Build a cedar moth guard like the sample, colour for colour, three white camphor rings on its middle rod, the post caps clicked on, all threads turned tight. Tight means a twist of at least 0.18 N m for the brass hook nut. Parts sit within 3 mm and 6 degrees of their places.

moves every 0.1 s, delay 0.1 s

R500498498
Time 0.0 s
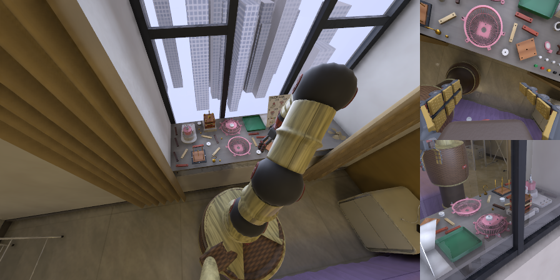C554 R597694381499600500586501551132e562547319

B503497500
B509489500
R500499500 B518478500
B527468500
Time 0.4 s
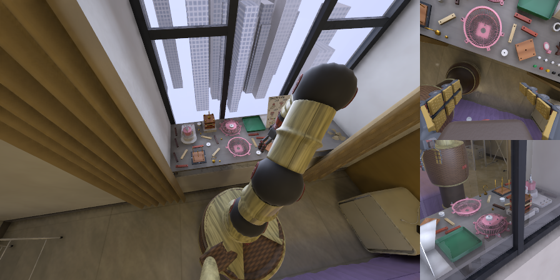C554 R597693383500600500586500551132e564547322

B534459500
B539453500
B542449499
B542450499
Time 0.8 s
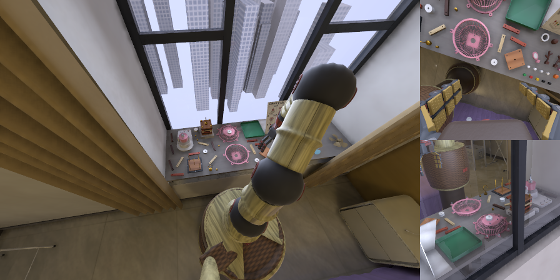C554 R597694382499600499586501551132e562547320

B540453500
B535458500
B529466500
B520476500
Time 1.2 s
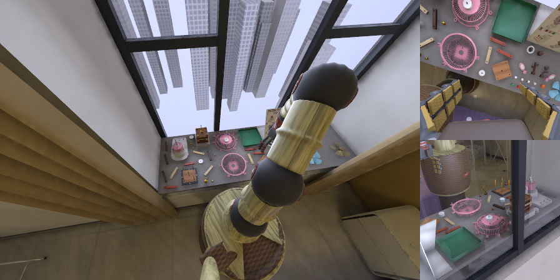C554 R596694380499600499586501551132e561547317

B510488500
hold
hold
hold
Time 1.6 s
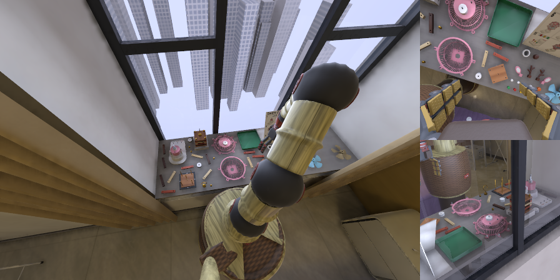C554 R596693380499600500586501551132e562546318

hold
hold
hold
hold
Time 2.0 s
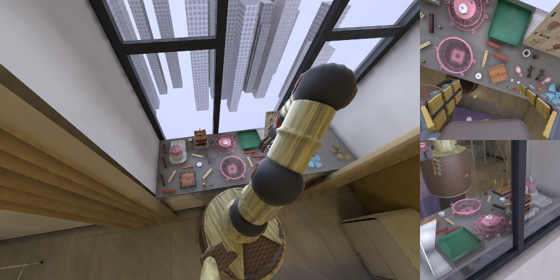C554 R597694381499600499586501551132e562547319

hold
hold
hold
hold
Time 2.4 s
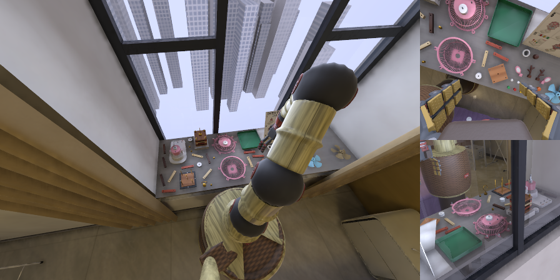C554 R597693381499600500586501551132e562547319

R500503499e501506502
R500510499e501513502
R499518498e501520502
R499522498e501524503
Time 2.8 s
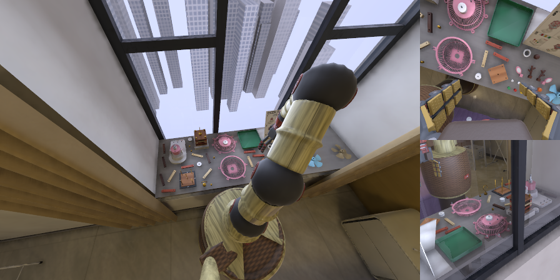C554 R597694381499600500586501551132e562547319

R499526498e502526504
R500525499e502526504
R500523499e501525503
R500520499e500523501
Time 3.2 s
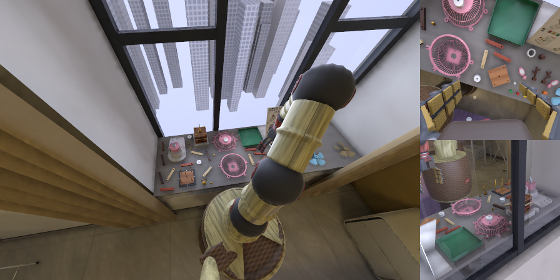C554 R597695381499600499586501551132e563547320

R499520498e500523501
R500519498e500523501
R500520498e501524502
R500520499e501524502
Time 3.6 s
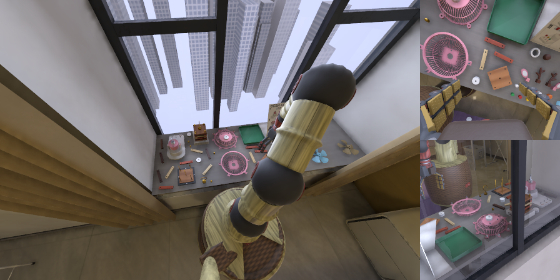C554 R597695381499600500586501551132e563548320

R499521499e501524502
R499520499e500523502
R500518499e500522501
R500512499e499519498
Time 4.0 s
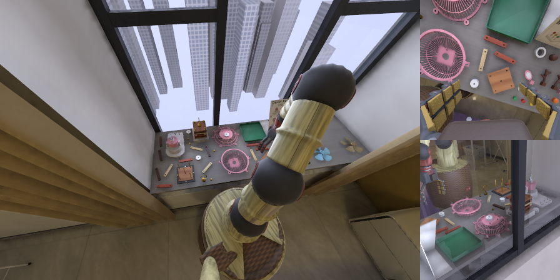C554 R597695381499600499586501551132e563548320

R500506498
hold
R500498499
hold
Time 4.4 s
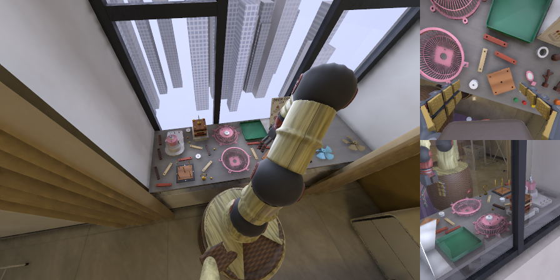C554 R597694381499600500586501551132e562547319

hold
hold
R489498500500501500500
R476497501500502500500
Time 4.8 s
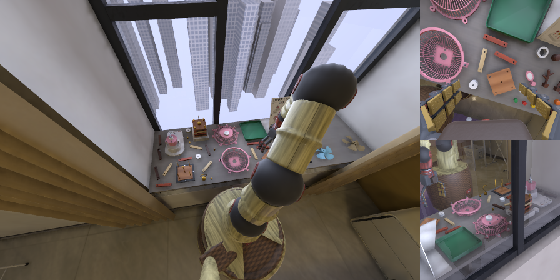C554 R594694381499600499587501550132e561547319

R457496504500504500500
R444495505501505500500
R436494506501506500500
R435493505500506500500
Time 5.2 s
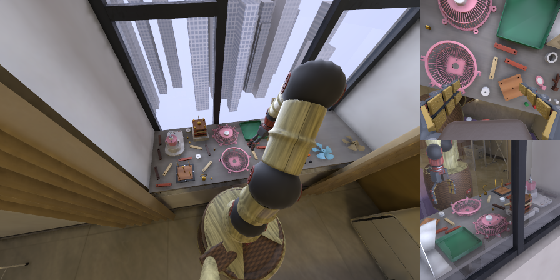C554 R572692384501600500590499543132e552544318

R435493506500506501500
R435494507500506501500
R435495507501506502500
R434495507501506502500
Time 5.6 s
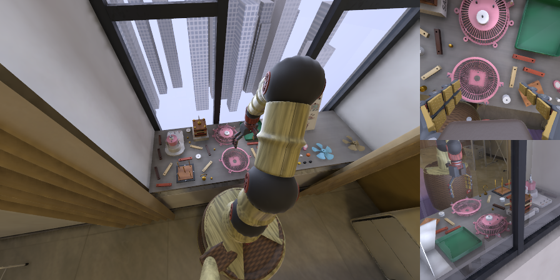C554 R547690387501600500594499535132e541543317

R434494506500506502500
R434493506500506501500
R435494506500506501500
R435494507501506501500
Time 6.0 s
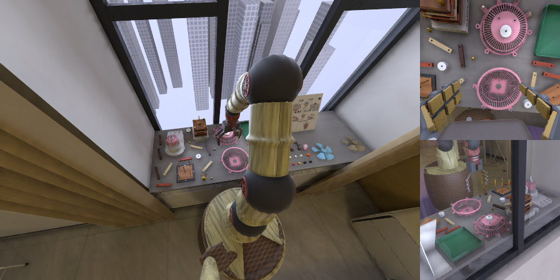C554 R524689389501600500596499528132e531543318

R434494507500506502500
R435494507500506502500
R439494507500506502500
R446495506501505501500
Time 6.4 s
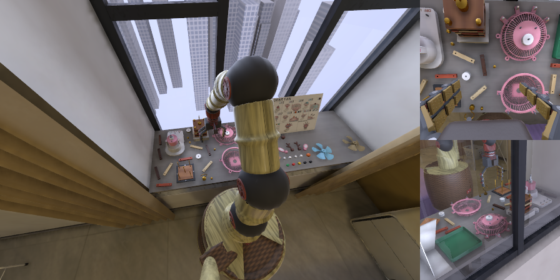C554 R496687392501600500598499518132e520544320

R460495503500504501500
R475496502
R489497501
hold
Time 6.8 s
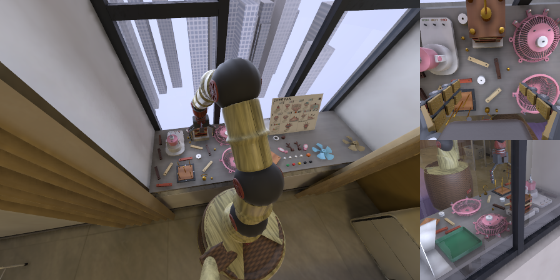C554 R487686393501600500599499516132e516546321

hold
hold
R501499500
hold
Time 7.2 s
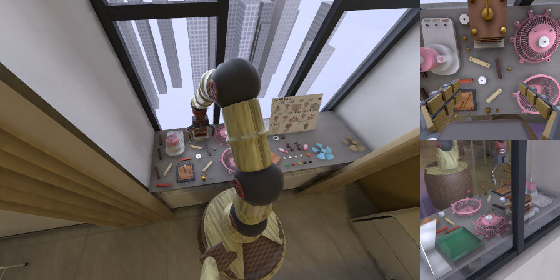C554 R487686393500600500599500516132e515546321

R502498500
hold
hold
hold
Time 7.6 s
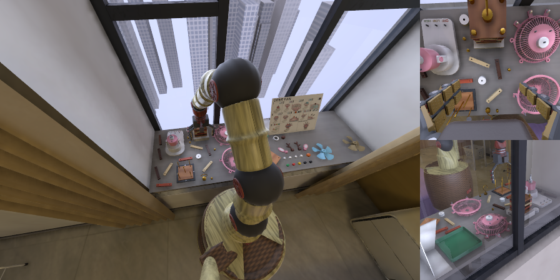C554 R487686393500600500599500516132e516546321

R504507500500499500460
R509518502500496500460
R518536504500492500460
R523548506501490500500
R522553505501491500460
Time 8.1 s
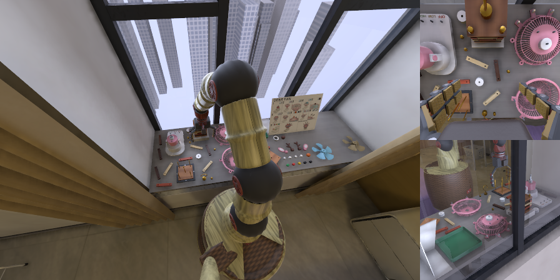C554 R492696395500600499597500523126e516551329

R516547504501493500460
R509534501501496500460
R504521499501499500460
R501508499501500500460
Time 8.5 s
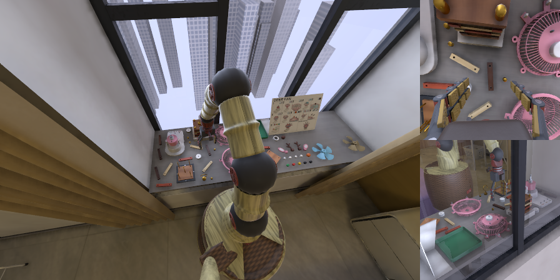C554 R497714396500600500595500531089e515559337

R501502499501500500460
R500498499501500500460
R500498499500500500460
R500498499500500500460
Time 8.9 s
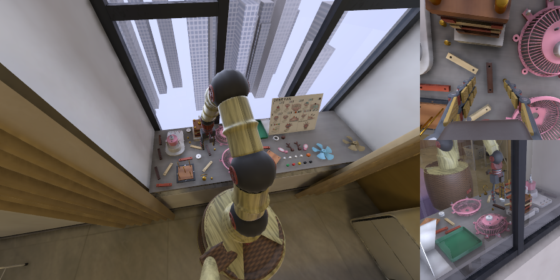C554 R497715396500600501595500531060e515560338

hold
hold
hold
hold
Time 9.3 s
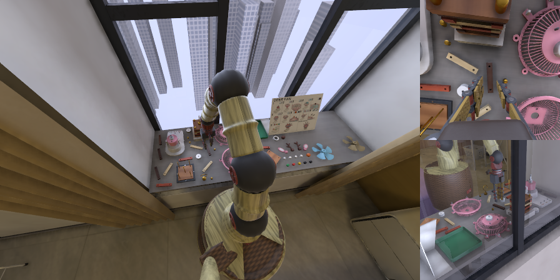C554 R497715396500600500595500531025e515560338

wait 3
R500498499
hold
hold
R500507499
R500515500
R500524499
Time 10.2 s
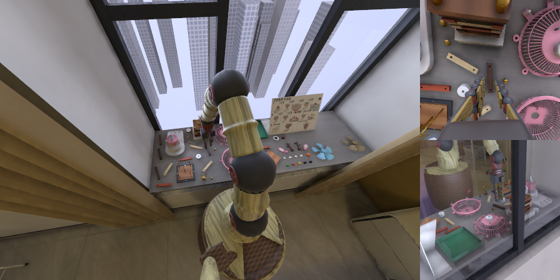C554 R497718396500600500595500531025e514562340

R500526500500500501500
R501523499
R501515500
R501506499
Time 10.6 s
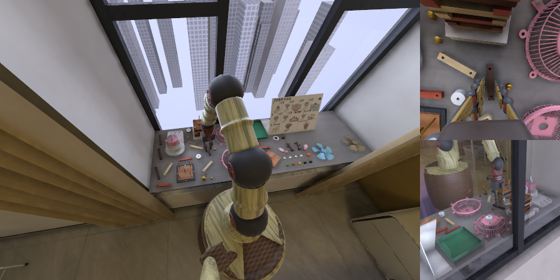C554 R497727396500600500595500531025e513568344

R500501498
hold
hold
hold
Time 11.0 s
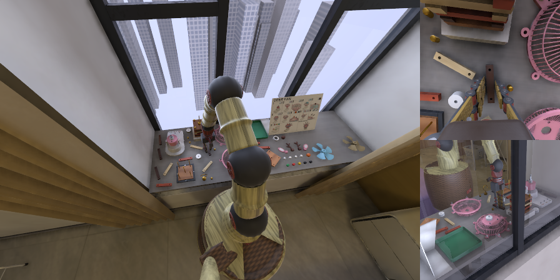C554 R497728396500600500595500531025e513568345

R501499500500500500484
hold
hold
R500498499
hold
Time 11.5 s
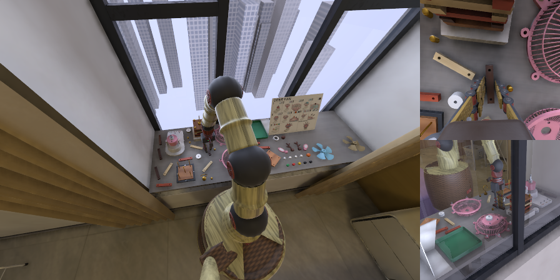C554 R497728396500600500595500531021e513568345

hold
hold
hold
R500493499
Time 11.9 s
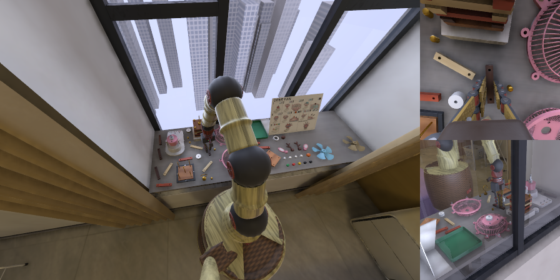C554 R497728396500600500595500531017e513568345

R500484499
R499470499500499500500
R498457497500497500500
R493450492500491500500
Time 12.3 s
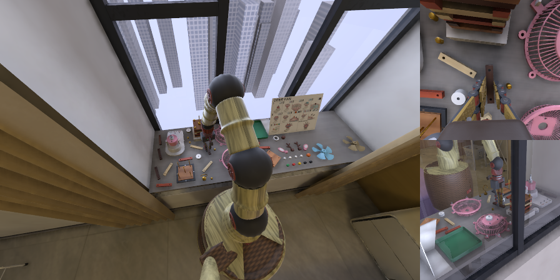C554 R497721396500600500595500532017e515562339

R487453486500484500500
R478462478499474499500
R468472472499464499500
R461480465499456499500
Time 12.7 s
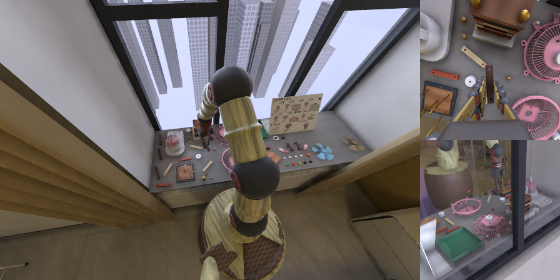C554 R490704390500600500583500556017e513551327

R457485460499451500500
R456486459500449501500
R457488459499449501500
R462491463499456500500
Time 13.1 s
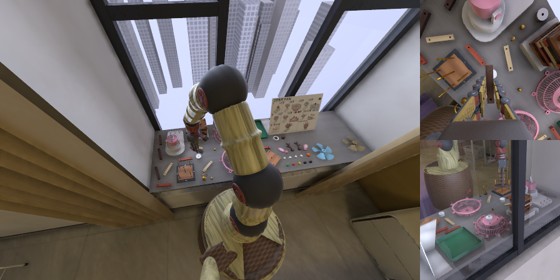C554 R471697373500600501521499598017e507547316

R469495470499468500500
R476499478499480501500
R482502483499488501500
R486504486500493501500
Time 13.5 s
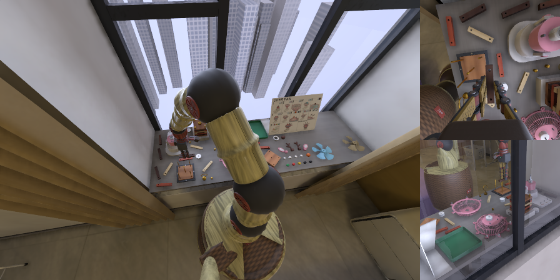C554 R460697363501600500487500599017e503546311

R489505488500497501500
R493503492
R497501496
hold
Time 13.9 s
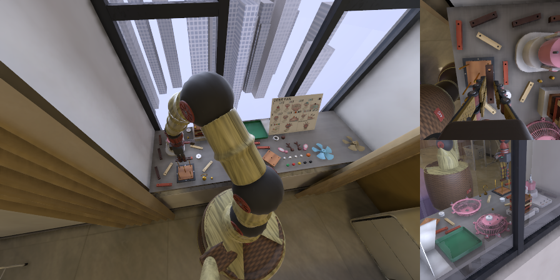C554 R457698359500600500485500599017e501547311

hold
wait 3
R502498500
hold
hold
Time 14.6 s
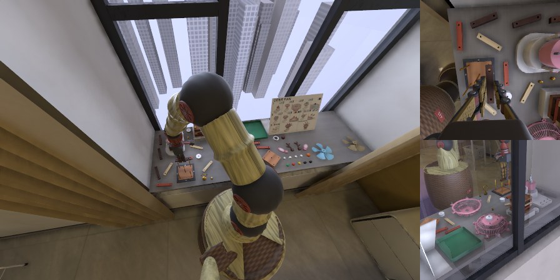C554 R457698359500600500485500599017e501547311

hold
R501503498500499500500
R502509496
R502515496
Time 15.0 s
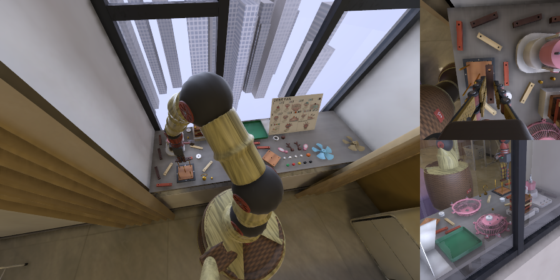C554 R457701359500600500484500599017e500548311

R502518498
R501527499
R501536500
R501541500
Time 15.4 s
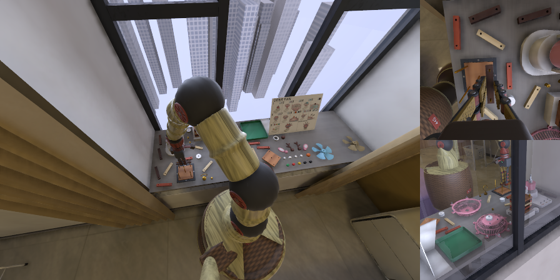C554 R457711359500600500484500599017e495554317

R502537499
R501527499
R502516499
R501506500
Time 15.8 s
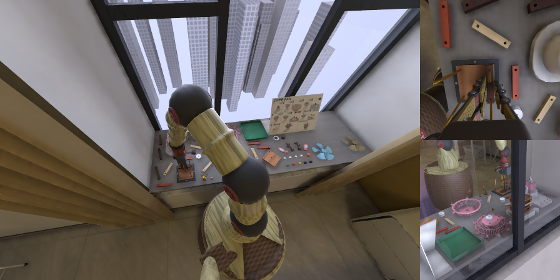C554 R457724358500600500484500599017e490561322

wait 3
R501499500500500500510
R501499500500500500507
hold
R501498499
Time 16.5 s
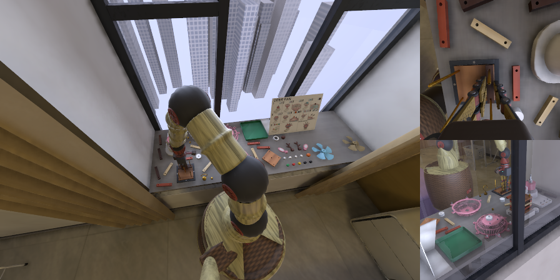C554 R457725359500600500484500599018e489562323

hold
hold
R502494500
R502485500
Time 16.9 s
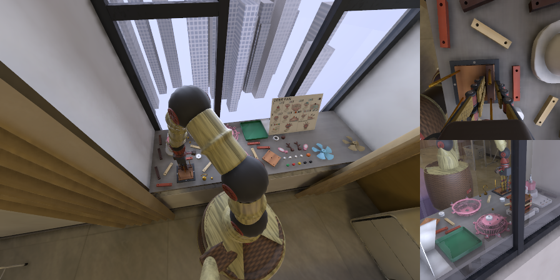C554 R457724358500600500484500599024e490561323

R501470500
R501454500
R500443500
R500440501500501500500
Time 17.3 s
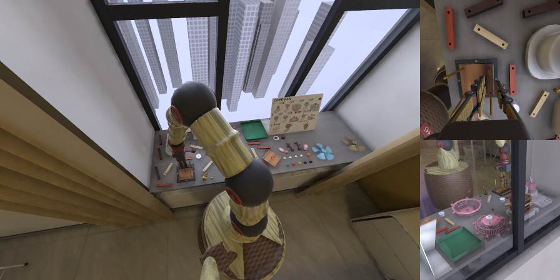C554 R457711358500600500484500599024e497552315

R494445503499506500500
R486454509499513500500
R473466516498522500500
R460478523497532500500
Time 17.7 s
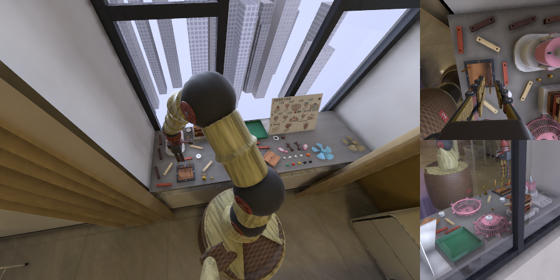C554 R453691361500600500496500600024e501545309

R451488530496539501500
R449495536497541501500
R452497542498539502500
R457498547499535502500
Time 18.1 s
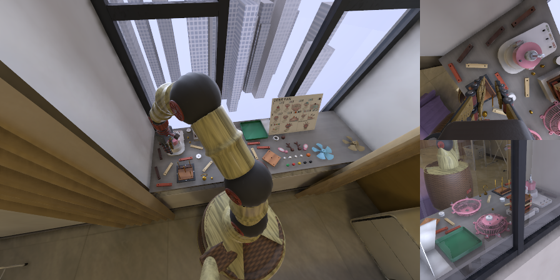C554 R431687375498600496552504585024e491553318

R461498552499530502500
R463498556499527503500
R464498557500525503500
R465498558500525503500
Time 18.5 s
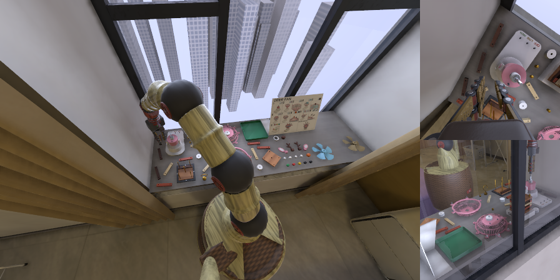C554 R417687394495600495578507562024e482566332

R467499555500524502500
R469500551500522502500
R475508540501517502500
R483520528502512502500
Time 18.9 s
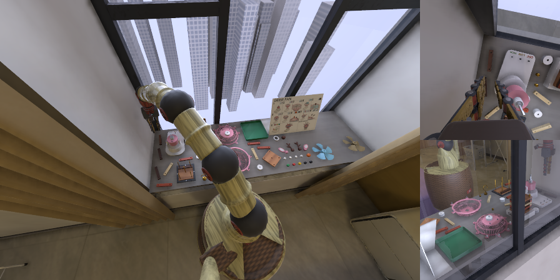C554 R403688416492600496594509532024e474584343

R492532515501507502500
R498539506
R502537501
R503528499
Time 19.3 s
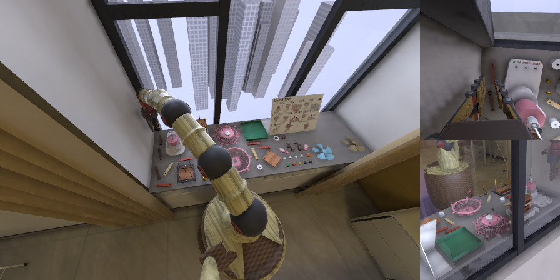C554 R400703420491600496596510526024e471595348

R502513500
hold
R502500499
hold
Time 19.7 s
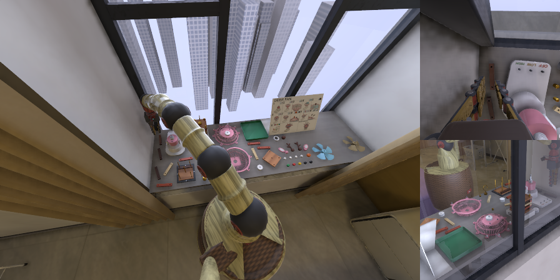C554 R400706421490599497596510526024e471596348

hold
hold
R501506500
R501515501
R500530502
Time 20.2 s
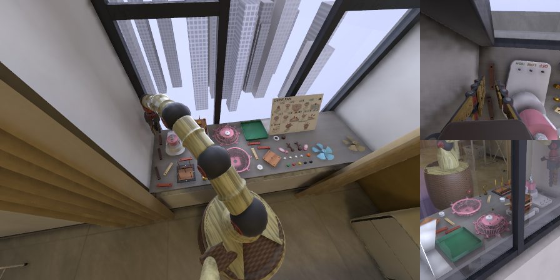C554 R400710421491600497596510526024e470598349

R499537503501501500500
R500538501
R500530500
R501520500
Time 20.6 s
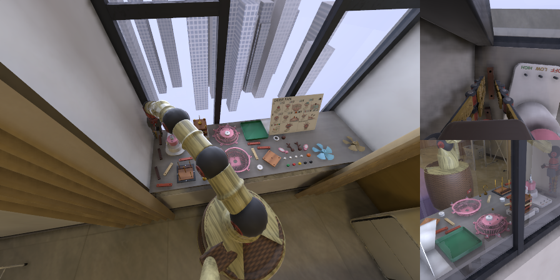C554 R400724422491600498596509525024e468608351

R502513499
R502505500
hold
hold
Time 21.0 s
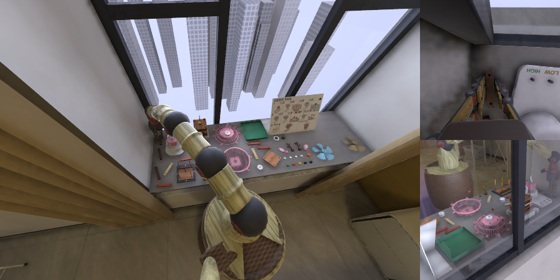C554 R400728422491600498596510525024e468611352

hold
R501498499500500500485
hold
hold
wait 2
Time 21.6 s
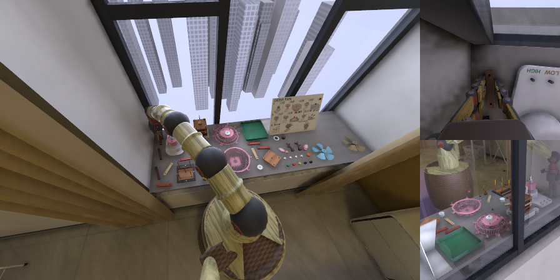C554 R399728422491600498596509525018e468611352

hold
hold
hold
R502493499
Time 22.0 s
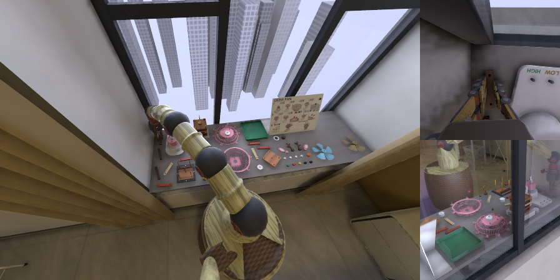C554 R399729422491600498596509525017e468611352

R502484499
R502469499
R502455497500499500500
R504448493500497500500
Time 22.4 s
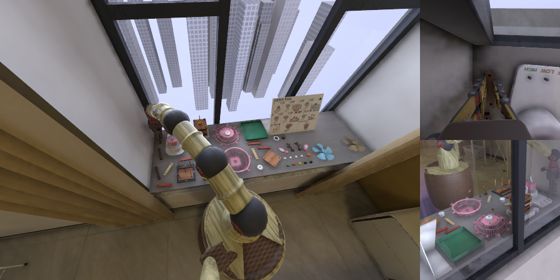C554 R400719421491600498596510526017e469603350

R507449488500495500500
R511457481500493499500
R515463474499491499500
R519471466499488499500
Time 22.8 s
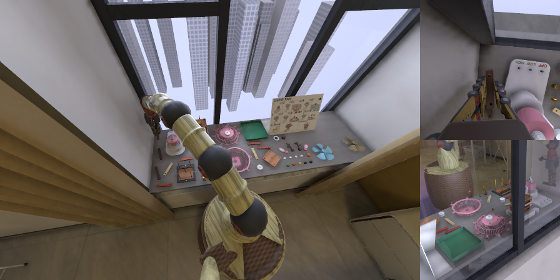C554 R403701415491600498593509535017e473587344

R522477459500485499500
R526484450500482498500
R530491443500479498500
R533497440500477498500
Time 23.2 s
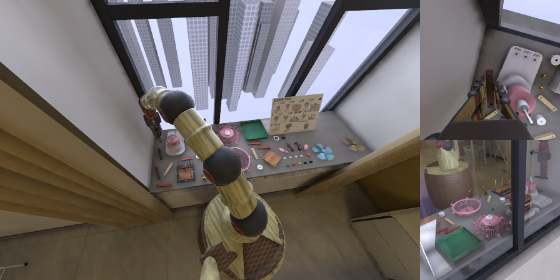C554 R413694396493600497583508556017e479570332

R534499439500477498500
R534499440500476498500
R536499441500473497500
R540499444501469497500
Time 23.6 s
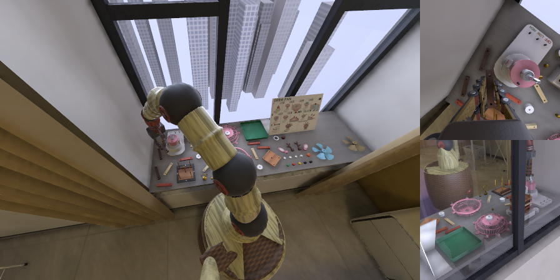C554 R426695373496600497559505580017e487557319

R544499447501464498500
R547499451501462498500
R548500454502461498500
R542501461502466499500
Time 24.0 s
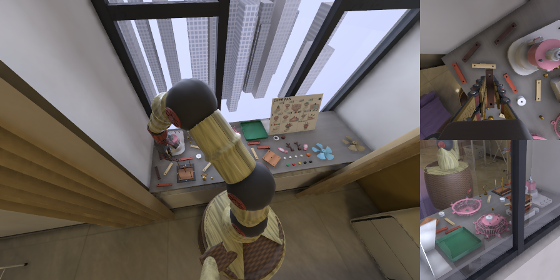C554 R441695356499600498519502598017e497547307

R532503470501475499500
R522505478500485499500
R517508482500492499500
R513508484500495500500
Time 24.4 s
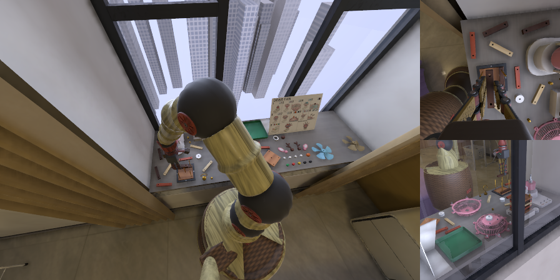C554 R453697344500600500488500599017e501545302

R511506486
R508504491
R505501496
hold
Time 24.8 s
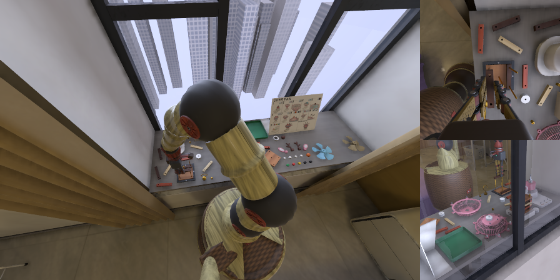C554 R456700340500600500485499599017e502544300

Re492498507
hold
hold
hold
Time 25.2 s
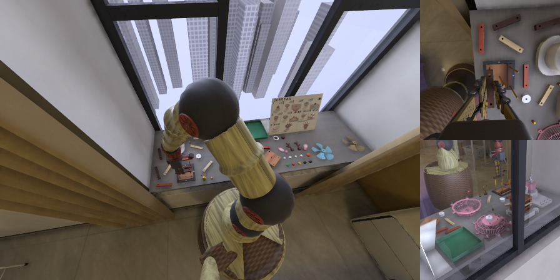C554 R457700340500600500485500599017e502544301

R502503499500499500500
R502509500
R502515500
R501520500
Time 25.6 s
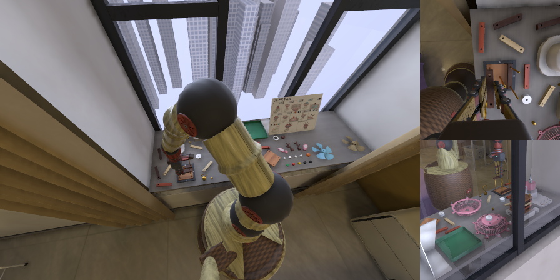C554 R457703340500600500484500599017e499546303

R501529499
R502536499
R502538499
R501534499
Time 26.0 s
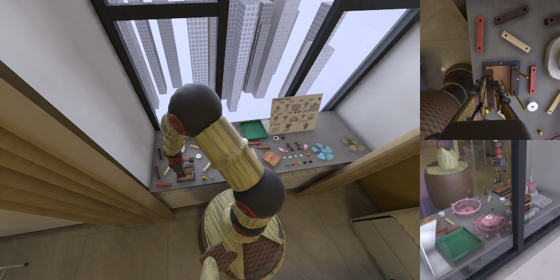C554 R457715340501600500484500599017e491554310

R501525499
R502515499
R501505500
hold
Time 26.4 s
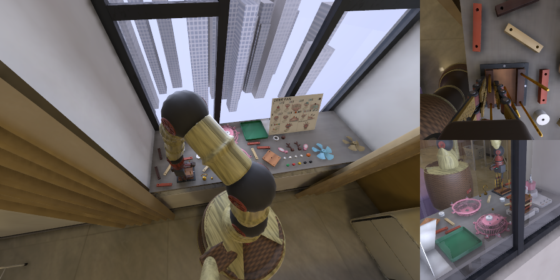C554 R457725339500600500484500599017e488559313

hold
R502499500500500500510
R501499500500500500507
hold
R501499499
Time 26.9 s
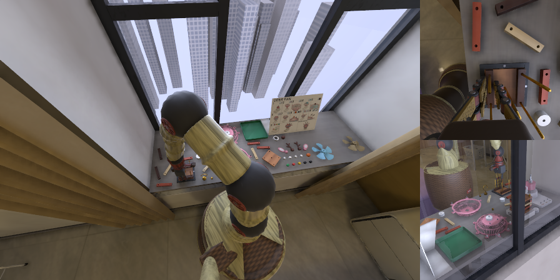C554 R457725340500600500484500599020e487559313

hold
hold
R502496500
R502488500
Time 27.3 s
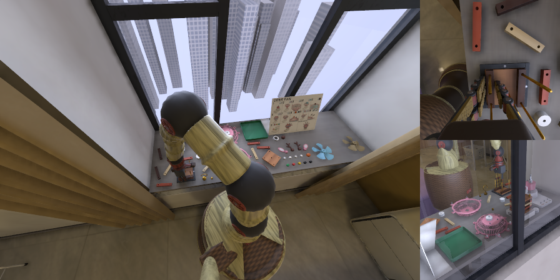C554 R457725339500600500484500599024e488559313

R501477500
R501460500
R500446500
R501442500
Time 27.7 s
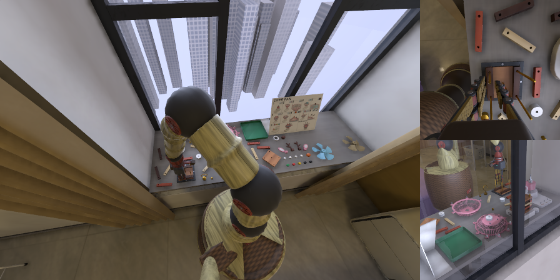C554 R457708339500600501484499599024e496550306

R503448501
R511463504
R522478509
R540492516
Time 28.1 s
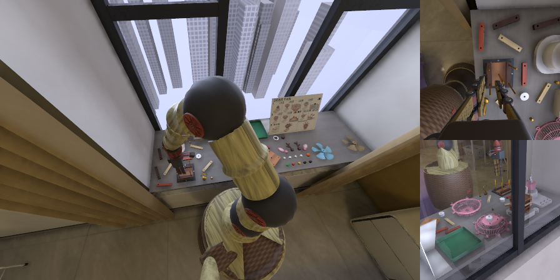C554 R461696341500600500484500599024e506542299

R554499523500502500500
R563503526
R566503526500502499500
R567503526
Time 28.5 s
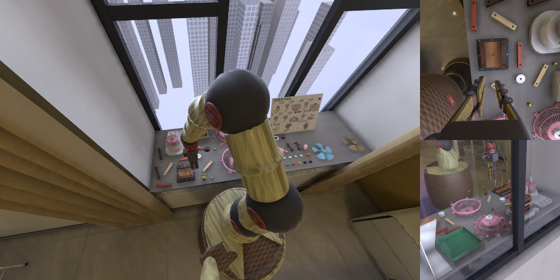C554 R487697352499600499486501599024e516540302

R566503527501502499500
R566504527501502499500
R567504527501502498500
R567503528501502498500
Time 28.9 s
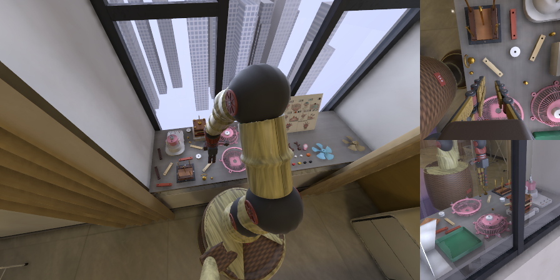C554 R509699362499600499488500599024e525541308

R567503528
R567503527501502498500
R567504527
R566504527500502498500
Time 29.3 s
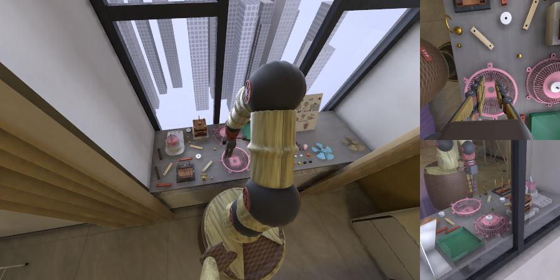C554 R535700373499600500490500600024e536544315

R566503527
R566503527501502498500
R566503527
R566503527501502499500
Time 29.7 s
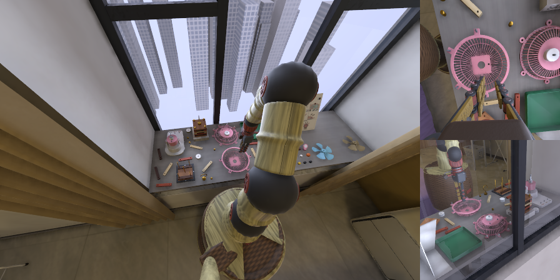C554 R564702385499600500493500600024e548549323

R566503527500502499500
R566503527
R565503527500501498500
R560504525501502498500
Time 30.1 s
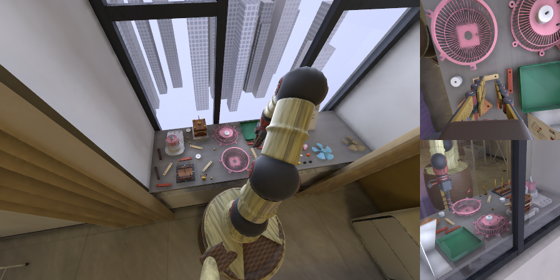C554 R590704396499600499495501600024e561556331

R553507522
R538516515
R524524509
R510524504
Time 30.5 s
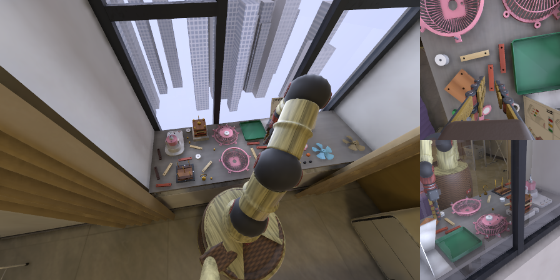C554 R604712402499600500496500600024e570565337

R503517502
R500508500
hold
hold
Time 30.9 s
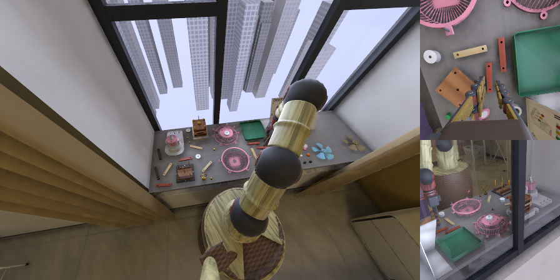C554 R604715402500600500496500600024e572568339

hold
hold
R499499499
R498499498
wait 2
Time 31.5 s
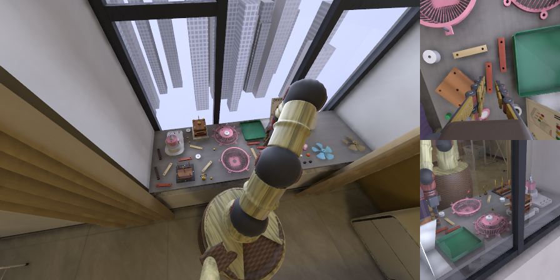C554 R604716402500600500496500600024e571568339

hold
R496505498
R494514498500501500500
R494523498
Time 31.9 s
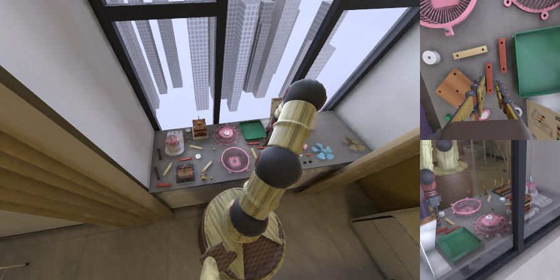C554 R602720402500600500497500600024e571569341

R497525499500500500500
R499522499
R499514499
R499506499
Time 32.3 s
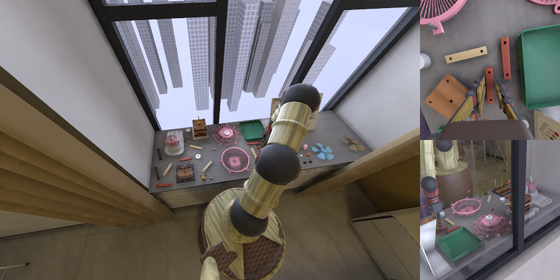C554 R602728402500600500496500600024e573575344

hold
hold
hold
R500498499500500500485
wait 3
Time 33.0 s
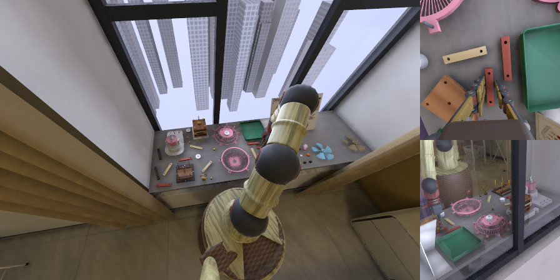C554 R602728402500600500496500600022e573576345

hold
hold
hold
hold
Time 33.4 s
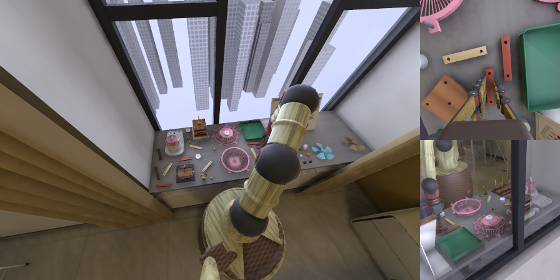C554 R602728402500600500496500600017e573576345

R500493498
R500484498
R500468499
R499453499
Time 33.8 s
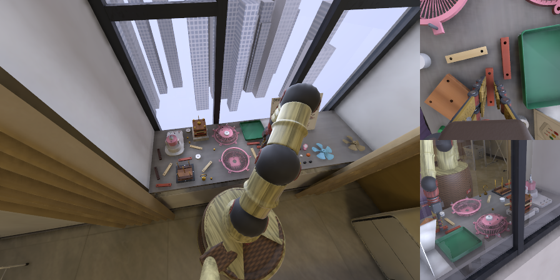C554 R602721401500600500496500600017e572572342

R494447497500502500500
R485453494500505500500
R470468489499509500500
R455482483499514501500
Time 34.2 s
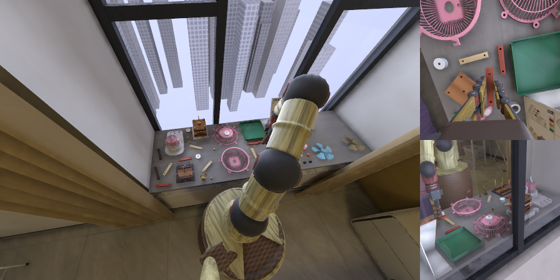C554 R596705400501600501503499600017e565560334

R442491478500518501500
R436493476500520501500
R434493475500521501500
R434494475500521501500
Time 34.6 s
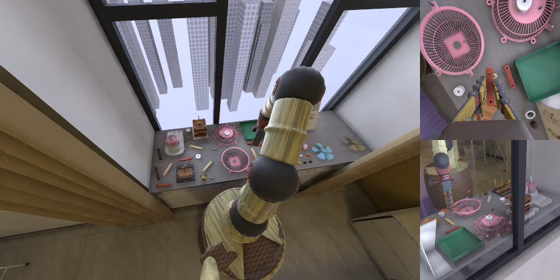C554 R569702390501600500533499594017e552552327

R434495476500521501500
R434495475500521501500
R434495475500522502500
R434494475500522502500
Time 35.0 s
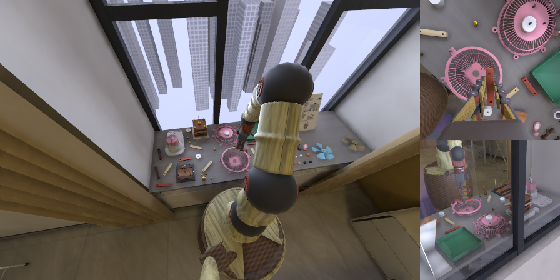C554 R546701382501600501556499583017e540547320

R433494475500521502500
R433494476500521502500
R433494476500521502500
R433495476499521502500
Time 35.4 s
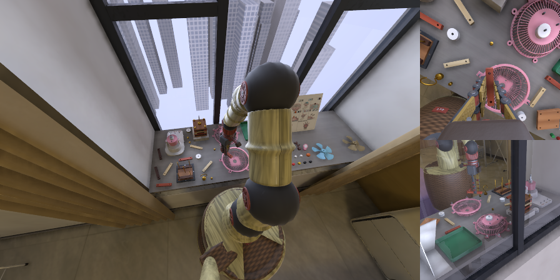C554 R520699372501600501578499563017e529544313

R433494476499521502500
R434495476499521502500
R434494476500521502500
R435494476500521502500
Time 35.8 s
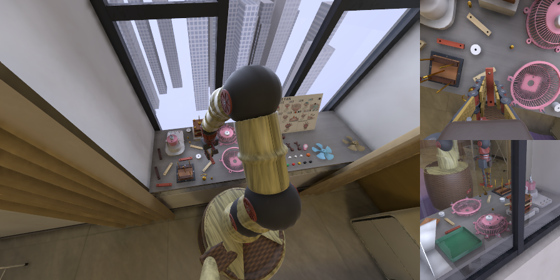C554 R491697361501600501594498535017e519542307

R442495479500518502500
R453499483499514502500
R465502488499509502500
R473504491499505502500
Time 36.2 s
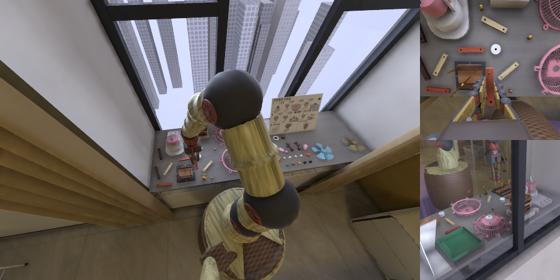C554 R474697355501600500598499518017e511543305

R480505493
R484505494500501501500
R489503496
hold
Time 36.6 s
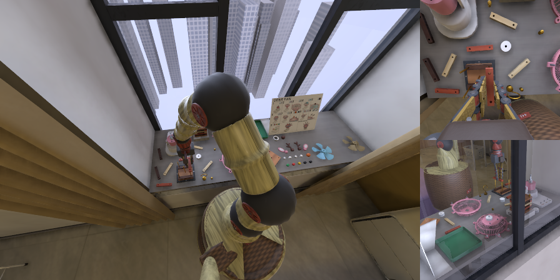C554 R467699353500600500599500516017e506545306

hold
hold
hold
hold
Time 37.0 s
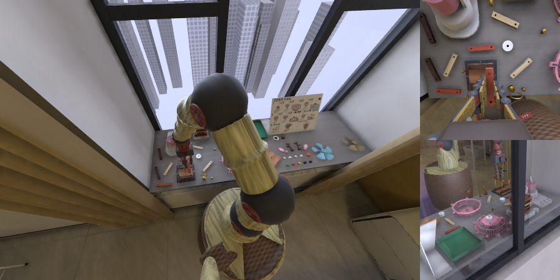C554 R467699353500600500599500516017e506545306

hold
hold
R502498501
hold
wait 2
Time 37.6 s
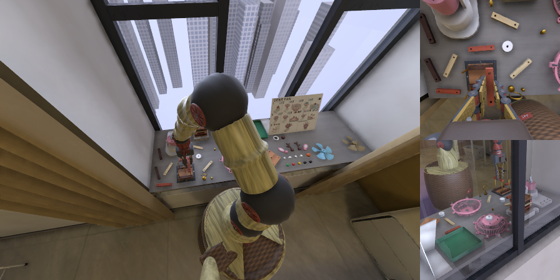C554 R467699353500600500599500516017e506545306

R503503498
R504508498
R504513498
R501516499
R501525499
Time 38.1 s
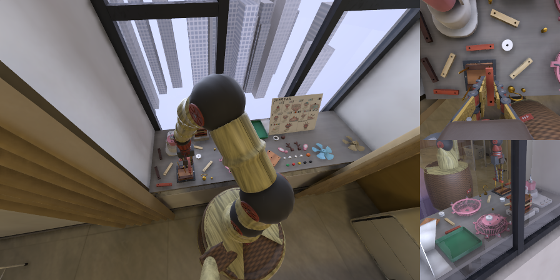C554 R468703353500600500599500516017e504547309

R501532499
R502534499
R501530499
R502521499
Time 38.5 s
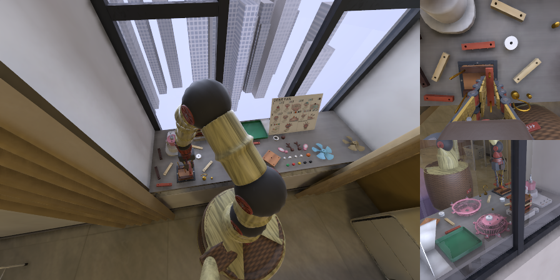C554 R468718352500600500599500516017e498555316

R501513499
hold
hold
hold
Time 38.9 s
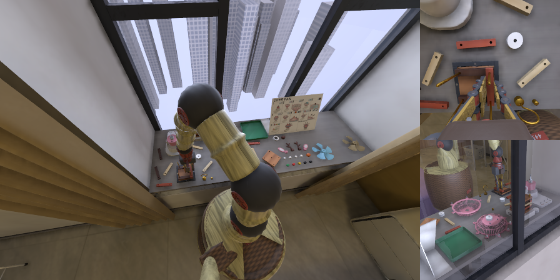C554 R468722352500600500599500516017e497557318

R501499500500500500510
R502499500500500500507
hold
hold
hold
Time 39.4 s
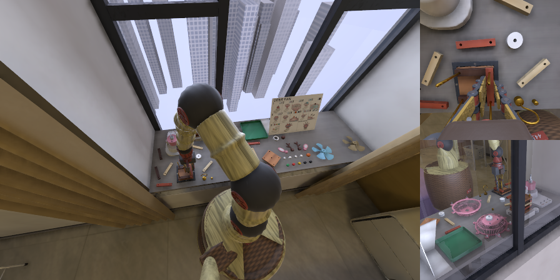C554 R468722352500600500599500516024e497557318

hold
R500497499
R501488499
R501475500
R501457501
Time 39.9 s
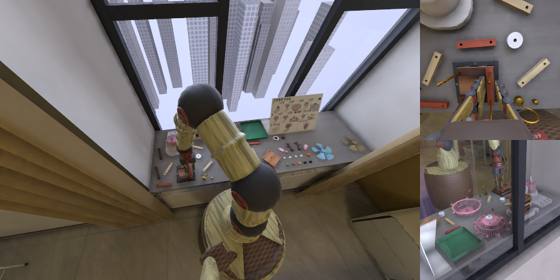C554 R468719352500600500599500516024e499555315

R500446499500499500500
R493447495500493500500
R484458490499484499500
R470477482499470499500
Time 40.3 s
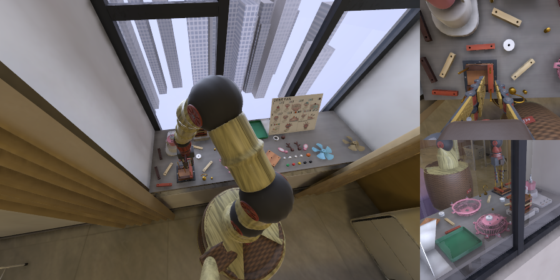C554 R464698351500600501597500526024e505544305

R457493476499457499500
R450503470499449499500
R446505469500446500500
R446505468499445501500
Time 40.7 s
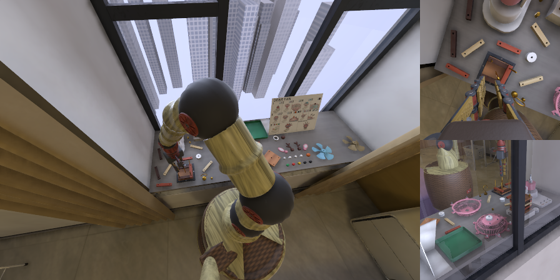C554 R446697340501600501561499579024e497546300

R448506469499446501500
R456509474499454501500
R466515479500465501500
R481526488499480501500
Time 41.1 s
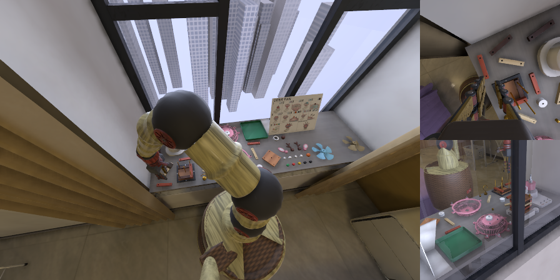C554 R429701331501600501508499600024e486550298

R493535494499491501500
R500533499499497501500
R501524499
R501511499
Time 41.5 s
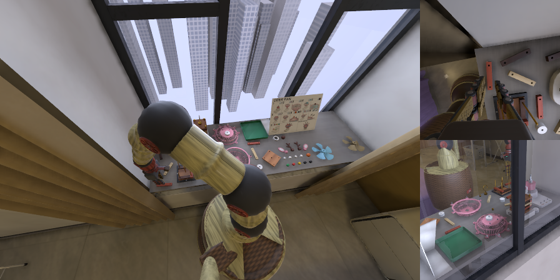C554 R426713328501600500494500600024e478558301

hold
hold
hold
hold
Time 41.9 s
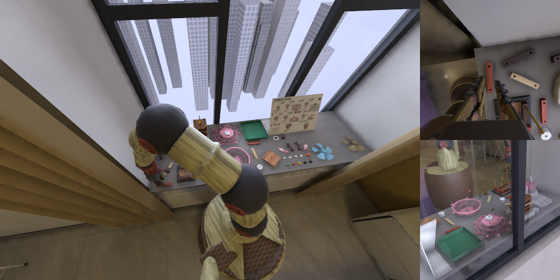C554 R426715328500600500494500600024e478558302

R501506500
R500515500
R501524499
R501526499
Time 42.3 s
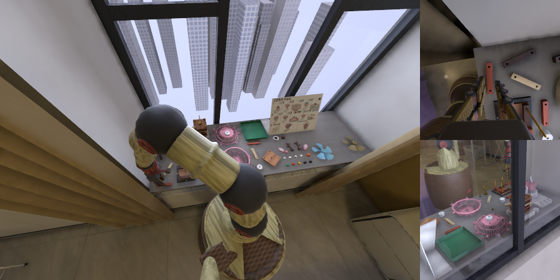C554 R425719328500600500494500600024e474562304

R502522499
R501514500501500501500
R501506499
R502501499
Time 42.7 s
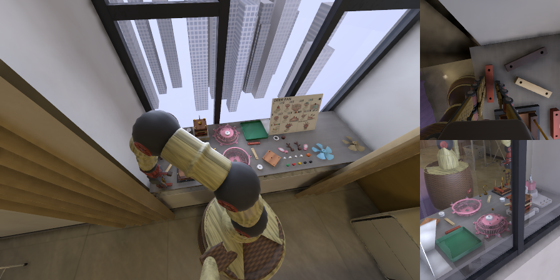C554 R426728328500600500494500600024e471567305

hold
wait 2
R501498500500500500485
hold
hold
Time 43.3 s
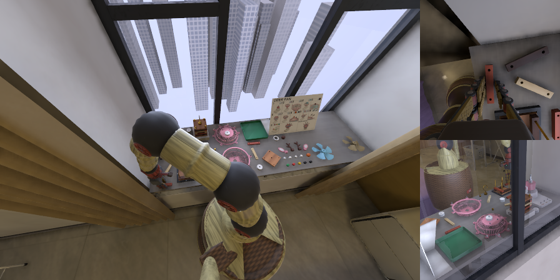C554 R426728328500600500494500600024e471567305

hold
hold
hold
hold
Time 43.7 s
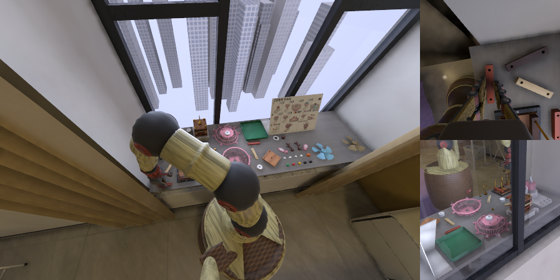C554 R426728328500600500494500600018e471567305

hold
R501494499
R501485499
R501472500500502500500
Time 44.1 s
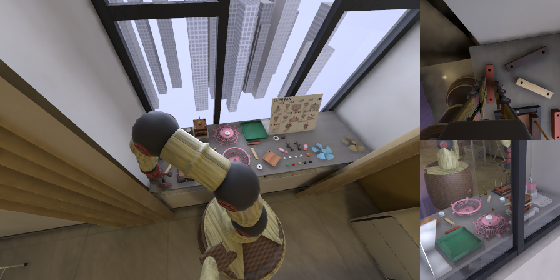C554 R426727328500600500494500600017e472565304

R503459502500504500500
R506454504500511500500
R511458508500522500500
R516467512499534500500
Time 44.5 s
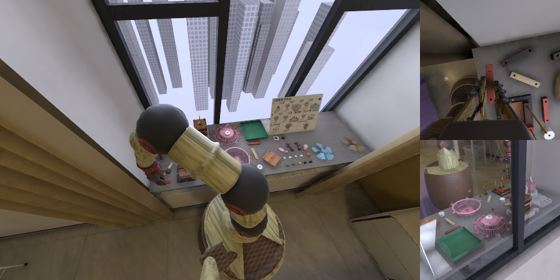C554 R428710330500600501510499599017e482555301

R520476516499543500500
R522480517500548500500
R523483517500550499500
R523482517500550500500
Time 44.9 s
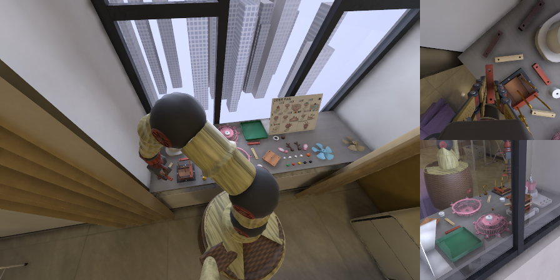C554 R435702336500600500567500574017e490550301

R522483516500548500500
R521486515500541500500
R519492514500529499500
R517498513500518500500
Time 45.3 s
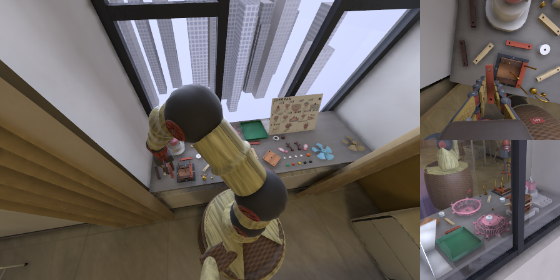C554 R443697343500600500596500526017e496547302

R515502511500510500500
R514503510500506500500
R512503508
R509502506501501500500
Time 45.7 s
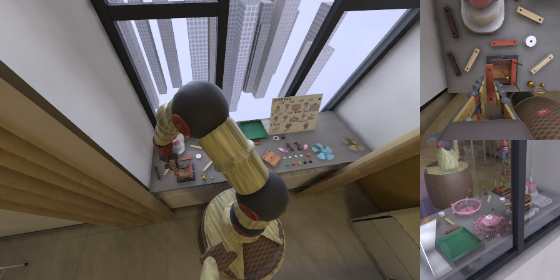C554 R448698347500600499599500516017e498547304

R505501502
hold
hold
R501498500500500500500
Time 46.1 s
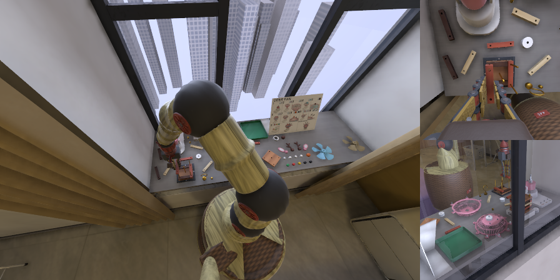C554 R449699348500600500599500516017e498547305

R502499500
R501503500
R501508500
R501512500
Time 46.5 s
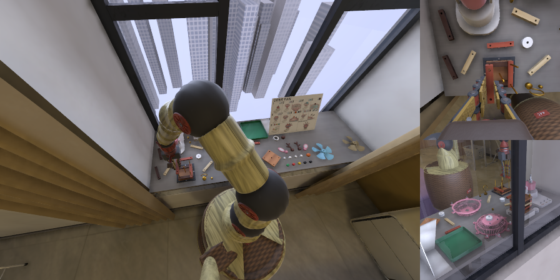C554 R449701348500600500599500516017e497548306

R501516499
R501524499
R501532499
R502535499
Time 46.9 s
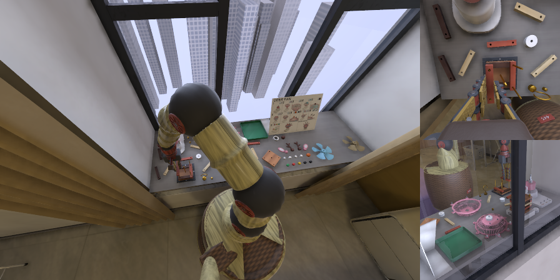C554 R449709348500600500599500516017e492554310

R501531500
R502522499
R501512500
R502504499
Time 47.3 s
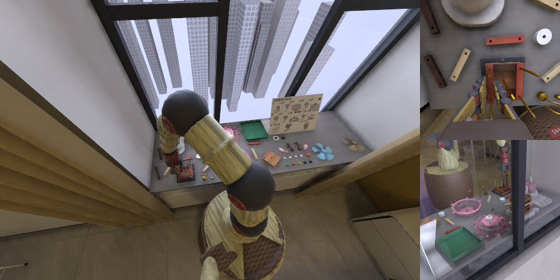C554 R450721347500600500599500516017e488560314

hold
hold
R501499500
hold
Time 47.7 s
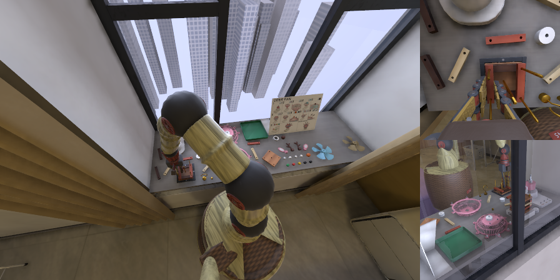C554 R449722348500600500599500516017e487560315

R501499500500500500510
R501499500500500500507
hold
hold
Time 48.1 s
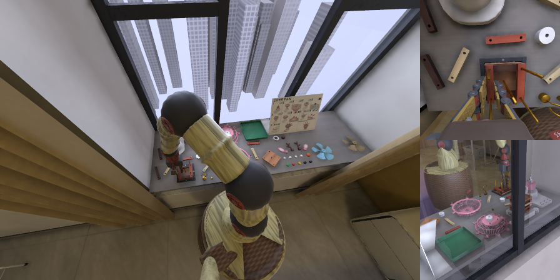C554 R449722348500600500599500516021e487560315

hold
hold
R501493499
R501484499
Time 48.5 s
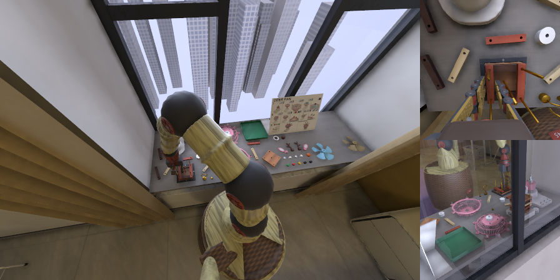C554 R449722348500600500599500516024e487560314

R501469500
R501454500
R504447501
R511450500500499500500
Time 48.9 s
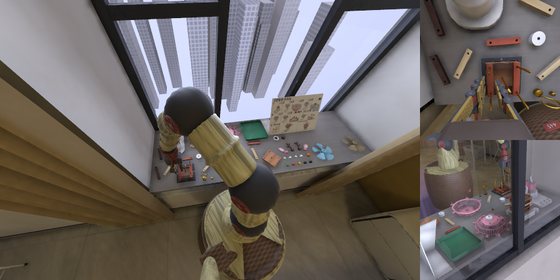C554 R450706347500600500599500516024e495550307

R523463502500497500500
R538479503500496500500
R553493505499495499500
R563500506499494499500
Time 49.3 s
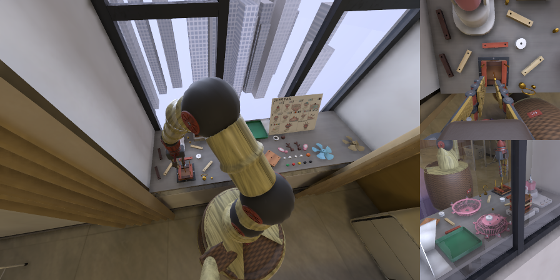C554 R463696349499600500598501521024e507543302

R568502506500493499500
R570503505501493499500
R570504504500492499500
R570504505500492499500
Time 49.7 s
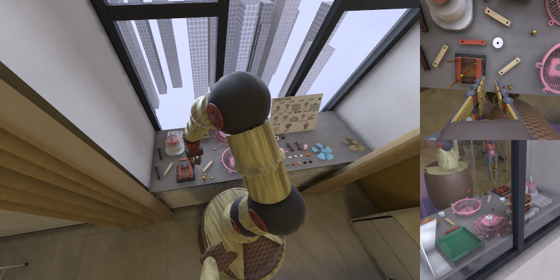C554 R489698351499600500595501531024e518541301

R570504506500493499500
R570504506501493498500
R570504505501493498500
R569504504500493498500
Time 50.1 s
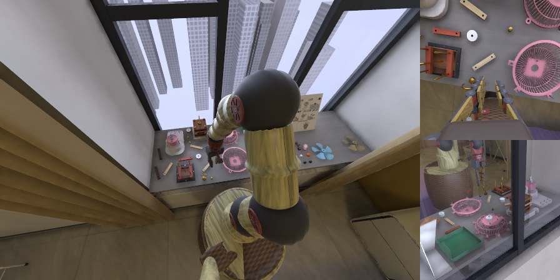C554 R513700354498600500592501539024e529541302

R569503505500493498500
R570503506500492498500
R570504506501492498500
R570504506501493498500
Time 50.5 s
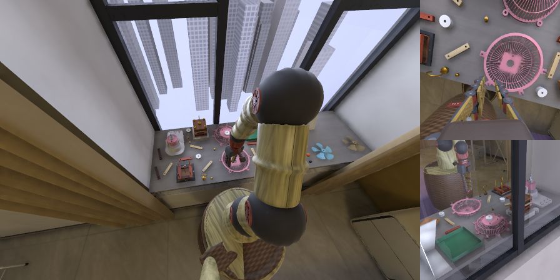C554 R543702356498600500587502549024e539542305

R569504505500493498500
R569503506500493498500
R567504505500493497500
R564504505500493497500
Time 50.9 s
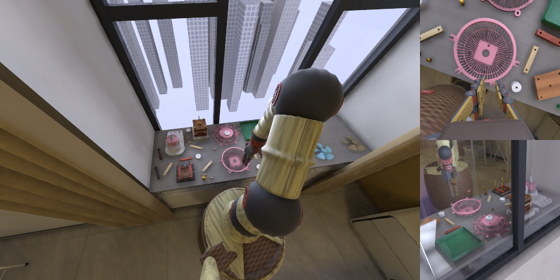C554 R570704359498600500582501558024e551545309

R553508503500494498500
R539514503500496498500
R523519501500498498500
R511517500
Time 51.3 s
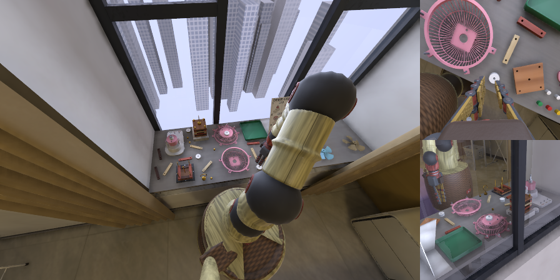C554 R586709360499600500578501562024e560550314

R503511499
hold
R499500499
hold
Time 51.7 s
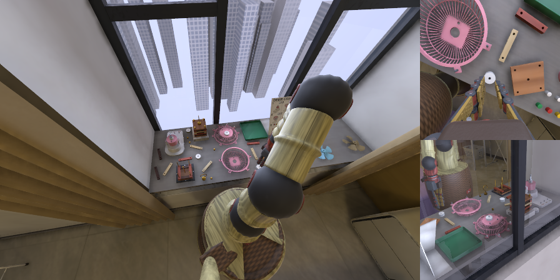C554 R588712360500600500578500563024e562552316

R500499499
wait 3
R499499498
hold
hold
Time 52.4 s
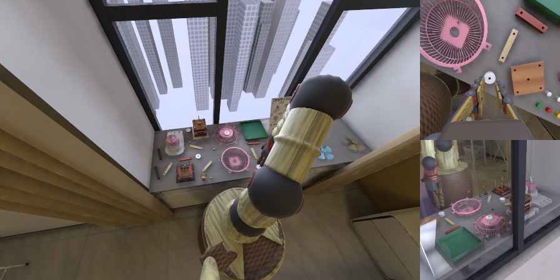C554 R587713360500600500578500563024e562552316

hold
R500498499500500500521
hold
hold
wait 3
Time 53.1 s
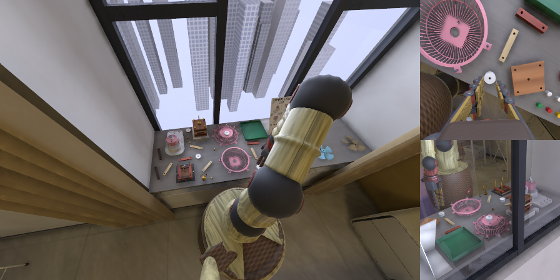C554 R587712360500600500578500563036e562552316

hold
hold
R499503499
R499510498
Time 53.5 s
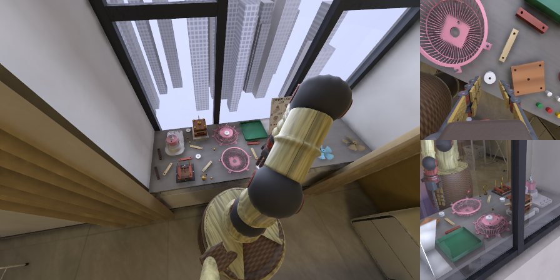C554 R587714360500600500578500563045e562552317

R500519498501499500500
R501525499
R500525499
R499519498500500500500
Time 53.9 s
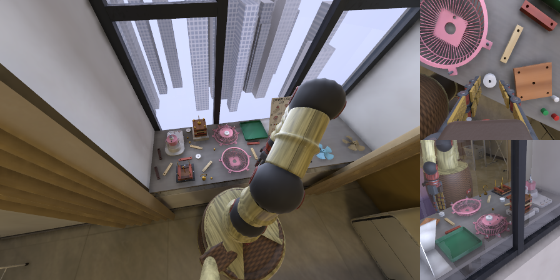C554 R587724360500600500577500563045e566558322

R499510498
hold
hold
hold
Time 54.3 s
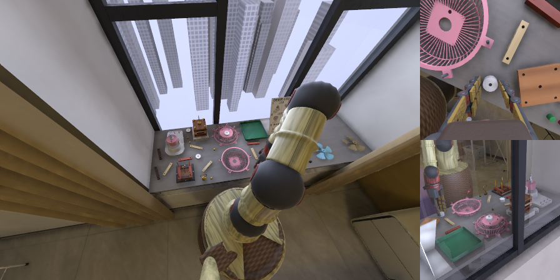C554 R587725360500600500577500563045e567560324

R500499499500500500482
hold
hold
hold
hold
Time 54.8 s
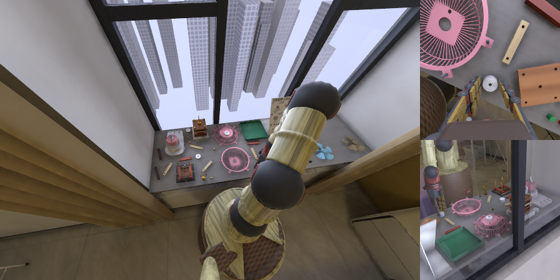C554 R587726360500600500577500563044e567560324

hold
hold
hold
hold
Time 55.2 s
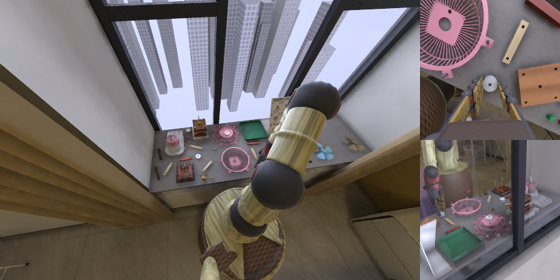C554 R587726360500600500577500563035e567560324

R500498499500500500490
R500493499
R500484499
R498471499
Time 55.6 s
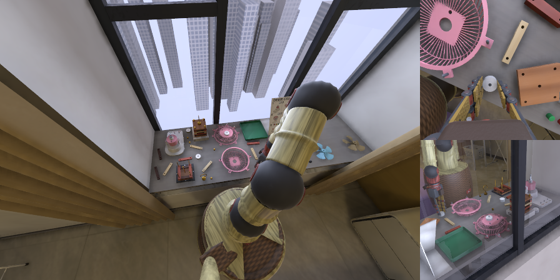C554 R587722360500600500577500563034e566559323

R495457498500499500500
R488452498500497500500
R478455497500495500500
R465466497500492500500
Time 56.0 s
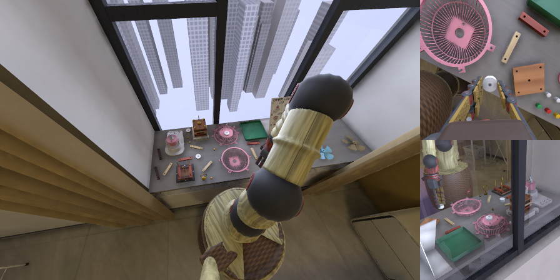C554 R583707360501600501575499566034e557548312

R451477496500488501500
R440486494499485501500
R434491493499484501500
R431493493500483501500
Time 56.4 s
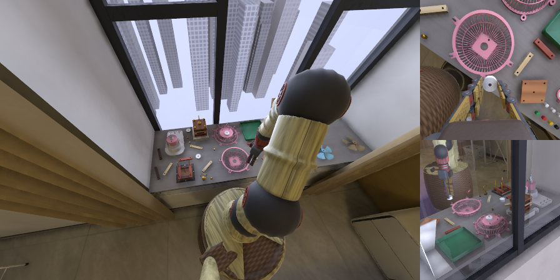C554 R558699358502600500560499580034e545542304

R431494493500483502500
R431494493500483502500
R430494493500483502500
R430494493500483502500
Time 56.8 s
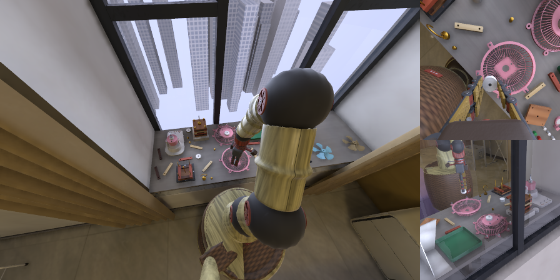C554 R534698356502600500542499591034e534540300

R430494493500482502500
R431494494499482502500
R430494494499483502500
R430494494499483502500
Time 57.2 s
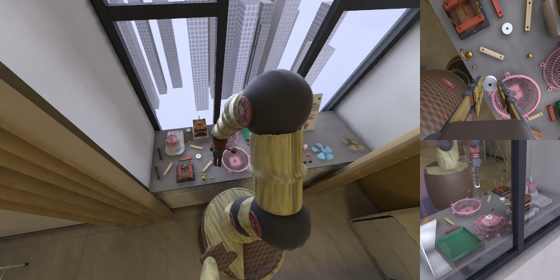C554 R507695353502600500519499598034e525539298

R431494494500483502500
R432493494500483502500
R433494493499484502500
R440496494499486502500
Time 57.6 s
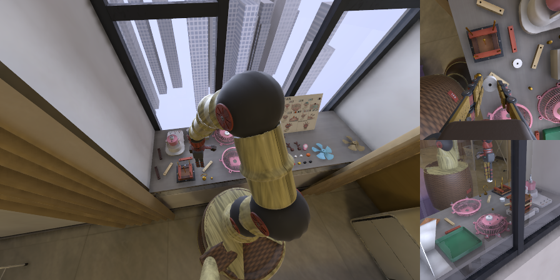C554 R479693351502600501497499600034e515540299

R452499496499489502500
R464502497500493502500
R473504498500496502500
R479505498500498501500
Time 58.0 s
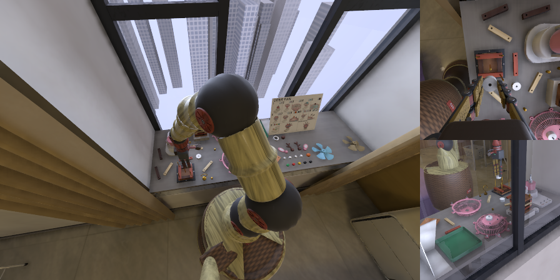C554 R463694349501600501485500599034e508543301

R483504499
R489503499
hold
hold
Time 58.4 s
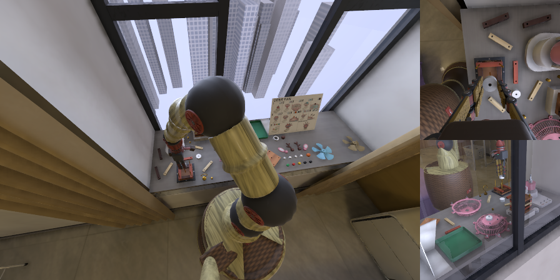C554 R458696349500600500485500599034e505544302

hold
hold
hold
R502499500
hold
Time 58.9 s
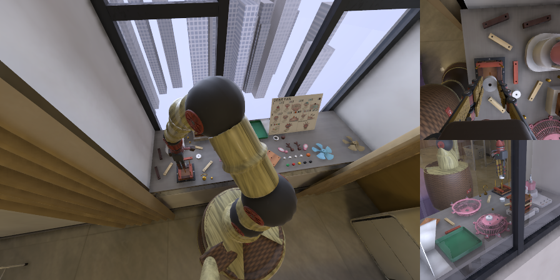C554 R458696349500600500485500599034e504544303

R502498500
R501498500
hold
hold
R501503500
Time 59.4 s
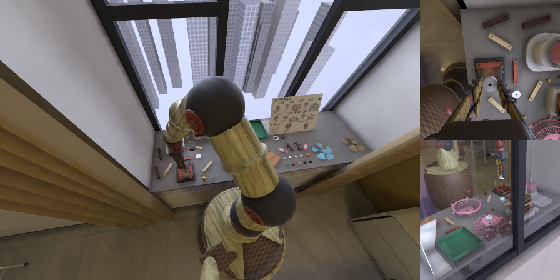C554 R458696349500600500485500599034e504544303

R501509499
R501516499
R500521500
R501529500
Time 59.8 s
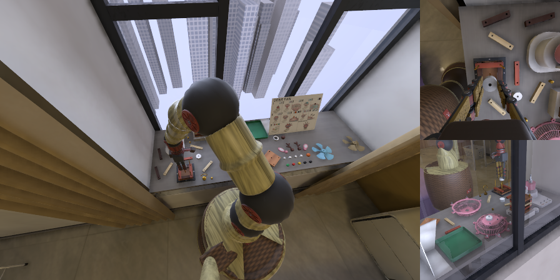C554 R458702349500600500485500599034e501547306

R501536500
R502538499
R502535499
R501525499
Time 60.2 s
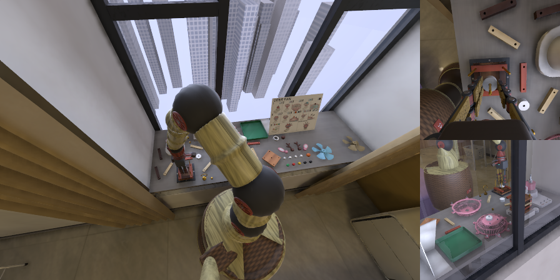C554 R458719349501600500485500599034e494556313

R501516499
R501506499
Re491500512
hold
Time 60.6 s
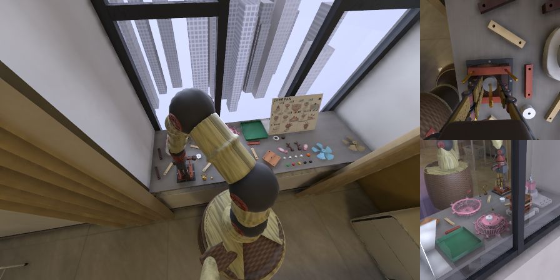C554 R458722349500600501485499599034e491558316

Re494499509
hold
hold
hold
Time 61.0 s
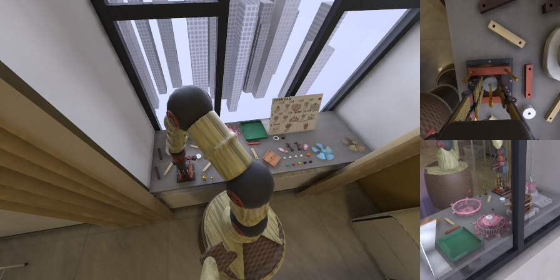C554 R458722349500600500485500599034e490558317

R501498500500499500510
R501498500500499500509
hold
hold
hold
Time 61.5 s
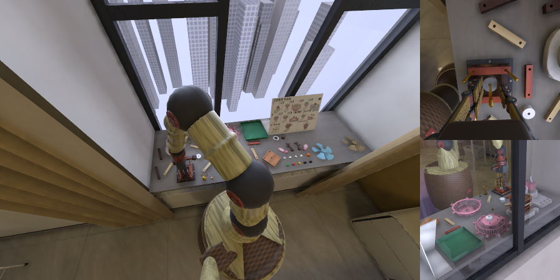C554 R458722349500600500484500599040e490558317

hold
hold
hold
R501494500
R501485500
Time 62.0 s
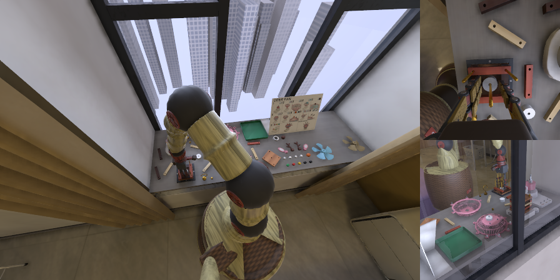C554 R458721349500600500484500599044e491558317

R501469500
R502453500
R503447503500501500500
R504451508500503500500
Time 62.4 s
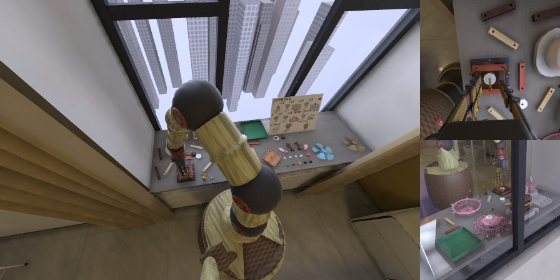C554 R459706349500600501484499599044e499548309

R507466520499505500500
R511483534499508500500
R515498548499511499500
R519507558500513499500
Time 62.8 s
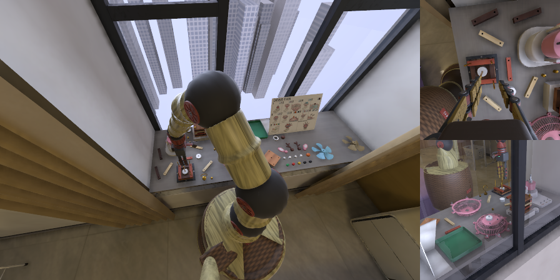C554 R463698365500600499497501600044e503546311

R521510563500514500500
R522511565501515500500
R521512562501515500500
R519514558501514500500
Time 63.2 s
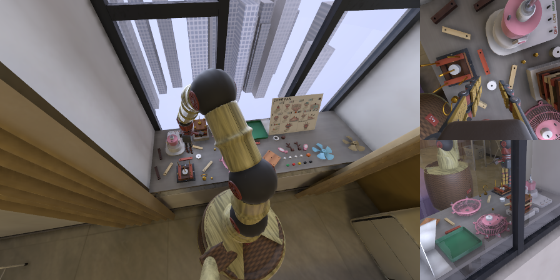C554 R470702387500600499514501599044e504554327

R516520547501511500500
R511526533502508500500
R506527517
R503521506502502499500
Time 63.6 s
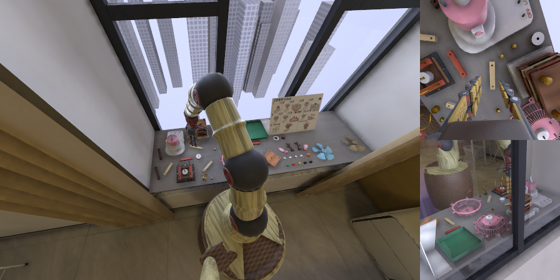C554 R474712401500600499526501597044e504563338

R501511501
R500505499
hold
hold
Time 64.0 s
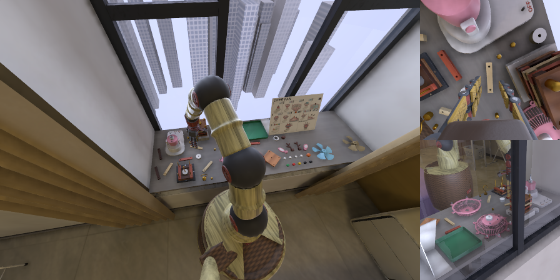C554 R474716402500600500526500596044e503566340

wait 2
R501498499
hold
R501498498
hold
R500498499
hold
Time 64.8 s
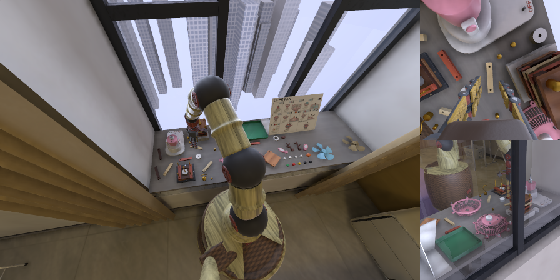C554 R474715401500600500526500596044e503565340

hold
R501506500500500501481
R501515500
R502524499
R501526499
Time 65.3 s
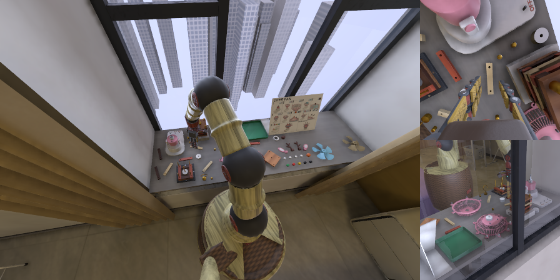C554 R474720402500600500526500596044e502569343

R500522499
R500514500
R501505499
hold
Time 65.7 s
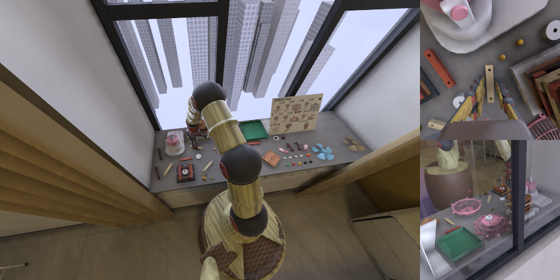C554 R474728401500600500526500596025e501573345

R501498499
hold
R500499500499500500500
hold
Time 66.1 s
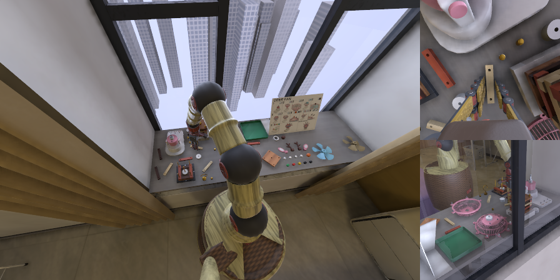C554 R474728401500600500526500596025e501573346

hold
hold
R501498499501500500485
hold
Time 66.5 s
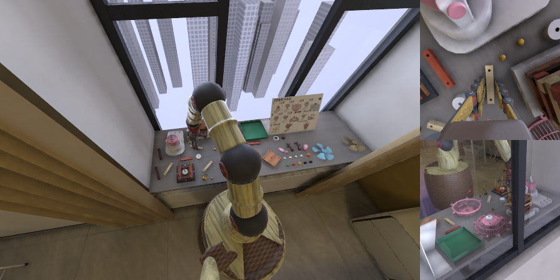C554 R474728401500600500527500596025e501574346

hold
hold
hold
hold
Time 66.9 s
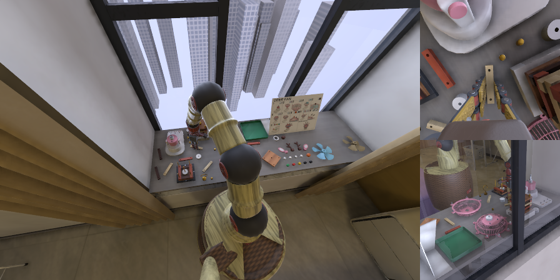C554 R474728401500600500526500596018e501573346

hold
hold
R501494499
R501485499
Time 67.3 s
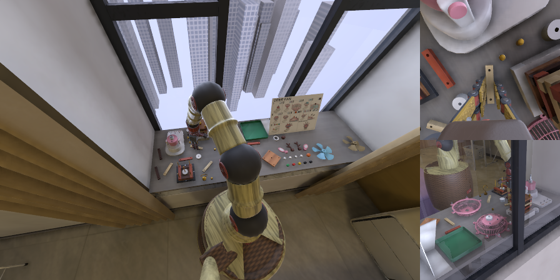C554 R474728401500600500526500596017e501573345

R500470498500499500500
R499455496
R496449489499497500500
R493452480499494500500
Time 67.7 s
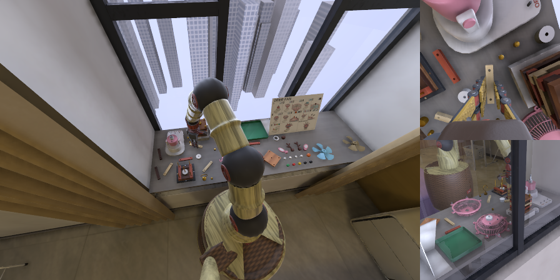C554 R474715400500600501525499597017e504563337

R488461467499489500500
R483470455500485500500
R478477446500482500500
R477482441499481500500
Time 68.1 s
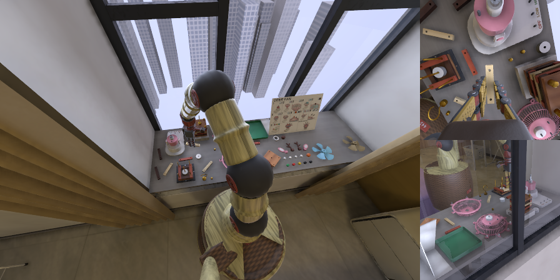C554 R468701386500600501509499600017e504552323

R479487446499483500500
R483493456499487500500
R488498467499492500500
R491501475499495500500
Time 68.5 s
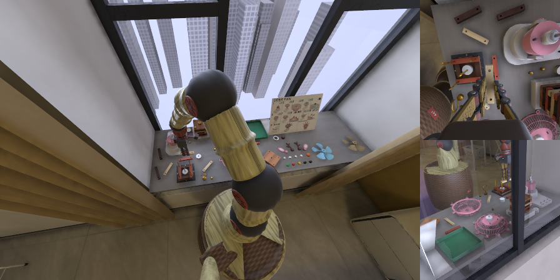C554 R460697367500600501488499599017e502547313

R493504480
R494504483
R497503488
hold
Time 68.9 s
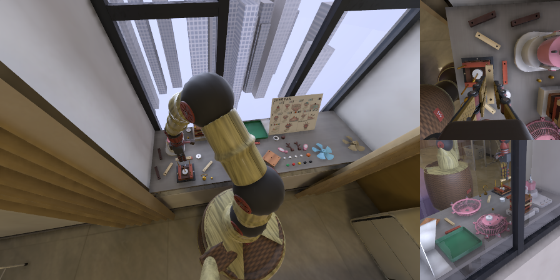C554 R457699359501600500485500599017e501547310

hold
hold
hold
hold
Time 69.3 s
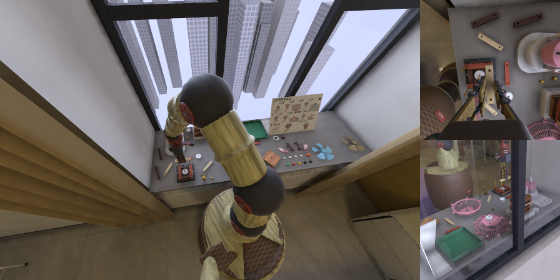C554 R457699358500600500485500599017e500547310

hold
R501504499500499500500
R502510499
R502518499
R501524499
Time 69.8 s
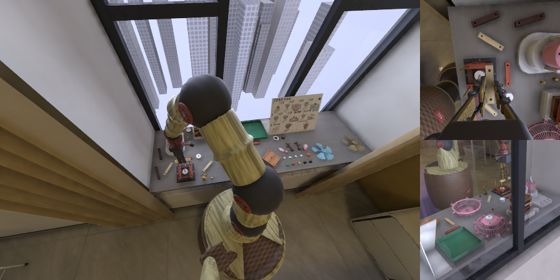C554 R457702358500600500484500599017e499549312

R501532498
R501535499
R501529499
R502519499
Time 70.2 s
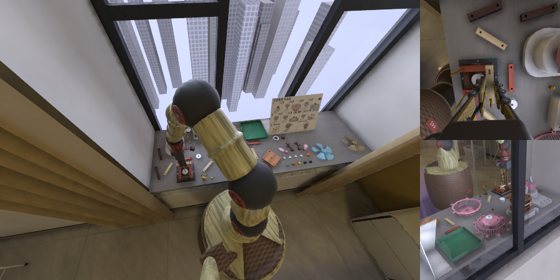C554 R457715358501600500484500599017e493557319

R502507499
hold
hold
hold
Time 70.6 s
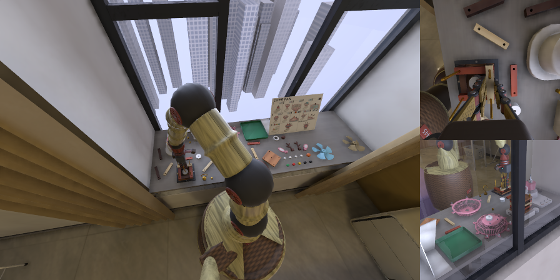C554 R457719358500600500484500599017e492558319

R501499499500500500510
R501499499500500500507
hold
hold
Re497499506
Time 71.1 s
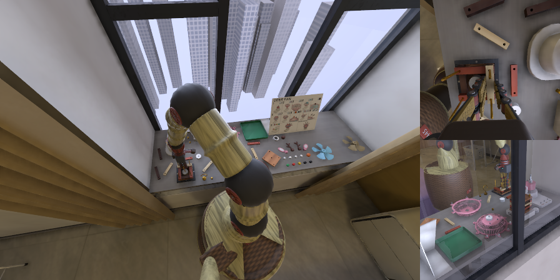C554 R457719358501600500484500599025e492558319

hold
R501493501
R501483501
R501468500
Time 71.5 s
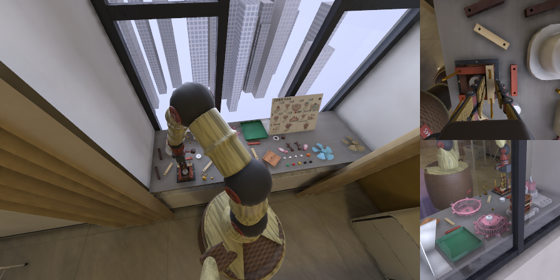C554 R457716358501600500484500599024e493556318

R501453499
R503449500500499500500
R507457500499497500500
R517475501499491500500
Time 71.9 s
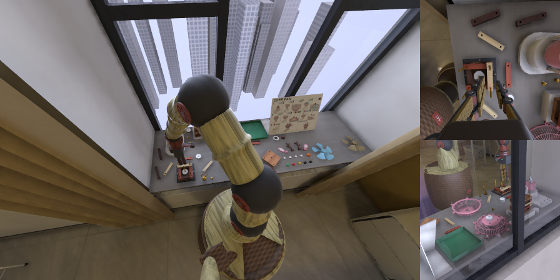C554 R458697358500600500481500598024e501547310

R531493502499484500500
R547506503500476500500
R561512504500469500500
R566515504500466499500
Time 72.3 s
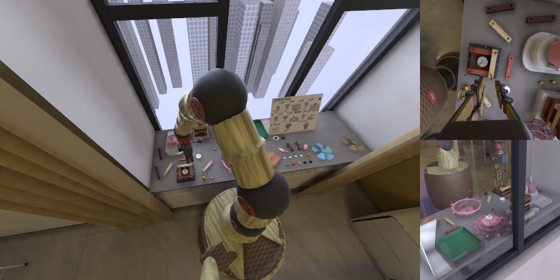C554 R477700360499600500448500586024e509544310

R564516504501467499500
R552521502501473499500
R536527501501481499500
R520528501500489499500
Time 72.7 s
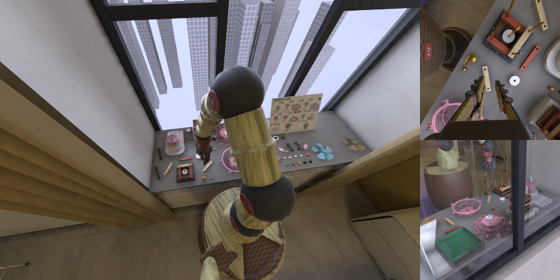C554 R494708361499600500424499565024e515547316

R508524501
R502514500
hold
hold
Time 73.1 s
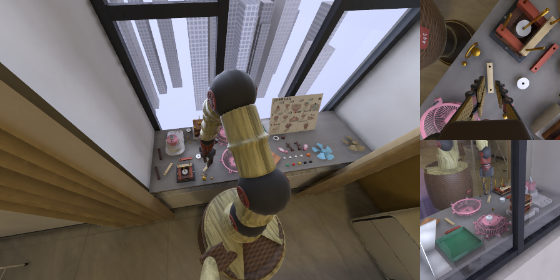C554 R497715361500600500422500562024e515551321

hold
hold
hold
hold
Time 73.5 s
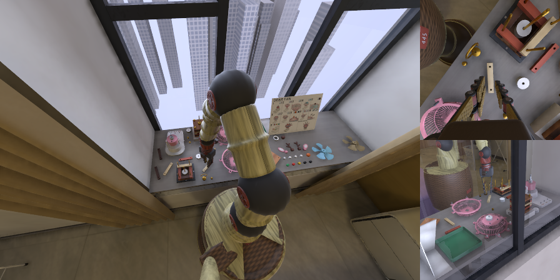C554 R496715361500600500422500562024e514551321

R500500500
hold
hold
hold
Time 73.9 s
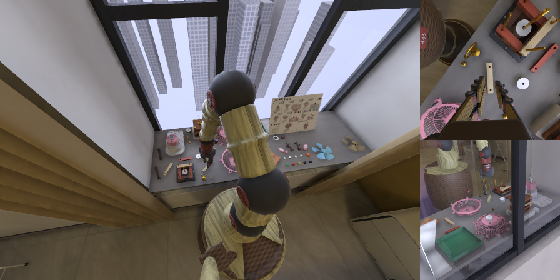C554 R496715361500600500422500562024e514551321

R501506499
R501515499
R501524499
R500526500
R500521500501500500500
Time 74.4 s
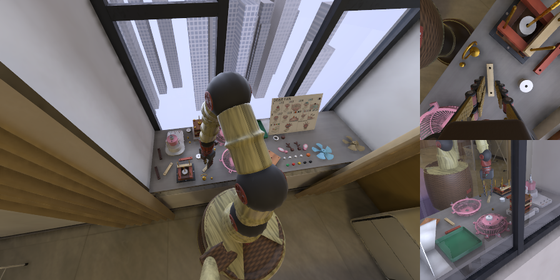C554 R496724361500600499422500562024e512557327

R501514499
R501505499
R501501499
hold
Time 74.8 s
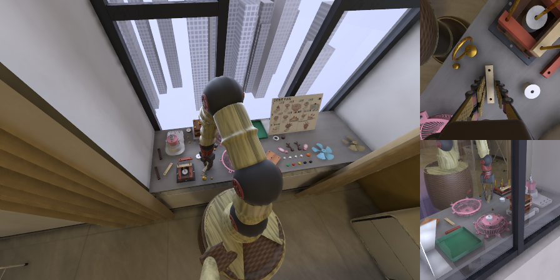C554 R496728361500600500422500562024e510560330

hold
R500499500500500500485
hold
hold
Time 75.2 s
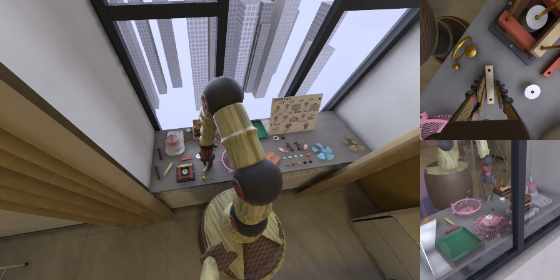C554 R496728361500600500422500562023e510560330

R501498499
hold
hold
hold
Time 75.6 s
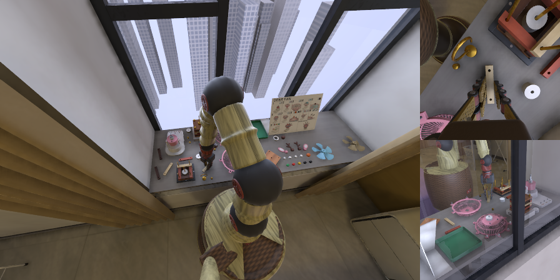C554 R496728361500600500422500562017e510560330

hold
R501494500
R501485499
R501469499
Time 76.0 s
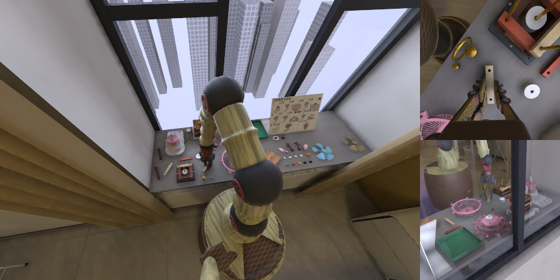C554 R496725361500600500422500562017e511558328

R499453499500501500500
R495446497500504500500
R489449493499508500500
R479459487499515500500
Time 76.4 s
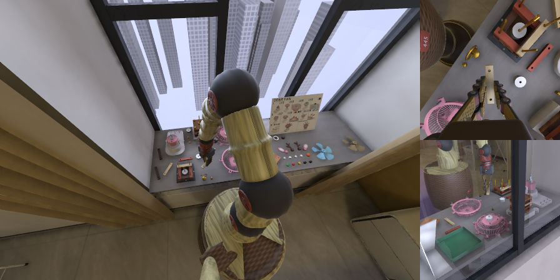C554 R493705360500600501427499568017e515546314

R467467480499523500500
R456476474499531500500
R448484470499536501500
R449492470499534501500
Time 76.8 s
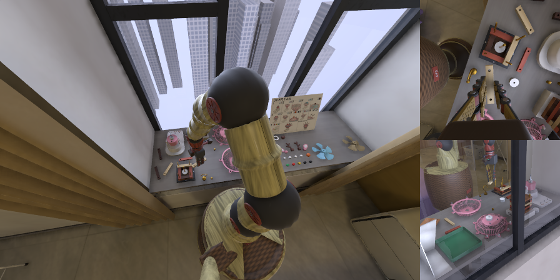C554 R478697351501600501456500590017e512541303

R457497475499526502500
R468501480499517502500
R477504485499511502500
R482505488499506501500
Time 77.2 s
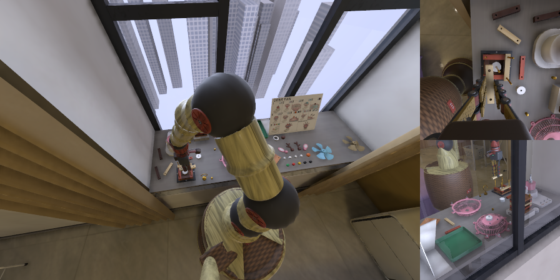C554 R464697343500600501482499598017e507542300

R486505490
R490503494
R496501497500501501500
hold
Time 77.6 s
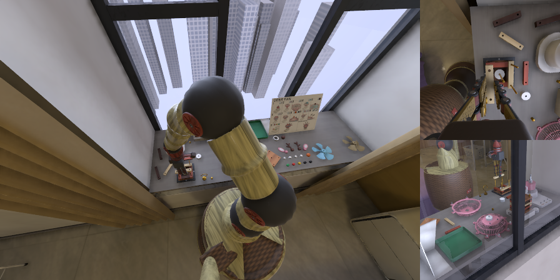C554 R459699340500600500485500599017e504543300

R502499499
hold
hold
R502504500
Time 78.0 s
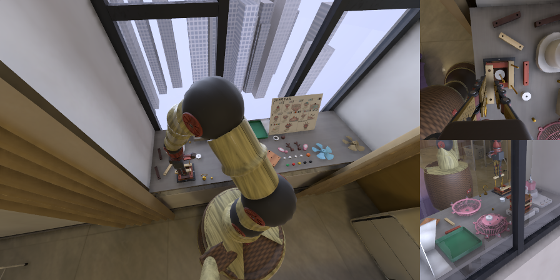C554 R459699340500600500485500599017e503543300

R503510499500499500500
R503518499
R502523499
R501531499
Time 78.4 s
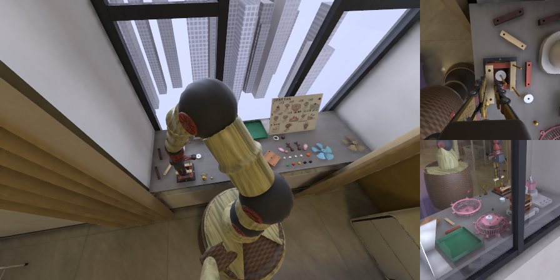C554 R460706340500600500484500599017e499547304

R501535499
R501529499
R502519499
R502507499
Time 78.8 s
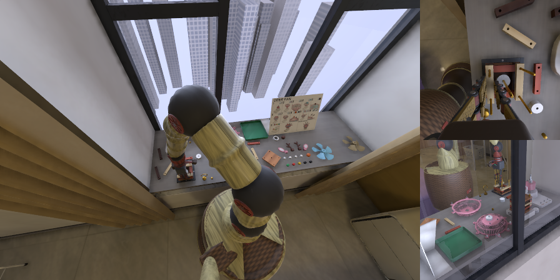C554 R460719339500600500484500599017e493554310

hold
hold
hold
R501499499500500500510
R501499499500500500507
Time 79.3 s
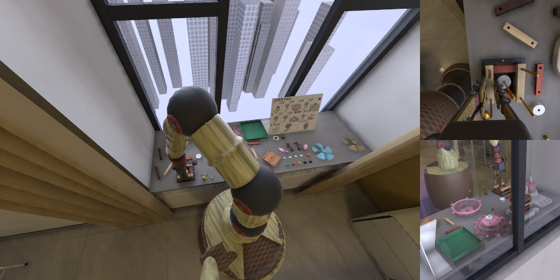C554 R460719339500600500484500599017e493554310

hold
hold
hold
hold
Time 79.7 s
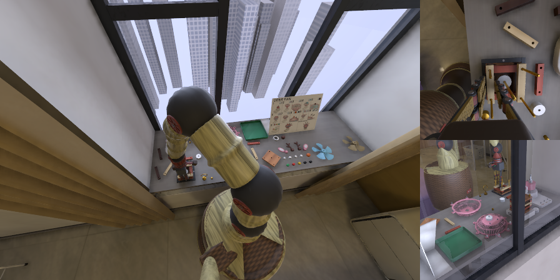C554 R460719339500600500484500599024e492554310

R501493501
R501484501
R501469500
R502454499
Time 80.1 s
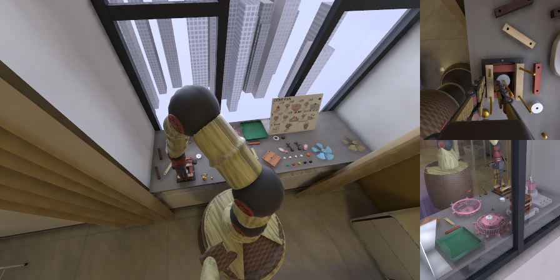C554 R460711339500600500484500599024e496551307

R503449501500501500500
R504456505500502500500
R508472515499505499500
R514488529499510499500
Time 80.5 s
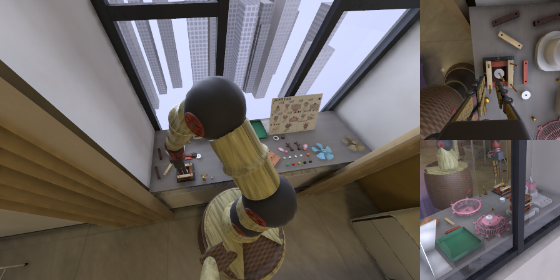C554 R461696344500600500489500599024e505542301

R520500544499516500500
R527505554500520500500
R531506559501522500500
R531506559501522499500
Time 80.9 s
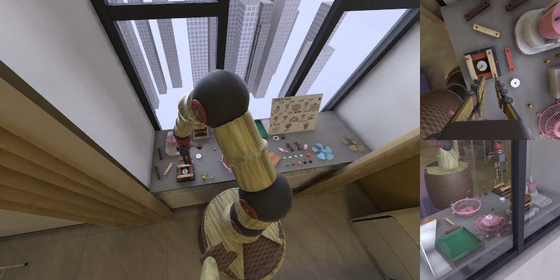C554 R470698362499600499512501599024e508545310

R528507552501520499500
R522510542501516499500
R514518527501510500500
R507529513501505500500
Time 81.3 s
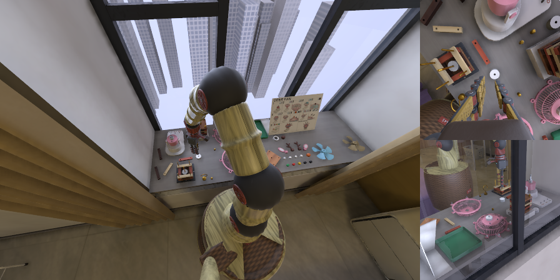C554 R478703379499600499534501594024e509551322

R503532504
R501526500
R500515499
hold
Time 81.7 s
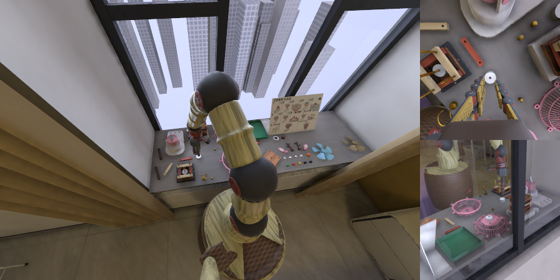C554 R479714380500600499536501593024e506557329

R501499500501500500500
R501498499
hold
R501499499500500500521
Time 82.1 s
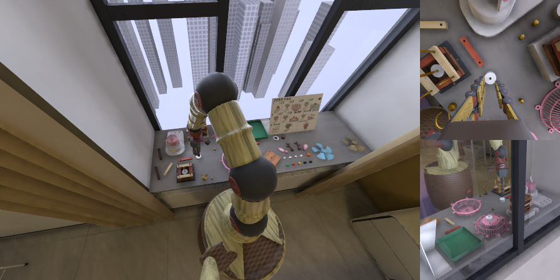C554 R479714380500600500536500593024e506557329

R501499500
Re498499505
hold
hold
hold
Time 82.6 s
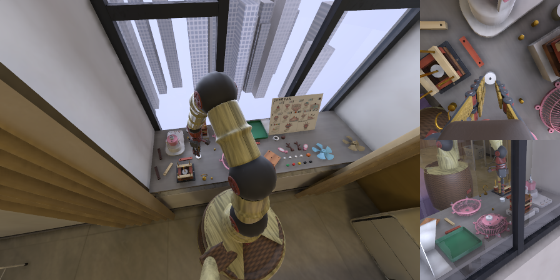C554 R479714380500600500536500593034e506557329

hold
hold
R501500499
R501506499
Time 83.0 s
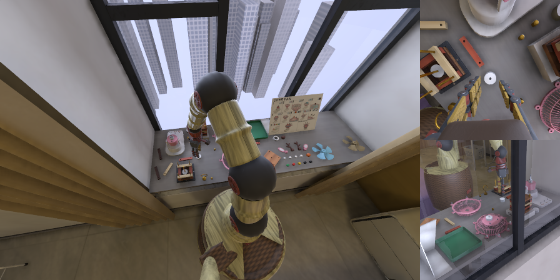C554 R479714380500600500536500593045e506557329

R501514500
R501522500
R500525501
R501522499
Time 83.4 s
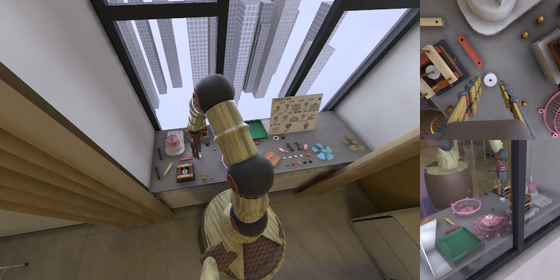C554 R479721380500600499536500593045e503562334

R501514499501500501500
R501506499
hold
hold
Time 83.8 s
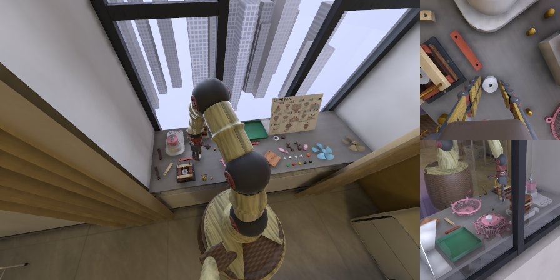C554 R479727380500600500536500593045e503565336

hold
R501498500500500500482
hold
hold
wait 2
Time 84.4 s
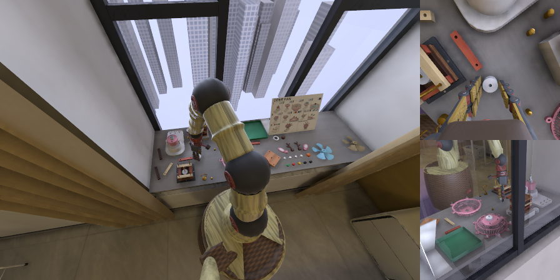C554 R479727380500600500536500593036e503565336

hold
hold
hold
R501494499
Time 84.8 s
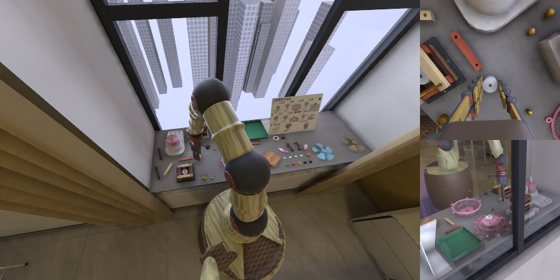C554 R479727380500600500536500593035e503565336

R501485499
R500470499500501500500
R499456497500503500500
R496450492500509500500
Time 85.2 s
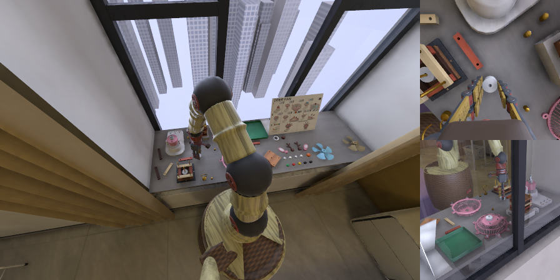C554 R479717380500600501537500593035e505558330

R492453486500516500500
R486461477499526500500
R480470469499537500500
R475477463499544500500
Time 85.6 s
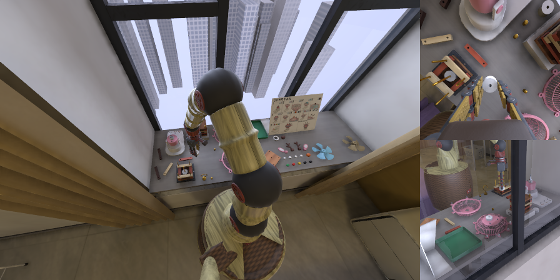C554 R473701372500600501566499575035e507548317

R473482459499547500500
R475487462499542501500
R480492468499532501500
R485498474499521501500
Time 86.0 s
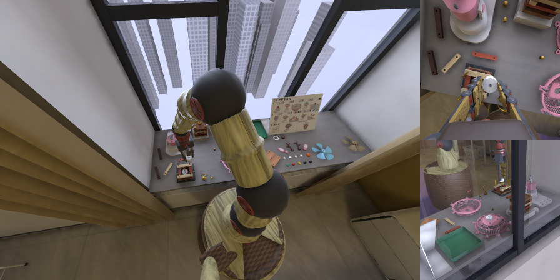C554 R464695358501600501596499528035e506544307

R488502479499512501500
R490504483499506501500
R492504487500503501500
R495503491
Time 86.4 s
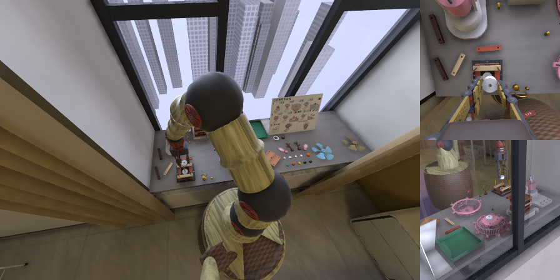C554 R459697351500600500599500516035e503544305

R499501495
R501499498
hold
hold
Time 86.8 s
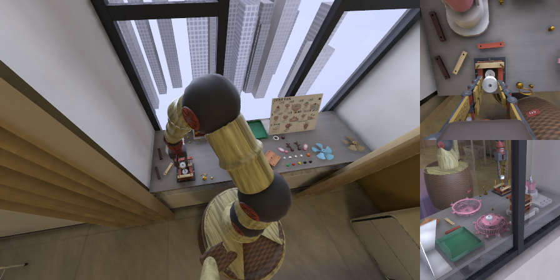C554 R458698349500600500599500516035e503544304

R501503500
R502510500
R502520500
R501528500
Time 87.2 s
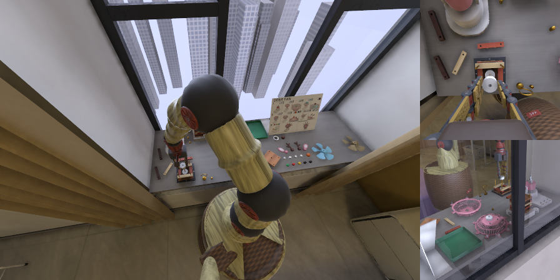C554 R458700349500600500599500516035e501546307

R501536499
R501537500
R502530499
R502518499
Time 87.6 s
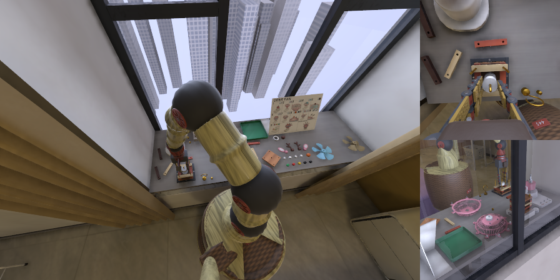C554 R458715349501600500599499516035e493555314

R502507499
hold
R501499500
hold
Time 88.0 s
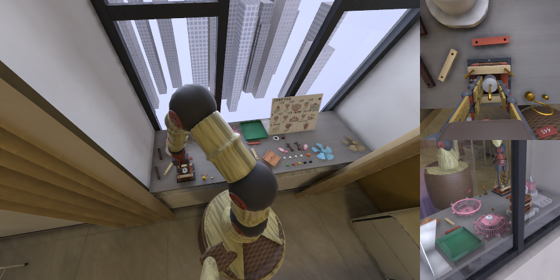C554 R459719349500600501599500516035e492556315

hold
R501499500500500500510
R501499500500500500508
hold
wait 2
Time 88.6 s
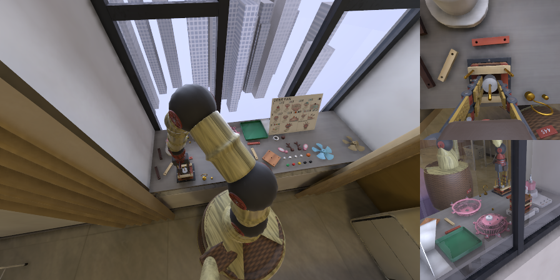C554 R458719349500600500599500516038e492556315

hold
R501498499
hold
R501493499
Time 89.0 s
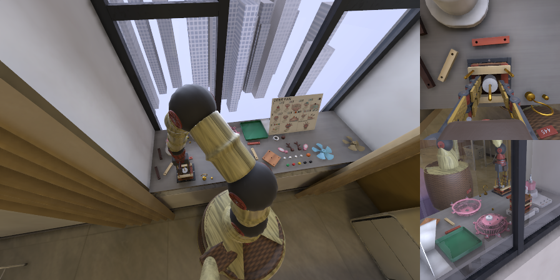C554 R459719349500600500599500516043e492556315

R501484500
R501469500
R502453500
R508449502
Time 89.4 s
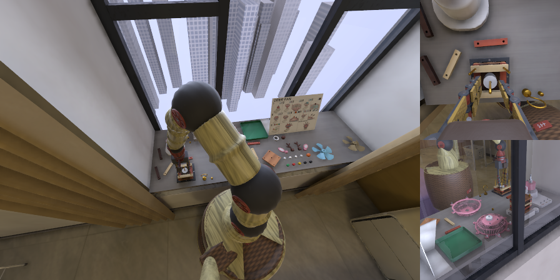C554 R459708349500600501599500516043e498549309

R517456505
R533473509
R547488515
R559499518499499500500
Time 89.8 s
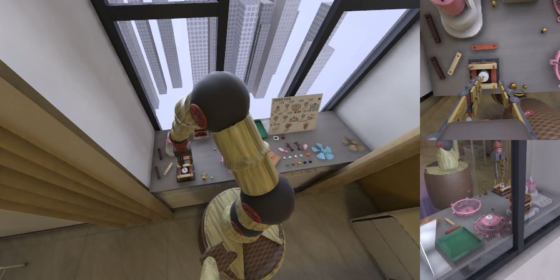C554 R469696353500600501599500516043e509542304

R565504519
R569504519500499499500
R570504519
R569504520501499498500
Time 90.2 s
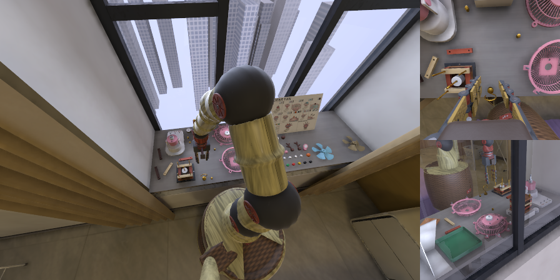C554 R498698362499600499598501517043e520542307

R569505521
R569505521500499498500
R569505520500499499500
R569505520
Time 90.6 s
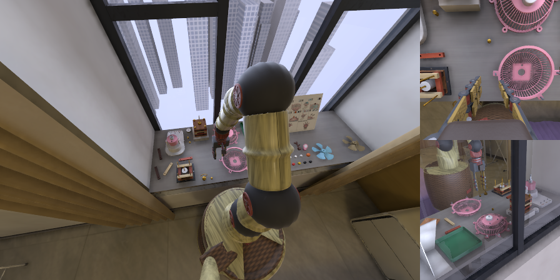C554 R522700369498600499598502519043e530543313

R569505519501499498500
R568504520
R568505519500499498500
R568505520500499498500
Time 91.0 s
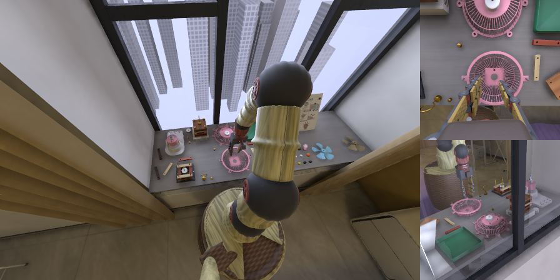C554 R548702378498600500598502520043e542546319

R568505520
R566505519501499498500
R562507518
R551514514
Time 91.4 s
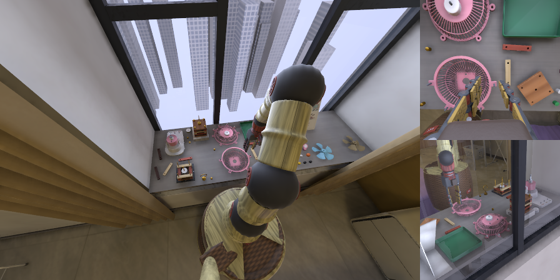C554 R577705386499600500598501521043e554552326

R535522509
R519525504500499499500
R508521501
R503513500
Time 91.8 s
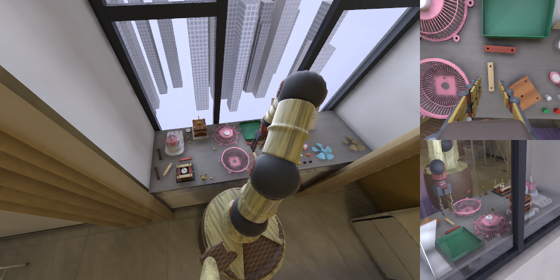C554 R584714388499600499597501522043e561559332

hold
R500500499
hold
hold
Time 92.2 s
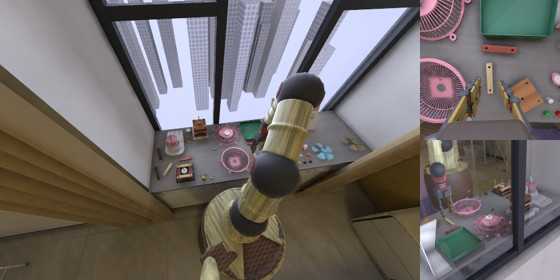C554 R584715388500600500597500522043e561560333

hold
hold
R499498498
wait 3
R499506499500500500481
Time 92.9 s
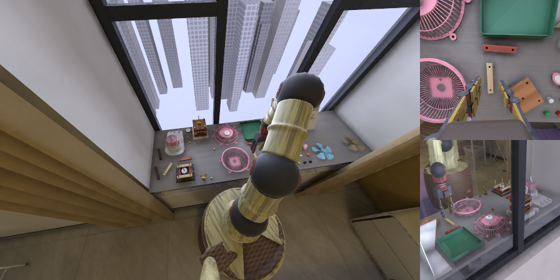C554 R584715388500600500597500522043e561560333

R499515498500501499500
R499524498
R500526499
R500522498
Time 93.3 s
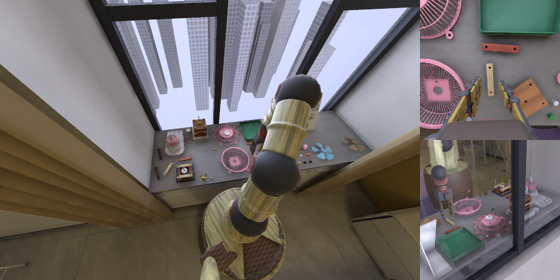C554 R584724388500600499598500521042e563565338

R500514498
R500505499
hold
hold
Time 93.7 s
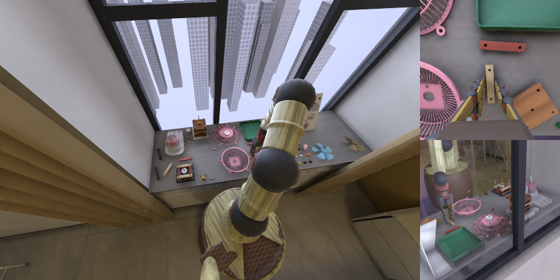C554 R584728388501600500598500521024e564568340

hold
R500499499500500500485
hold
Re502498505
hold
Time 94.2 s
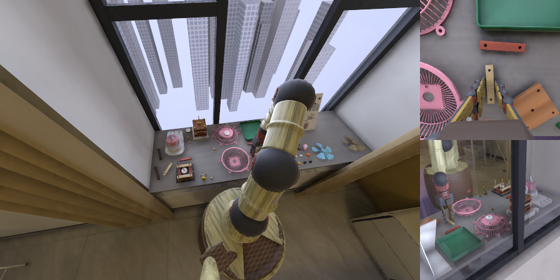C554 R584728388501600500598500521021e564568340

hold
R499498498
hold
hold
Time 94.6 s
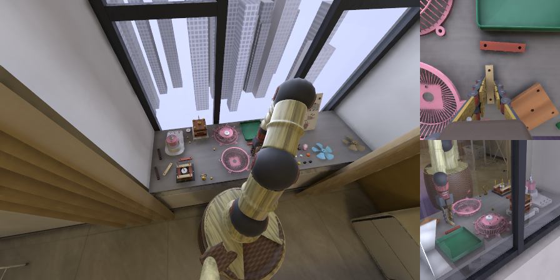C554 R584728388501600500598500521017e564568340

R500493499
R500484499
R500469499
R500454499
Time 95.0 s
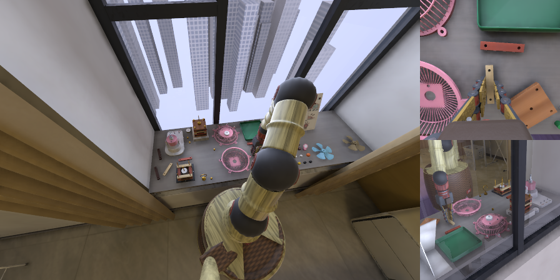C554 R584723387501600500598500521017e563564337

R495448498
R486453495
R471467490
R455480487
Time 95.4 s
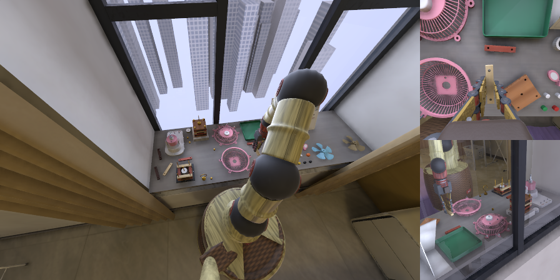C554 R578705387501600500598499521017e556552327

R443490482500501501500
R436493480
R434494479500501501500
R433494479500501501500
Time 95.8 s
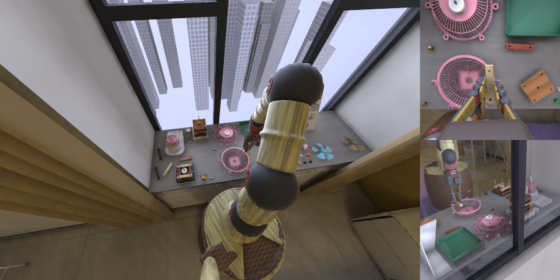C554 R558702380501600500598499520017e544547320

R433495480
R433494480500501502500
R433494479
R433494479500501502500
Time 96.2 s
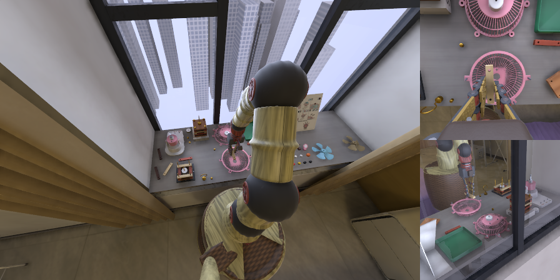C554 R532701373502600501598498519017e532543314

R433495479
R433494479499501502500
R433494479499501502500
R433494480
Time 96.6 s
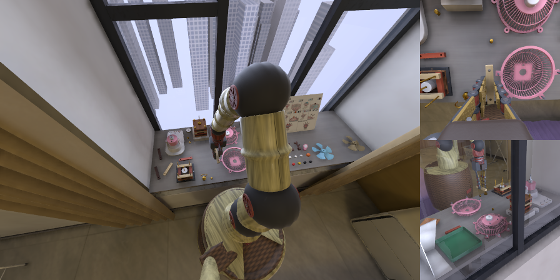C554 R505699364502600500598498518017e521542309

R433495481500501502500
R433494481
R434494480499501502500
R436494481499501502500
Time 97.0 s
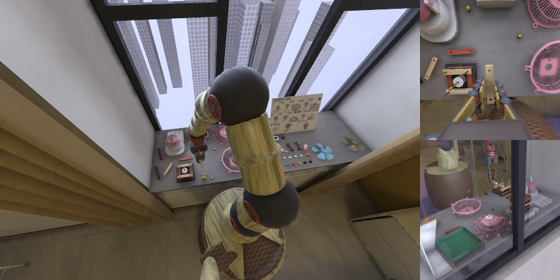C554 R476697356502600501599498517017e511542305

R443497483
R453499486
R465502489
R474503492
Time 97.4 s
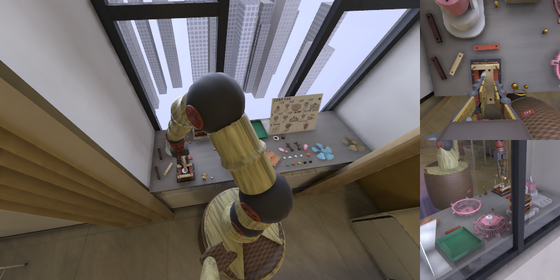C554 R456696350501600500599499516017e502544304

R480504494
R484504495500501501500
R489504497
hold
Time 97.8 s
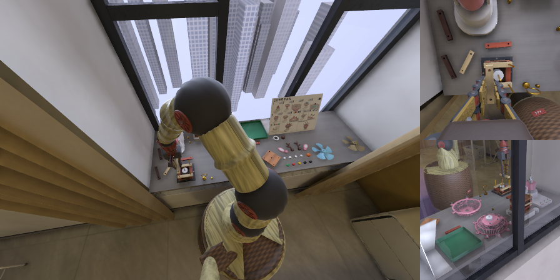C554 R450698348501600500599499515017e498547305

R500499499
hold
hold
hold
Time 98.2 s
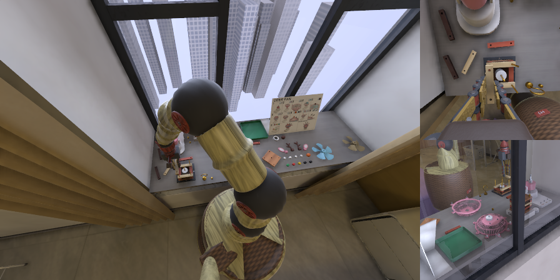C554 R449699347500600500599500515017e497547305

hold
R502499501
hold
hold
hold
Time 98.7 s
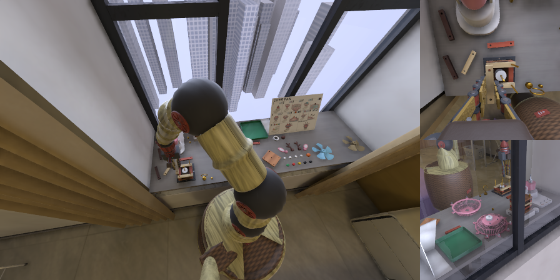C554 R449699348500600500599500515017e497547305

R501503500500499500500
R501509500
R502515500500499500500
R502519499
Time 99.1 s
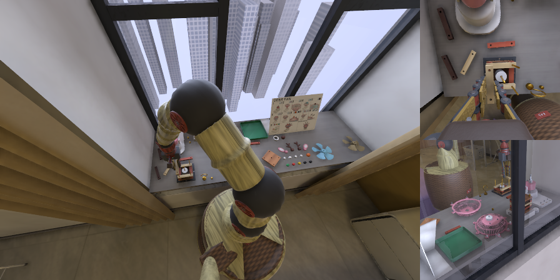C554 R449703348501600500599499516017e495549307

R502525499
R501529499
R501525499
R501516499
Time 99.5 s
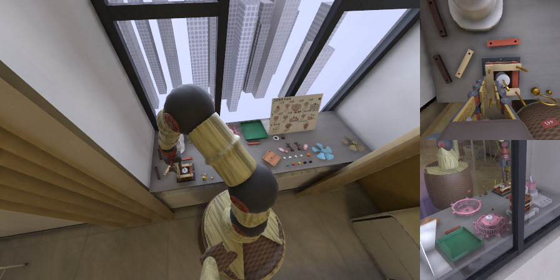C554 R449715347501600500599499516017e490555312

R502506499
hold
hold
hold
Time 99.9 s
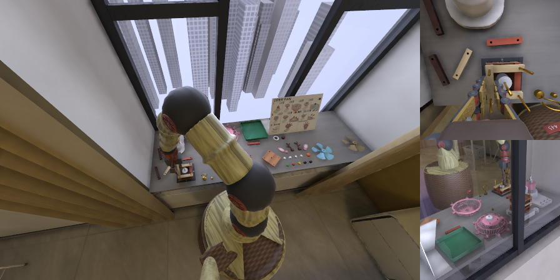C554 R449716348500600500599500516017e489556312

hold
R501499499500500500510
R501499499500500500507
hold
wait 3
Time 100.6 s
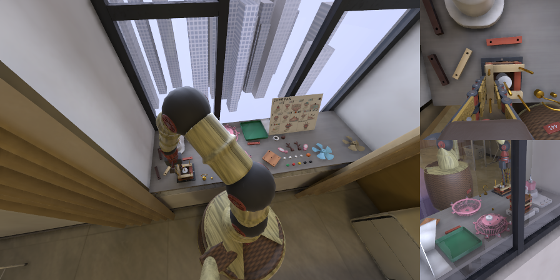C554 R449716347501600500599499516024e489556313

R501493501
R501483501
R500469501
R499456500500502501500
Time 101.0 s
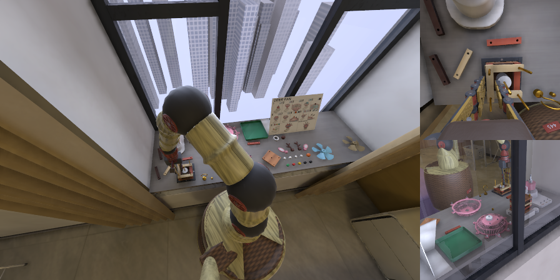C554 R449712348500600500599500516024e492552310

R492457503500507500500
R482471507500515500500
R467494513500524500500
R456514518499533500500
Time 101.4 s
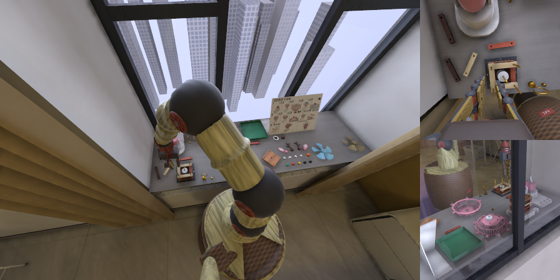C554 R444698350500600500600500503024e493549308

R456527518499533500500
R467534513500525500500
R483531507501515501500
R494523502501507502500
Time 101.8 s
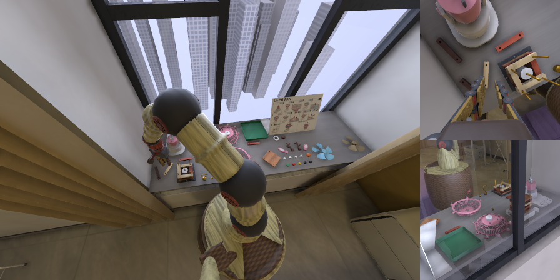C554 R429711356502600499593498462024e481560315

R500513500
hold
hold
hold
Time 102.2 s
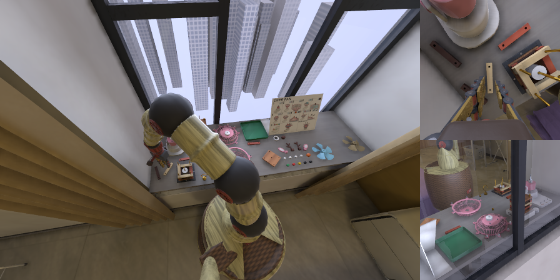C554 R428715356500600500592500461024e479563316

hold
R501507499500501500500
R501515499
R501524499
R500525500
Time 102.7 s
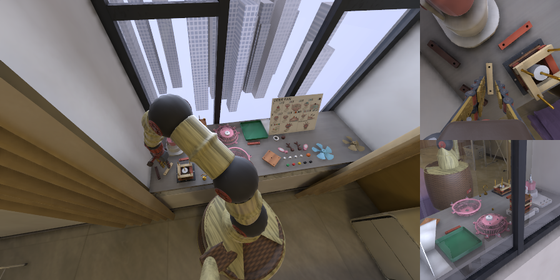C554 R427719356500600500592500460024e476566318

R502523499
R502515499
hold
R501500500
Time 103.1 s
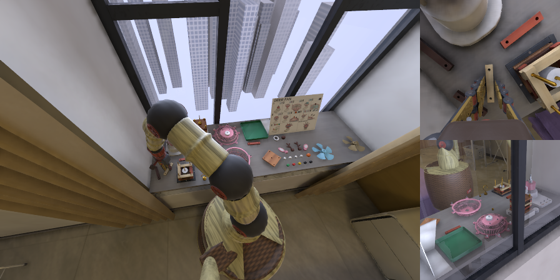C554 R428728356500600500592500460024e474571320

hold
hold
R501498499500500500485
hold
hold
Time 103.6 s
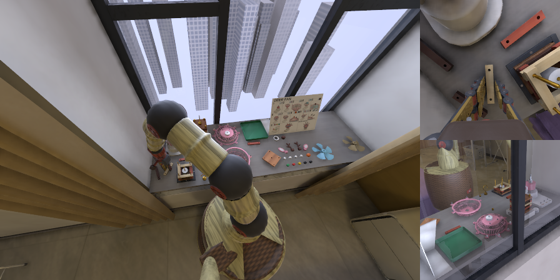C554 R428728356500600500592500460024e474571320

hold
hold
hold
hold
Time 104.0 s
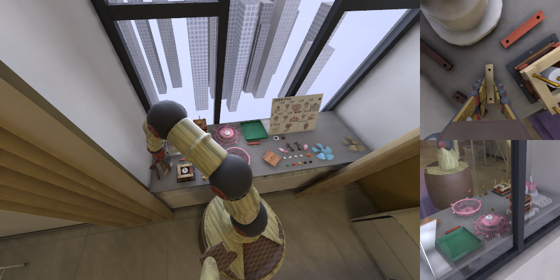C554 R428728356500600500592500460017e474571320

hold
R501493500
R501484500
R501469500
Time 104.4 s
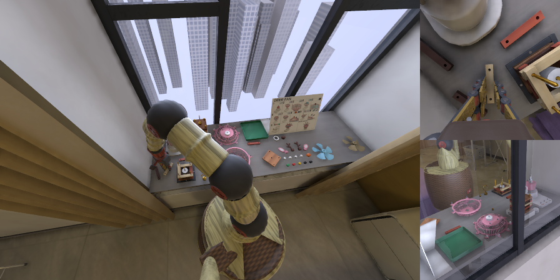C554 R428726356500600500592500460017e475569319

R502454500
R507447499500497500500
R514449498500494500500
R526457496499488499500
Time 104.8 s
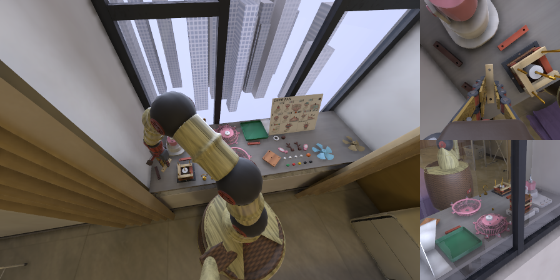C554 R431705355499600501594501465017e484557313

R538465495499482499500
R550476493499477499500
R559485491500473499500
R558492491500474499500
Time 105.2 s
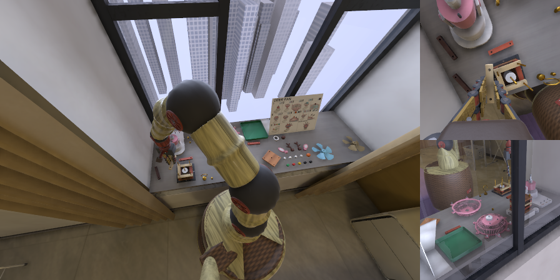C554 R447697353499600500600501493017e498547307

R548497493500480499500
R537501495500487499500
R528504496500492499500
R522505497500496499500
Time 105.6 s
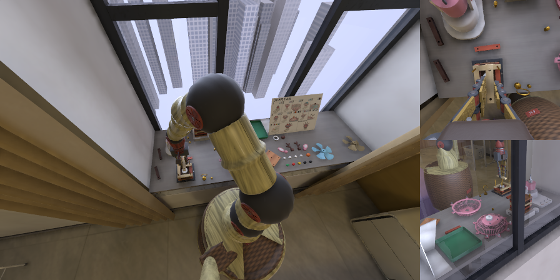C554 R464698351499600500599501515017e506544304

R518504497
R513503498
R507501498
hold
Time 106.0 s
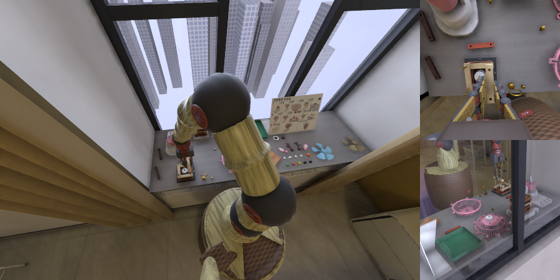C554 R468699350500600500599500515017e507544305

R501498500500499500500
hold
hold
R502504499
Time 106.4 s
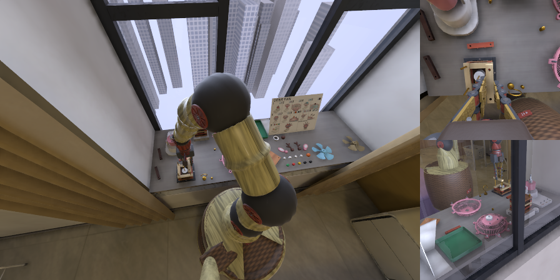C554 R468699350500600500599500516017e507544305

R502509499
R501516499
R501519500
R501526499
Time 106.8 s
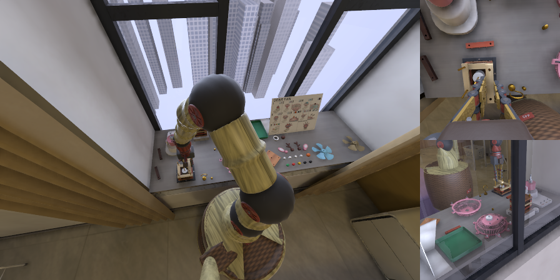C554 R468706350500600500599500516017e504547308

R501529499
R501524499
R502516499
hold
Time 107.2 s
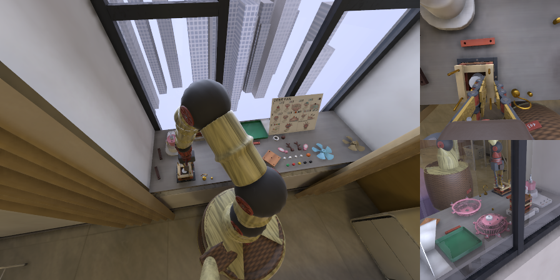C554 R468715350500600500599500516017e500553313

R502501499
hold
hold
R501499499500500500510
R501499499500500500507
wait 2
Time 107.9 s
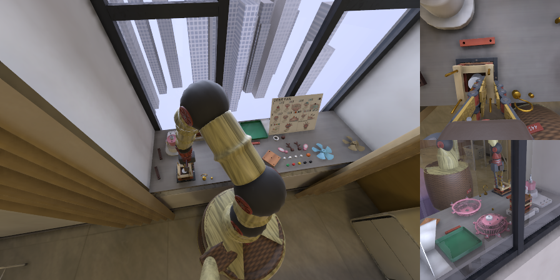C554 R468716350500600500599500516017e499553314

hold
R501498500
hold
hold
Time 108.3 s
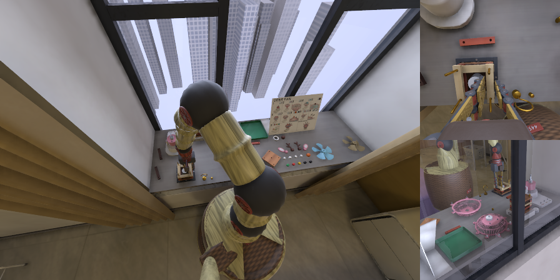C554 R468716350500600500599500516024e499553314

R501494500
R501486500
R501472501
R502458501500499500500
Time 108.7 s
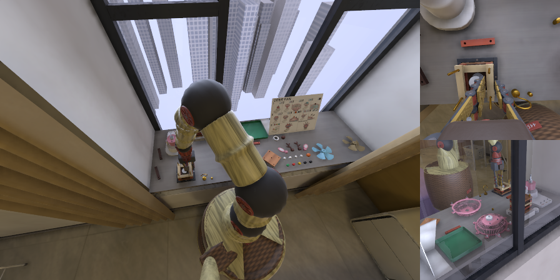C554 R468711350500600500599500516024e502550311

R505455505500493500500
R509464510500484500500
R515482518499473499500
R518497526499462499500
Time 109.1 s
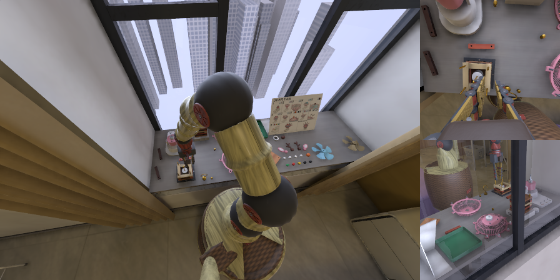C554 R470697355500600500593500536024e509543306

R516507531500454499500
R507509531500451500500
R493509528501450500500
R478509525501450500500
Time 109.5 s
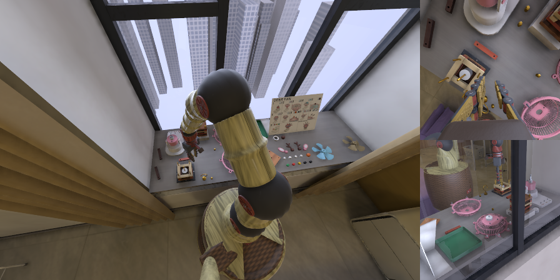C554 R472701367500600499545501589024e508547314

R467511523501451500500
R461513521501454500500
R465518516501463500500
R477524510501476500500
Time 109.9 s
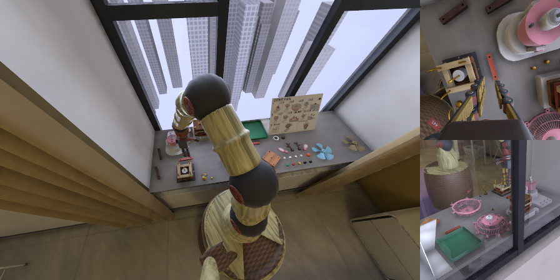C554 R458708375501600500488501599024e498555322

R489524504500487501500
R497519501
R500510500501498501500
R502504499
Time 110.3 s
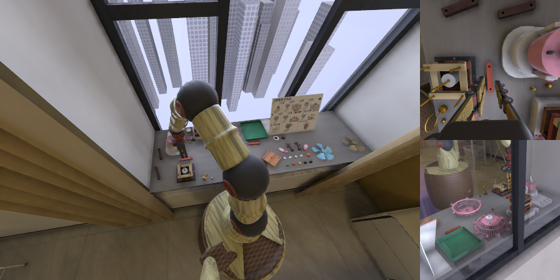C554 R456715376500600499481501598024e494561326

hold
hold
R501506500
R501515500
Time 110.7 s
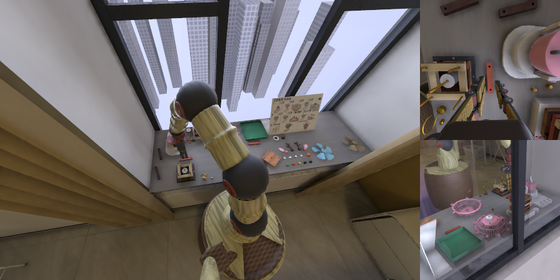C554 R456717376500600500480500598024e493562327

R501524499500501500500
R501526499
R501522499
R501514499
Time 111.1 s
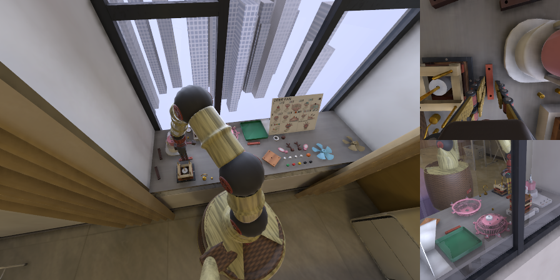C554 R456727376500600500481500598024e490568331

R501505499
hold
hold
R501499500
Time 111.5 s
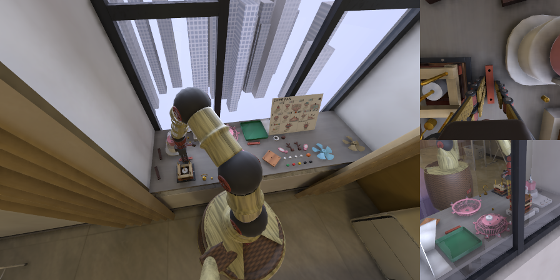C554 R456728376500600500481500598024e490569332

hold
R501499500500500501485
hold
hold
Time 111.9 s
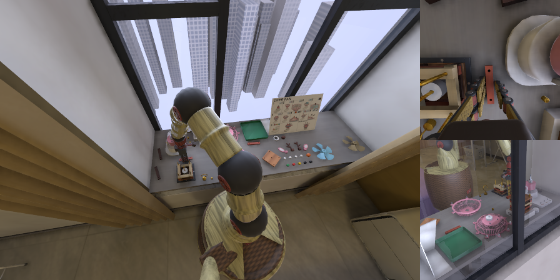C554 R456728376499600500481500598024e490569332

hold
hold
hold
hold
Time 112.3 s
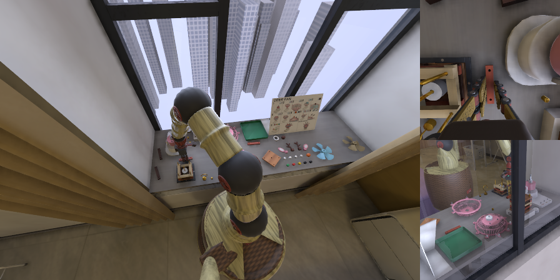C554 R456728376499600500481500598017e490569332

hold
R502494499
R502485499
R501471499
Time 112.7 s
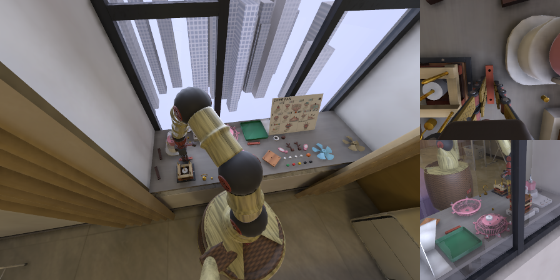C554 R456725375499600500481500598017e491568331

R501456498
R501446493
R502444483499501499500
R503452474499502499500
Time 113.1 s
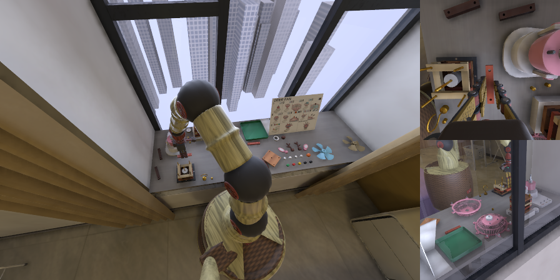C554 R456708373499600501482499598017e497555321

R503464471499502499500
R503479473499502500500
R502491478
R502499482
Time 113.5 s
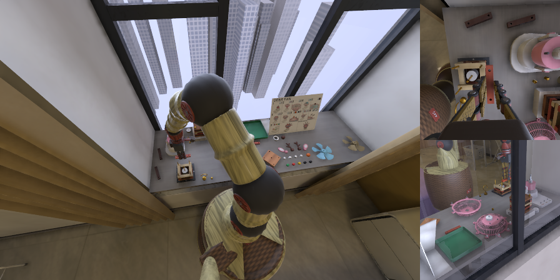C554 R457698362500600500484500599017e501548312

R502502486
R502503489
hold
hold
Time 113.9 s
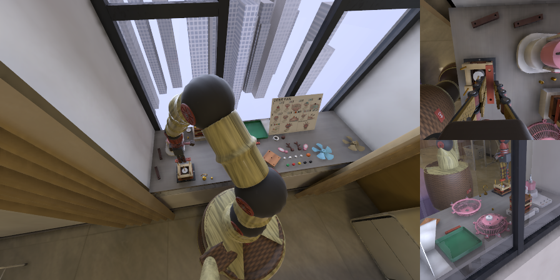C554 R457699358500600500484500599017e501548310

R502498500
R502498500
hold
hold
R500503499
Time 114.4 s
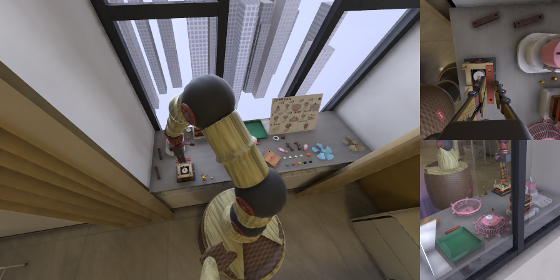C554 R457699358500600500484500599017e501548310

R500508499
R501513500
R501515500
R501520500
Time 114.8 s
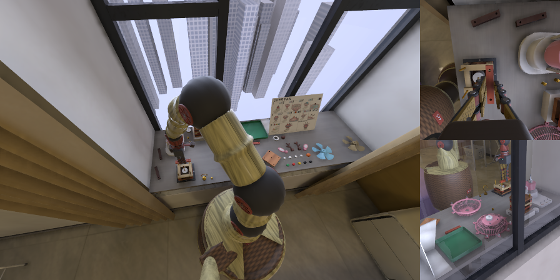C554 R457705358500600500484500599017e499550312

R501523499
R502520499
R502513499
R502505499
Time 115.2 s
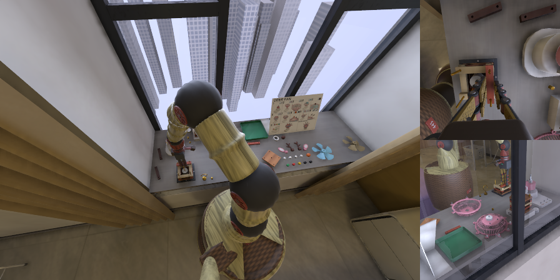C554 R457712358500600500484500599017e496555316

hold
hold
R501499500500500500510
R501499500500500500507
hold
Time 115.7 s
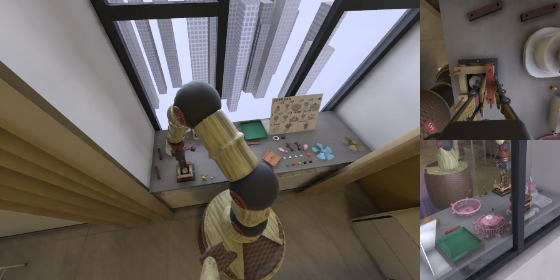C554 R457713358500600500484500599017e495555316

hold
hold
hold
R501494500
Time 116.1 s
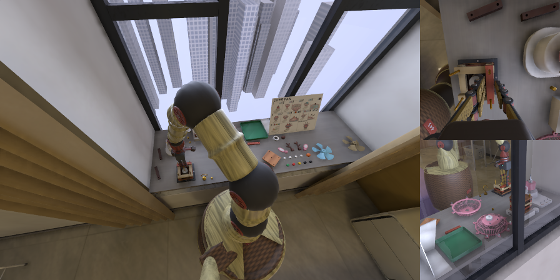C554 R457713358500600500484500599024e495555316

R501487500
R501477500
R502470499
R502469499
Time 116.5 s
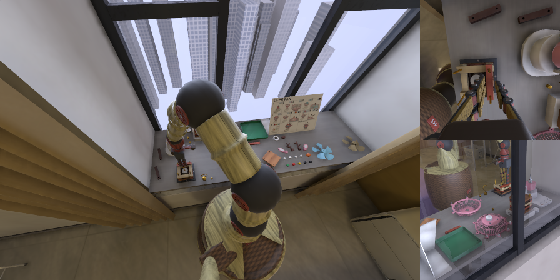C554 R457704358500600500484500599024e499551313

R501476500
R501486500
hold
hold
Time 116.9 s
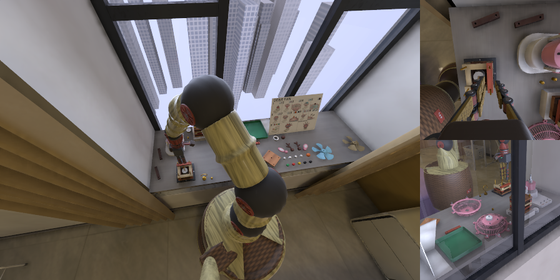C554 R457699358500600500484500599024e501548310

hold
hold
R509498503500503500540
R520499507500507500540
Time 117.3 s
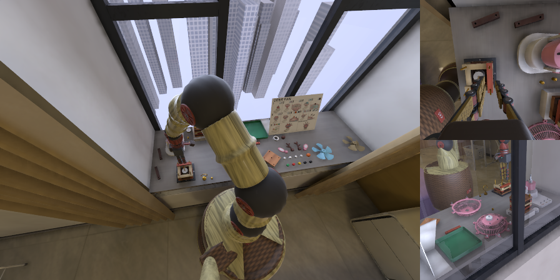C554 R459699359500600500487500599024e502548310

R537500514500512500540
R551501520500517500540
R561501524500521500540
R564501524500522500540
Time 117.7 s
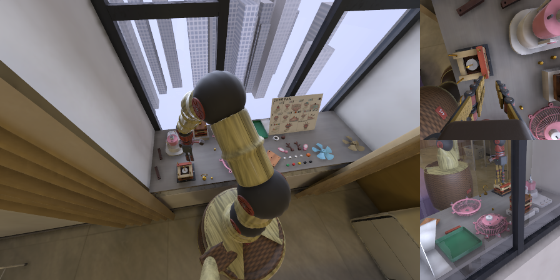C554 R475700366499600499507501600035e510547313

R564501524501522499540
R564501525501523499540
R564501525501523499540
R564501525500523499540
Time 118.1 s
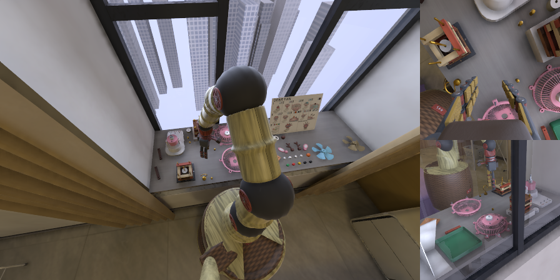C554 R500701376499600500537501593069e520547318

R564501526500522499540
R564501526500522498500
R564502525501522498500
R564501525501523498500
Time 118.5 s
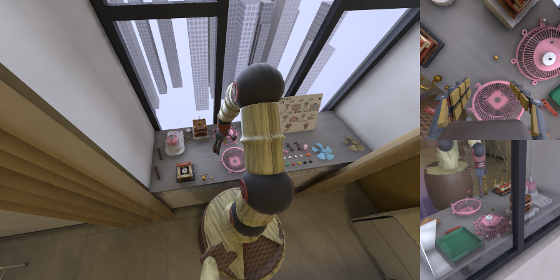C554 R525702386499600499563501577105e531549324

R564501524501523499500
R564501525500522499500
R563502525500522499500
R563501525500522498500
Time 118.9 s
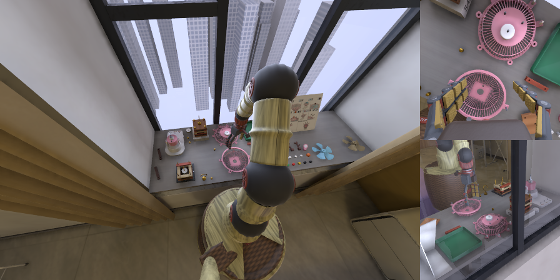C554 R553703398498600499586502551109e543553330

R563501525501523498500
R562501525501522498500
R559501523501521499500
R554503521500519499500
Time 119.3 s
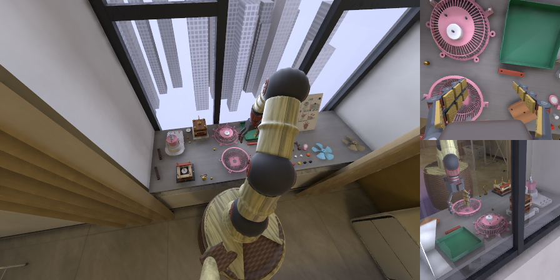C554 R577704408498600500597502523109e555559336

R541510516500515499500
R528516511501510498500
R514517505501505498500
R505513501
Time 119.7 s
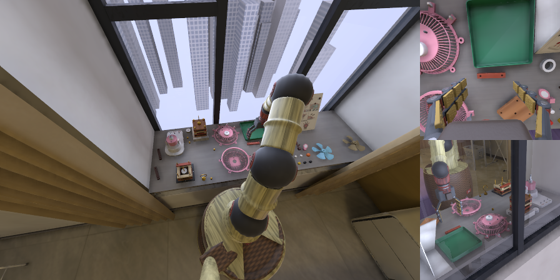C554 R587711411499600500599501510109e561566342

R500507499
Re503501509
hold
hold
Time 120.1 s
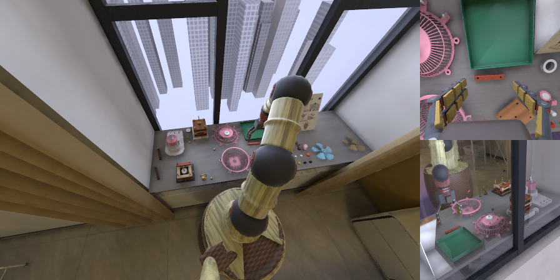C554 R587712412500600500599500511109e562567343

hold
hold
hold
R498498498
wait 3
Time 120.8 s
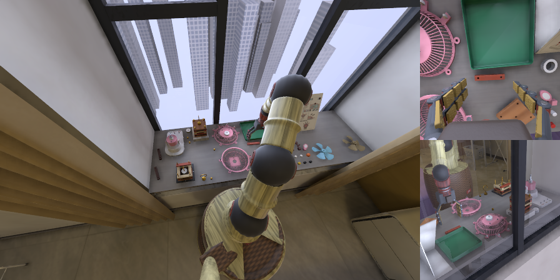C554 R587712411500600500599500511109e562567343

R499509498
R499521498
R499534498
R500536500
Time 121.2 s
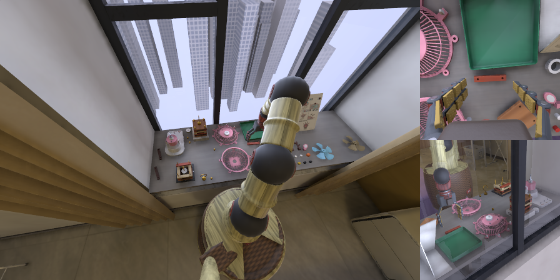C554 R587722412500600500599500511109e563571347

R499531499
R499520498
R499507499
R500501498
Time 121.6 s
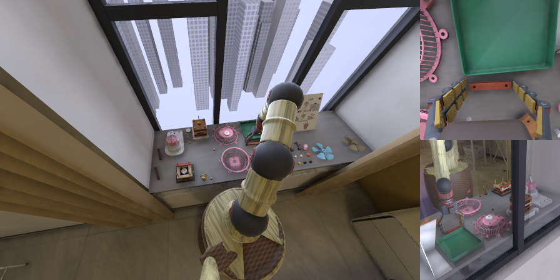C554 R586730411500600500599500511109e565578350

hold
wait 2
R499498499500500500481
hold
hold
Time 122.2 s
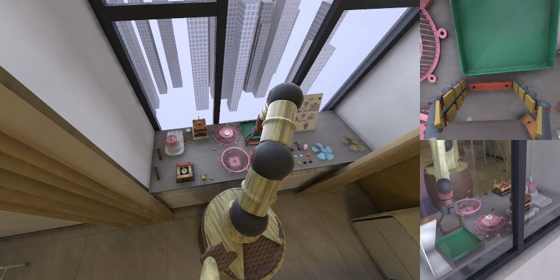C554 R586730411500600500599500511109e565578350

R500498499
hold
hold
hold
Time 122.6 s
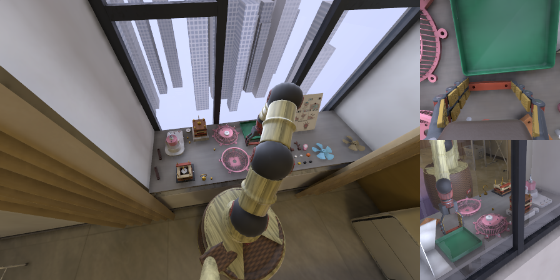C554 R587730411500600500599500511099e565578351

hold
R500493499
R500484499
R500468499
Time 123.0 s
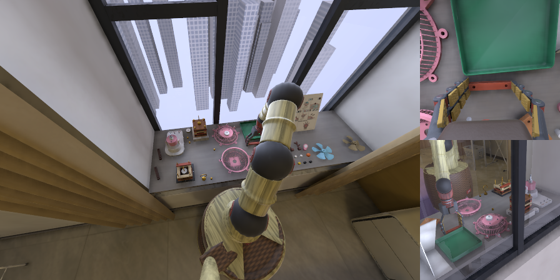C554 R587727411500600500599500511099e564576349

R499452498
R494446496
R485453491
R471468483
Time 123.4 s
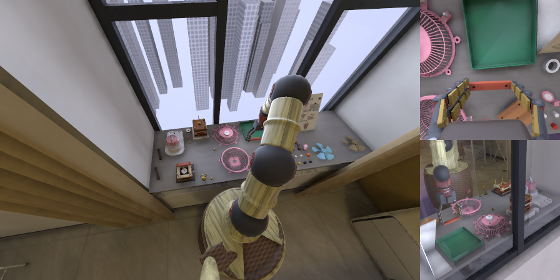C554 R584710410500600501599500511099e560564341

R456482475
R445491468
R440494465499499501500
R439494464
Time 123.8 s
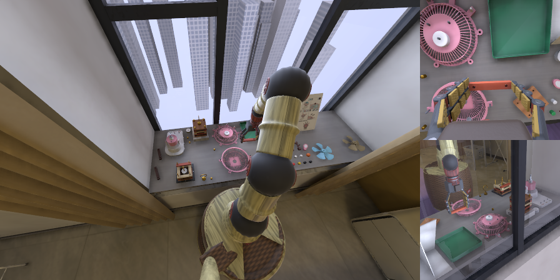C554 R565704399501600500599499511099e549555333

R438494464500499501500
R438494464500499501500
R438494464
R438495464
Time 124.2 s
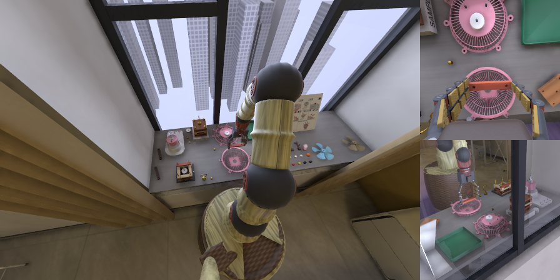C554 R537702384501600501599499512099e537548323

R437494465
R437494464499499502500
R437494464
R438495464500499502500
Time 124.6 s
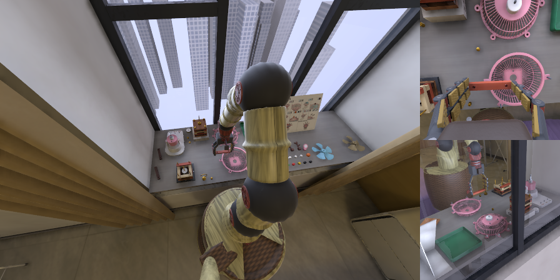C554 R516701371501600500599499513099e527544314

R438495464500499501500
R438494464
R437494465499499502500
R438494465
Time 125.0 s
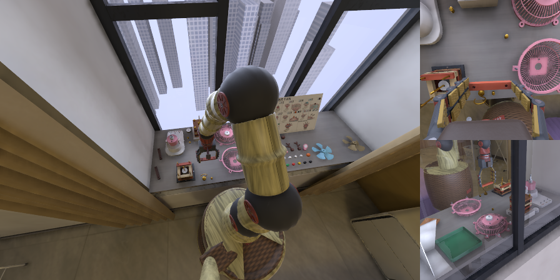C554 R488699356501600501599498514099e517542306

R439495466499499502500
R445496470
R455498475
R466501481
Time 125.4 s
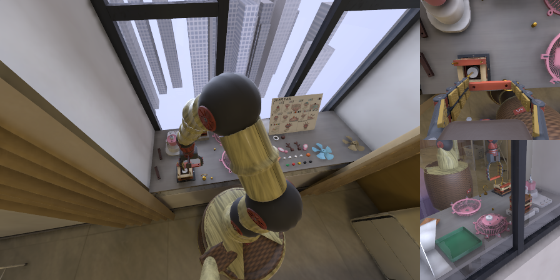C554 R470698345501600501599498515099e509542301

R475503486
R481505489
R485505491
R490504494
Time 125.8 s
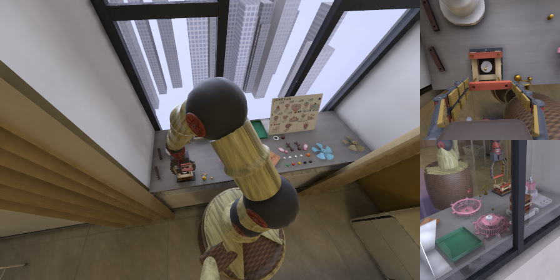C554 R460700340501600500599499515099e504544300

hold
hold
R501498500
hold
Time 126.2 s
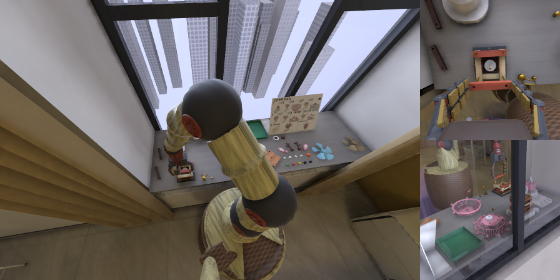C554 R459701339500600500599500515099e503544301

R501498499500499500500
hold
R502501500
R503505501
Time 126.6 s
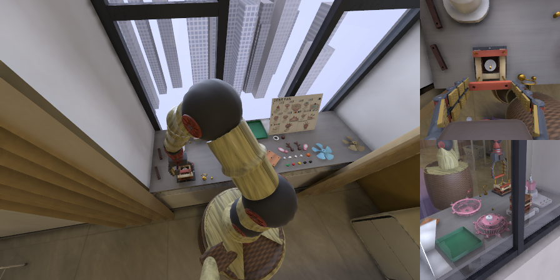C554 R459701339500600500599500516099e503544301

R503510501500499500500
R502512500
R502517499
R502522499
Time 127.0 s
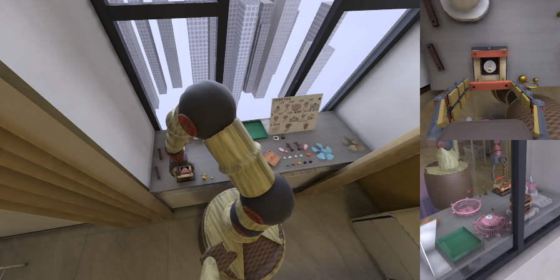C554 R460708340500600500599500516099e500547304

R502522499
R502517499
R501509499
hold
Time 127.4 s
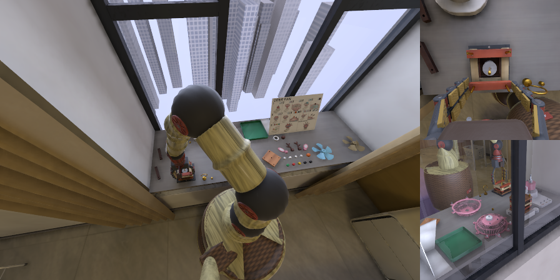C554 R460714339500600500599500516099e496551307

hold
hold
R502499499500500500510
hold
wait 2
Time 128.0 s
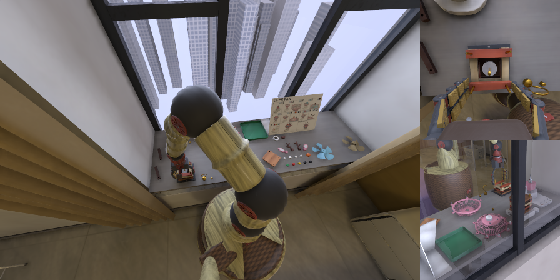C554 R460714340500600500599500516099e496552307

hold
R501498500
hold
hold
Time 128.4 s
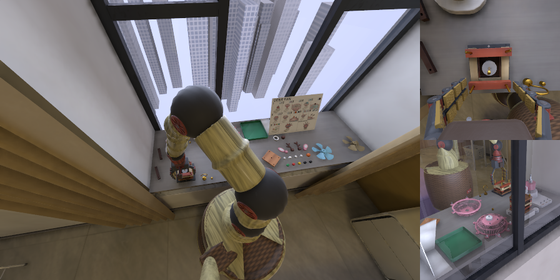C554 R460714340500600500599499516109e496552308

R501495500
R501488500
R501478500
R501469499
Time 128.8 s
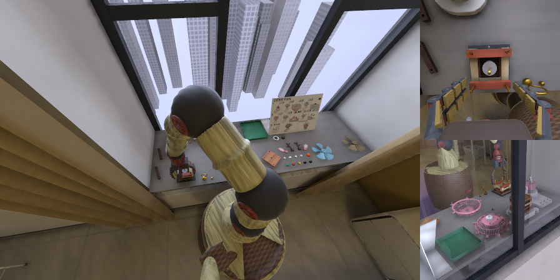C554 R460710339500600500599500516109e498549305

R501469499
R502477499
R501487500
hold
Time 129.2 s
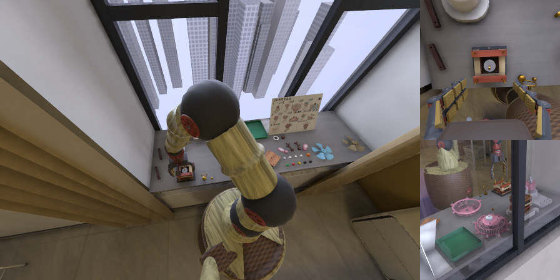C554 R460701340500600500599500516109e503544301

hold
hold
hold
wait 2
R502498500
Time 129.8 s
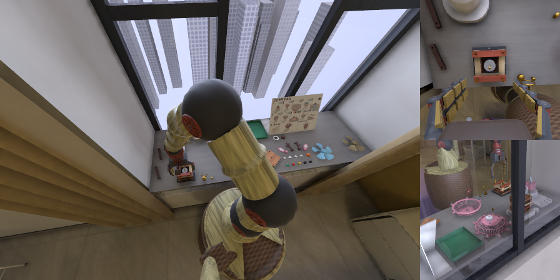C554 R460701340500600500599500516109e503544301

R503499501
hold
hold
hold
R501490500500500501460
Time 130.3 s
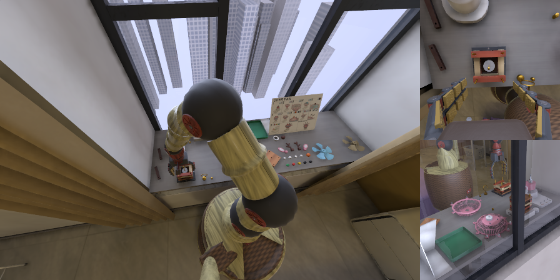C554 R460701340500600500599500516109e503544301

R501482504500503501460
R501480516501510501460
R500487529502520501500
R498494549504532501460
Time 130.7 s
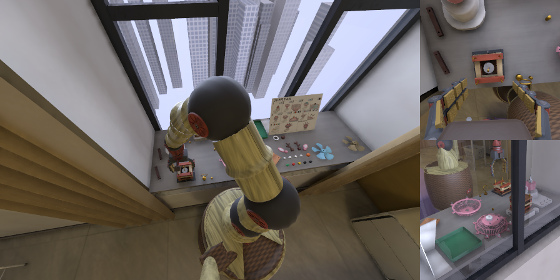C554 R460695348499600502600501497098e506542301

R497498564505542500460
R497498572506547500460
R498498573507547499460
R498497572506542498500
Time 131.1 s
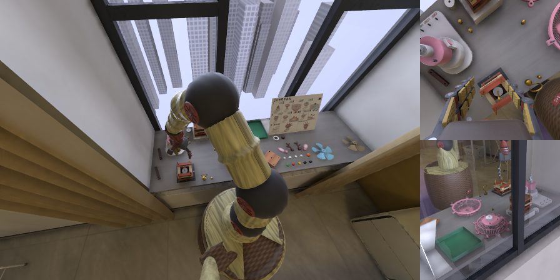C554 R459695372503600508583502445067e502548312

R498497572506536498500
R497497573505529498500
R498498573504523498500
R498498573503516499500
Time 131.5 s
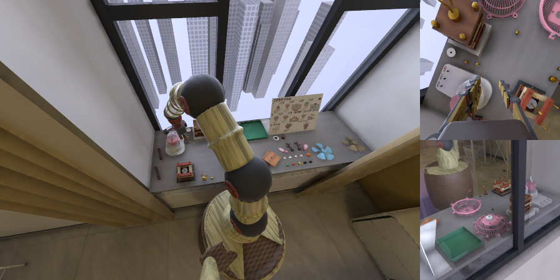C554 R457694405511599510550503414045e497558328

R498498573503510499500
R498498571502507500500
R497498568502505500500
R498501557502504500500
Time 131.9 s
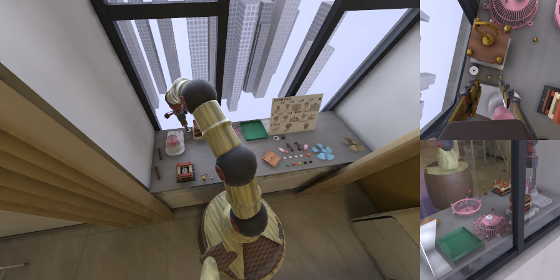C554 R456694432512599510541504409045e494572344

R498506543
R500519524502501500500
R500529510
R500530501501500500500
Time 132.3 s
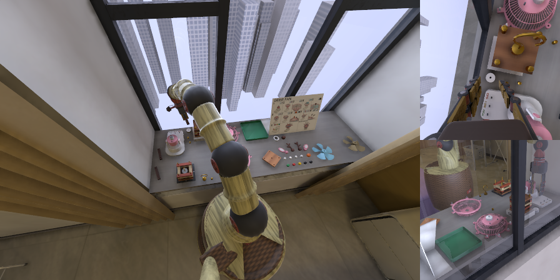C554 R455702441513599510539504408045e492583352

R500521500
R500510499
hold
hold
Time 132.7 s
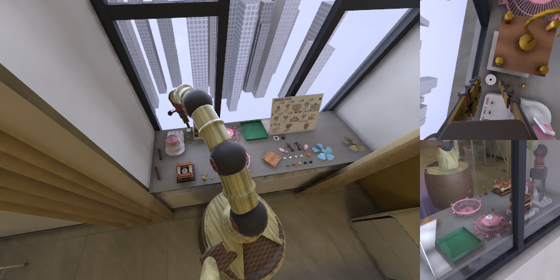C554 R455708442513599511539505408045e491586354

hold
hold
hold
R500510499
R499521499
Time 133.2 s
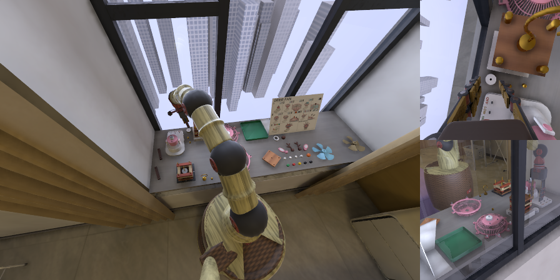C554 R455708442513599511539505408045e491587354

R499535498
R499536500
R501532499
R501520499
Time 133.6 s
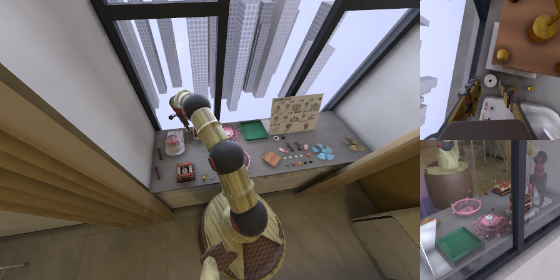C554 R454722441513599510539504408045e489596357

R501507500
hold
hold
hold
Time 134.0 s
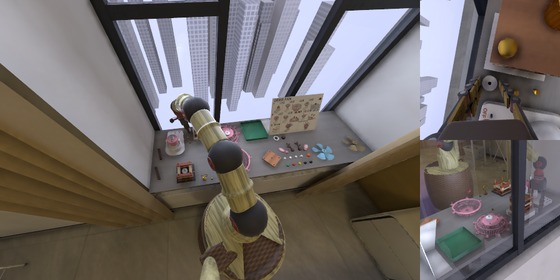C554 R454726442513599511539505408045e488597358

R501499499
hold
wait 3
R501498499500500500482
hold
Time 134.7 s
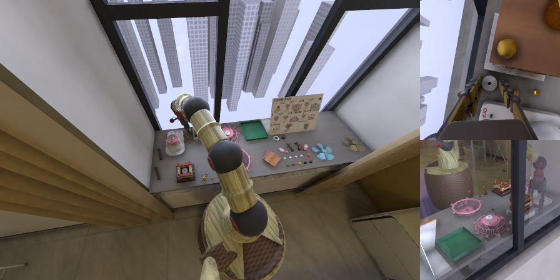C554 R454726441513599511539505408045e488597358

hold
hold
hold
hold
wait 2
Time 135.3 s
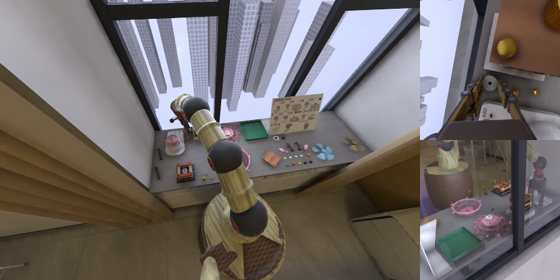C554 R454726441513599511539505408036e488597358

hold
hold
R501493499
R501484499
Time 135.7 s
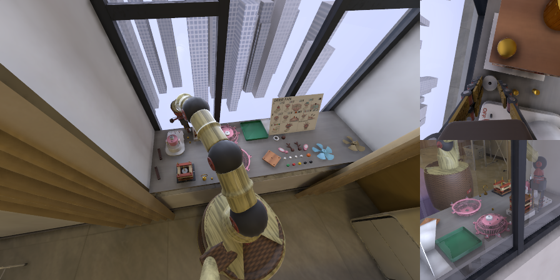C554 R454725441513599511539505408036e488597357

R500468499
R501451499
R501442496500498500500
R502443490499496500500
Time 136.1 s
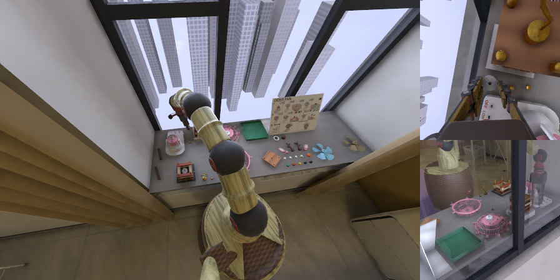C554 R454709441512599512540506409036e491586353

R502453480499492499500
R502462470499487499500
R503474456499481499500
R504484444498476499500
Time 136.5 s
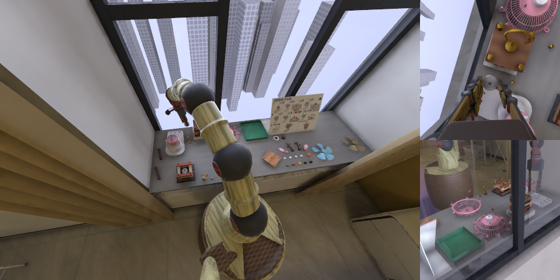C554 R455693427511599513559505419036e494571342

R504493434498473499500
R504497430498471499500
R504499429498470499500
R504499429498469499500
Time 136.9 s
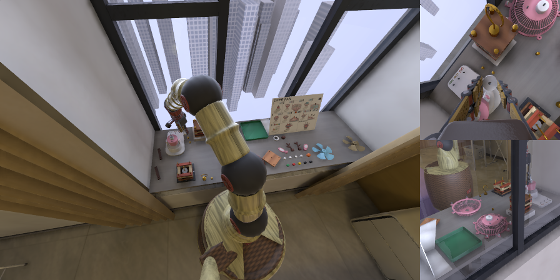C554 R456692400506599516586503449036e498556326

R504500429498469499500
R505499429498469499500
R505499430499470499500
R504499432499471498500
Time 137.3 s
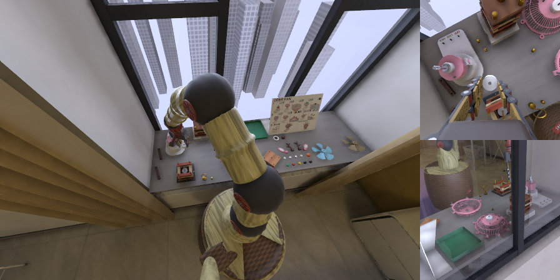C554 R458692372500598517599501490036e503547309

R504501439499475498500
R503503451498481499500
R502505463498488500500
R502506472499493500500
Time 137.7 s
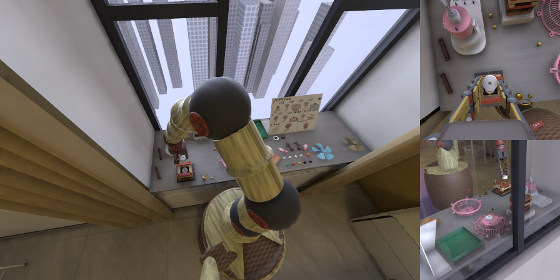C554 R458693355498599516599500513036e507543299

R502507478499496500500
R501506483
R502504489
R502501494
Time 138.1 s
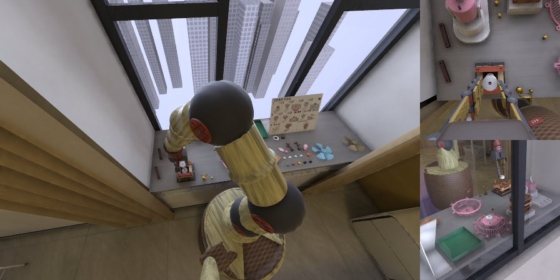C554 R459696348498599516599500516036e507543297

hold
hold
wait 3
R501498501
hold
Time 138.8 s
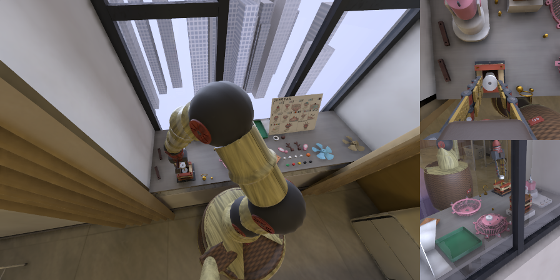C554 R459697347498599515599500516036e507543297

hold
hold
R501503500500500501500
R501508501500500503500
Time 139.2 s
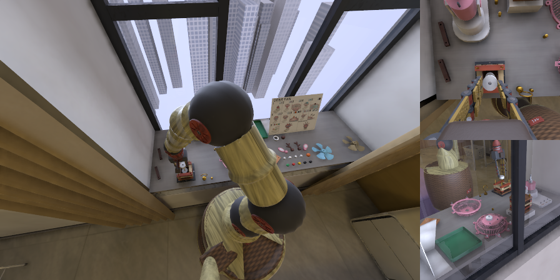C554 R459698348497599515599501516036e506543297

R501515501
R502519500
R501524499
R501527498
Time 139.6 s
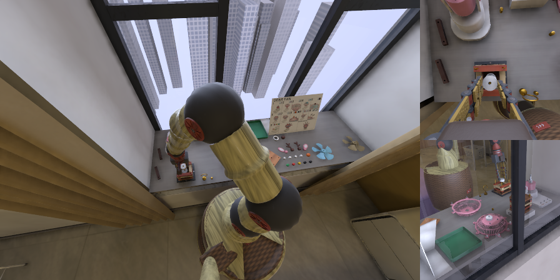C554 R459705348495599515599502516036e502547301

R502523499
R502515499
R501505500
hold
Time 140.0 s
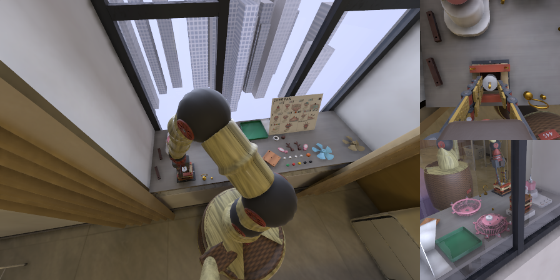C554 R459713348495599516599502516036e499552304

hold
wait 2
R501499499500500500510
R502499499500500500508
hold
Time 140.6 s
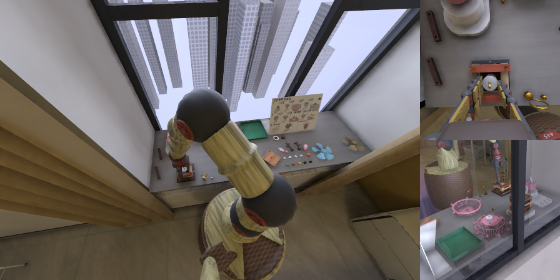C554 R459713348495599515599502516037e499552304

R501498500
R501498500
hold
R501494500
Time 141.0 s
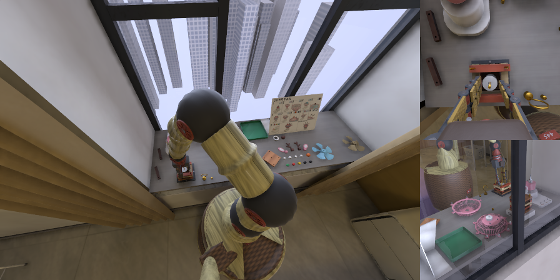C554 R459712348495599515599502516044e499552304

R501485500
R500473501
R499462501
R492461506500499500500
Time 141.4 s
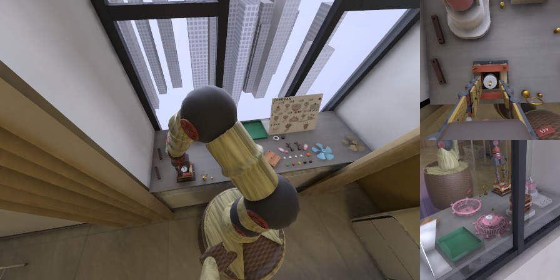C554 R458701348495599516599503516044e503546300

R482471513500497500500
R469487522501496499500
R458500529501495499500
R450506534502494500500
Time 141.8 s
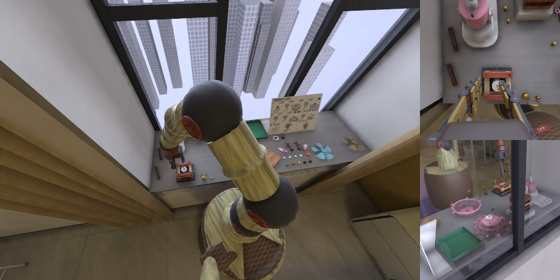C554 R446697356495599516598501521044e499546303

R448508535502493500500
R448508536502493500500
R447508536502493501500
R449510534502494501500
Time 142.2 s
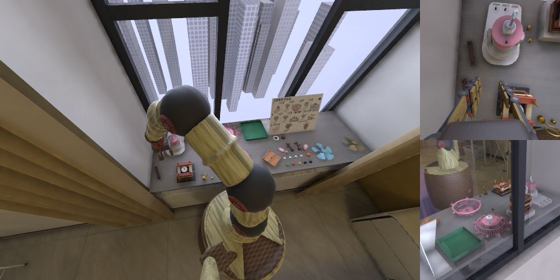C554 R423701372494598517595500531044e486556312

R454513531503494501500
R464519525502495501500
R477525516502497501500
R489525509
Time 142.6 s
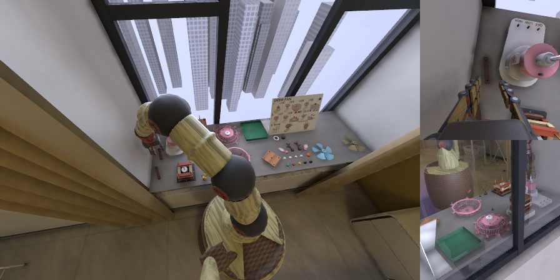C554 R410710380494598519593499536044e475568320

R497519503501499502500
R500510500
hold
R502500500
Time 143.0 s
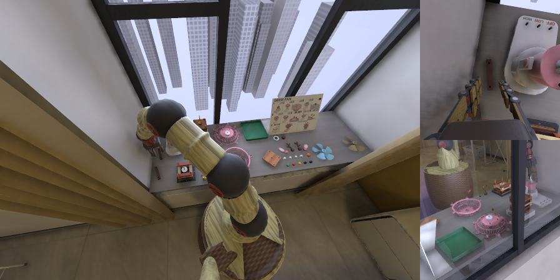C554 R409715381492598519593500537044e473572322

hold
hold
R500506499500500500481
R500514498
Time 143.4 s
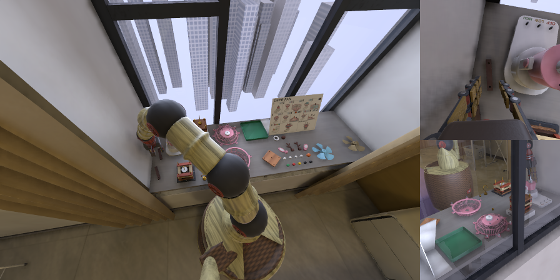C554 R409716381492598519593500537044e472572322

R501524498
R501525499501499500500
R502522499
R500513499
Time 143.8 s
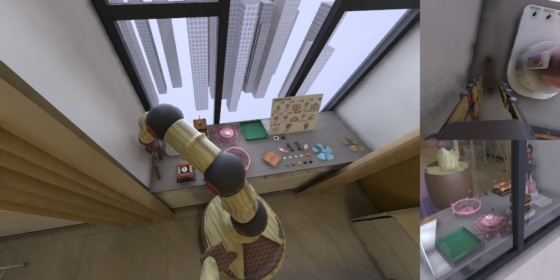C554 R409726381493598520593499538028e469579324

R501506499
hold
hold
hold
hold
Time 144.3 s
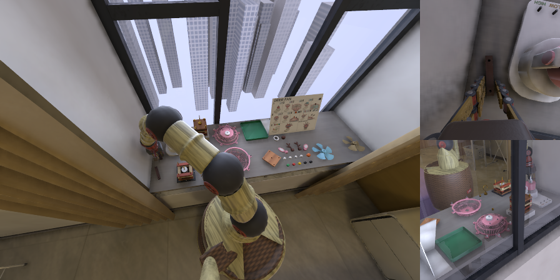C554 R409728381493598520593499538025e468580325

R501498500500500500484
hold
hold
hold
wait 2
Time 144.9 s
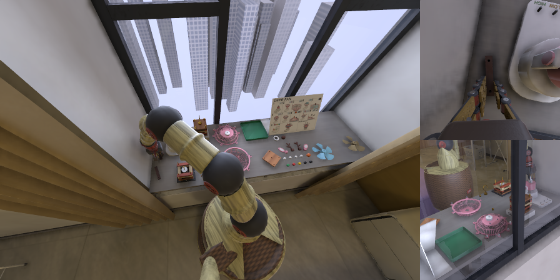C554 R409728381493598520593499538018e468580325

hold
hold
R501496499
R501489499
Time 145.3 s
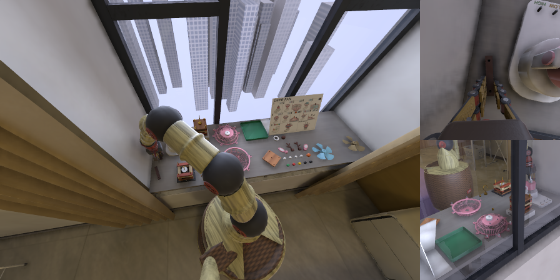C554 R409727381493598520593499538017e469580325

R502478499
R503463498
R506453496500501500500
R512451490500503500500
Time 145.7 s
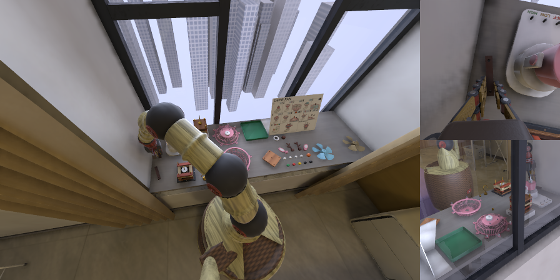C554 R410713380492598520593500537017e473571321

R520457482500504500500
R530467472499505500500
R538475464499507500500
R545483457499508499500
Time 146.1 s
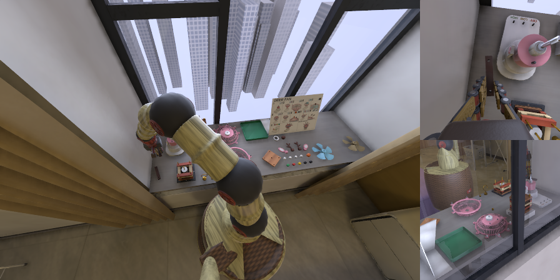C554 R422701368493598521596501529017e483558312

R548486455499508499500
R549488455499509499500
R546489458499508500500
R538494464499506500500
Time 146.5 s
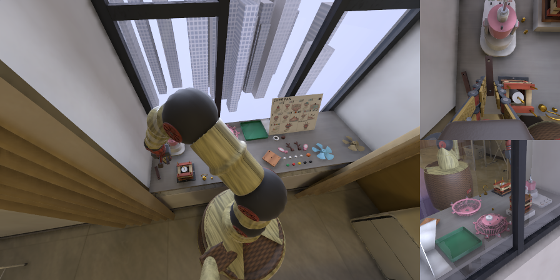C554 R440696351495598521598501519017e496548300

R530499472499504499500
R522502480499503499500
R518504484
R515504486
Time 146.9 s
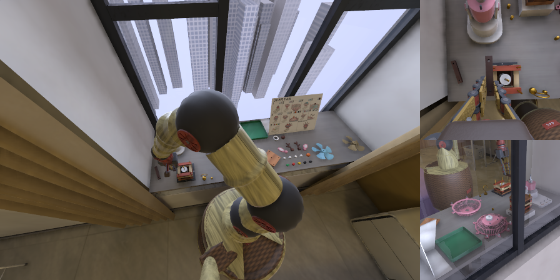C554 R447697344497598521599500516017e502546295

R512503489
R507502493
R503500497500501500500
hold
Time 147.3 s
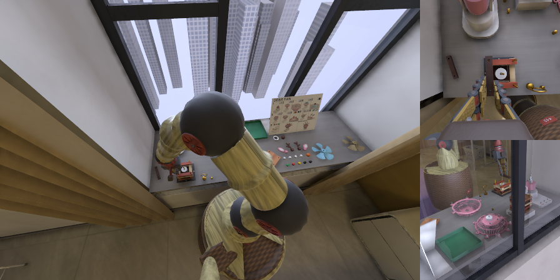C554 R450699341497598520599500515017e503545293

hold
hold
R501503501
R501509501500499500500
R501517501
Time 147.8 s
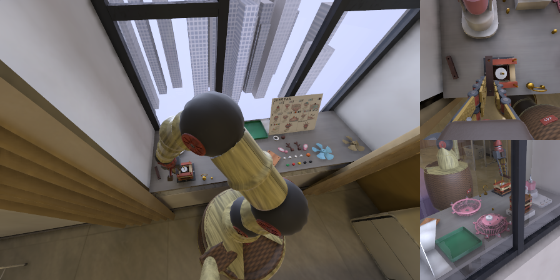C554 R450700342497598520599500515017e501546295

R501520500
R502519499
R501513499
R502507499
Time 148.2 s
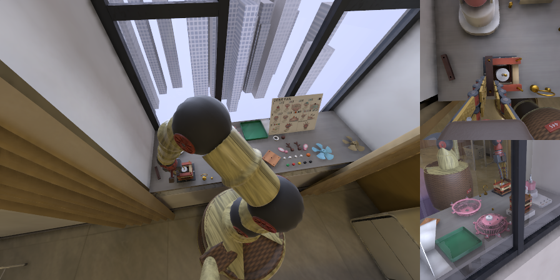C554 R450708342497598520599499516017e498551297

hold
hold
R501498499
hold
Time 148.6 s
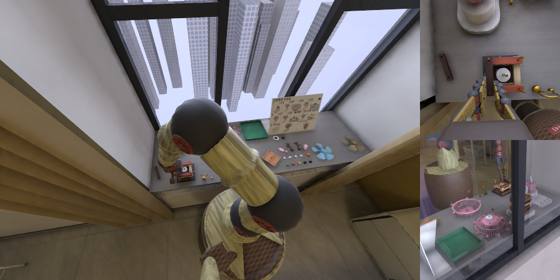C554 R450709341497598521599500516017e497551297

hold
R501498499500500500510
R501498499500500500507
hold
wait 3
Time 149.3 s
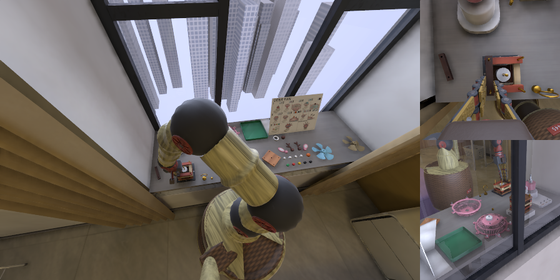C554 R450709341497598521599499516024e497551297

R502497500
R502490500
R501481500
R496471501499499501500
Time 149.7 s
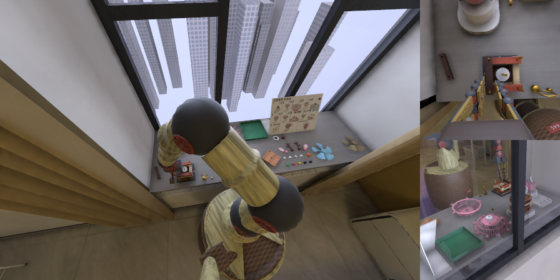C554 R450706341497598521599500516024e499549296

R491468501498498501500
R480477502496495501500
R468492503495492501500
R454508505492489501500
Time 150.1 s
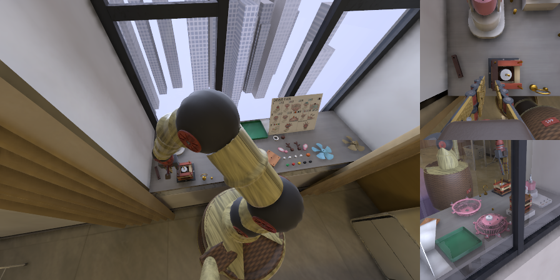C554 R440698343494599515597502524024e498546296

R445518506490487501500
R443522506490487502500
R447522505491487502500
R460523503493490502500
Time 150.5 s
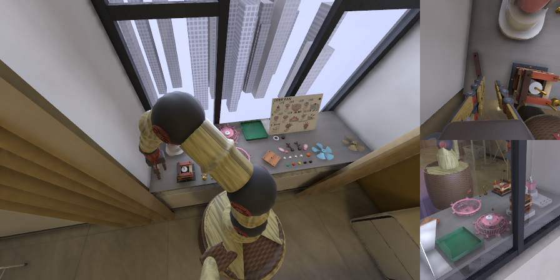C554 R418707344492600500591507540024e483556306

R475524501495493502500
R489521500
R497514500499499501500
R501507500
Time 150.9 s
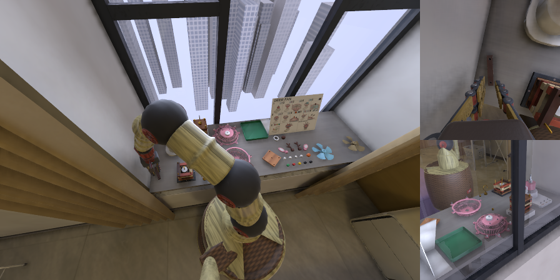C554 R413715344492600495589510544024e475564311

hold
hold
hold
R501507499
R500515498
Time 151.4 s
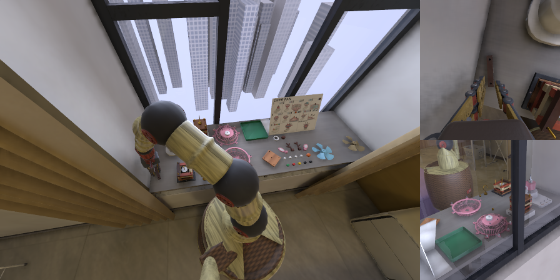C554 R413716345491600496589510544024e474565312

R500524498
R500525499
R501522499
R501514499
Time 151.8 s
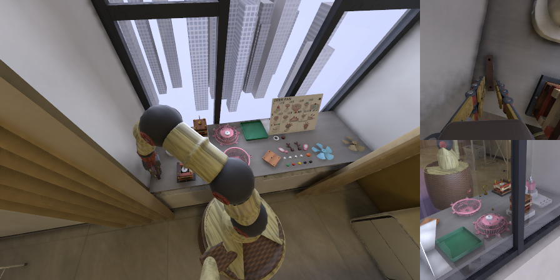C554 R413727344492600495589510544024e470571314

hold
R501500499
hold
hold
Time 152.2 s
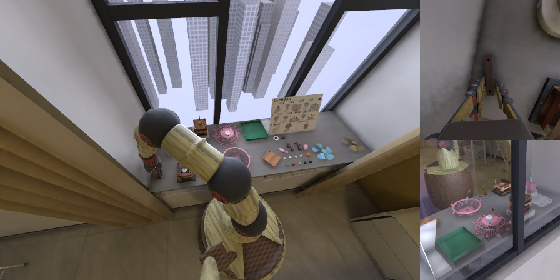C554 R413728344491600496589510544024e469573315

hold
R501498500500500501485
hold
hold
hold
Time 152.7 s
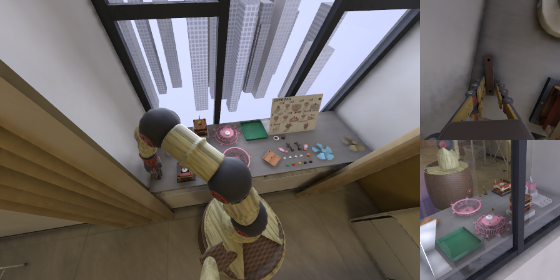C554 R413728344491599496589510544024e470573315

hold
hold
hold
hold
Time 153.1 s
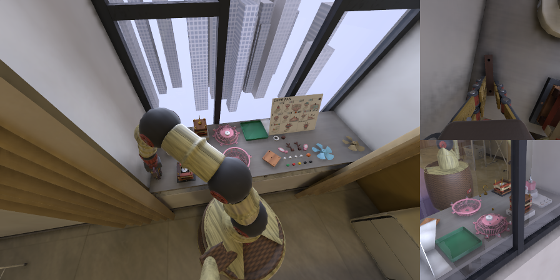C554 R413728344491599496589510544017e470573315

hold
hold
R502494500
R502485500
R502471500
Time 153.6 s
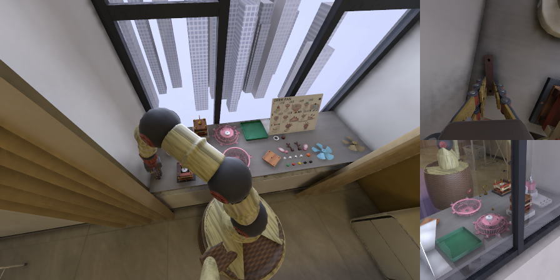C554 R413727344491599496589510544017e471571314

R504458499
R511451500501502499500
R520453500501504498500
R532462500500506498500
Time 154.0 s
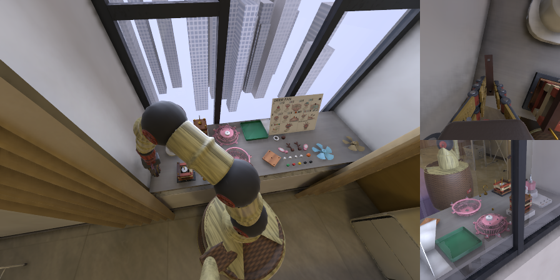C554 R417709344491600497590509542017e480559309

R545471500500508497500
R556479500500509496500
R563484500501511496500
R566487500501511496500
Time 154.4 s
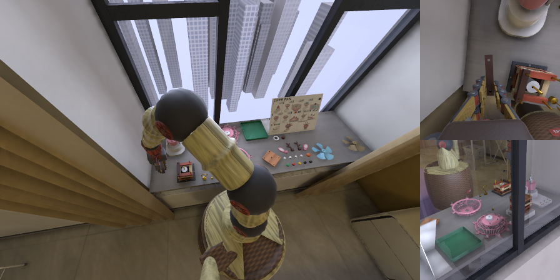C554 R433701344494600498594507532017e493549304

R565489500501511495500
R557491500501509495500
R546496500500507496500
R535500500500504498500
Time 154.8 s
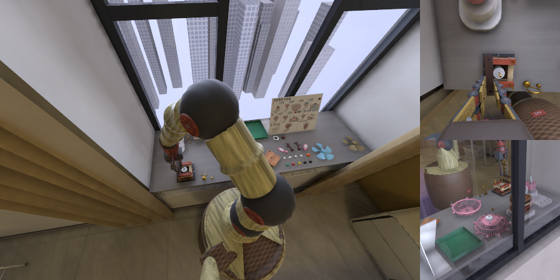C554 R458697345498600500598502518017e505544301

R527503500500502498500
R522504500
R518504499500501499500
R512503499
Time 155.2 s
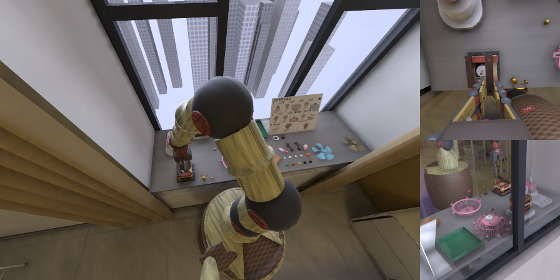C554 R468699344500600500599500516017e508543301

R506501500
hold
hold
hold
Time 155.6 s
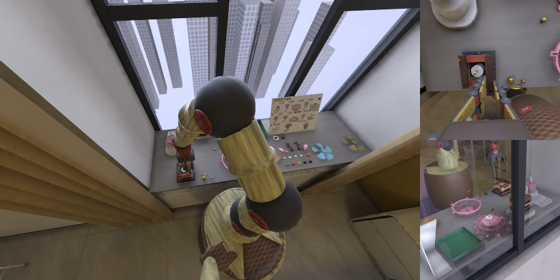C554 R469700345500600500599500516017e508544301

R501504500
R501510500
R501517500
R501519500
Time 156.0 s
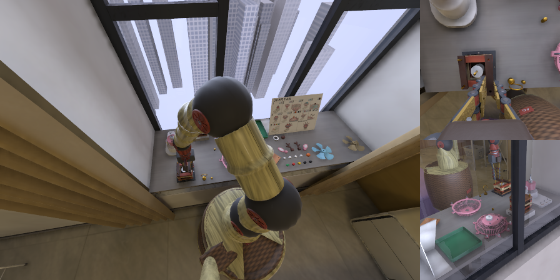C554 R469703345500600500599500516017e506546304

R501519499
R501514499
R501507499
R502502499
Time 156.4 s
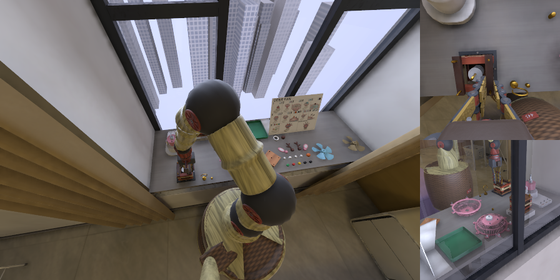C554 R469710345500600500599500515017e503549307

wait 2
R502498499500500500510
R501498499500500500507
hold
R501499499
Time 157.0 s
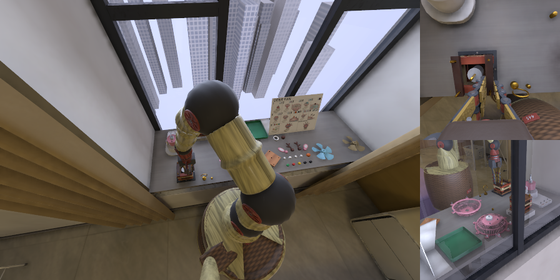C554 R469710345500600500599500516017e503549307

hold
hold
R501495500
R501489500
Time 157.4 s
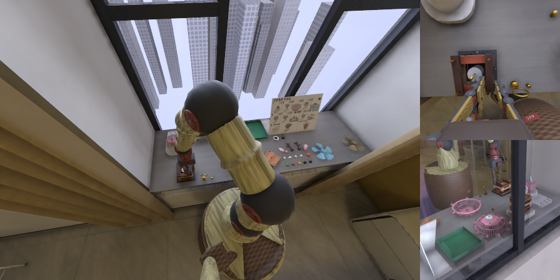C554 R469710344500600500599500516024e503549307

R501482500
R502475500
R501475500
R501480500
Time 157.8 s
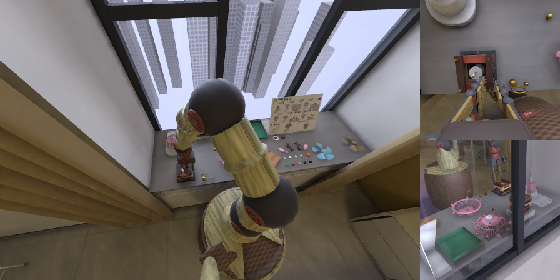C554 R469703345500600500599500516024e508544302

R501489500
hold
hold
hold
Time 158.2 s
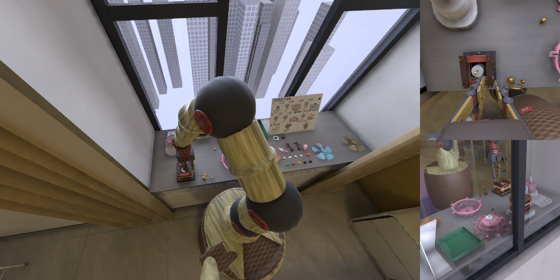C554 R469699345500600500599500516024e508543301

hold
R511499501500502500540
R523499504500504500540
R542500509500507500540
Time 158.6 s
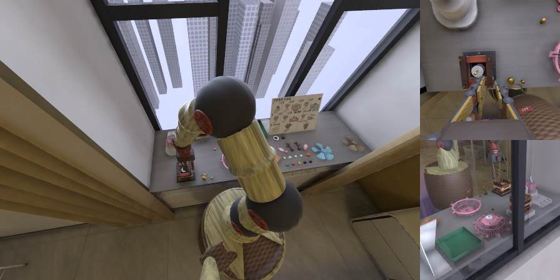C554 R471699345500600500599500514024e511543301

R557501512500510500540
R567502514500512500540
R570502514500513500540
R570501515501512499540
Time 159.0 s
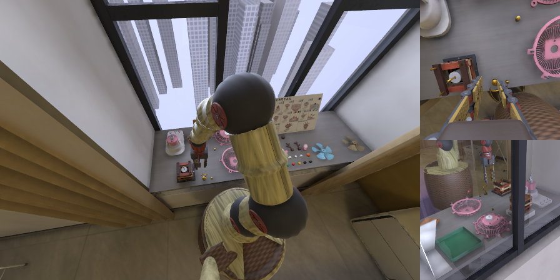C554 R496700351499600499600501498050e521542302

R570501515501512498540
R570501515501512498540
R571502515500513499540
R571502515500513498533
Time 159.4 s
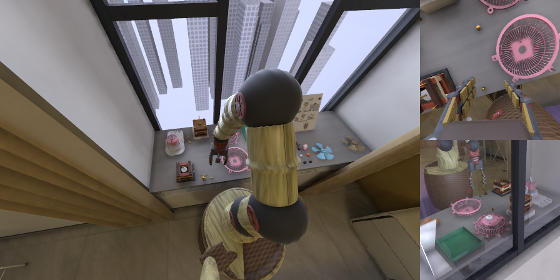C554 R524702357498600500598502481086e531542305

R571502515500513498500
R570502515500512498500
R570501515500512498500
R570501515500512498500
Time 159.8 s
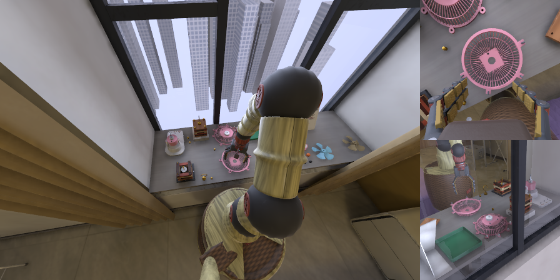C554 R551703364498600499593502464110e543544310

R570501515500512498500
R570502515500513498500
R570502515500513498500
R570502515500512498500
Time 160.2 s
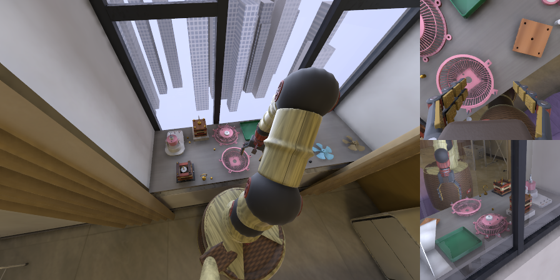C554 R575704369498600500587502451110e556549316

R569501514500512498500
R565502514500512498500
R559505512500511498500
R545513510501508498500
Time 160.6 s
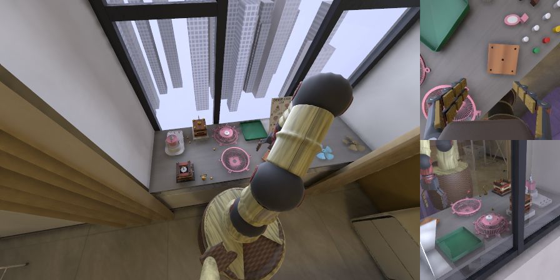C554 R602705375498600499577501437110e569555321

R530519506501505498500
R514521502
R506516501
R501508500500500499500
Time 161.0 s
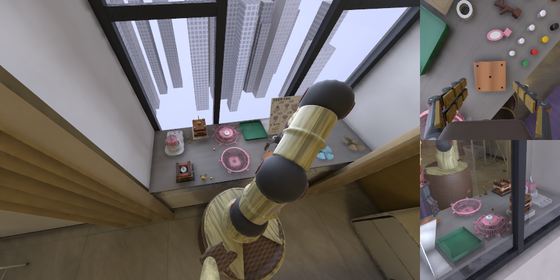C554 R612713377499600500573501432110e575561326

hold
hold
hold
hold
R499499499
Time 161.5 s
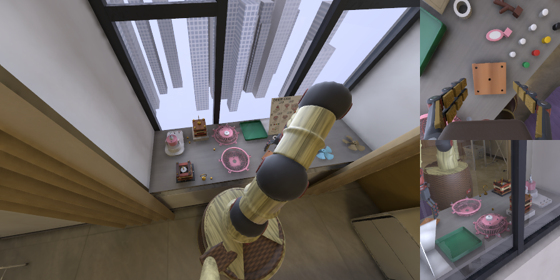C554 R613715378500600500573500432110e576562326

R498499499
hold
hold
hold
R500506498
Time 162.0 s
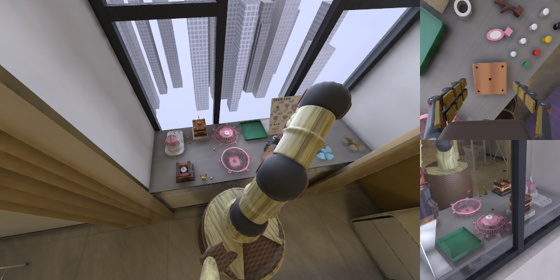C554 R612715378500600500573500432110e575562326

R500514498
R499523498
R500524500501501499500
R499521499
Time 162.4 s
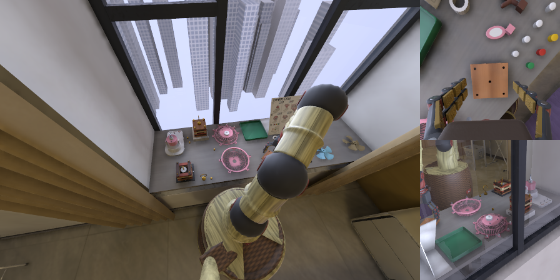C554 R612723377500600500573500432110e578567330

R500513499
R499506498
hold
hold
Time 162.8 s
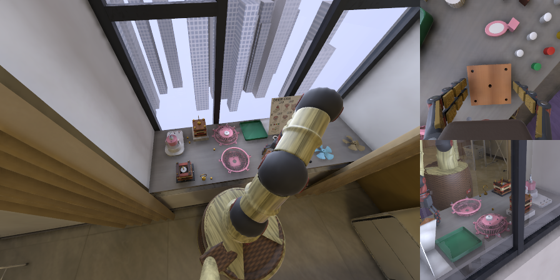C554 R612727377501600500573500431110e579569331

R500498499
hold
R500498499500500500480
hold
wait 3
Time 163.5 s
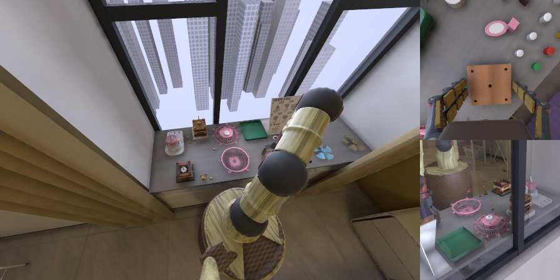C554 R612727377500600500573500431103e579569331

hold
hold
hold
R500493499
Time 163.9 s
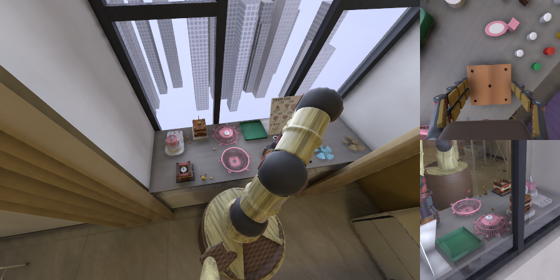C554 R612727377500600500573500431100e579569331

R500484499
R498469499500499500500
R494456498500497500500
R484453496500493500500
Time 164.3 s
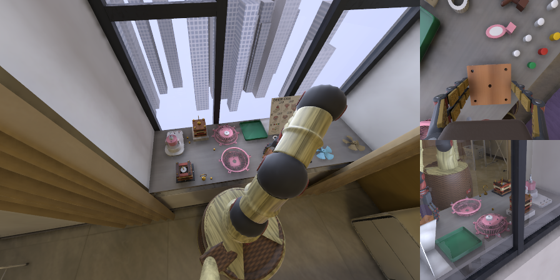C554 R611717377501600501574500433099e575562326

R470460493499487501500
R454474490499480501500
R441484489500474501500
R432492487500470500500
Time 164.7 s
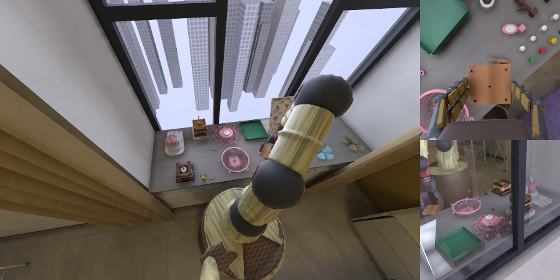C554 R592705374501600501591500458099e563552319

R429494486500468501500
R429495486499468501500
R429495486499469501500
R429495486500469501500
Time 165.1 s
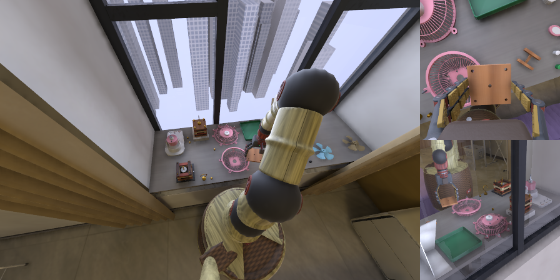C554 R564703369502600500600498500099e549547314

R429495486500468502500
R429494486500468502500
R429495487499468502500
R428495487500468502500
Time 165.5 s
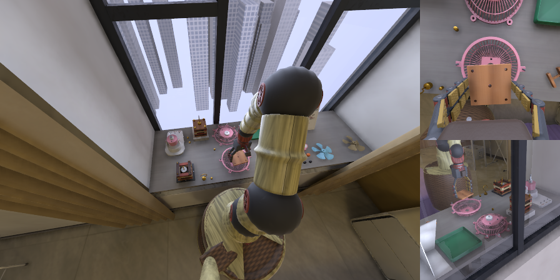C554 R540702364502600500592498538099e537544309

R428495486499468502500
R429494486500469502500
R429495486499469502500
R429495486499468502500
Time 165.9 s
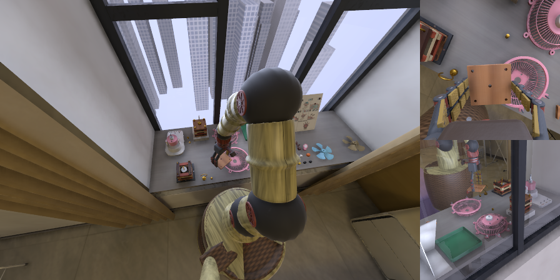C554 R512700359501600500568499574099e526542305

R429495487499468502500
R429495487500468502500
R429495487500469502500
R430494487499469502500
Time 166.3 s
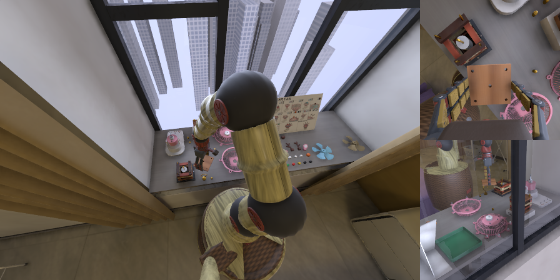C554 R480698353501600501525499597099e515543303

R431494487499469501500
R438496489499473501500
R448499491499479502500
R461502493499486502500
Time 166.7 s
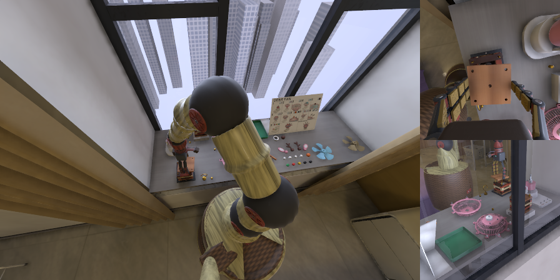C554 R457698349501600500490500600099e504545303

R471503495500492502500
R479505496500496501500
R483505497
R489504497
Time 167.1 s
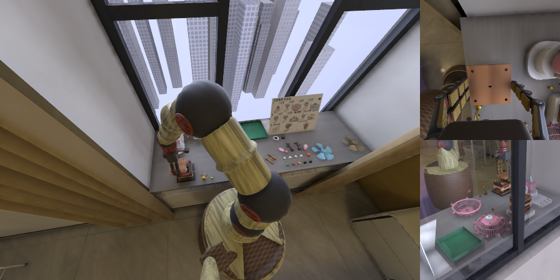C554 R448700347501600500485500599099e498548305

hold
R500499499
hold
R501498500
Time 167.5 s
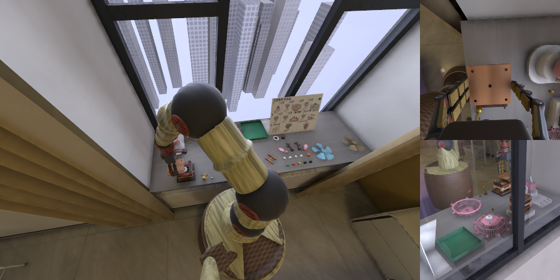C554 R448700347500600500485500599099e497548305

hold
hold
R502498500
hold
hold
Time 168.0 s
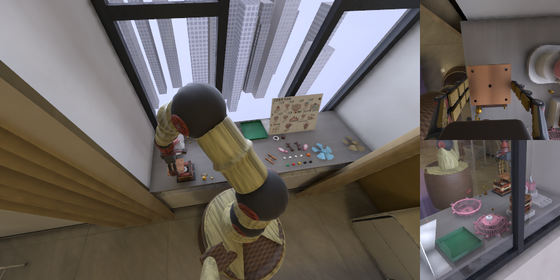C554 R448700347500600500485500599099e497548305

R502498500
hold
hold
R509499501
R517500502
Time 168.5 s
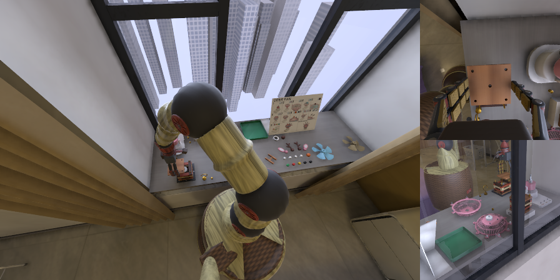C554 R449700347500600500485500599099e498548305

R525501504
R527502504
R521504503
R512508501
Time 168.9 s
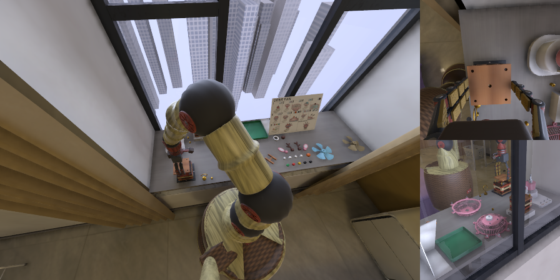C554 R458702349500600500485500599099e501547306

R504512500
R502514500
R502513500
R502510499
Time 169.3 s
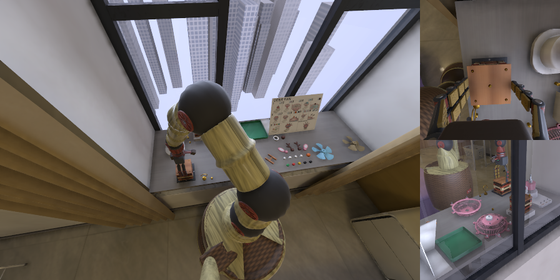C554 R459708349500600500485500599099e499550309

R502505499
hold
R501502499
hold
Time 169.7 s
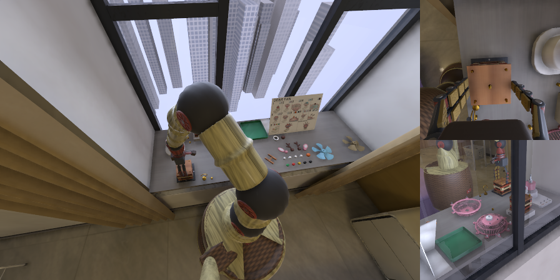C554 R458709349500600500485500599099e498551309

hold
R501502499500499500510
hold
hold
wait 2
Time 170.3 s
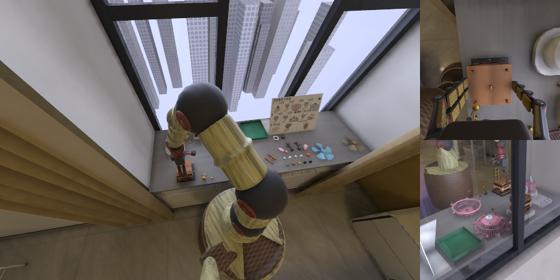C554 R459710349500600500484500599108e498551310

hold
R502493500
R502484500
R501478500
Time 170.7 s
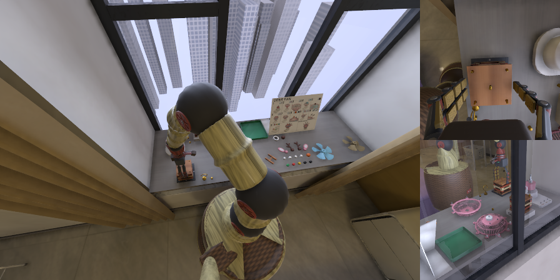C554 R459708349500600500484500599110e499550308

R501478499
R501484499
hold
hold
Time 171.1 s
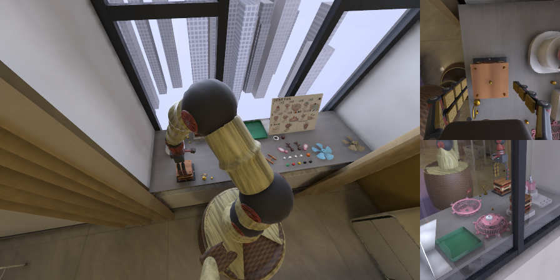C554 R458701349500600500484500599110e502547305

hold
hold
R502489500500500500460
R505482503500500500460
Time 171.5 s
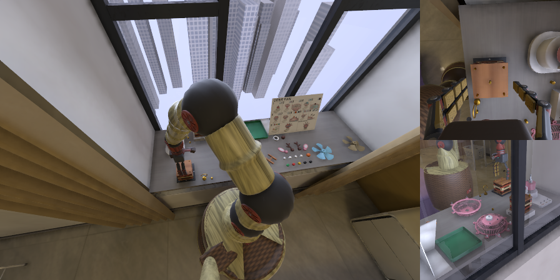C554 R459700349500600500484500599110e503547305

R514481511500500500460
R525489521500501500500
R538495534
R548498544500500500460
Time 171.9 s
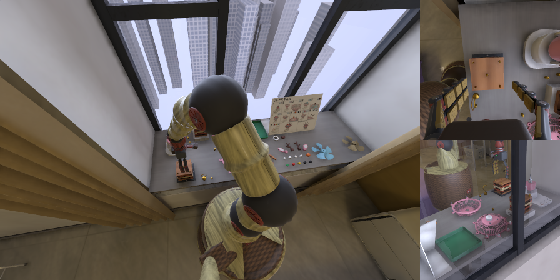C554 R465695355500600500485500599101e508544306

R555499549501500500460
R556498550501500499460
R556498549501500499460
R555498549501500499460
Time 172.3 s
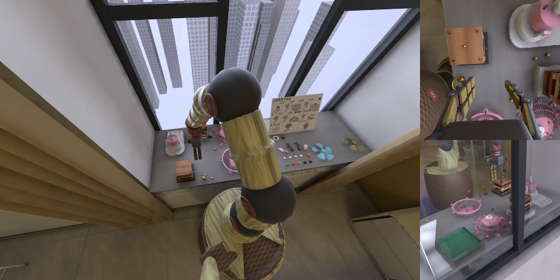C554 R488695377499600499484501599061e516546315

R553500547501500499460
R549502544
R539512534
R527524523
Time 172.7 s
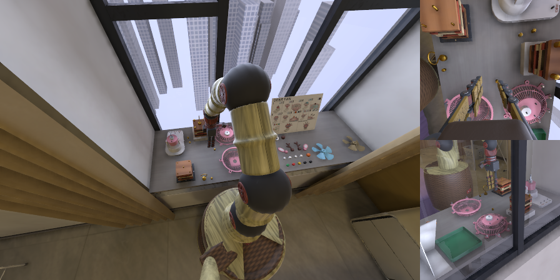C554 R507697394498600499485501599025e523550325

R513537511
R504543503
R500537499
R499525498
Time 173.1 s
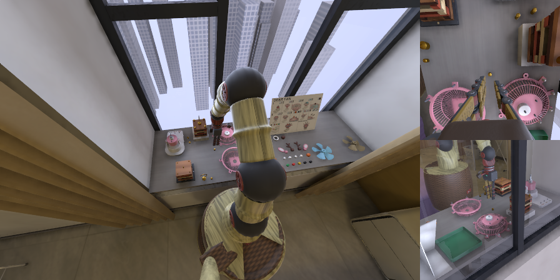C554 R510711397499600499485501599021e523559336

R499510499
hold
hold
hold
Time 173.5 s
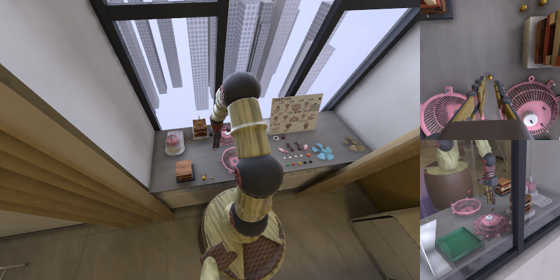C554 R510716397500600500484500599021e523561337

R500499499
hold
hold
R500499498
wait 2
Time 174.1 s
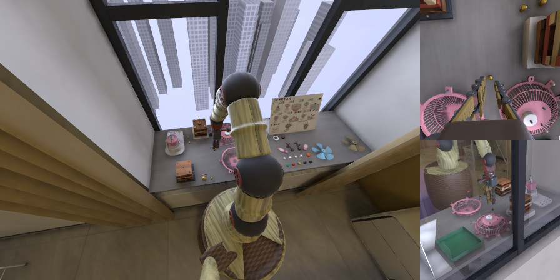C554 R510716397500600500485500599021e523561337

hold
R498506499
R498515499
R498524499
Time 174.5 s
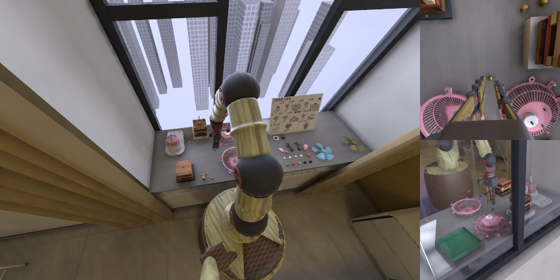C554 R510720397500600500485500599021e522563339

R498526500
R499522499
R500514498
R501505499
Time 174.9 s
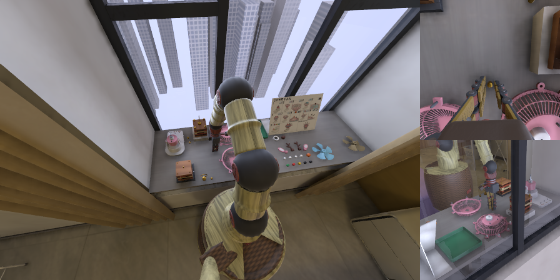C554 R509729396500600500485500599021e521569343

R500501498
hold
R500499499500500499500
hold
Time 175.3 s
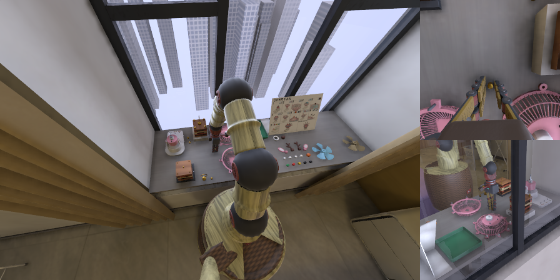C554 R509729397500600500484500599021e521569344

hold
R500498499
hold
hold
R500498499
hold
hold
R500498499500500500485
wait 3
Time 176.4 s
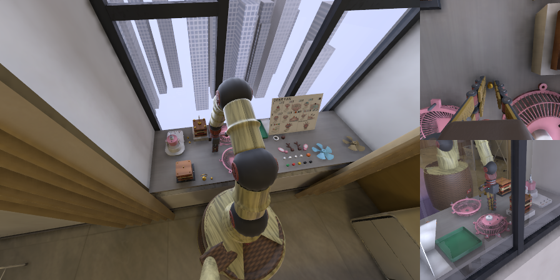C554 R509729397501600500485500599021e520569344

hold
hold
hold
hold
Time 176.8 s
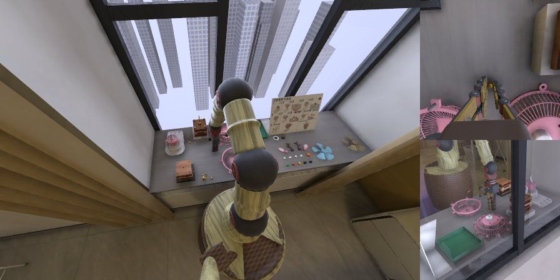C554 R509729397501600500485500599013e520569344

hold
hold
R500493499
R500484499
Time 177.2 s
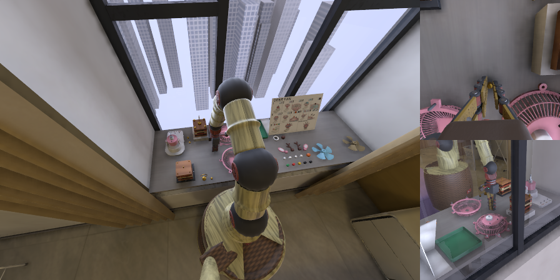C554 R509728397501600500485500599012e520569344

R499470499
R497457497
R491451493
R482454487
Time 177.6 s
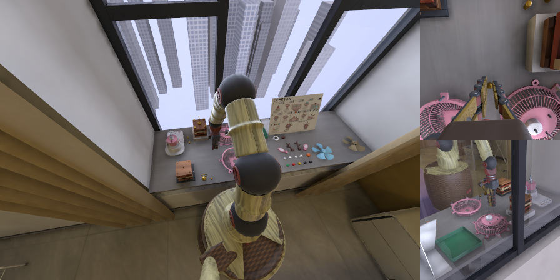C554 R508716396500600500485500599012e521559335

R470463481
R459473474
R450481468
R445486464
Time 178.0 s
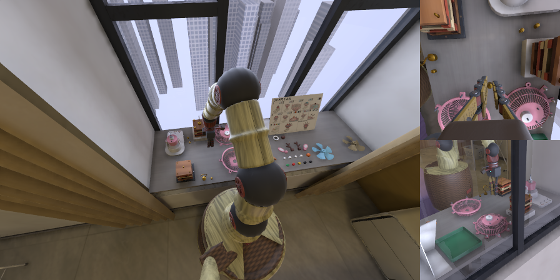C554 R496703388501600500485500599012e516552324

R443488463
R442489462
R443489463
R445490464499500502500
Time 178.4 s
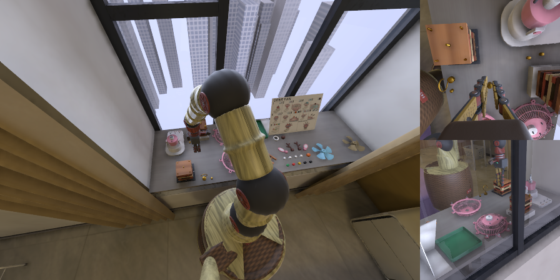C554 R473698374502600501485500599012e507549315

R451492468
R461496474
R471500480
R478503485
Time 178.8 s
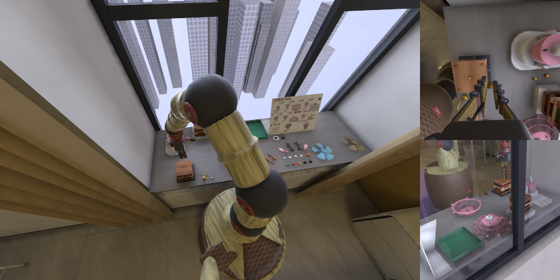C554 R454696361501600500484500599012e501548310

R482504489
R486504491
R492503493
R497501496
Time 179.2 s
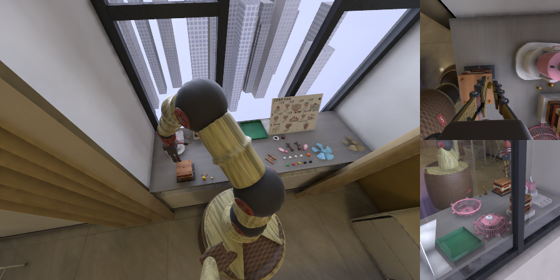C554 R448698358501600500485500599012e497550309

hold
hold
hold
hold
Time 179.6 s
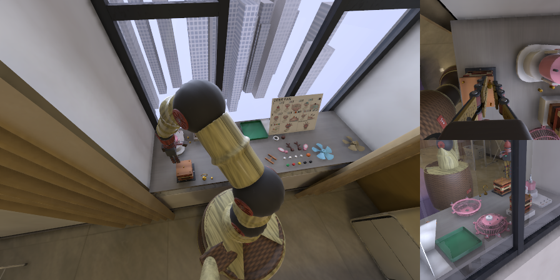C554 R447698357500600500485500599012e497550309

hold
R502499500
hold
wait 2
R501502499
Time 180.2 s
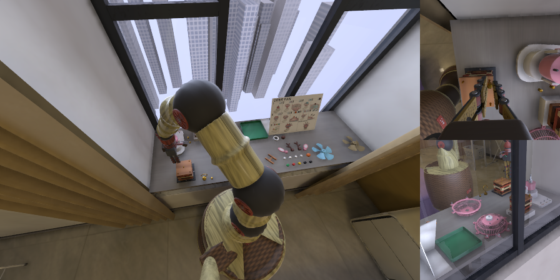C554 R447699357500600500485500599012e497550309

R501506499
R501510499
R501509499
R501508499
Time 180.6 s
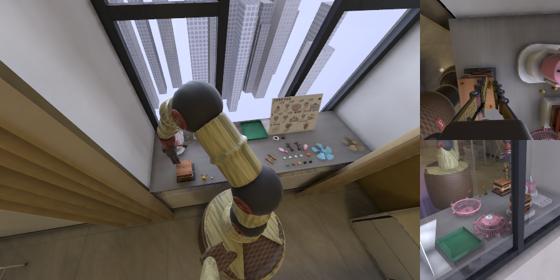C554 R447703357500600500485500599012e495552311

R501506499
hold
R501500500
hold
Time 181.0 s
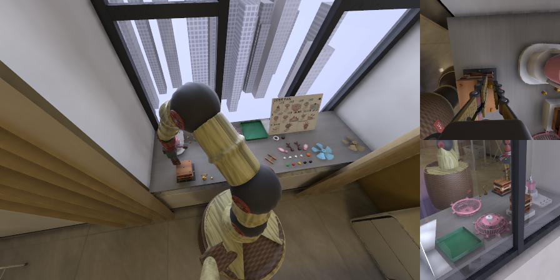C554 R447704357500600500485500599012e494553312

hold
R501500500500500500510
R501500500500500500509
hold
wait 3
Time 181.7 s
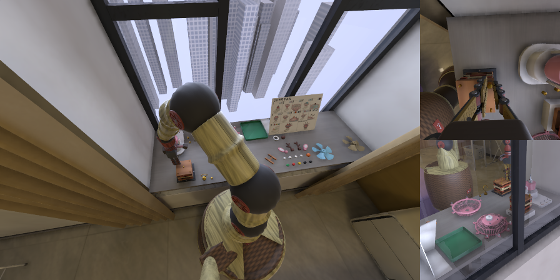C554 R447705357501600500485500599018e494553312

hold
hold
R502494499
R503487499
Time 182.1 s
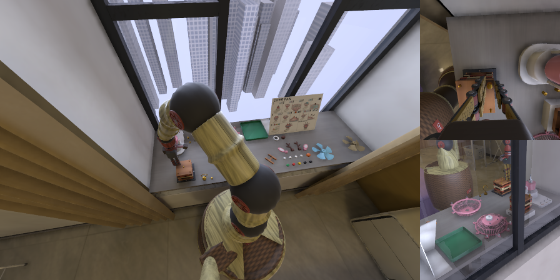C554 R447704357500600500485500599021e494553312

R508481497
R517478494
R531483490
R544492487
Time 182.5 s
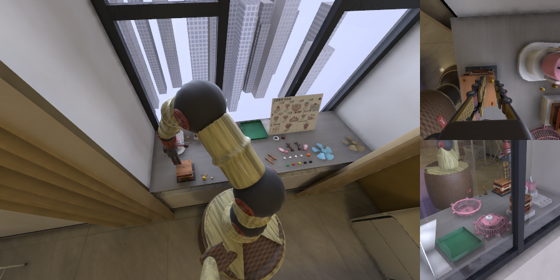C554 R453697355500600500484500599021e501547307

R555502483500500500500e524489491
R560507481e525490491
R562508480e525492491
R563508479
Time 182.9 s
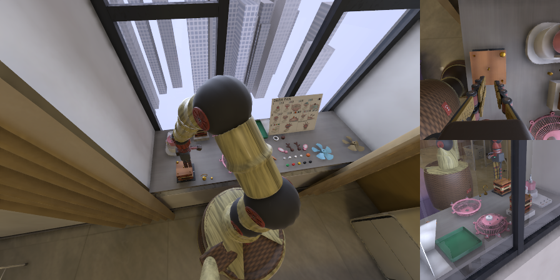C554 R476700348499600500484500599021e512544302

R561507480
R558508481
R548512485
R534517489
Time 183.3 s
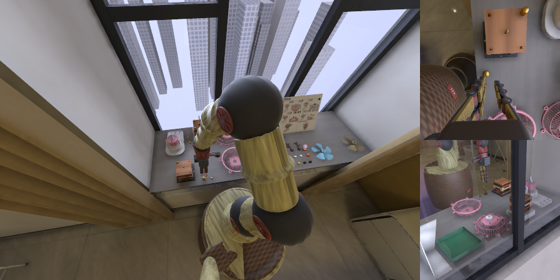C554 R496703342499600500485500599021e521542299

R519520494
R509517497
R503511499
hold
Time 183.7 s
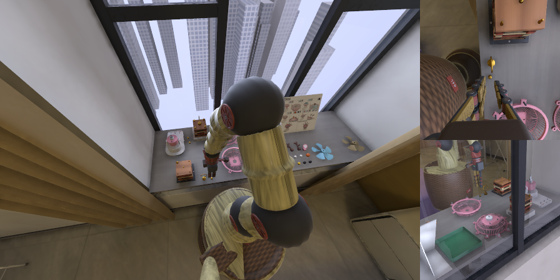C554 R503711339500600500485500599021e520545303

R501499499
hold
hold
R502510501
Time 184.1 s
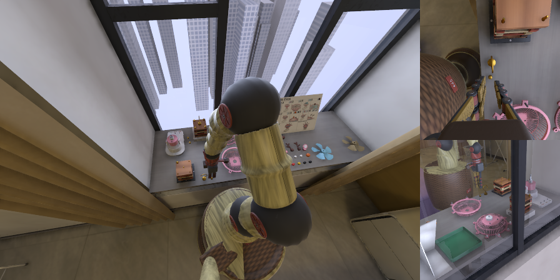C554 R503711339500600500485500599021e520545304

R503523501
R503535500
R501538500
R501531499
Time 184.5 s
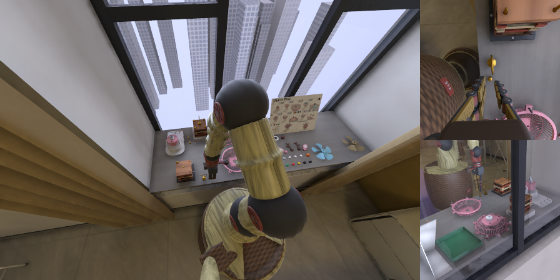C554 R503722340500600500484500599021e515554315

R501520499
R501508499
R501502499
hold
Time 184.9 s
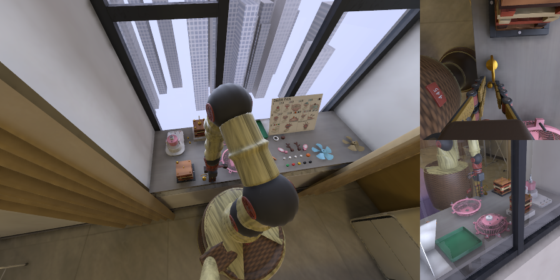C554 R504729339500600500485500599021e513558319

hold
R501499500500499500485
hold
hold
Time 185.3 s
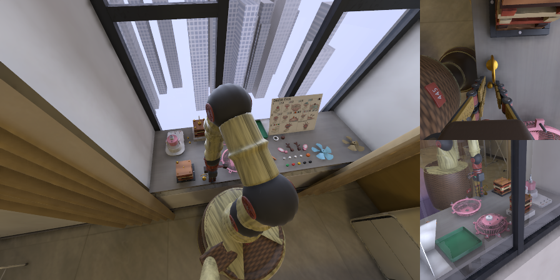C554 R504730340500600500484500599021e513558319

hold
hold
hold
hold
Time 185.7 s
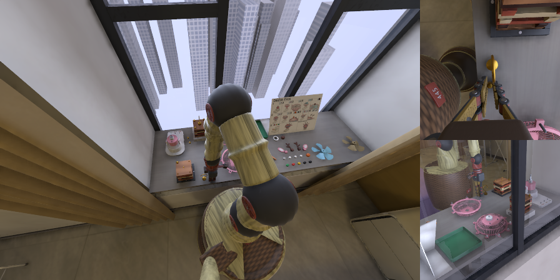C554 R504730340500600500484500599012e513558319

hold
R501493499
R501483499
R501468500
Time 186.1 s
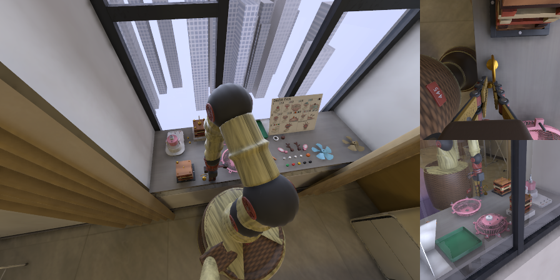C554 R504726339500600500484500599011e514556317

R501452500
R499447501
R494453503
R482465510
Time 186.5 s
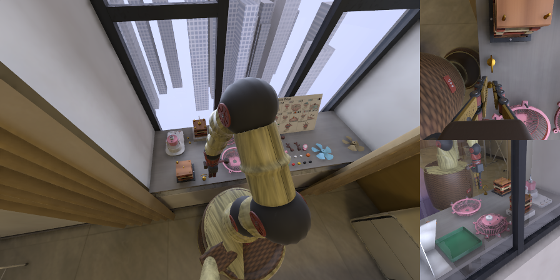C554 R502709340500600501484499599011e521544302

R466475520
R452481528
R445483531
R447484529
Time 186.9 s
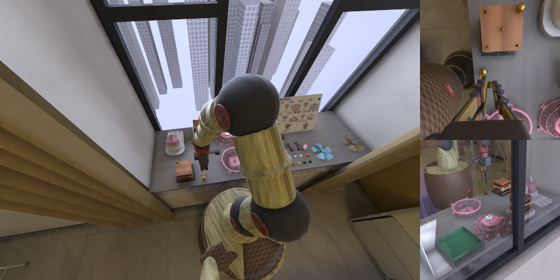C554 R486700350501600500484500599011e515543302

R456488524
R466494518
R475499514
R481502511
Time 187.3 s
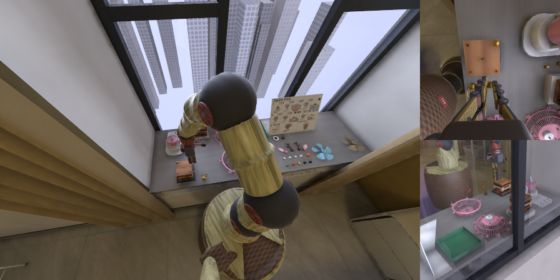C554 R469698358501600500484500599011e509545307

R486504509
R490503506
R496501502
hold
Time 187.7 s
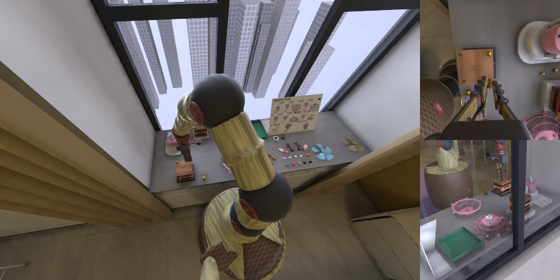C554 R466699360500600500484500599011e506547309

hold
hold
R502503500
R502507500
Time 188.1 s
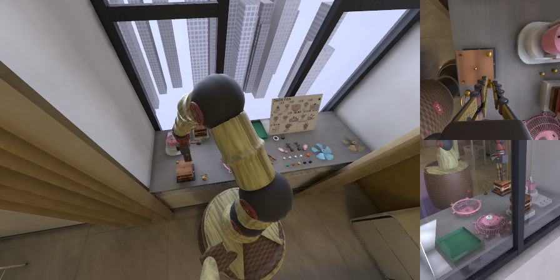C554 R466700360500600500484500599011e505547310

R502510499
R502509499
R502508499
R501506500
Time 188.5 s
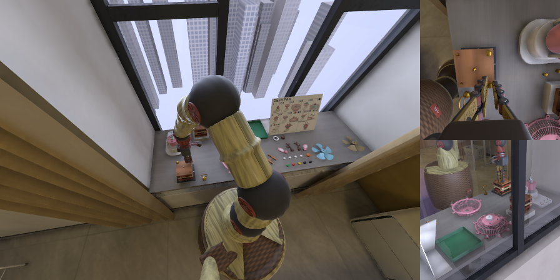C554 R466704360500600500484500599011e504549312

R501503500
hold
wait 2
R502499499500501500510
hold
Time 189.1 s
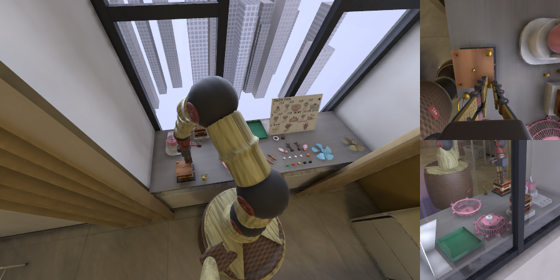C554 R466705360500600500484500599011e503550313

hold
R501499500
hold
hold
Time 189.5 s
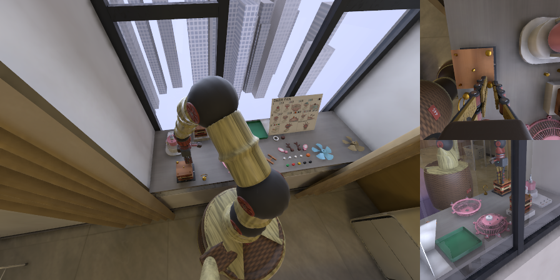C554 R466705360500600500485500599021e503550313

R501497500
R501490501
R501482504
R500479516
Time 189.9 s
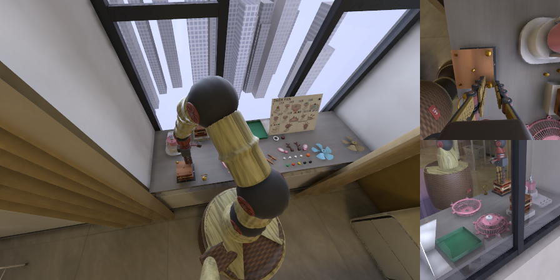C554 R466702361500600500484500599021e505549311

R498482529
R496494548
R494505561
R494511569
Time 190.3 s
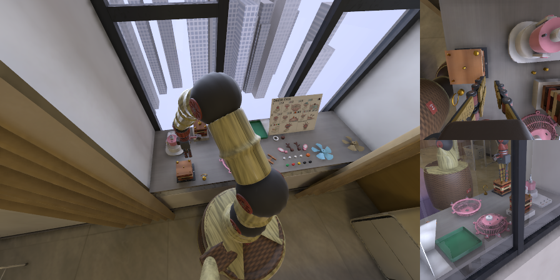C554 R464699375500600500484500599021e503552321

R494512571
R494513568
R495515563
R496522548
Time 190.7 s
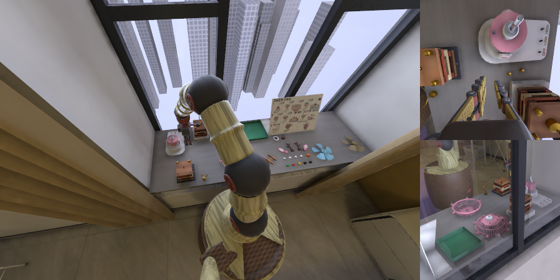C554 R461705404500600498484502599021e499565337

R498527531
R499526514
R500518505
R501509500
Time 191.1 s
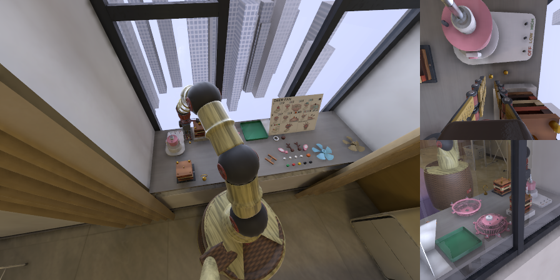C554 R461715413500600499484501599021e497574345

hold
hold
hold
R500499500
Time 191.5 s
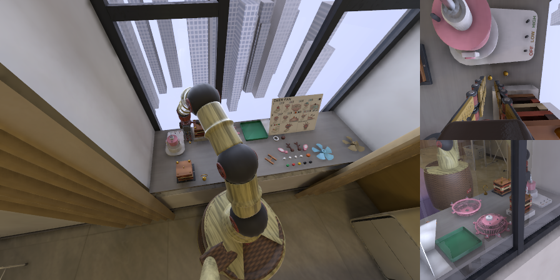C554 R461716413500600500484500599021e497575345

R500503500
R500510499
R500519499
R500526499
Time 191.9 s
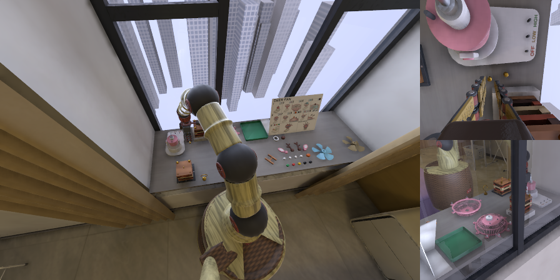C554 R460721413500600500484500599021e496578347

R500525499
R501519499
R501509500
hold
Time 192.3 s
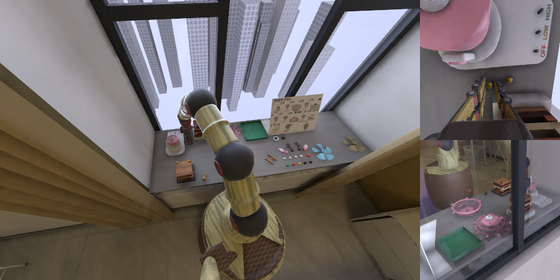C554 R460729413500600500484500599021e495583349

hold
hold
R501499499501500500485
hold
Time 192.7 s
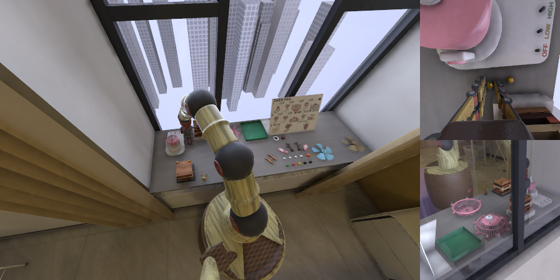C554 R460730413500600501484499599021e494583349

hold
hold
hold
hold
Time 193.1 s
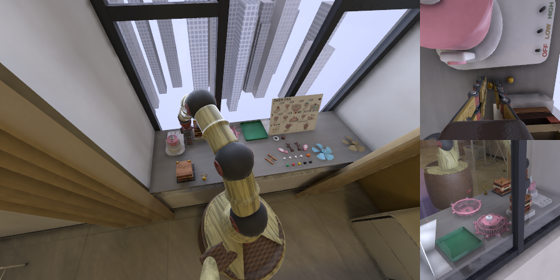C554 R460729413500600501484499599013e494583349

hold
hold
R501493500
R501484500
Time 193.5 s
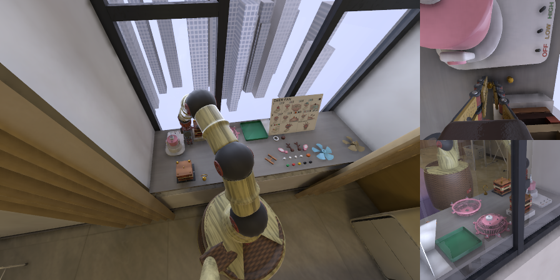C554 R460729413500600501484499599012e494582349

R501469500
R501453499
R501447494
R502452484
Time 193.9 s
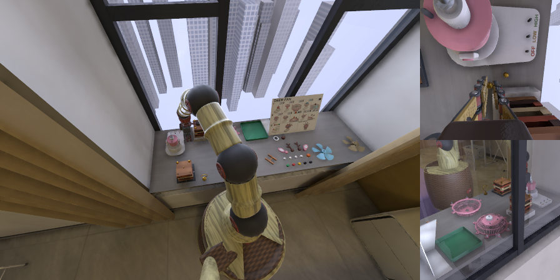C554 R460713412500600501484499599012e497572343

R504465469499500500500
R506477453
R508485440
R509488433
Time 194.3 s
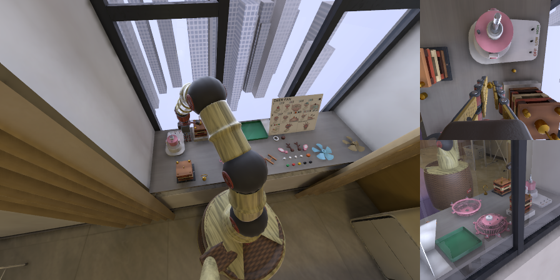C554 R462703396500600501485499599012e501560330

R509487432
R509488431
R508489433
R509489434
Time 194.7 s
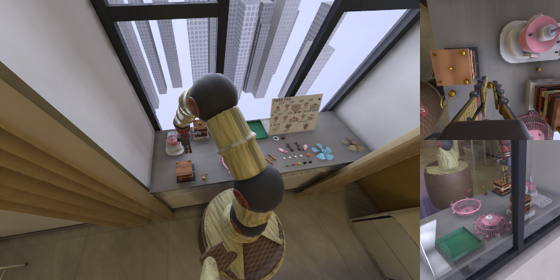C554 R465699369500600502485498599012e505549313

R508491441
R507495452
R505500464498500500500
R504503473
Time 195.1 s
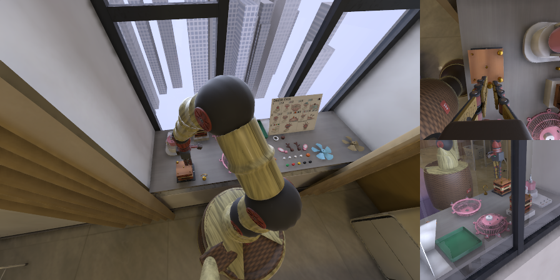C554 R468697348500600501485499599012e509544302

R503504479
R503504483
R503503487
hold
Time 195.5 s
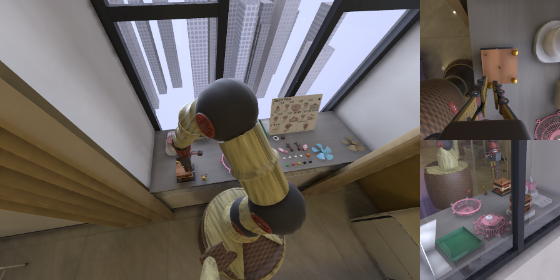C554 R469699342500600500485500599012e509543299

hold
hold
hold
R501503499
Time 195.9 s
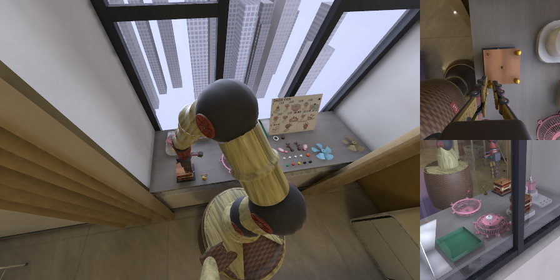C554 R469699342500600500484500599012e509543299

R502507499
R502510499
R502509499
R501508499
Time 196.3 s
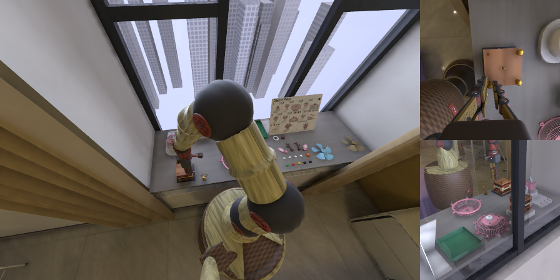C554 R469703342500600500485500599012e507545301

R501506500
R501503500
hold
hold
hold
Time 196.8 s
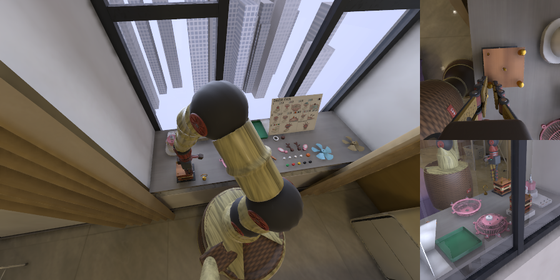C554 R469705342500600500485500599012e506546302

R501500500500500500510
R501500500500500500509
hold
hold
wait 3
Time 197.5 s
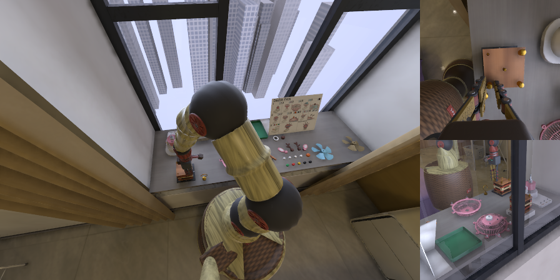C554 R469706342500600500484500599021e506546303

hold
R501494500
R501487501
R500480507500501501500
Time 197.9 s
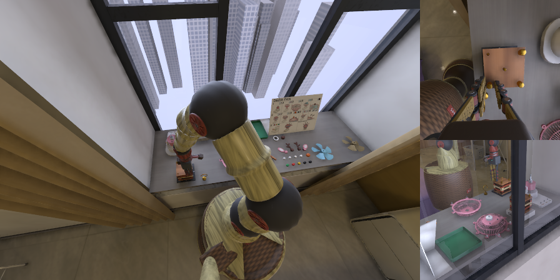C554 R469704342500600500484500599021e507545301

R499477517501503501500
R496482531501506500500
R493493546502508500500
R491502557502510500500
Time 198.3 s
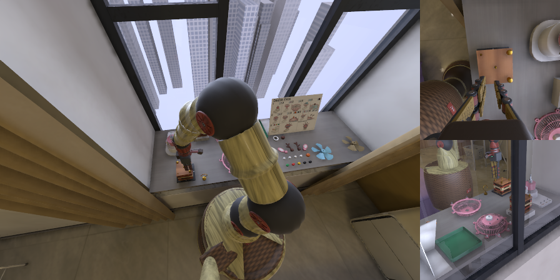C554 R466697354500600501491498600021e508545305

R491506563503511500500
R491505565503512500500
R491505565504512500500
R491505565504512500500
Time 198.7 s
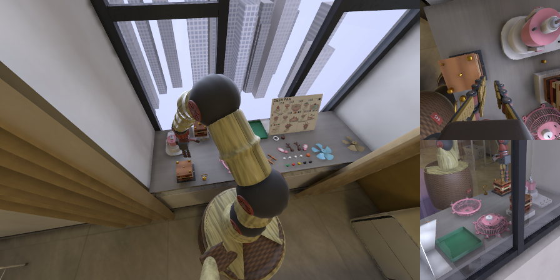C554 R463700378500600504507496600021e503552318

R490506565504512500500
R490506565504512500500
R490506565504512499500
R491508562504511499500
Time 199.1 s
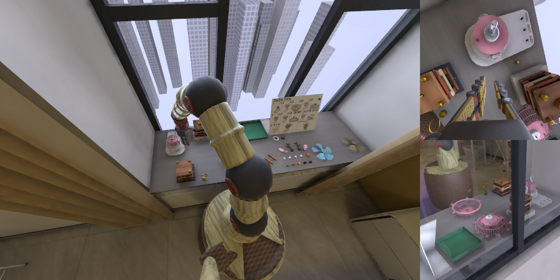C554 R459703401502600507521493597021e498563333

R492511557504510500500
R494518544503508500500
R496523529503506500500
R498525514
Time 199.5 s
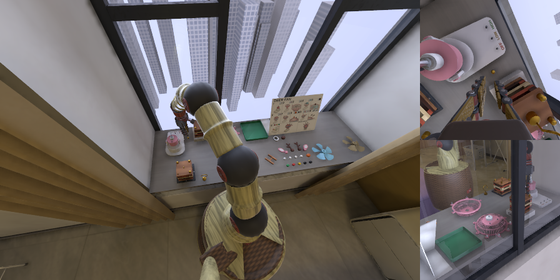C554 R455710422505599510534489593021e494575344

R500519506
R501511501
R501504499
hold
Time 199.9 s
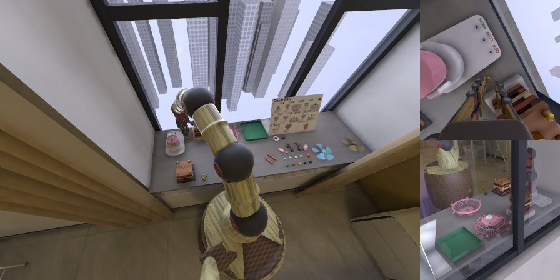C554 R455716424504599511535488593021e493579347

hold
R501499499
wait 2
R501507499
R502515498
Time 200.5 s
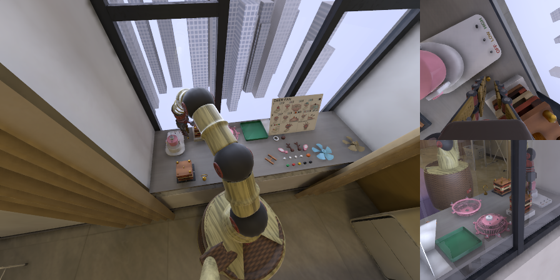C554 R455716424504599511535488593021e492580347

R502525498500501500500
R501526499
R501522499
R501514499
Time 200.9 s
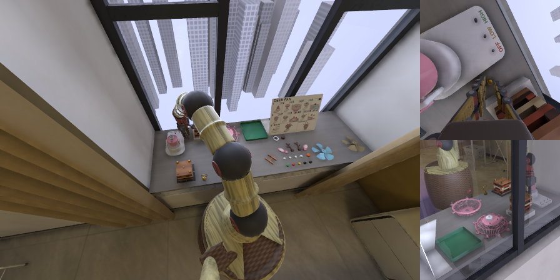C554 R455727424505599511536488593021e491586350

R501505500
hold
hold
R501499499500500500485
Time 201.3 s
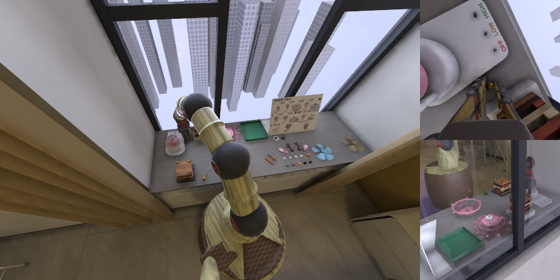C554 R455729424505599511536488592021e490587350

hold
hold
hold
hold
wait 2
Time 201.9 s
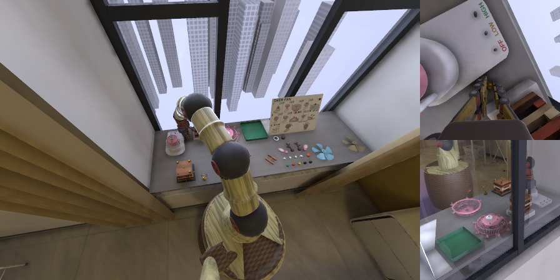C554 R455730424505599511536488592012e490587350

hold
hold
hold
R501493500
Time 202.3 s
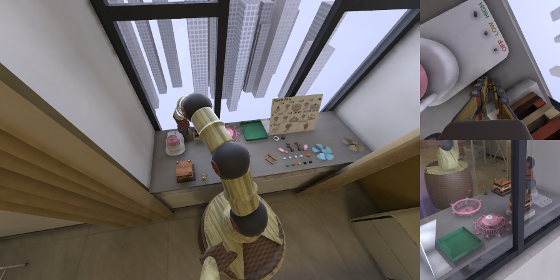C554 R455729424505599511536488592012e490587350

R502483500
R501466500
R501449499
R500440496
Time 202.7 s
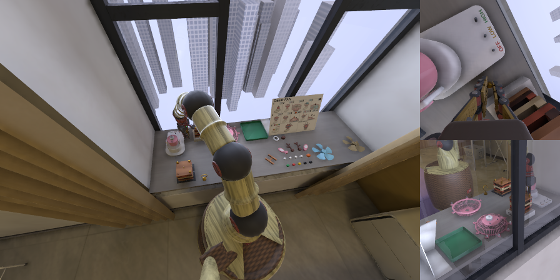C554 R455718424504599512536487592012e493580346

R501443489499500500500
R500453479498500500500
R499463467498500501500
R497474453497500501500
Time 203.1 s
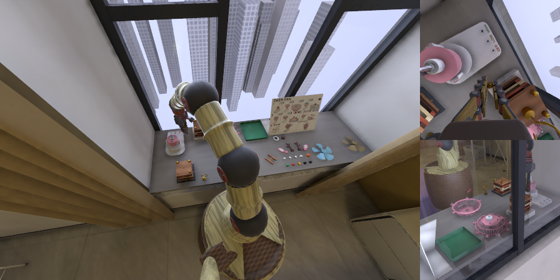C554 R455699416504599511536489593012e496566337

R497485440497500501500
R497494431496500501500
R497498427496500501500
R497499426496500501500
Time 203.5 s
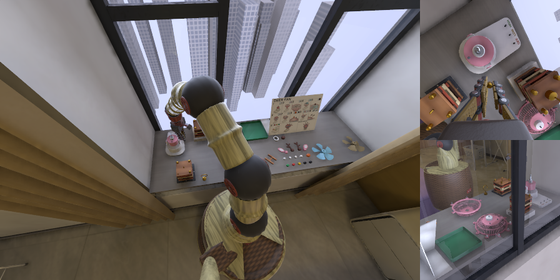C554 R453695391502600508536492593012e498556323

R497500426496500501500
R497500427496500501500
R497500427495500501500
R497500434
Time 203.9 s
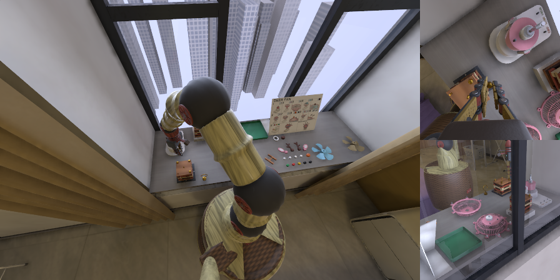C554 R452696359501600503536497593012e500549309

R498502444496500501500
R499504457
R499505468
R499506477
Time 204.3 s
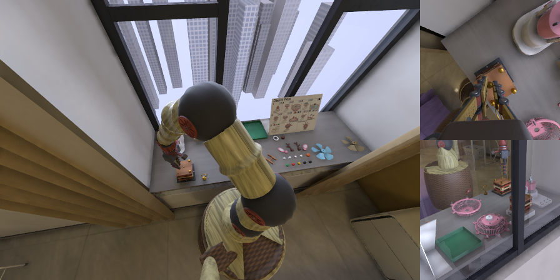C554 R451697344501600501536499593012e501546301

R500506482499500501500
R500504487
hold
hold
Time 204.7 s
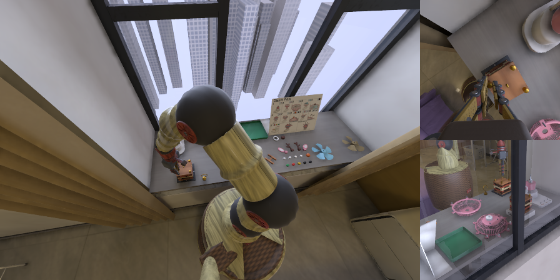C554 R450699339500600500536500593012e500547300

hold
R502504499
R503510498
R503513498
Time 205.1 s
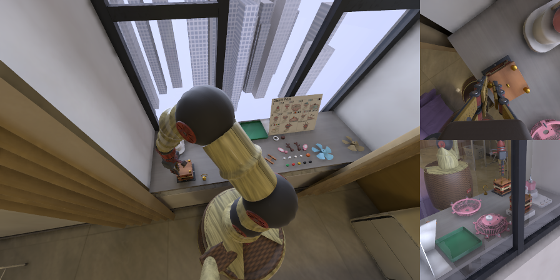C554 R451702339500600500536500593012e499547300

R501511499
R501506499
hold
hold
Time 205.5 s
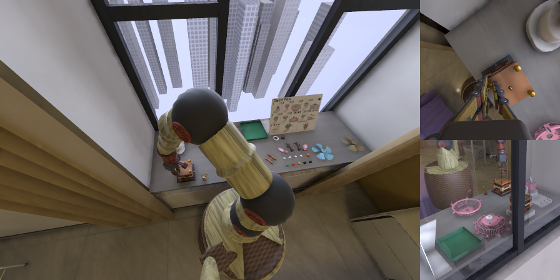C554 R451705338500600500536500593012e498549302

R502498500500500500510
hold
hold
hold
hold
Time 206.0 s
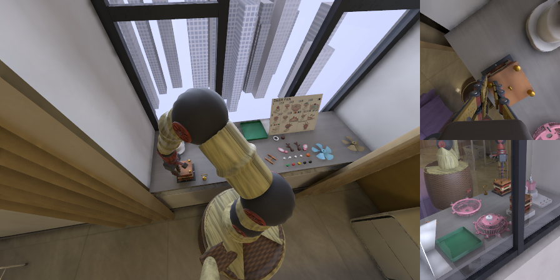C554 R451705339500600500536500593021e498549302

hold
R501497500
R501492499
R501486499
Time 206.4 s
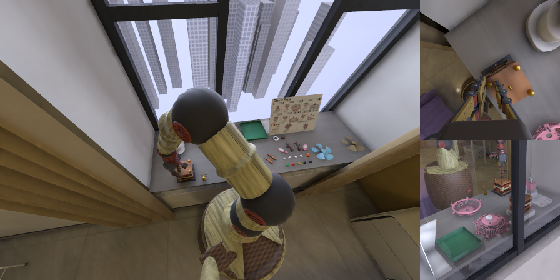C554 R451704338500600500536500593022e498549301

R501483499
R502485500
R501491500
R501496500
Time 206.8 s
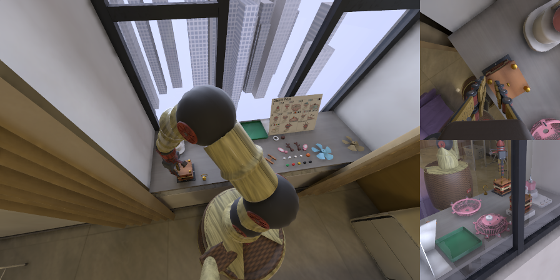C554 R451699339500600500536500593022e501546299

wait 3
R502498499500500500478
hold
R501498500
hold
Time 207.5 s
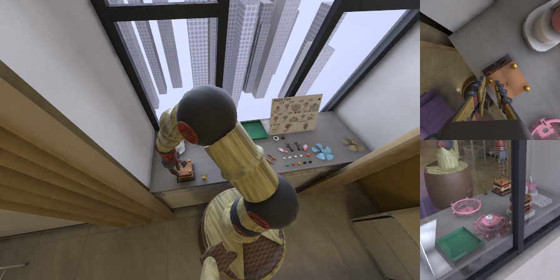C554 R451699338500600500536500593022e501546299

R501499500
hold
hold
hold
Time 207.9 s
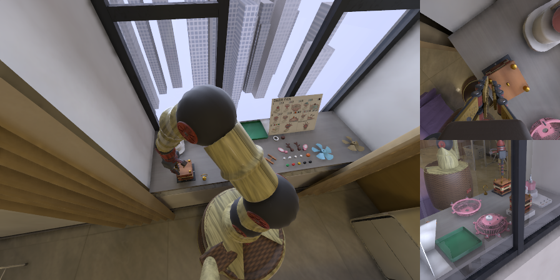C554 R451699338500600500536500593000e501546299

R501501499
R500506498
R499512497
R500515497
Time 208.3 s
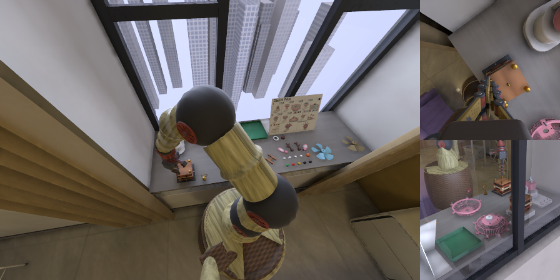C554 R450702338500600500536500593000e499548300

R501514498
R502515499
R502517499
hold
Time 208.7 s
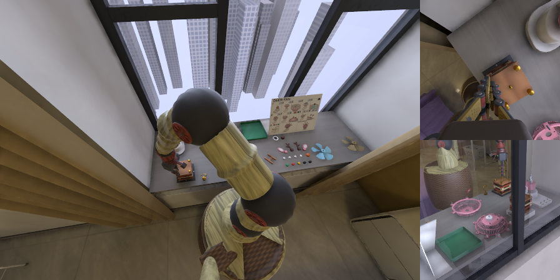C554 R449703339500600501536499593000e496549302

R502517499499499500500
hold
hold
R502507499
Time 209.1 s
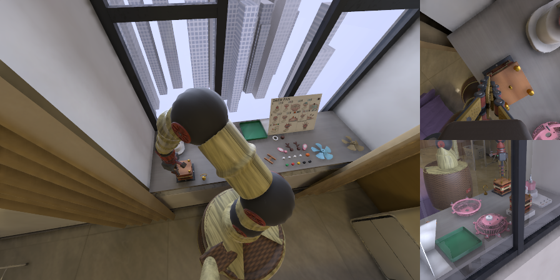C554 R448703339500600500536500593000e496549303

R502499500
R501492504
R500488511
R499489526
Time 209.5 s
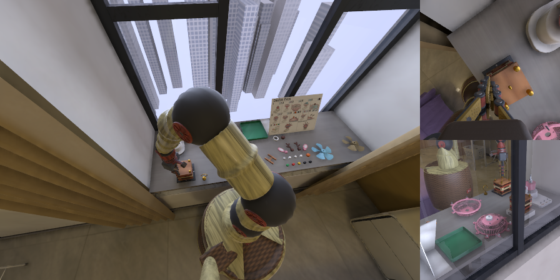C554 R450701340500600500535500594000e499548301

R497494540
R495499542
R496503532
R498508517
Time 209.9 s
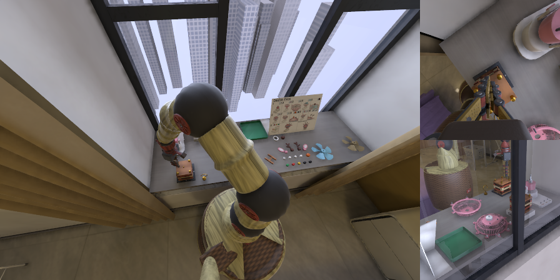C554 R448700353500600499535501593000e497551309

R500513505
R501515500
R502516499
R502517499
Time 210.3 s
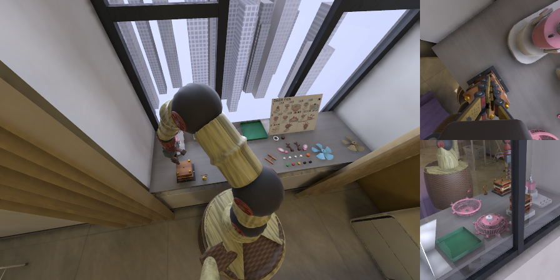C554 R446703358499600500535500594000e494553312

hold
hold
R502508499
R503499499
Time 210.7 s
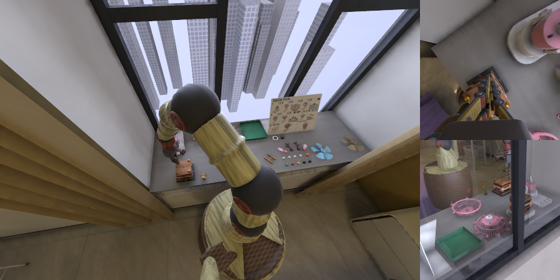C554 R446703358500600500535500594000e493553313

R507493500
R515488501
R531488502
R543493504
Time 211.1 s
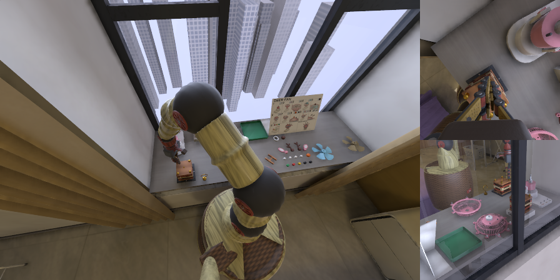C554 R451701357500600500535500594000e500550309

R543499505
R533502504
R519509502
R508514501
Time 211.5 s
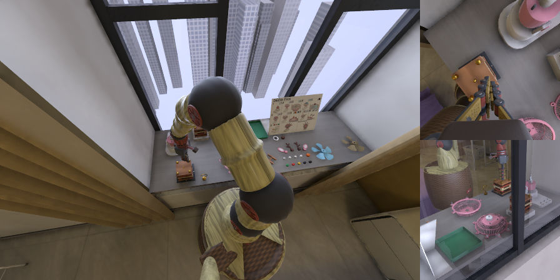C554 R465702359499600500535501593000e505549310

R502516500
R501516499
R501516499
hold
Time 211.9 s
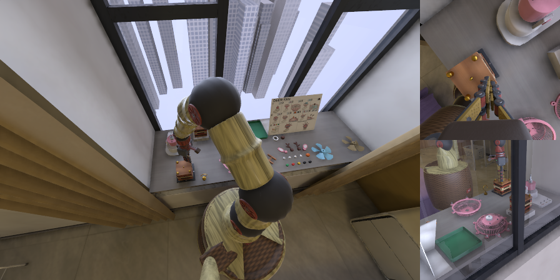C554 R465703361499600501535500594000e503550313

R501516499
hold
hold
R501507499
R501499498
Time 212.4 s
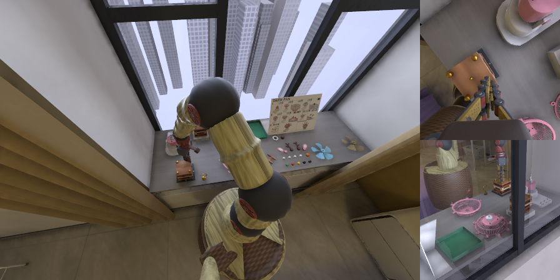C554 R465703361500600500535500594000e503550313

R502493494
R503488487
R507488470
R509493457
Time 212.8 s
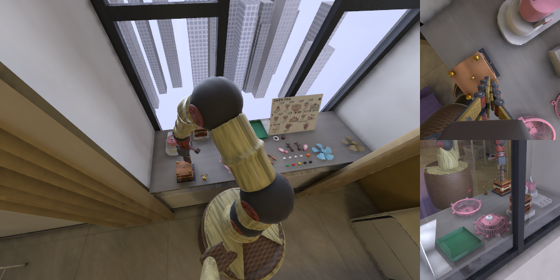C554 R467700354500600500535500593000e507546305

R508499457
R506502468
R503508483
R502514493
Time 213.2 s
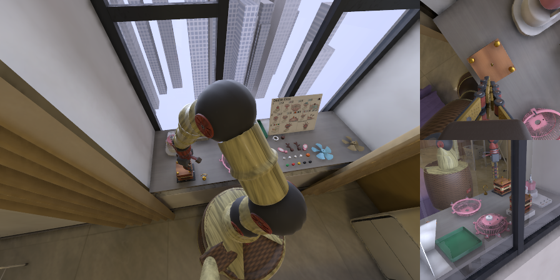C554 R469701341500600501535500594000e508545300

R501516499
R501515500
R501515500
hold
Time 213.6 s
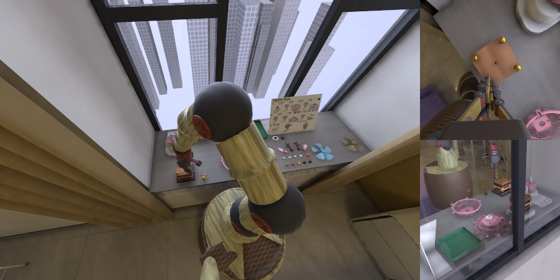C554 R468703342499600501535500594000e506546302

hold
R501508499
R501501499
R501496499
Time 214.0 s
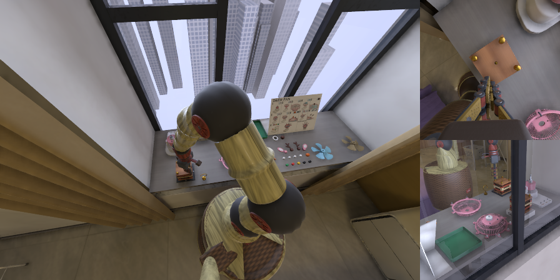C554 R468703341500600500535500594000e507546301

R501492499
R502491499
hold
hold
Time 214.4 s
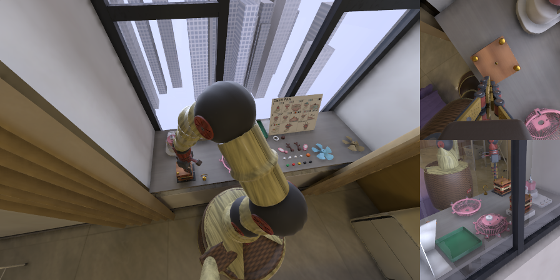C554 R469701341500600500535500594000e509544299

hold
hold
R511498499500499500536
R523496498500497500500
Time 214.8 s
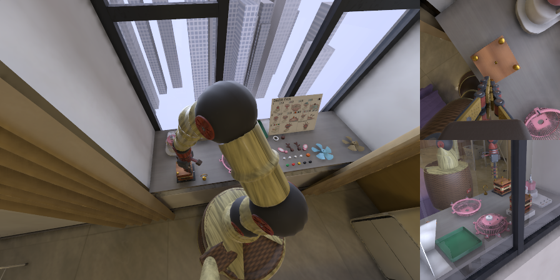C554 R469701341500600500535500594000e510544299

R540494497500494500500
R549495496501492500500
R546503496500493500500
R533511497500495499500
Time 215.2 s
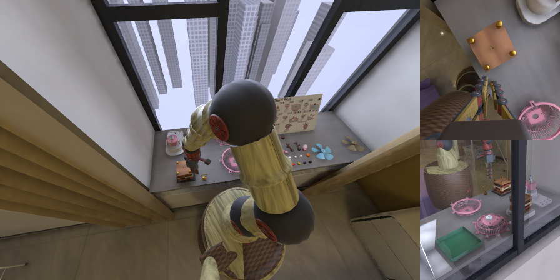C554 R484699340499600500527500596017e518541295

R518516499500497499500
R507515500
R503508499
hold
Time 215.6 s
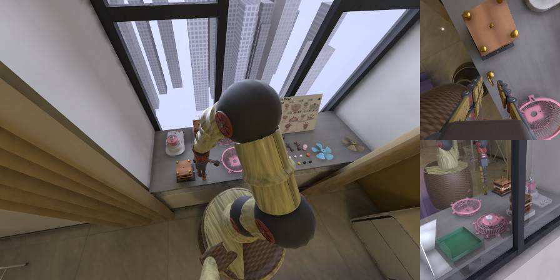C554 R490706339499600500524500597036e517544299

hold
hold
hold
R501508501
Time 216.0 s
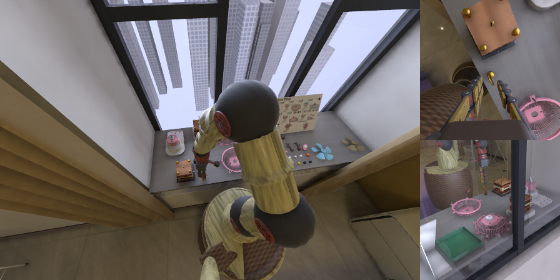C554 R491706339500600500524500597036e517544299

R501518501
R501531501
R501537501
R502539499
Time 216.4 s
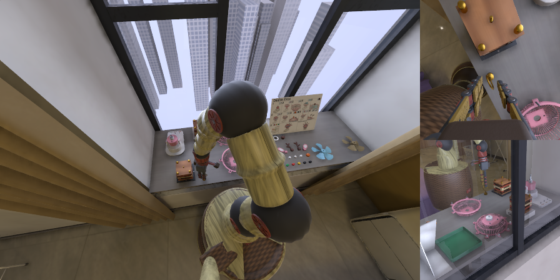C554 R491717340500600500524500597036e512550308

R502533499
R501524499
R501515499
R501507499
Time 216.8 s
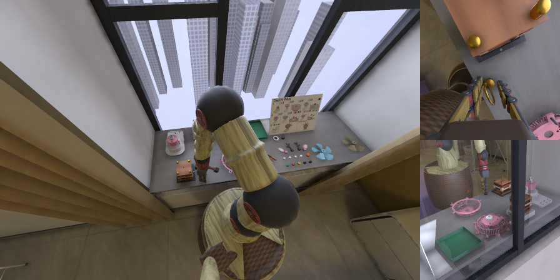C554 R491728339500600500524500597036e507558316

hold
hold
hold
R501499500500500500479
hold
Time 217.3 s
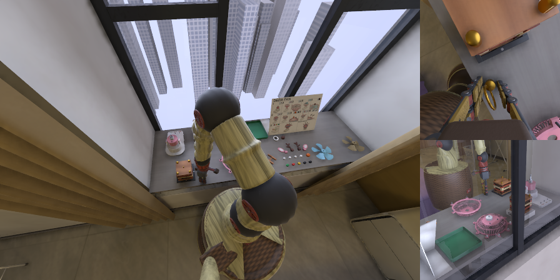C554 R491729339500600500524500597036e506559316

hold
hold
hold
hold
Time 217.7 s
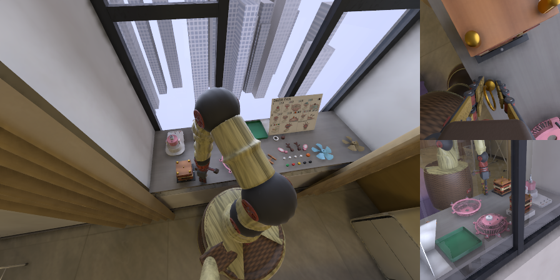C554 R491729339500600500524500597024e506559316

hold
hold
R501493499
R501484499
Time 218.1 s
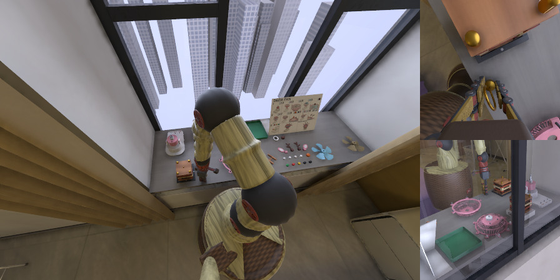C554 R491729339500600500524500597024e506558316

R501470500500498500500
R502457502500495500500
R503454503500487500500
R505461505500474499500
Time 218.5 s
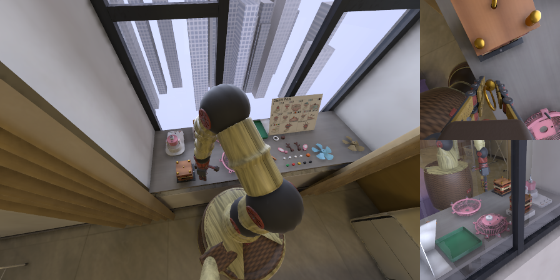C554 R491716340500600501519500598024e514548305

R506473508500462499500
R506481510500453499500
R504486510500449500500
R500487509500447500500
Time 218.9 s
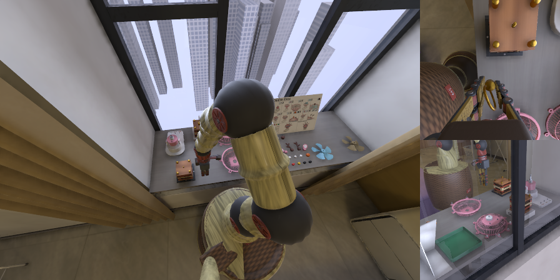C554 R493706343500600500457500590024e518544301

R493487507500446500500
R484486506500446499500
R475486505500447500500
R467487504500447500500
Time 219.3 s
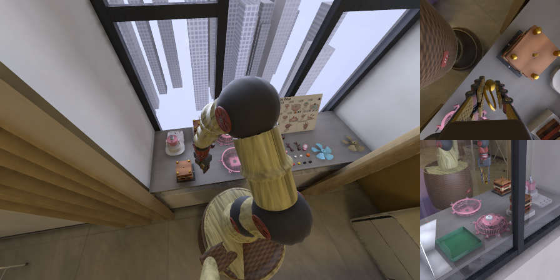C554 R487701346501600500407500538024e517543300

R462487503500447500500
R458487502500448500500
R460489501500456501500
R466493502499467501500
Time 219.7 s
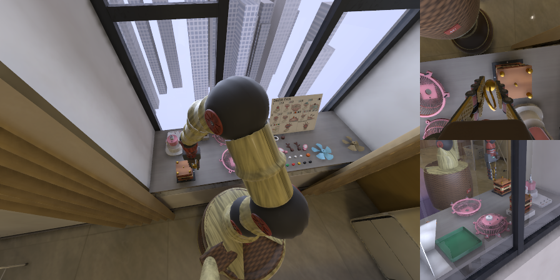C554 R471696347501600501405501469024e511543299

R474498503499479501500
R479502504500488501500
R483504504500493501500
R486504504
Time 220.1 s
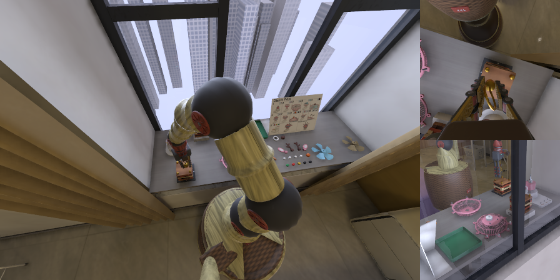C554 R461697348501600500414501449024e506545302

R491503502500499501500
R496500501
hold
hold
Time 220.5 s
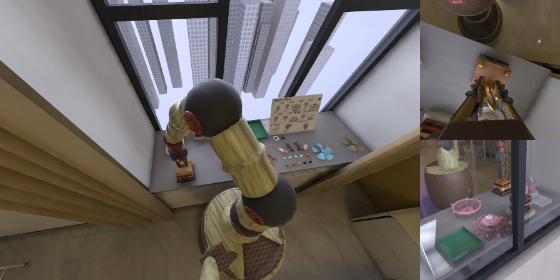C554 R458698349500600500415500448024e504546303

hold
R501503500
R501507500
R502510499
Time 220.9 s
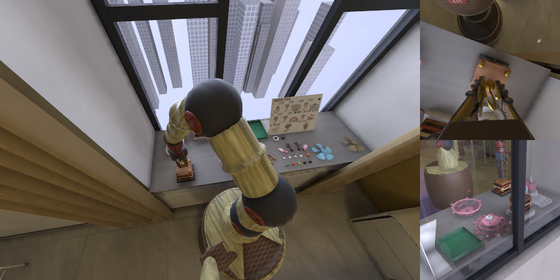C554 R458699349500600500415500448024e503547304

R502510499
R502509499
R501507500
hold
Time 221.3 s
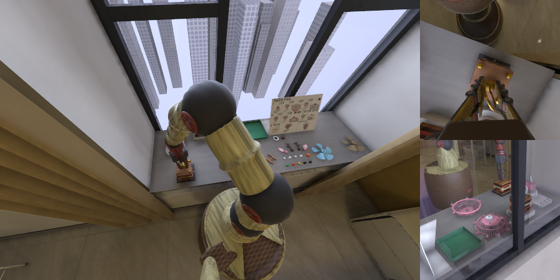C554 R458704349500600500415500448024e501549306

hold
R501500499500514500500
R501500499500531500500
R501500499500548500500
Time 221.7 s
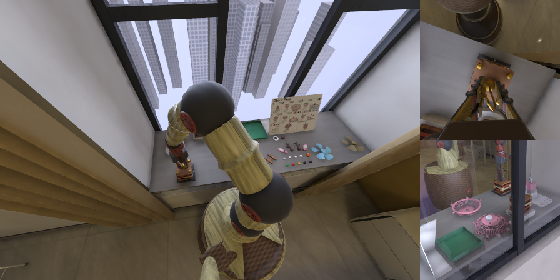C554 R458704349500600500409500458024e501549306

R501500499500558501500
R501500500500563501500
R501500500500565501500
R501500500500565500500
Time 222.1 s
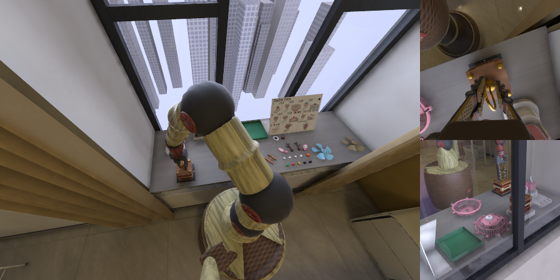C554 R458704349500600500411500545024e501549306

R501500500500565501500
R501500500500564501500
R501500500500565501500
R501500500500565501500
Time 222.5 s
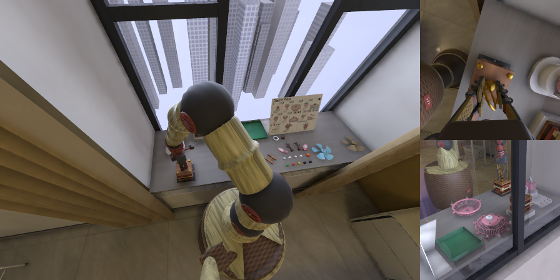C554 R458704349500600500468500595024e501549307

R501500500500565501500
R501500500500565501500
R502500499500565501500
R502500499500564501500
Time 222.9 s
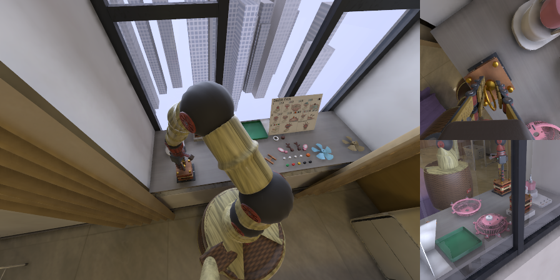C554 R458704350500600500554500584024e500549307

R502500499499564501500
R502500499499565501500
R502500499500565501500
R501500499500565501500
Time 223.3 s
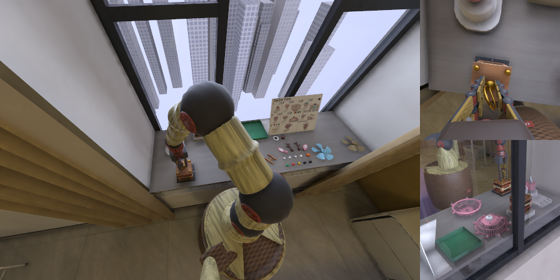C554 R458704350500600500600500501024e501549306

R501500499500565501500
R501500499499565501500
R501500499500565501500
R501500499500565501500
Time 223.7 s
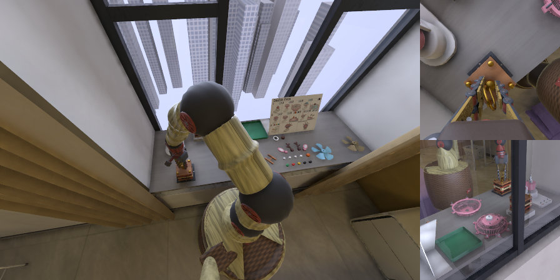C554 R458704350500600500572500430024e500549307

R501500499500565501500
R501500499500565501500
R501500499500563501500
R501500499500555500500
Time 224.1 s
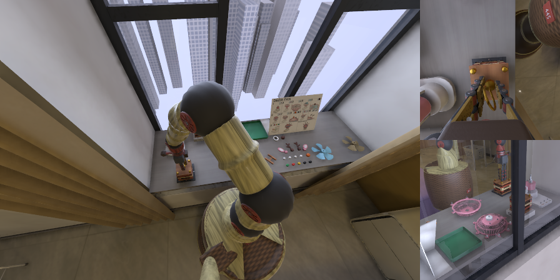C554 R458704349500600500481500402024e501549307

R501500499500543500500
R501500499500525500500
R501500499500511501500
hold
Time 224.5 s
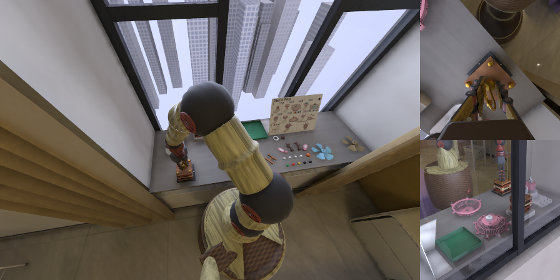C554 R458704349500600500444500417024e501549307

hold
R501500499500500500531
hold
hold
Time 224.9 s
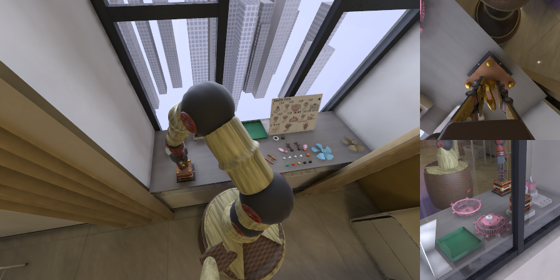C554 R458704349500600500443500418024e501549306

hold
hold
hold
hold
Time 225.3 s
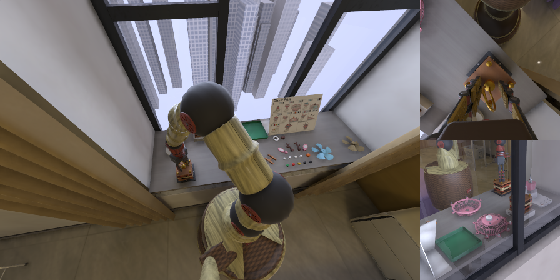C554 R458705349500600500443500418051e501549306

hold
R501498500500498500500
R501496500500485500500
R501493500500470500500
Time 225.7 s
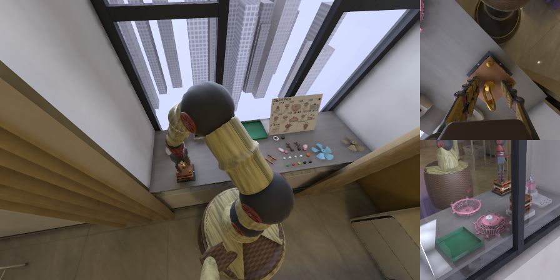C554 R458705349500600500445500416055e501549306

R501491500500453500500
R501492500500443500500
R501495500500437500500
R501497500500436499500
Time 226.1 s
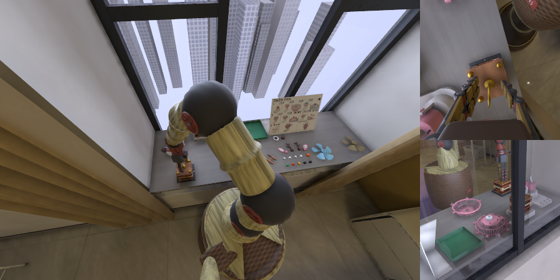C554 R458702349500600500509500400055e502548305

R501498500500436499500
R501498500500436500500
R502498500500436500500
R502498500500436500500
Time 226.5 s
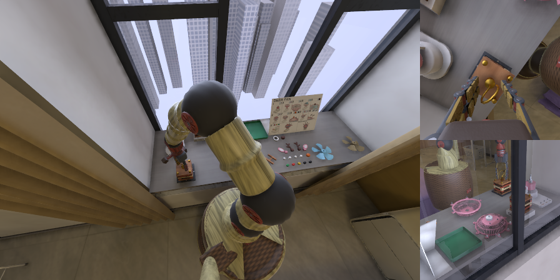C554 R458702349500600500583500445055e502548305

R501498499500436500500
R501498499500435500500
R501498500500435500500
R501499500500436500500
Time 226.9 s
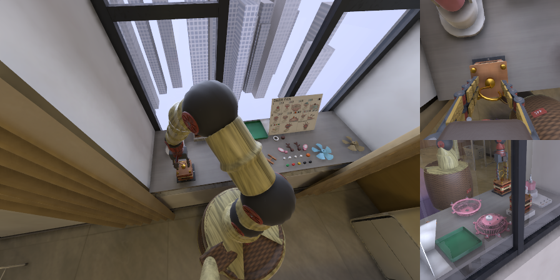C554 R458702349500600500591500541055e502548305

R501499500500436500500
R501499500500436500500
R501500500500436500500
R501502500501438500500
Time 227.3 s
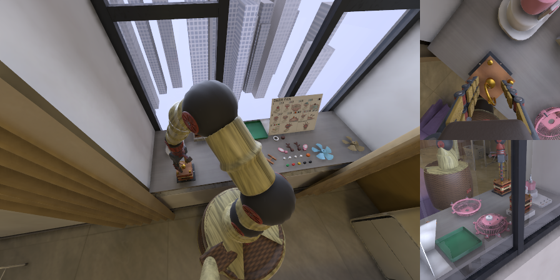C554 R458702349500600499526501597055e502548306

R501504500501446500500
R501505500500457500500
R501503499500475500500
hold
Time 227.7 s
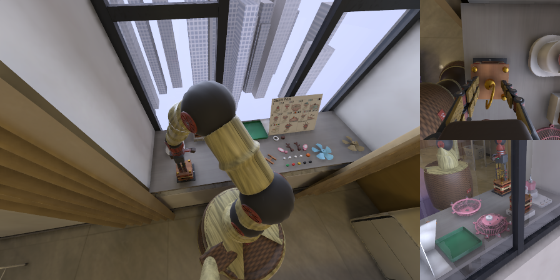C554 R458704349500600500468500595055e501549307

R502498499
R502498500500500500500
hold
hold
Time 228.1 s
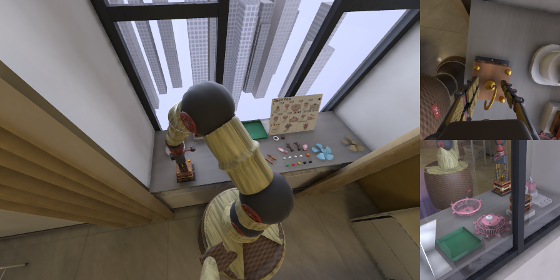C554 R458704349500600500465500594055e501549307

R501499499500500500460
R501498499500500500460
R501498499500500500460
hold
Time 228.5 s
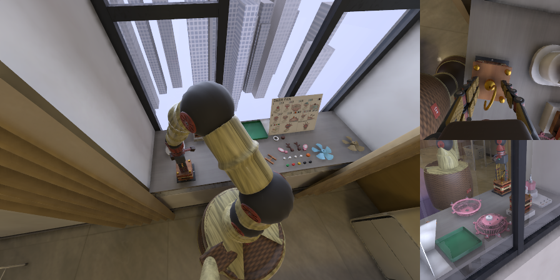C554 R458704349500600500465500594052e501549306

R502499500500500500462
hold
hold
hold
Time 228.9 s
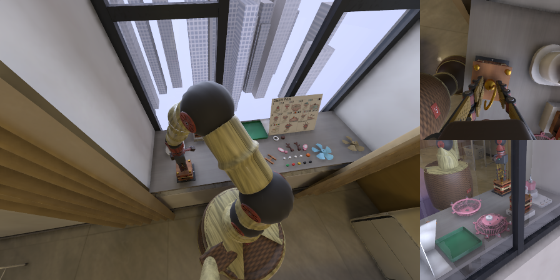C554 R458704349500600500465500594024e501549307

R501498499
hold
R501498499500508500500
R501499499500522500500
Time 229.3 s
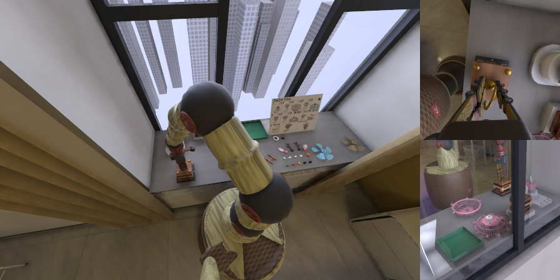C554 R458704349500600500465500594024e501549306

R501499499500539501500
R501499500500553501500
R501499500500562501500
R501499499500564501500
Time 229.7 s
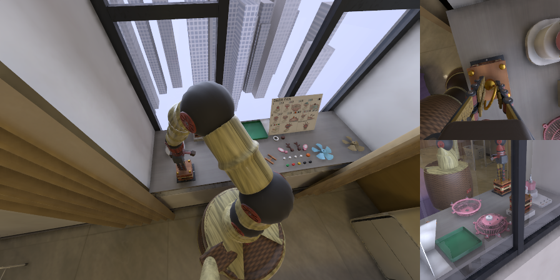C554 R458704349500600500533500594024e501549307

R501499499500564501500
R501499499500564501500
R501499499500565500500
R501499499500565501500
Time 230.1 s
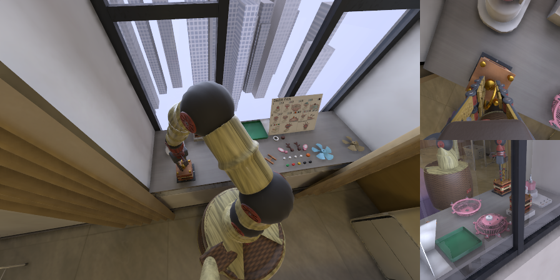C554 R458704349500600500590500544024e501549306

R501499499500565501500
R501499499500564501500
R501499499500564501500
R501499499500564501500
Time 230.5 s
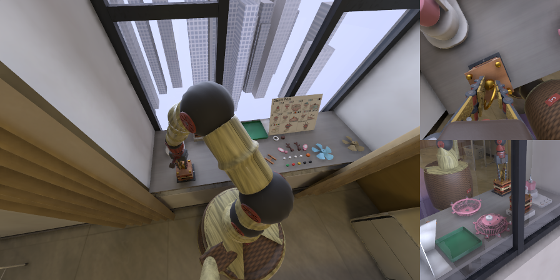C554 R458704349500600500590500457024e501549306

R501499499500565501500
R501499499500565501500
R501499499500565501500
R501499499500564500500
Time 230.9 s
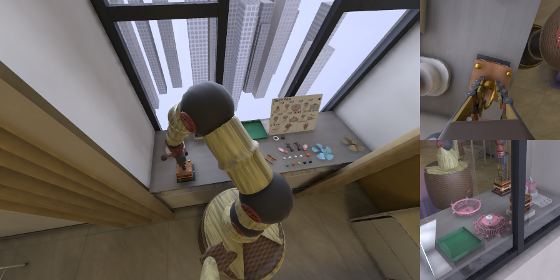C554 R458704349500600500523500403024e501549306

R501499499500559500500
R501499499500550500500
R501499499500534500500
R501499499500517500500
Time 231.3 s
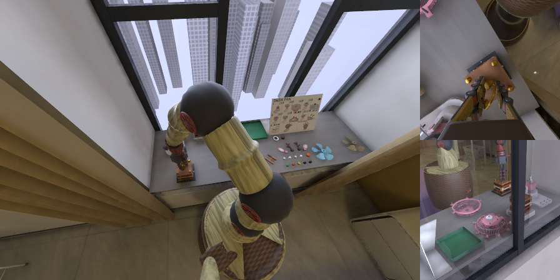C554 R458704349500600500450500414024e501549306

hold
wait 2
R501499499500499500531
hold
hold
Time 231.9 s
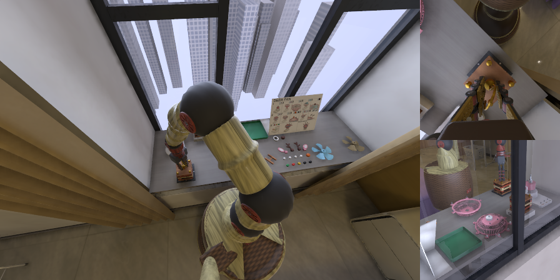C554 R458704349500600500442500418024e500549306

hold
hold
hold
hold
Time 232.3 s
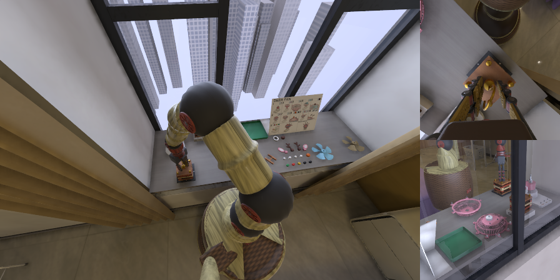C554 R458705349500600500443500418043e501549307

hold
hold
hold
R501497500500493500500
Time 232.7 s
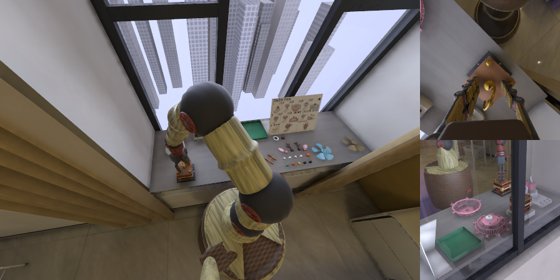C554 R458705349500600500443500418055e501549307

R501494500500479500500
R501492500500464500500
R502492500500451500500
R501493500500443500500
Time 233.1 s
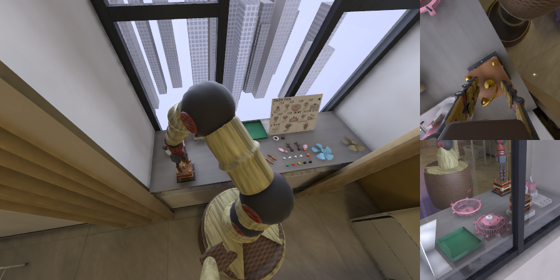C554 R458703349501600500483500401055e501548306

R501496500500440500500
R501498500500440500500
R502499499500440500500
R501498500500440500500
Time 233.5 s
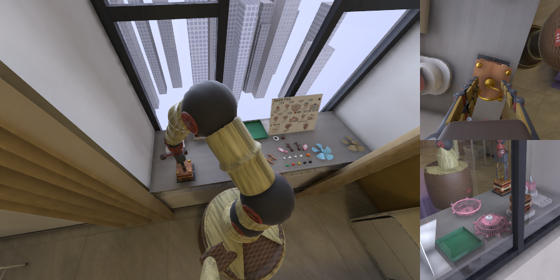C554 R458702349500600500570500428055e502548305

R501498500500440500500
R501498500500440500500
R502499499500440500500
R502498499500441500500
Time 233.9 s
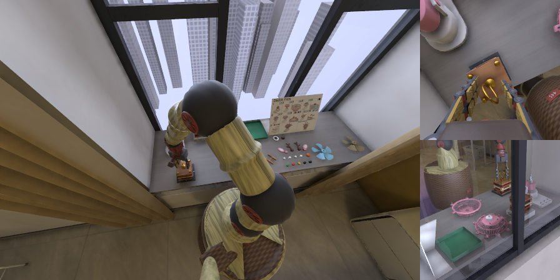C554 R458702349500600500600500493055e502548305

R501498500500441499500
R501498500500440499500
R501499500500440500500
R501499500500440500500
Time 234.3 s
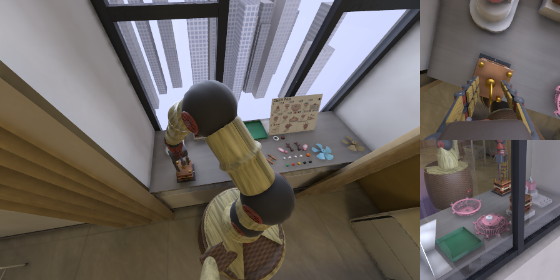C554 R458702349500600500572500569055e502548305

R501498500500440500500
R501498499500440500500
R501498499500440500500
R502499499500440500500
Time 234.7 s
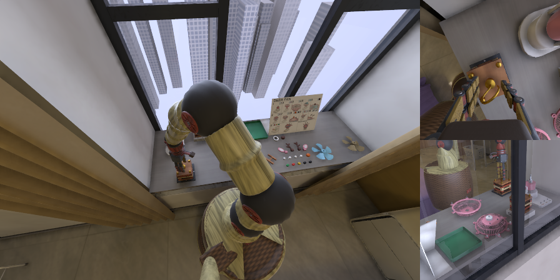C554 R458702349500600500487500599055e502548305

R502499500500440500500
R502499500500440500500
R501498500501440500500
R501498500501440500500
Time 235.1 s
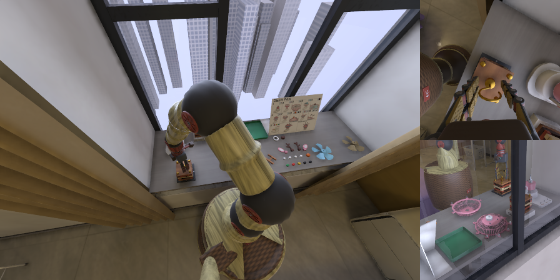C554 R458702349500600500418500557055e502548305

R501498499500440500500
R501499499500441500500
R501502500500441500500
R501504500500445500500
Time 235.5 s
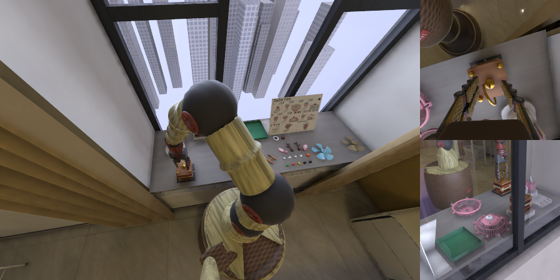C554 R458703349500600500402500478055e502548306

R501505500500454500500
R501503500500468500500
R502501499
R502499499500496500500
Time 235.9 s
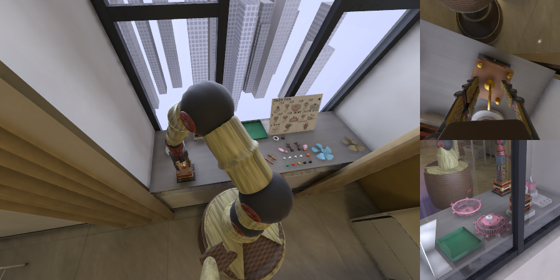C554 R458704349500600500417500444055e501549307

hold
hold
R501499500500500500460
R501499500500500500460
R501499500500500500460
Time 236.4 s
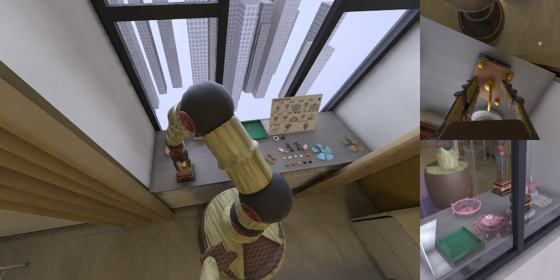C554 R458704349500600500417500444055e501549307

hold
R501498499
R501498499500500500464
hold
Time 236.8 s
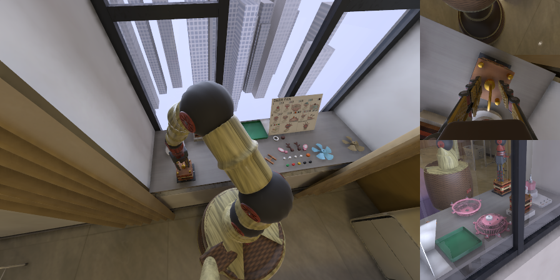C554 R458704349500600500417500444034e501549307

hold
hold
hold
R501498500501502501500
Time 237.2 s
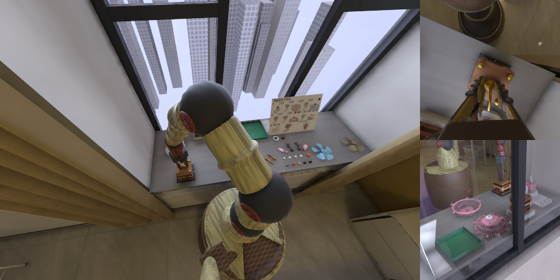C554 R458704349500600499417500444024e500549307

R501499500501514500500
R501499500500529500500
R501499500500544500500
R501499500500553500500
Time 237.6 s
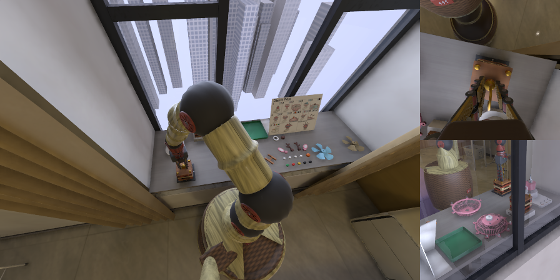C554 R458704349500600500401500485024e501549307

R501499500500558500500
R501499500500560500500
R501499500500560500500
R501499500500560500500
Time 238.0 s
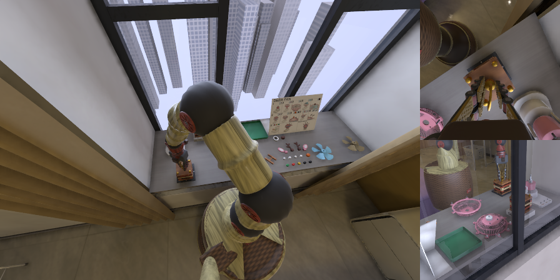C554 R458704349500600500416500554024e500549307

R501499500500560501500
R501499500500560501500
R501499499500560500500
R501499499500560500500
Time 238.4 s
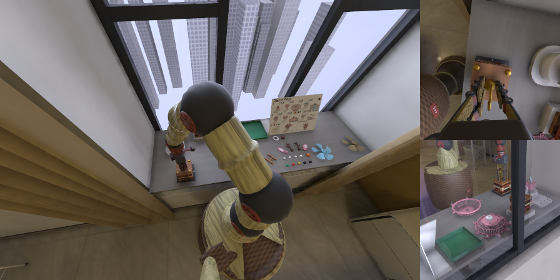C554 R458704349500600500494500600024e500549307

R501499499500560500500
R502499499500560501500
R501499499500560501500
R501499499500560501500
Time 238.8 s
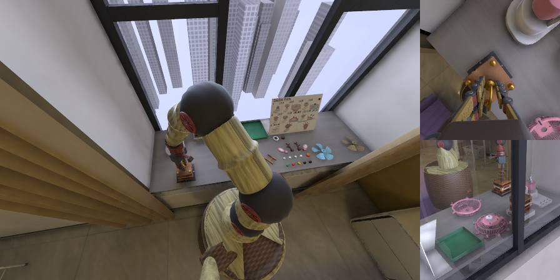C554 R458704349500600500570499572024e501549306

R501499499500560501500
R501499499500561501500
R501499499500560501500
R501499499500560501500
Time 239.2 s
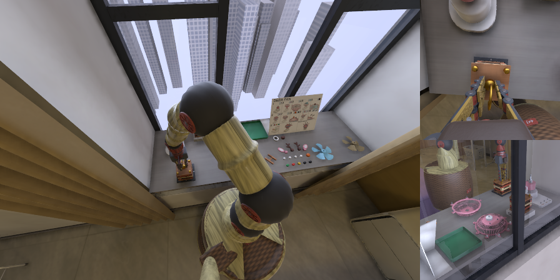C554 R458705349501600500600499507024e500549306

R501499499500560501500
R501499499500560502500
R501499499500560502500
R501499499501560501500
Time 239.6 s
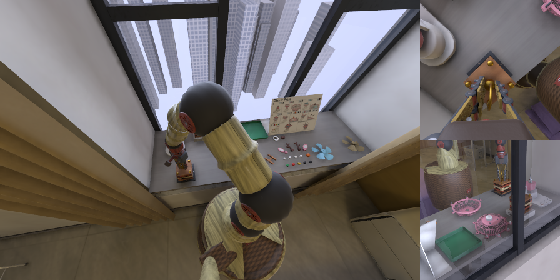C554 R458705349500600499565499424024e500549307

R501499499501560501500
R501499499501560501500
R501499500500560501500
R501499500500559501500
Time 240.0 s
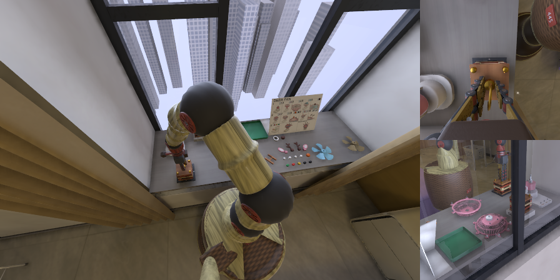C554 R458705349500600499487499401024e501549307

R501499500501551501500
R501499500501540500500
R501499500501523500500
hold
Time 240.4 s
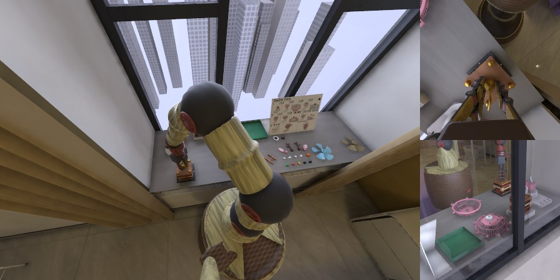C554 R458705349500600500444500417024e501549307

hold
hold
R501499500500500500531
hold
hold
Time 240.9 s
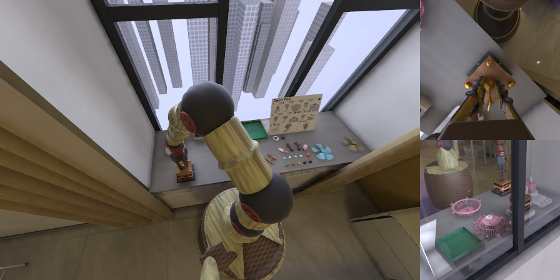C554 R458705349500600499443499418025e501549307

R501499500501500500500
hold
hold
R501498499
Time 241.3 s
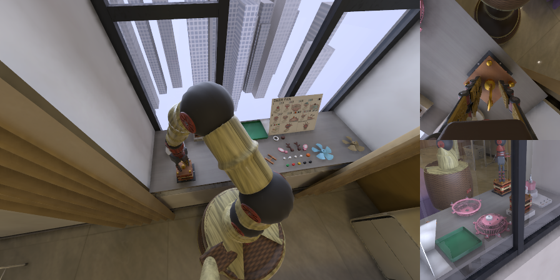C554 R458705349500600500443500418052e501549307

hold
R501497499500492500500
R501494500500478500500
R501492500500461500500
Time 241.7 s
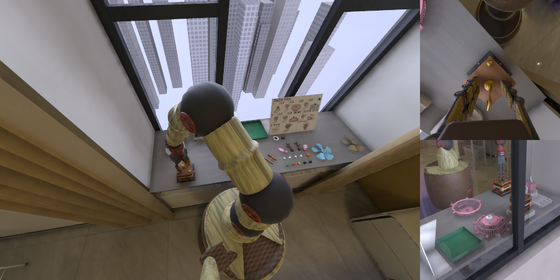C554 R458704349500600500454500411055e501549306

R502492500500447500500
R502494499500439500500
R501496500500437500500
R501498500500436500500
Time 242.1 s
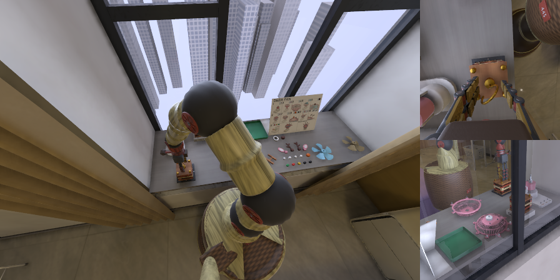C554 R458702349500600500531500405055e502548305

R501498500500436499500
R501498500500436499500
R501498500500436500500
R501499500500435500500
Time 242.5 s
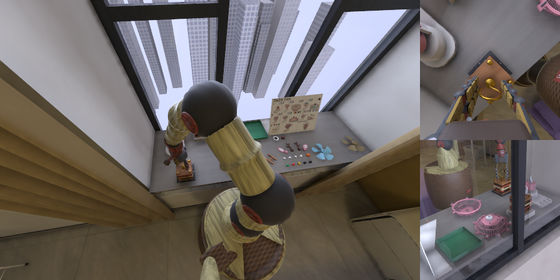C554 R458702349500600500597500475055e502548305

R502498499500435500500
R501498499500436500500
R501498500500436500500
R501499500500436500500
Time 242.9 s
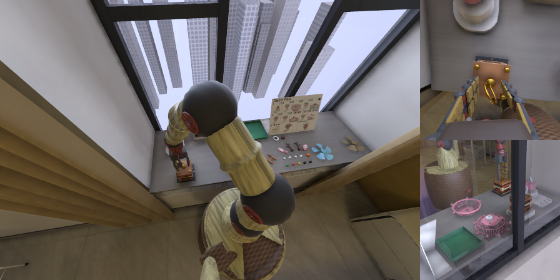C554 R458702349500600500586500550055e502548305

R502499500500436500500
R502498500500436500500
R501498500500436500500
R501498500501436500500
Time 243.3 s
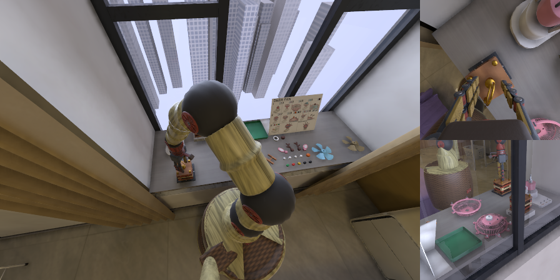C554 R458702349500600500515500599055e502548305

R501499499501436500500
R501498499500436500500
R501499499500436499500
R501499500500436500500
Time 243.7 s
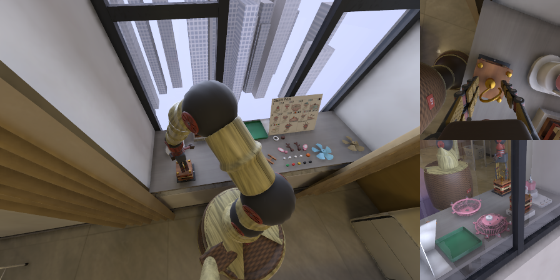C554 R458702349500600500433500574055e502548305

R501499500500435500500
R501499500500436500500
R501501500501436500500
R502503499500441500500
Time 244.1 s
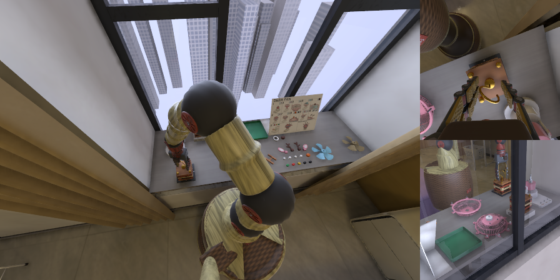C554 R458703349500600500401500483055e502548306

R502505499500450500500
R501504500500466500500
R501502500500484500500
hold
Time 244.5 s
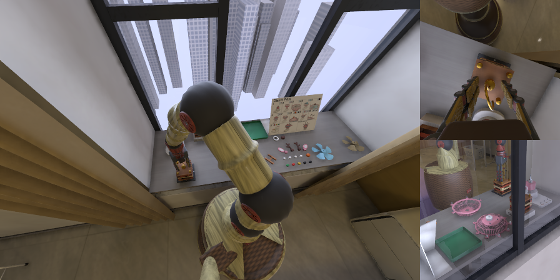C554 R458705349500600500416500446055e501549307

R502498499500500500500
hold
hold
hold
R501499500500500500460
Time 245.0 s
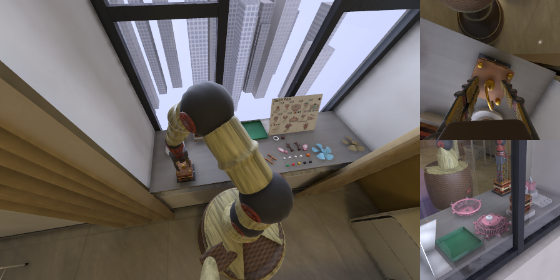C554 R458705349500600500416500446055e501549307

R501499500500500500460
R501499499500500500460
hold
hold
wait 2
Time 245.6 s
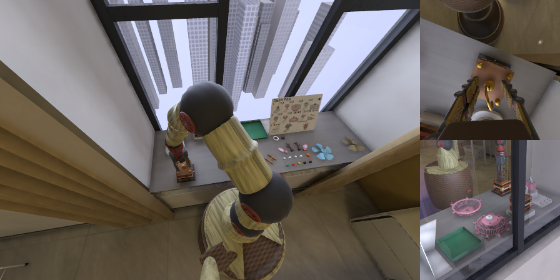C554 R458705349500600500416500446055e500549307

hold
R501498500500500501463
hold
hold
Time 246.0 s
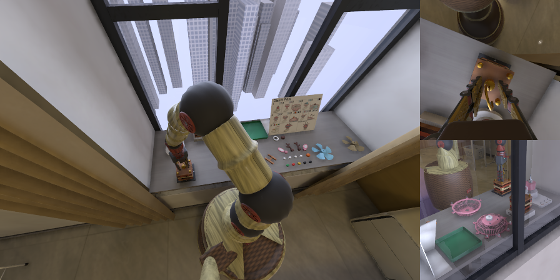C554 R458705349500600500416500446026e501549307

hold
hold
hold
R501499499500508500500
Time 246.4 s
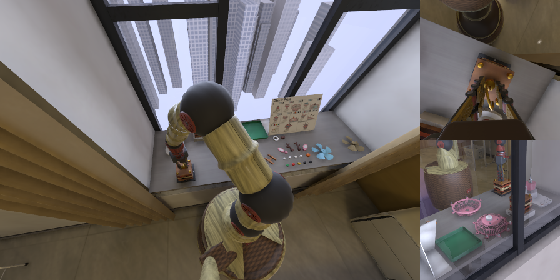C554 R458705349500600500416500446024e501549307

R501499499500522500500
R501499500500539500500
R501499500500553500500
R501499500500562500500
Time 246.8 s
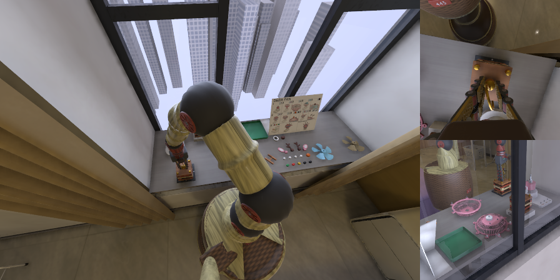C554 R458705349500600500400500490024e501549307

R501499500500564500500
R501499500500564500500
R501499500500564500500
R501499499500564501500
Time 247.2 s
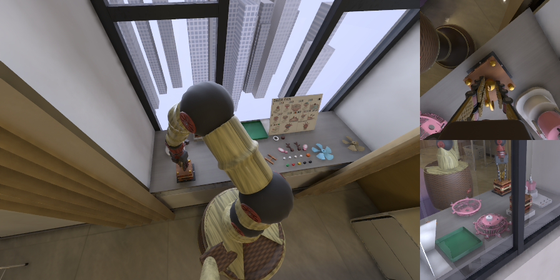C554 R458705349500600500430500571024e500549307

R501499499500565501500
R501499500500565501500
R501499499500564501500
R501499499500564501500
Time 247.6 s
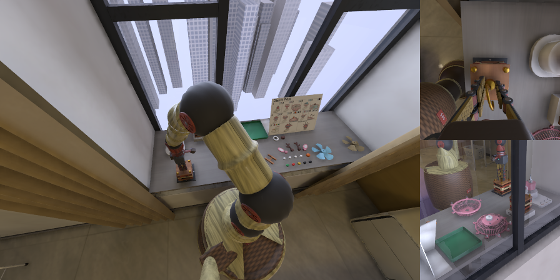C554 R458705349500600500511500599024e500549307

R501499500500564501500
R501499500500565501500
R501499499500565501500
R501499499500564501500
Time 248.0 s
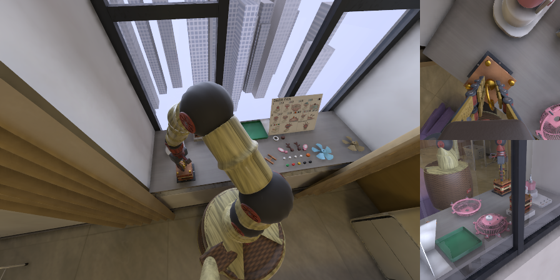C554 R458705349501600500585499553024e500549307

R501499499500564501500
R501499499500564501500
R501499499501564501500
R501499499501564501500
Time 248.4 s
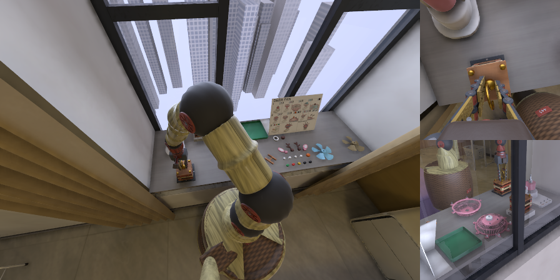C554 R458705349501600500595499468024e500549307

R501499499501565501500
R501499500500565501500
R501499500500564501500
R501499499501564501500
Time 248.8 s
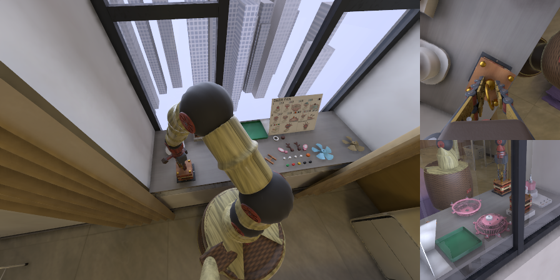C554 R458705349501600499545499411024e500550307

R501499499501564501500
R501499500501559501500
R501499500500550501500
R501499499500534500500
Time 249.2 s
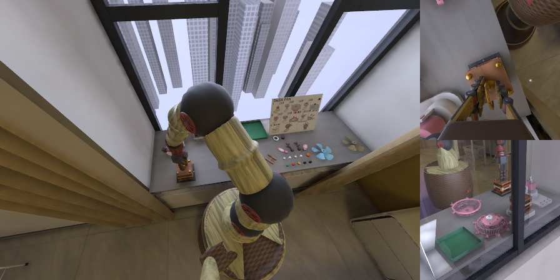C554 R458705349500600500463500407024e501550307

R501499499500517500500
hold
hold
R501499499500500500531
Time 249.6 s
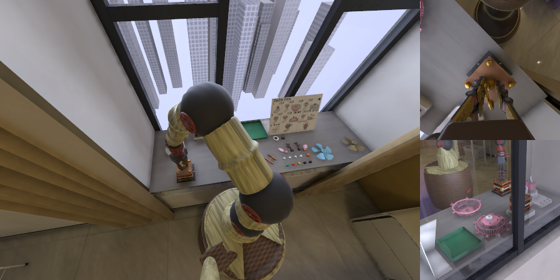C554 R458705349500600500443500418024e501550307

hold
hold
hold
hold
hold
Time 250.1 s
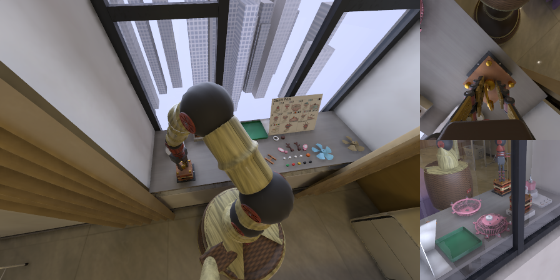C554 R458705349500600500443500418036e501550307

hold
hold
R501498500500497500500
R501495500500485500500
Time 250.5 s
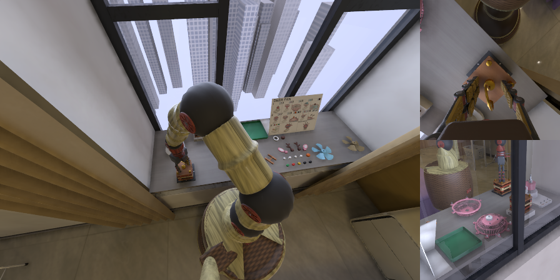C554 R458705349500600500444500417055e501550307

R501493500500470500500
R502492500501453500500
R502493499500442500500
R501495499500437500500
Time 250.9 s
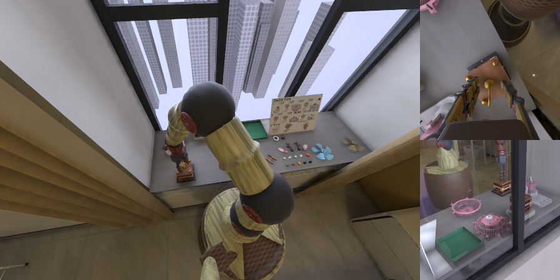C554 R458703349500600500498500400055e502548305

R501497500500436500500
R501498500500436500500
R501498500500436500500
R501498500500435500500
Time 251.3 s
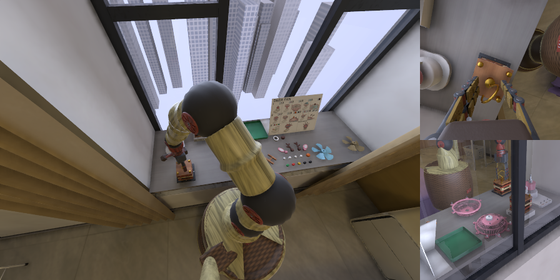C554 R458702349500600500577500436055e502548305

R501499500500435500500
R502499500500436499500
R502499500500436499500
R501498500500436500500
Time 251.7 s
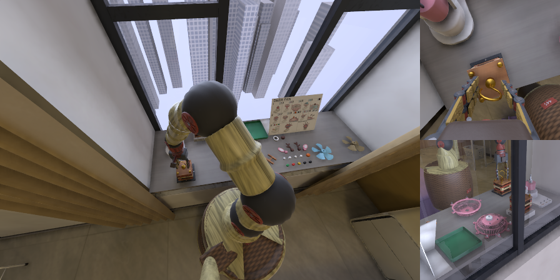C554 R458702349500600500600500509055e502548305

R501498500500436500500
R501498499500436500500
R501498499500435500500
R501498500500435500500
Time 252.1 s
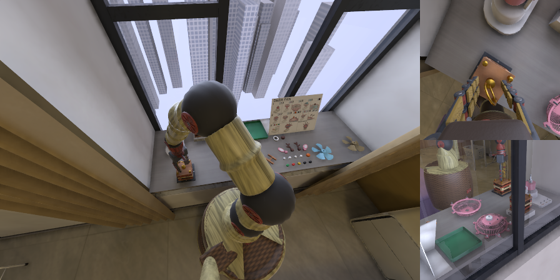C554 R458702349500600500546500589055e502548305

R501498500500436500500
R501499500500436500500
R501499499500436500500
R502498500501436500500
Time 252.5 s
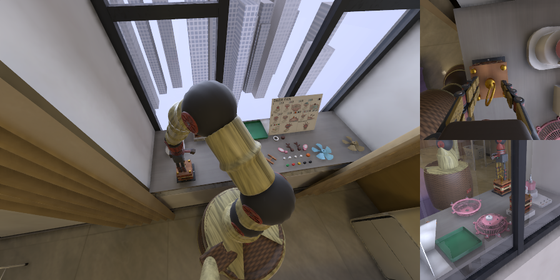C554 R458702349500600500470500595055e502548306

R502498500501436500500
R501498500500436500500
R501499499500435500500
R501501500500435500500
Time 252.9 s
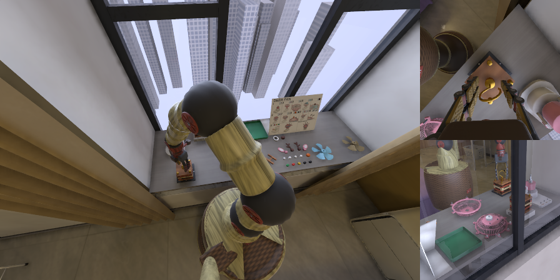C554 R458702349500600500407500537055e502548306

R501503499500437500500
R501504499500446500500
R501504500500458500500
R502503500500475500500
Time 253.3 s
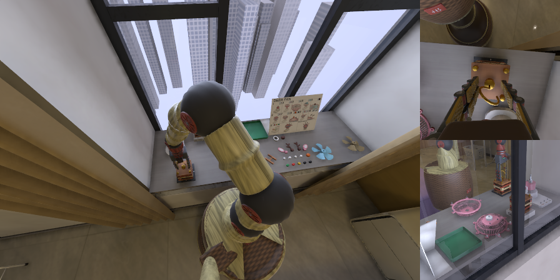C554 R458704349500600500412500452055e501549306

hold
hold
hold
R501498499500500500460
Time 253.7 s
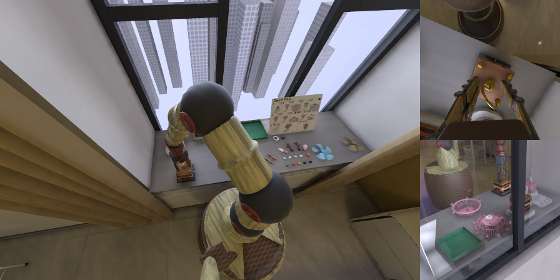C554 R458705349500600500417500445055e501549307

R501498499500500500460
R501498500500500500460
hold
R501499500
R501499499500500500464
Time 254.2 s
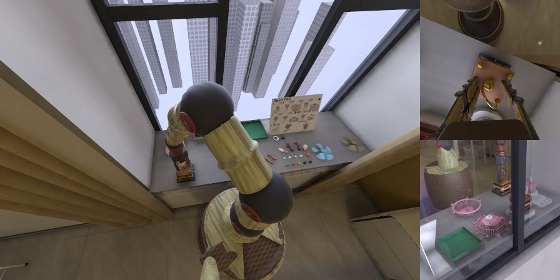C554 R458705349500600500417500445047e501549307

hold
hold
hold
hold
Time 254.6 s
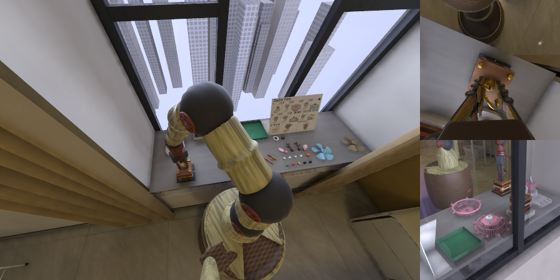C554 R458705349500600500417500445024e500549307

hold
hold
R501499500501508500500
R501499500501522500500
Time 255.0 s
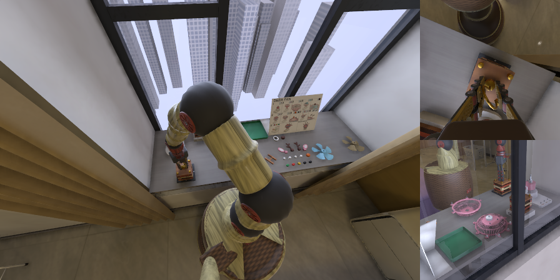C554 R458705349500600500415500447024e500549307

R501499500501538500500
R501499500500551500500
R501499500500559500500
R501499500500562500500
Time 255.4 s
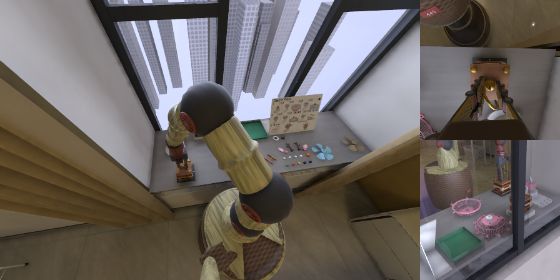C554 R458705349500600500400500498024e501549307

R501499500500562500500
R501499500500562500500
R501499500500563500500
R501499500499563500500
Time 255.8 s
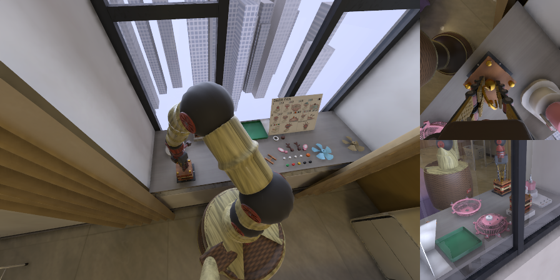C554 R458705349500600501434500575024e500549307

R501499500499562500500
R501499500499562501500
R501499499500563501500
R501499499500563501500
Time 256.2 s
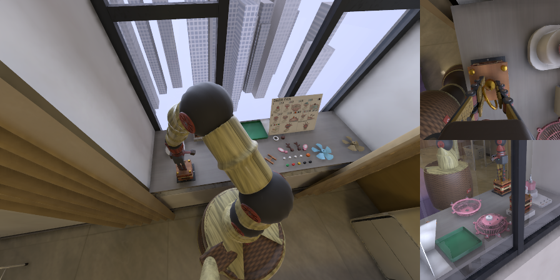C554 R458705349500600500514500599024e500550307

R501499499499562501500
R501499499499562501500
R501499499500563501500
R501499499500563501500
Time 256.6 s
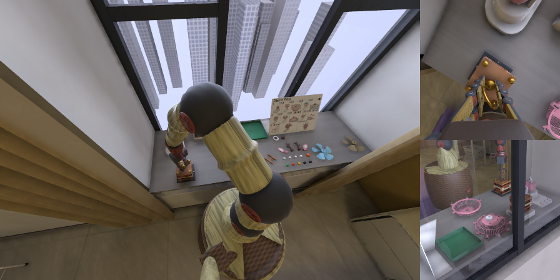C554 R458705349501600500584499554024e500550307

R501499499500563502500
R501499499500562502500
R501499499500562502500
R501499499500563502500
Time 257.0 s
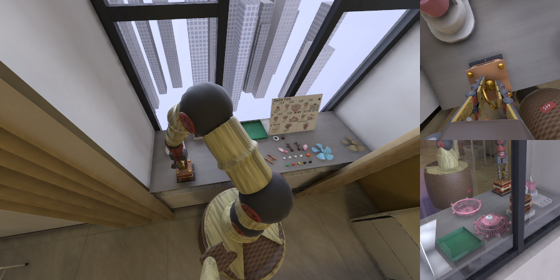C554 R458705349501600500592499461024e500550307

R501499499501563502500
R501499499501563501500
R500499499501563501500
R500499500501563501500
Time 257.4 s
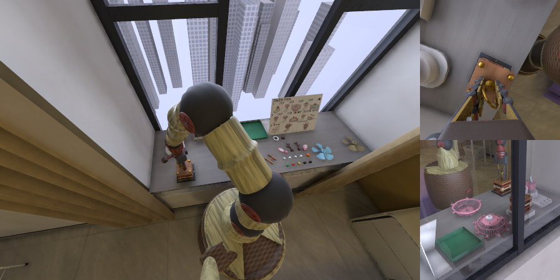C554 R458705349501600499530499405024e500550307

R500499500501558501500
R500499500501549501500
R501499500501533501500
R501499500501517501500
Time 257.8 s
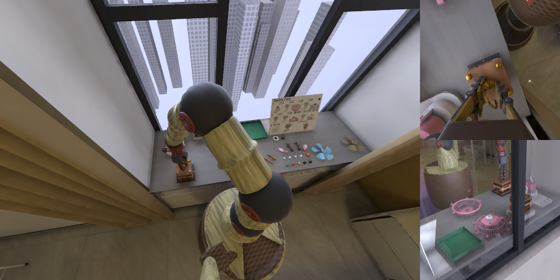C554 R458705349500600499465499406024e500550307

hold
hold
R501499500502500500531
hold
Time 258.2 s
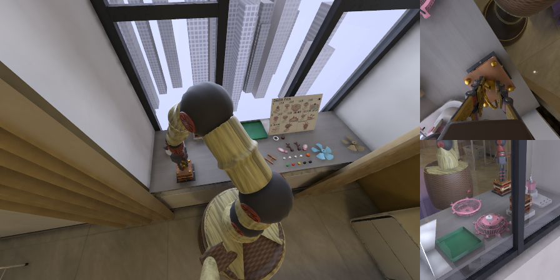C554 R458705349500600499460499408024e500550307

hold
R501499500
hold
hold
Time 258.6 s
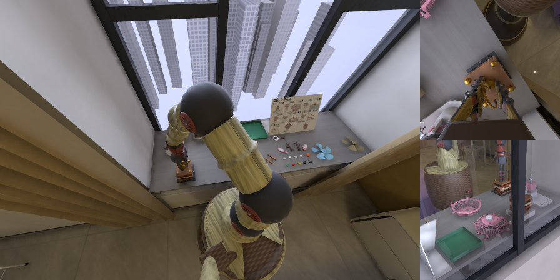C554 R458705349500600500460500408033e500550307

hold
hold
hold
hold
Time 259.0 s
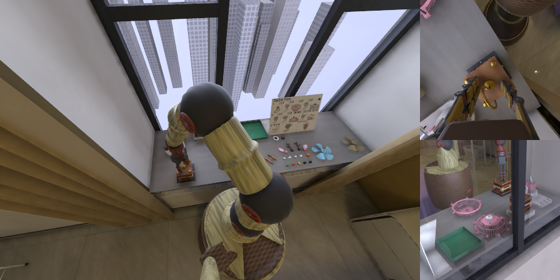C554 R458705349500600500460500408055e501550307

R501498500500498500500
R501495500500487500500
R501493500500473500500
R501492500500459500500
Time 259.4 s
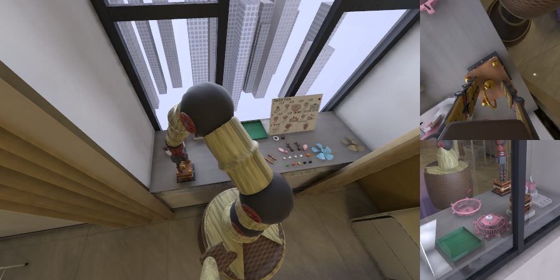C554 R458704349500600500477500403055e501549306

R502493499500450500500
R501495500500445500500
R501497500500443500500
R501498500500443499500
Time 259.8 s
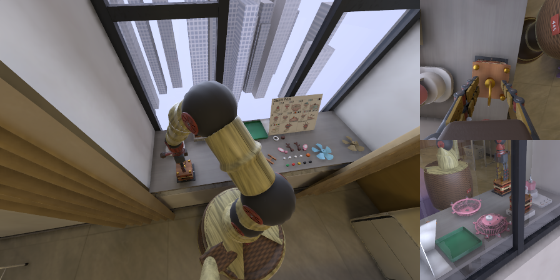C554 R458702349500600500548500412055e502548305

R502498500500443499500
R502499499500443500500
R501499499500443500500
R501498500500443500500
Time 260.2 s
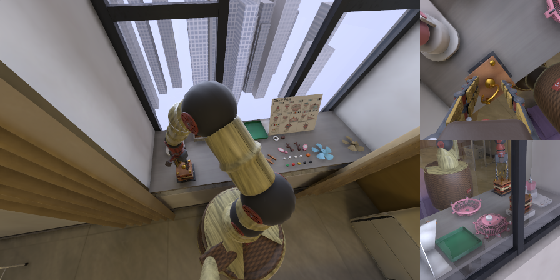C554 R458703349500600500596500473055e502548305

R501498500500443500500
R502498500500444500500
R502499500500444499500
R501500500500443499500
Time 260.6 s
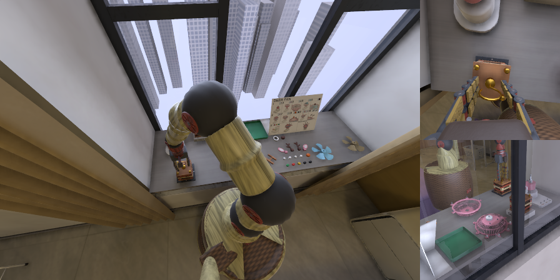C554 R458702349500600500587500549055e502548305

R501503500500444500500
R501505500500452500500
R501505500500463500500
R501503499500478500500
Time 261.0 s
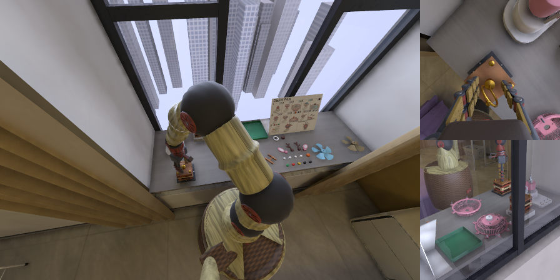C554 R458705349500600500538500592055e501549307

hold
hold
hold
R501498500500500500460
R501498500500500500460
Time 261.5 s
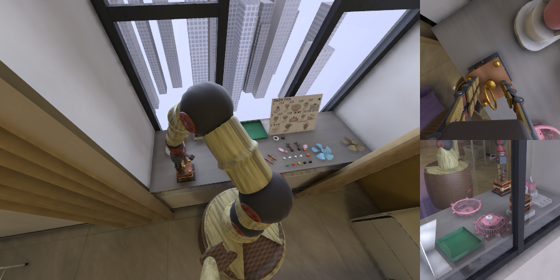C554 R458705349500600500531500595055e500550307

R501498500500500500460
hold
R502499500500500500465
hold
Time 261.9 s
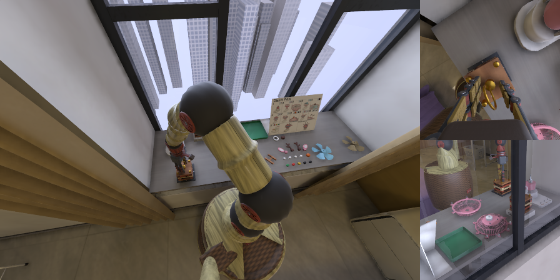C554 R458705349500600500531500595037e500550307

hold
R501498499
hold
hold
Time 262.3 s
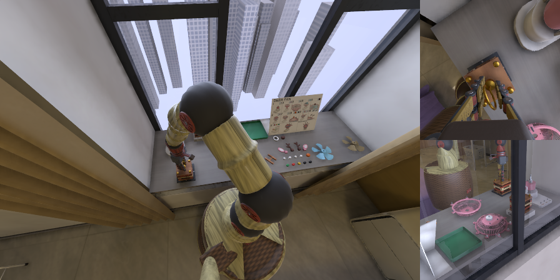C554 R458705349500600500531500595024e500550307

R501498499500502501500
R501498499500509501500
R501499500500517500500
R501499500500526500500
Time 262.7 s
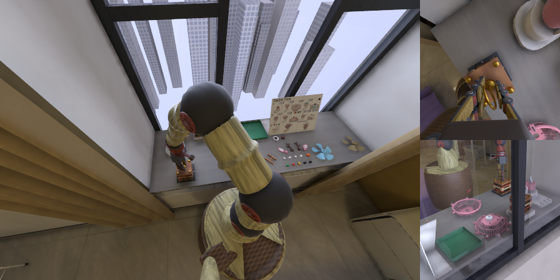C554 R458705349500600500537500593024e500549307

R501499499500532500500
R501499499500530501500
R501499499500524501500
R501499500499515501500
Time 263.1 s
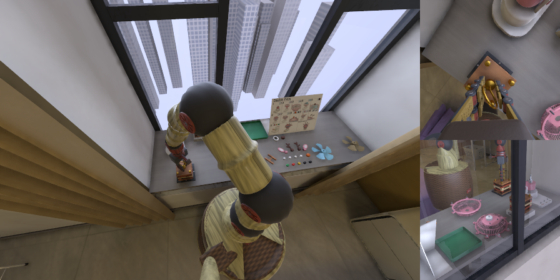C554 R458705349500600501569499572024e500549306

hold
hold
R501499499499501501531
hold
hold
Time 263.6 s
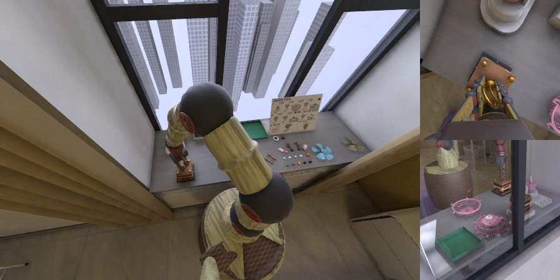C554 R458705349501600501575499566024e500549306

hold
R501499500
hold
hold
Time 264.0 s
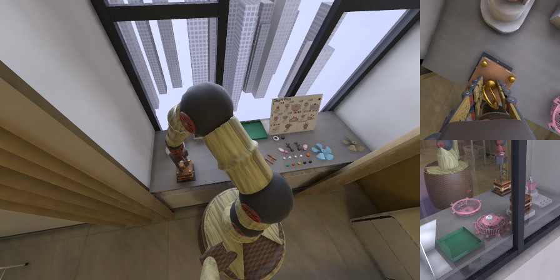C554 R458705349500600500575500566047e500550307

hold
R501497499
R501489499
R501478500
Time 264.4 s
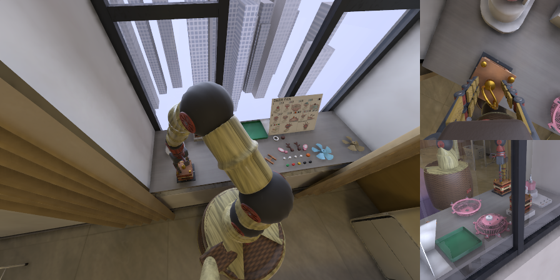C554 R458705349500600500576500566055e501549306

R501461500
R502449500
R501444500
R501450500
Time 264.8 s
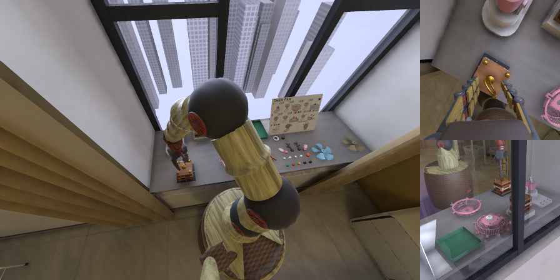C554 R458686349499600501575500566055e510541297

R501464500
R501477500
R501489500
R501495500
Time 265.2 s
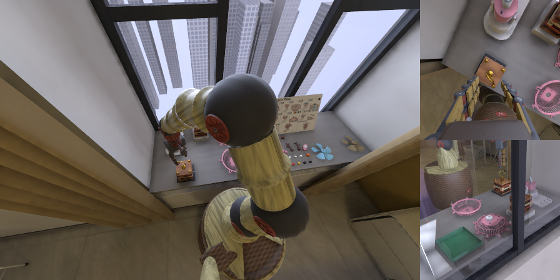C554 R458676349500600500575500566055e514538293

hold
hold
hold
hold
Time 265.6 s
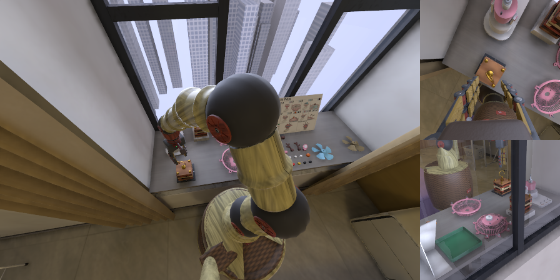C554 R458676349500600500575500566055e514538293

hold
hold
hold
hold
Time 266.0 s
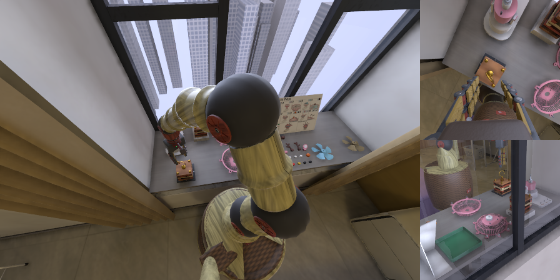C554 R458676349500600500575500566055e514538293

hold
hold
hold
hold
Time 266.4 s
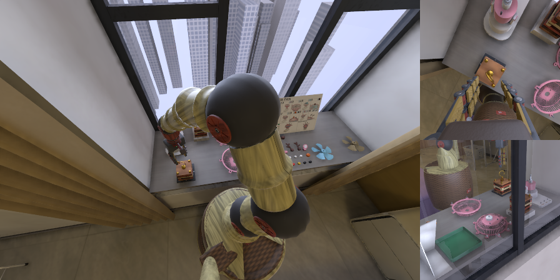C554 R458676349500600500575500566055e514538293

done
